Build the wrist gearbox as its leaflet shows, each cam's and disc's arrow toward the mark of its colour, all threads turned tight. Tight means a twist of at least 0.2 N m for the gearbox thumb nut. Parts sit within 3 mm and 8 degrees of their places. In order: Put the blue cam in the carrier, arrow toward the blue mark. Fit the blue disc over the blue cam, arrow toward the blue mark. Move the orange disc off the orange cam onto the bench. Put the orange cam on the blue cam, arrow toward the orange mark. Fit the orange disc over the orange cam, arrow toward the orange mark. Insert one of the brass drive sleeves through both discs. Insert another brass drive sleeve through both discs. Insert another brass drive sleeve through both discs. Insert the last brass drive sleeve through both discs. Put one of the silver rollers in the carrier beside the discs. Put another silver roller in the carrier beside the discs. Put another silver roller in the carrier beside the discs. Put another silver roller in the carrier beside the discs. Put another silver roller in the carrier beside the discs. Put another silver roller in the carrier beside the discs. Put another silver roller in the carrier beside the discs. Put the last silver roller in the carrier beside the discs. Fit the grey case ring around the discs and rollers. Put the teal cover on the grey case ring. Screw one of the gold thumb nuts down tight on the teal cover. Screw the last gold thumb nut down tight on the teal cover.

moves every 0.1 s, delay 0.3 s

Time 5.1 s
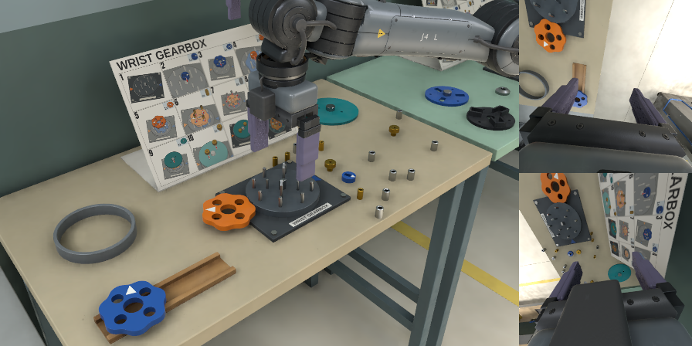C533 R492588530500600500438500579094e498468585 L504604418500600500562500421094e589567443

hold
B501502495
B502508482
B504515465
B506522450
B507526440
B508528436
B508527438
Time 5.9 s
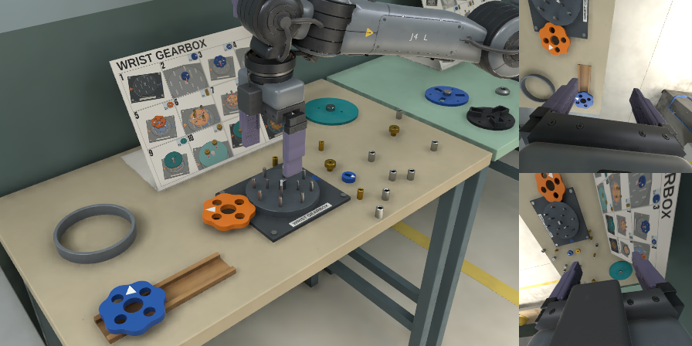C533 R495588535500600500444500583094e503468588 L499604422500600500556500417094e587567441

B507523445
B505518457
B503512473
B501505488
B501501491
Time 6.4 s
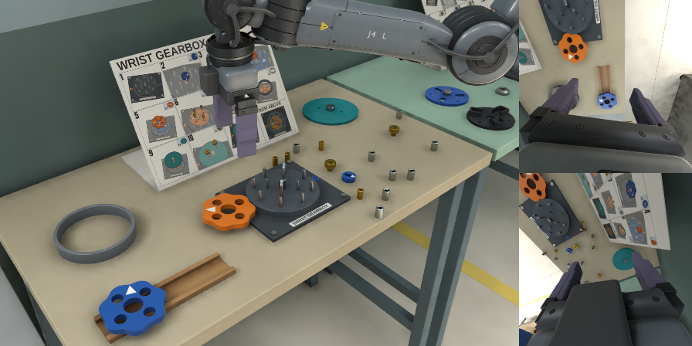C533 R507588548500600500464500593094e528468598 L486604437500600500536500407094e575567436

B502502482
B504504468
B506507456
B508509445
B510510437
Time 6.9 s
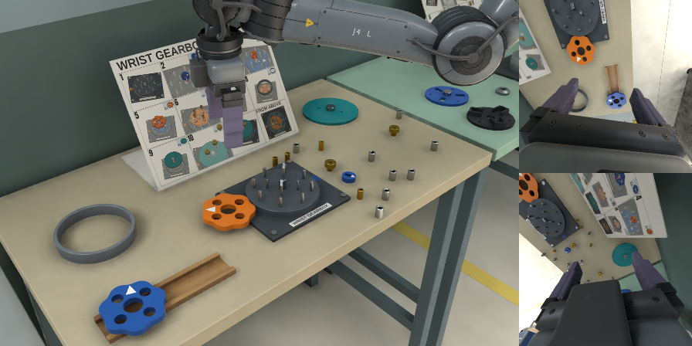C533 R511588553500600500471500596094e536468601 L481604444500600500529500404094e571567436

B510511431
B510511427
B511512426
B511511427
B510511430
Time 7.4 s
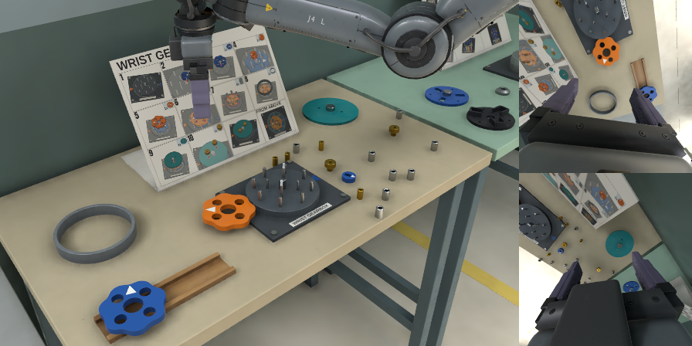C533 R524588571500600500494500600094e557468611 L470604471500600500506500400094e556567442

B509510436
B508509444
B507507454
B505505466
B503503478
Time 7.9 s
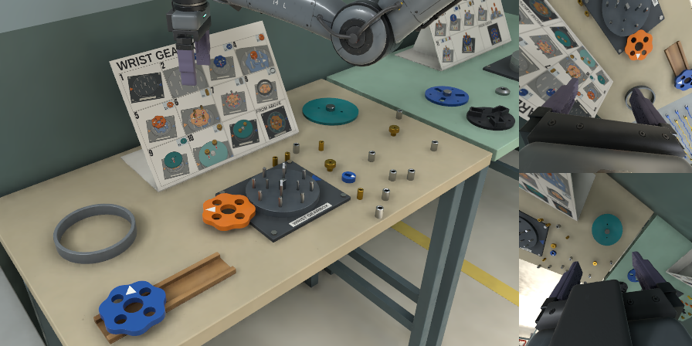C533 R544588586500600500521500598094e587468616 L465604505500600500479500402094e540567455

B501501491
hold
hold
R500502500 L500502500 B500500499
R500507500e500507500 L500507500e500507500
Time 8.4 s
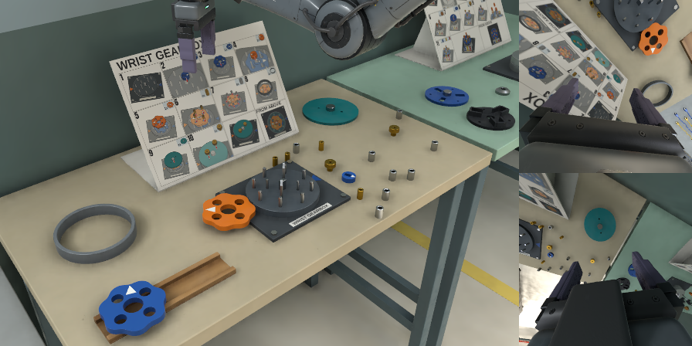C533 R551588591500600500530500595094e600468616 L466604517500600500470500405094e534567461

R500515500e501516500 L500515500e500516500
R500522500e500522500 L500522500e500521500
R500526500e498524501 L500526500e501522500
R500524500e498522500 L500524500e501521500
R500522500e499520500 L500522500e500520500
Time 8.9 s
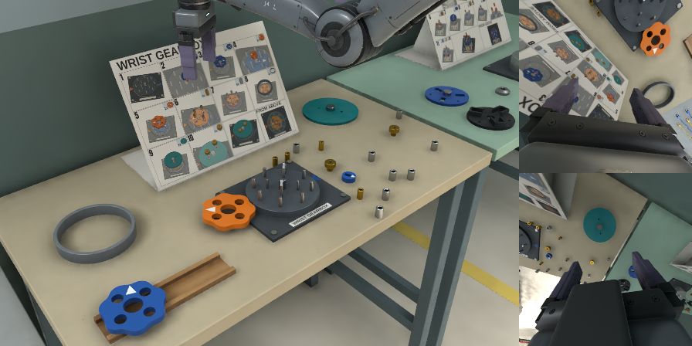C533 R552593591500600500530500595094e600471617 L466609517500600500470500405094e534570461

R500519500e501519500 L500519500e500520500
R500518500e502519500 L500518500e500520500
R500514500e504517500 L501514500e499519500
R500507500e504510499 L500507500e499512500
hold
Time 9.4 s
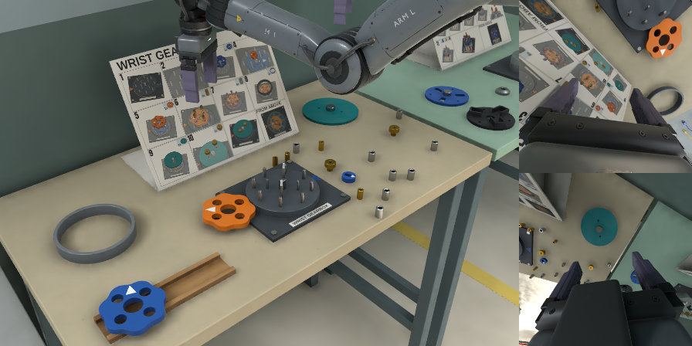C533 R552606591500600500530500595094e599483617 L466621517500600500470500405094e535582461

hold
hold
hold
hold
L499502498
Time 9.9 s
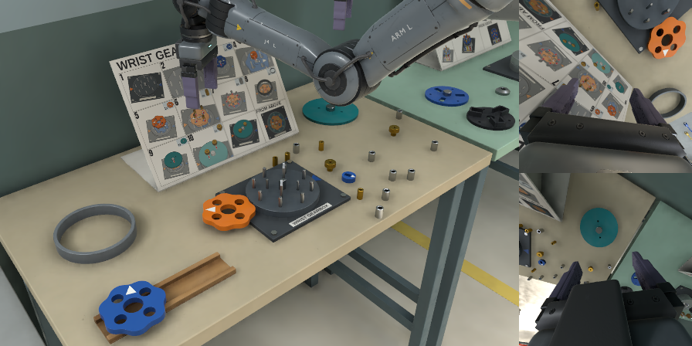C533 R551608591500600500530500595094e600488616 L465624517500600500470500405094e534587461

L495507490499498501500
L490515479499495503500
L486523467499492505500
L483529455499490507500
L481533443499489509500
L481536433499488510500
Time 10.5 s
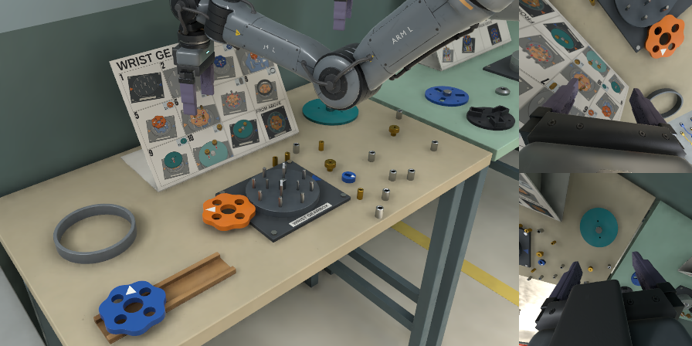C533 R551608591500600500530500595094e600488616 L463627513498600499474499404094e534589458

L484537425499487512500e519522449
L488533418500487513500e523520442
L493531407501487514500e527517433
L502524407501490512500e529510434
L508515416502492511500e530503435
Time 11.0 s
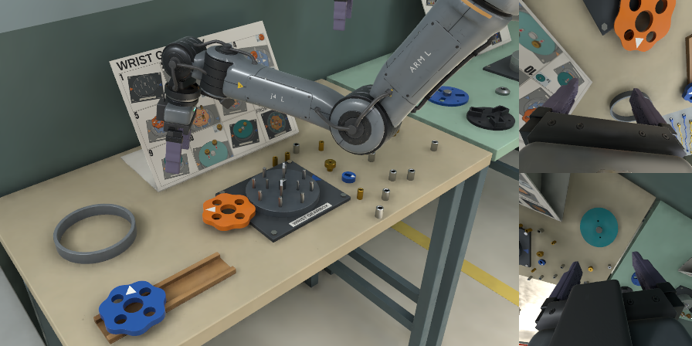C533 R552608591500600500530500595094e600488616 L453645482482598495495494400094e540599438

L515507422503495510500e531496435
L522501428504497507500e530489438
L527496438504499504500e527483442
L531492448503501501500e523478447
L535490457503502497500e519475453
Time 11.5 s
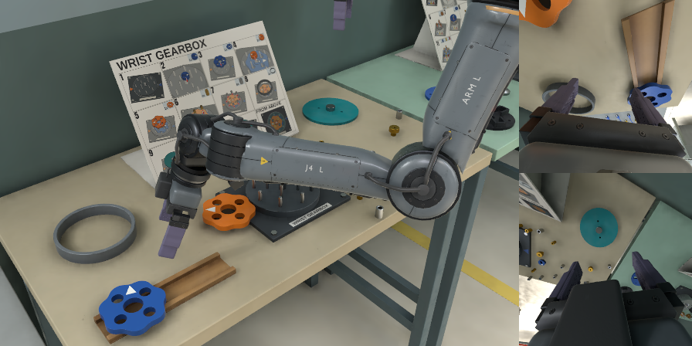C533 R551608591500600500530500595094e600488617 L454656433461592494514499401094e555603401

L536489464503502495500e515473459
L535489471502502494500e512474465
L533490477501502493500e508476472
L528492482500502493500e504479479
L522493487500501493500e501483485
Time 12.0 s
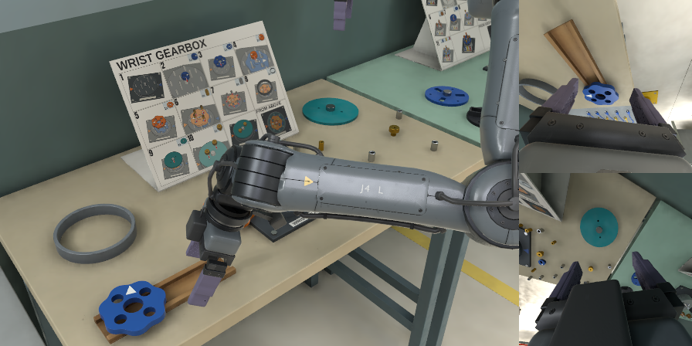C533 R552608591500600500530500595094e600488617 L471651405460592500512505401094e568591372

L515495492500500495500e500489491
L507498496e499494495
L502500499500500499500e499498498
L500500500
hold
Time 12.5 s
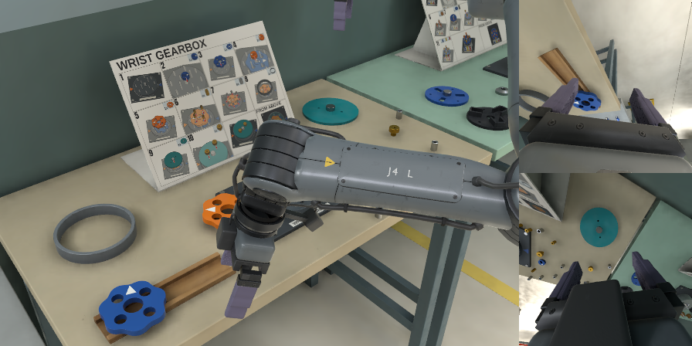C533 R552608591500600500530500595094e600488616 L485647396471596501510504401094e571580361

hold
hold
R502500503
R505501507501501501500
R509503512502502501500e516508508
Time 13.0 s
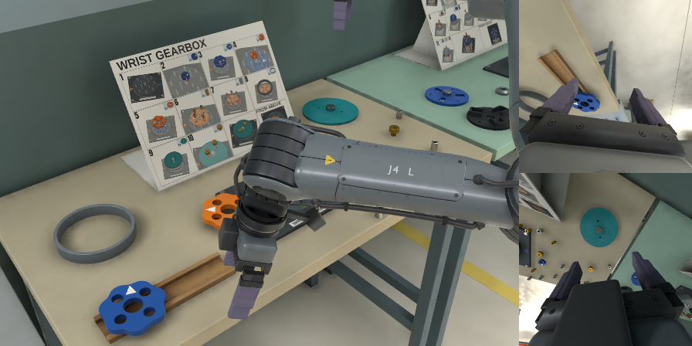C533 R552608591500600500530500595094e600488616 L486647395472596501510504401094e570580360

R513505516502503501500e522514511
R518507518502503501500e528517512
R522509517503502501500e532522513
R525512514502501500500e534528512
R526516510501501499500e534533511
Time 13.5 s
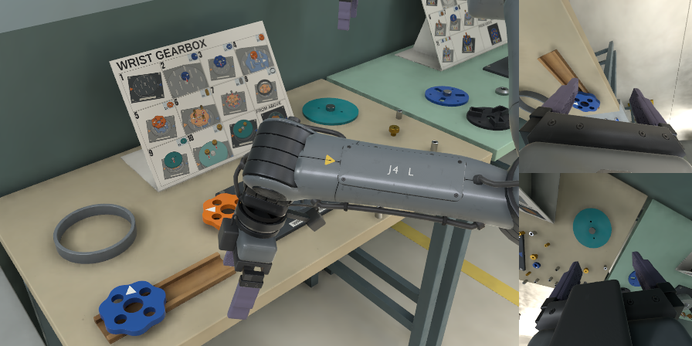C533 R556610597499600503533498594094e607492619 L485647395472596501510504401094e570580360

R527518504501500499500e533537509
R525520497500498499500e532540507
R522521491499496499500e525542503
R519521487499495499500e521543501
R515519483499494499500e518542499
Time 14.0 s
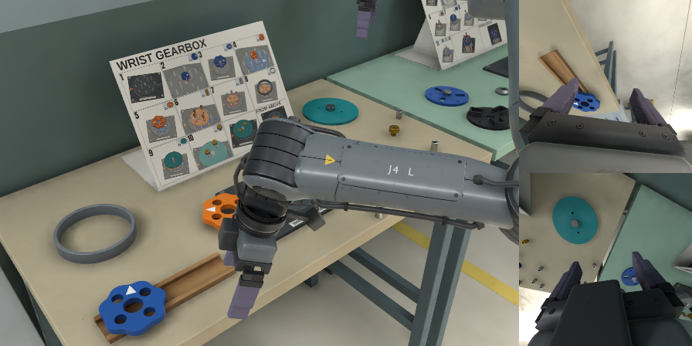C533 R571618602499600505534496594094e626508625 L485647395472596501510504401094e570580360

R511516481498493499500e514537497
R508513482498494500500e509533495
R504510485499495500500e506528496
R503507489499496500500e503520496
R501503494499497500500e502510498
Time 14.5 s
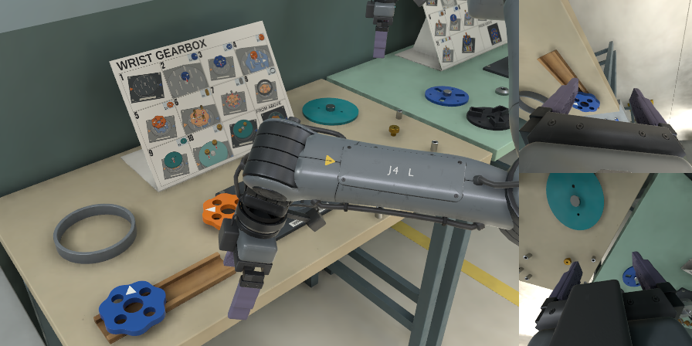C533 R579628593500600501523499597094e637531625 L486647395472596501510504401094e570580360

R501502498e500504499
hold
hold
hold
R505502503500495500460 L497497505500503498468e488493496
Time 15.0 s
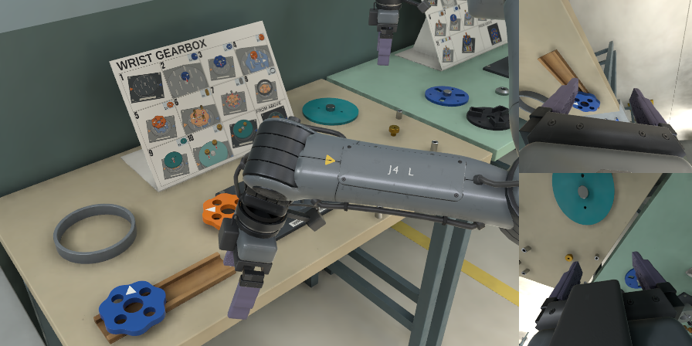C533 R580631589500600500518500598094e639540624 L485647395472596501510504401094e570580360

R509503505500490500460 L494495511500507496500e476485492
R509504503500487500460e491463505 L491492515500509495500e469483494
R508506497500484500460e496486501 L490491516500510495500e467485499
R501505485500483500470e508531496 L490491516499511494500e466487502
R495505474500485500500e509563490 L491491515499511494500e467489505
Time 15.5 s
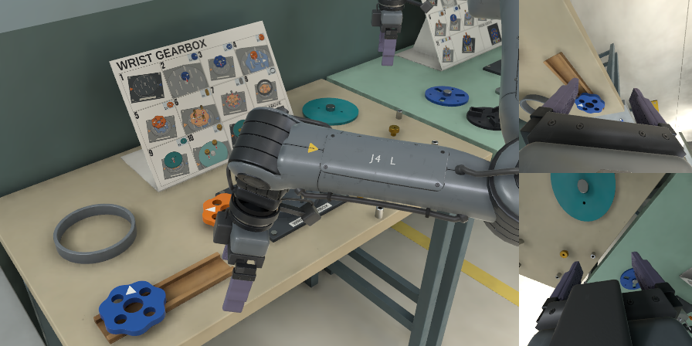C533 R582632590500600500508500600084e638531625 L484645399476597503504504400086e565577359

R490503472500487501500e499561489 L492492512499509495500e473490505
R491503476500489500500e488541493 L494494510499507497500e478490503
R492502479500490500500e478522498 L495495510499506497500e481488502
R492502479500491500500e472510501 L495495510499506497500e480486503
R492502479500491500500e469504502 L494495508499506497500e481485503
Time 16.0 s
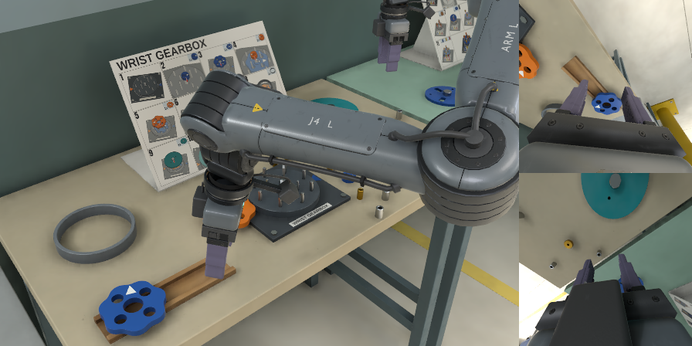C533 R581635580500600500480500598047e638547622 L479641407485599504485502401062e548570360

R492502478500491500500e467503502 L494496508499506497500e482486504
R493502478500491500500e465502501 L495496508499506497500e482487505
R492502475500489500500e459503498 L493496508499507496500e480486506
R490503470500487499500e450503494 L490497508499509496500e476485509
R488503465500485499500e442503489 L486500506498509496500e475487512
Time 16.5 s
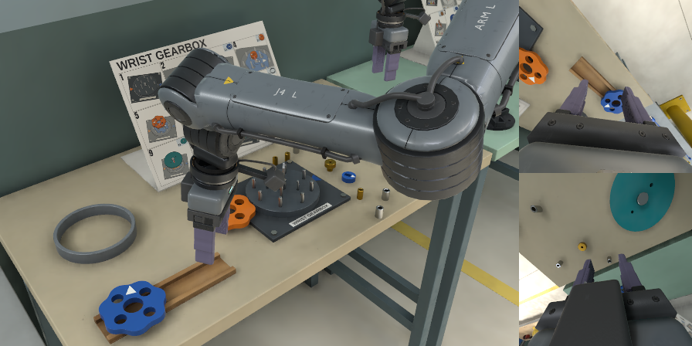C533 R576636568500600500463500593047e623554623 L476638412491600503474501403062e537562362

R487503463500484500500e438503483 L483507498498509496500e479490514
R487504462500483500500e439503478 L484512492498507497500e484493511
R487504460500483500500e438499472 L488513489499504498500e490494506
R487504460500483500500e439494467 L493510491e496495502
R487504460500483499500e443492463 L497505495
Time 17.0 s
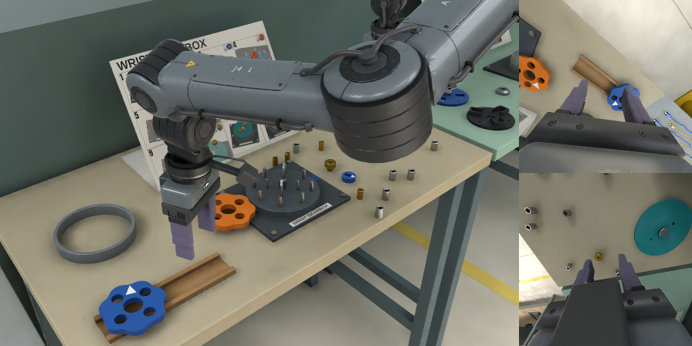C533 R570638550500600500439500579047e594556619 L469639413500600501459501409062e525555368

R487504460500483499500e447489460
R487503460499483500500e451482457
R486503460499483500500e454475452
R486503461500483500500e460477450
R486504461500483500500e472491454
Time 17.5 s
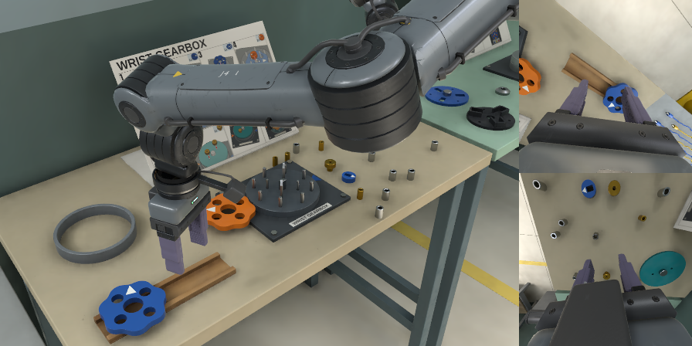C533 R562640528500600500416500555047e561553600 L467643410501600500457500410062e522553370

R487504461500483500500e481501460
R489503465500485500500e487504465
R491502474499489500500e492501475
R494501484499493500500e496501485
R498500494
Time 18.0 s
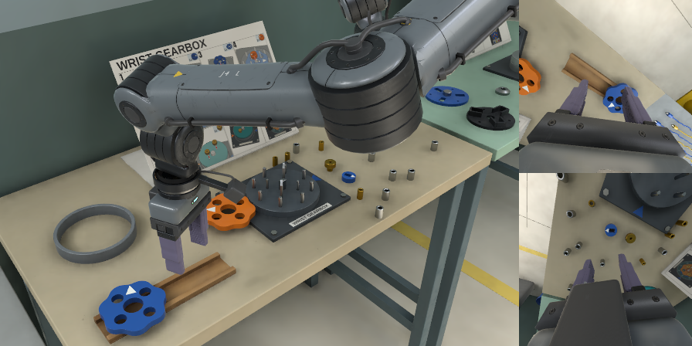C533 R554642507500600501403500525047e542545575 L467643410501600500457500410062e523554370

R500500498
hold
hold
R498508502500506500493
R495517503500513500500
R491529504500522500500
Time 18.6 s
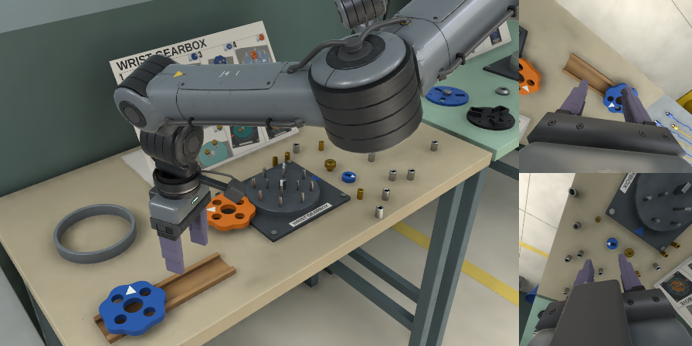C533 R551643500500600500401500516047e539546567 L467643411501600500457500410062e523554370

R489537504500528500500
R492532503500522500500
R495521502500512500500
R498510501500505500500
hold
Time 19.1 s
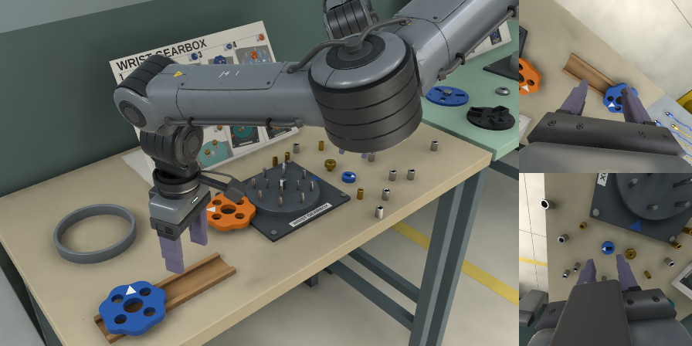C533 R548655502500600500411500546040e542555569 L467643410501600500457500410062e523554370

hold
R500500500
R500501500
R500506500e500501498
R500511500500499500500e500502497
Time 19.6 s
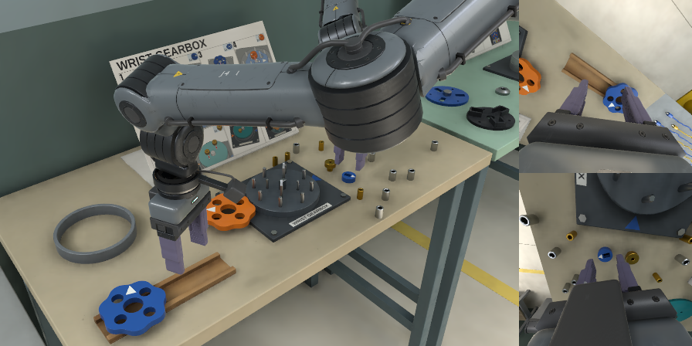C533 R547660503500600500417500556040e544559569 L467643410501600500457500410062e523554370

R500515500
R501516500500499501500
R501515499
R500511499500499500460
R499506500
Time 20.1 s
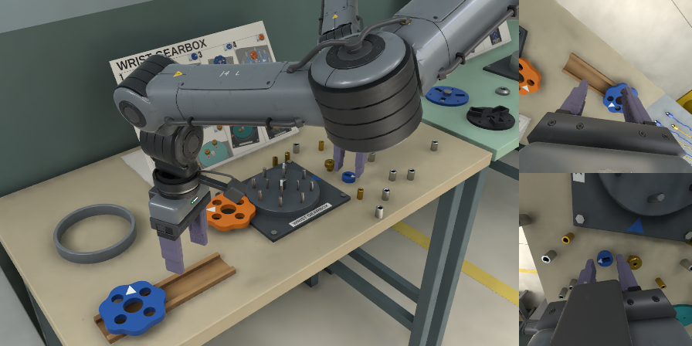C533 R547666503500600500416500555040e544560568 L467643410501600500457500410062e523553370

hold
hold
hold
hold
R500499500 L499500500500501500493
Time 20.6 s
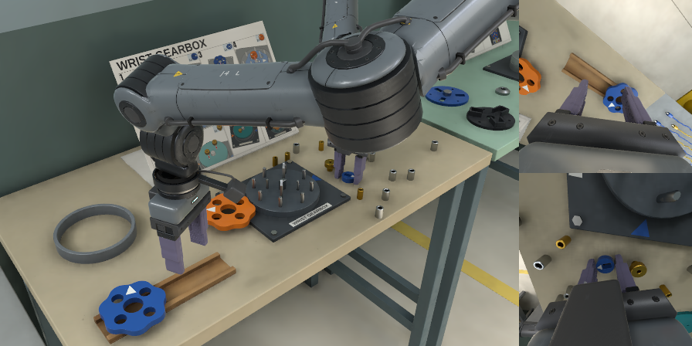C533 R547670503500600500416500554032e545563567 L467643411501600500457500410062e523553370

R500493500 L495503500500504500500e496497503
R498484499500498500500 L489507499500510500500e492496507
R489476495500491500500 L480513499500519501500e487500514
R479471490500482500500 L471519498500527501500
R468474485500472500500 L468521497499530500500
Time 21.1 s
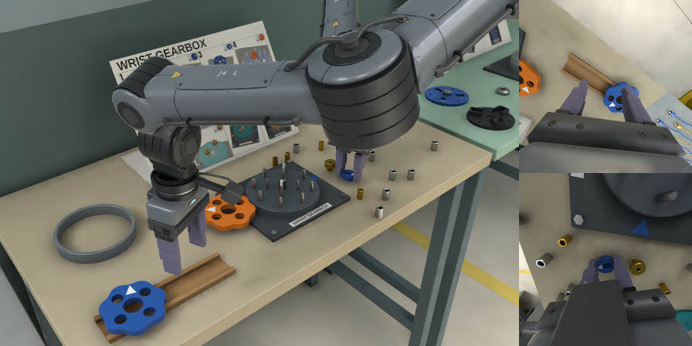C533 R547668503500600500415500553031e545562567 L465644410501600500453501412062e522553371

R459480482500465500500 L470520498499528500500
R456482480500462500500e486472472 L479517499500519501500
R457483480500461500500e488471470 L490513499500510501500
R458483479500461500500 L498507499
R459485480500463501500
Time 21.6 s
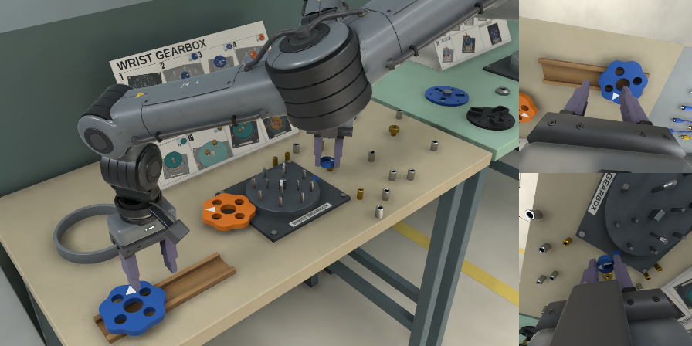C533 R531655496500600500400500508031e539550561 L450654410501600500417500444055e513555384

R467497485500471501500e498495475
R478511490500481500500e502511482 L500500500
R491517495500490500500e504520491
R498516499e505521500
R500510501
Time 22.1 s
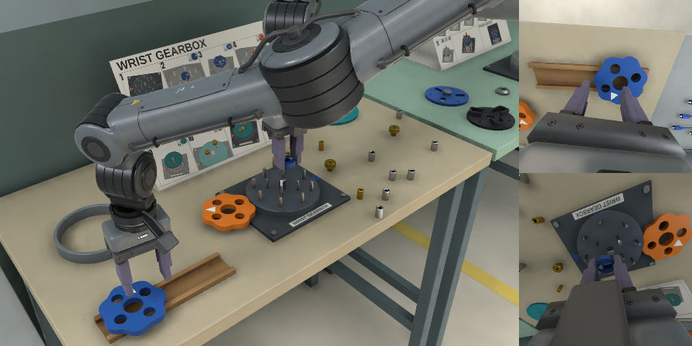C533 R510649486500600500415500447031e534540544 L449657409500600500414500449055e511557388

hold
hold
R500500500
hold
R501503500499499500500
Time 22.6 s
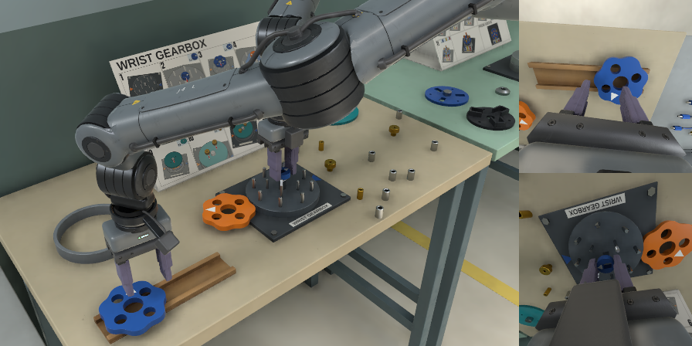C533 R508655486500600500419500442031e536547542 L449657410500600500414500449055e511557388

R502506500
R502506500
R500504500
R499503500
R500503500
hold
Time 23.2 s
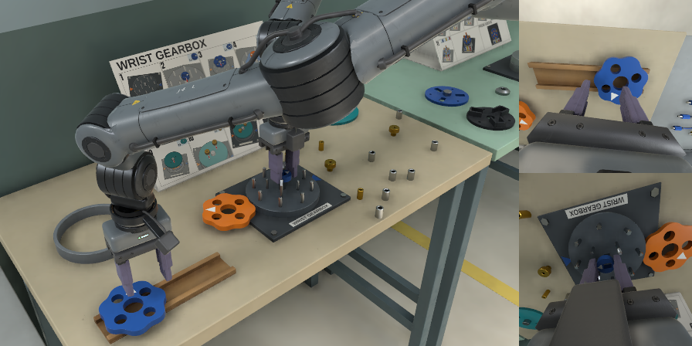C533 R509657486500600499419500441031e536548542 L449657410500600500414500449055e511557388

hold
hold
L501505499
L502511499
L502513499
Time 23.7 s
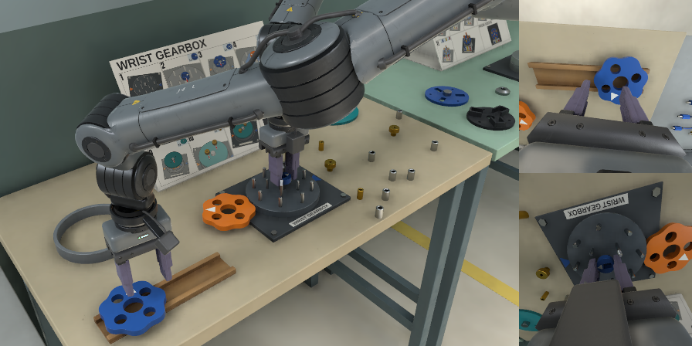C533 R509658486500600499419500441031e536549542 L449657410500600500414500449055e511557388

L501511499
L500509499
R500501500 L500507500501500499500
R500505500 L500506500
R500509500e503510499 L500506500
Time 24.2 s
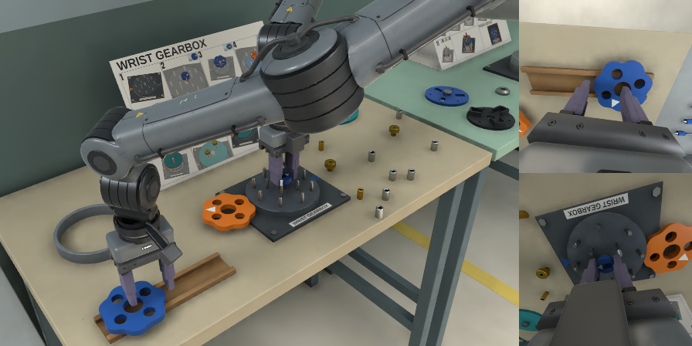C533 R509658486500600499419500441031e536549542 L449662409500600500414500449055e511559389

R500511500e504513499 L500506500
R500511500e504512499 L500505500
L500503500
R500501500
R500500500
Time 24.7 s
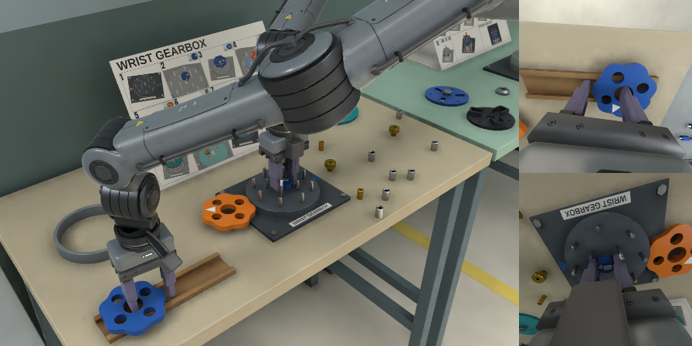C533 R509662486500600499419500441031e537553541 L449666409501600501414501449055e511561392

R500500500500500500510 L500500500500500501460
R500500500500500500507 L500500500500500500460
L500500500500500500460
R500500500
L500500500500500500460
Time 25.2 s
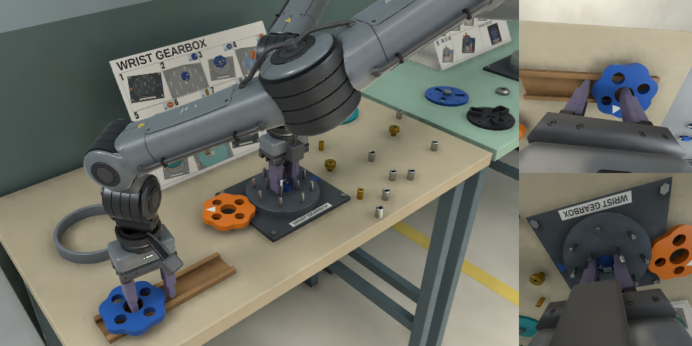C533 R509663486500600499419500441031e538554541 L450666409500600501414501449055e511561392

L500500500500499500460
L500500500500500500460
hold
hold
hold
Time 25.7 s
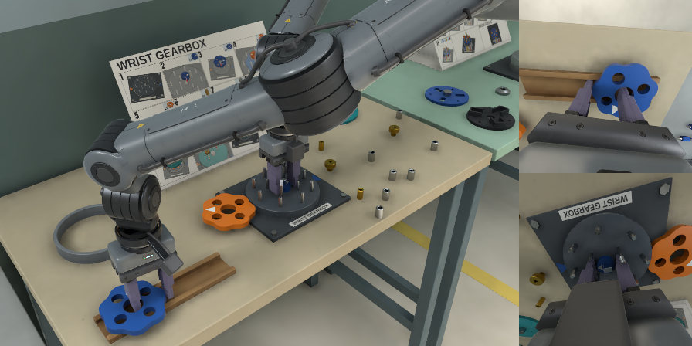C533 R509663486500600499419500441038e538554541 L450666409500600501414501448047e511561392

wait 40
R500499500 L500499500
R500491500 L501492501
R500481501 L504484504500501500500
R502468503 L514480513499506500500
R508459508 L526480524500512500500
R523470520 L535484532500515500500
R536487530 L538487535500515500500
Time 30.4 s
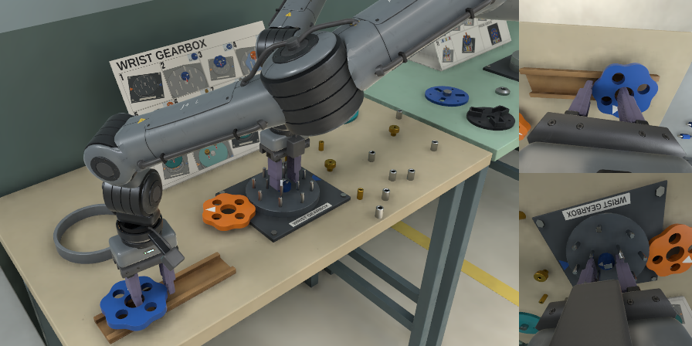C533 R509659486500600499419499441038e537552543 L451663410501600501414501449047e512560389

R542496535 L539488536500516500500e505495490
R543499535 L538488536500516500500
R543501535e510497538 L537487535500516499500
R543501535e512498536 L538488535501516499500
R542500536 L537488536501516500500e493494506
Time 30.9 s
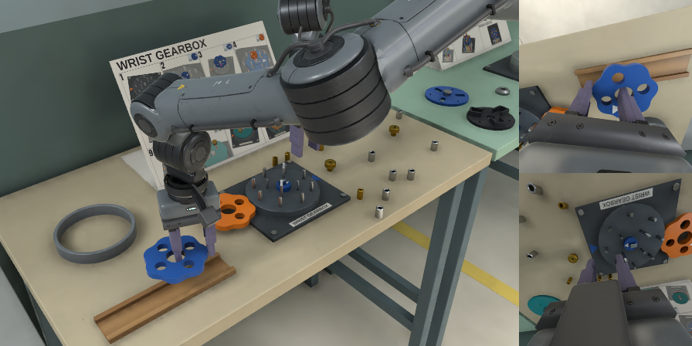C533 R523646497499600499419499441038e538545562 L469654426500600500403500474047e517556379

R543501535 L538488535500516500500e486486511
R542501535 L537487535500516500500e482483517
R542500534 L537487535500516500500e480483523
R542500534 L537488536500516500500e480486527
R539500533 L538488536500516499500e479485532
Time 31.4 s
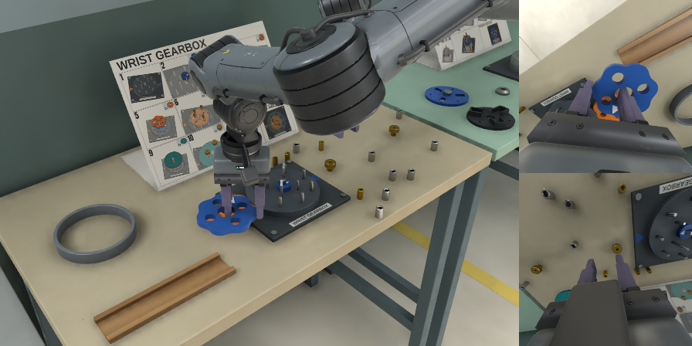C533 R547646516499600499419499441038e546545583 L491648445500600500400500505047e514553381

R529500525 L538487535500516499500e478481539
R518500516 L536489533500516500500e480482543
R508501507 L529500527500513500500e488497538
L522512520500509500500e495510528
R500500499 L512523510500505500500
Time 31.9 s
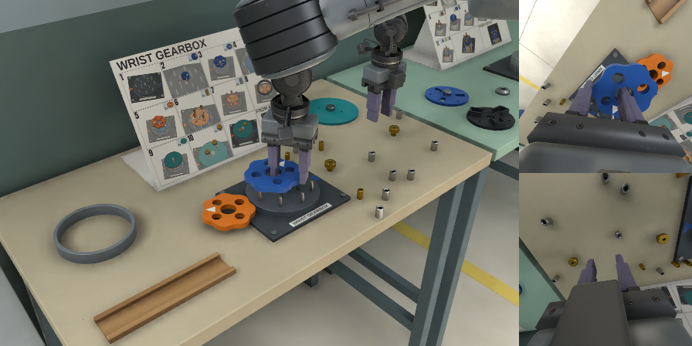C533 R569646533500600499419499441038e559545600 L512641465500600500406500535047e503544398

L503529503
L500527501
L500520500
L500510500
L499502500
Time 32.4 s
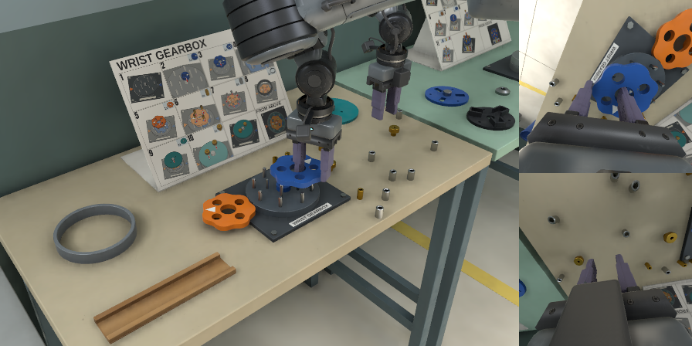C533 R571646535500600499419499441038e560545602 L522649474500600499413501549046e500549411

hold
hold
hold
hold
hold
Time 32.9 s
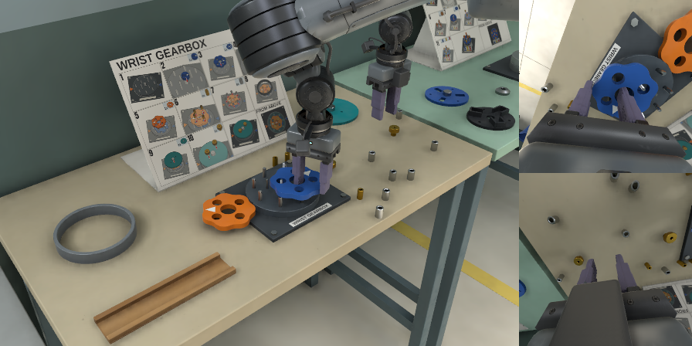C533 R571646535500600499419500441038e560545602 L522655474500600500413500549046e501552411

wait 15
L500501500
L501503500501500500500
L501504500
L500504499500500500510
L499502500500500500507
hold
hold
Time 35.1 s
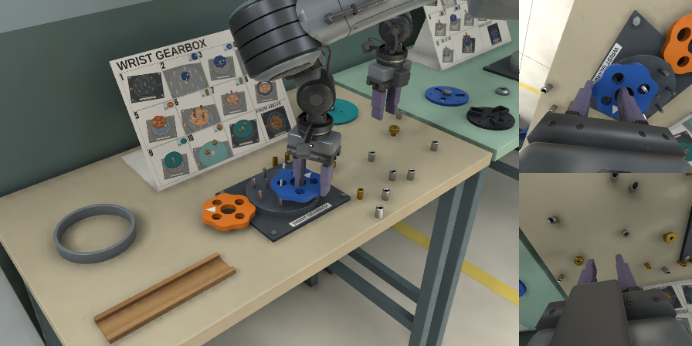C533 R571646535500600499419500441038e560545602 L523656473501600500413501549046e502553411

R500500500500500500520 L500498500
R496498496500504500500 L500492500
R490497489500509499500 L498485499500501500500
R479498478499518499500 L487478493501504500500
R470500468499526499500 L476476487502508499474
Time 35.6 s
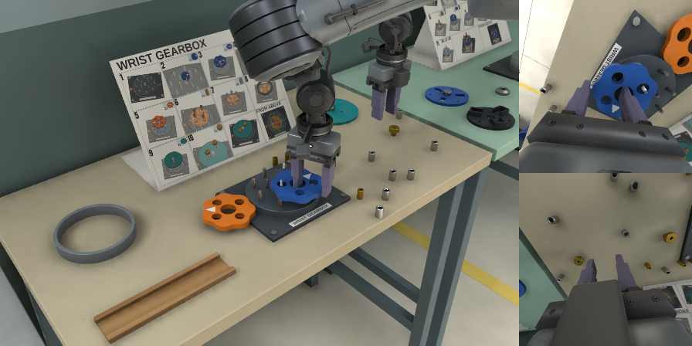C533 R571646535500600499419500442038e560545602 L523656474501600500413501549053e502553411

R465501462499531500500 L466484482502511499500e502479475
R464501462499532500500 L462496481502513499500e503483477
R465501462499532499500 L471503486502510498500
R465501462499532500500 L483504491501506499500
R464501462499532500500 L492502496501503500500
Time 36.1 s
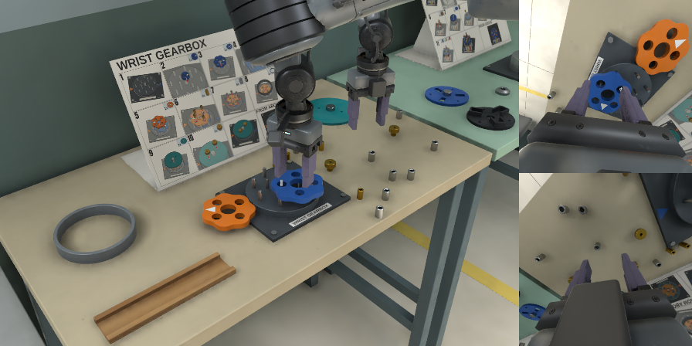C533 R556646520500600498402500483058e552548591 L511646468502600503420500560049e501545402

R464501462499532500500e488506466
R465501463499531501500e488502465
R468502466499529501500e488496465
R476503476499521501500e492497474
R485503486499513501500e496499484 L500500500
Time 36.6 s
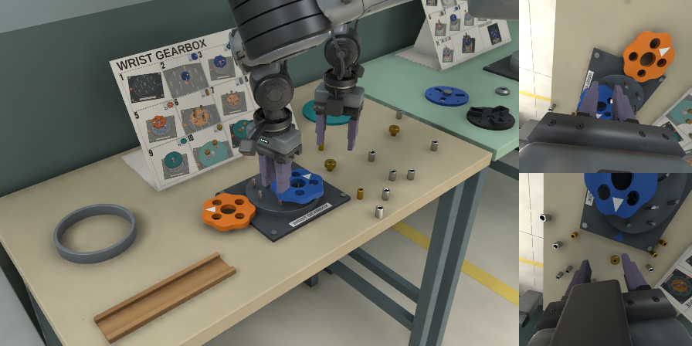C533 R536647499499600496410501543058e543552572 L504648465504600504426500567027e502542397

R494503494e499502494
R499501499500501500500
hold
hold
R500504500500500501500 L500505500
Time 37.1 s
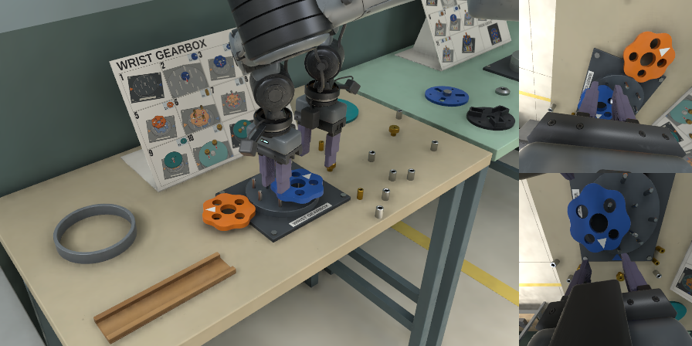C533 R526648490497600496425501567058e539552560 L504648464504600504426500567027e502542397

R500509500 L500510500
R501514500 L501515501
R500517499 L500518501
R500516499 L500516500
R500511500 L501511500
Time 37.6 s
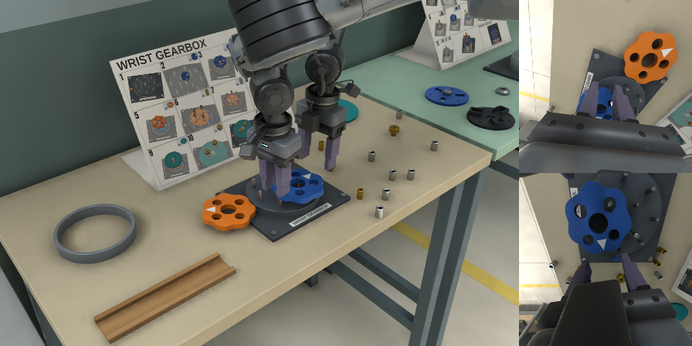C533 R526651490496600496426500567058e539553560 L504651465504600504426500567027e503544398

R498505499 L502505501
R498501498 L502501502
R498500497 L502500502
R497500497 L502500503
hold
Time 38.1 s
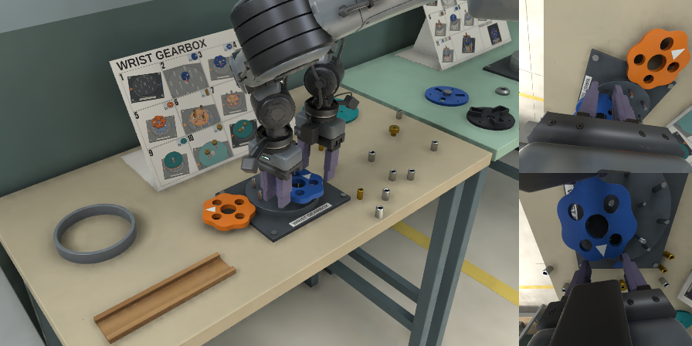C533 R526657489496600496426500567058e540557558 L504657465504600504426500567027e503548399

R498498497 L502499503500500500497
R498492498 L502492503500500500509
R498484497 L502484502501500499500
R497480497 L501481502
R497481498499501501500 L500482503501501499500
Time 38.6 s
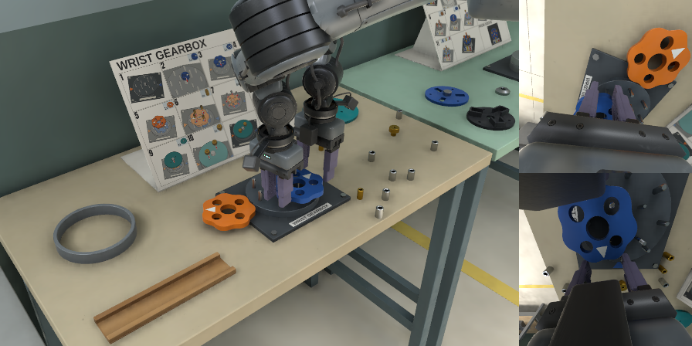C533 R526656489497600497425500567058e540557557 L505656465503600503425500567028e503548400

R496488502499503501500 L497489508501503499500
R493495505499505501500 L493496513501505499500
R490498508499508500500e500496507 L488499519501508499500e494497519
R487498510499510500500 L484499522501510499500e492494524
R487498509499509501500 L485499520501509500500e494496520
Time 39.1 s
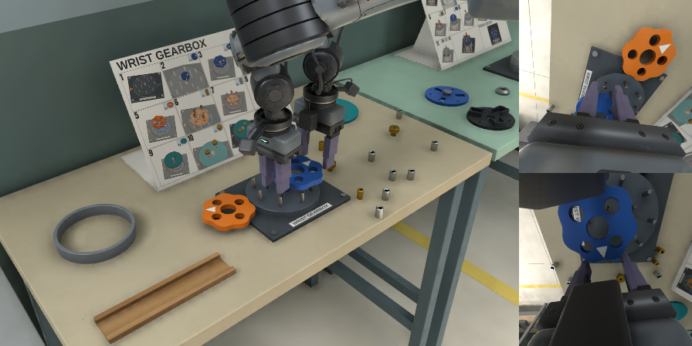C533 R525649490496600497427500569058e539553559 L503649467503600503427500569028e502544399

R491500506499506501500 L490500515501507500500
R495504502499503501500 L497505509501504499490
R497509499 L500510504
R497514498 L502515502
R498517498 L502517502
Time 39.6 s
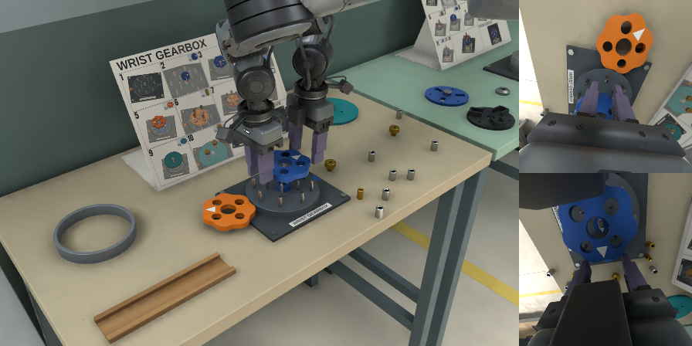C533 R521649495496600497438500578058e540553563 L496649475504600503438500579028e499542410

R498516498 L502516503
R497512497499501501500 L504513503501500499509
R497506497 L503507503
hold
hold
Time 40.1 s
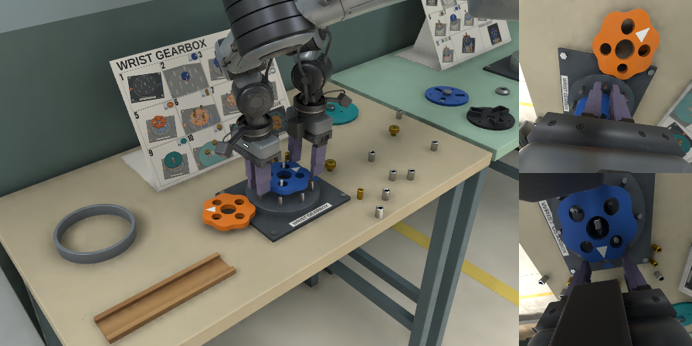C533 R521658495497600497438500578058e541557562 L496657475504600503438500579018e500547412

hold
hold
L502500502501500499497
L502500502501500499509
hold
hold
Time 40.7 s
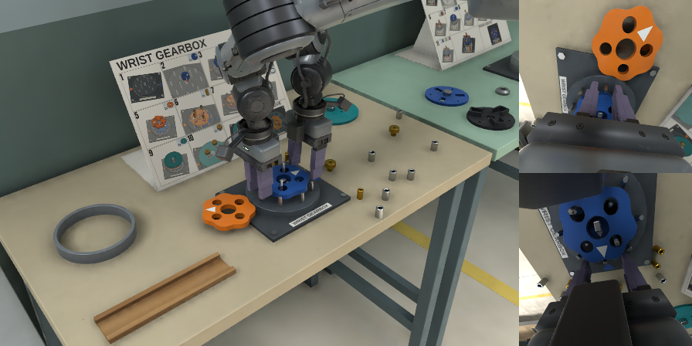C533 R521659495496600497438500579058e542558561 L496659475504600503438500579028e500548413

R496494496504500496500 L501502502505501494500
R496494496504500495500
R496496496
hold
hold
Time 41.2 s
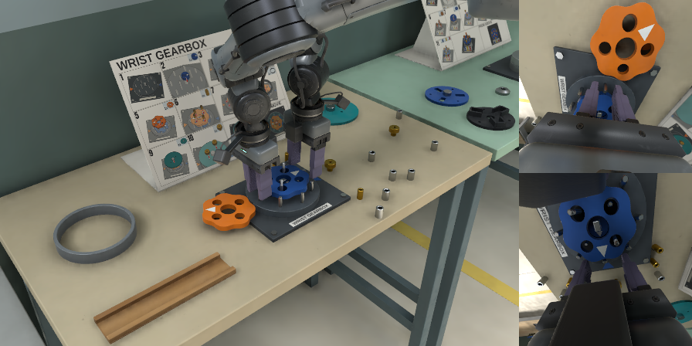C533 R520658495501600501438500579058e541558558 L496660475509599506438500579027e500549411

hold
R500500500500500500500 L500500500500500500500
hold
R500500500 L500500500
hold
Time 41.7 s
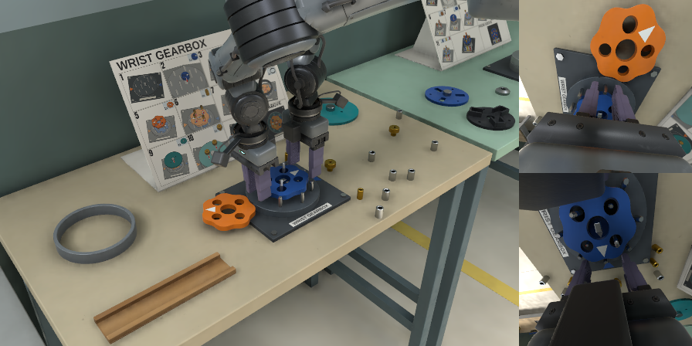C533 R520657495502600501438500579058e540557557 L495660475509599507439500579027e501549411

hold
hold
R500498500 L500497500
R500495500 L500495500
R500494500 L499495500
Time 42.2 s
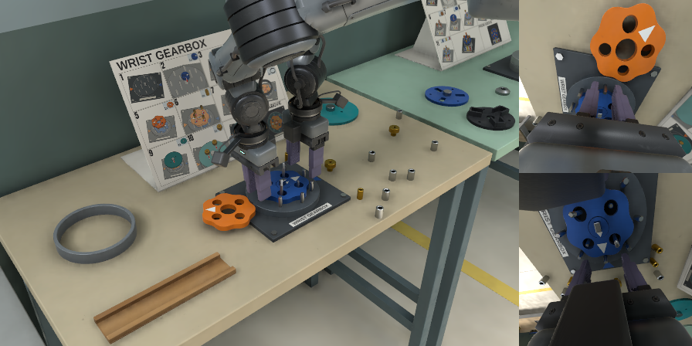C533 R521658495502600501438500579058e540557557 L496660475509599507439500579027e501549411

R500494500 L500494500
R501490500 L500490499
R505485500500499500500e495485503 L500484496499500501500
R519482500500496500500e494480506 L501479485497500503500
R535484500500492500500e495480506 L503477475496500505500
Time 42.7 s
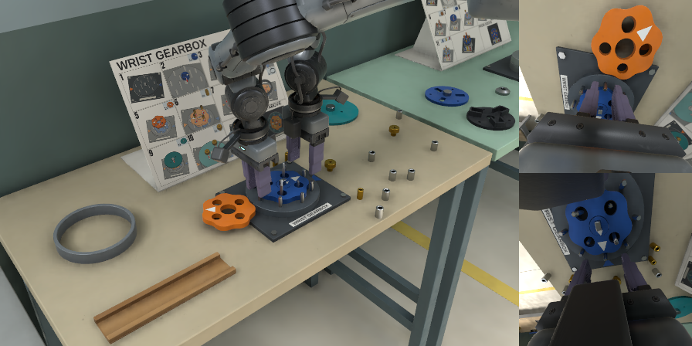C533 R521655495502600501438500579058e540556558 L496657475509599507439500579027e500548410

R547490499500490500500e496483504 L504484474496500505500
R552496499500489500500e499495503 L502492481496500504500
R553498500499488500500e501503500 L501497491
R552499500499488500500e501505497
R550498500500489500500 L500500499
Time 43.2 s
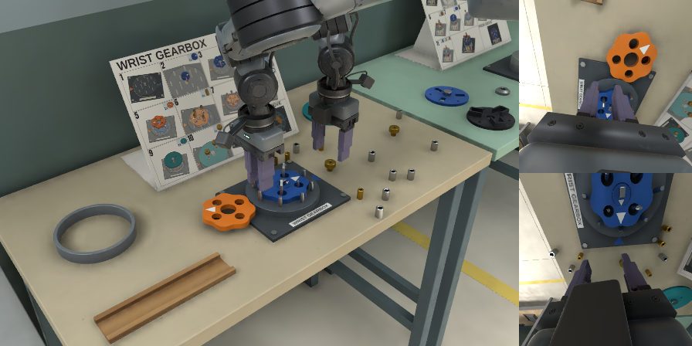C533 R537647494501600501429500570058e538547560 L496647465501600501438500579027e501541402

R547498499500490500500
R536499500500492500500
R523500500500494500500e497498489
R510500500e497494490
hold
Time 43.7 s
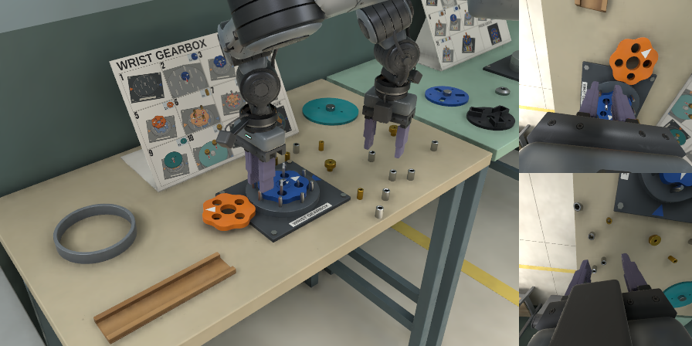C533 R565646494500600500416500554058e538550557 L496646464501600500438500579027e501540401

hold
hold
B498499497
B493495487
B486490472
B478486458
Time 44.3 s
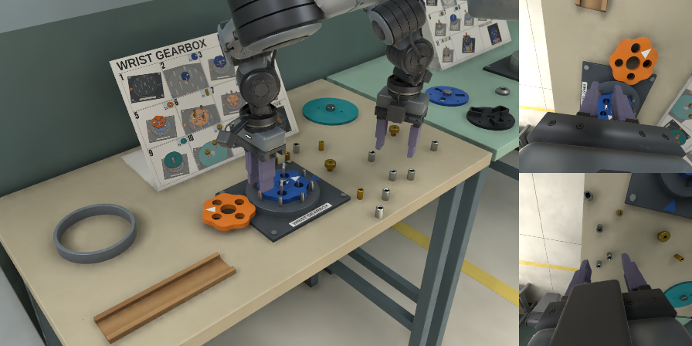C533 R569646494500600500414500551058e537550554 L496646464501600500438500579027e501540401

B472482447
R502500500 B467479439
B463477433
B462476429
B462477429
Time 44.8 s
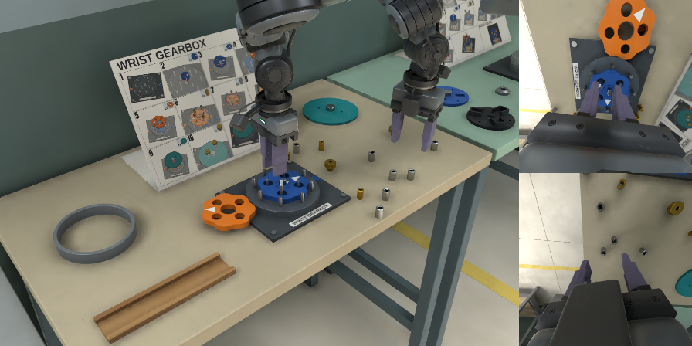C533 R581646501500600500421500561058e557550565 L505646480501600500449500586027e503540417

B463478432
B467480439
B472482448
B478486459
B485490471
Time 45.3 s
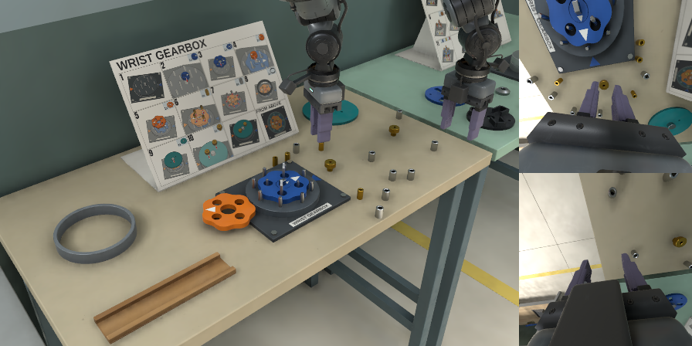C533 R611646512500600500440500580058e605550580 L533646512501600500473500596027e513540452

B493495485
hold
hold
hold
hold
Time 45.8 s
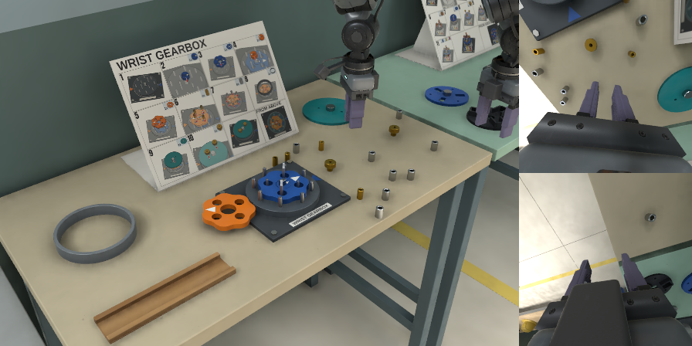C533 R629646515500600500451500587058e632550582 L551647525501600499487501599027e523540469

hold
hold
L496498496500499500528
L490496490500497500500
L480497480500495500500
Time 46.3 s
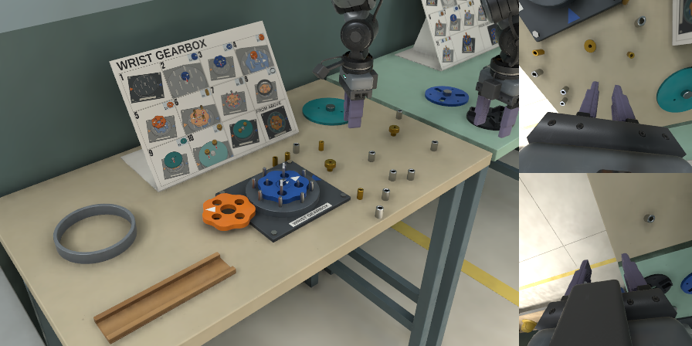C533 R628646515500600500451500587058e631550582 L551646525500600500487500599027e523540468

L471499471501493500500
L466500466501492501500
L465501465500491501500
L465501466500491500500e500491463
L465500465501491500500
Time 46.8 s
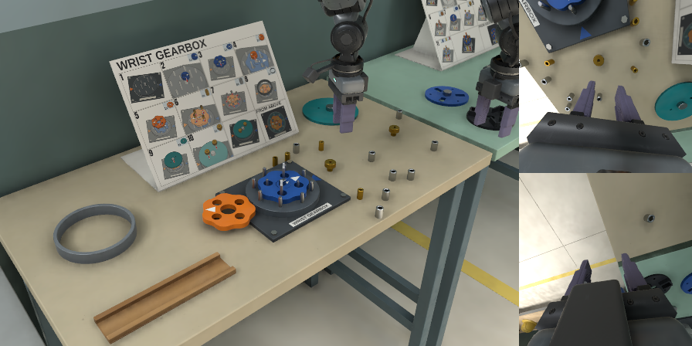C533 R628646515500600500451500587058e631550582 L542645517500600500479500598045e520538458

L464499465501491501500
L465501464500491501500
L465501465500491501500
L465502465501491501500
L465504465501491500500
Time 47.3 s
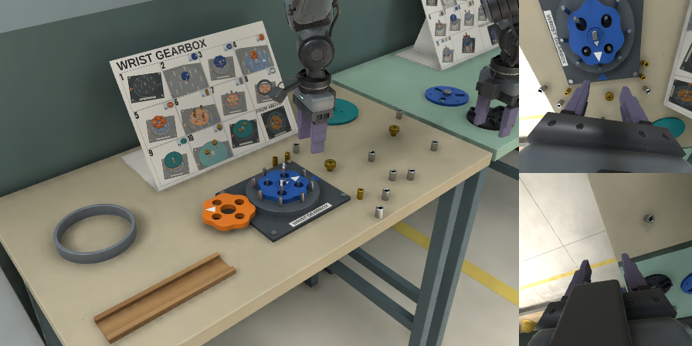C533 R628646515500600500451500587058e631550582 L522645498499600501463499593055e521535436

L465507465500491500500
L465510467500491501500
L467513467500491501500e502500494
L469516468500491500500
L471517472500492500500
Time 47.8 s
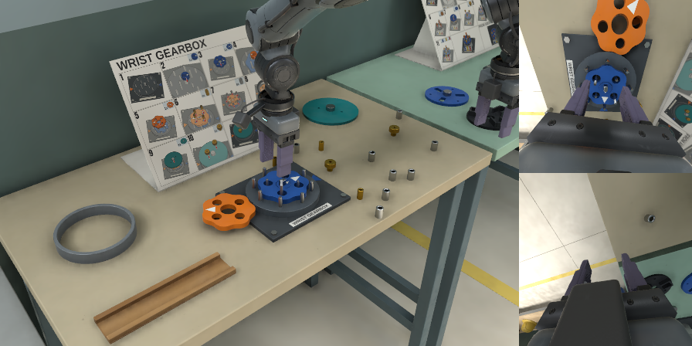C533 R628646514500600500451500587058e631550582 L502647479498600502447498585055e524534422

L481516480500495501500
L490512490500498501500
L496507496500499500500
hold
hold
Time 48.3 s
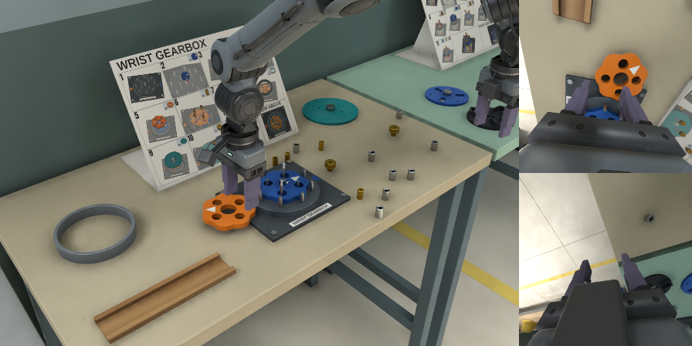C533 R628646515500600500451500587058e631550582 L486656464498600502435497576055e525537421

hold
L500505501
L500511501
L501513501
L500512500
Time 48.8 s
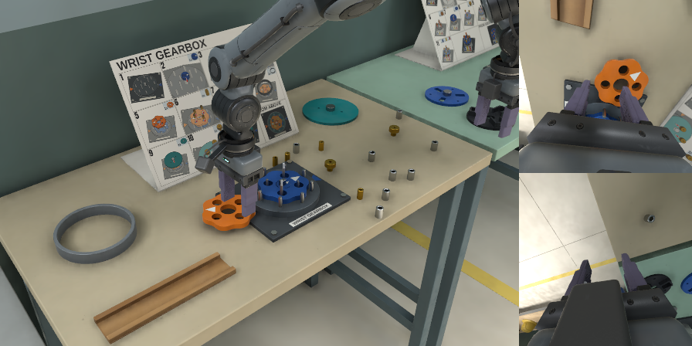C533 R628646515500600500451500587058e631550582 L485658463498600502435497576055e525538422

L500510500
L500509500
L500508500
L500506500
L500503500
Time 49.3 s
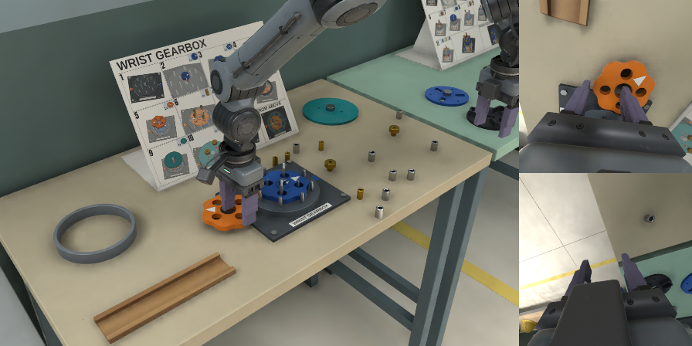C533 R628646515500600500451500587058e631550582 L485664463498600502435497576055e524541425

L499501500
hold
L500500500500500500460
L500500500500500500460
L500500500500500500460
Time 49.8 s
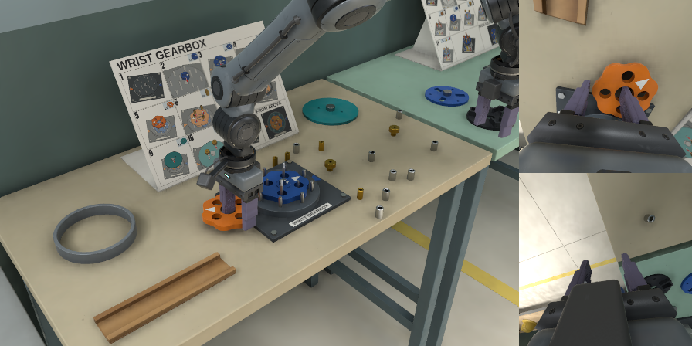C533 R628646515500600500451500587058e631550582 L485667463498600502435497576055e524542426

hold
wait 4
L501500500500500500460
L501500500500500500460
L500500500500500500460
hold
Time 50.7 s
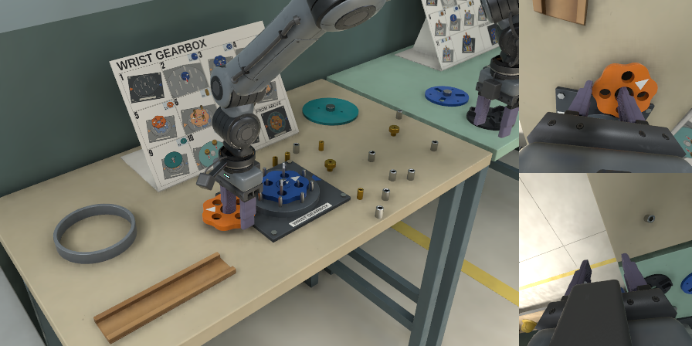C533 R628646515500600500451500587058e631550582 L485667463498600502435497576047e524542427

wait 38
L500495500
L500488500
L501475502
L502460503
L509460511500500500500
L522473523
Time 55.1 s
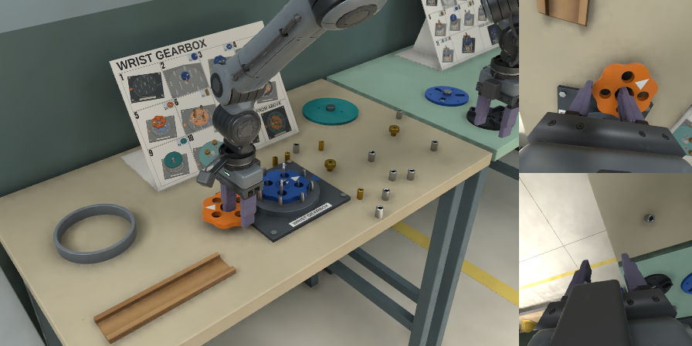C533 R628646515500600500451500587058e631550582 L485664463498600502435497576046e524541425

L532486534499500499500e497495506
L537495538e494497515
L536499539500500499500
L536500538
L537500539500500499500
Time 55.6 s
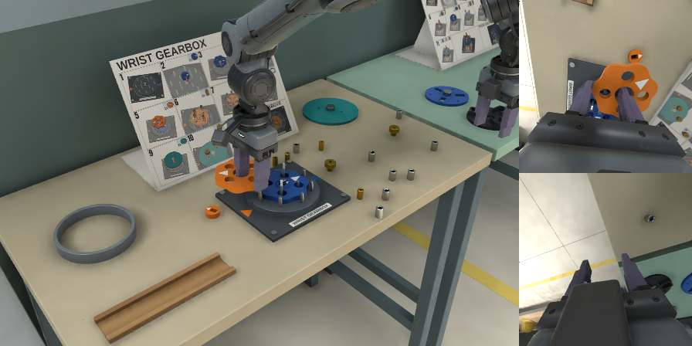C533 R628646515500600500451500587058e631550582 L494648472498600501434498576046e525534420

L538501539
L537502539500500499500e494506532
L537504538e495507537
L536506539e497509539
L536508538e499510539
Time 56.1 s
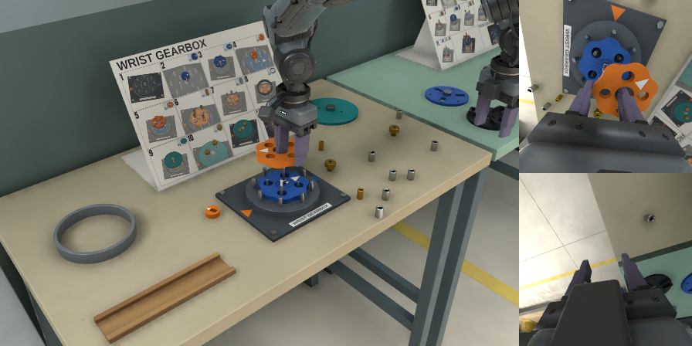C533 R628646515500600500451500587058e631550582 L515649493499600500434499575046e522537433

L536509538
L535510538
L535511538
L536512538
L536512537e514514543
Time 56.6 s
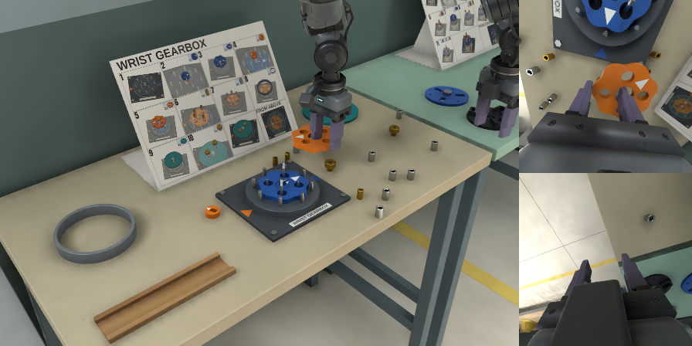C533 R628646515500600500451500587058e631550582 L536653514500600500434500575046e521542455

L534511536e516512542
L527511529
L516511517
L507509507
hold
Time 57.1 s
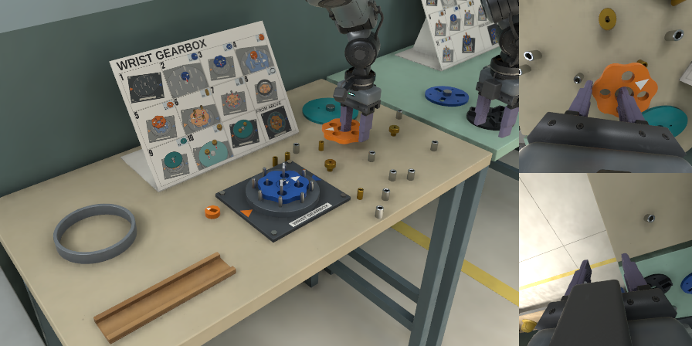C533 R628646515500600500451500587058e631550582 L556660534500600500434500575046e528551478

L500500501
hold
hold
hold
hold
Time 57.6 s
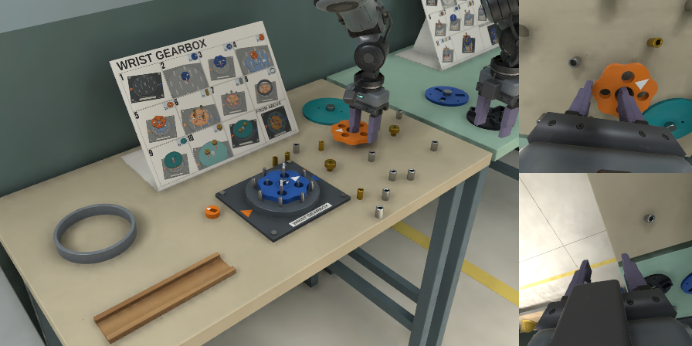C533 R628646515500600500451500587058e631550582 L561663539500600500434500575046e532554484

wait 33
L499506500
L499512500
L500513499
L500510500500501500510
L500505500500501500507
hold
hold
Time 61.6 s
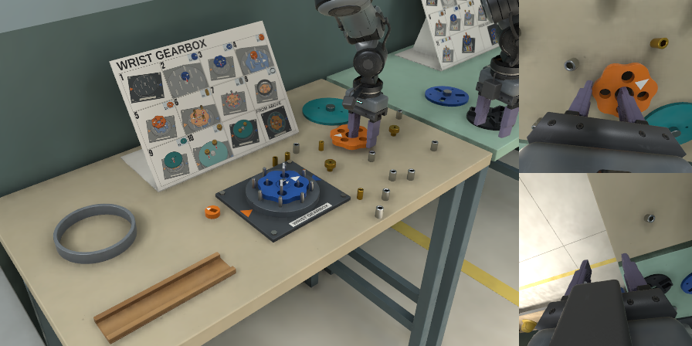C533 R628646515500600500451500587058e631550582 L561668539500600500434500575046e533557484

L499498500
L499492500
L496485498500499500500
L483480492500498500500
L470478486500497500493
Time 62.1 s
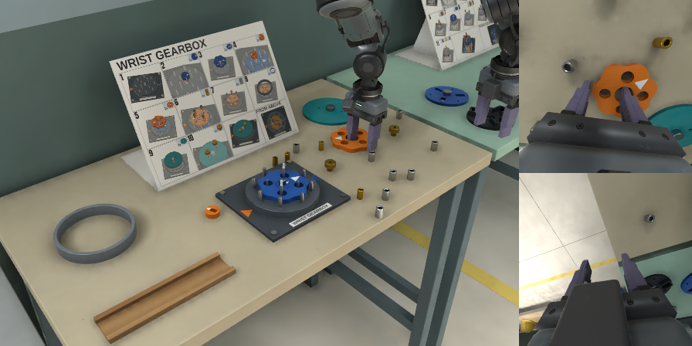C533 R628646515500600500451500587058e631550582 L561669539500600500435500576053e533557484

L460481481500496500500e485482474
L456486479500496500500e486481472
L454489479500495500500
L454490479500495500500
L454489479500495500500
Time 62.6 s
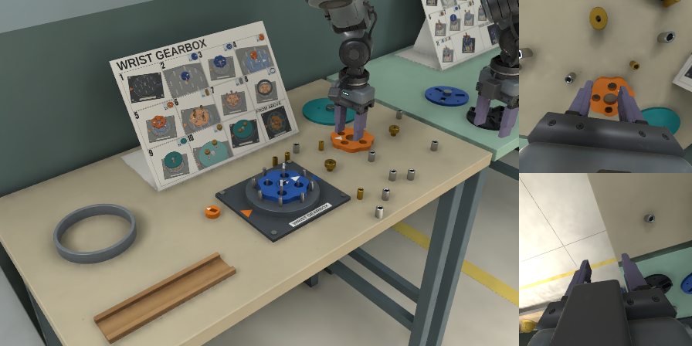C533 R628646515500600500451500587058e631550582 L549659534500600500432500573046e527550475

L454489478500495500500
L454491476500495500500
L456494473500496500500
L459497470500496500500e497492481
L460500467500495500500
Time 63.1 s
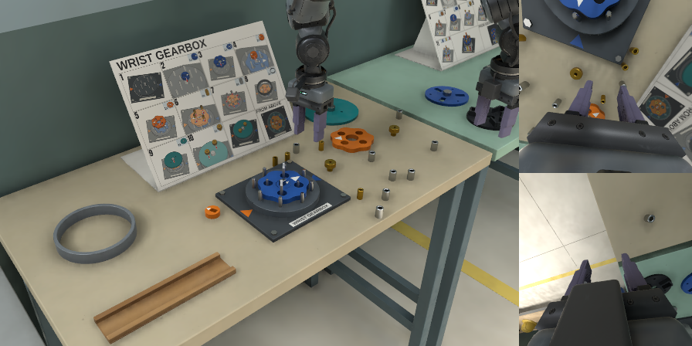C533 R628646515500600500451500587058e631550582 L523652522500600500425500566046e522543460

L462503465500495500500
L465506462500495500500
L467507461500495500500
L467508460500495500500
L467508460500496500500
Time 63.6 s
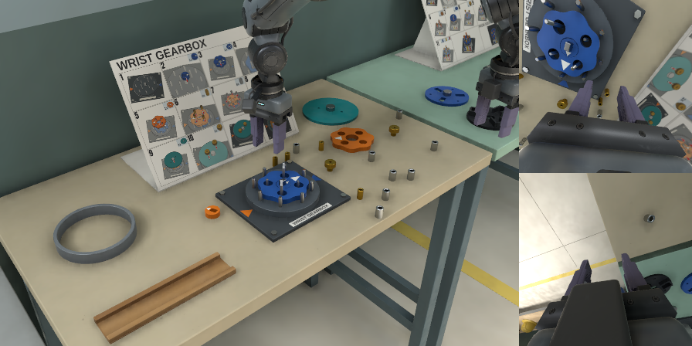C533 R628646515500600500451500587058e631550582 L499651505501600500419500559046e520540448

L468508461499496501500e502502492
L468508462500495501500e501502496
L471508465500496500500
L479509475500497500500
L489510487
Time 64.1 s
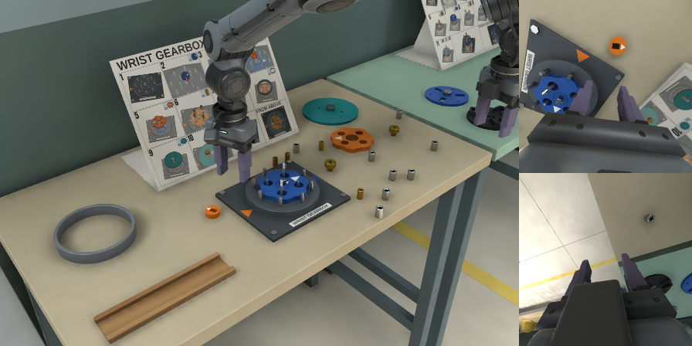C533 R628646515500600500451500587058e631550582 L480656484501600500415501552046e521542441

hold
L499502499
hold
hold
L501506501
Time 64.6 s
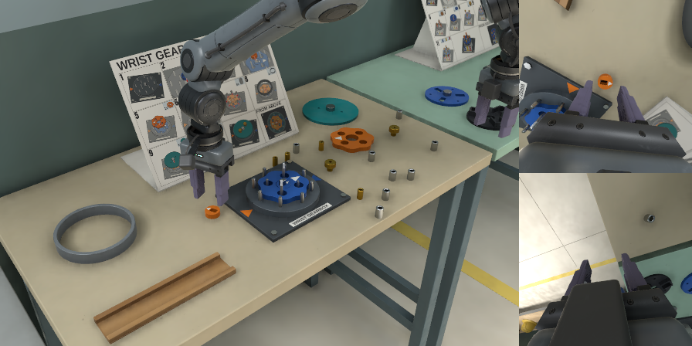C533 R628646515500600500451500587058e631550582 L471660472501600500412501548046e522545442

L501512500500501500500
L502516500500502500500
L501516500
L501515500
L500511500500500501460
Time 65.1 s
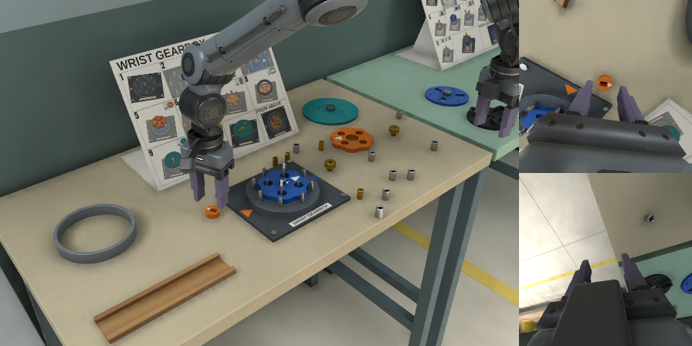C533 R628646515500600500451500587058e631550582 L471663472501600500413500549046e522547443

L500506500500501501460
L499502499500500500460
hold
hold
L500500500500500500462
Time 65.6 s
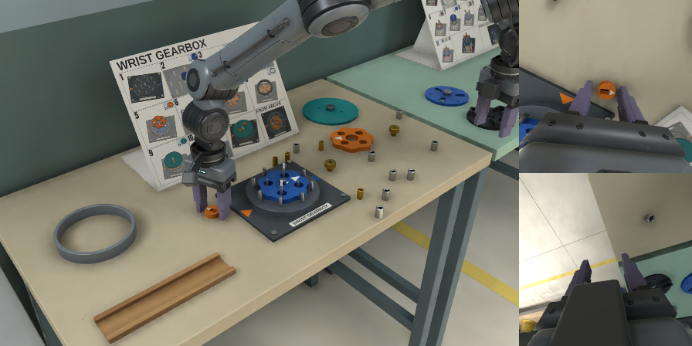C533 R628646515500600500451500587058e631550582 L471670472500600500413500550046e523552446

hold
hold
L500499500
L501493500
L502485501500498500500
L508477503499492500500
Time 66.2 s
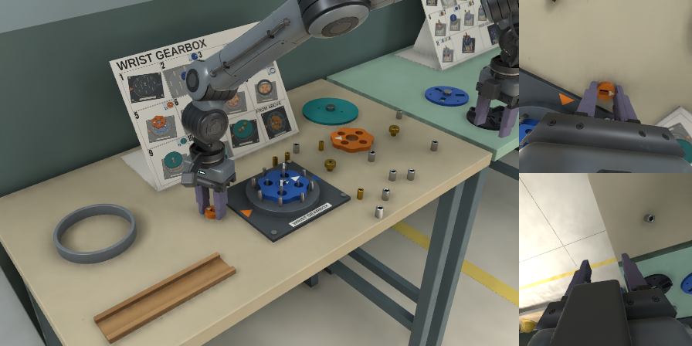C533 R628646515500600500451500587058e631550582 L471670472500600500413500550031e523552447

L518472507499484500500
L530474512500473500500
L539479514501465500500e502486472
L543482515500462499500
L543483516500461499500
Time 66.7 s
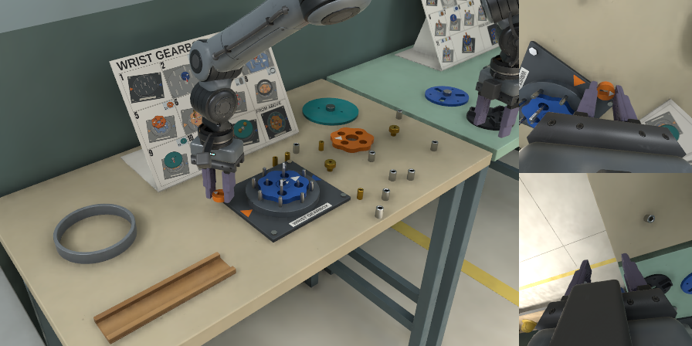C533 R628646515500600500451500587058e631550582 L477659475499600499405500533031e522545438

L542483516500461500500
L540486514500463500500
L530499511500472499500
L519513507500483499500
L510518504501492499500
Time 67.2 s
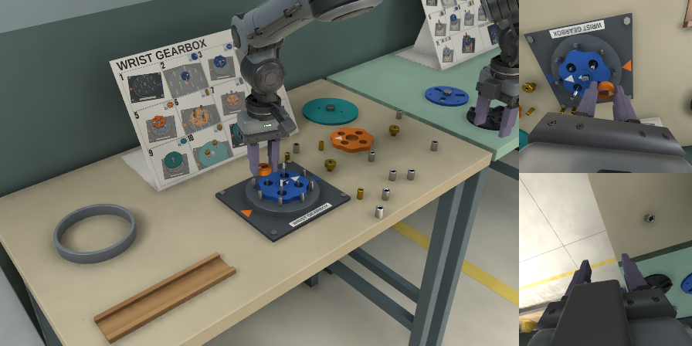C533 R628646515500600500451500587058e631550582 L500649482499600499408499462031e524540426

L503515501501497500500
L499509500
L499503500
hold
hold
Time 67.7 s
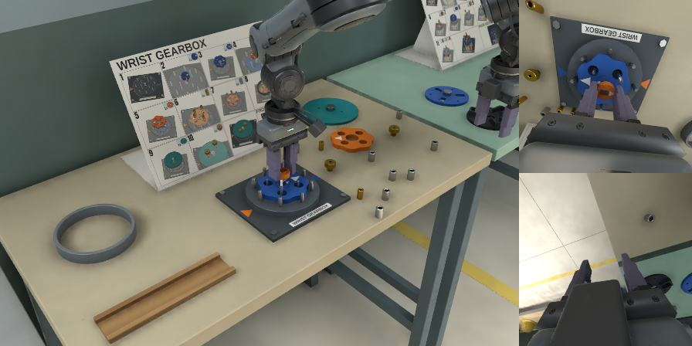C533 R628646515500600500451500587058e631550582 L508655485500600500419500441031e524543426

L500503500500501500500
L499506499500502500500
L500507499
L500505500
L499503500
hold
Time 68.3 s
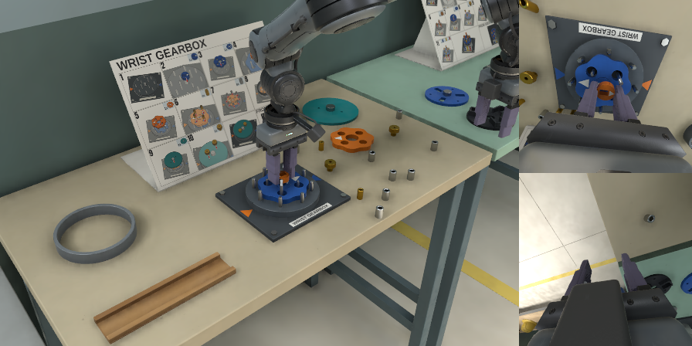C533 R628646515500600500451500587058e631550582 L508657485500600500418500443031e524544427

L500500500
hold
L500500500e498496503
L500504500e498499505
L500507500500500500510
L500506500500500500507
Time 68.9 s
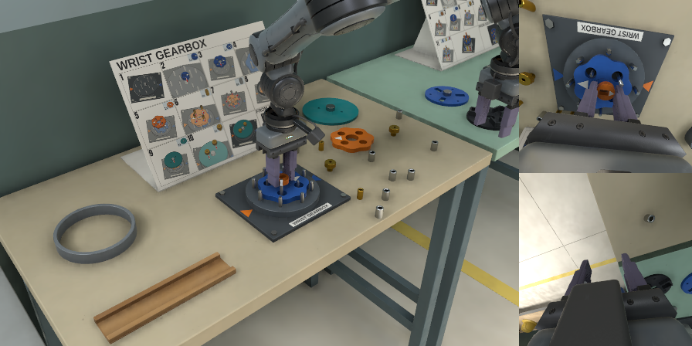C533 R628646515500600500451500587058e631550582 L507658485500600500418500443031e524545428

hold
hold
L500499500
L500491500
L500482501
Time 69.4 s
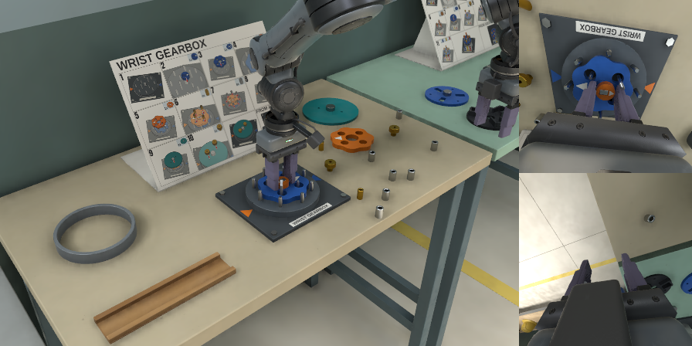C533 R628646515500600500451500587058e631550582 L507660485500600500418500442041e524545429

L502471505500502500500
L507466512500506500517
L516481526500512500500
L524500539499517500500
L528508546499520500500
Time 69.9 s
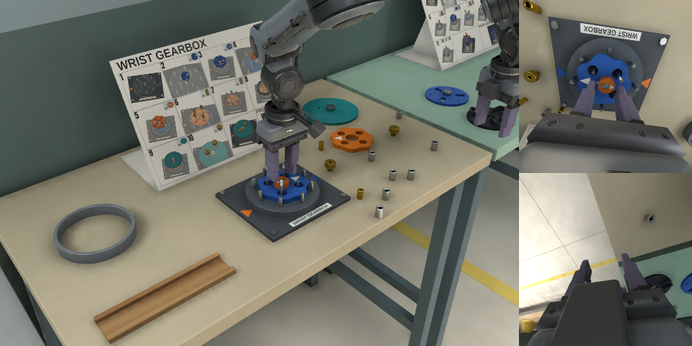C533 R628646515500600500451500587058e631550582 L508653486500600500417500444038e524542427

L528509546500521500500e495508543
L527509544500521499500
L527508544500520500500
L528509545500520500500
L528509545500521500500
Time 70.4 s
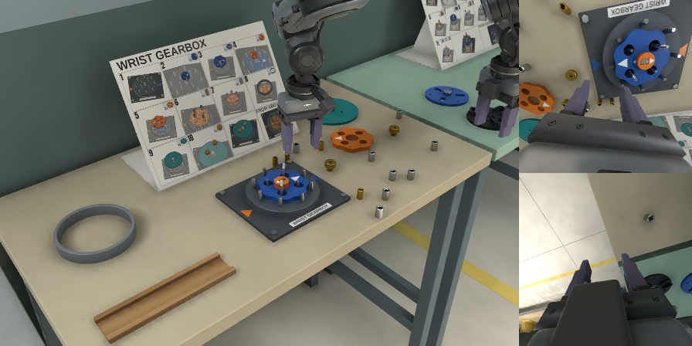C533 R628646515500600500451500587058e631550582 L521650506500600500404500473055e521544442

L527508545500521500500e509507547
L527508544500520500500e512505548
L527508544500520500500e515505546
L525508540500518500500e517506542
L517509528501513500500e514506529
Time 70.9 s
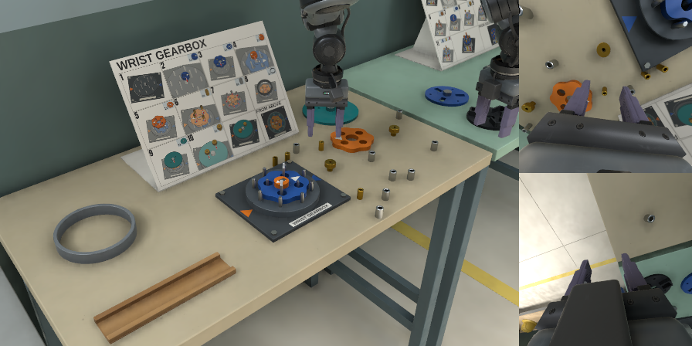C533 R628646515500600500451500587058e631550582 L536655530500600499401500512055e525550468

L509509515501507500500
L504506505500503500500
L501502501
hold
hold
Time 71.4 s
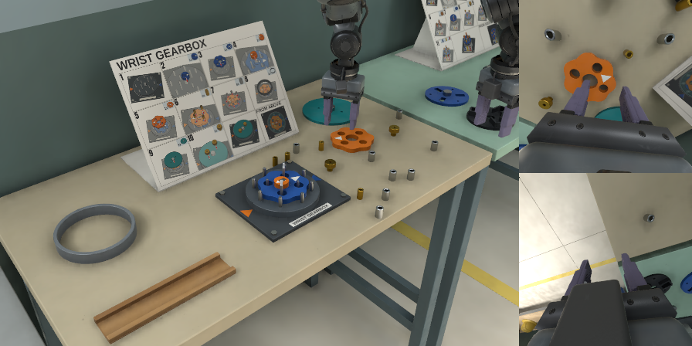C533 R628646515500600500451500587058e631550582 L548660548500600500408500540055e533553487

hold
hold
L500507501
L500514501
L501515501
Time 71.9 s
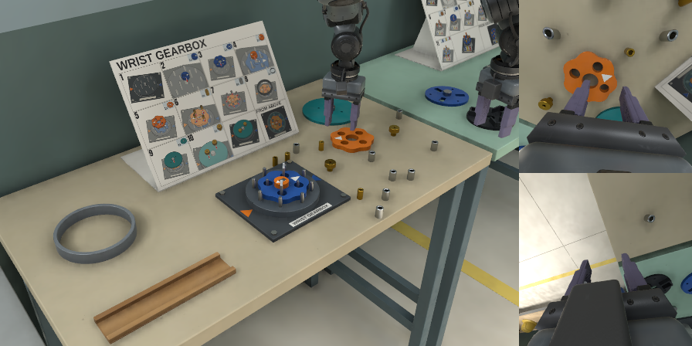C533 R628646515500600500451500587058e631550582 L548660548500600500408500540055e533553487

L500512501501499500500
L499510500
L499508500
L500505500
hold
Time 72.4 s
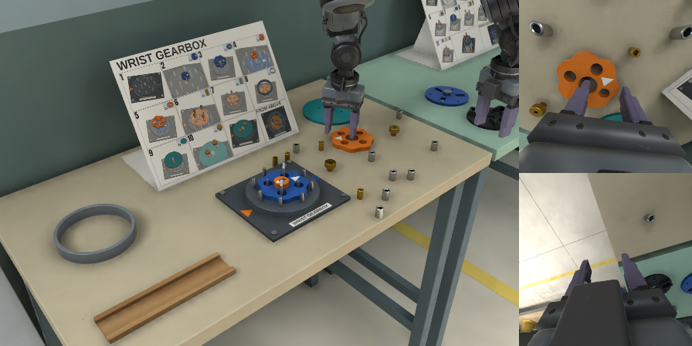C533 R628646515500600500451500587058e631550582 L548667549500600500408500539055e535556488

hold
L500500500500500500460
L500500500500500500460
L500500500500500500460
L500500500500500500460
L500500500500500500490
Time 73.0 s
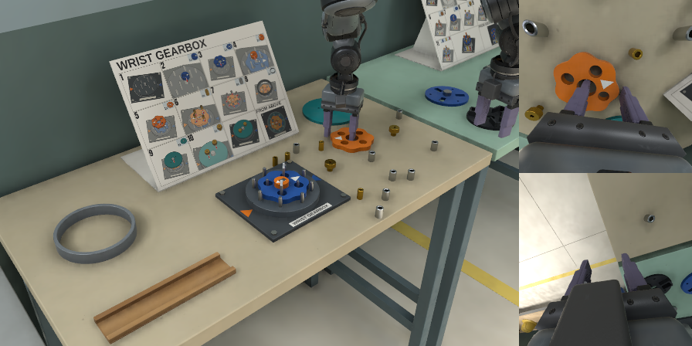C533 R628646515500600500451500587058e631550582 L548669548500600500408500539055e536558488

L500500500500500500490
L500498500500500500490
L500492500
L498483498
L490475488500497500500
L482471476500493500500
L476476466499491500500e480482464
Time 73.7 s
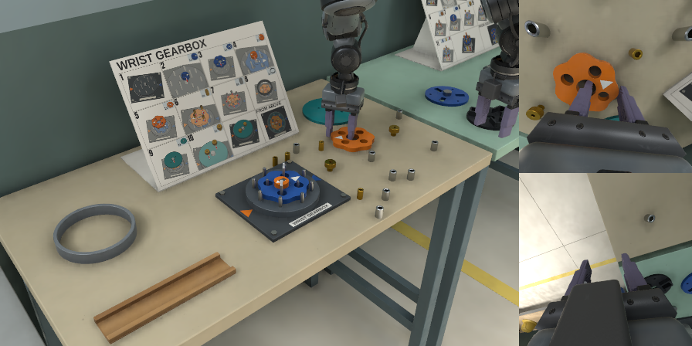C533 R628646515500600500451500587058e631550582 L548667548500600501408500539046e535557488

L473482461499490499500e482484461
L471485459500489499500e485487457
L470486458500488500500e488487455
L471486458499489500500
L472486459499489499500
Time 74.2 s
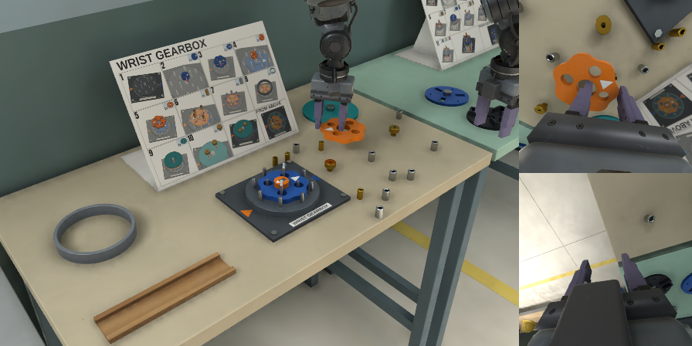C533 R628646515500600500451500587058e631550582 L538655535500600500404500527046e525549472

L471486460500489499500
L470486459500489500500
L470486458500489500500
L471486458500489499500
L471486459500489499500e505487466
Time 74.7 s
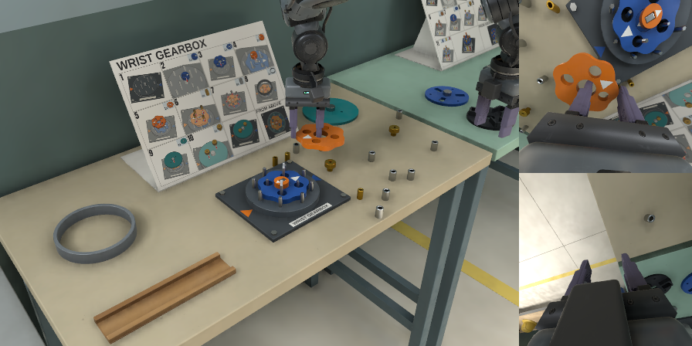C533 R628646515500600500451500587058e631550582 L521647512500600500400500506046e521542448

L472488461500489500500e506489470
L477499468500491500500e505496480
L484512476499493500500e503502491
L492523487e501507500
L497529497e499510508
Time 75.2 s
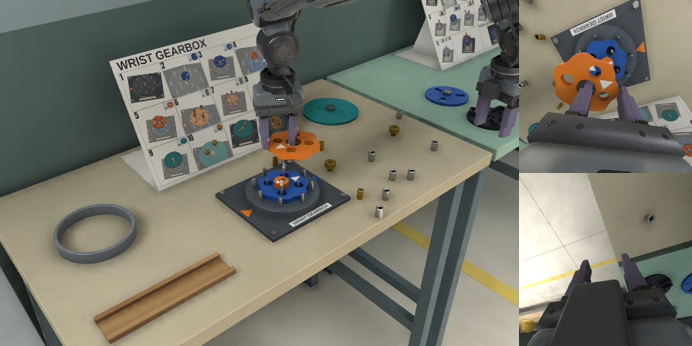C533 R628646515500600500451500587058e631550582 L504640490500600500401500484046e523536427

L500527500
L500519501
L500509500
hold
L500499500
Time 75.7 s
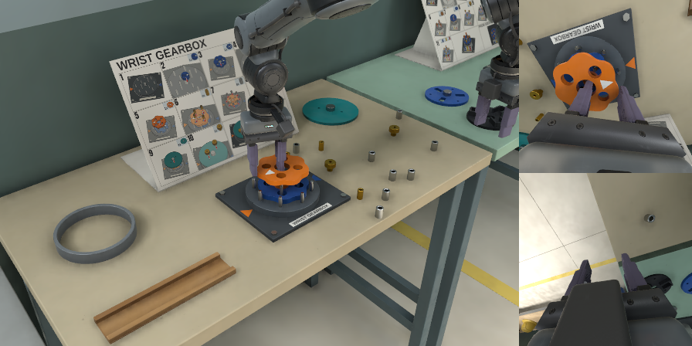C533 R628646515500600500451500587058e631550582 L500652483500600499402500478046e523540428

hold
L500499501500500501500
L501499501499500507500
L502499501498501513500
L502500500499501510500
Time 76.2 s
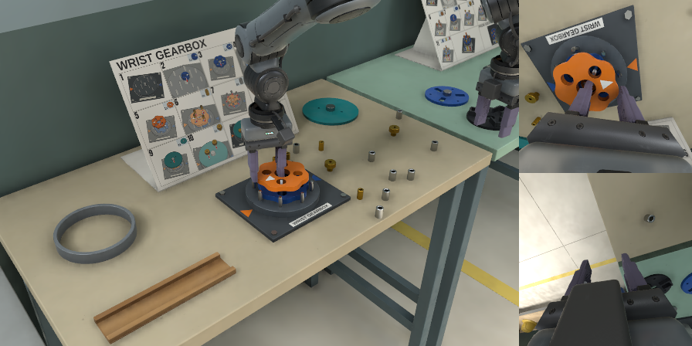C533 R628646515500600500451500587058e631550582 L500654483500600500402500478046e523541428

L500502500
hold
L499500500
L499500499
L498500499
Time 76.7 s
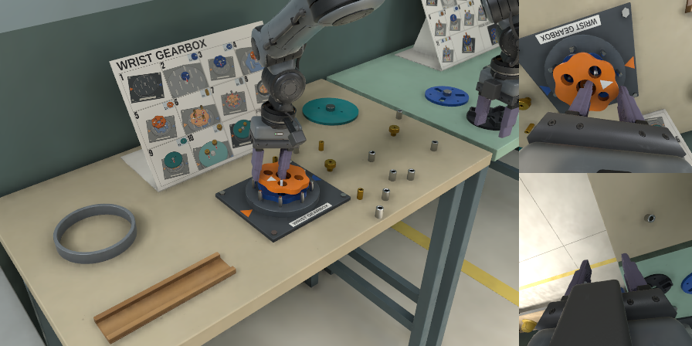C533 R628646515500600500451500587058e631550582 L500655483486599498403486479046e524541427

L498500500500500499500
L498501500500500498500
L499502500500500496500
L499502500501500494500
L500503500502500492500
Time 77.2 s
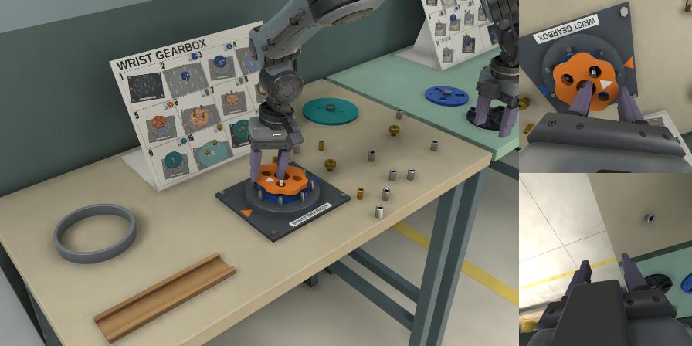C533 R628646515500600500451500587058e631550582 L500655483487599498403487479046e524541427

L500503500503500492500
L500501500502500495500
hold
L500499501
hold
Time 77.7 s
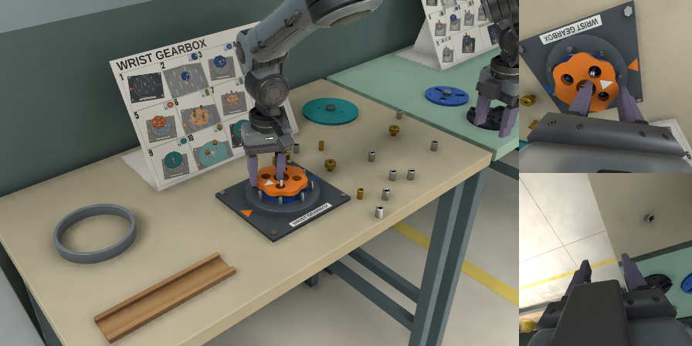C533 R628646515500600500451500587058e631550582 L499657483500600501402500479046e523542429

hold
hold
L500500500
L500502500500500500510
L500502500500500500508
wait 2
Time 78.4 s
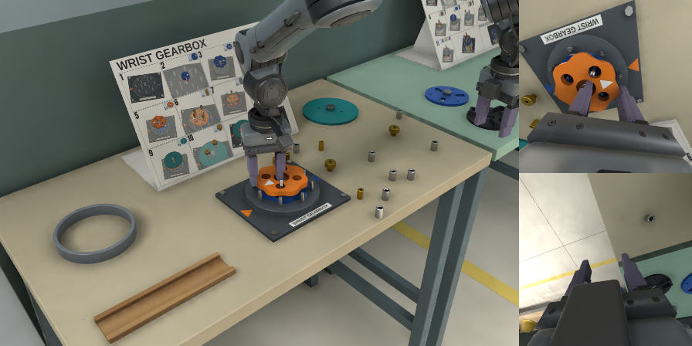C533 R628646515500600500451500587058e631550582 L500657483500600501402500479046e523542429

L500498500
L500491500
L500483501500501500500
L500477505500506500500
L501475511500514500474
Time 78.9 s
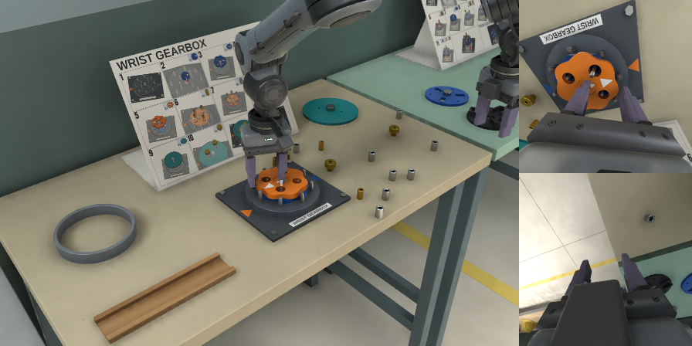C533 R628646515500600500451500587058e631550582 L500657483500600501402500479054e523543429

L503483521500526500500e495492513
L504494530499537500500e493496526
L505502536499544500500e493500534
L506506537500548500500e494501536
L506509537500549500500
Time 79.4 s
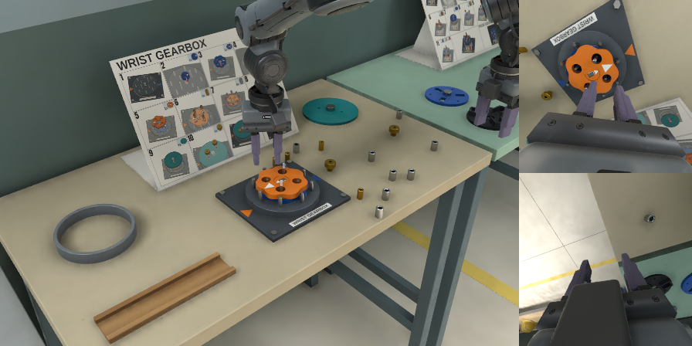C533 R628646514500600500451500587058e631550582 L500647488500600501400500502028e522538429

L505511536500549500500
L505514535500548500500
L504515531501543500500
L503515521501530500500
L502513511500517501500e503503517
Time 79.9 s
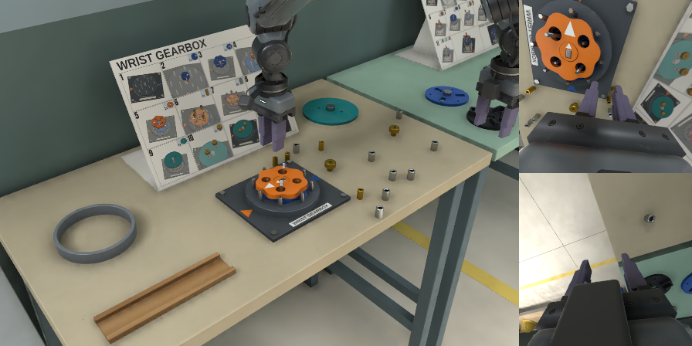C533 R628646515500600500451500587058e631550582 L504650508501600500440500580028e520539450

L501507504500508501500e501500509
hold
L500500500
hold
L500501500
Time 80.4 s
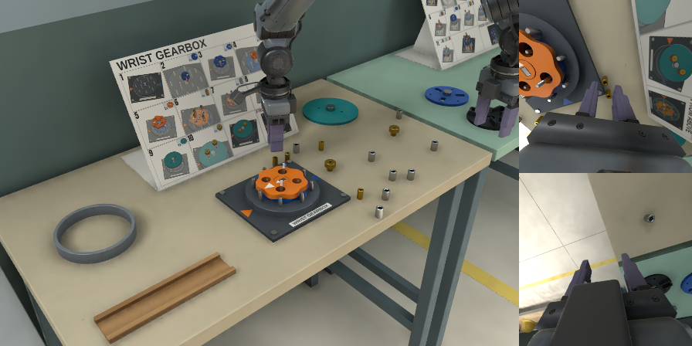C533 R628646515500600500451500587058e631550582 L505657519500600500486500599028e522541463

L500505499
L500510499
L500514499
L500516499
L500514499499499500500
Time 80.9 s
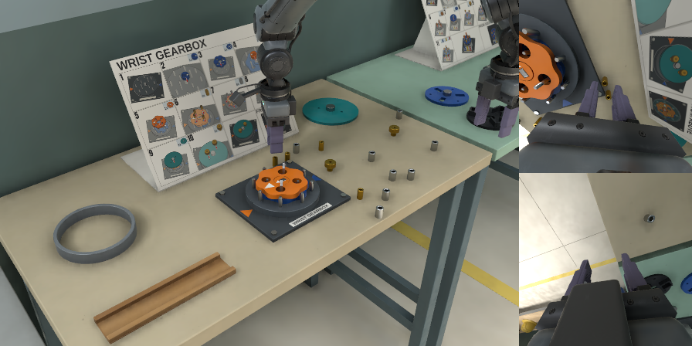C533 R628646515500600500451500587058e631550582 L505659518500600501486500599028e522542463

L501511500
L500506501500500500500
hold
hold
L500500500500500500472
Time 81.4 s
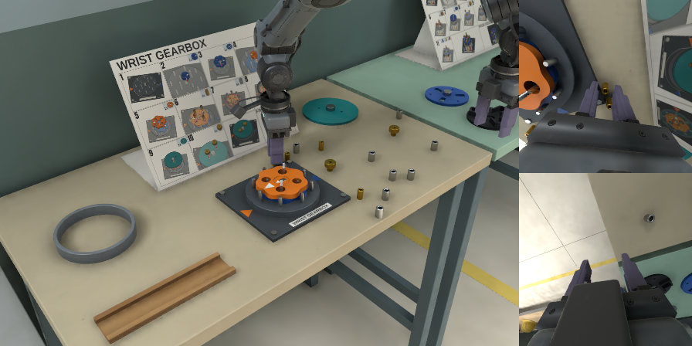C533 R628646515500600500451500587058e631550582 L505666518501600500485500599028e523547466

hold
hold
hold
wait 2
L500499500
L500494500
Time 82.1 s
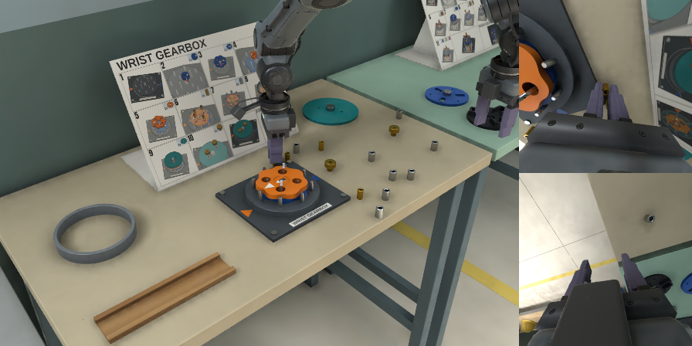C533 R628646515500600500451500587058e631550582 L505666518501600500485500599012e524547466

L500486499
L499475494
L498468488
L496470476
L495476465
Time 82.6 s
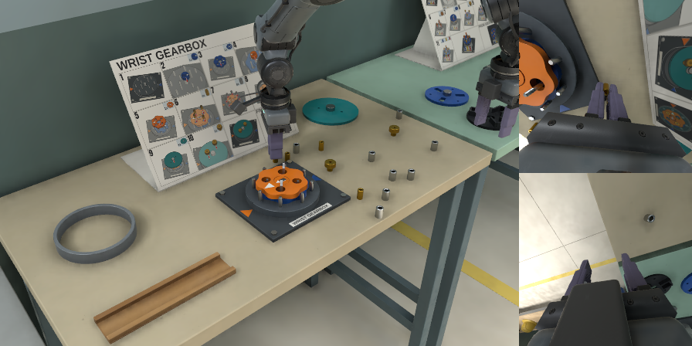C533 R628646515500600500451500587058e631550582 L505662518500600500485500599012e523545464

L495487457e498486462
L494496455
L494499457
L495501462
L496505475
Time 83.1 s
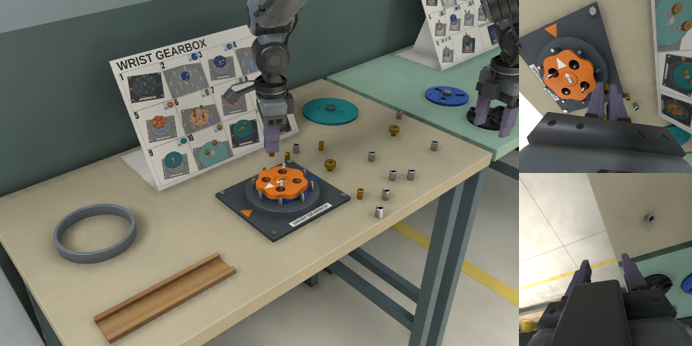C533 R628646515500600500451500587058e631550582 L502649500500600500485500599012e520535446

L499509488
L500506496
L500502499
hold
hold
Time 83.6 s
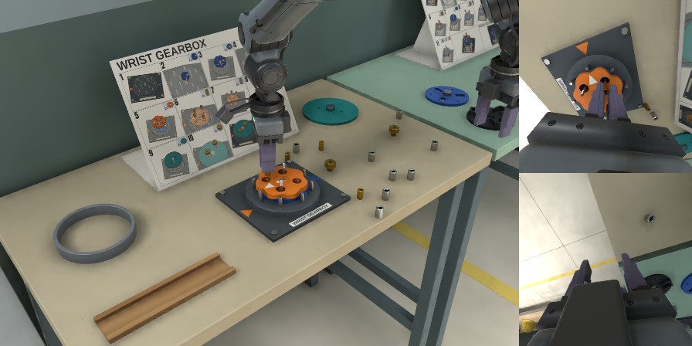C533 R628646515500600500451500587058e631550582 L500652486501600500485500599011e521535433

L499503500
L499506500
L499507500
L500508500
L500509500
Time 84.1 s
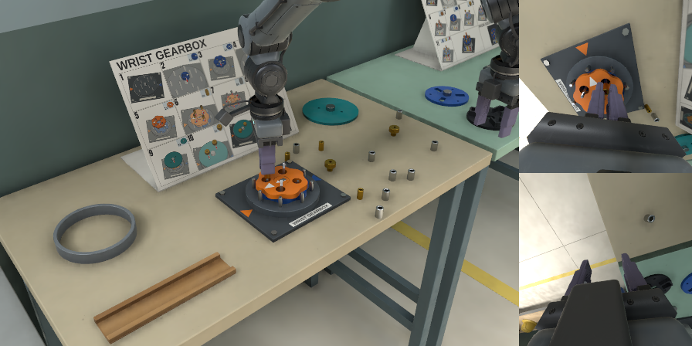C533 R628646515500600500451500587058e631550582 L500653486501600500485500599011e521535433

L500510500501501500510
L500507500501501500509
hold
hold
L500499500
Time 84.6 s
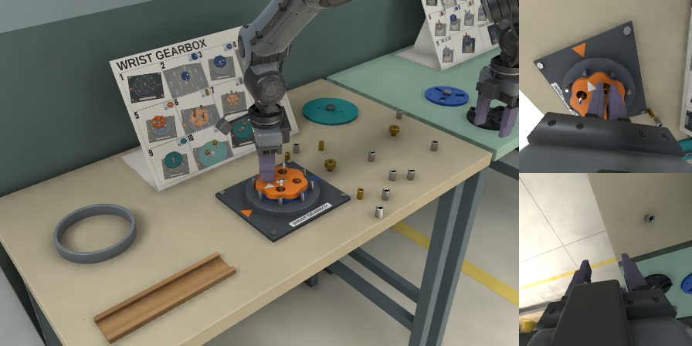C533 R628646515500600500451500587058e631550582 L500658486501600500486500599011e521538435

L500492500
L500483501500499500500
L500476503499496500500
L502476508499490500508
L507487519500477500500e498496508
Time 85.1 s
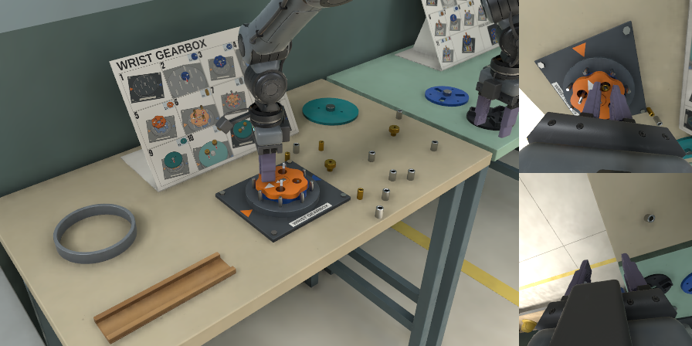C533 R628646515500600500451500587058e631550582 L500655486501600501486499599020e521537434

L510501529500465500500e497504520
L512508537500457500500e497511528
L513509540500453500500e498514531
L514509541500451500500e500517532
L513510540500451500500e502518532
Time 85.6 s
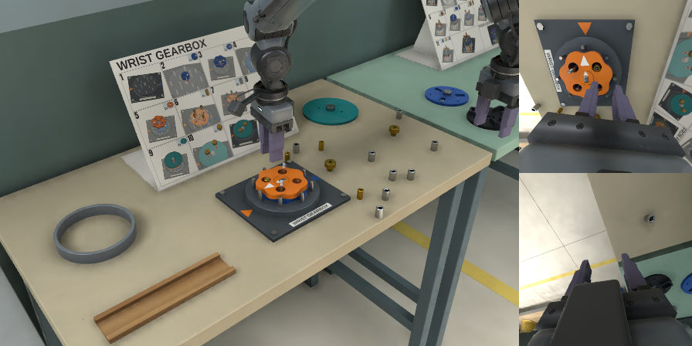C533 R628646515500600500451500587058e631550582 L503649496500600500446500584028e521535437

L513510538500453500500e503517533
L512509535500457500500
L508509525500469500500
L504510513500483500500
L501506505500493500500
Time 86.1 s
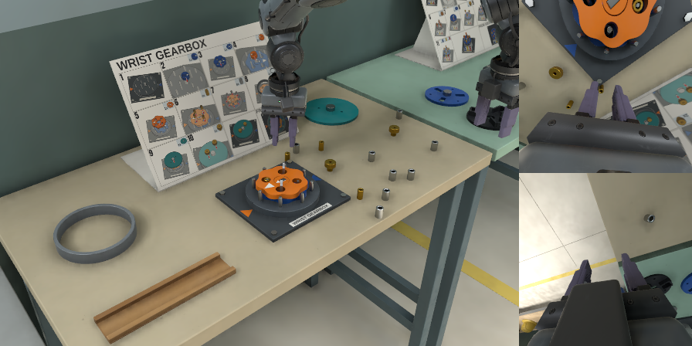C533 R628646515500600500451500587058e631550582 L511654518500600500400500509028e521544455

L501502501
L500500500
L500500500500500500500
L500501500
L500505500
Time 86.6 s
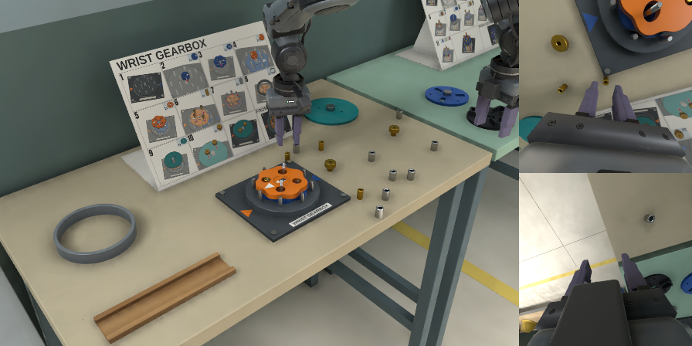C533 R628646515500600500451500587058e631550582 L513657523500600500401500486028e523549461

L499510499
L500514500
L500516500
L500515500
L500511500
L500506500
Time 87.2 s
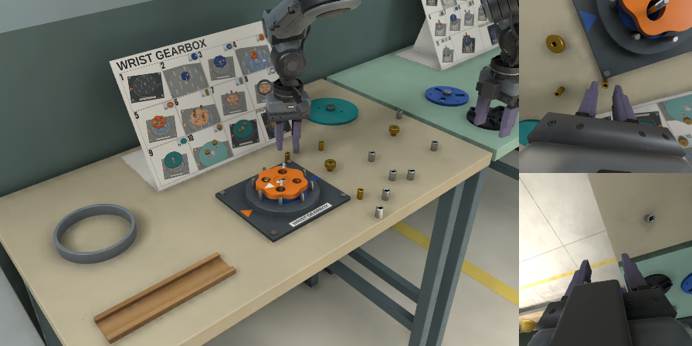C533 R628646515500600500451500587058e631550582 L513661523500600500401500486028e524551463

hold
hold
L500499500500500500472
hold
hold
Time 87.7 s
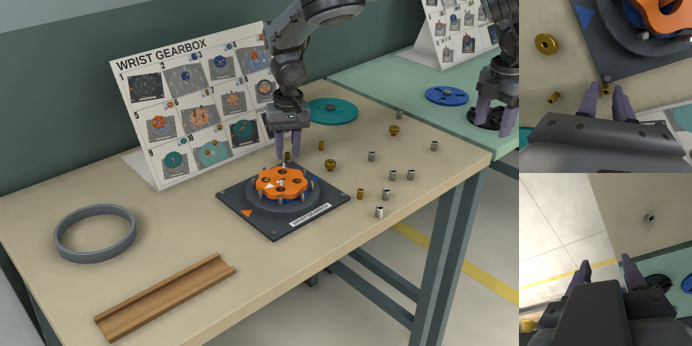C533 R628646515500600500451500587058e631550582 L513666523500600500401500486028e525554464

hold
hold
hold
L500499500
L500492500
L499484497
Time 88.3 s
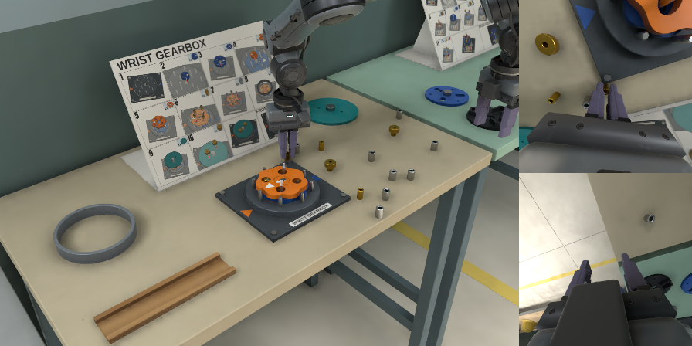C533 R628646515500600500451500587058e631550582 L513666523500600500401500486011e525554464

L498474487
L497468474e491478469
L495470462e493478458
L495476455e497482453
L496480454e500483454
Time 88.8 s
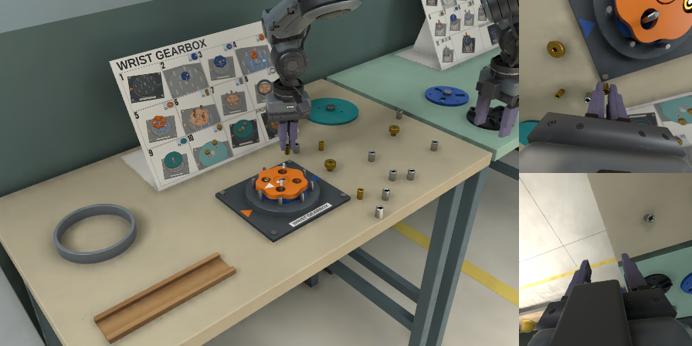C533 R628646515500600500451500587058e631550582 L512657519500600500401500486011e523550459

L496482458
L497491470
L498501483
L500504493
hold
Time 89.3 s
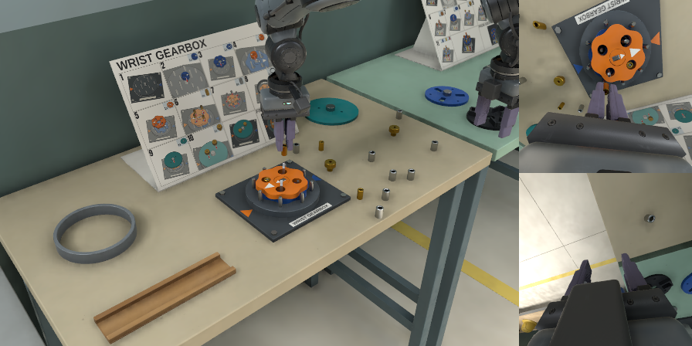C533 R628646514500600500451500587058e631550582 L509645496500600500401500486011e521539435

hold
hold
L500503501
L500506501
L500508501
L500509501
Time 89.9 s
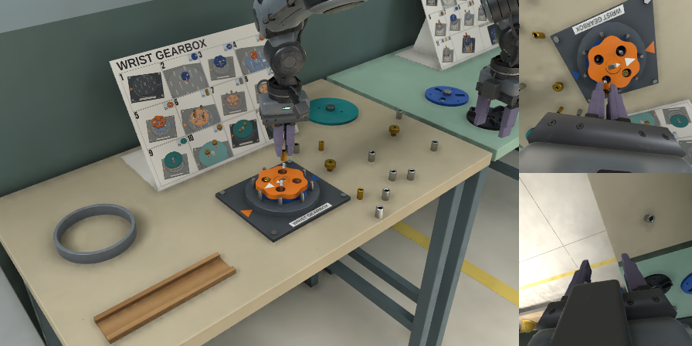C533 R628646515500600500451500587058e631550582 L509646493500600500401500486011e522539431

L500512500
L500514500
L500512500
L500510500
L500510500
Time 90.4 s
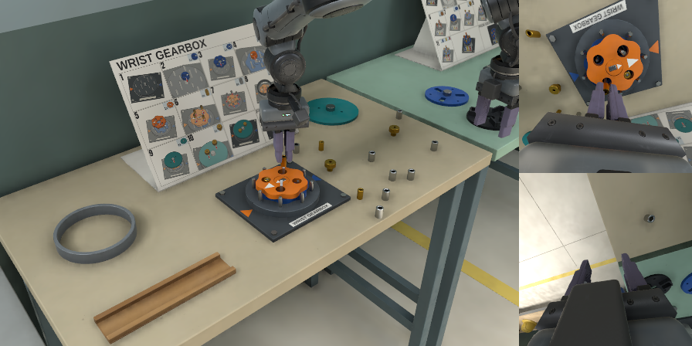C533 R628646515500600500451500587058e631550582 L509651493500600500401500486011e522541433

L500510500500500500510
L500507500500500500509
hold
hold
hold
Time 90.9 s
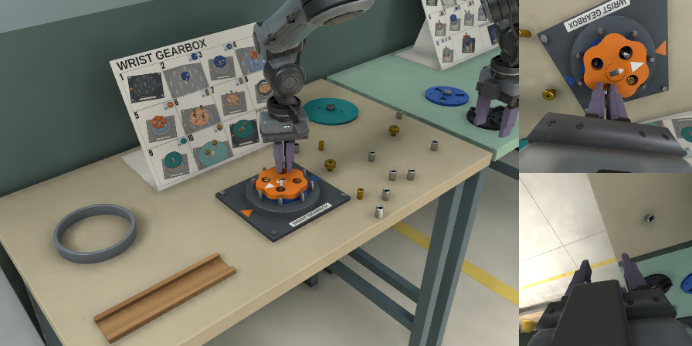C533 R628646515500600500451500587058e631550582 L509657493500600500401500486011e522544435

hold
L500499500
L500493500
L500486500
L504480499500504500500
L511477498500510500508
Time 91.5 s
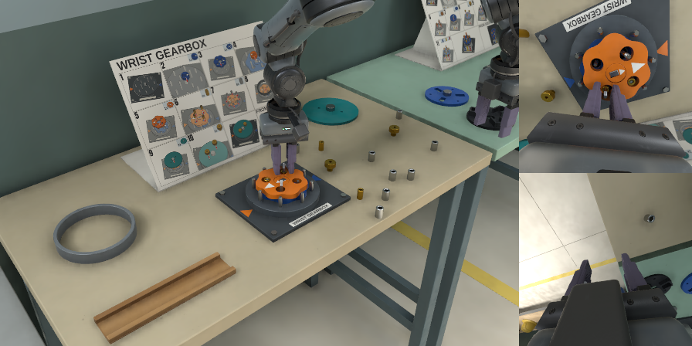C533 R628646515500600500451500587058e631550582 L509658493500600500401500486020e522544435

L522485496500520500500
L533498494500529500500e501494492
L541506492500536499500
L544509492500540500500
L546510490500542500500
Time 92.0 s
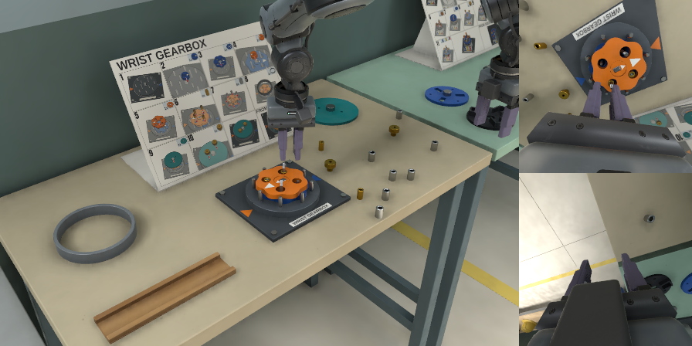C533 R628646515500600500451500587058e631550582 L514648492500600500400500502020e523540430

L546510491500541500500
L543509492500539500500
L538509493500535499500e499504506
L525510495500523499500
L512509498500511500500
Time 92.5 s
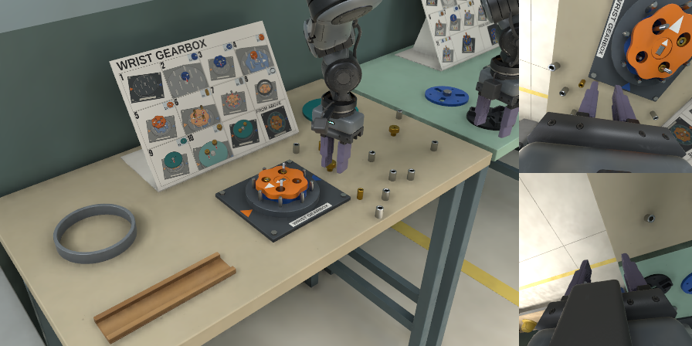C533 R628646515500600500451500587058e631550582 L538653487500600500429500570028e523541428

L505506499500504500500
L501502500
L500500500500500500500
hold
L500501500
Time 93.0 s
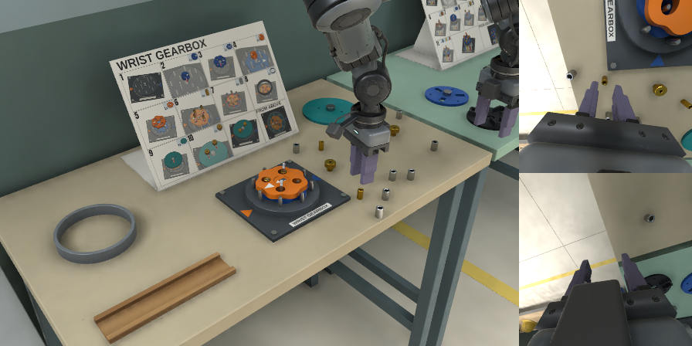C533 R628646515500600500451500587058e631550582 L550657485500600500460500592028e523544430

L500505499
L500510499
L501514499
L501516499500501500500
L500514499
L500510500
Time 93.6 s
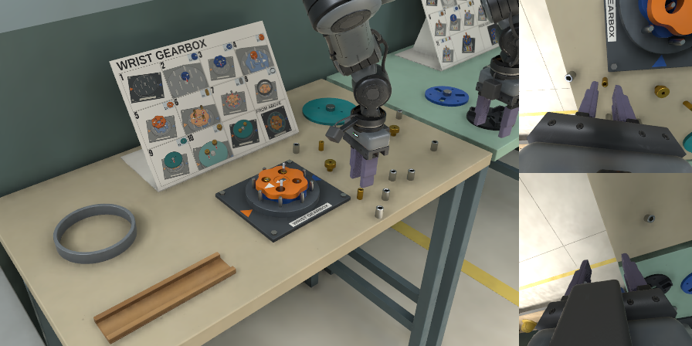C533 R628646515500600500451500587058e631550582 L550660484500600500460500592028e523545431

L500505500
L500502500
hold
L500500500500500500472
hold
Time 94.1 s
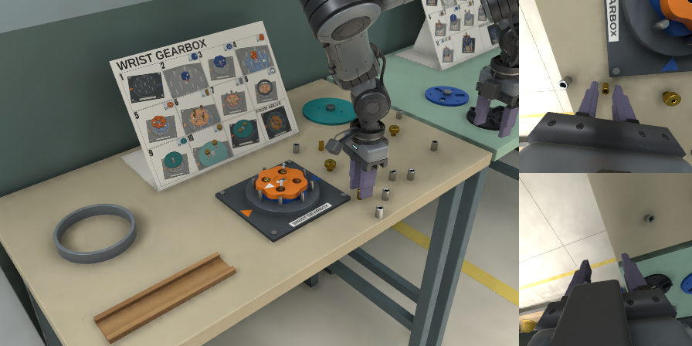C533 R628646515500600500451500587058e631550582 L551666484500600500461500592028e524548433

hold
hold
hold
hold
L500498500
L499492499
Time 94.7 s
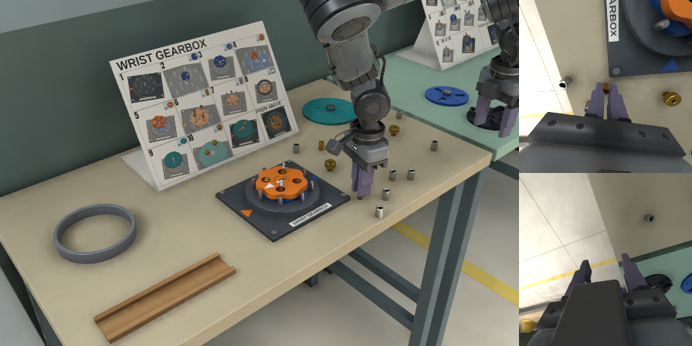C533 R628646515500600500451500587058e631550582 L550666484500600500461500592012e524548433

L496484499500499500500
L485475497500497500500
L472470495500495500500
L460475493500493500500
L453482492500492500500
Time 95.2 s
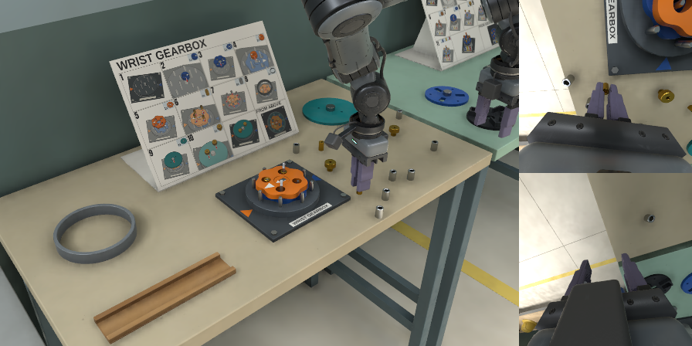C533 R628646515500600500451500587058e631550582 L549661484500600500460500592012e524546431

L450484491500491500500
L450484491500491500500e502487491
L451485491499492500500
L454487492499492500500
L468495494500494500500
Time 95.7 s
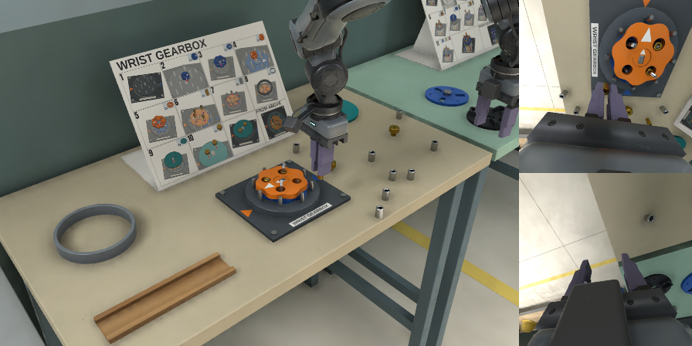C533 R628646515500600500451500587058e631550582 L525649480500600500447500585012e525538420

L483503496500497501500
L494505499500499501500
L498502500
hold
hold
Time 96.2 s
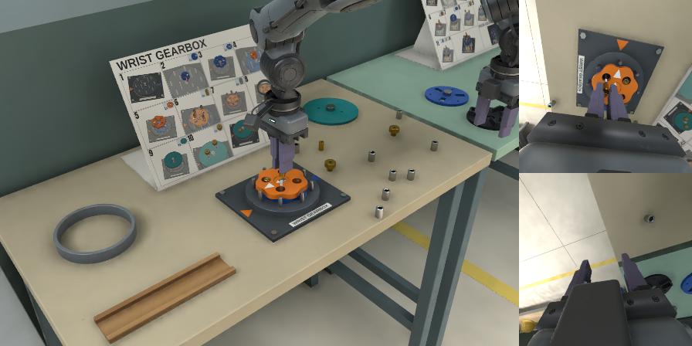C533 R628646515500600500451500587058e631550582 L507646477500600500438500579012e525535419

L501503501
L501507501
L501508500
L500508500
L500512500
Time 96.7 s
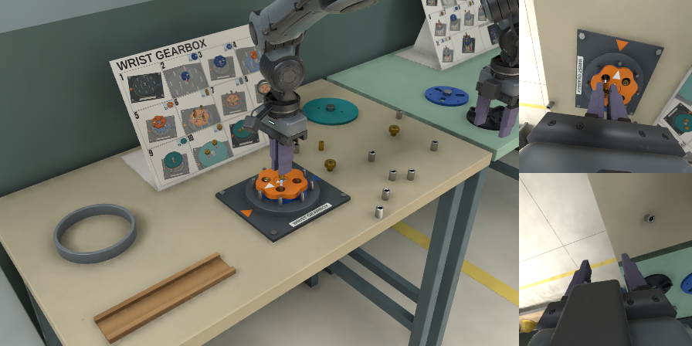C533 R628646515500600500451500587058e631550582 L507647477500600500438500579012e525535419

L500515500
L500513500
L500509500
L500509500
L500510500500500500510
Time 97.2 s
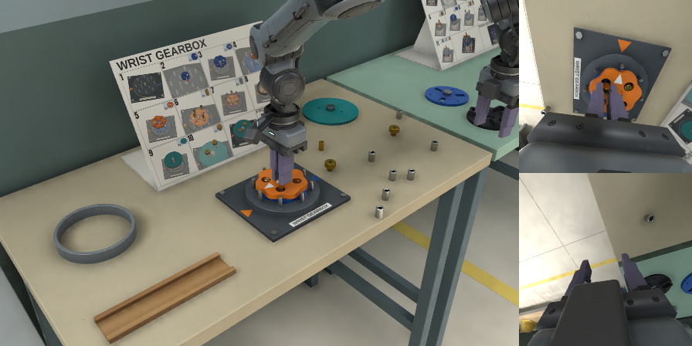C533 R628646515500600500451500587058e631550582 L507653477500600500438500579012e525537422

L501507500500500500508
hold
L500500500
hold
hold
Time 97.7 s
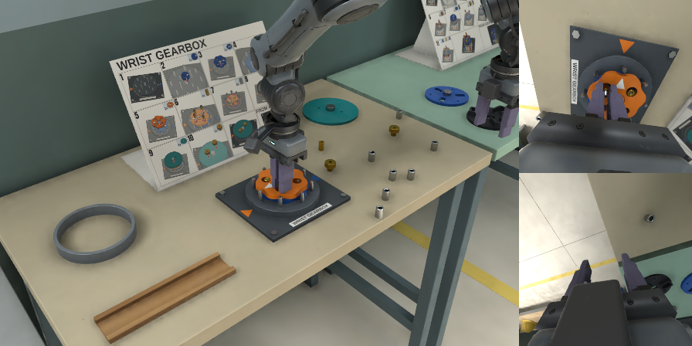C533 R628646515500600500451500587058e631550582 L507658477500600500438500579013e524540424

L500498500
L500492500
L500484502
L503477509
L509475520500499500508
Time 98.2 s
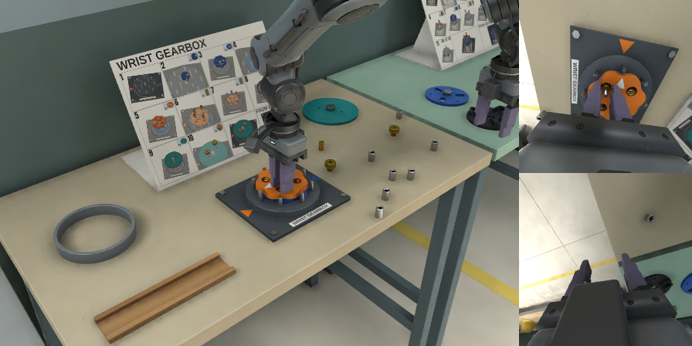C533 R628646515500600500451500587058e631550582 L508657477500600500438500579020e524540423

L515487534e493498520
L519501543e490504536
L521507548e491508542
L521508548e493509544
L521508547e496510544
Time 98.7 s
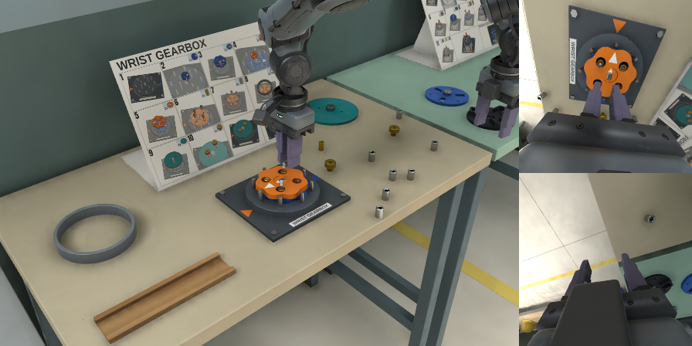C533 R628646514500600500451500587058e631550582 L513648488500600500438500578020e523537426

L521507547
L521507547
L521507547
L520507547
L519507543
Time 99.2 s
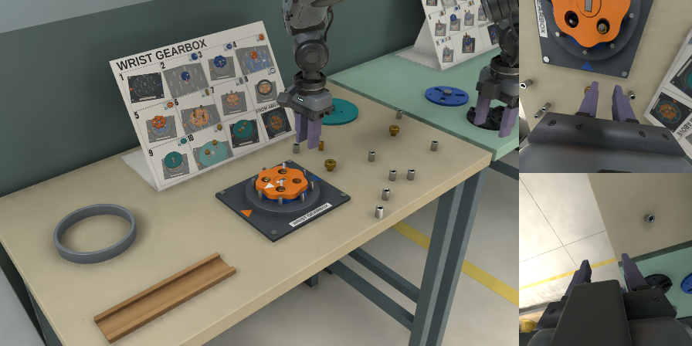C533 R628646515500600500451500587058e631550582 L525652514500600500438500578028e521542450

L514508530
L507509516
L502506505
hold
hold
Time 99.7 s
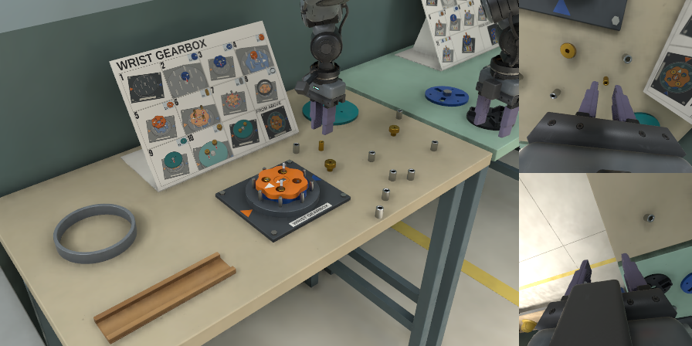C533 R628646515500600500451500587058e631550582 L535656536500600500438500578028e526549472

hold
hold
hold
L499500500
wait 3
L500505499
L500511499500501500500
L501515499
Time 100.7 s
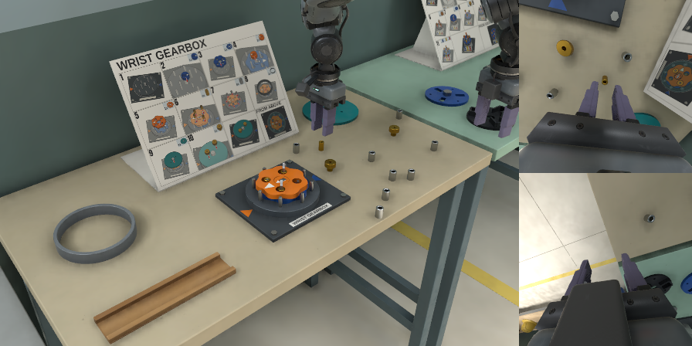C533 R628646515500600500451500587058e631550582 L535657536500600500438500578028e526550474

L501517499
L501515500e503504504
L501511500
L499506500
hold
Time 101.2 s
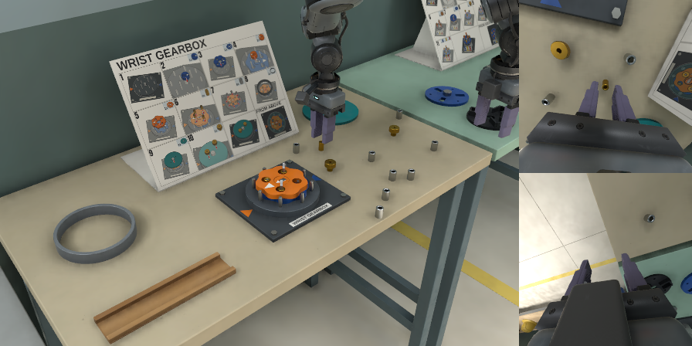C533 R628646515500600500451500587058e631550582 L535663536500600500438500579028e528553475

hold
L500500500500500500472
hold
hold
hold
hold
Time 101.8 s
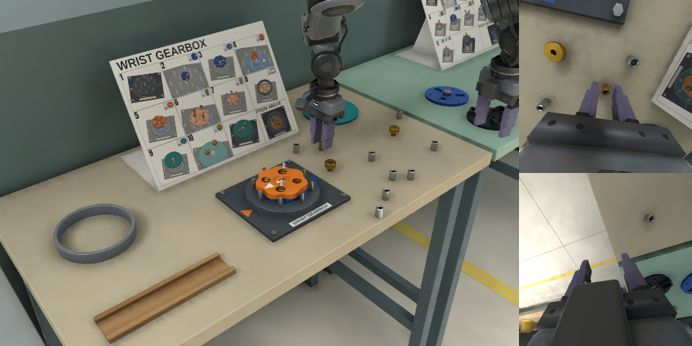C533 R628646515500600500451500587058e631550582 L535667536500600500438500579028e528554476

hold
L500498500
L500492500
L499484498
L495477486
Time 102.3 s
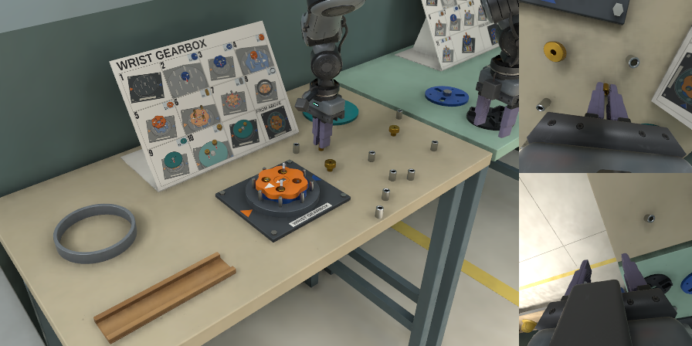C533 R628646515500600500451500587058e631550582 L535667536500600500438500579011e528554476

L490474473
L486481460
L485489454500500499500
L485493452
L484493452
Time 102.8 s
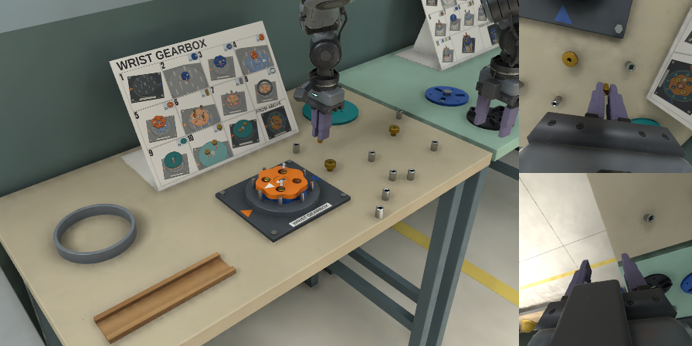C533 R628646515500600500451500587058e631550582 L533657530500600500438500579011e524548468

L483493452e500487455
L483493452e502485458
L484493453
L486495457
L490501470
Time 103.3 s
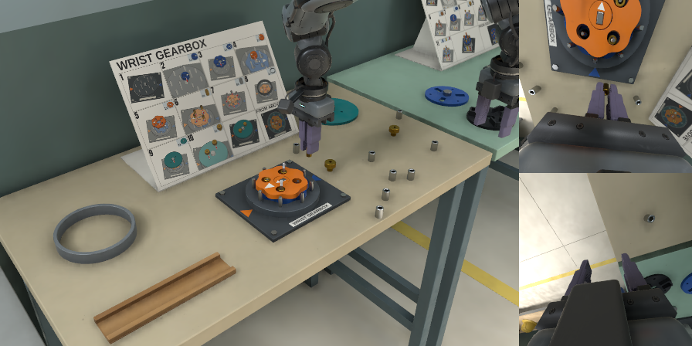C533 R628646515500600500451500587058e631550582 L523652503501600500438500579011e521542442

L495507484
L498506494
hold
hold
hold
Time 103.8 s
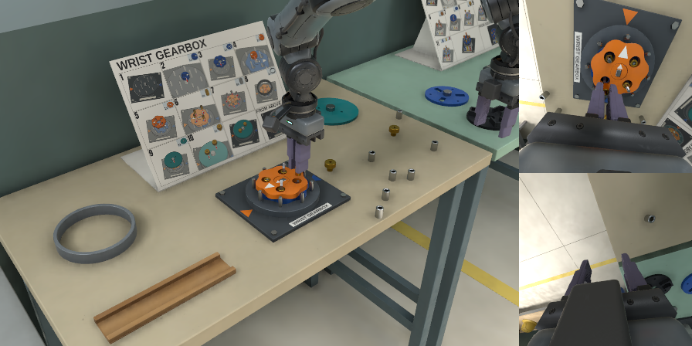C533 R628646515500600500451500587058e631550582 L516651485501600500438500579011e523538425

hold
hold
hold
L501500501
hold
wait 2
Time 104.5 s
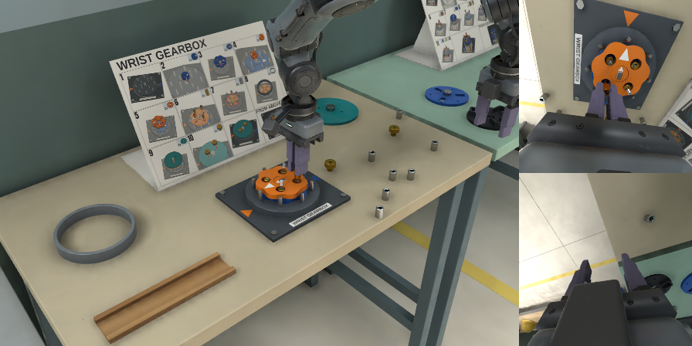C533 R628646515500600500451500587058e631550582 L516652484501600500438500579011e523538425

L499503499
L499506499
L500507499
L501507500
L500509500
L499510500500500501510
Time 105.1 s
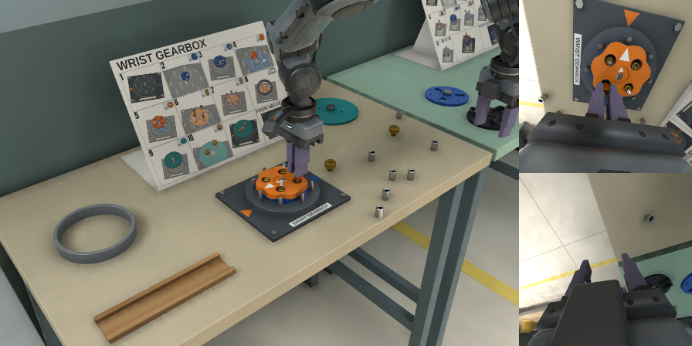C533 R628646515500600500451500587058e631550582 L516653484501600500438500579011e523539426

L500507499500500500509
L500502499500500500500
L499500500
hold
hold
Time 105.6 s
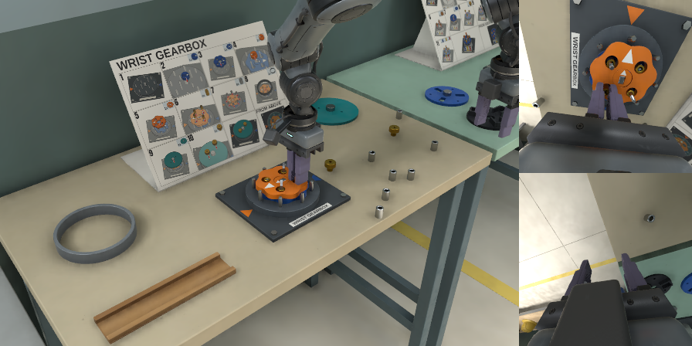C533 R628646515500600500451500587058e631550582 L516658484501600500438500579011e523541427

hold
hold
L500499500
L501493500
L504486499
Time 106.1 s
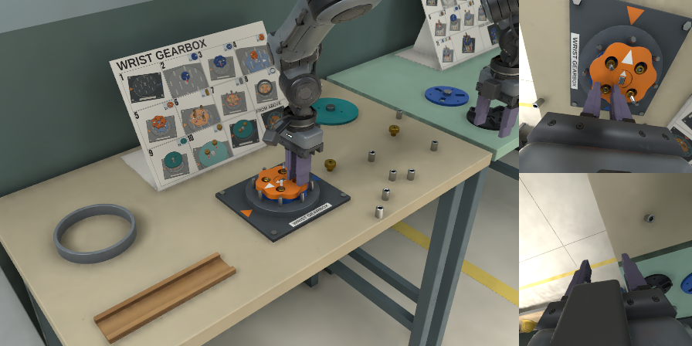C533 R628646515500600500451500587058e631550582 L516658484500600500438500579020e523541427

L517485494
L532489488500500500511
L543496484
L546503483
L547506483e505502491
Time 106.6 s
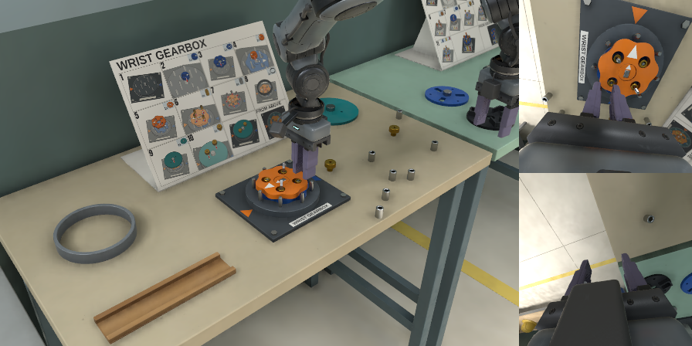C533 R628646515500600500451500587058e631550582 L521652482500600500438500579020e524539424

L547506484e504502492
L545506484e504504494
L542506484
L529507489
L515509495
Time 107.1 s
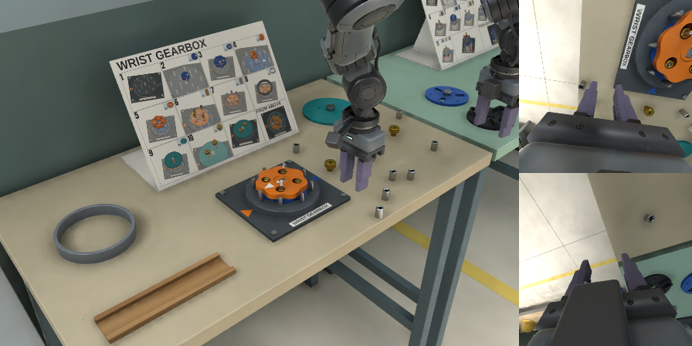C533 R628646515500600500451500587058e631550582 L546654472500600500438500579031e527539416

L506506499
hold
hold
hold
L499505499
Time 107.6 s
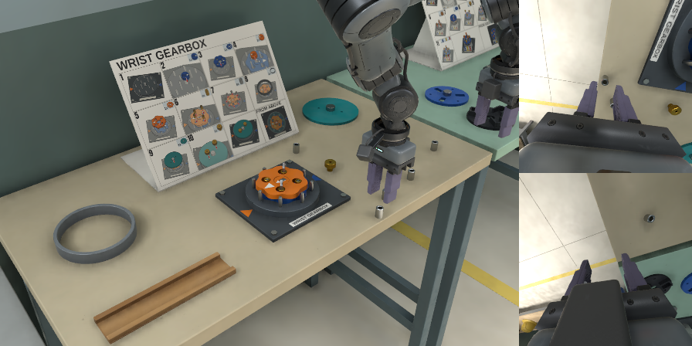C533 R628646515500600500451500587058e631550582 L558657468500600500438500579031e528542415

L499511499
L500515499499499500500
L501515499
L500513500
L500511499
hold
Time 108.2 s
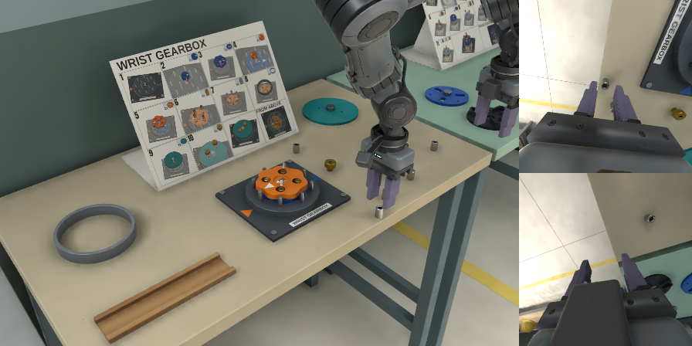C533 R628646515500600500451500587058e631550582 L557662468500600499438501578031e528544417

hold
hold
L500500500500500500469
hold
hold
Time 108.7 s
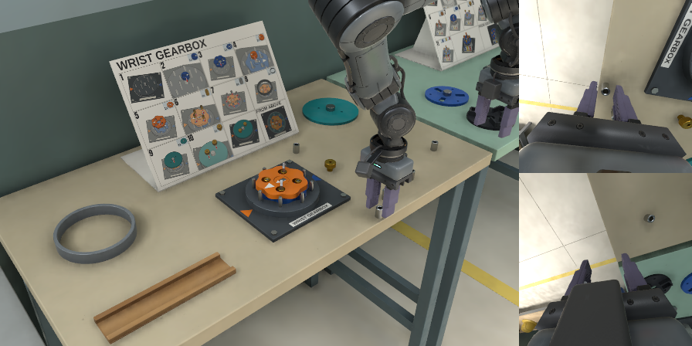C533 R628646515500600500451500587058e631550582 L557666468500600499438501578031e527546419

hold
hold
hold
L499496500
L499490500
L492482500500499500500
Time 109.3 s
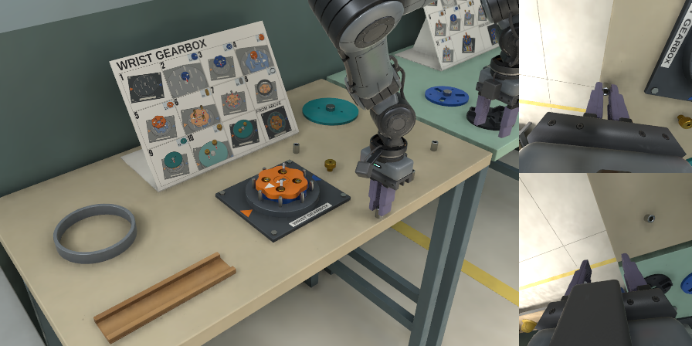C533 R628646515500600500451500587058e631550582 L557666468500600499438501578014e527546419

L481476501500497500500
L468477501500495500500
L457485501500494500500
L452491500500493500500
L451493501500493500500
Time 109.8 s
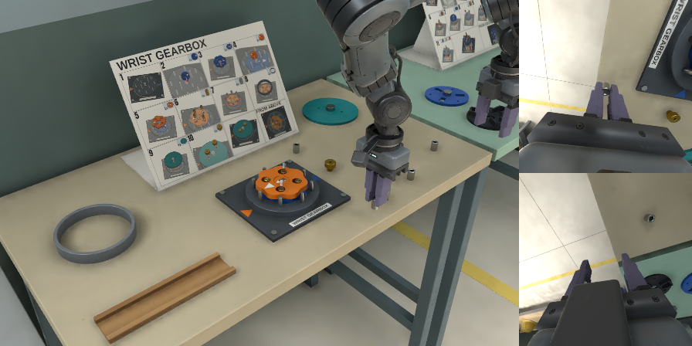C533 R628646515500600500451500587058e631550582 L553659468500600500436500577014e528542415

L452493501500493500500
L451493501500493500500
L453493501500493500500e496495506
L454493501500493501500e494494510
L463497501500495501500e495499510
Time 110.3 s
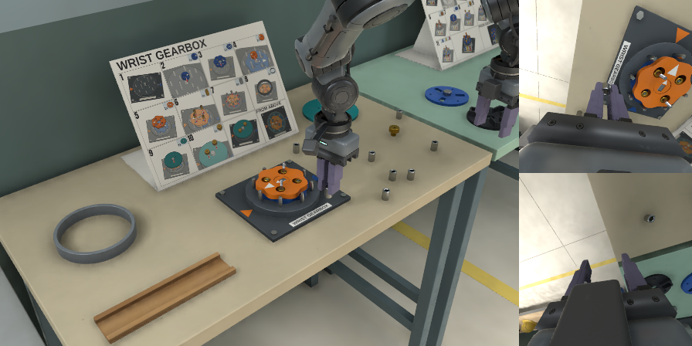C533 R628646515500600500451500587058e631550582 L528653469501600500427501568014e529537411

L479504500500497500500
L492507499
hold
hold
L500500500
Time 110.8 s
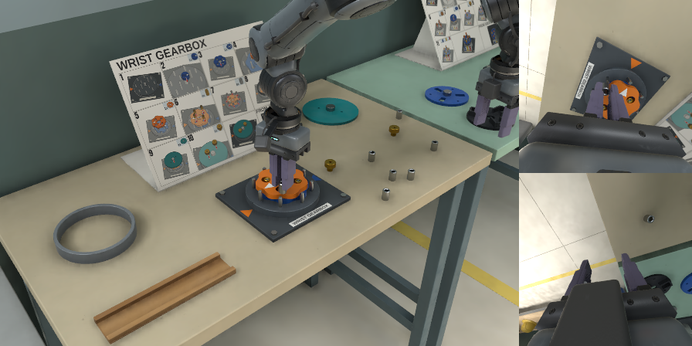C533 R628646515500600500451500587058e631550582 L507651469501600500420501560014e527536415

hold
L500502500
L500505500
L501507500
L500507500
L499508501
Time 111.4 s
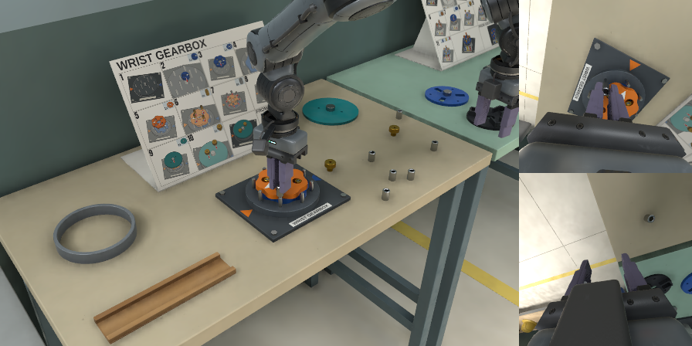C533 R628646515500600500451500587058e631550582 L506653470500600500420500560014e527536416

L500510500
L501508500500500500510
L500504500500500501509
hold
L500500500500500500500
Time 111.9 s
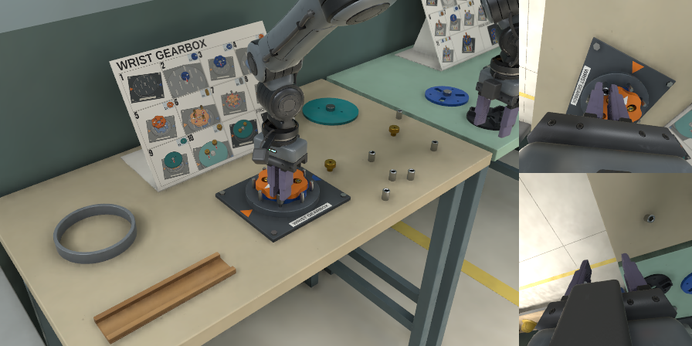C533 R628646515500600500451500587058e631550582 L506657470501600500420501560014e526538418

hold
hold
L500496500
L500490500
L503481501
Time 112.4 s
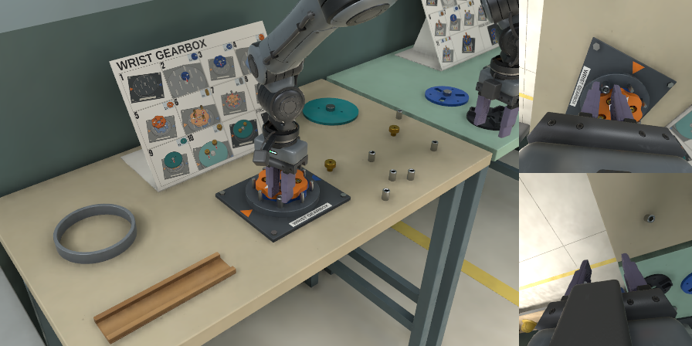C533 R628646515500600500451500587058e631550582 L506658470500600500420500560023e526538418

L510473503
L523479506500500500508
L537494510
L546505512
L548508513
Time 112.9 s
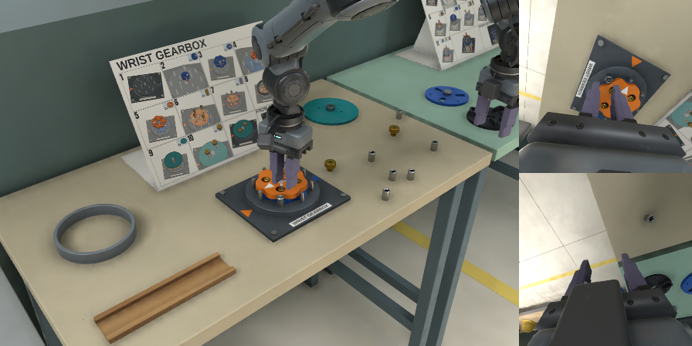C533 R628646515500600500451500587058e631550582 L510648471500600500420500560023e527536414

L547508513e495506513
L547508513
L547507512
L548508512
L546508512
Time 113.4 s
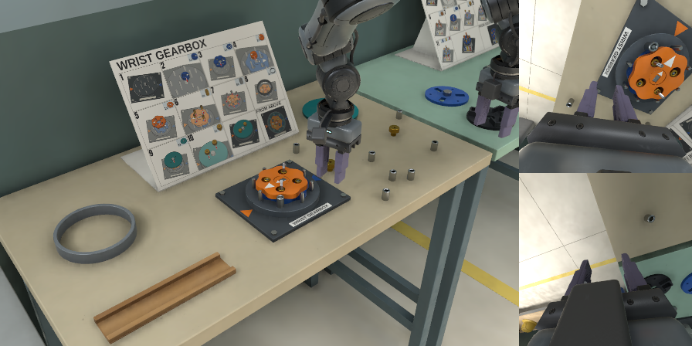C533 R628646515500600500451500587058e631550582 L535651477500600500420500560031e527537416

L544507512
L536507509e496513527
L521509506
L509508503
hold
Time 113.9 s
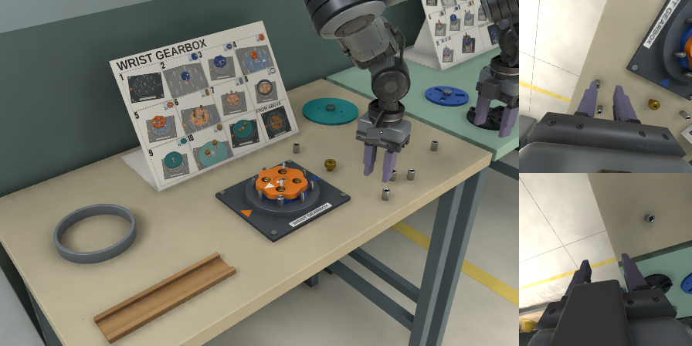C533 R628646515500600500451500587058e631550582 L560655483500600500420500560031e524546428

hold
hold
hold
hold
L500505499
L500510499
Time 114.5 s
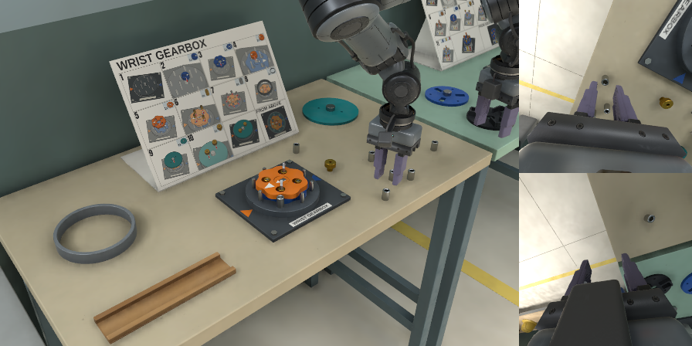C533 R628646515500600500451500587058e631550582 L564658484500600500420500560031e524548434

L500514499500500499500
L500515499
L500513499
L501510499
L500506500
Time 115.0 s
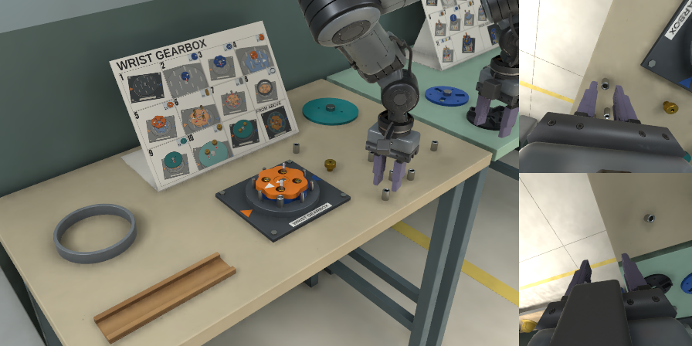C533 R628646515500600500451500587058e631550582 L564662483501600500420501560031e524550434

hold
L500500500
L500500500500500500469
hold
hold
hold
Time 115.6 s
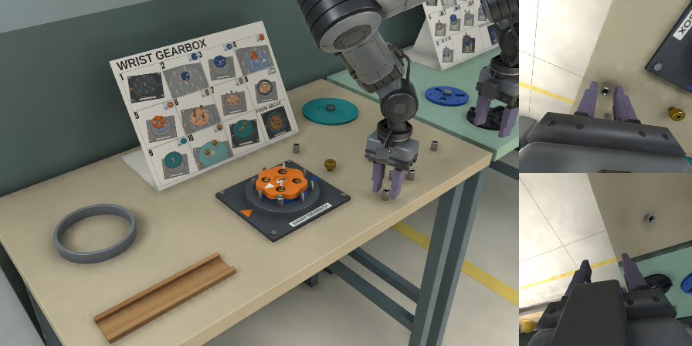C533 R628646515500600500451500587058e631550582 L564666483501600500420501560031e525552435

hold
hold
L500498500
L500491500
L496483499
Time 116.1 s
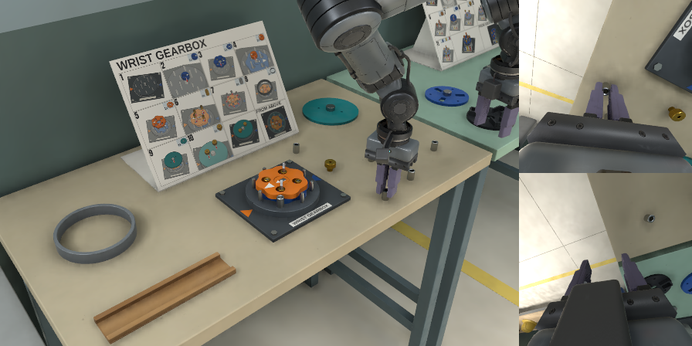C533 R628646515500600500451500587058e631550582 L564666483501600500420501560014e525552435

L482477496
L467475492
L456481489
L450488488
L448492487
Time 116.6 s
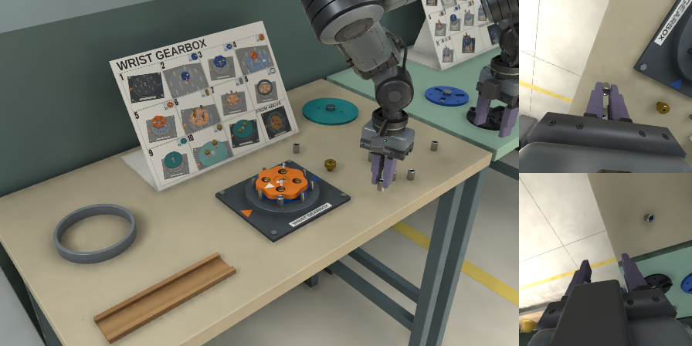C533 R628646515500600500451500587058e631550582 L559658482501600500420501560014e524548431

L447492487
L448491487
L453493489e502490492
L467500492e499494500
L482505496
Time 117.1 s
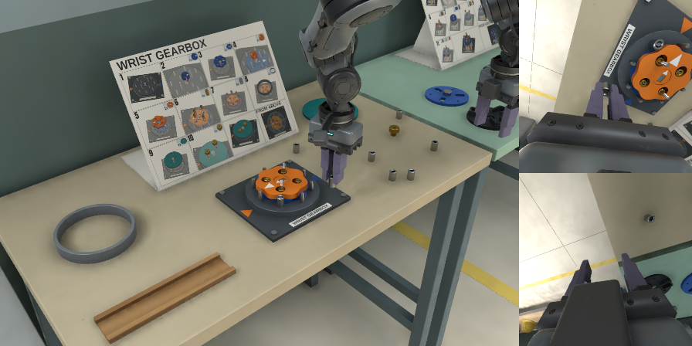C533 R628646515500600500451500587058e631550582 L531652476501600500420501560014e527539417

L493505499
L498502499
hold
hold
L501503501
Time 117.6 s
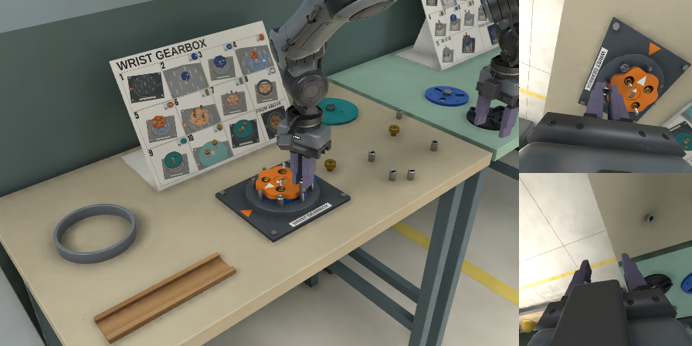C533 R628646515500600500451500587058e631550582 L518652473501600500420501560014e527536416

L501507501500499501500
L501508500
L501507500
L500508500
L500510500500500500510
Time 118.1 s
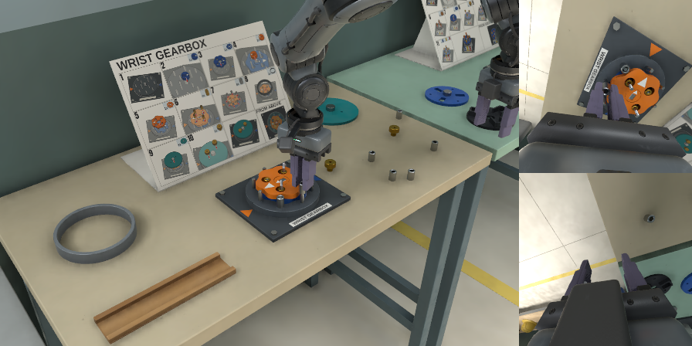C533 R628646515500600500451500587058e631550582 L518654473500600500419500559014e527537416

L500507500500500500509
hold
hold
L500498501
L500491502
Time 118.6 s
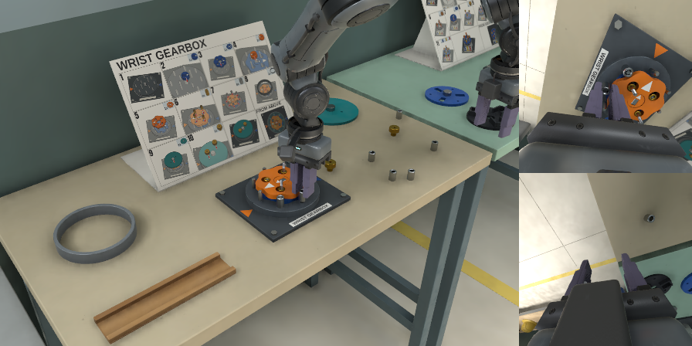C533 R628646515500600500451500587058e631550582 L518658473500600500420500559023e526539418

L500485505
L499483521
L499484538500500500508
L500490550
L500497553
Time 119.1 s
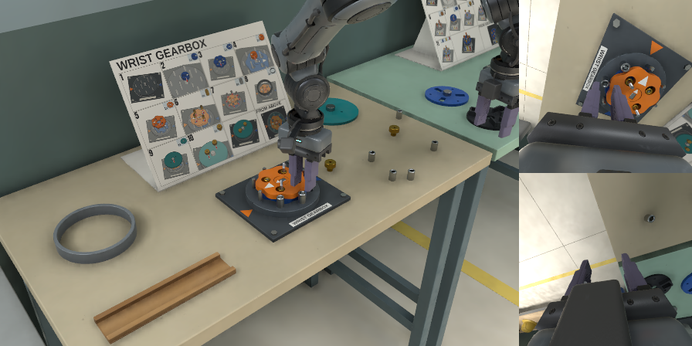C533 R628646514500600500451500587058e631550582 L518653475500600500419500559023e526538417

L500502553
L500504554e494508552
L500506554e497507554
L499507553
L500509551
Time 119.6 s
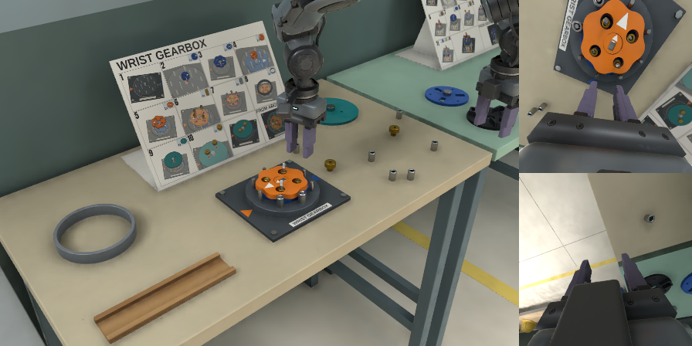C533 R628646515500600500451500587058e631550582 L518650503500600500419500559031e521541438

L500510548
L500511534
L500510518
L499507506
hold
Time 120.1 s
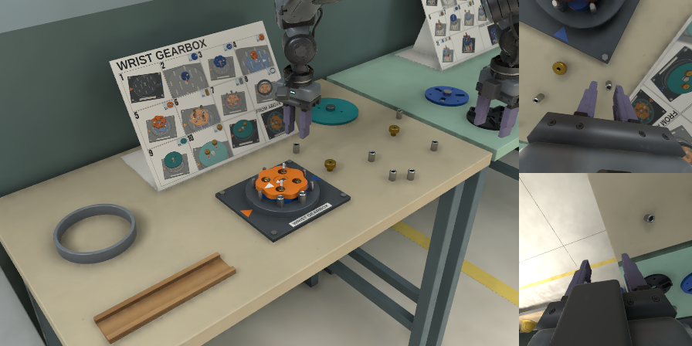C533 R628646515500600500451500587058e631550582 L519655531500600500419500559031e523546466

L500500500
hold
L500501500
L500505500
L501509500500501500500
L501513499
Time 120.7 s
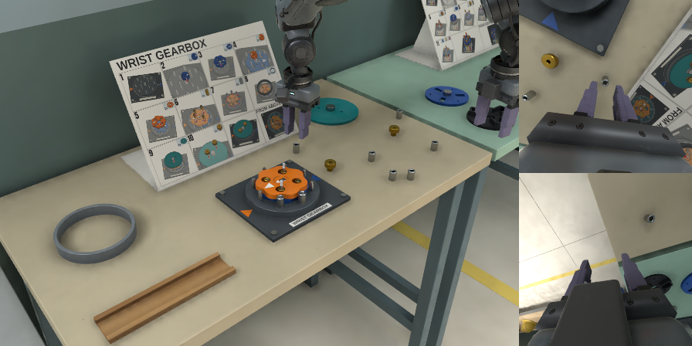C533 R628646515500600500451500587058e631550582 L519658533500600500419500559031e525548472

L500515499
L500514500
L500511500
L500506500
hold
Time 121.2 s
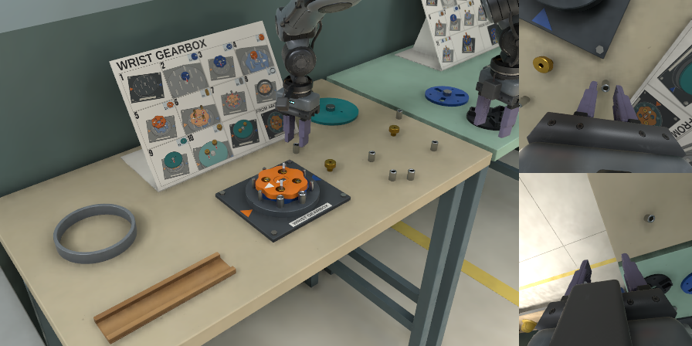C533 R628646515500600500451500587058e631550582 L519664533500600500420500560031e527551473

hold
L500500500500500499469
hold
hold
hold
hold
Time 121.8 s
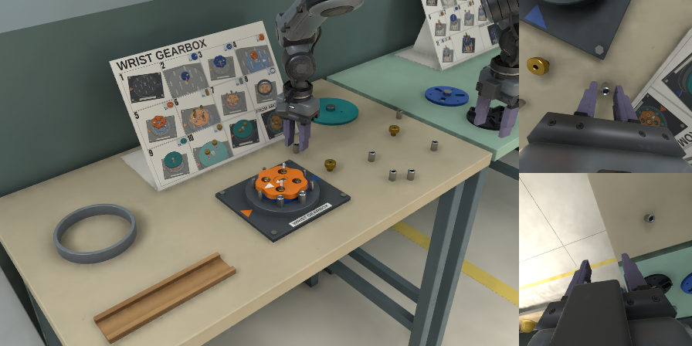C533 R628646515500600500451500587058e631550582 L519666533501600500420500560031e528553474

hold
L500498500
L500492499
L498485497
L492478488e491483485
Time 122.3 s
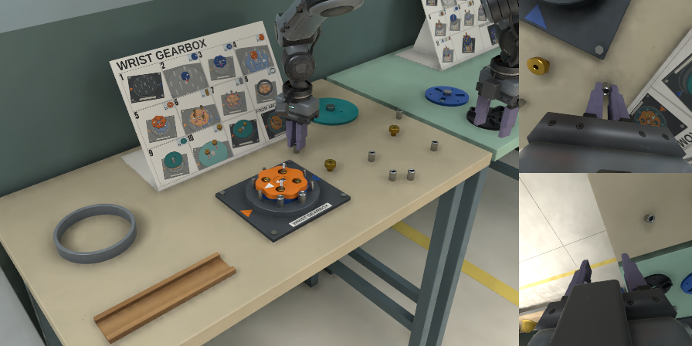C533 R628646515500600500451500587058e631550582 L519666533501600500420501560015e528553474

L487474478
L481479466
L478487459
L477491457
L477491457
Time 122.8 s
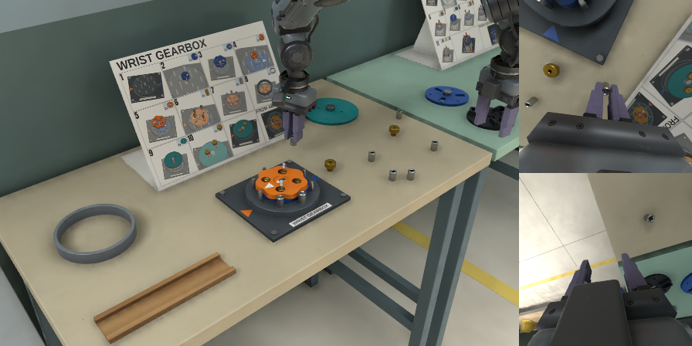C533 R628646515500600500451500587058e631550582 L516657528500600500420500560015e524547467

L477491458
L479493462e500489471
L486499474
L493505486
L498506495
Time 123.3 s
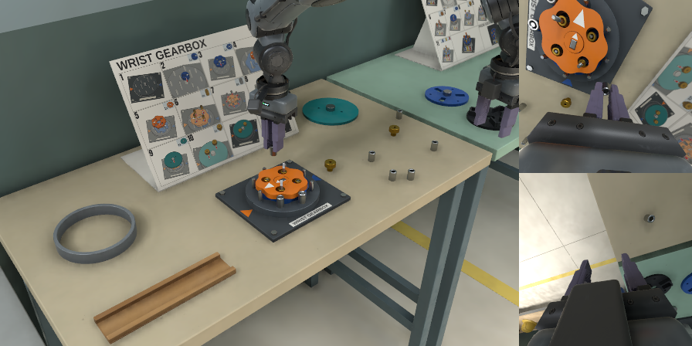C533 R628646515500600500451500587058e631550582 L503651505501600500420501560015e521541446

L499502499
hold
hold
L501504501500500501500
L501507501
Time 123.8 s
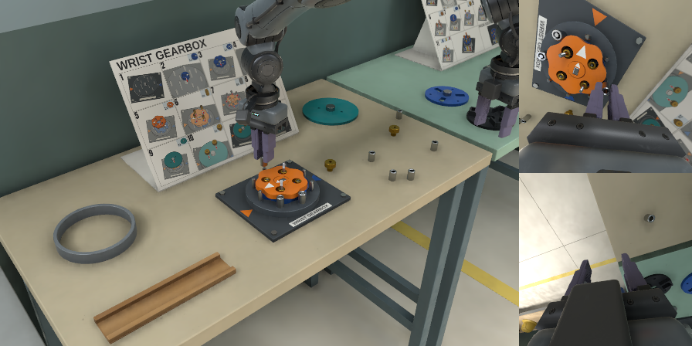C533 R628646515500600500451500587058e631550582 L498652497501600500420501560015e521540441

L501508500
L500507500
L500508501
L500510501501500500510
L500507500501500500509
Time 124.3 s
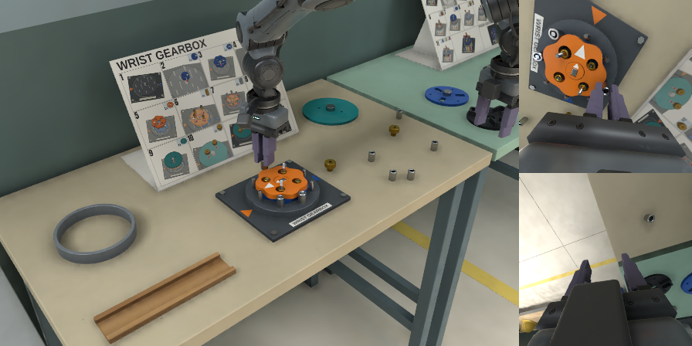C533 R628646515500600500451500587058e631550582 L499654497500600500420500560015e521541442

L500502500
hold
hold
hold
L500499500
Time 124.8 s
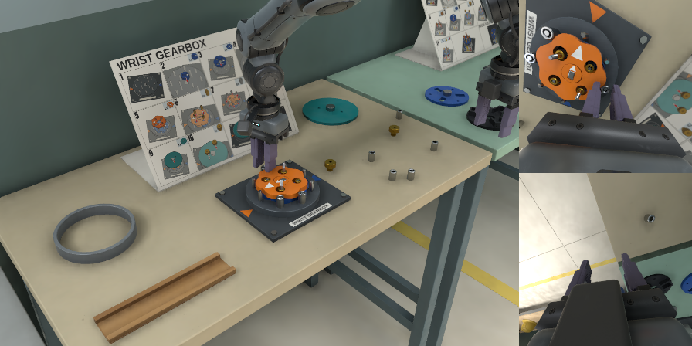C533 R628646515500600500451500587058e631550582 L499658498500600501420500560024e521543443

L500493500
L502485501
L510477501500503500500
L522475501499507500508
L536486502499511500500
L546499503500514500500
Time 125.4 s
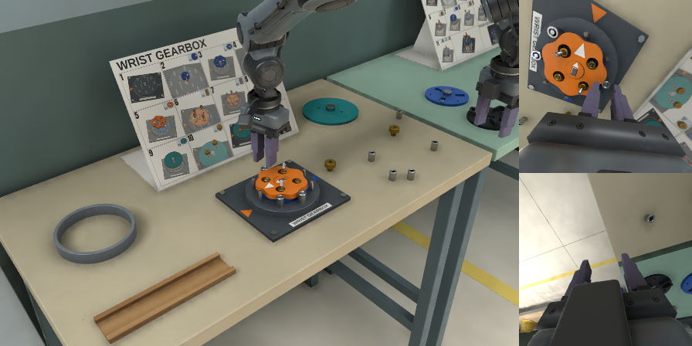C533 R628646515500600500451500587058e631550582 L500653498500600501420499560024e521541441

L550506503500516499500e500500500
L549507503500516499500
L548506504500515500500
L550506504500515500500
L550506504500515500500
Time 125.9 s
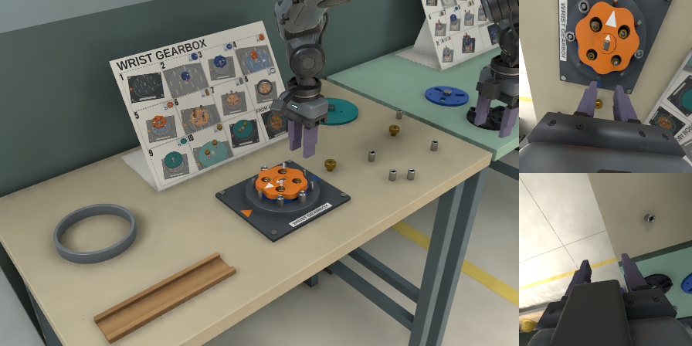C533 R628646515500600500451500587058e631550582 L522649499500600500438500578032e521538437

L549506504500515500500
L549507504500515499500e501511523
L549507503500515499500e501510526
L548506503500515500500
L544506503500514500500
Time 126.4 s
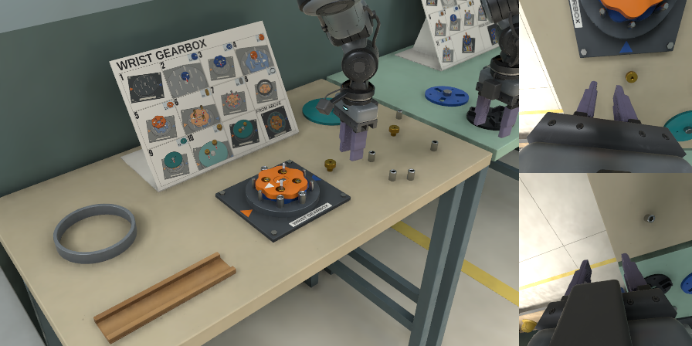C533 R628646515500600500451500587058e631550582 L549652500500600500463500593032e521543443

L530507503500509500500
L515508501500505500500
L506506499
L501502500
hold
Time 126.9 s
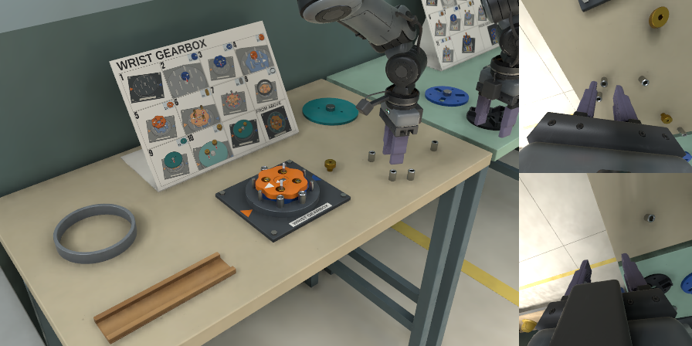C533 R628646515500600500451500587058e631550582 L571656501500600500485499599032e523550457

hold
hold
hold
L500505500
L500511499499500499500
L501514499
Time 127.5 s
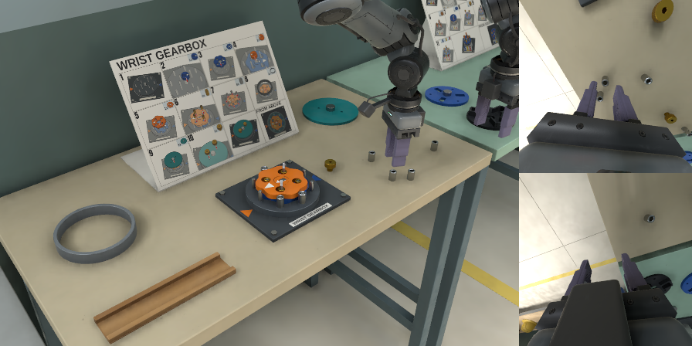C533 R628646515500600500451500587058e631550582 L572657501500600500486500599032e523551458

L501515500
L501514500
L500511500
L499505500
hold
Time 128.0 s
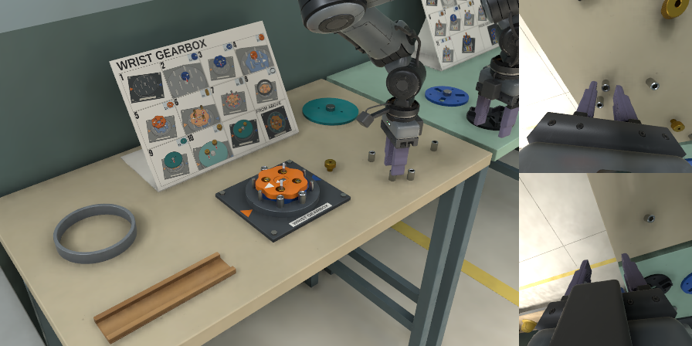C533 R628646515500600500451500587058e631550582 L572664501501600499486501599032e524554458

L500500500
L501500500500500500469
hold
L500500500
hold
hold
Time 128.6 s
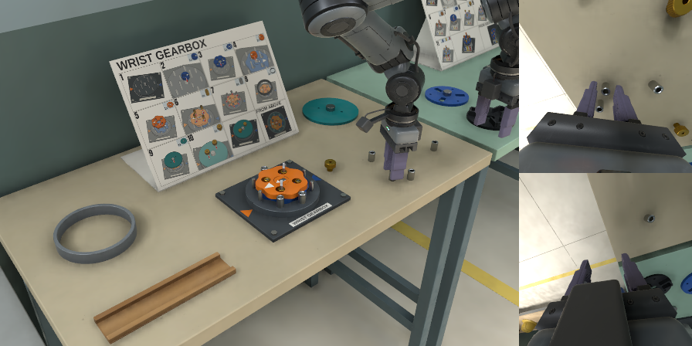C533 R628646515500600500451500587058e631550582 L572666501501600500486501599032e525556458

hold
L500499500
L500493500
L497485499
L485477495
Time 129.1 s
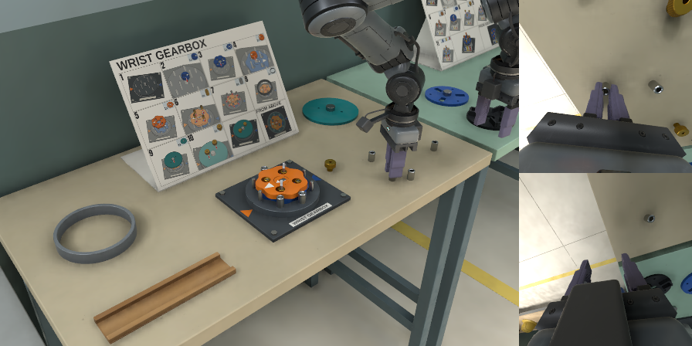C533 R628646515500600500451500587058e631550582 L572666501501600500486501599015e525556458

L472474490e491474476
L462479486
L456487484
L453491483
L452491482
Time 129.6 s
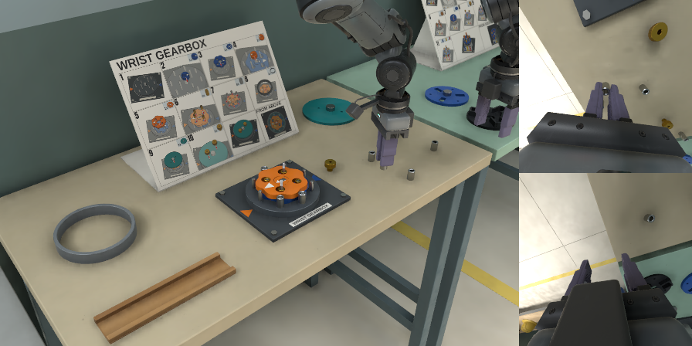C533 R628646515500600500451500587058e631550582 L563656498500600500486500599015e522548452

L452491482
L453491483e504486475
L453491483e504487479
L452491484e504490482
L452491482e504493485
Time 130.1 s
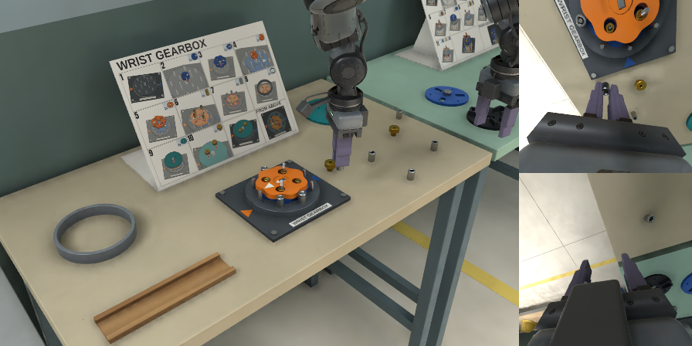C533 R628646515500600500451500587058e631550582 L537650489501600500486501599015e522539432

L453490482e503492489
L453491483
L455493484
L464504487
L476516491500499501500
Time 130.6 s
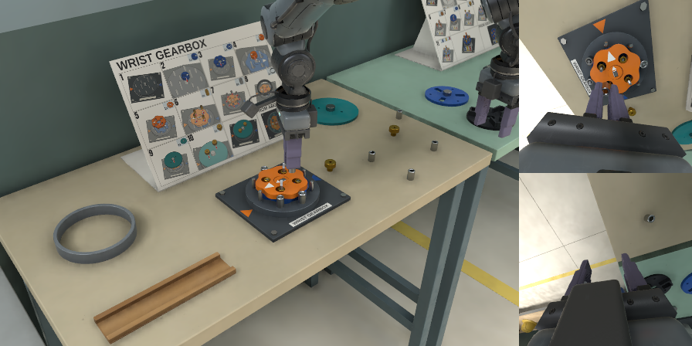C533 R628646515500600500451500587058e631550582 L510645480501600500486501599015e524533422

L489520496
L497517499
L500510500
hold
hold
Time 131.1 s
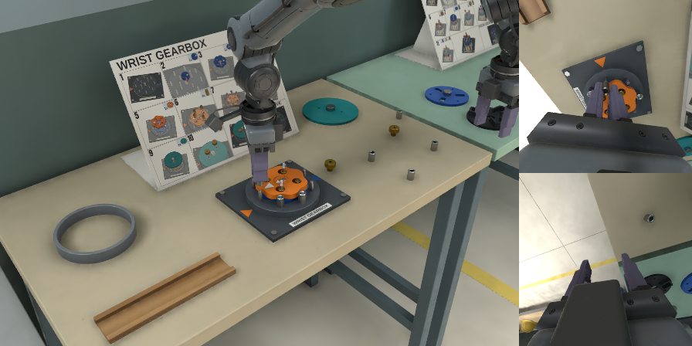C533 R628646515500600500451500587058e631550582 L496650475501600500485501599015e523534424

hold
L500503500
L501506501500501499500
L501507501
L500507500
L500509499
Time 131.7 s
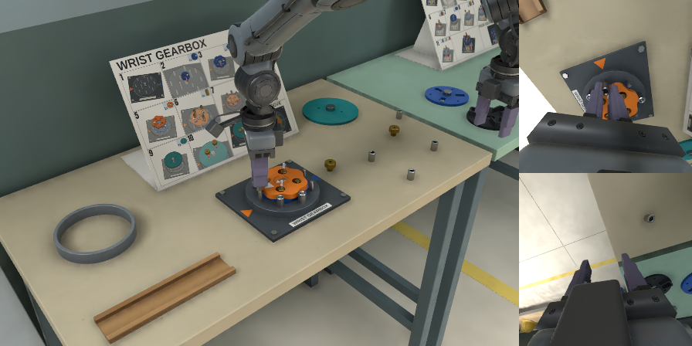C533 R628646515500600500451500587058e631550582 L496653475500600500485500599015e523536425

L500510500500500500510
L500506500500500500509
hold
L500500500
hold
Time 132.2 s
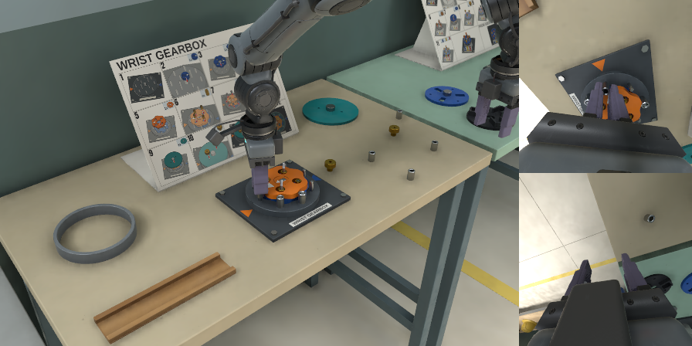C533 R628646515500600500451500587058e631550582 L496658476501600500486500599015e523538428

hold
L500499500
L500492500
L502484500
L512477504
L525475508500500500508
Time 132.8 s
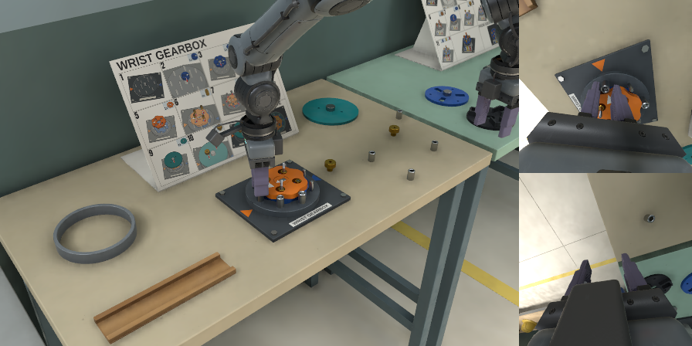C533 R628646515500600500451500587058e631550582 L496657476501600500486501599024e523538428

L537485512
L546499515e500498499
L550505516e498502506
L550505517e497505510
L550505516e496506514
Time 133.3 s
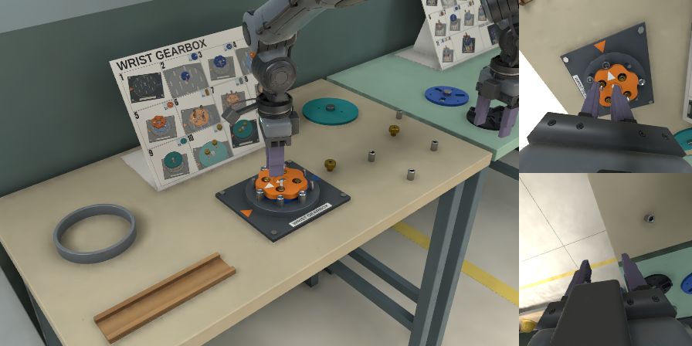C533 R628646514500600500451500587058e631550582 L506647479501600500486500599028e524534422

L550505516
L550505516
L549505516
L549505516
L550505516e497513536
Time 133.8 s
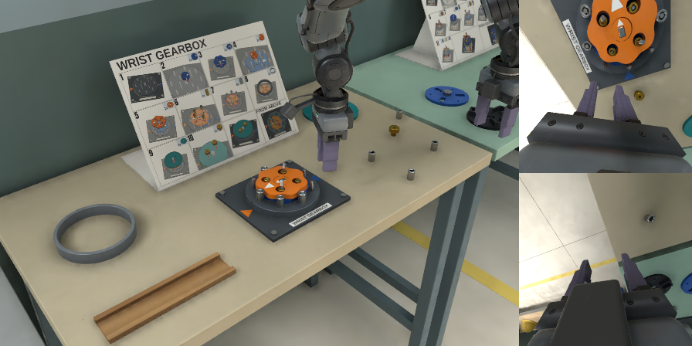C533 R628646515500600500451500587058e631550582 L534650487501600500486500599032e523537428

L550505516
L549505516
L548505516
L544505514
L532507510e508515533
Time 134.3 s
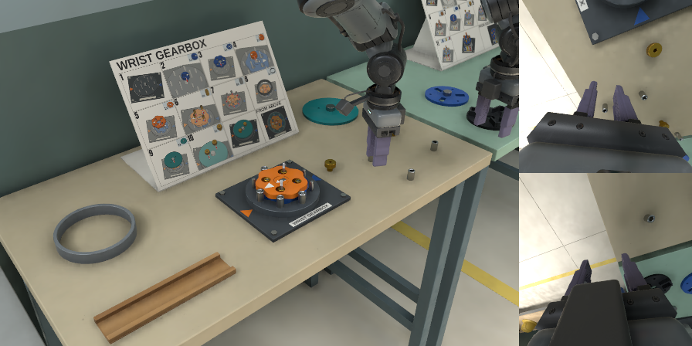C533 R628646515500600500451500587058e631550582 L562653495501600500486500599032e521544446

L517508505
L506505502
hold
hold
hold
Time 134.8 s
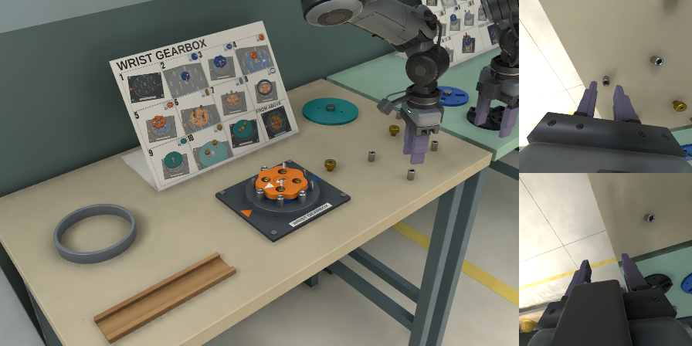C533 R628646515500600500451500587058e631550582 L582656501501600500486500599032e525554465

L499506500
L499512501500500501500
L500516501
L501517501
L499515500
L499511500
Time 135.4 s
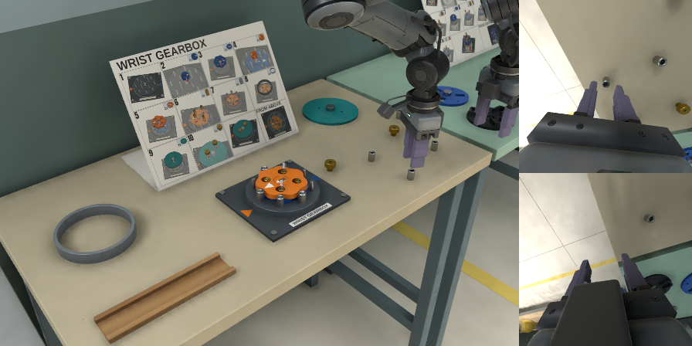C533 R628646515500600500451500587058e631550582 L582659501500600500486500599032e526556465

L500506500
hold
hold
L500500500501500500469
hold
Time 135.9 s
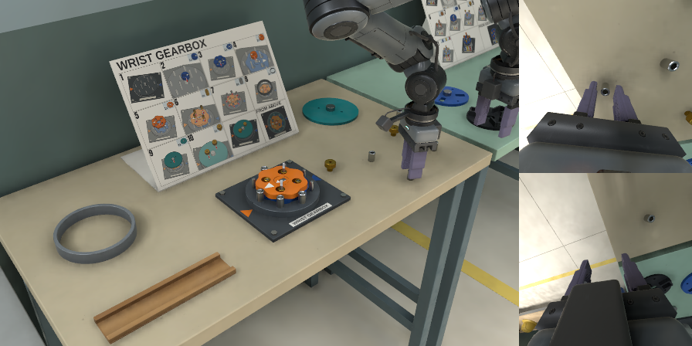C533 R628646515500600500451500587058e631550582 L582666502500600500486500599032e528560465

hold
hold
hold
hold
hold
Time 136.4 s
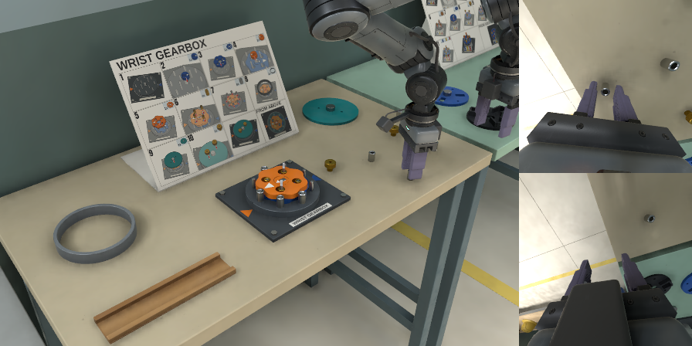C533 R628646515500600500451500587058e631550582 L582666502500600501486499599032e528560465

hold
L500499500
L500493500
L497486499
L487479496
L476475492
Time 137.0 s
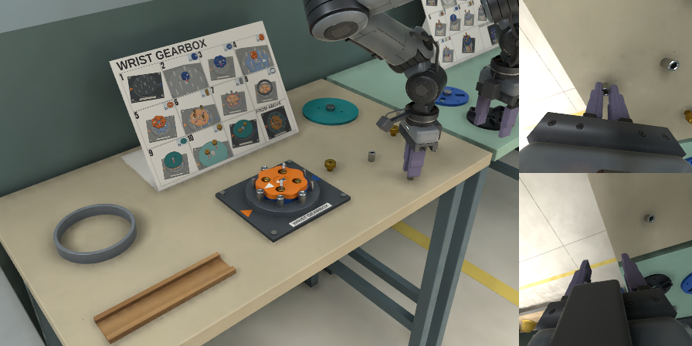C533 R628646515500600500451500587058e631550582 L582666502500600501486499599015e528559465

L465481488e489474470
L457490485
L454493485
L454494484
L454494485
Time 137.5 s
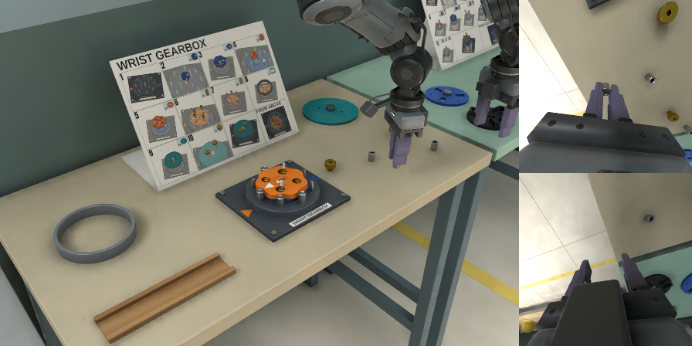C533 R628646515500600500451500587058e631550582 L570655498500600501486499599015e523550455

L454494485
L454494485e503485473
L455494484e504487478
L456494485e504489482
L460496487e504494485
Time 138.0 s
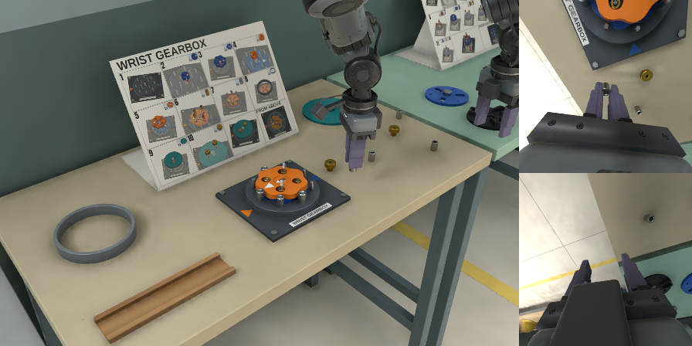C533 R628646515500600500451500587058e631550582 L544652490500600501486499599015e522541434

L473501491e502497493
L486507495e500500500
L495505499e500503502
hold
hold
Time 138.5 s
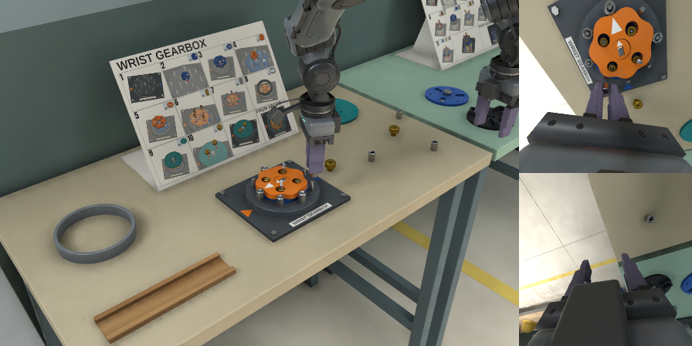C533 R628646515500600500451500587058e631550582 L524651483500600501486499599015e523535425

L500504500499499500500
L501508500
L501508500
L500507499
L500508499
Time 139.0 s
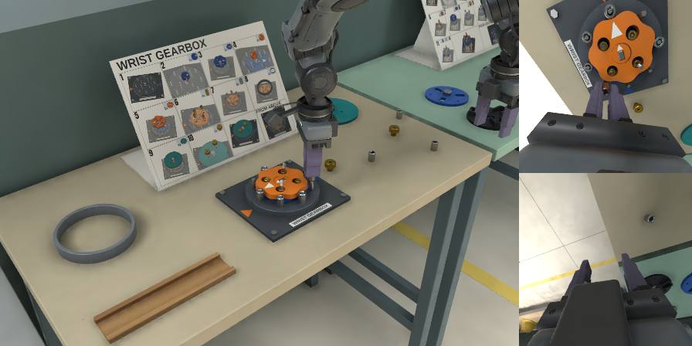C533 R628646515500600500451500587058e631550582 L523653483500600500485500599015e523536426

L500510500500500500510
L500507500500500500508
hold
hold
L500499501
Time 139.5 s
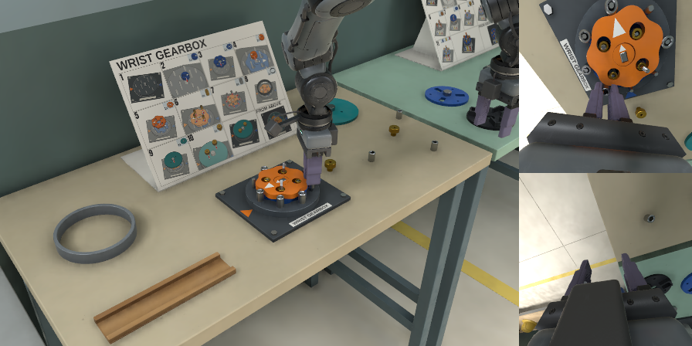C533 R628646515500600500451500587058e631550582 L524658483500600500485500599015e523538428

L501493501
L503486503
L513485513
L524488525500500500508
L531495533
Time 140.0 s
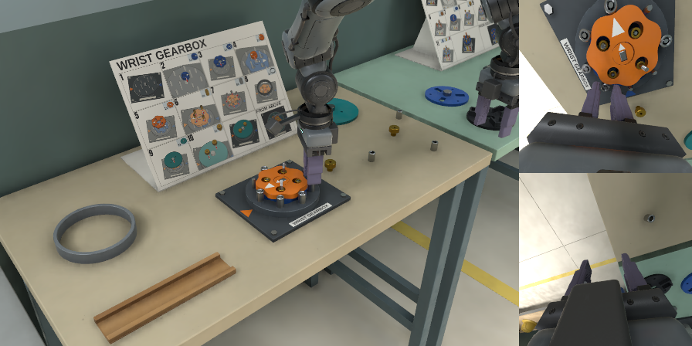C533 R628646515500600500451500587058e631550582 L524656483500600500485500599023e523538427

L534502535e494508540
L536505536e495508545
L536505536
L536505536
L535505535
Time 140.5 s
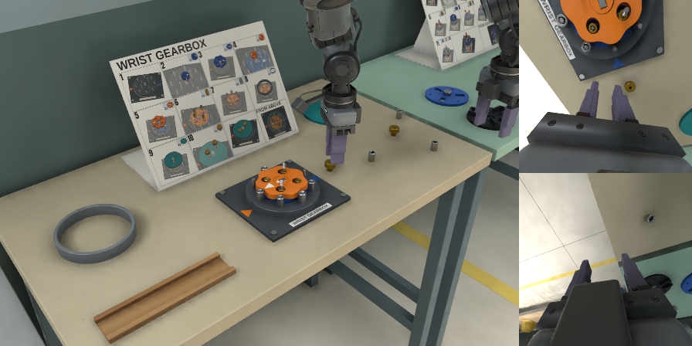C533 R628646515500600500451500587058e631550582 L539652498500600500485500599031e521539439

L534504535
L531505532
L521507522
L511508511e506505518
L504505504
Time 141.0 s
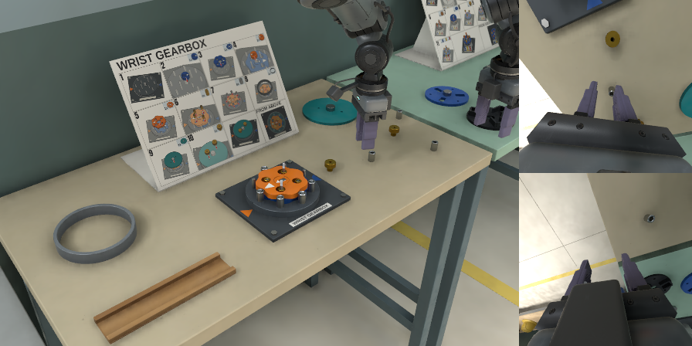C533 R628646515500600500451500587058e631550582 L559655518500600500485500599031e523547463

hold
hold
hold
hold
L500505499
L500510499
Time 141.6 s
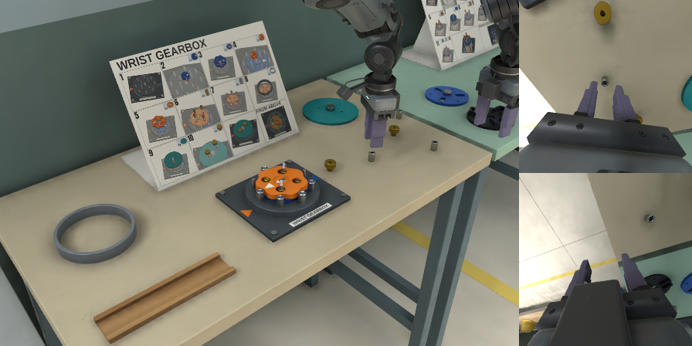C533 R628646515500600500451500587058e631550582 L564658522500600500485500599031e526549472

L501514499
L501515500500501500500
L500514500
L500510500
L500506499
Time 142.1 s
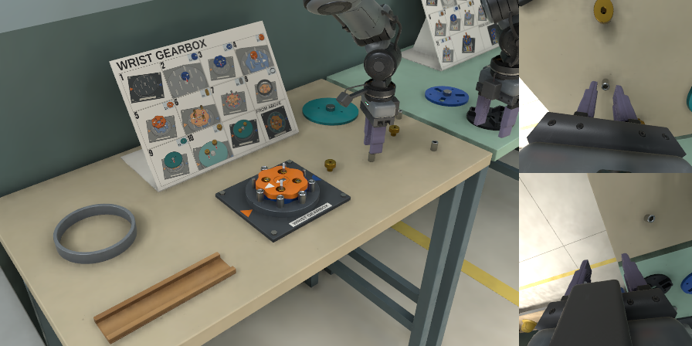C533 R628646515500600500451500587058e631550582 L564662522500600500485500599031e527552472

hold
hold
L499499500500500500469
hold
hold
hold
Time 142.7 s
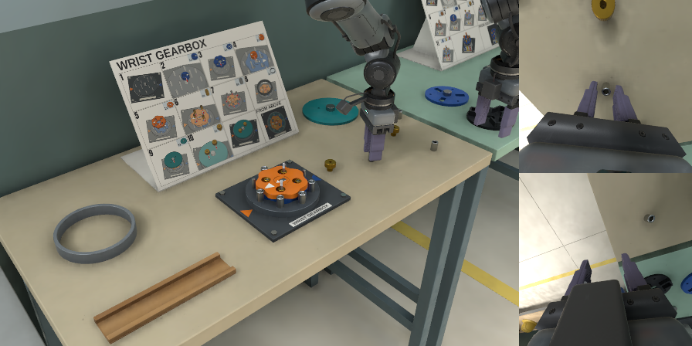C533 R628646515500600500451500587058e631550582 L564666522500600500486500599031e528554473

hold
hold
hold
hold
L500499500
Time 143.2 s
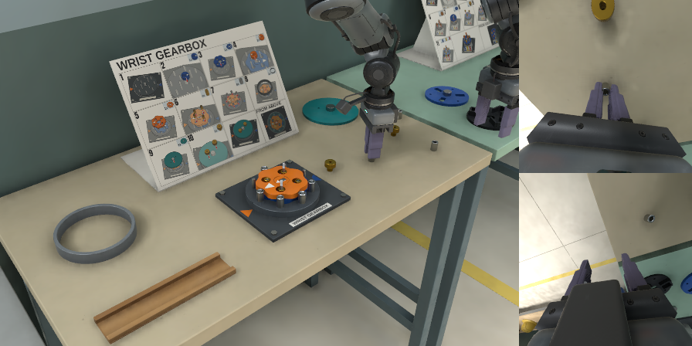C533 R628646515500600500451500587058e631550582 L564666522500600500486500599015e528554473

L500492500
L497484500
L483477498
L468474495
L456479492
L451487491e492483477
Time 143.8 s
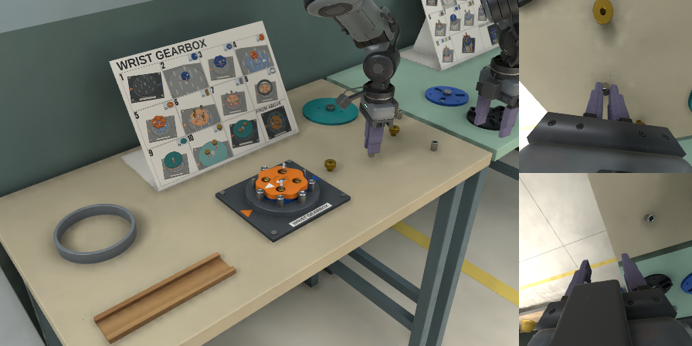C533 R628646515500600500451500587058e631550582 L562661522500600500486500599015e527552472

L449491490e493483477
L448491488e495486479
L449492484e496487478
L452494479
L455496474
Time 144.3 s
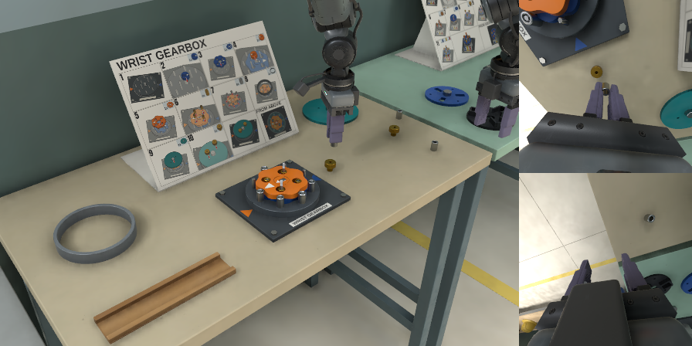C533 R628646515500600500451500587058e631550582 L537652517500600500486500599015e521542460

L457497469
L459498465
L461499463
L463500463e502494479
L466501466
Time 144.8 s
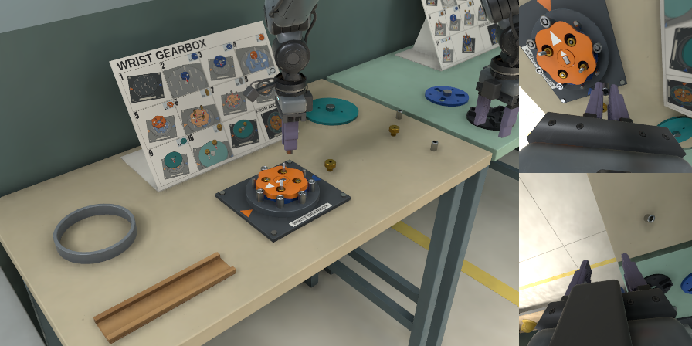C533 R628646515500600500451500587058e631550583 L511649504501600500486500599015e520537446

L476505476
L488509487
L496506496
L499502499
hold
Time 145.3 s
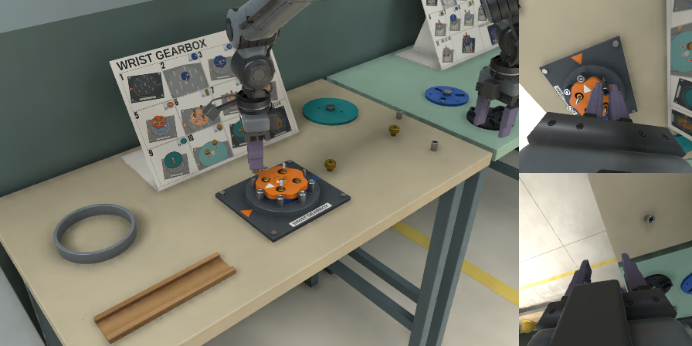C533 R628646514500600500451500587058e631550582 L493651487501600500486500599015e521536436

L500500500
hold
L500503500
L500506500
L500507500
L500507500
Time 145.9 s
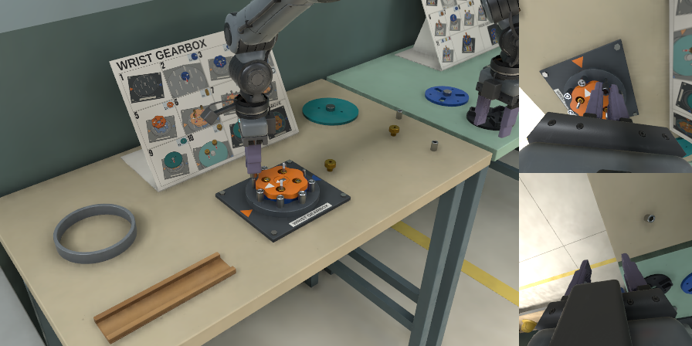C533 R628646515500600500451500587058e631550582 L493652487500600500486500599015e521536436

L500509500
L500510500501499500510
L501506500500499500509
L500502500500500500500
hold
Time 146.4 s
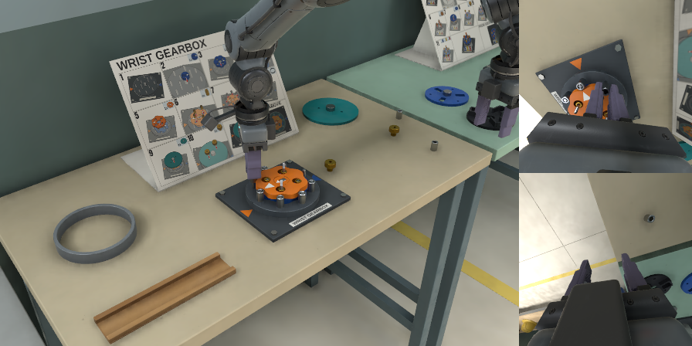C533 R628646515500600500451500587058e631550582 L493656487500600500486500599015e521538438

hold
hold
R499500501 L500498500
R496498505 L500491500
R491497512 L502484501
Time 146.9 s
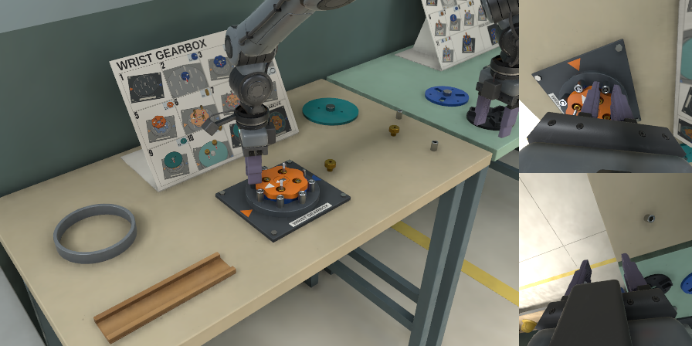C533 R628646515500600500451500587058e631550582 L493658487500600500486500599024e521539438

R481498524 L516482508
R473499535 L531485514500500500508
R469500541e516484523 L543491519e500495500
R468501542e515484519 L548496521e498498506
R468501542e513487516 L550499522e499502510
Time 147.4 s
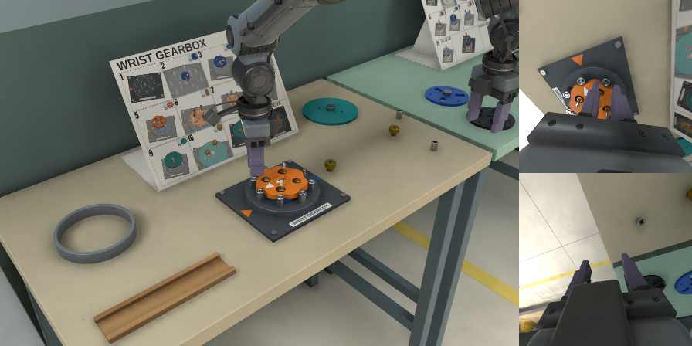C533 R623645520500600500451500587058e634547587 L496652488500600500485500599024e521537435

R468501542e511489513 L551501522e498504516
R467500542 L550501522
R467500542 L549501523
R467500541 L549503522
R468501542e499494500 L550504522
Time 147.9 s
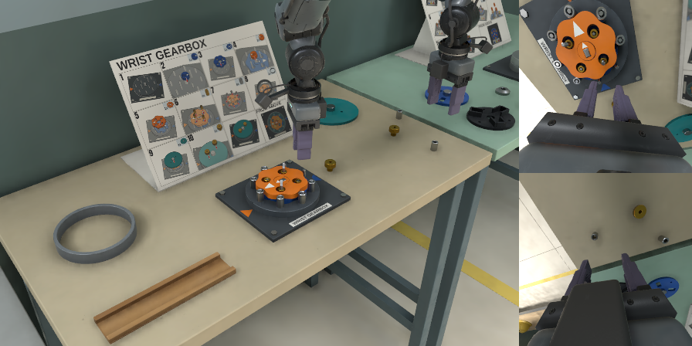C533 R607646544500600500451500587058e642540597 L522649499500600500485500599032e520536439

R468501542e497494498 L550504522
R468501542e493498495 L550504522
R468501541e491499492 L550504521
R468500542e489499489 L550503522
R468500541 L550503522
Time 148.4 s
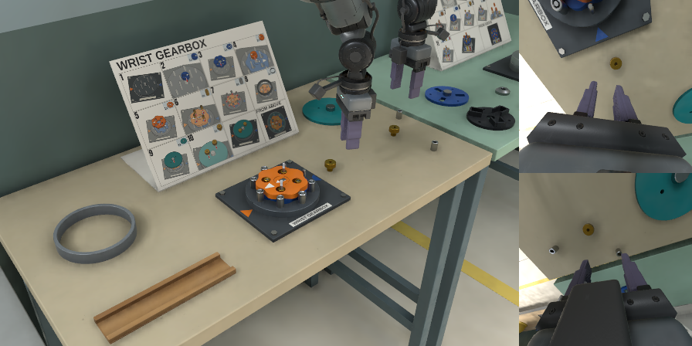C533 R589646568500600500451500587058e643537598 L550651511500600500485500599032e521542455

R470500538 L550504522
R478500528 L550504522e522514546
R486501518 L549503522e526513546
R493501509 L549503521e528514542
L546504519e529514537
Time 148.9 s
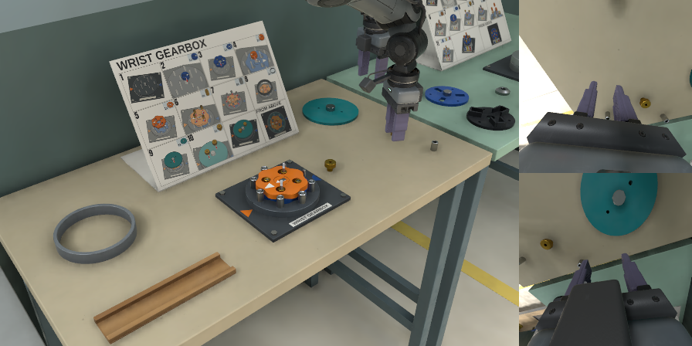C533 R572646591501600499451501587058e635538590 L578653522500600500485500599032e528551478

L532506514
L518508508
L506505503
hold
L500500500
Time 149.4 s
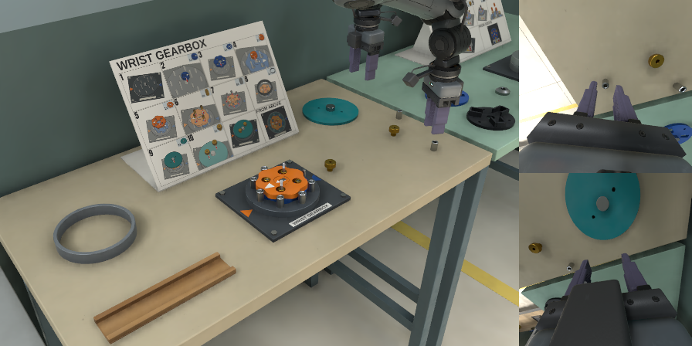C533 R569646595500600500451500587058e632540587 L603655532500600500485500599032e543558499

hold
L500501500
L500505499
L500511499
L500516499
L500517499
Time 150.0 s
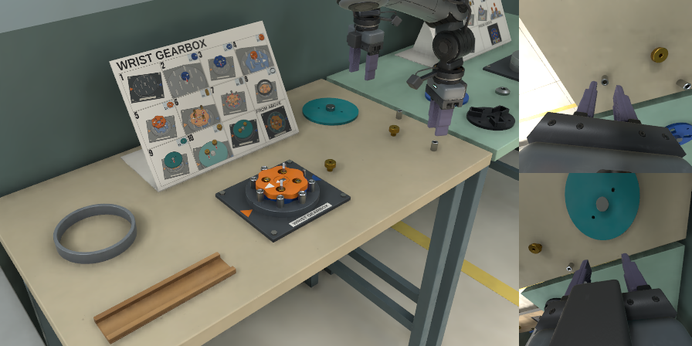C533 R568646595500600500451500587058e632539587 L604657533500600500485500599032e545559500

L501514500
L501511500
L500506500
hold
hold
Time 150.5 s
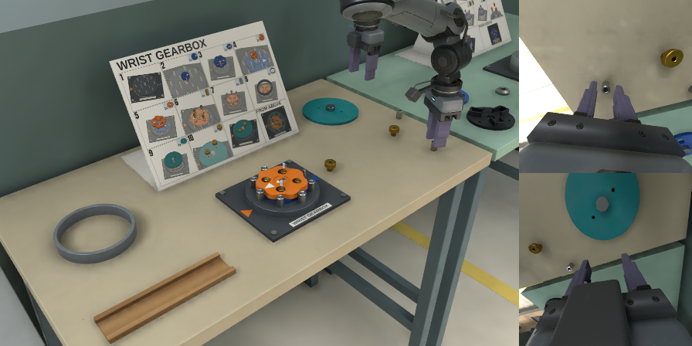C533 R568646595500600500451500587058e632539587 L605665533500600500485500599032e547563499

L500500500500500500469
hold
hold
hold
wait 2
L500499500
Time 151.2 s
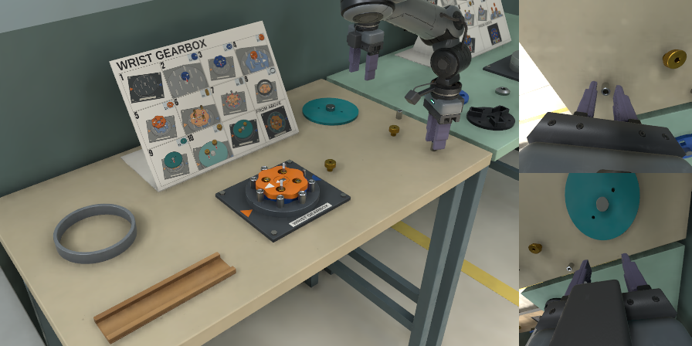C533 R568646595500600500451500587058e632539587 L604666533500600500486500599025e547564499

L500492500
L497484499
L484479493
L470477486
L459484481e470477471
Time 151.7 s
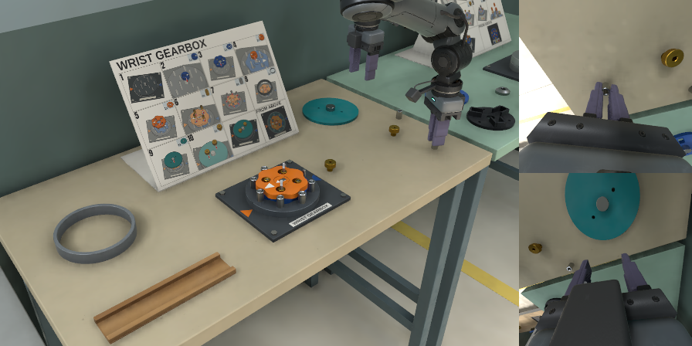C533 R568646595500600500451500587058e632540587 L605664533500600500486500599015e547564499

L455492478e471480464
L454496477
L453496477
L452496477
L452496477
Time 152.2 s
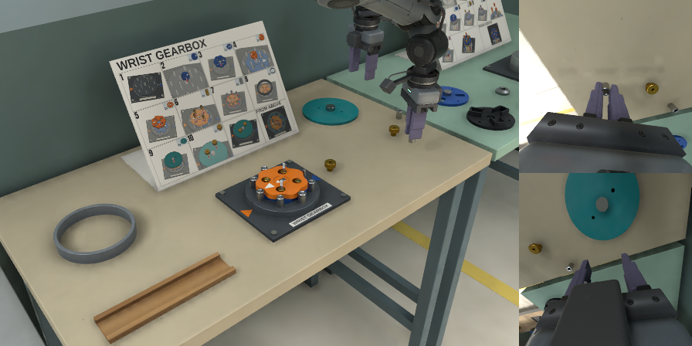C533 R568646595500600500451500587058e632539587 L585655524500600500486500599015e533554487

L453496477e488483459
L453496478
L452496478
L453495477
L453495477
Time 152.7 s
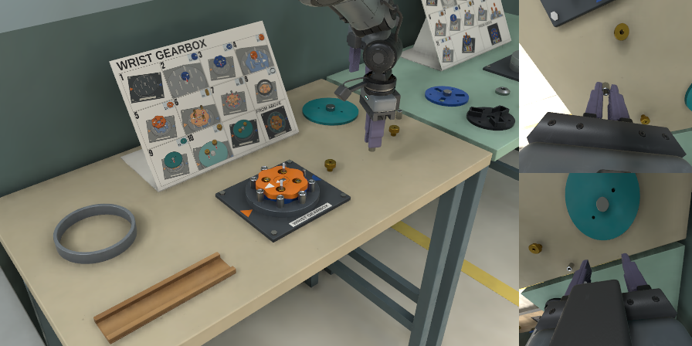C533 R568646595500600500451500587058e632539587 L558653512500600500486500599015e522545462

L453496478
L454496479e501489476
L457497480e501489482
L470502486e501495489
L484507492e501502496
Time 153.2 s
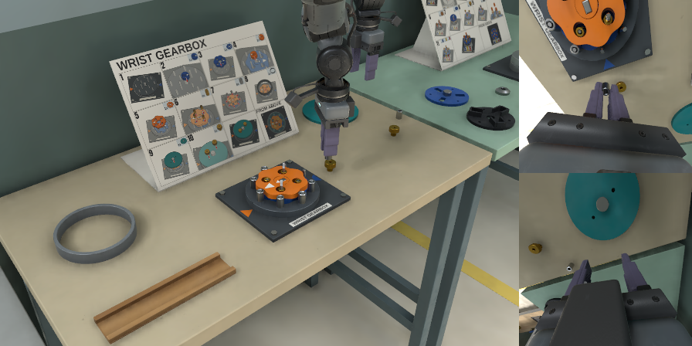C533 R568646595500600500451500587058e632539587 L532651500501600500486500599015e520539442

L495506497
hold
hold
hold
L501503500
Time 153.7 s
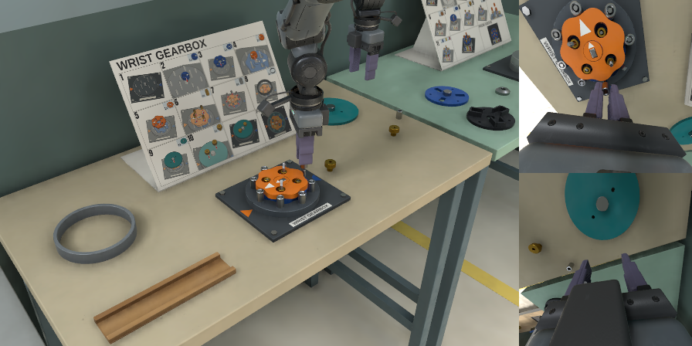C533 R568646595500600500451500587058e632539587 L520652495500600500486500599015e521537436

L501506500499501500500
L500507500
L500507500500500500500
L500509500
L500510500500500500510
L500507500500500500508
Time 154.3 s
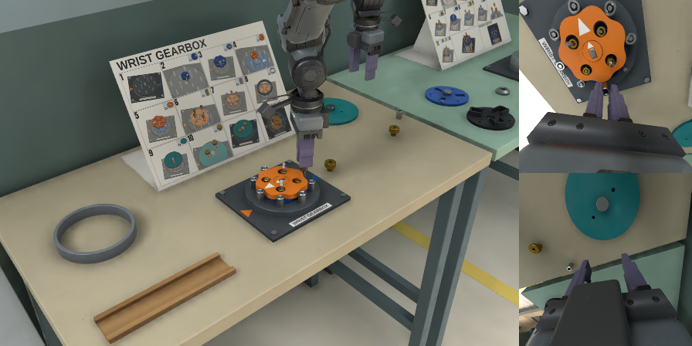C533 R568646595500600500451500587058e632539587 L520654495500600499486501599015e521538438

L500502500
hold
hold
hold
R501499499 L500498500
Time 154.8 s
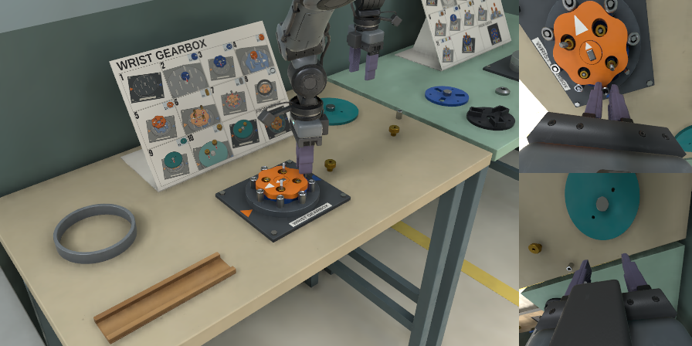C533 R568646595500600500451500587058e632539587 L520658495500600499486501599023e521540439

R505498495 L501492501500501500500
R510497489 L503485504500504500500
R521498479 L512484515500513500500
R530500469 L524487527500524500508
R536501464e519493519 L532494537500532499500
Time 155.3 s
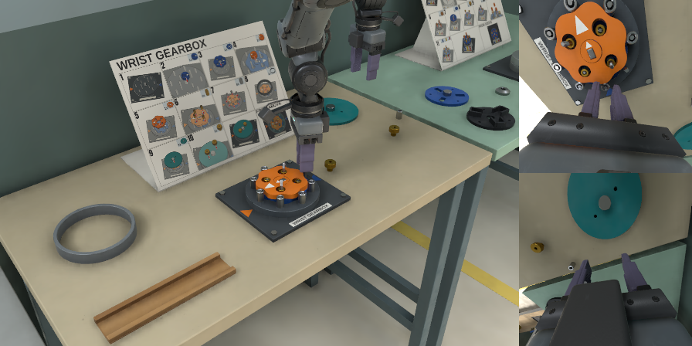C533 R570646594500600500451500587058e633539588 L521655495500600499488501599023e521539438

R537501462 L534500540500536500500e498499545
R536501462 L534503541500537500500
R536501461 L535503541500538500500
R537501461 L536503540500538500500
R537500461e506503504 L536503541500537500500
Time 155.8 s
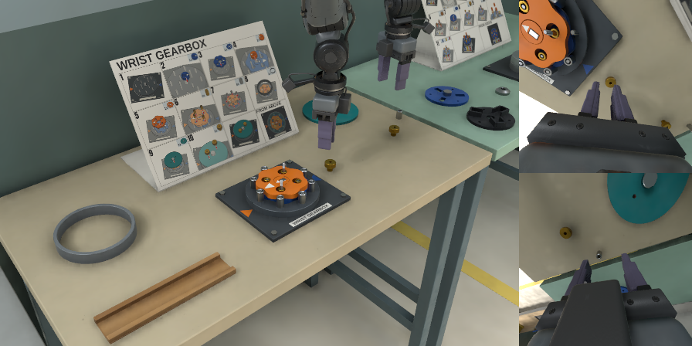C533 R587646575500600500451499587058e643536598 L536651512500600500541500591030e520537452

R536501462e502503501 L535503541500537499500
R536501462 L535502541501537499500
R537501461 L535502541501537500500
R536501462500499500500 L535502540500537500500e527497549
R536501462 L535502541500537500500e531496548
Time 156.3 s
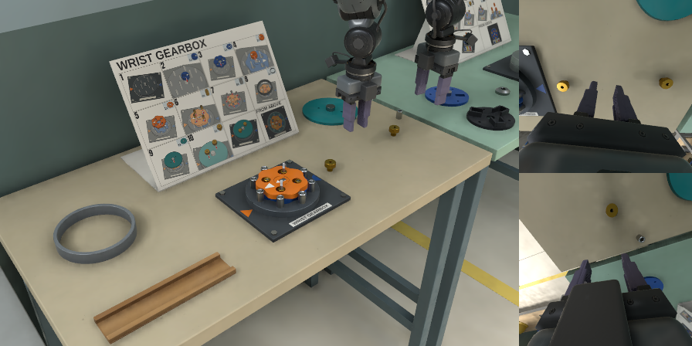C533 R606646554500600500451500587058e647538601 L556653534501600499591500541031e526539481

R536501462 L535502541501537500500e533498543
R535501462 L535503541501537499500e536499540
R533500465 L535503540500537500500
R525500474 L534502540500537500500
R516500484e490506488 L532502538500534500500e542504529
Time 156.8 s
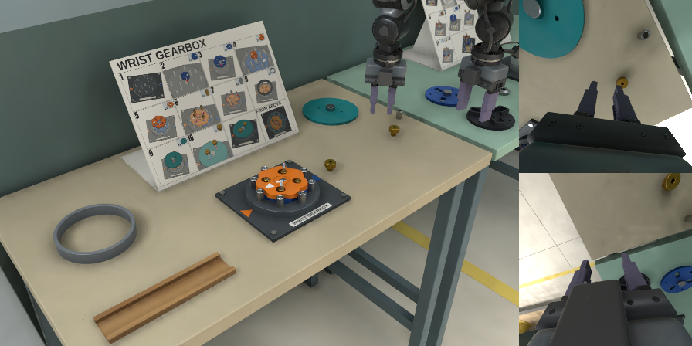C533 R626646532499600501451499587058e644545597 L576654557500600500596500471031e542538506

R507500493 L522505527501524500500e529510517
L512508514501514500500e515514506
L504505505e505511501
L501501502500501500500
L500500500
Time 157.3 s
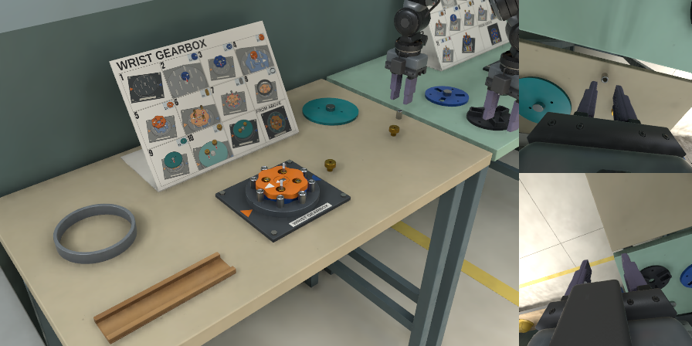C533 R636646522499600501451499587058e638550589 L592657575500600500564499423031e564540523

hold
hold
hold
hold
L499501499
hold
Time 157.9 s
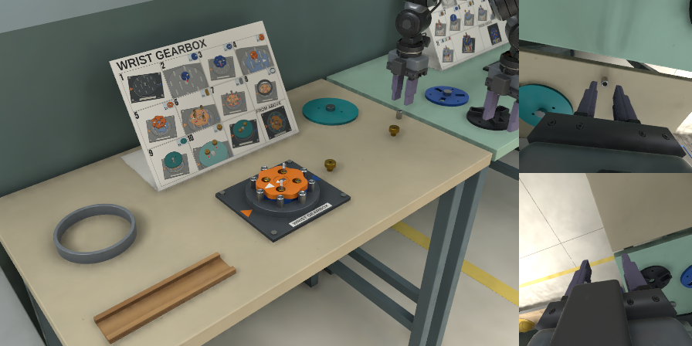C533 R635646521500600500451499587058e638550589 L593657576500600500561500421031e566543523

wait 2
L499504501
L499510500e501511497
L499515500e502517496
R500500499 L499516500e504516497
L500514501e506511499
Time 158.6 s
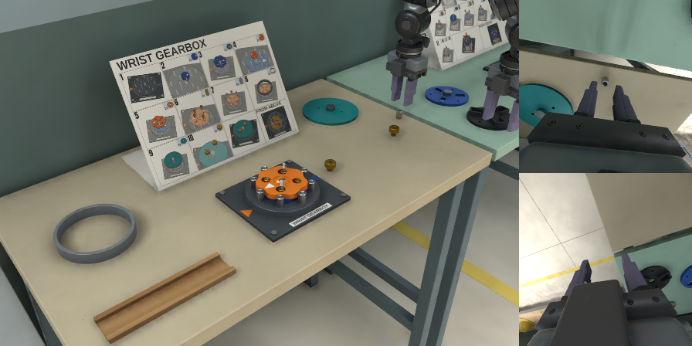C533 R635646521500600500451499587058e638550589 L593658576500600500562500421031e566544523

L500511501
hold
hold
L499500500500500500469
hold
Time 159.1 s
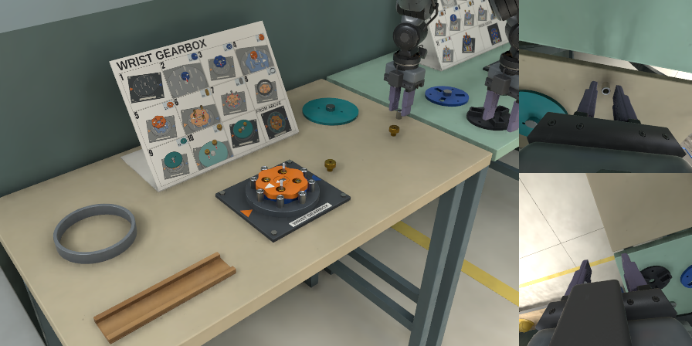C533 R635646521500600500451499587058e637550589 L592666576500600500562499421031e569551522

hold
hold
hold
hold
L500499500
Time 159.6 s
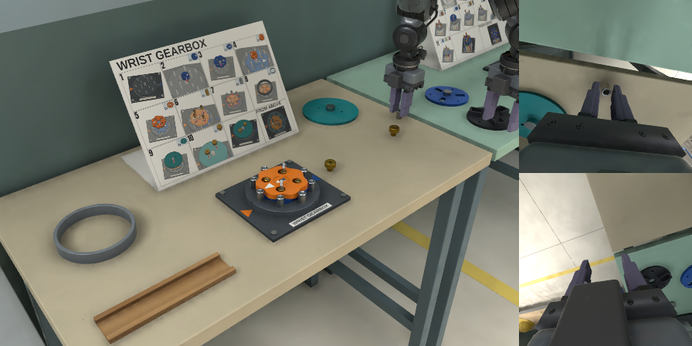C533 R635646521500600500451499587058e637550589 L592666576500600500562499421017e569551522

L500492499
L498485498500499500500
L489479490500494500500
L479476481500490500500
L469483471500487500500
L465492466500484500500
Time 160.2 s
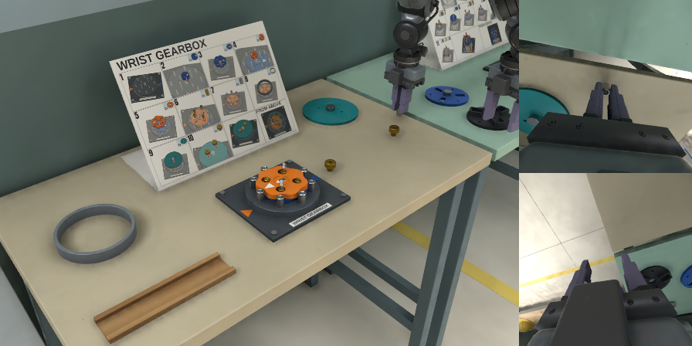C533 R635646521500600500451499587058e637550589 L592663575500600500562500421014e566549522

L464497465500483499500
L463497465500483499500
L463497465499482500500
L463497465499482500500
L464497465500483500500
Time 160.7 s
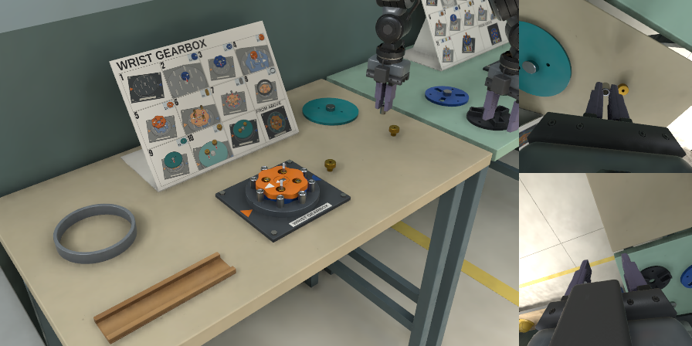C533 R635646521500600500451499587058e637550589 L575655560500600500580500440014e545543508

L463496465500483500500
L463496465500483500500
L463497465500483500500
L463497465499483500500e486491461
L463497465499483500500
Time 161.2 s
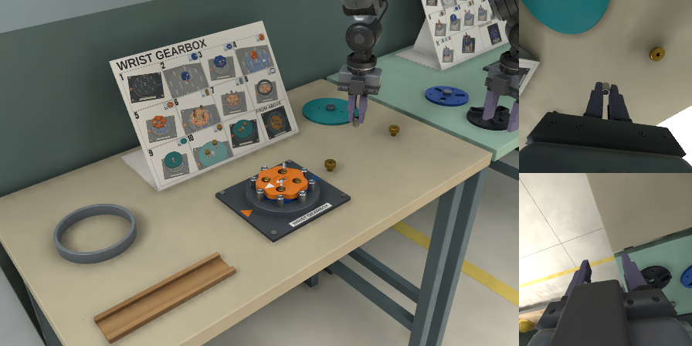C533 R635646521499600500451499587058e637550589 L554653541501600500596500471014e529540486

L463497465499483500500
L463497464500483500500
L463496465500483500500
L464496466500483500500
L465497467500483501500
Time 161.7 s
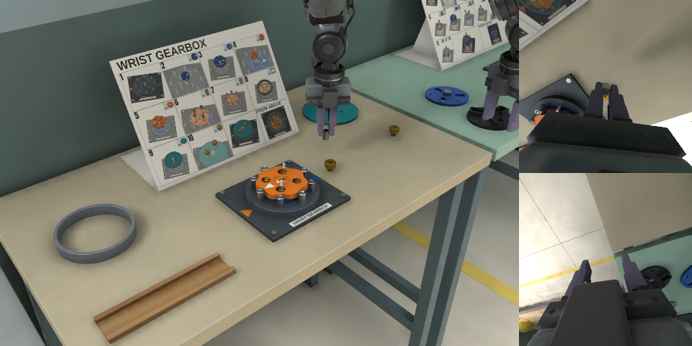C533 R635646521500600500451499587058e637550589 L533652522501600500600499503014e521537464

L467498469499485501500
L477503478499490500500e501497485
L488507489500495500500e500500496
L496506496500498500500
hold
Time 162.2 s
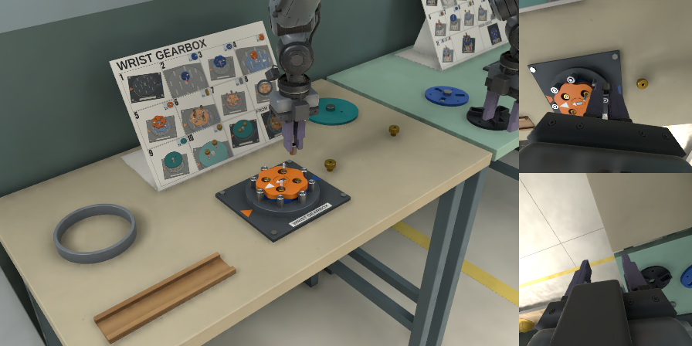C533 R635646521500600500451500587058e637550589 L513650503500600500594500535014e520535445

hold
hold
hold
hold
hold
hold
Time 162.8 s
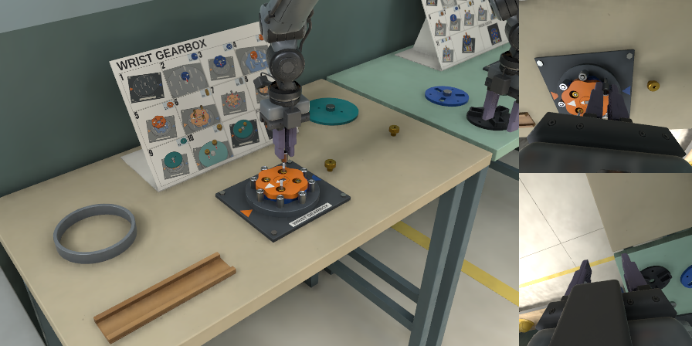C533 R635646521500600500451499587058e637550589 L510652500500600500592500539014e520535444

hold
L500503501500499500500
L500507501
L501507500
L500506500
L500508500
L500510500501500500510
L500507500501500500509
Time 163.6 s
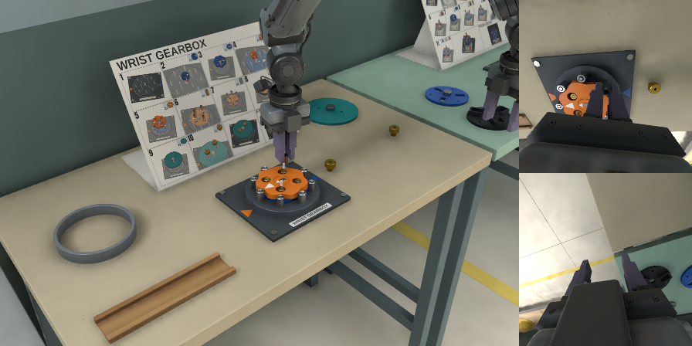C533 R635646521500600500451499587058e637550589 L510654501501600500592500540014e520537445

hold
hold
L500499500
L500494500
L500487499
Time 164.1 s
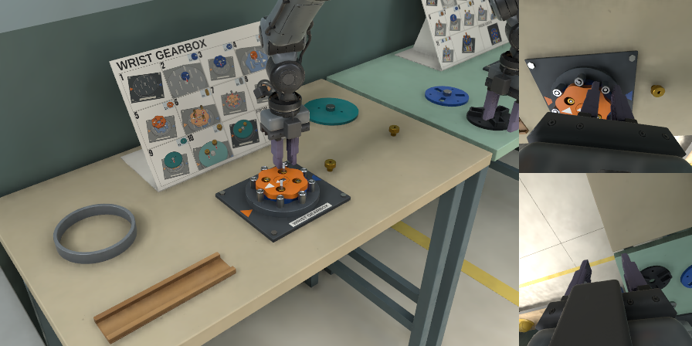C533 R635646521500600500451499587058e637550589 L510658501501600500592499540024e520538446

L498477494
L497472485
L494480474
L493492467
L495498472
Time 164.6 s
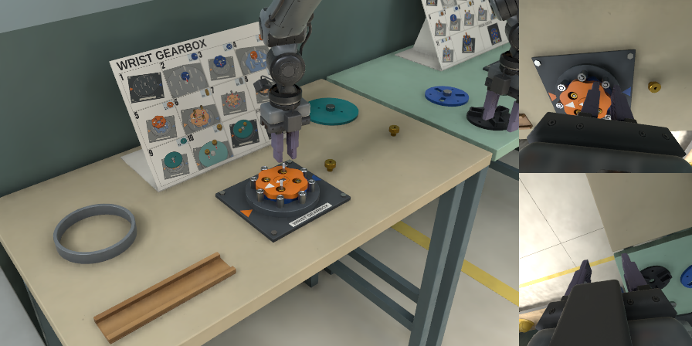C533 R635646521500600500451499587058e637550589 L510652499500600500592499540023e520535442

L496500482
L498500492
hold
L500500500
hold
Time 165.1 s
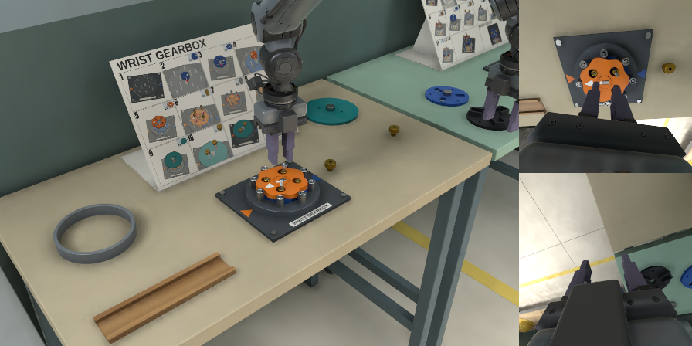C533 R635646521500600500451500587058e637550589 L507646486500600501592499540023e522532429

B501501500
B505508494
B512520483
B521532473
R496500500 B527541466
B529545463
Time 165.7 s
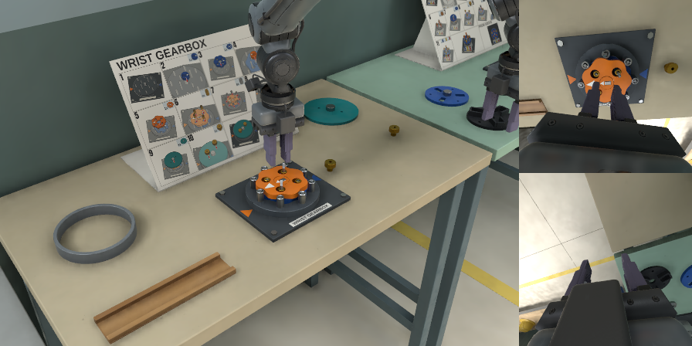C533 R634647521500600500452500588058e636550589 L505647487501600500592499539023e520532429

B527543464
B522535470
B515523480
B506510491
hold
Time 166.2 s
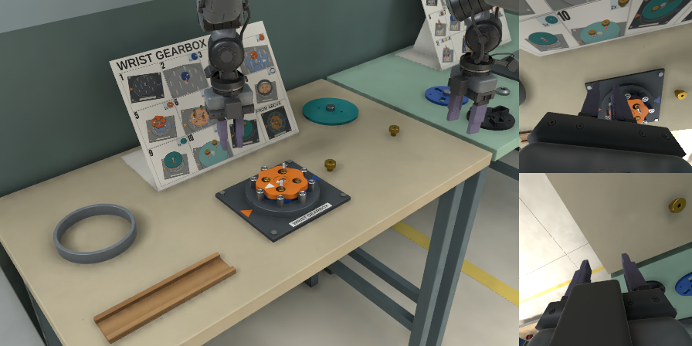C533 R611646520499600500463499593058e625550587 L479646503500600500596500526023e489532443

hold
hold
hold
hold
hold
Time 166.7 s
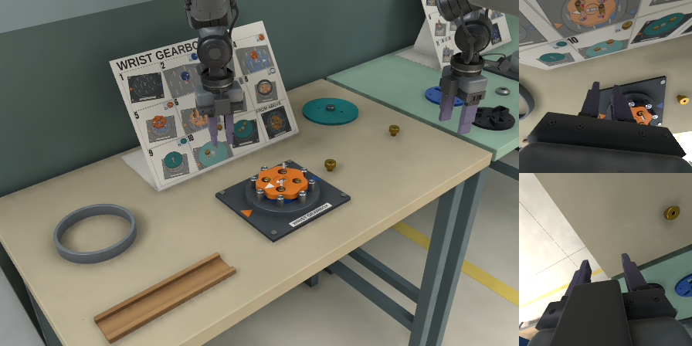C533 R609647520500600500466500594058e622550587 L475646506501600500597499524023e481532448

L495499495500499500503
L489499489500498500500
L479502480500496500500
L470506471500494500500
L465508466500493500500
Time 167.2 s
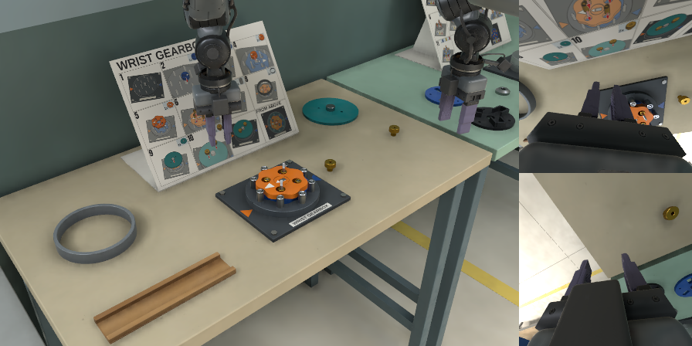C533 R608647521500600500466499594058e622550587 L474646505501600500597499525023e481532447

L463508465500493501500
L463508464500493501500
L463508465500493500500
L463508464500493500500
L463507465500493501500
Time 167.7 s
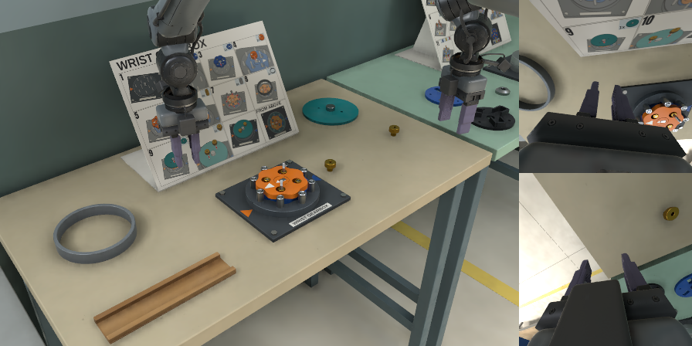C533 R608647520500600500466499594058e622550587 L456650489500600500593500536026e482533438

L465507466500493501500
L467508469500494501500
L477509478499496501500
L488509488499498500500
L495506496500499500500
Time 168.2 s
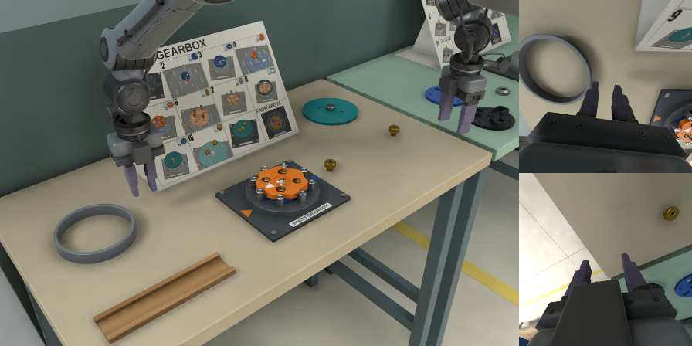C533 R608647520500600500466499594058e622550587 L435654470500600501588500548026e483536436

hold
hold
L500500500
L500501500
L500507500
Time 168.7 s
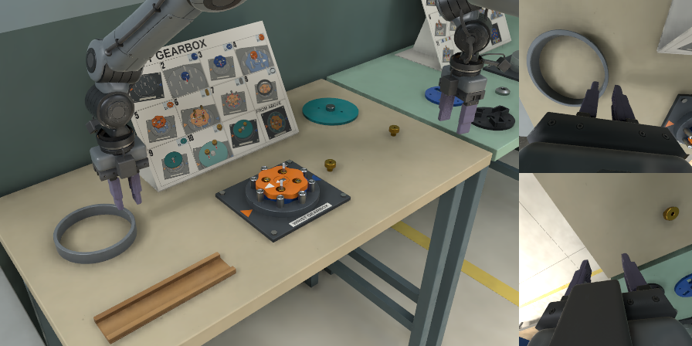C533 R608647520500600500466499594058e622550587 L430657465500600500586500551026e483539440

L501512501
L501516501499500500500
L500517501
L500515500
L500512499
L500507500
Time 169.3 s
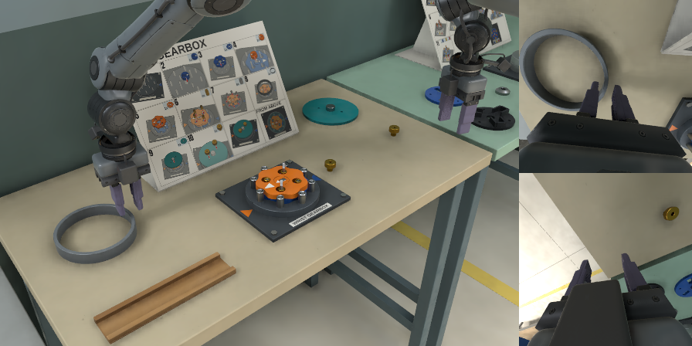C533 R608647520500600500466499594058e622550587 L430662465500600499586501551026e483542442

hold
hold
L500499500500500500474
hold
L500500500
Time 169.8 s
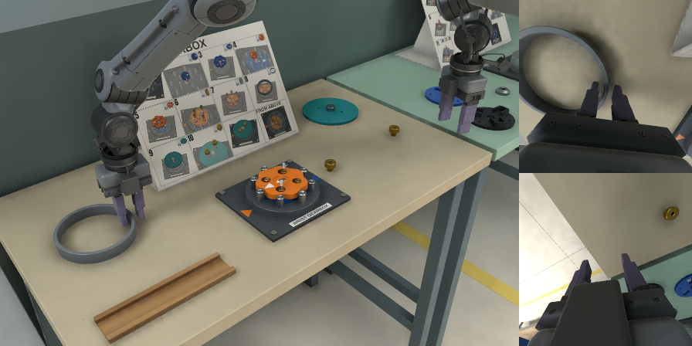C533 R608647520500600500466499594058e622550587 L430667465500600499586501551026e483546446

hold
hold
hold
L500499500
L500493500
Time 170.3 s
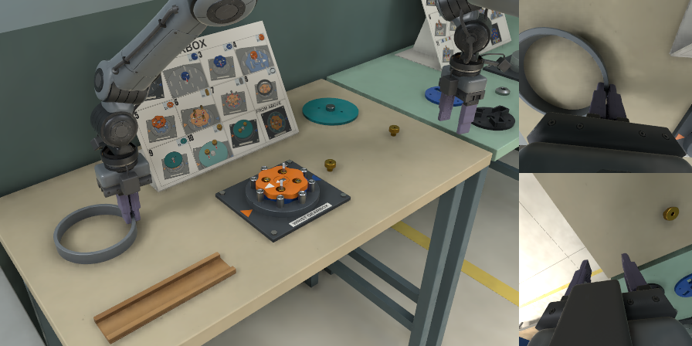C533 R608647520500600500466499594058e622550587 L430667465500600499586501551008e483546446

L502484501500499501500
L513476506500497501500
L527473512500495500500
L538480517500494500500
L545488520500493500500
L547491521500492499500
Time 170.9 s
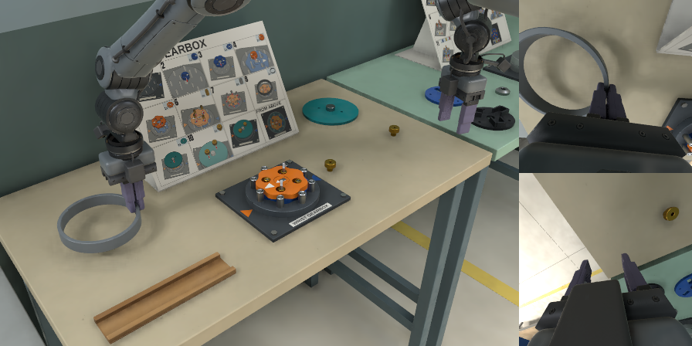C533 R608646520500600500466500594058e622550587 L434659467499600499584501554008e483541440

L547491521500491499500
L547492521500492500500
L547492521500492500500
L547492520500492500500
L546491521500492500500e498499505
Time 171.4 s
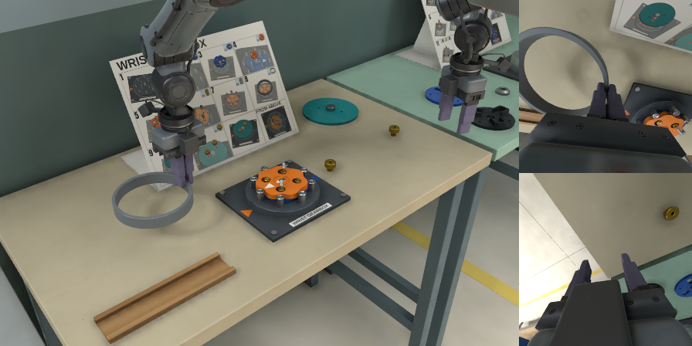C533 R608647520500600500466500594058e622550587 L460652478500600499575501566008e485535428

L547491521500492499500e496498511
L547491521500492499500
L547492520500492500500
L547492520500492500500
L547492521500493500500
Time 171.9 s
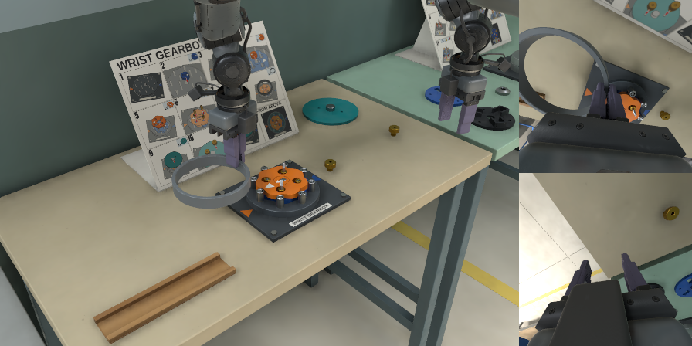C533 R608647520500600500466499594058e622550587 L486648489500600500564500577008e485534429

L545493520499493500500
L537502517499494500500
L527513512500495500500e498510531
L515518505
L504516502
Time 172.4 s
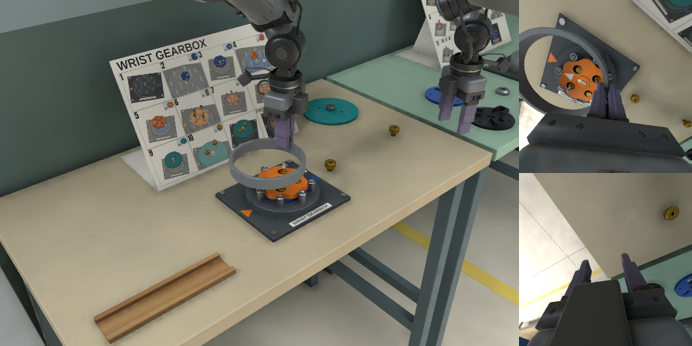C533 R608647520500600500466499594058e621550587 L512644499500600500552500586008e482537441

L499509500
hold
hold
hold
L500503500498500501500
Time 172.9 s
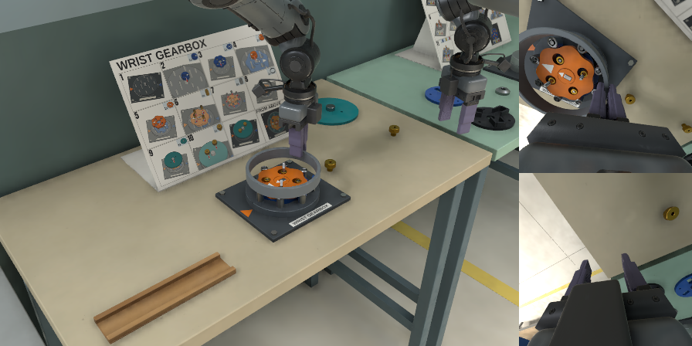C533 R608646520500600500466499594058e621550587 L517652501500600500549500587008e482541450

L500507499497500502500
L500507500
L499506499
L499508499
L500510500
L500511500
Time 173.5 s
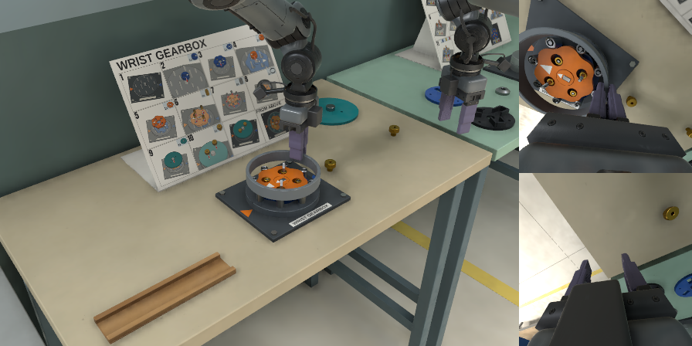C533 R608647521500600500466499594058e622550587 L517654502499600498549502587008e482543453

L500510500500500500510
L499506500500500500506
hold
hold
hold
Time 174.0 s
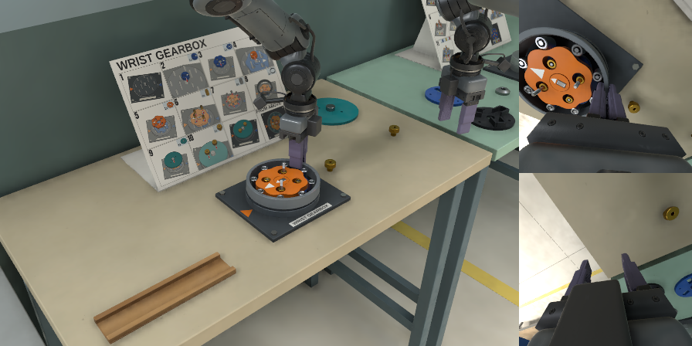C533 R608647520500600500466499594058e622550587 L517660501499600499549502587008e482546454

hold
L500499499
L500492500
L501485503
L505482516
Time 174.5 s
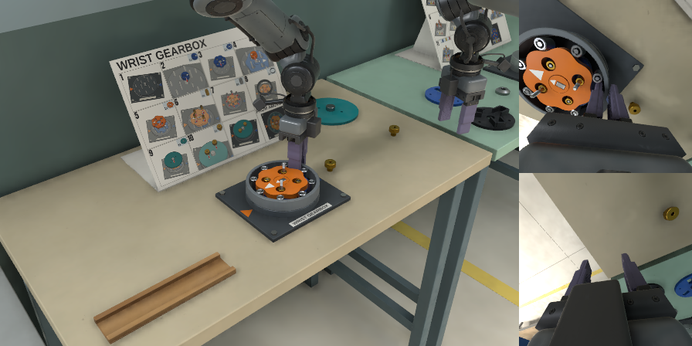C533 R608647520500600500466499594058e622550587 L517660501499600498549502587014e482546454

L510483531500499500528
L514488543500498499500e502499543
L515493549
L515496550500499500500
L516497549500498500500
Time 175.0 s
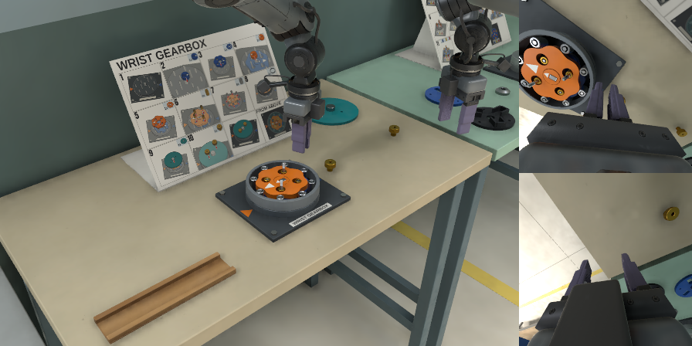C533 R608647520500600500466499594058e621550587 L520652511499600499548502588014e482544459

L516498549500498500500
L516500550500498500500
L516502549
L516503549501499499500
L516505549501498500500e527504540
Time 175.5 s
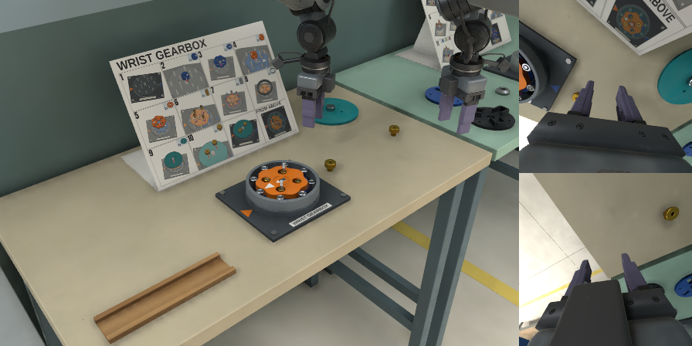C533 R608647520500600500466499594058e621550587 L529650538500600498545502589042e489546486

L516507549
L516508550500499500500
L515509548500498500500
L515508547501498500500
L514509544
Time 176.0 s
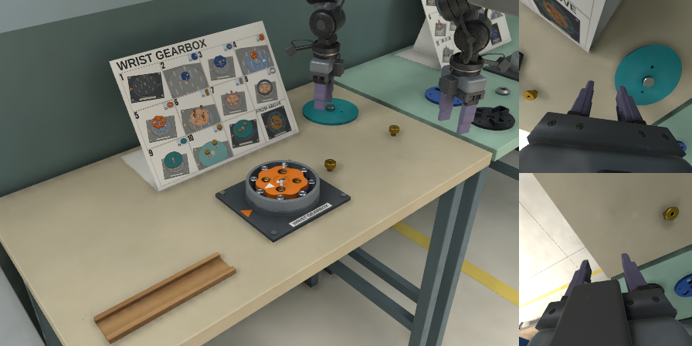C533 R608647521500600501466499594058e621550587 L539653565500600499543501590042e504549509

L509510531
L504509516501499501500
L500506506
hold
L500500500500500500500
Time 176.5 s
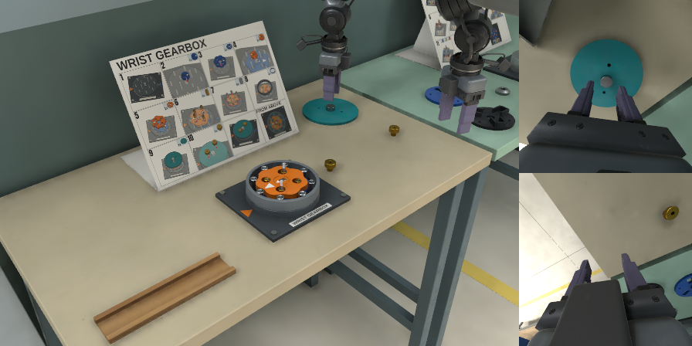C533 R608647521500600501466499594058e621550587 L547658587501600499541501591042e526554525

hold
L500501500
L500504499
L500508497500499500500
L499510497
L499509497501499499500
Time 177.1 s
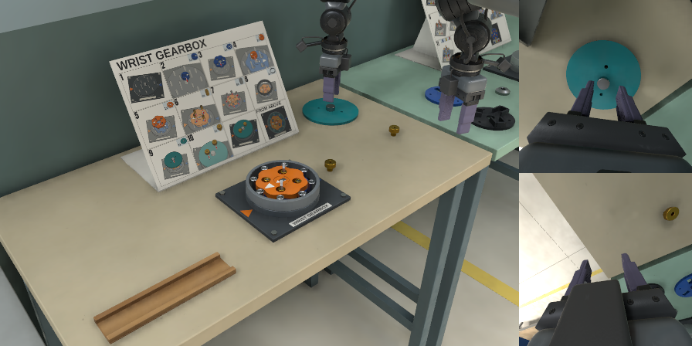C533 R608647520500600500466499594058e622550587 L547660588500600499540501592042e529555526

L500509499
L499510499
L501510500
L501509501500500500460
L500506500500500500460
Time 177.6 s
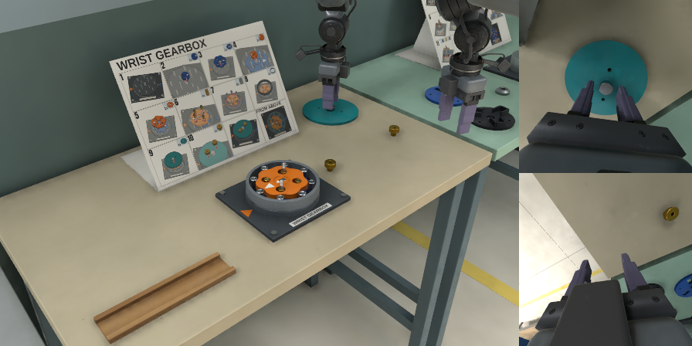C533 R608647520500600500466499594058e622550587 L546665586501600500539500592042e529558525

L500502500500500500460
hold
L500500500500500500464
hold
L500499500
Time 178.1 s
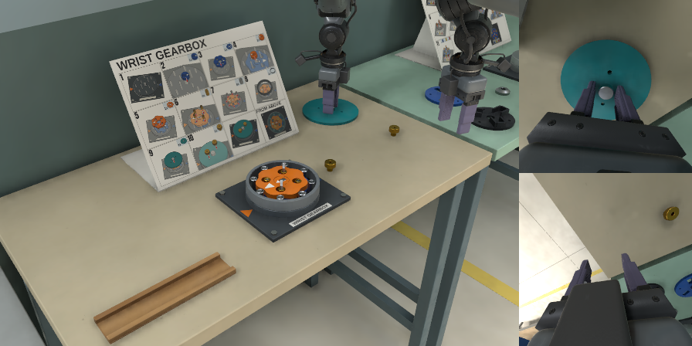C533 R608647520500600500466499594058e622550587 L546668586501600500539500592029e532560525

L500492499
L500484497500498500500
L497475487500493500500
L496469474500487500500
L494474461500481500500e456490473
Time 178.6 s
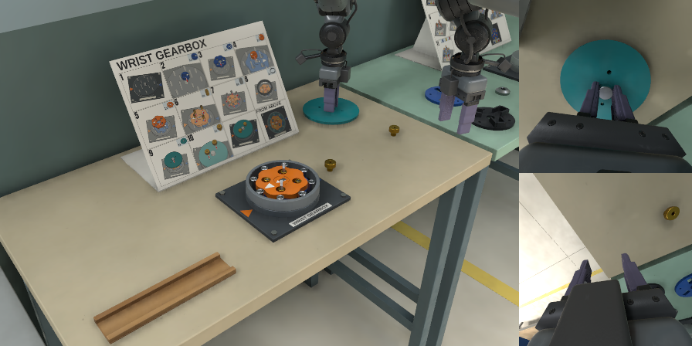C533 R608647520500600500466500594058e622550587 L547666586501600500538500592025e531559525

L494483454499477500500e460496467
L494487450499476500500e464501463
L494487450499476500500e468501462
L494487451500476500500e471498463
L494488451500476500500e473490466
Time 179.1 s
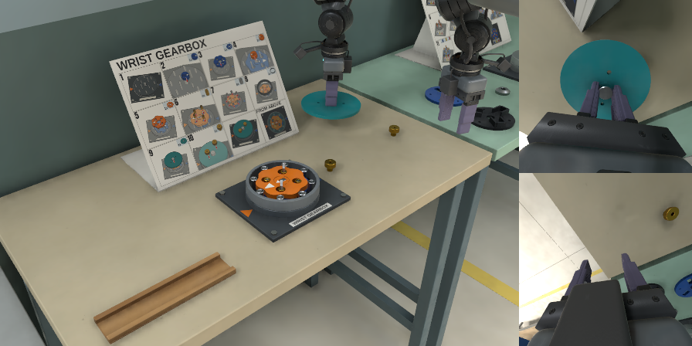C533 R608646520500600500466500594058e622550587 L544654567500600500506500600025e510554513

L492489450499476499500e476489465
L489489451499476499500e478492460
L485491451499475500500e480494456
L482494452499475500500
L479496454499476500500
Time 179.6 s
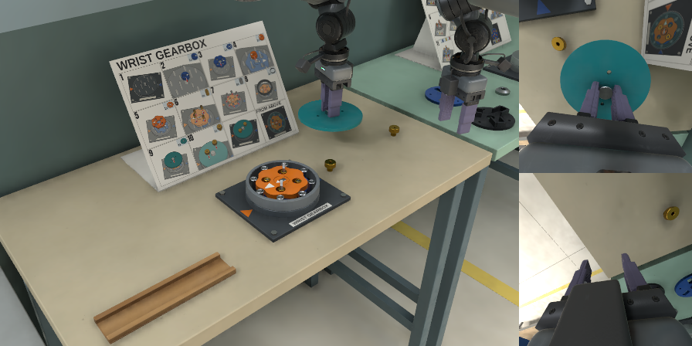C533 R608646520500600500466500594058e622550587 L539647540500600500460500592025e493552493

L475497455500476500500
L473499457500476500500
L473500457499476500500
L473499457499476500500
L472499457500476500500
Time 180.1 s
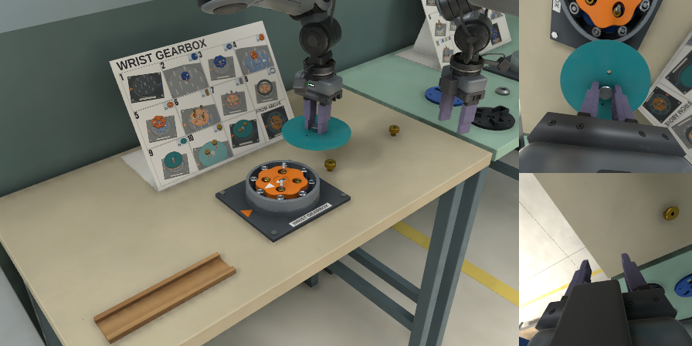C533 R608646520500600500466500594058e622550587 L527645514500600500423500563025e484549465

L473499458500477500500
L475499461500479500500
L483503474500485500500
L491507486500493500500
L497505496500498500500
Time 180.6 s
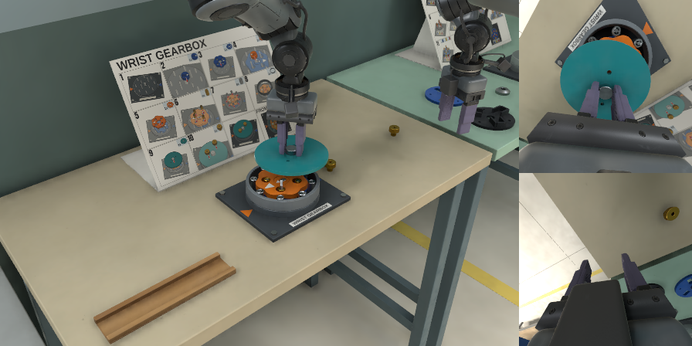C533 R608647520500600500466500594058e622550587 L512645490501600500403501523025e484541434

L499501499
L499499500
hold
L500499500
L500502500501499501500
L500505501
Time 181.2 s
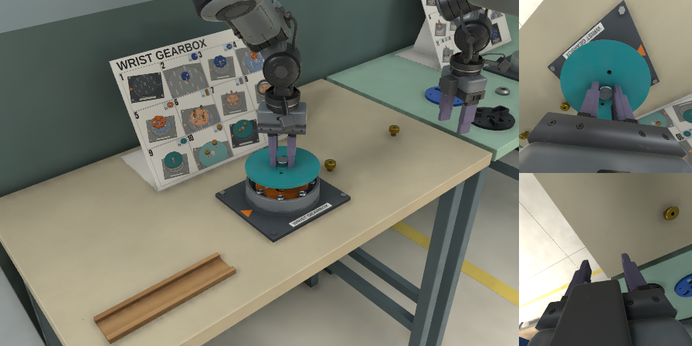C533 R608647520500600500466499594058e622550587 L508648485501600500401501512025e486539426

L500505500
L500504500
L500506500
L500509500
L500509500
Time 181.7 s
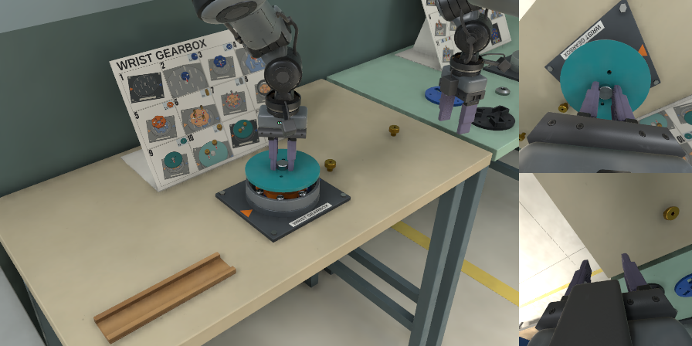C533 R608647520500600500466499594058e622550587 L508650485500600501401500511025e486539427

L499509500500500500510
L499505500500500500508
hold
L500500500
hold
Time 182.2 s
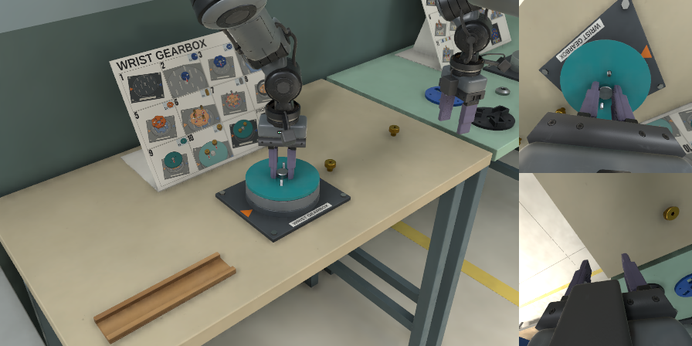C533 R608647520500600500466499594058e622550587 L508655485500600500401500512026e486542428

hold
L500499500
L500493500
L502487502
L511484511
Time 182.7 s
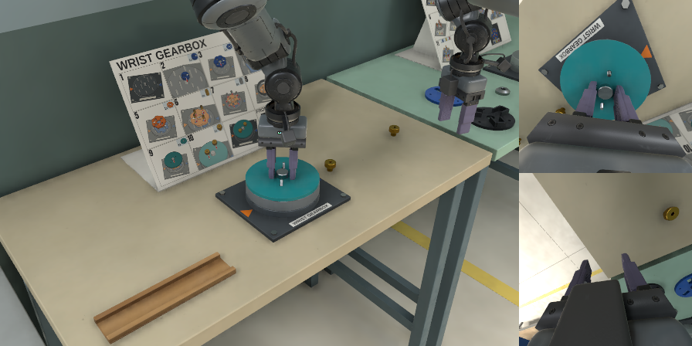C533 R608647520500600500466499594058e622550587 L508655485500600500401500512033e486542428

L520486521500500500508
L528496529
L532506532e494520546
L534510532e497522550
L533510533e502523551
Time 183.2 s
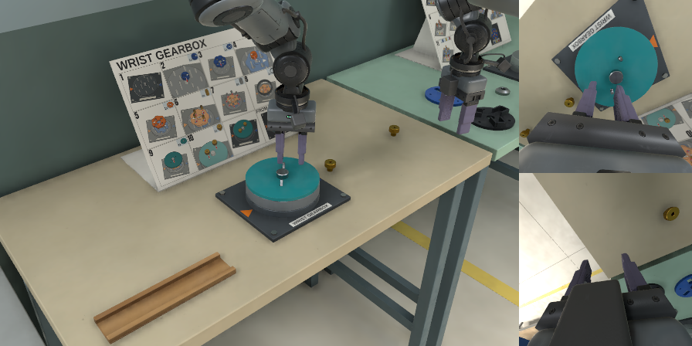C533 R608647520500600500466499594058e622550587 L514649491500600501401500511033e485542432

L532511531e505521550
L530510529e508520545
L520510520
L510510510
L503506502
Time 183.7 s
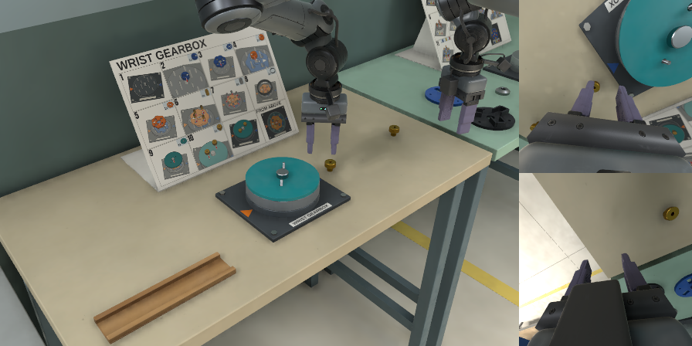C533 R608647520500600500466499594058e621550587 L533654509500600500401500512041e485554458

hold
L500500500
hold
L500501500
L500505500499500500500
L500511499
L501515499
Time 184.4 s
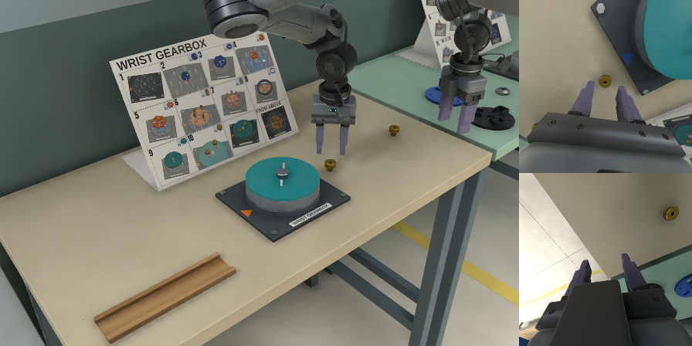C533 R608647520500600500466499594058e621550587 L537658513500600501401500512041e487559466

L501516499
L500514500
L500511500500500500460
L500506500
hold
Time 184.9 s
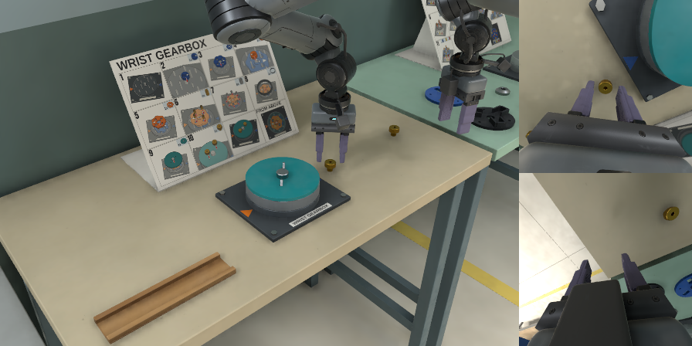C533 R608647520500600500466499594058e621550587 L537664512500600500401500512041e489562467

hold
hold
hold
L500499500
L500493500
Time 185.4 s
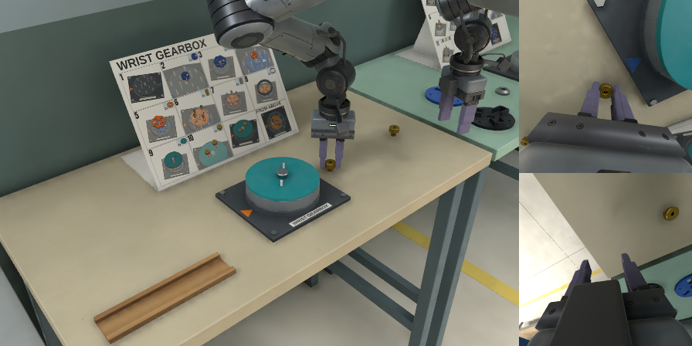C533 R608647520500600500466499594058e621550587 L537667512500600500401500512024e489563467

L498486499500499500500
L492476495500494500500
L485469490500488500500
L475470483500480500500e489474471
L469475479500474500500
L466478476499472500500
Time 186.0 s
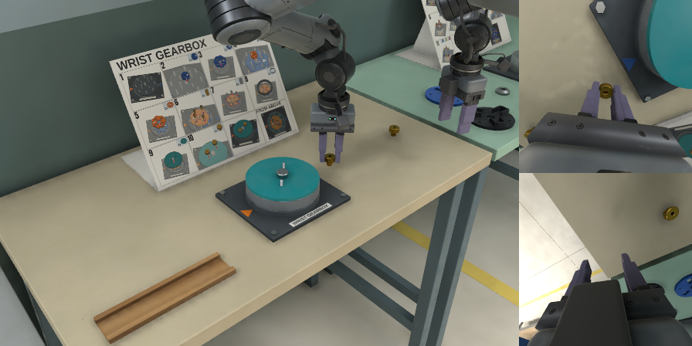C533 R608647521500600500466499594058e622550587 L536661511500600500400500508024e488560464

L465480476499472500500
L466486476500473500500
L468493477500475500500
L478501485500483500500
L490507493500492500500
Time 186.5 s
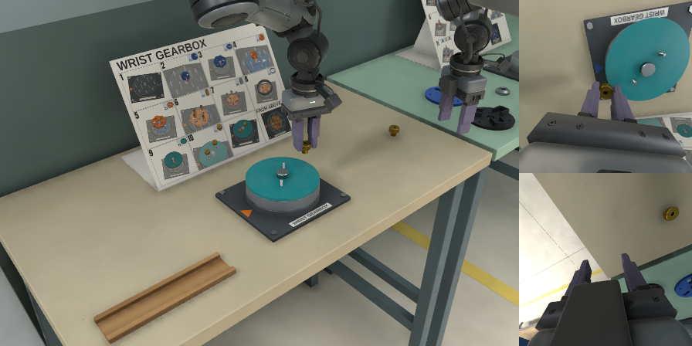C533 R608647520500600500466499594058e622550587 L519646500500600499408500461024e483547444

L497506498
hold
hold
hold
L500500500
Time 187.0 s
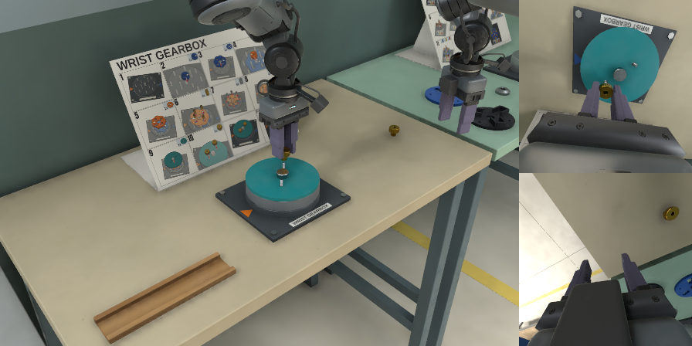C533 R608647520500600500466499594058e622550587 L509647494500600500421500438024e484542434

hold
L500502500
L500505500
L501506500501500500500
L501506500
L500506500
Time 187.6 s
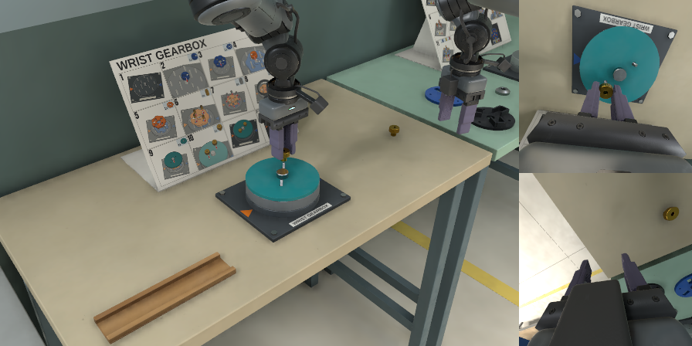C533 R608647520500600500466499594058e622550587 L509647493500600499421500438024e484542434

L500506500
L500505500500513500500
L500503500500536500500
L500501500500552500500
L500501500500557500500e498496504
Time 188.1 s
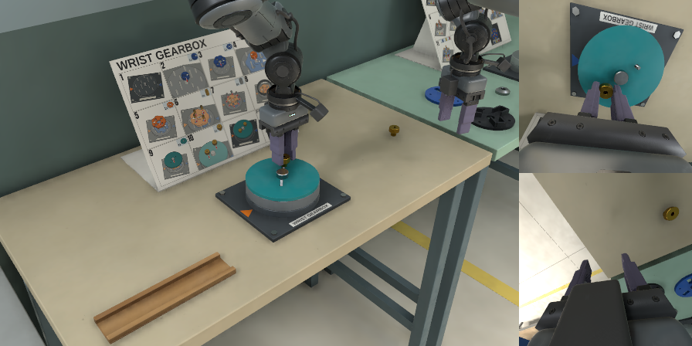C533 R608647520500600500466499594058e622550587 L509651493500600500420500440024e485544434

L500501500500558500500
L500501500500558500500
L500501500500558500500
L499501500500558500500
L499501500501558500500
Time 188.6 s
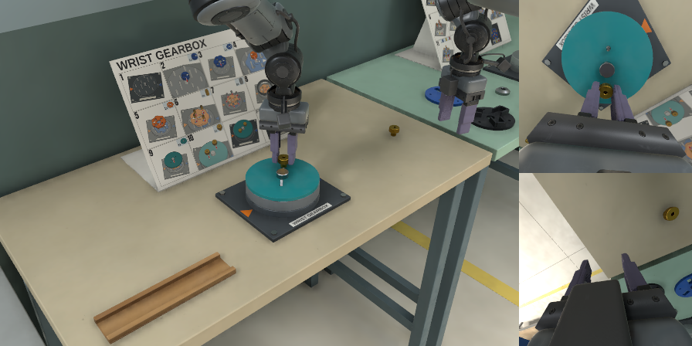C533 R608647520500600500466499594058e622550587 L509651493500600500406500535024e484543435

L499501500501557500500
L499501501500557500500e498497503
L499501501500558500500
L499501501501558500500
L499501501501558500500
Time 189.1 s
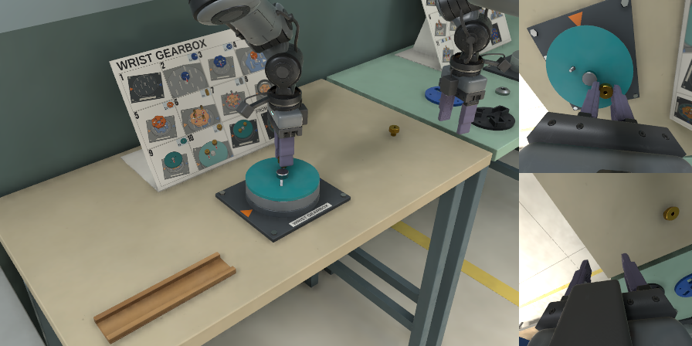C533 R608647520500600500466499594058e622550587 L509651493500600500488500599024e484543435

L499501501501558500500
L500501501501557500500e499496503
L500501501501557500500
L500500501501558500500
L500500501501558500500
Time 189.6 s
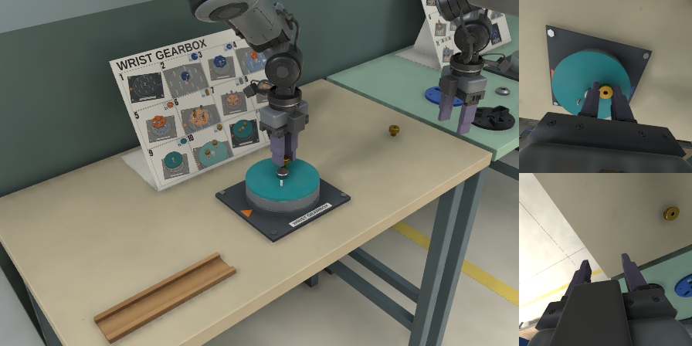C533 R608647520500600500466500594058e622550587 L509651493500600500583500556024e484542436

L500500501501557500500
L500500501500557500500
L500500501500558500500e498495504
L501500501500557499500
L501500501500557499500
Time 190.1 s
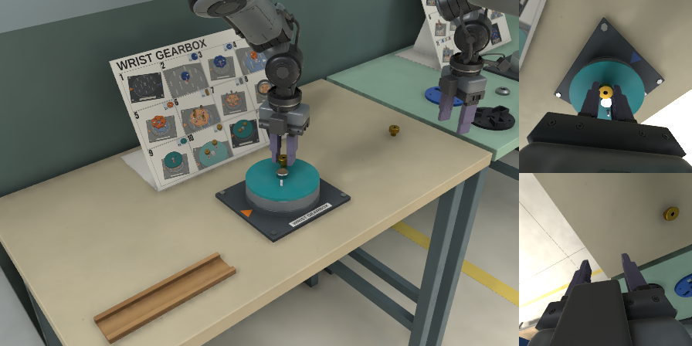C533 R608647520500600500466500594058e622550587 L509651493500600500587500451024e483541437

L501500501500544500500
L501500501500521500500
hold
hold
L501500501500500499510
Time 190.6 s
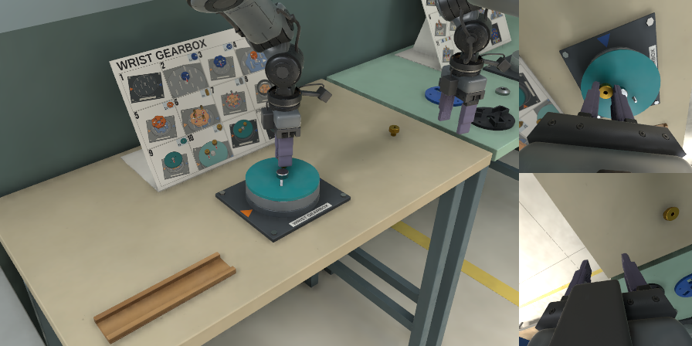C533 R608646520500600500466499594058e622550587 L509651493499600500512500401024e483539438

L501500501500500499509
hold
hold
L500500500500495500500
L499500499500475500500
L500500499500454500500
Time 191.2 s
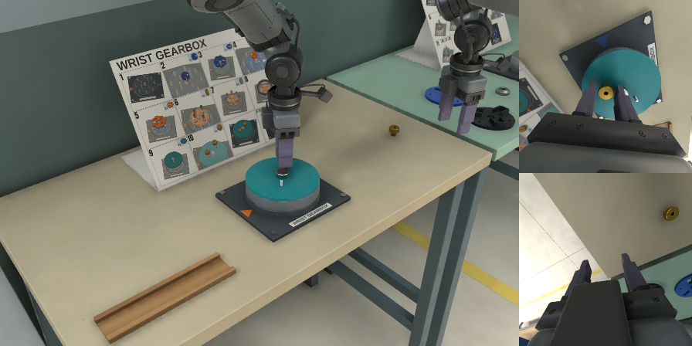C533 R608647520500600500466499594058e622550587 L509651494500600500510500400034e483539438

L500500499500444500500
L500500500500443500500
L500500500500443500500e500500501
L500500500500442500500
L500500501500442500500
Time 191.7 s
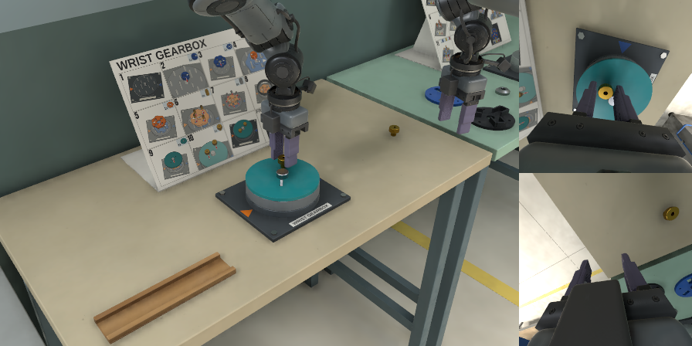C533 R608647520500600500466499594058e622550587 L509651493500600500572500430033e483540437

L500500500500443500500
L500500500500443500500
L500500499500443500500
L500500500500442500500e500499502
L500500500500442500500
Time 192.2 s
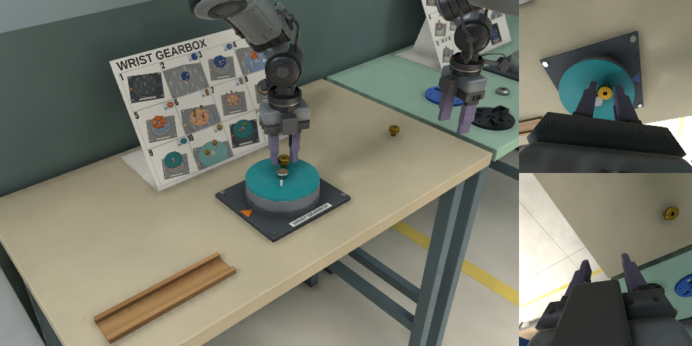C533 R608646520500600500466499594058e622550587 L509651494500600500595500533033e483541437

L499500501500443500500
L500501499499443500500
L500500500500442500500
L500500500500442500500
L500500500500443500500
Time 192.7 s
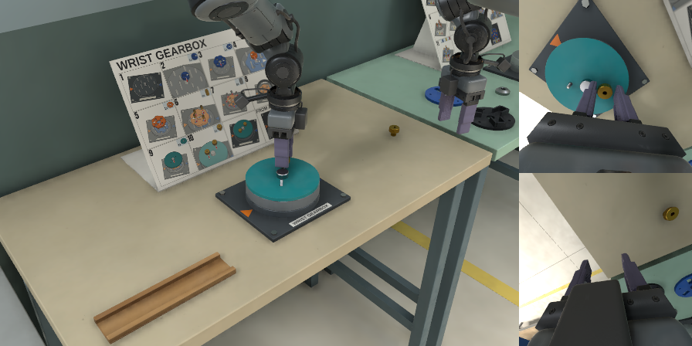C533 R608647520500600500466499594058e622550587 L509651493500600500513500599033e484542436

L500500500500443500500e500500500
L500500500500442499500
L500500500500442500500
L500500499500443500500
L500500500500443500500
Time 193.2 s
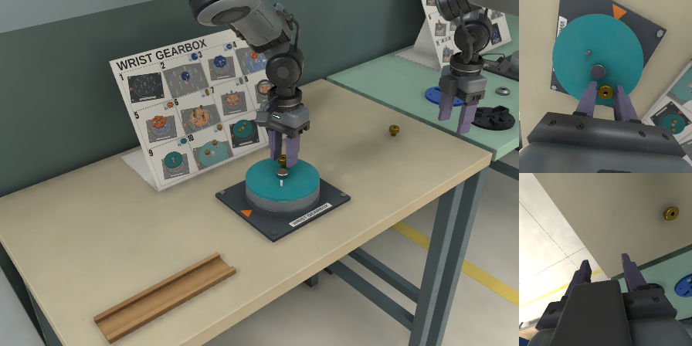C533 R608646520500600500466499594058e622550587 L509651493500600500418500557033e484543435

L500500500500443500500e500500501
L500500501500443500500
L500500501500442499500
L500500499500446499467
L500500499500467500500
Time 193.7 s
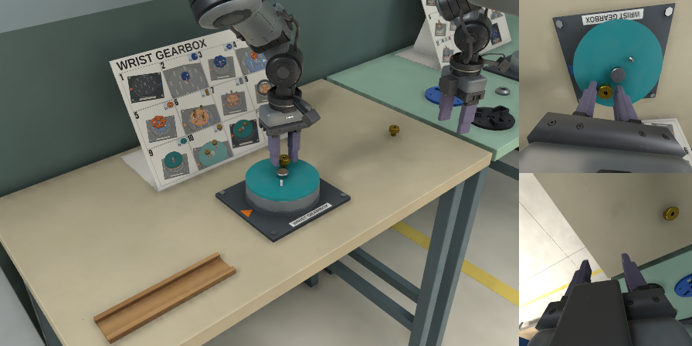C533 R608646520500600500466499594058e622550587 L509651493500600500412500452033e484544435

hold
L501500501500499500500
hold
hold
L500500501500504500500
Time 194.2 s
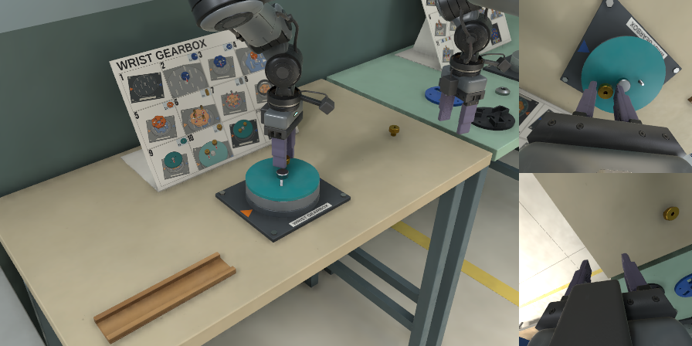C533 R608647520500600500466499594058e622550587 L509651493500600500457500410031e485544434

L500500501500523500500
L500500501500544500500
L500500500500554500500e498496502
L500500500500555500500
L500500501500555500500
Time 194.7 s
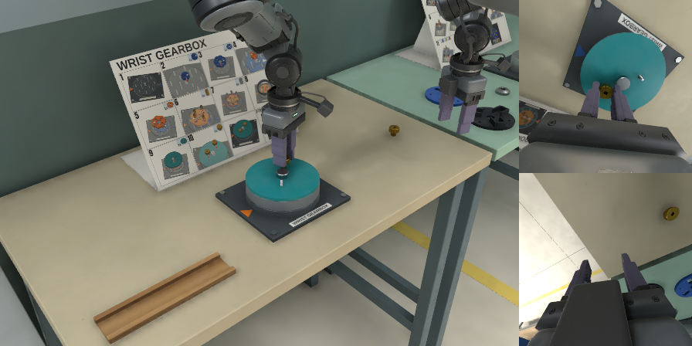C533 R608647520500600500466500594058e622550587 L509651493500600500436500423024e485545434

L500500501500555500500
L500500501500554500500
L500500500500554500500
L500500500500555500500e499497503
L500500500500555500500
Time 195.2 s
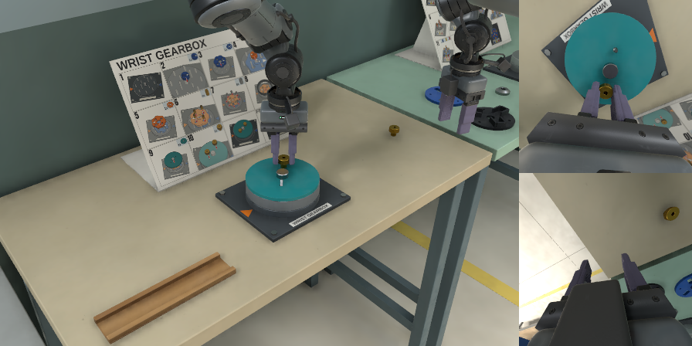C533 R608646520500600500466500594058e622550587 L509651493500600500402500517024e484544435

L500500501500555500500
L500500501500555500500
L500500501500555500500
L500500501500555500500e498496501
L500500501500555499500
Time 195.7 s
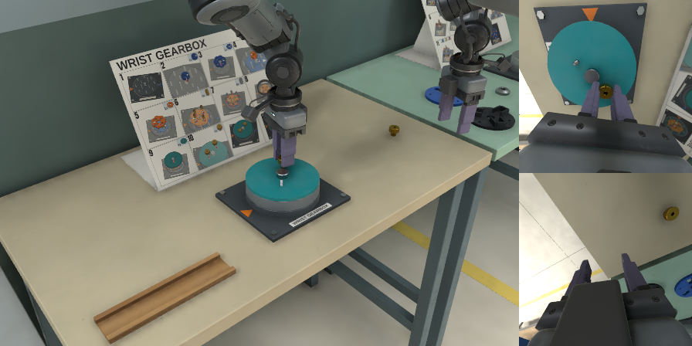C533 R608647520500600500466499594058e622550587 L509651493500600500466500594024e484543436

L500500501500555500500
L500500501500555500500
L500500501500555500500
L500500501501555500500e499496501
L500500501500555500500
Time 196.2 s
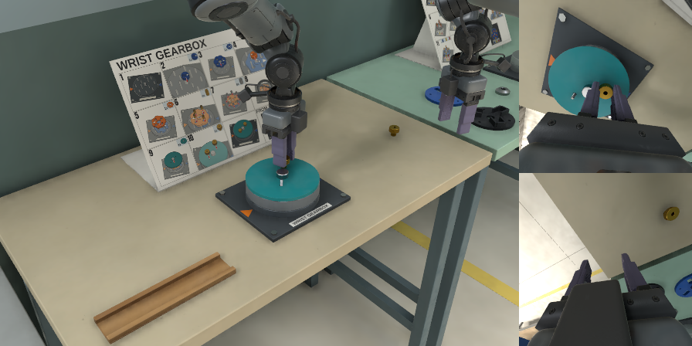C533 R608647520500600500466500594058e622550587 L509652493500600500565500576024e484542436

L500500501500555500500
L500500501501555499500
L500500501500555500500
L500500501500555500500
L500500501500555499500e498495502
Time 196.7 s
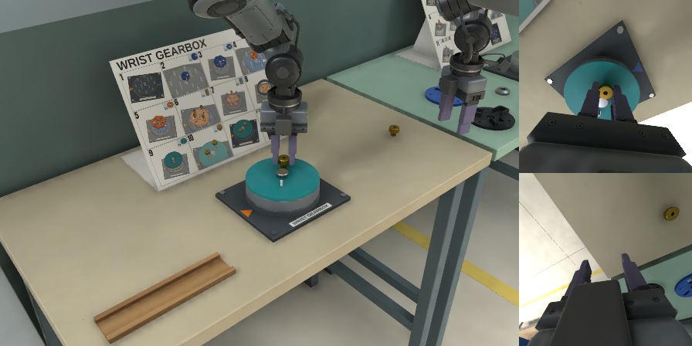C533 R608647520500600500466500594058e622550587 L509652493500600500598500481024e483541437

L500500501500551499500
L500500501500532500500
hold
hold
hold
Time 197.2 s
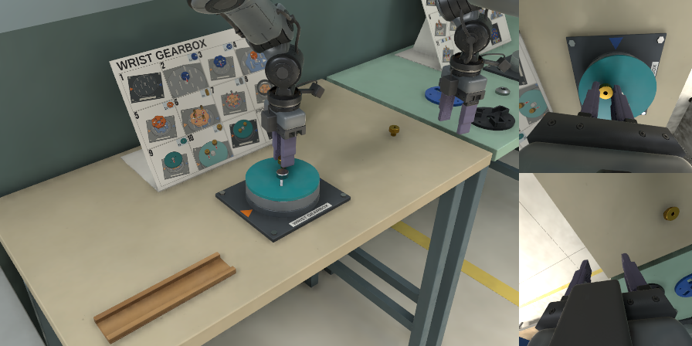C533 R608647520500600500466500594058e622550587 L509652493500600500538500408024e483540438

L500500501500500499510
L500500501500500499509
hold
hold
L500500499500499500500
hold
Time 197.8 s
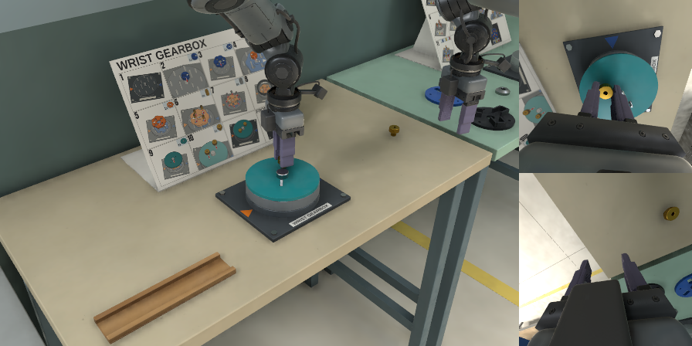C533 R608647520500600500466500594058e622550587 L509652493500600500534500406024e483540438

L501500499500487500500
L500500500500465500500
L500500500500450500500
L500500500500446500500
L500500500500445500500
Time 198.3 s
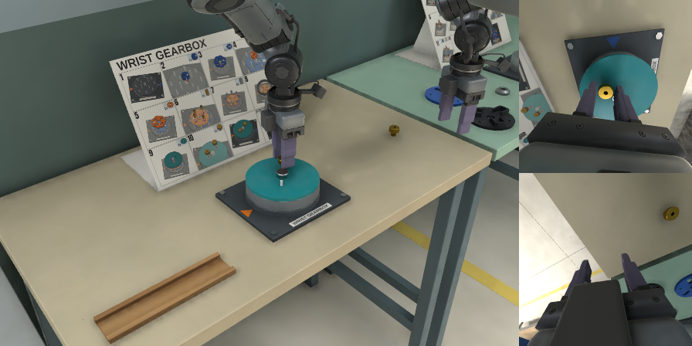C533 R608647520500600500466499594058e622550587 L509651493500600500542500409033e483540438

L500500500500445500500e500499501
L500500500500445500500
L499500501500445500500
L500500499500445500500
L500500500500445500500
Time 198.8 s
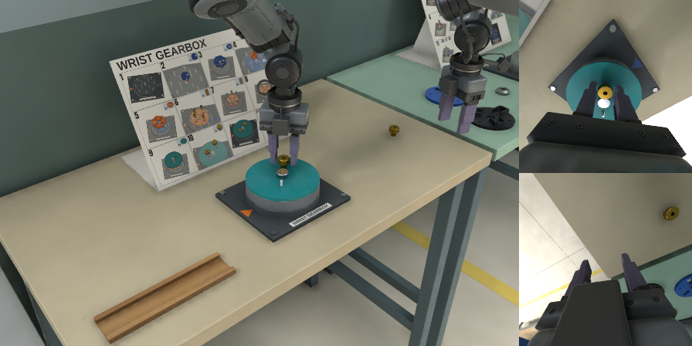C533 R608646520500600500466499594058e622550587 L509652493500600500599500487033e483541437

L500500500500445500500
L500500500500445500500
L500500500500445500500e500500501
L500500500500445500500
L500500500500445499500
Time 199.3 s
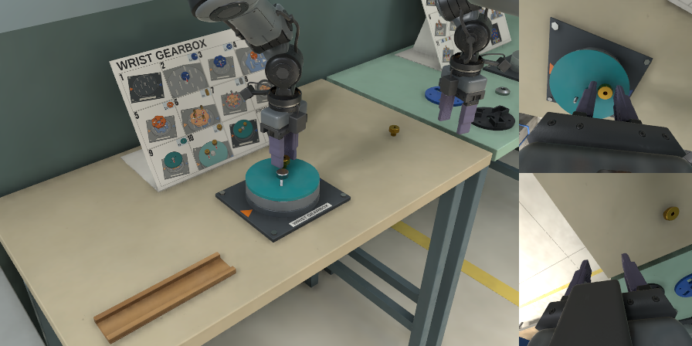C533 R608647520500600500466499594058e622550587 L509652494500600501560500580033e484542436

L500500499500446499500
L500500500499446500500
L500500501499445500500
L500500501500445500500e499499501
L500500499500445500500
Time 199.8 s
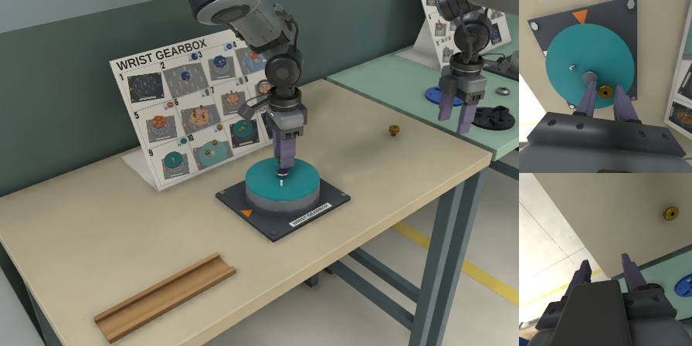C533 R608647520500600500466499594058e622550587 L509652493500600501460500592033e484543435

L500500500500445500500
L500500500500445500500
L500500500500445500500
L500500500500445500500
L500500500500445500500
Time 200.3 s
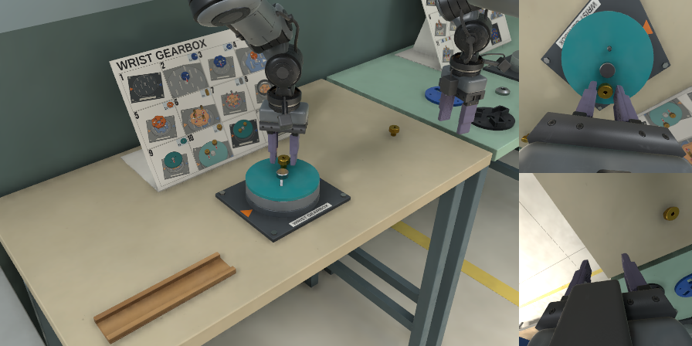C533 R608646520500600500466500594058e622550587 L509652493500600500401500511033e484543435

L500500500500445500500e500499501
L500500500500458500467
L500500501500480500500
hold
hold
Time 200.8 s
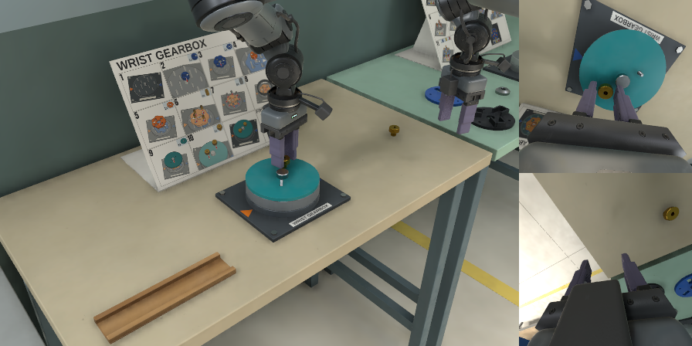C533 R608646520500600500466499594058e622550587 L509652493500600500442500419033e485544434

hold
hold
hold
hold
L500500501500513500500
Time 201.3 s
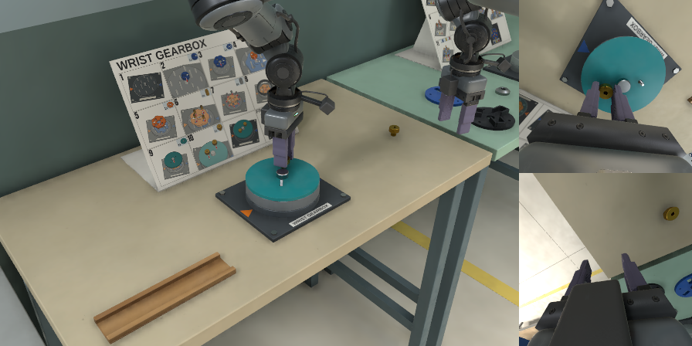C533 R608647520500600500466499594058e622550587 L509652493500600500457500410025e485544435

L500500501500535499500
L500500501500550499500
L500500500501554500500
L500500501501554500500
L500500501500555500500e498497501
L500500501500555500500
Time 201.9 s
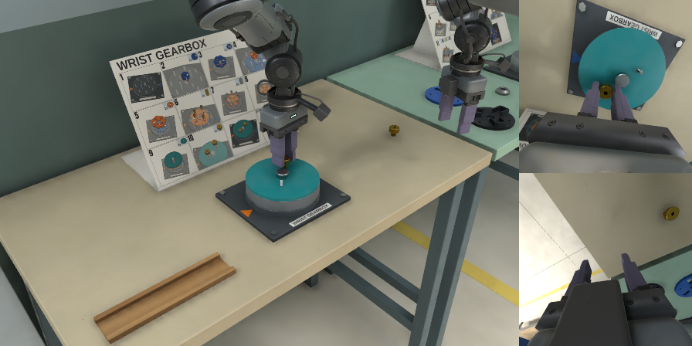C533 R608647520500600500466499594058e622550587 L509652493500600500422500438025e485544435

L500500500500555500500
L500500500500555500500
L500500500500555500500e498495502
L500500501500555500500
L500500501500555500500
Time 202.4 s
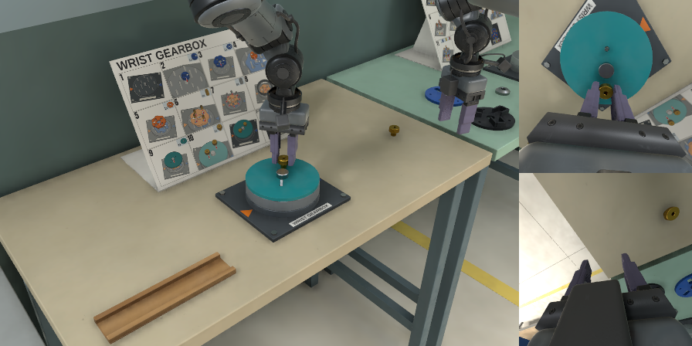C533 R608647520500600500466500594058e622550587 L509652493500600500407500537025e484544435

L500500501500555500500
L500500501500555500500
L500500501500555500500
L500500501500555500500
L500500501500555500500e498496502
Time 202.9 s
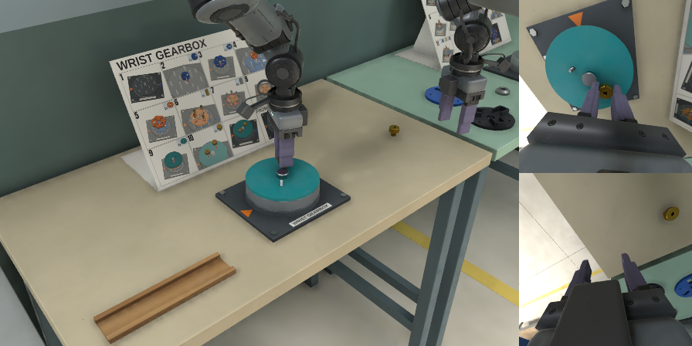C533 R608647520500600500466499594058e622550587 L509652493500600500487500599025e484542436

L500500501500555500500
L500500501500555500500
L500500501500555500500
L500500501500555500500
L500500501500555500500
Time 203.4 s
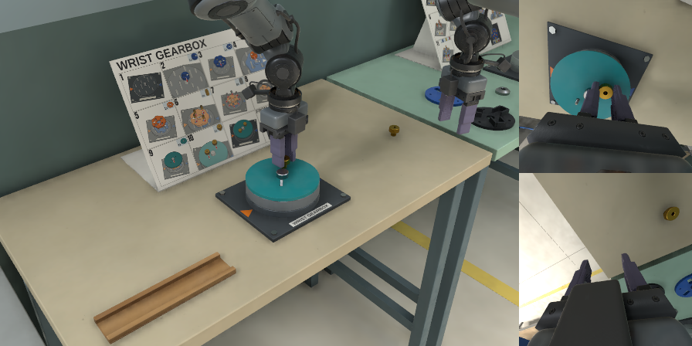C533 R608647520500600500466500594058e622550587 L509652493500600500580500560025e483541437

L500500501500554500500e498496502
L500500501500555500500
L500500501500555500500
L500500501500555500500
L500500501500543500500
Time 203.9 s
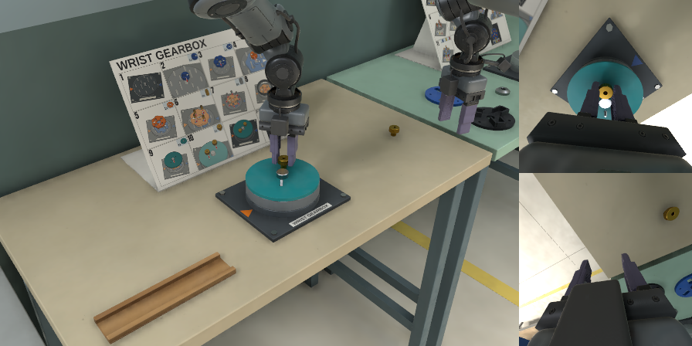C533 R608647520500600500466500594058e622550587 L509652493500600500592500461025e483541437

L500500501500520500500
hold
hold
L500500501500500500510
L500500501500500500509
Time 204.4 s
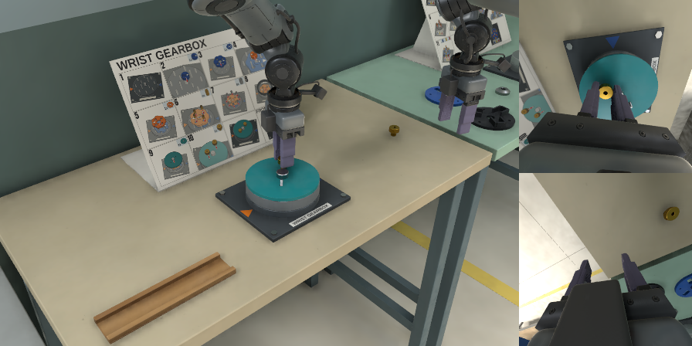C533 R608647520500600500466500594058e622550587 L509652493500600500535500406025e483540438

hold
hold
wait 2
L500500499500495500500
L500500499500476500500e500499500
L500500499500456500500
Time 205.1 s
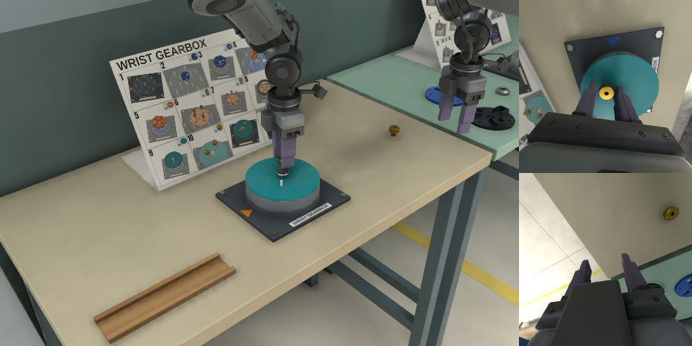C533 R608647520500600500466499594058e622550587 L509652494500600500534500406034e483540438

L500500500500447500500
L500500500500445500500
L500500500500445500500e500500499
L500500500500445500500
L500500501500445500500
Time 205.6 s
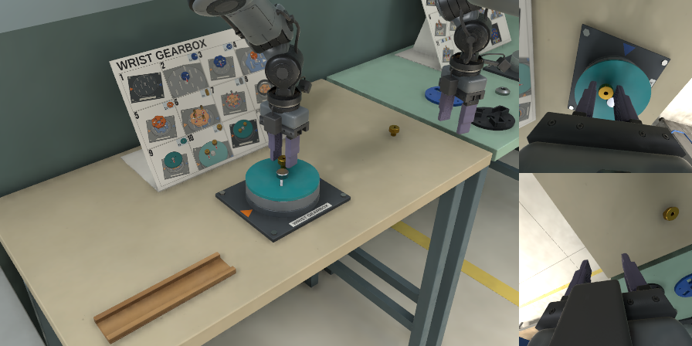C533 R608647520500600500466499594058e622550587 L509652493500600500579500439034e483541438

L500500500500445500500
L500500499500445500500
L500500499500445500500e500500499
L500500500500445500500
L500500501500445500500
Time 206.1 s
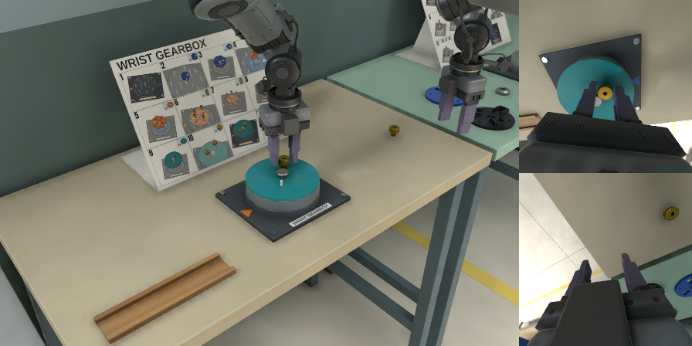C533 R608647520500600500466499594058e622550587 L509652494500600500592500539034e484542437

L500500500500445500500
L500500500500445500500
L500500500500445500500
L500500500499445500500e499500501
L500500500500445499500
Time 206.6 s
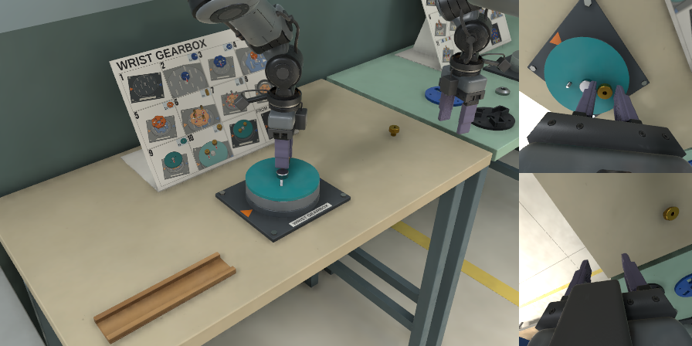C533 R608646520500600500466499594058e622550587 L509652493500600500511500599034e484542436

L500500500500445500500
L500500499499445500500
L500500501500445500500
L500500500500445500500e500500499
L500500499500445500500
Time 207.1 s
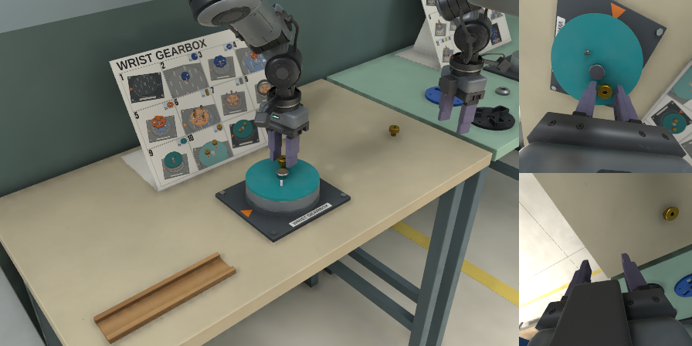C533 R608647520500600500466499594058e622550587 L509652493500600500419500558034e484543435

L500500500500445500500
L500500500500445500500
L500500500500445500500e500500500
L500500500500449500467
L500500501500469500500
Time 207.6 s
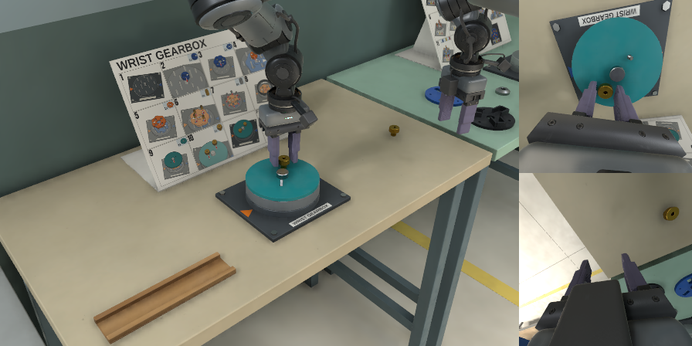C533 R608647520500600500466499594058e622550587 L509652493500600500409500458034e485544435

L500500500500489500500
hold
hold
hold
L501500500500504500500
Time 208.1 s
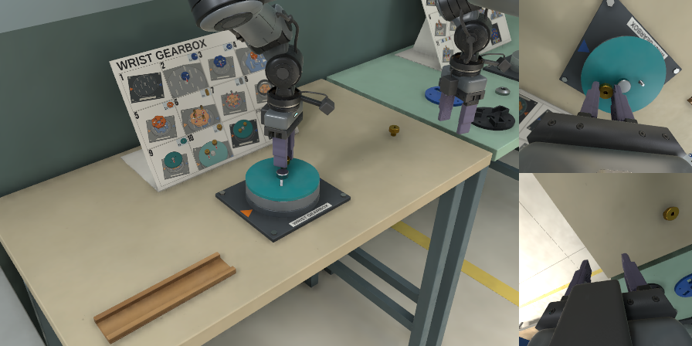C533 R608647520500600500466499594058e622550587 L509652493500600500458500409024e485545434

L501500500500524500500
L501500500500545500500
L500500500500553499500
L500500500500554499500e499497502
L500500500500555500500
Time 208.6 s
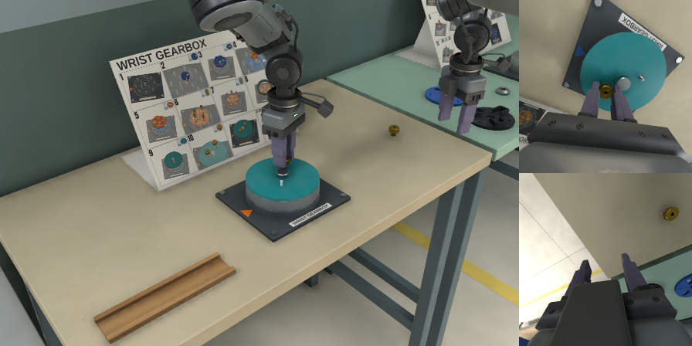C533 R608647520500600500466499594058e622550587 L509652493500600500437500423024e485545435

L500500500500555500500
L500500500500555500500
L500500500500555499500e499497502
L500500500500555499500
L500500500500555500500
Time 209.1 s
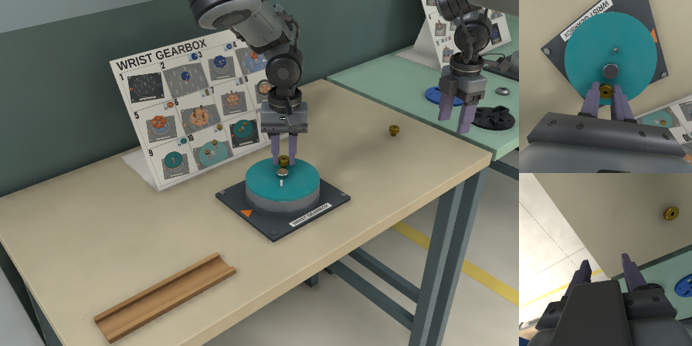C533 R608647520500600500466499594058e622550587 L509652493500600500401500516024e484544435

L500500500500555500500
L500500500500555500500
L499500500500555500500e499497502
L499500500500555500500
L499500501500555500500
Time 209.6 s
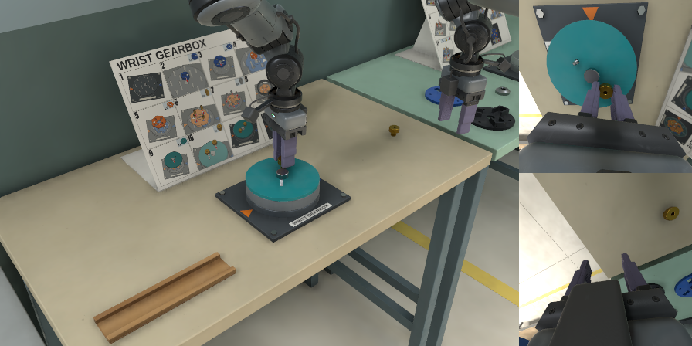C533 R608647520500600500466499594058e622550587 L509652493500600500466500594024e484543436

L499500501500555500500
L499500501500555500500e499497504
L499500501500555500500
L500500501500555500500
L500500501500554500500
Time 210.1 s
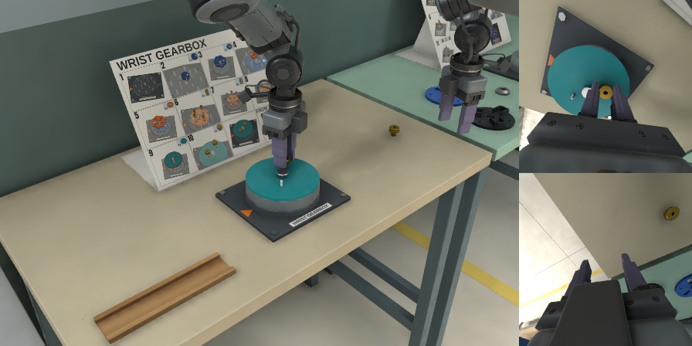C533 R608647520500600500466500594058e622550587 L509652493500600500565500576024e484542436

L500500501500555500500
L500500501500555500500e498496502
L500500501500555500500
L500500501500555500500
L500500501500555500500
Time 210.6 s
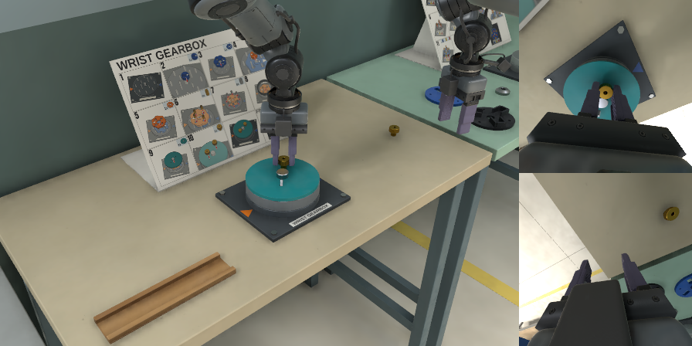C533 R608647520500600500466500594058e622550587 L509652493500600500598500481024e483541437

L500500501500551500500
L500500501500531500500
L500500501500511500500
hold
hold
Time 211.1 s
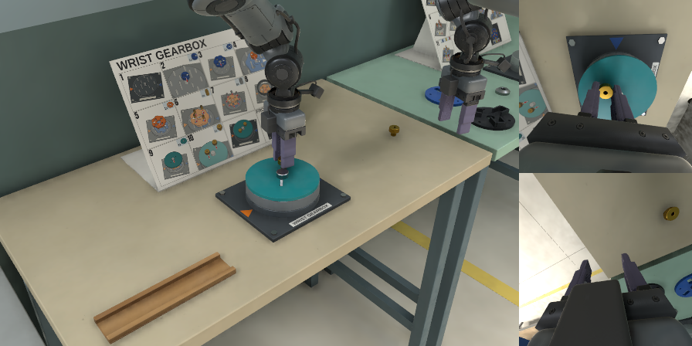C533 R608647520500600500466500594058e622550587 L509652493500600500539500408024e483540438

L500500501500500500510
L501500501500500500509
hold
hold
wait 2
L499500499500496500500
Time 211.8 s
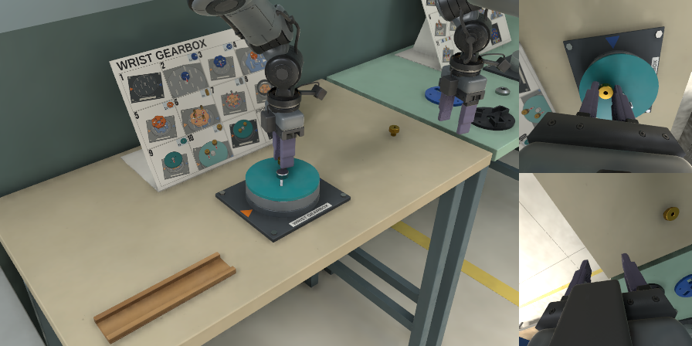C533 R608647520500600500466499594058e622550587 L509652493500600500535500406033e483540438

L500500499500476500500e500499500
L500500500500455500500
L500500501500447500500
L500500500500445500500
L500500499500445500500
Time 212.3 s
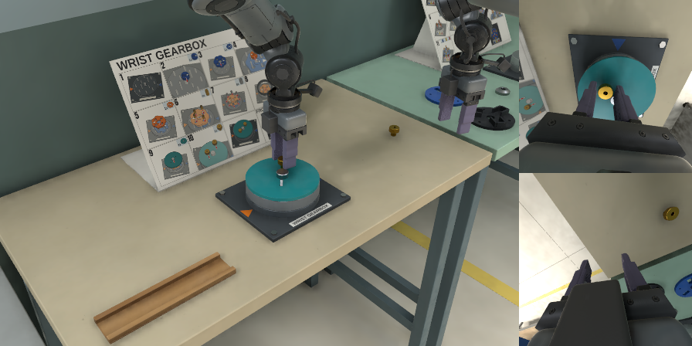C533 R608646520500600500466499594058e622550587 L509652493500600500558500418033e483540438

L500500499500445500500e500499500
L499500500500445500500
L500499501500445500500
L501500500500445500500
L500500500500445500500
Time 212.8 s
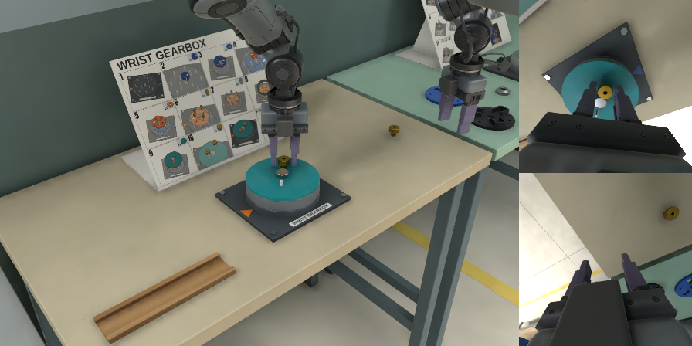C533 R608646520500600500466499594058e622550587 L509652493500600500600500509033e483541437

L499500500500445500500
L500500500500445500500
L500500500500445500500e500500501
L500500500500445500500
L500500500500445500500
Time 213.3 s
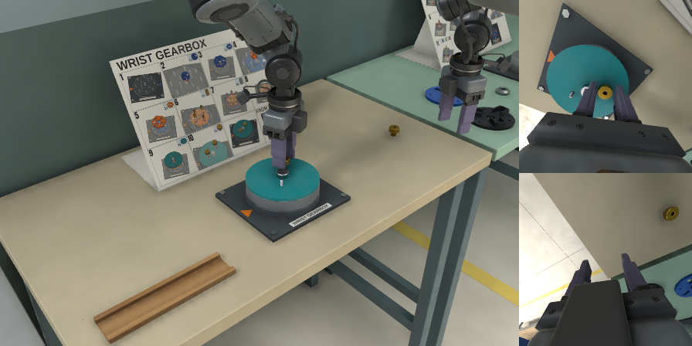C533 R608647520500600500466499594058e622550587 L509652493500600500541500591033e484542436

L500500499500445499500
L500500500500445499500
L500500500499445500500
L500500501499445500500e499500502
L500500500500446500500
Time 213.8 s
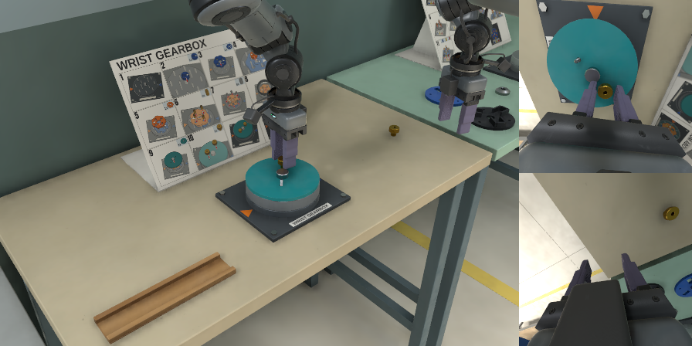C533 R608647520500600500466500594058e622550587 L509652493500600501440500580033e484543435

L500500500500445500500
L501500499500445500500
L500500500500445500500
L500500500500445500500e500500500
L500500500500445500500
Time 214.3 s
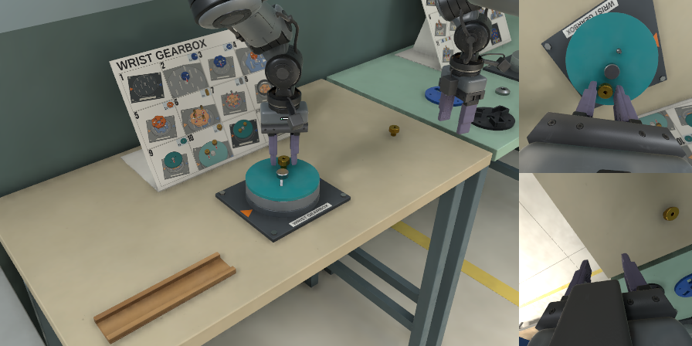C533 R608647520500600500466499594058e622550587 L509652493500600500401500488033e484544435

L500500501500449500467
L500500500500469500500
L500500500500490500500
L500500500500498500500
hold
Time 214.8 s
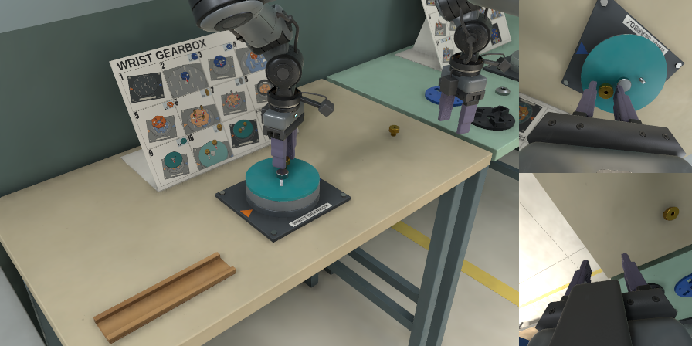C533 R608647520500600500466499594058e622550587 L509652494500600500455500411033e485545434

hold
L500500500500504500500
L500500500500524500500
L500500500500544500500
L500500500500553500500e498496503
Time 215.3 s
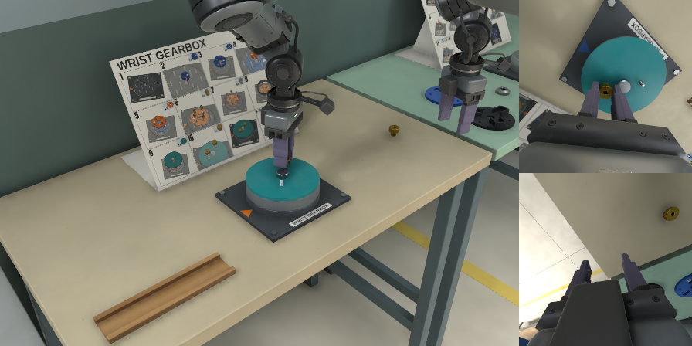C533 R608647520500600500466499594058e622550587 L509652493500600500458500409025e485545434

L500500500500555500500
L500500500500555500500
L500500500500555500500
L500500500500555500500
L500500500500555500500
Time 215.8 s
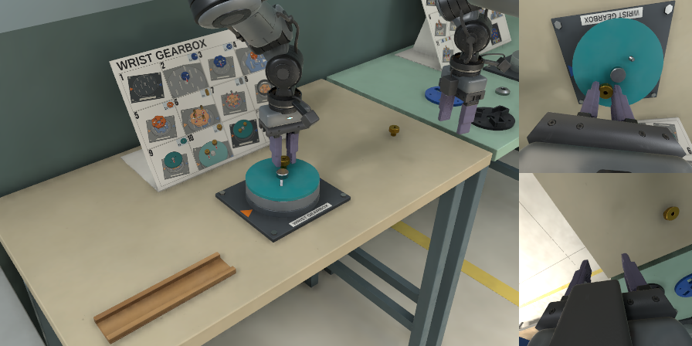C533 R608647520500600500466500594058e622550587 L509652493500600500403500474025e484544435

L500500500500555500500
L500500500500555500500e499497503
L500500500500555500500
L500500500500555500500
L500500500500555500500
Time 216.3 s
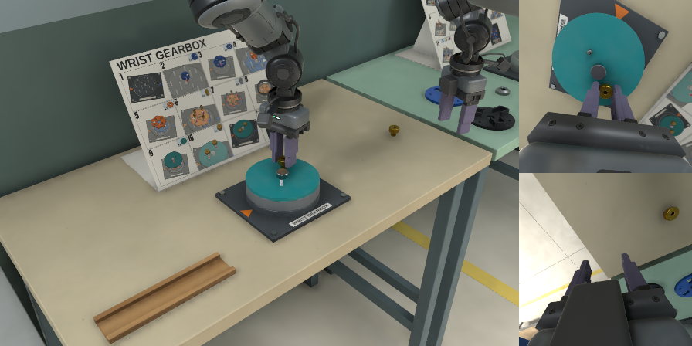C533 R608647520500600500466499594058e622550587 L509652493500600500430500571025e484544435

L500500501500555500500
L500500501500555500500e498496503
L500500501500555500500
L500500501500555500500
L500500501500555500500
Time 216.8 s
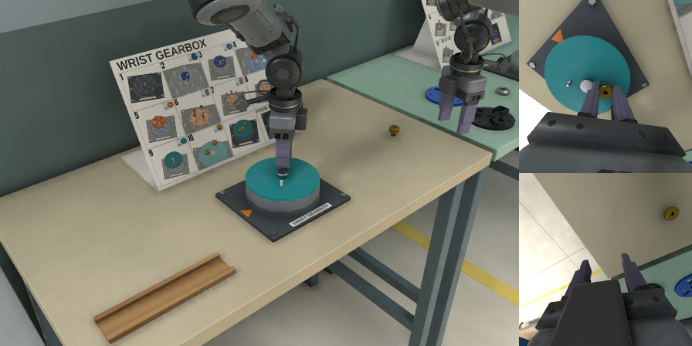C533 R608647520500600500466500594058e622550587 L509652493500600500527500596025e484543436

L500500501500555500500
L500500501500555500500
L500500500500556500500e499497502
L500500500500556499500
L500500500500556500500
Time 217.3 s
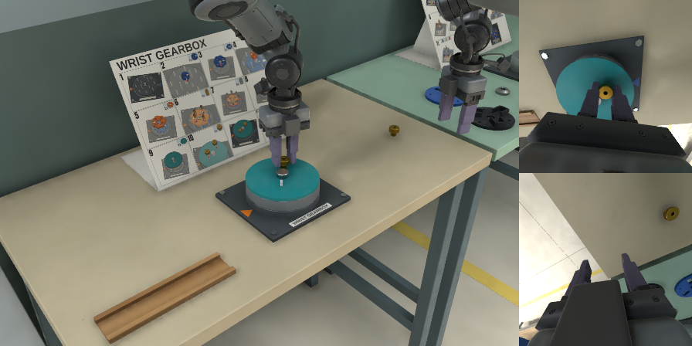C533 R608647520500600500466499594058e622550587 L509652493500600500597500525025e484542437

L500500500500557500500
L499500500500557500500e499497503
L499500500500552500500
L500500500500533500500
L500500500500512500500
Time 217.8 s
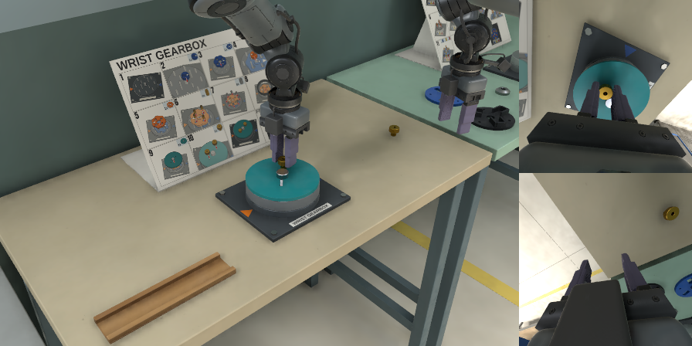C533 R608647520500600500466499594058e622550587 L509652493500600500569500428025e483541438

hold
hold
L499500500500500500510
L499500500500500500509
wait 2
L500498501
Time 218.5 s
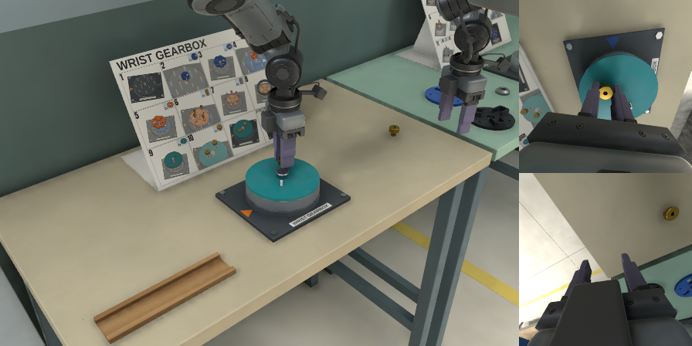C533 R608647520500600500466499594058e622550587 L509652493500600500536500407024e483540438

R503498502 L502492501
R508497505 L505485503500497500500
R517499511 L515485513500486500500
R525501517 L527490522500475500508
R529501521 L536498531500467500500e495510545
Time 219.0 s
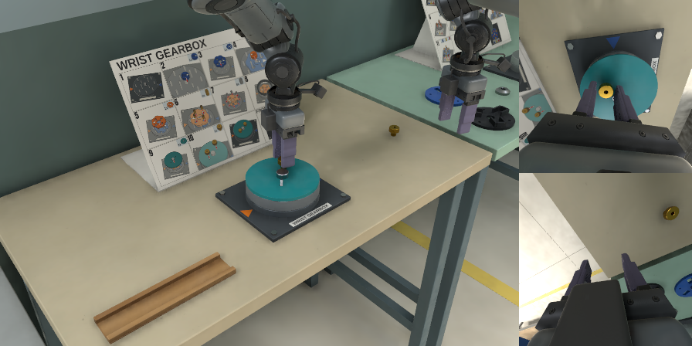C533 R609646521500600500466500594058e622550588 L509651494500600500536500407033e483540438

R529501519 L540504533500463500500e499515555
R521501513 L541506534500461500500e504519557
R513501508 L541507534500461500500
L541506534500461500500
R501500501 L542506534500461500500
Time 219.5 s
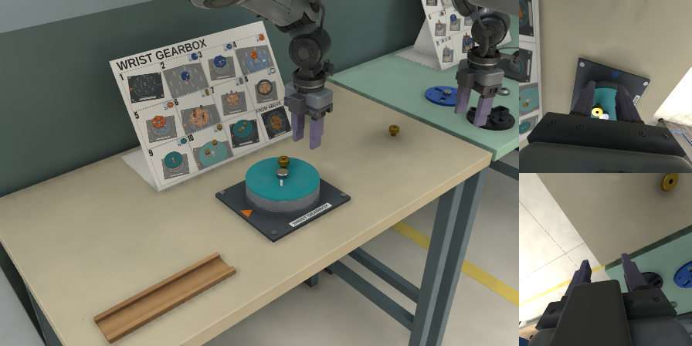C533 R622646529500600500466499594058e636549596 L525647506500600500576500434041e482544456

L541506534500461500500e522516553
L541506534500461500500e525508554
L541506535500461500500e529503554
L541506534500461500500e532503549
L541506534500461500500e535501546
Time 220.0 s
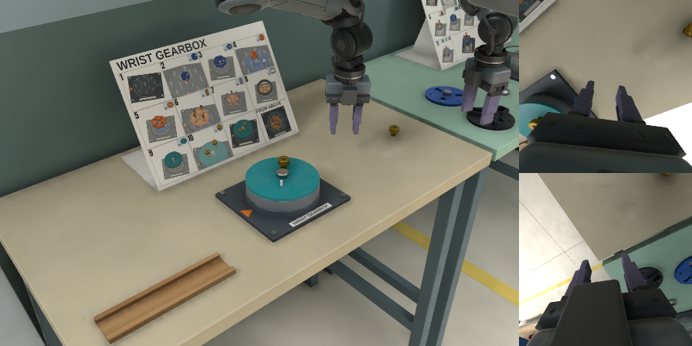C533 R625647531500600500466500594058e640548598 L548650524500600500600500503041e491555486

L541506534500461500500e537503541
L540505533500462500500e539504536
L537505530500464500500e537506528
L526507522501474500500e528508517
L514509512501486500500
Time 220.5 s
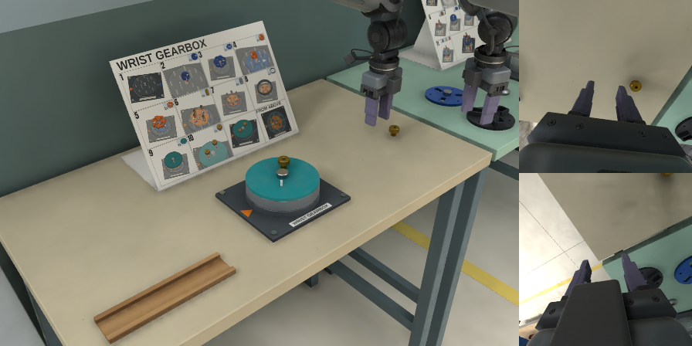C533 R625647531500600500466499594058e640548598 L571654543500600500571500570041e511557513

L505506504500494500500
hold
hold
hold
L499506499
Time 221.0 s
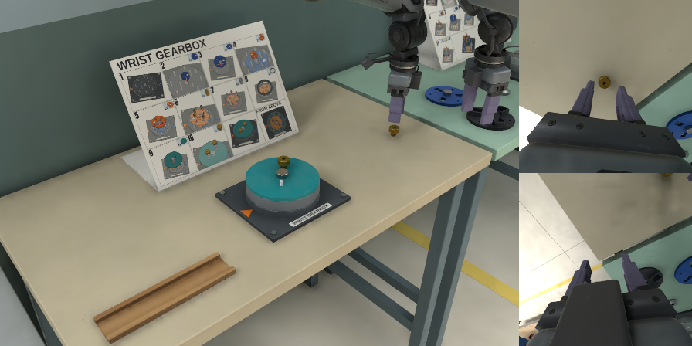C533 R625647531500600500466500594058e640548598 L584658553500600500537500593041e524560521

L499512499500501500500
L500516498
L501517499
L500515499
L500511500501500500460
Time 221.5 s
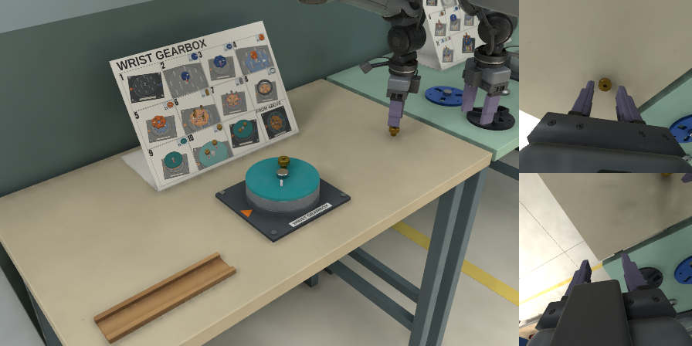C533 R625646531500600500466500594058e640548598 L584661553500600500538500593041e525562521

L500506500
hold
hold
hold
hold
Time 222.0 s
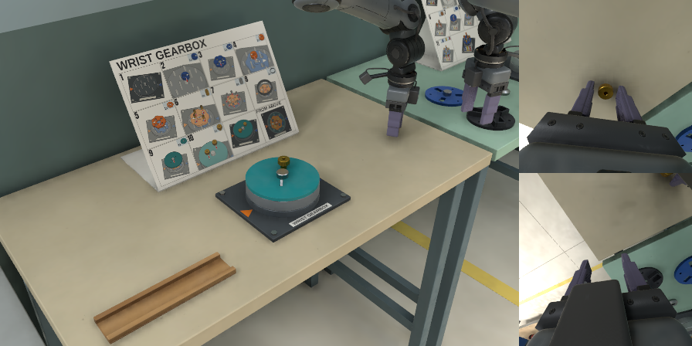C533 R625646531500600500466500594058e640548598 L584667552500600500538500593041e526565519

L500498500
L499491500
L497483498500498500500
L489478489500488500500
L479477479500477500500e471491484
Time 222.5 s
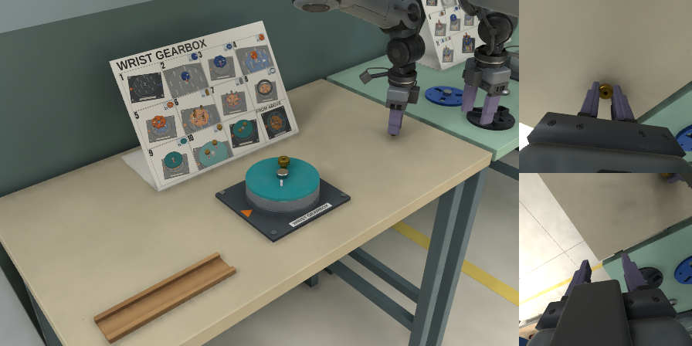C533 R625647531500600500466500594058e640548598 L584666552500600500538500593025e526565519

L469483469499468500500e464486479
L464490464499461499500e461490469
L462493461499458499500e461497459
L462494460499458500500e464499454
L462494461499458500500e467497451
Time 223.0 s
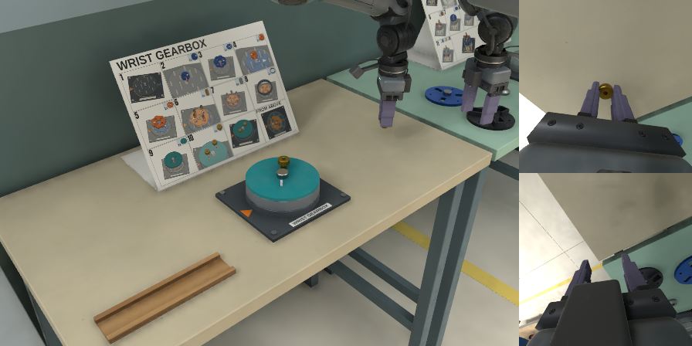C533 R625646531500600500466499594058e640548598 L573656542500600501499499600025e514560514

L462494462500458500500e470494448
L462494461500458500500
L462494461499458500500
L462494462499458500500
L462493462500458500500
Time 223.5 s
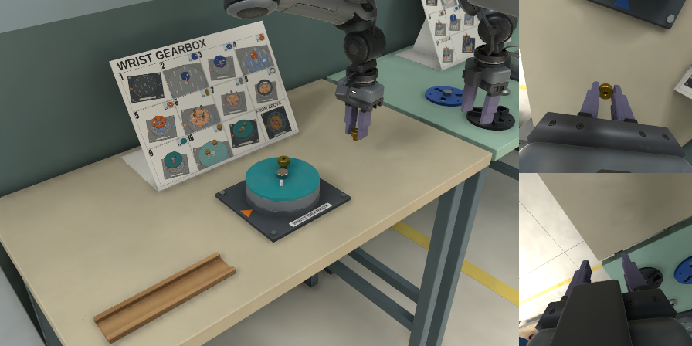C533 R625646531500600500466499594058e640548598 L551652521500600501426500567025e493558488

L462493461500458500500
L461494461500458500500
L462494461500458500500
L462493462500459500500
L463493462499460499500
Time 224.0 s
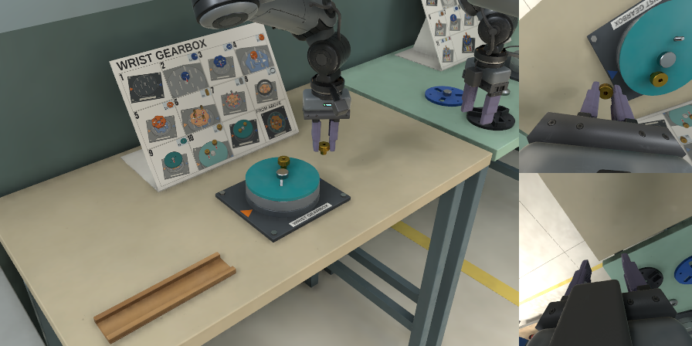C533 R625646531500600500466500594058e640548598 L529648499500600500400500492025e484550453

L465495465500462500500
L475501475500473500500
L487506486500485500500
L495505496
L498502499500499500500
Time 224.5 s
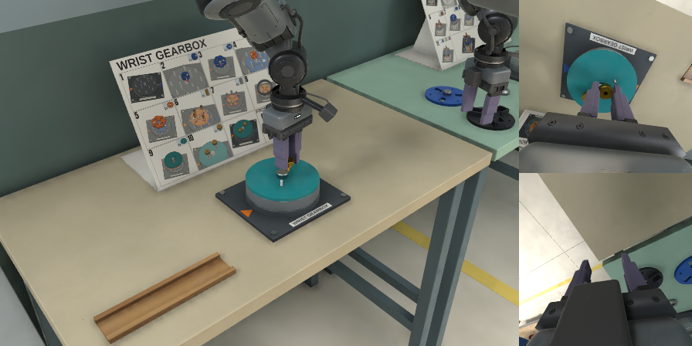C533 R625646531500600500466500594058e640548598 L509646480500600500433500426025e487537422

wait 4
L501500500
hold
hold
hold
L501501499500499501500
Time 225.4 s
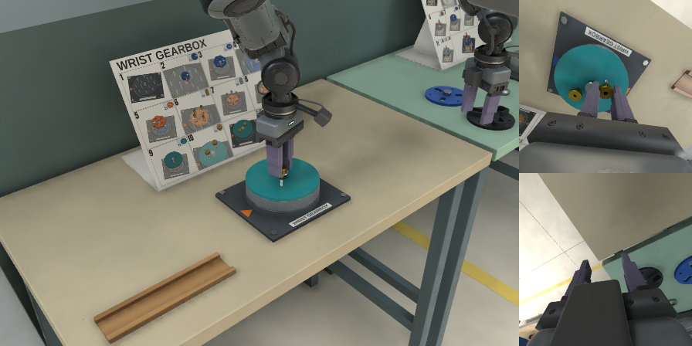C533 R625646531500600500466499594058e640548598 L507647477501600500439501421025e489535419

L502503498
L502504498
L500504500
L500504500
L500505500
L500506500500499500500
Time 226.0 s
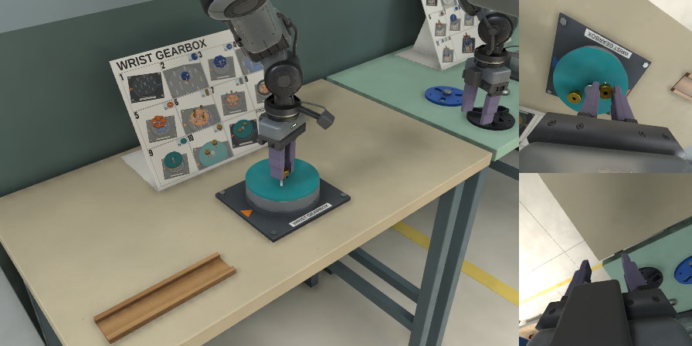C533 R625646531500600500466500594058e640548598 L507649477500600500440500420025e489535419

L500505500500503500500
L500503500500523500500
L501501500499543500500
L501501500499552500500
L500501500500554500500
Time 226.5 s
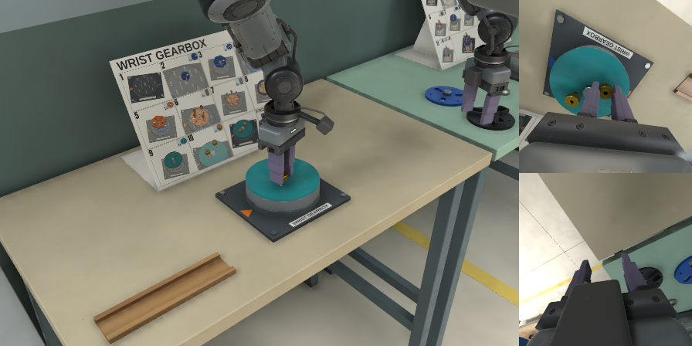C533 R625646531500600500466499594058e640548598 L507651477499600500439500421025e488537420

L500501500500554500500
L500501500499554500500
L500500500499554500500
L500500500500554500500
L500500500500554500500
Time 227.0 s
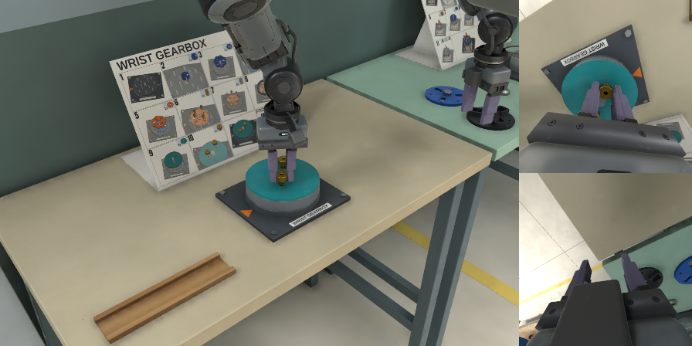C533 R625647531500600500466500594058e640548598 L507651477500600501400500502025e488537420

L500500500500553501500e498497503
L500500500500553501500
L500500500500554500500
L500500501500554500500
L500500501500553501500
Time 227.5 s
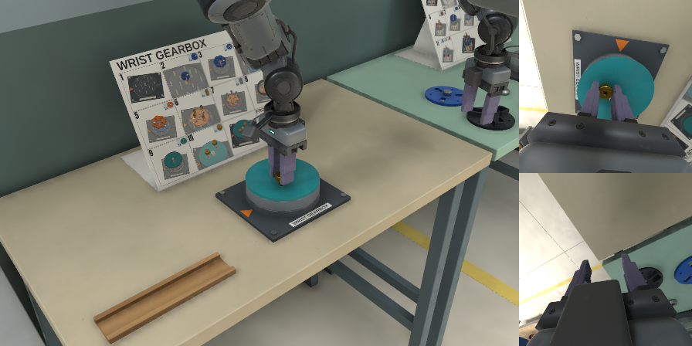C533 R625646531500600500466499594058e640548598 L507651477500600500451500587025e488536420

L500500501500553501500
L500500501500554500500
L500500501500554500500
L500500501500554500500
L500500501500553500500
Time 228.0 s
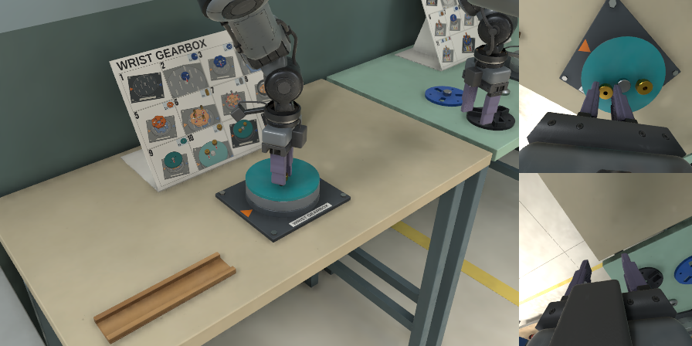C533 R625647531500600500466500594058e640548598 L507651477499600500549500587025e488536421

L500500501500553501500
L500500501500553501500
L501500501500553501500
L501500501500554501500
L501500501500554501500
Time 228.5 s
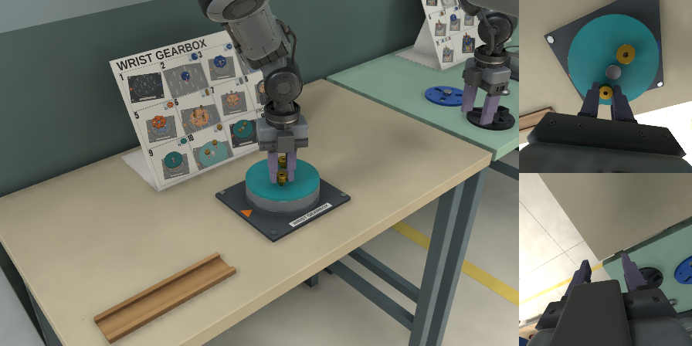C533 R625647531500600500466500594058e640548598 L507652477500600500600500503025e488536420

L501500501500554500500
L501500501500550500500
L501500501500531500500
hold
hold
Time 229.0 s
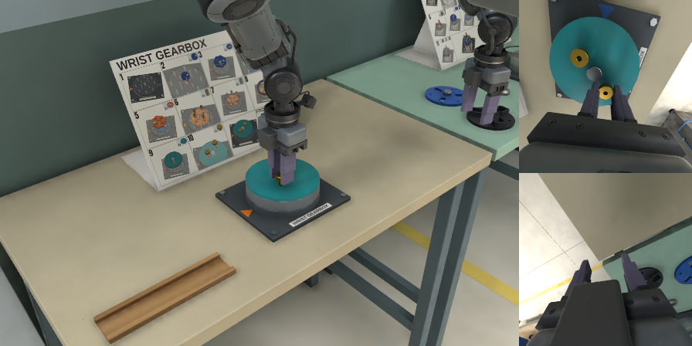C533 R625646531500600500466500594058e640548598 L507652477500600500554500416025e488537420

L501500500500500500500
hold
hold
L501500501500500500510
L501500501500500500509
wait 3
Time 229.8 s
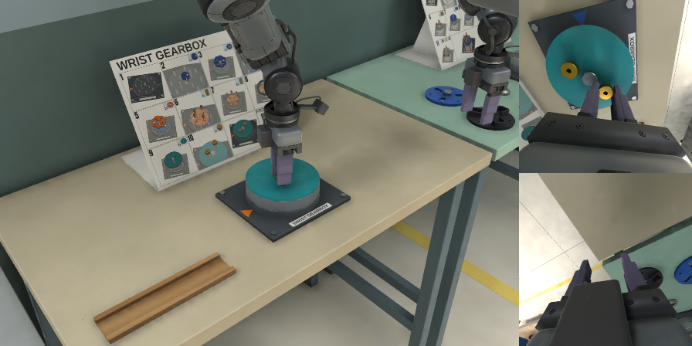C533 R625647531500600500466500594058e640548598 L507652477500600500529500404025e488537420

hold
L500500499500496500500
L499499499500475500500
L499498500500453500500
L500499500500444500500
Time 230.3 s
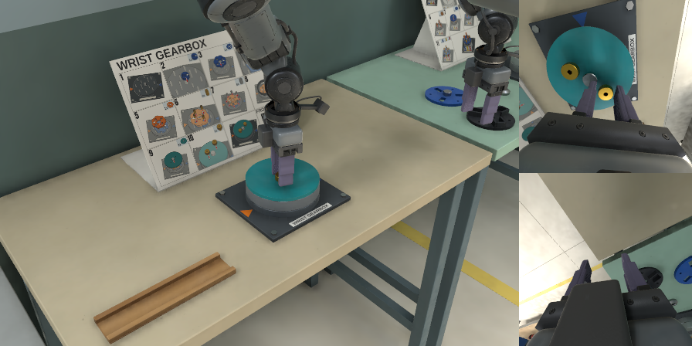C533 R625646531500600500466499594058e640548598 L507652477500600500529500404034e488537420

L501500500500443500500
L500500500500443500500
L500500499500443500500
L500500500500443500500
L500500500500443500500
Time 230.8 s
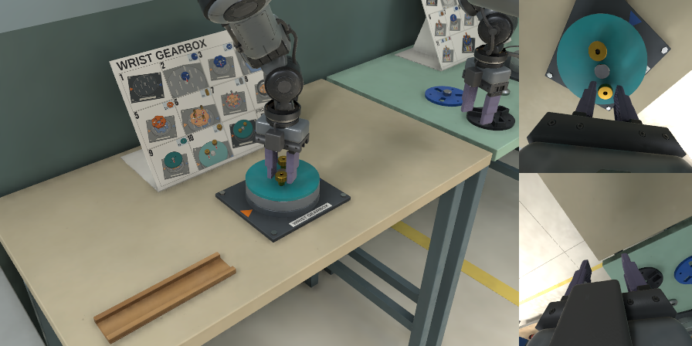C533 R625646531500600500466500594058e640548598 L507651477500600500594500465034e488537420

L500500500500443500500
L500500500500442500500
L500500500500443500500
L500500500501443500500
L500500500501442500500
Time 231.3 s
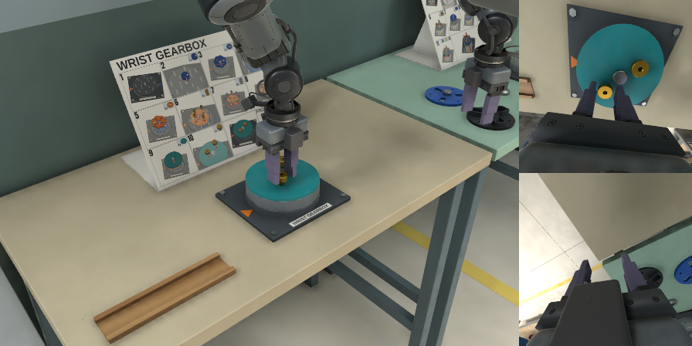C533 R625646531500600500466499594058e640548598 L507651477500600500574500568034e488537420

L500500500500443500500
L500500500500443500500
L500500500500442500500e498498503
L500500500500443500500
L499500501500443500500
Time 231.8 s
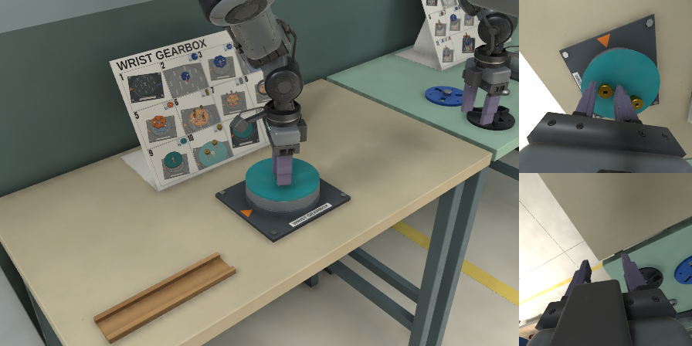C533 R625646531500600500466499594058e640548598 L507651477500600501473499596034e489537419

L501501499500443499500
L501500500500443500500
L500499500500442500500
L500500500500442500500
L500500500500443500500
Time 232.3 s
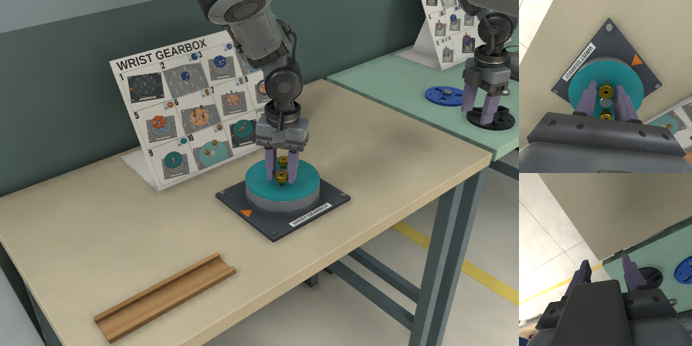C533 R625646531500600500466500594058e640548598 L507651477500600500402500520034e488537420

L500500500501443500500
L500500500501443500500
L500500500500447500467
L500500500500467500500
L500500501500489500500
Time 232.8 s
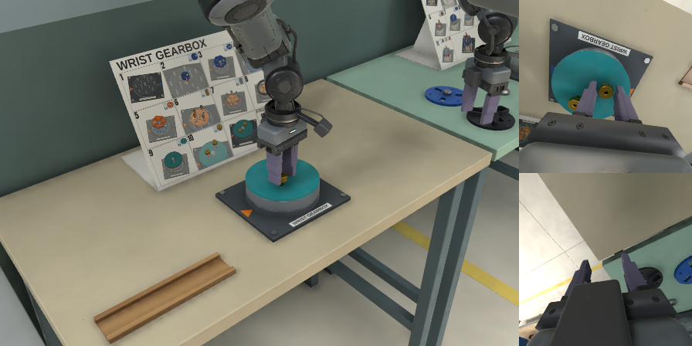C533 R625646531500600500466499594058e640548598 L507651477499600500438500421034e489537420

L500500500
hold
hold
L500500500500504500500
L500500501500523500500
L500500501500544500500
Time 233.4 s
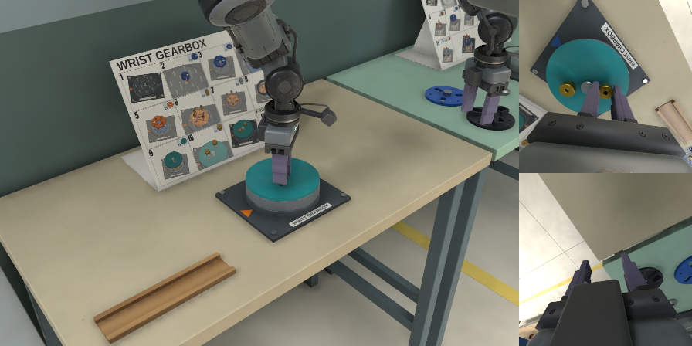C533 R625646531500600500466500594058e640548598 L507651477499600500474500403025e489538420

L500500501500553500500
L500500501500555500500
L500500501500555500500
L500500501500555500500
L500500501499555500500
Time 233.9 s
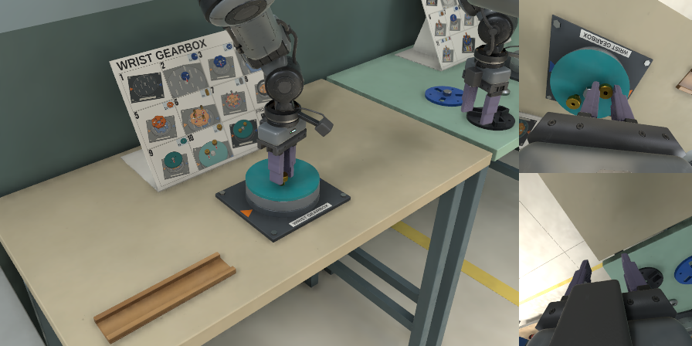C533 R625647531500600500466500594058e640548598 L507651477499600500427500432025e489538419

L500500501499555500500e498499502
L500500501500555500500
L501500501500555500500
L501500501500555500500
L501500501500555500500
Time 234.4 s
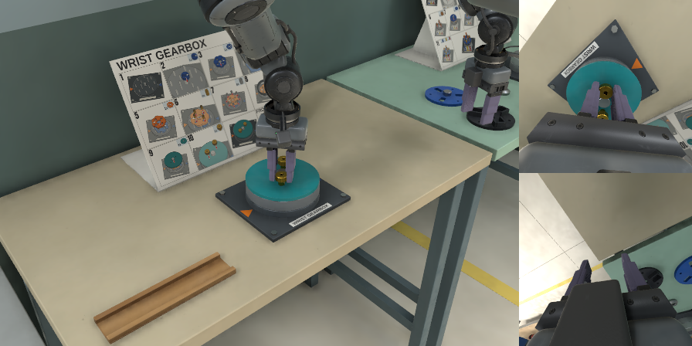C533 R625646531500600500466499594058e640548598 L507651477500600500405500530025e489537420

L501500501500555500500
L501500501500554500500
L501500500500554500500
L501500500500555500500
L501500500500555500500
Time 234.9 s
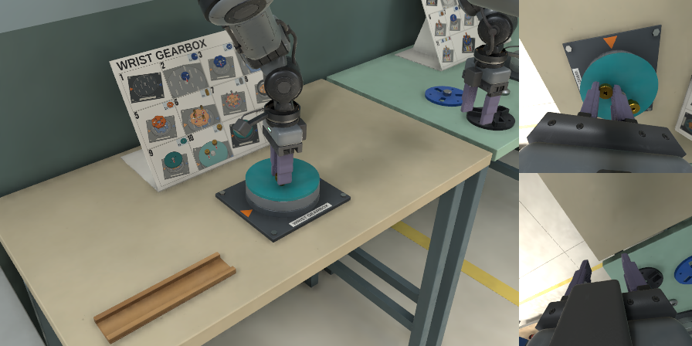C533 R625647531500600500466500594058e640548598 L507651477500600500479500598025e489537420

L501500500500555500500e498497503
L501500500499555500500
L501500500499555501500
L501500500500555501500
L501500500500555500500
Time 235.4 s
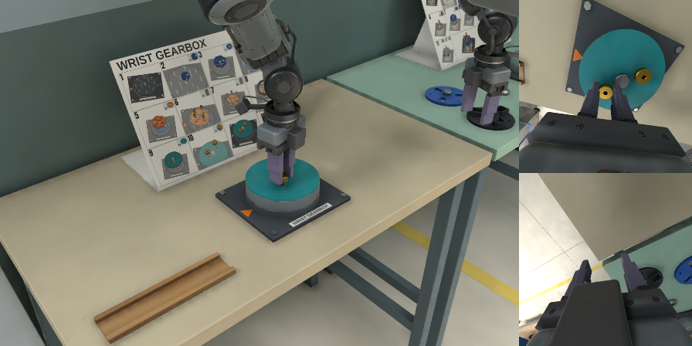C533 R625647531500600500466499594058e640548598 L507651477500600501574500567025e488537420

L500500500499555500500
L500500500499555500500
L500500500500554500500
L500500500500551500500
L500500500500532500500
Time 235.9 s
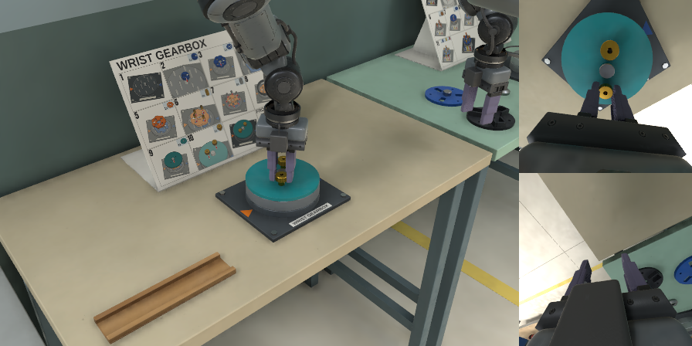C533 R625646531500600500466500594058e640548598 L507651477500600500595500469025e488537420

L500500500500511500500
hold
hold
L500500500500499500510
L500500500500500500509
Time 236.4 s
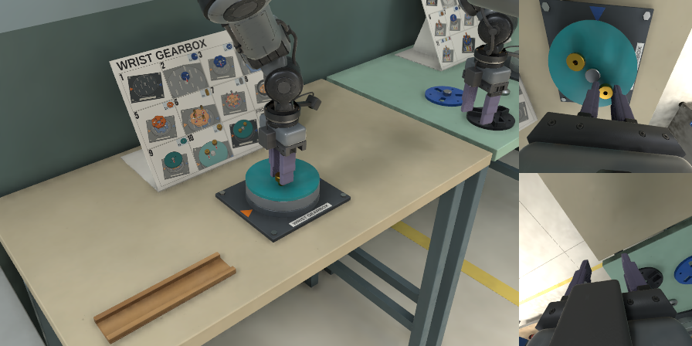C533 R625646531500600500466499594058e640548598 L507651477500600500552500415025e488537420

L500500500500500500500
hold
hold
hold
L500500500500487500500
L500500500500465500500
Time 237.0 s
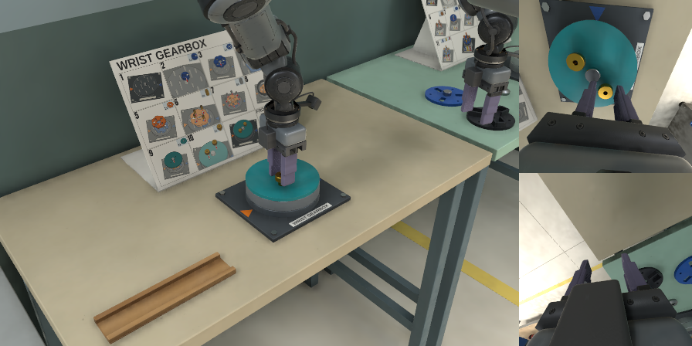C533 R625646531500600500466499594058e640548598 L507651477500600500552500415034e488537420

L500500500500451500500
L500500500500446500500
L500500500500445500500
L500500500500445500500
L500500500500445500500
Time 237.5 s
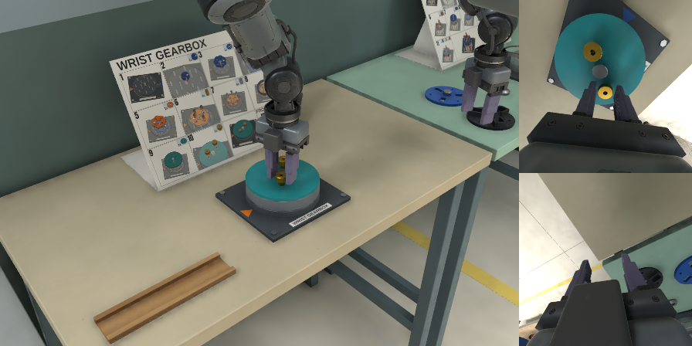C533 R625646531500600500466499594058e640548598 L507651477500600500590500455034e488537420

L500500500501446500500
L500500500501446500500
L500500500500445500500
L500500500500445500500
L500500500500445500500
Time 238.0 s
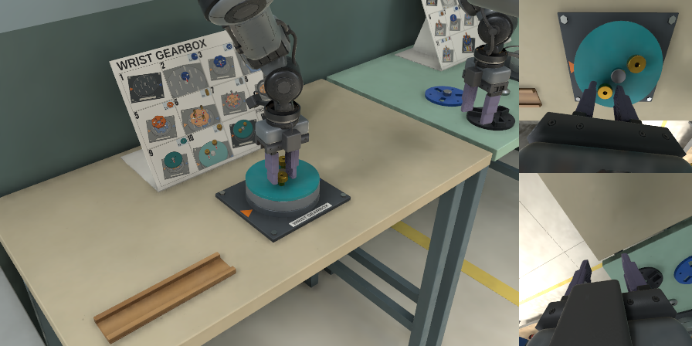C533 R625646531500600500466499594058e640548598 L507651477500600501583500556034e489537420

L500500500500445500500e498498503
L500500500500446500500
L500499501500446500500
L501500499500445500500
L500500500500445500500
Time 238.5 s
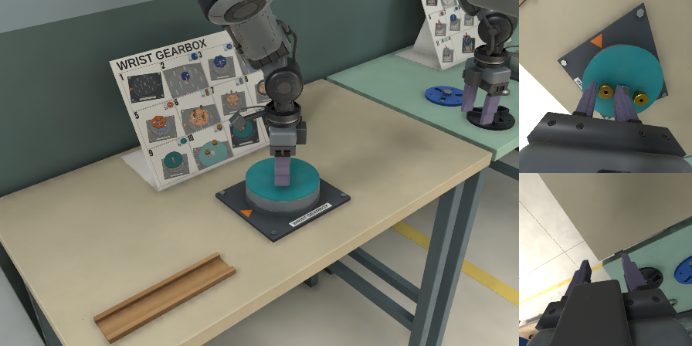C533 R625646531500600500466500594058e640548598 L507651477499600500493500600034e488537420

L500500500500446500500
L500500500500446500500
L500500500501445500500
L500500500501445500500
L500500500500445500500
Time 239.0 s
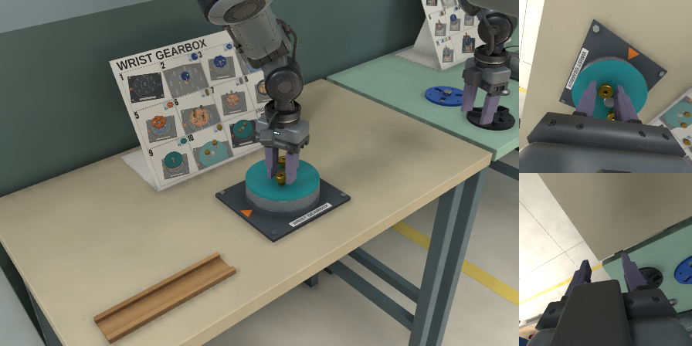C533 R625646531500600500466499594058e640548598 L507651477499600500410499544034e488537420

L500500500500445500500
L500500500501445500500
L500500500501446500500
L500500500500446499500
L500500500500458499467
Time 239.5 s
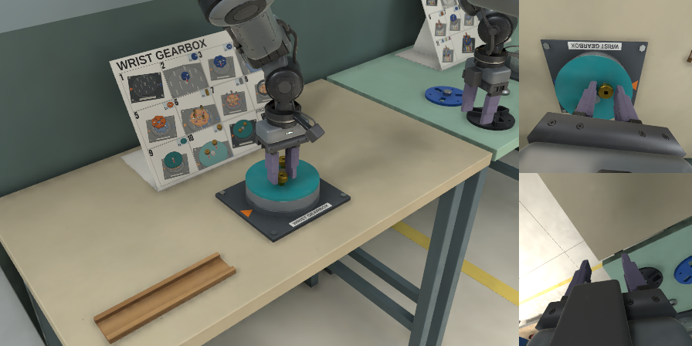C533 R625646531500600500466499594058e640548598 L507651477499600500418499443034e488538420

L500500500500480500500
hold
hold
hold
hold
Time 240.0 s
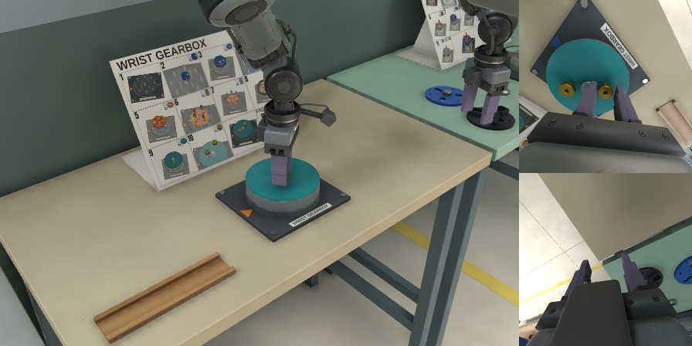C533 R625646531500600500466500594058e640548598 L507651477500600500474500403034e489538419

hold
hold
L500500501500512500500
L500500501500535500500
L500500501500550500500
L500500501500554500500
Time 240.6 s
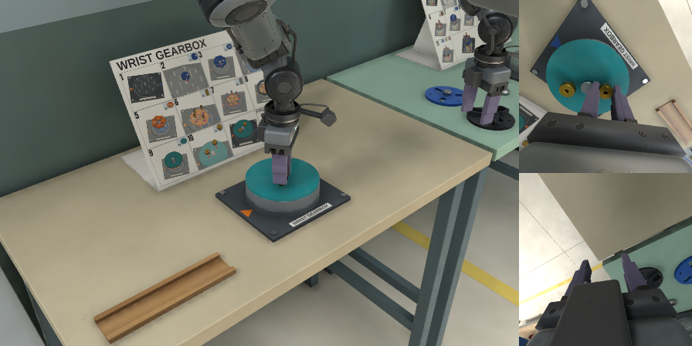C533 R625646531500600500466500594058e640548598 L507651477500600500471500404025e489538419

L500500501500555500500e498497502
L500500501500555500500
L500500501500555500500
L500500501500555500500
L500500501500555500500
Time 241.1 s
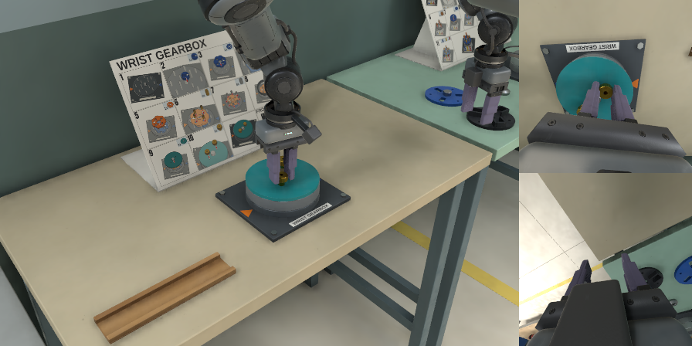C533 R625647531500600500466500594058e640548598 L507651477500600500405500468025e489537420

L501500501500554500500
L501500501500554501500
L501500501500555501500
L501500501500555500500
L501500501500555500500
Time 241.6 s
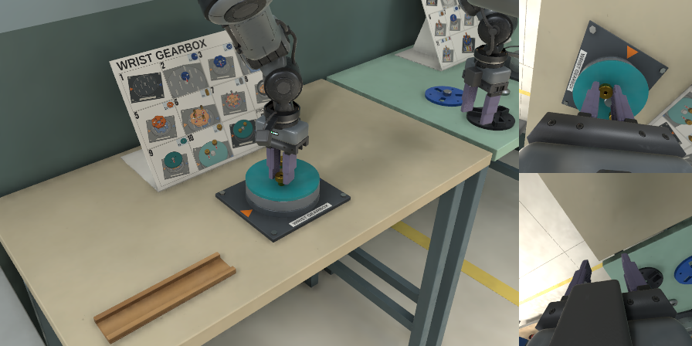C533 R625646531500600500466500594058e640548598 L507651477500600500425500566025e488537420

L501500501500555500500
L501500500499555500500
L501500500499555500500
L501500500499555500500
L501500500500555500500
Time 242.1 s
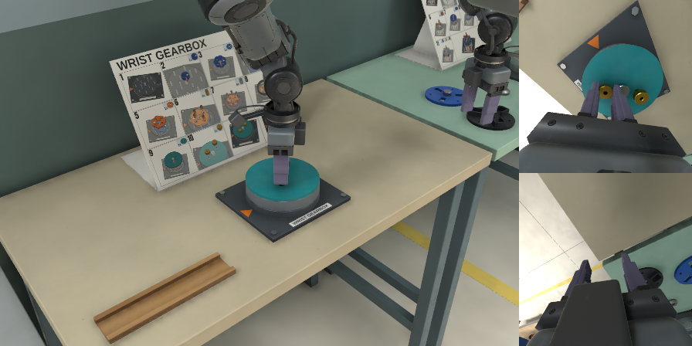C533 R625647531500600500466500594058e640548598 L507651477500600501520500598025e489537420

L501500500500555500500
L501500500500555501500e499498503
L501500500500555501500
L500500500499555500500
L500500500499555500500
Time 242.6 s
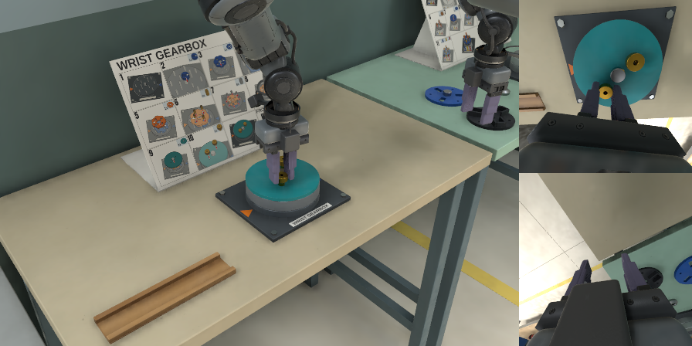C533 R625646531500600500466500594058e640548598 L507651477500600500595500531025e489537420

L500500500500555500500
L500500500500554500500
L500500500500542500500
L500500500500520500500
hold
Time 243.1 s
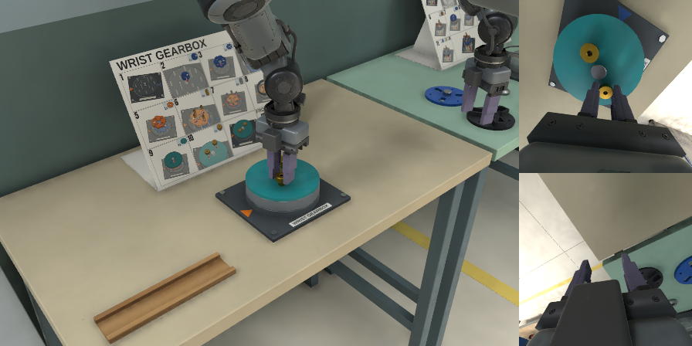C533 R625647531500600500466500594058e640548598 L507652477500600500574500432024e488537420

hold
L500500500500500500510
L500500500500500500509
hold
hold
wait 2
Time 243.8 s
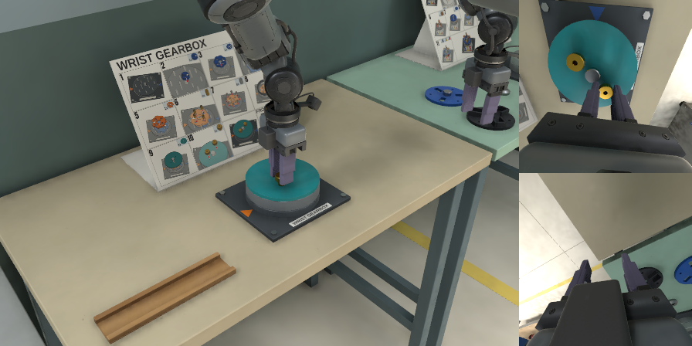C533 R625646531500600500466499594058e640548598 L507652477500600500552500414024e488537420

L500500500500496500500
L500500500500476500500
L500500500500456500500
L500500500500447500500
L500500500500446500500
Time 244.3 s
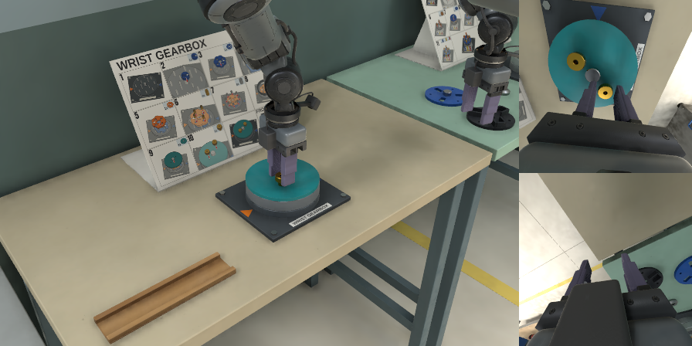C533 R625646531500600500466499594058e640548598 L507652477500600500558500419033e488537420

L500500500500445500500
L500500500500445500500
L500500500500446500500
L500500500501446500500
L500500500500445500500
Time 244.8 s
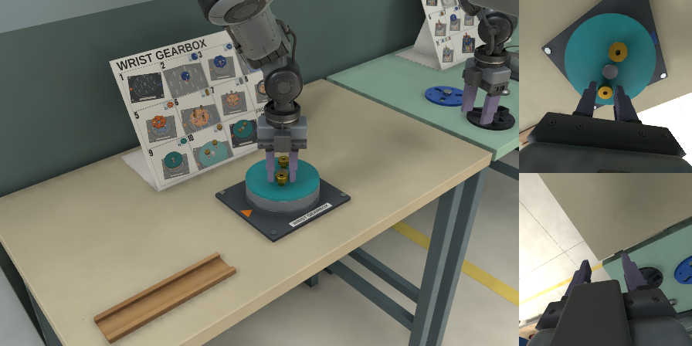C533 R625646531500600500466499594058e640548598 L507652477500600500600500507033e488537420

L500500500500445500500
L500500501500445500500e498498502
L500500499500445500500
L499500500500445501500
L501501499500445500500
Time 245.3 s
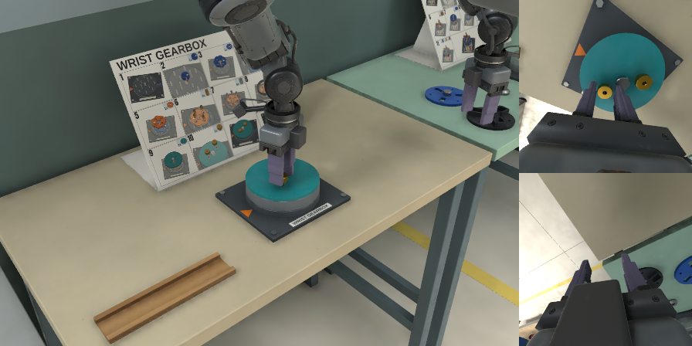C533 R625646531500600500466499594058e640548598 L507652477500600500544500590033e489538420

L501500501501445500500
L500500500500446500500
L500500500500446500500
L500500500500445500500
L500500500500445500500
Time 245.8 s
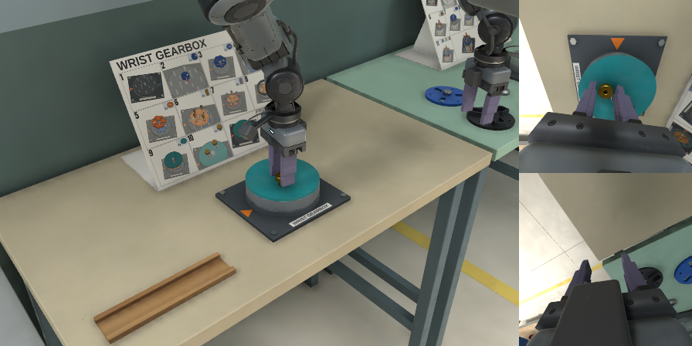C533 R625646531500600500466499594058e640548598 L507652477499600500444499583033e488537420

L500500500501445500500
L500500500501445500500
L500500500500445499500
L500500500500445499500
L500500500500446500500
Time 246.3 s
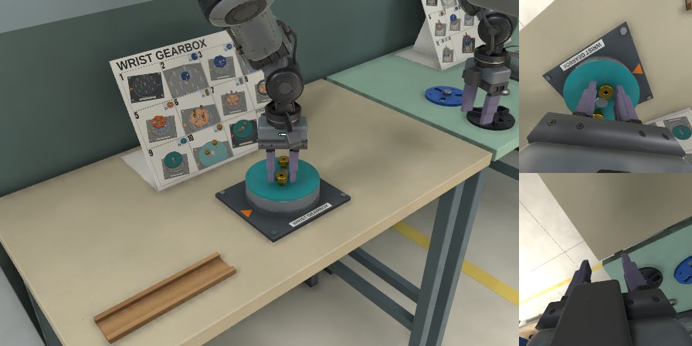C533 R625646531500600500466499594058e640548598 L507652477499600500400499492033e489538420

L500500500500446500500
L500500500501449500467
L500500500501468500500
L500500500500489500500
hold
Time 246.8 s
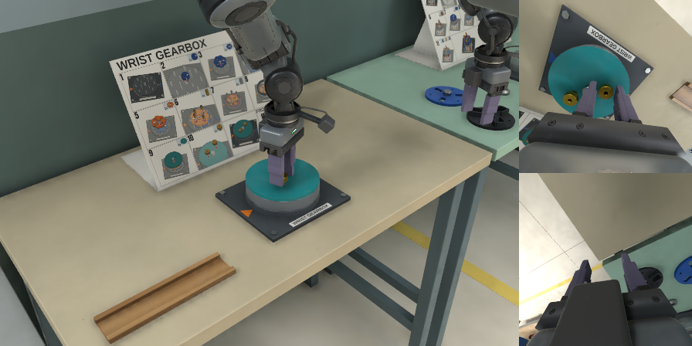C533 R625646531500600500466499594058e640548598 L507652477500600500456500410033e489538420

hold
hold
L500500501500504500500
L500500501500523500500e498497502
L500500501500544500500
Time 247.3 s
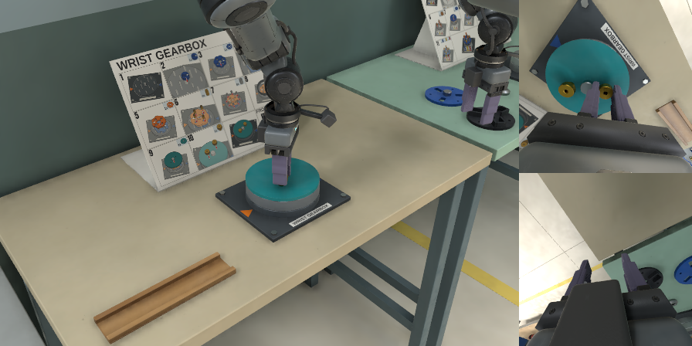C533 R625647531500600500466500594058e640548598 L507652477500600500474500403024e489538419

L500500501500553500500
L500500501500555500500
L500500501500555500500
L500500501500555500500
L500500501500555500500
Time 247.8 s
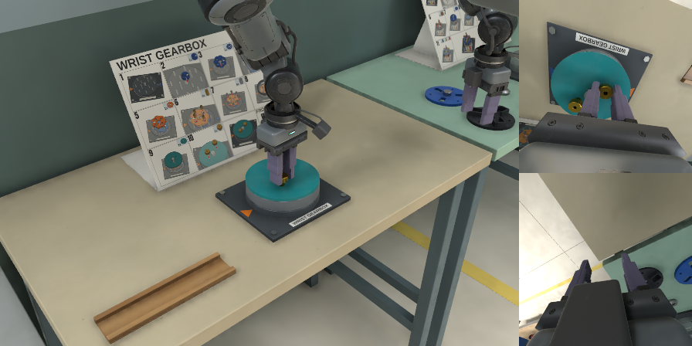C533 R625647531500600500466500594058e640548598 L507652477500600500420500440024e488537420

L500500501500555500500
L500500501500555500500
L501500501500555501500
L501500501500555501500
L501500501500554500500
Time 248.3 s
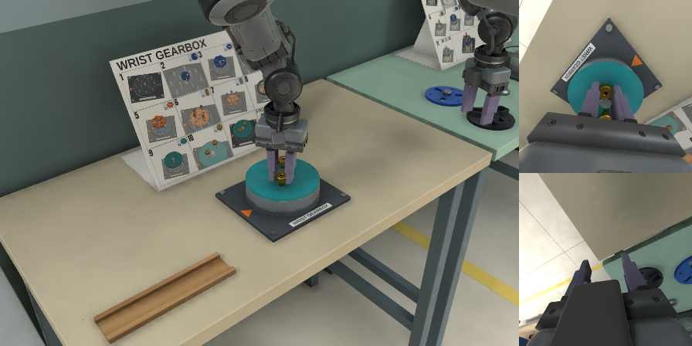C533 R625647531500600500466500594058e640548598 L507652477500600500408500540024e489537420

L501500501500555500500
L501500501500555500500
L501500500500555500500
L501500500500555500500
L501500500499555500500e498499503
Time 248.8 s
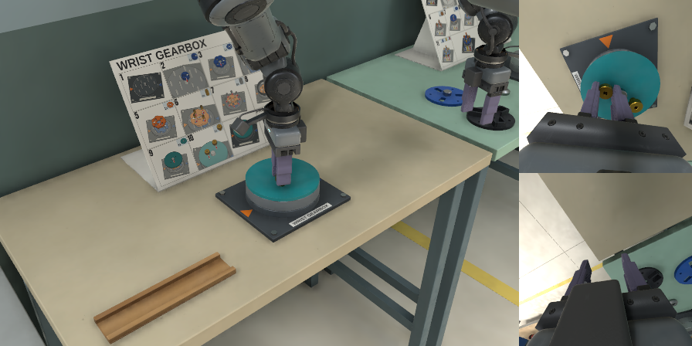C533 R625647531500600500466500594058e640548598 L507652477500600500489500599024e489538420

L501500500499554500500
L501500500500555500500
L501500500500555500500
L501500500500555500500
L501500500500555500500
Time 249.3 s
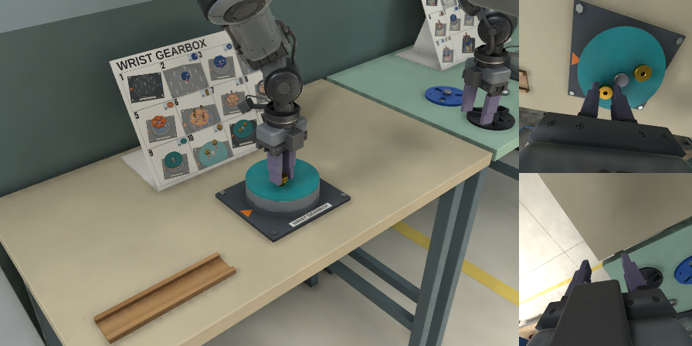C533 R625647531500600500466500594058e640548598 L507652477500600500581500559024e488537420

L500500500500554501500
L500500500500554501500
L500500500499555501500
L500500500499551501500
L500500500500532500500
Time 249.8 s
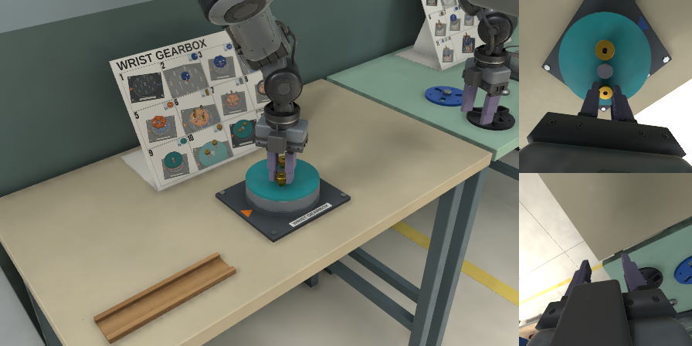C533 R625646531500600500466499594058e640548598 L507652477500600501591500459024e488537420

hold
hold
hold
L500500500500500500510
L500500500500500500509
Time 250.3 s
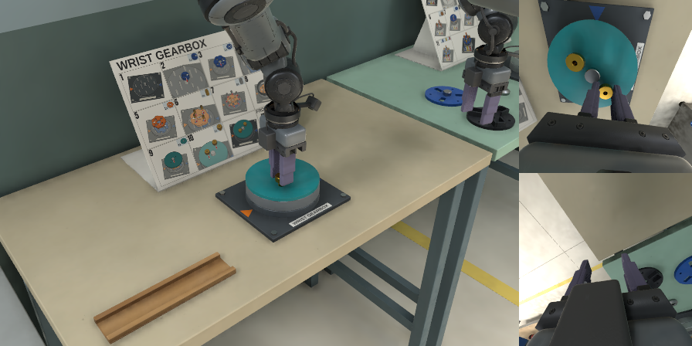C533 R625646531500600500466499594058e640548598 L507652477500600500552500415024e488538420

hold
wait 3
L500500500500487500500
L500500500500465500500
L500500500500450500500
L500500500500446500500
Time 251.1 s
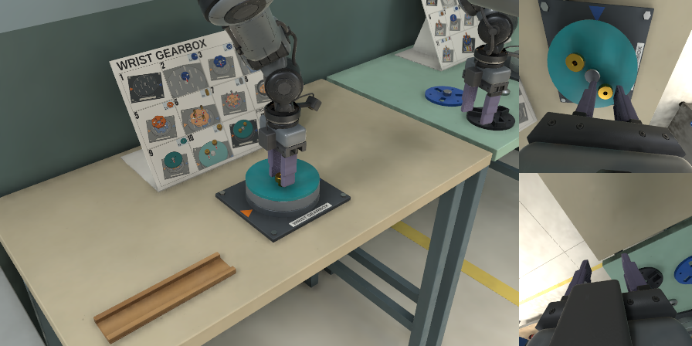C533 R625646531500600500466499594058e640548598 L507652477500600500552500415033e488538420

L500500500500446500500
L500500500501445500500
L500500500501445500500
L500500500500445500500
L500500501500445500500
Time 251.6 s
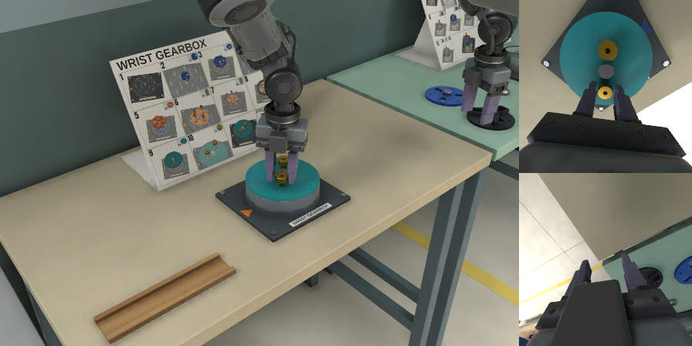C533 R625646531500600500466499594058e640548598 L507652477500600500599500485033e488538420

L500500500500446500500
L500500499500446500500
L500500500500445500500
L500500500500445500500
L500500500500445500500
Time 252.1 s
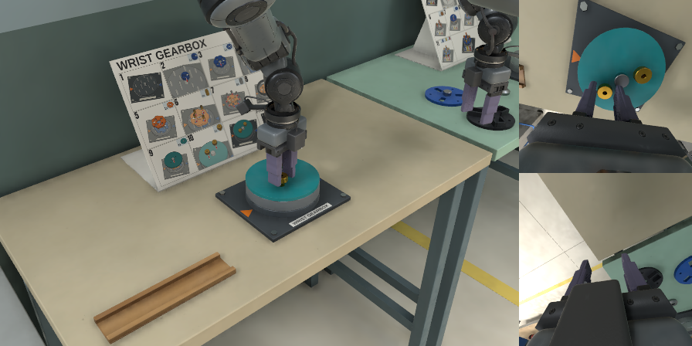C533 R625646531500600500466499594058e640548598 L507652477500600500562500579033e489538419

L500500500500445500500
L500500500500445500500
L500500500500446500500
L500500500501446500500
L500500500501445500500e499497501
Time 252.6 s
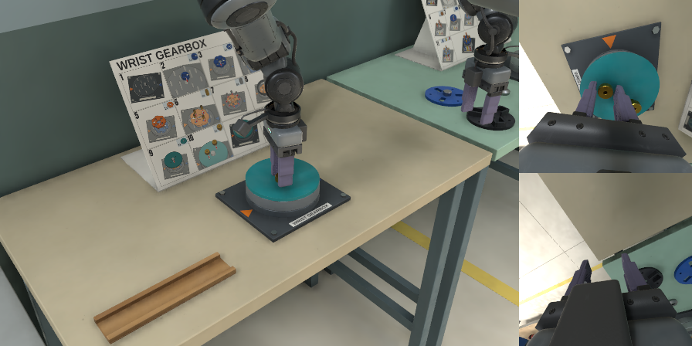C533 R625646531500600500466500594058e640548598 L507652477499600500462500592033e489538419

L500500500500445500500
L500499501500445500500
L501500499500445499500
L500500499500445500500
L499500500500446500500
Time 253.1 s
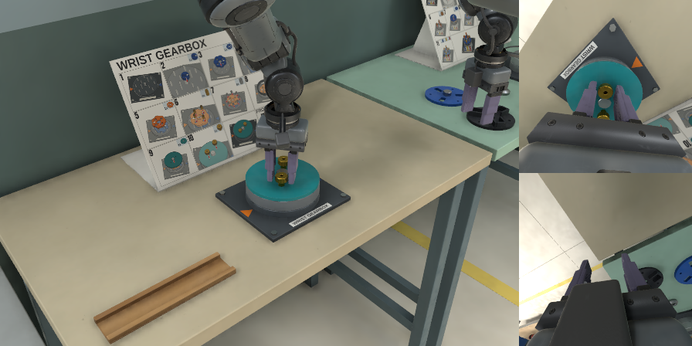C533 R625647531500600500466500594058e640548598 L507652477499600500401499513033e489538420

L500500501501446500500
L500500500501445500500
L500500500500458500467
L500500500500480500500
hold
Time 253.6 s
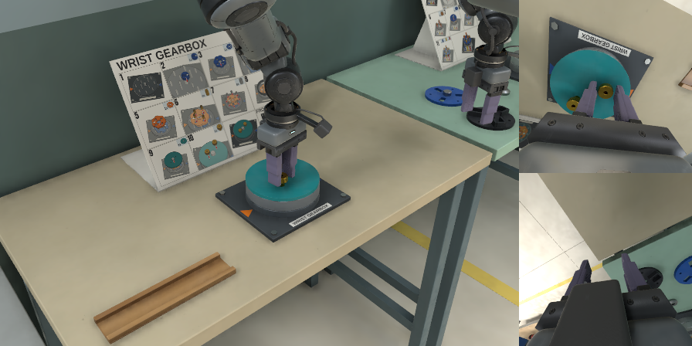C533 R625646531500600500466499594058e640548598 L507652477499600500439500420033e489538419

hold
hold
hold
L501500500500512500500
L501500500500535500500
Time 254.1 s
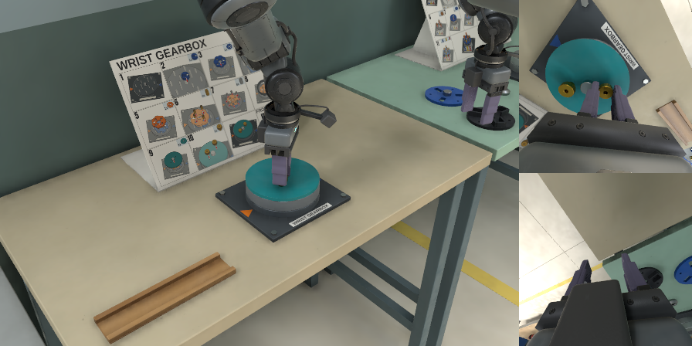C533 R625646531500600500466500594058e640548598 L507652477499600500474500403025e489538419

L501500500499550500500
L500500500499554500500
L500500500499555500500
L500500500499555500500
L500500500499555500500
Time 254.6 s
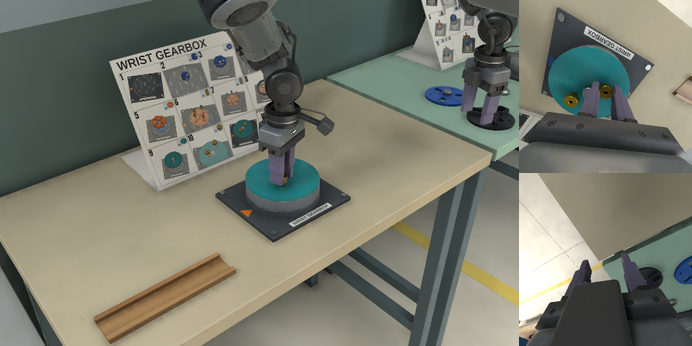C533 R625647531500600500466499594058e640548598 L507652477499600501434500425025e489538419

L500500500500555500500
L500500500500554500500
L500500500500554501500e499498503
L500500500500555501500
L500500500500555500500
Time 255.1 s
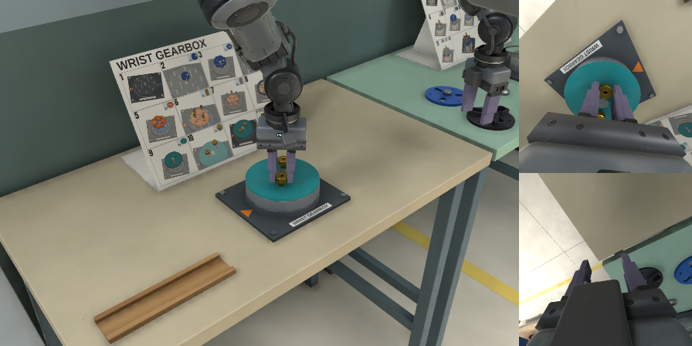C533 R625646531500600500466499594058e640548598 L507652477500600500402500520025e489538419

L500500500500555500500
L500500500500555501500
L500500500500555501500
L500500500500555500500
L500500500500554500500
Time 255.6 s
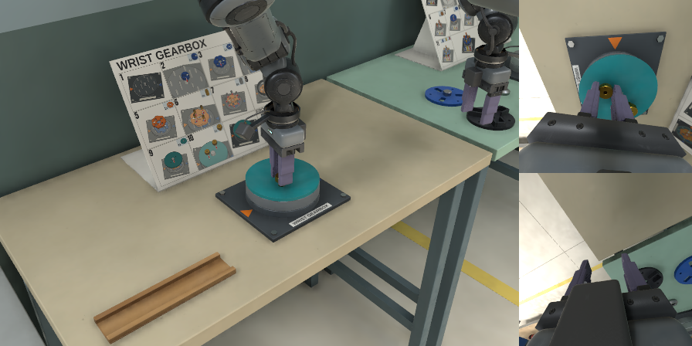C533 R625647531500600500466499594058e640548598 L507652477500600500468500595025e489538419

L500500500499555500500
L500500500499555500500
L500500500500555500500
L500500500500555501500
L500500500500556501500
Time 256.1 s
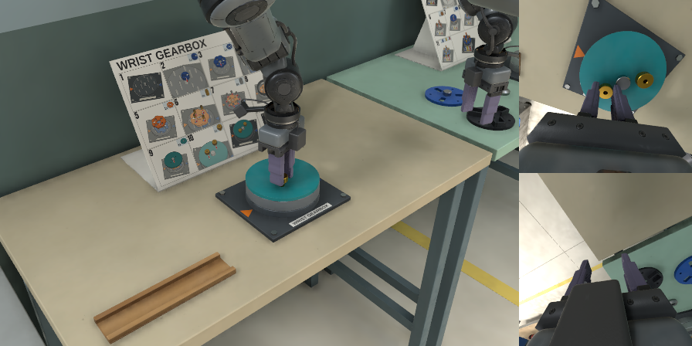C533 R625646531500600500466500594058e640548598 L507652477500600500567500574025e489538419

L500500500499556500500
L500500500499555500500
L500500500500556500500
L500500500500557500500
L500500500500544500500
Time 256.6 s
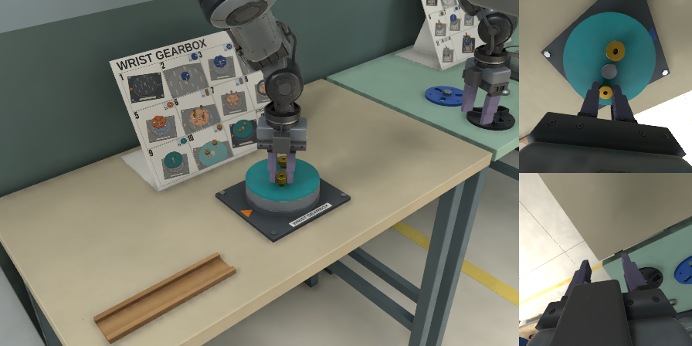C533 R625646531500600500466500594058e640548598 L507652477499600500598501480025e489538420

L500500500500521500500
L500500500500506500500
hold
hold
L500500500500501500510
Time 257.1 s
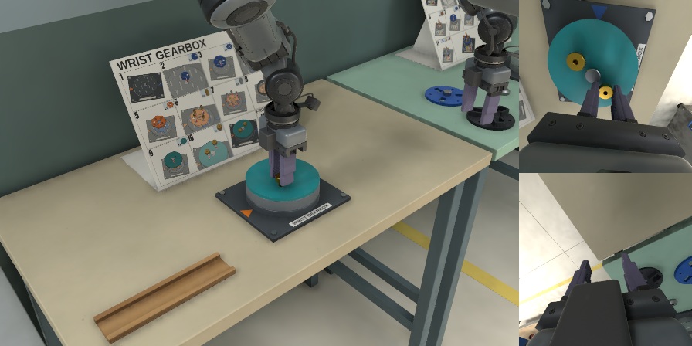C533 R625646531500600500466499594058e640548598 L507652477499600500554501416025e489538419

L500500500500501500509
hold
hold
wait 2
L500495500
L499487499500499500500
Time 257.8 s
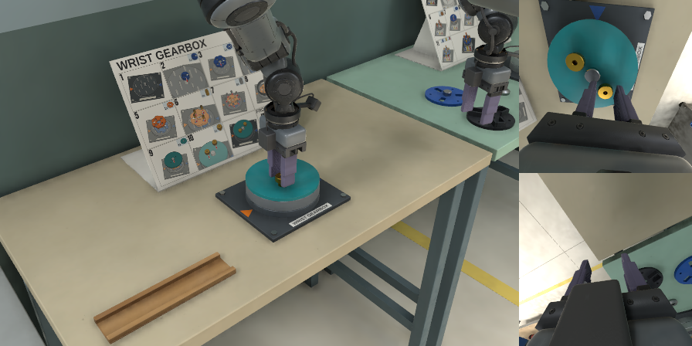C533 R625646531500600500466499594058e640548598 L507652477500600500553501415034e489538419

L490483491500494500500
L476485478500487500500
L465491468500481500500
L461497465500477500500
L460501464500477500500
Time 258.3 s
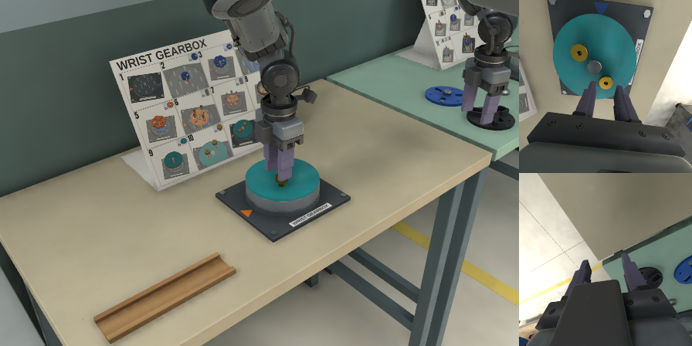C533 R625646531500600500466499594058e640548598 L504647474500600500558501418034e490534416

L459502463500477500500
L459502463500477500500
L461502464500477500500
L467501470500481500500
L477500479500487500500
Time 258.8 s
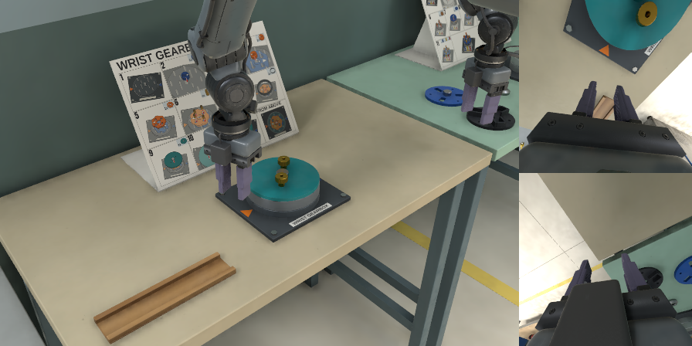C533 R625646531500600500466500594058e640548598 L482646455500600500587500450034e495522406

L487501488500492500500
hold
L499500500
hold
L500500500
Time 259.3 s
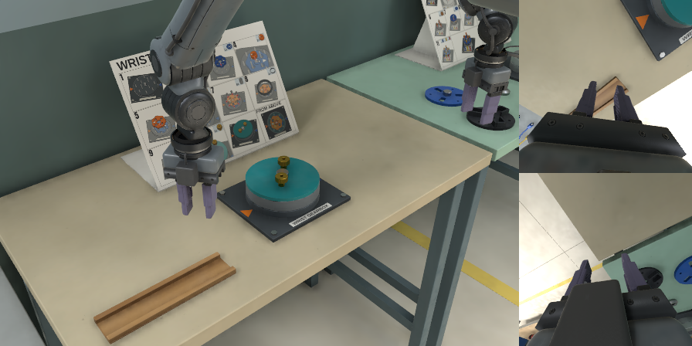C533 R625646531500600500466499594058e640548598 L468646443500600500597500475034e497519404

hold
hold
hold
hold
hold
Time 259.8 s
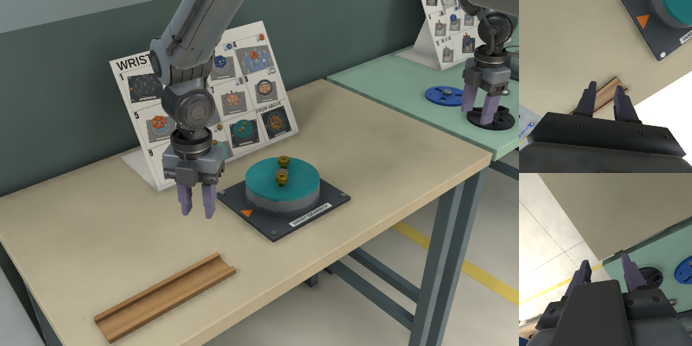C533 R625646531500600500466499594058e640548598 L468646443500600500597500475034e497519404

hold
hold
hold
hold
hold
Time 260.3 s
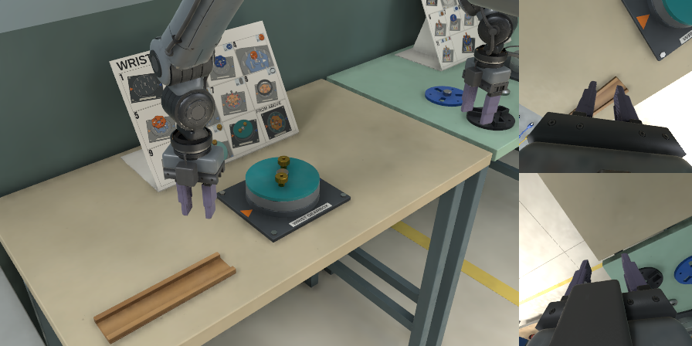C533 R625646531500600500466499594058e640548598 L468646443500600500597500475034e497519404

done
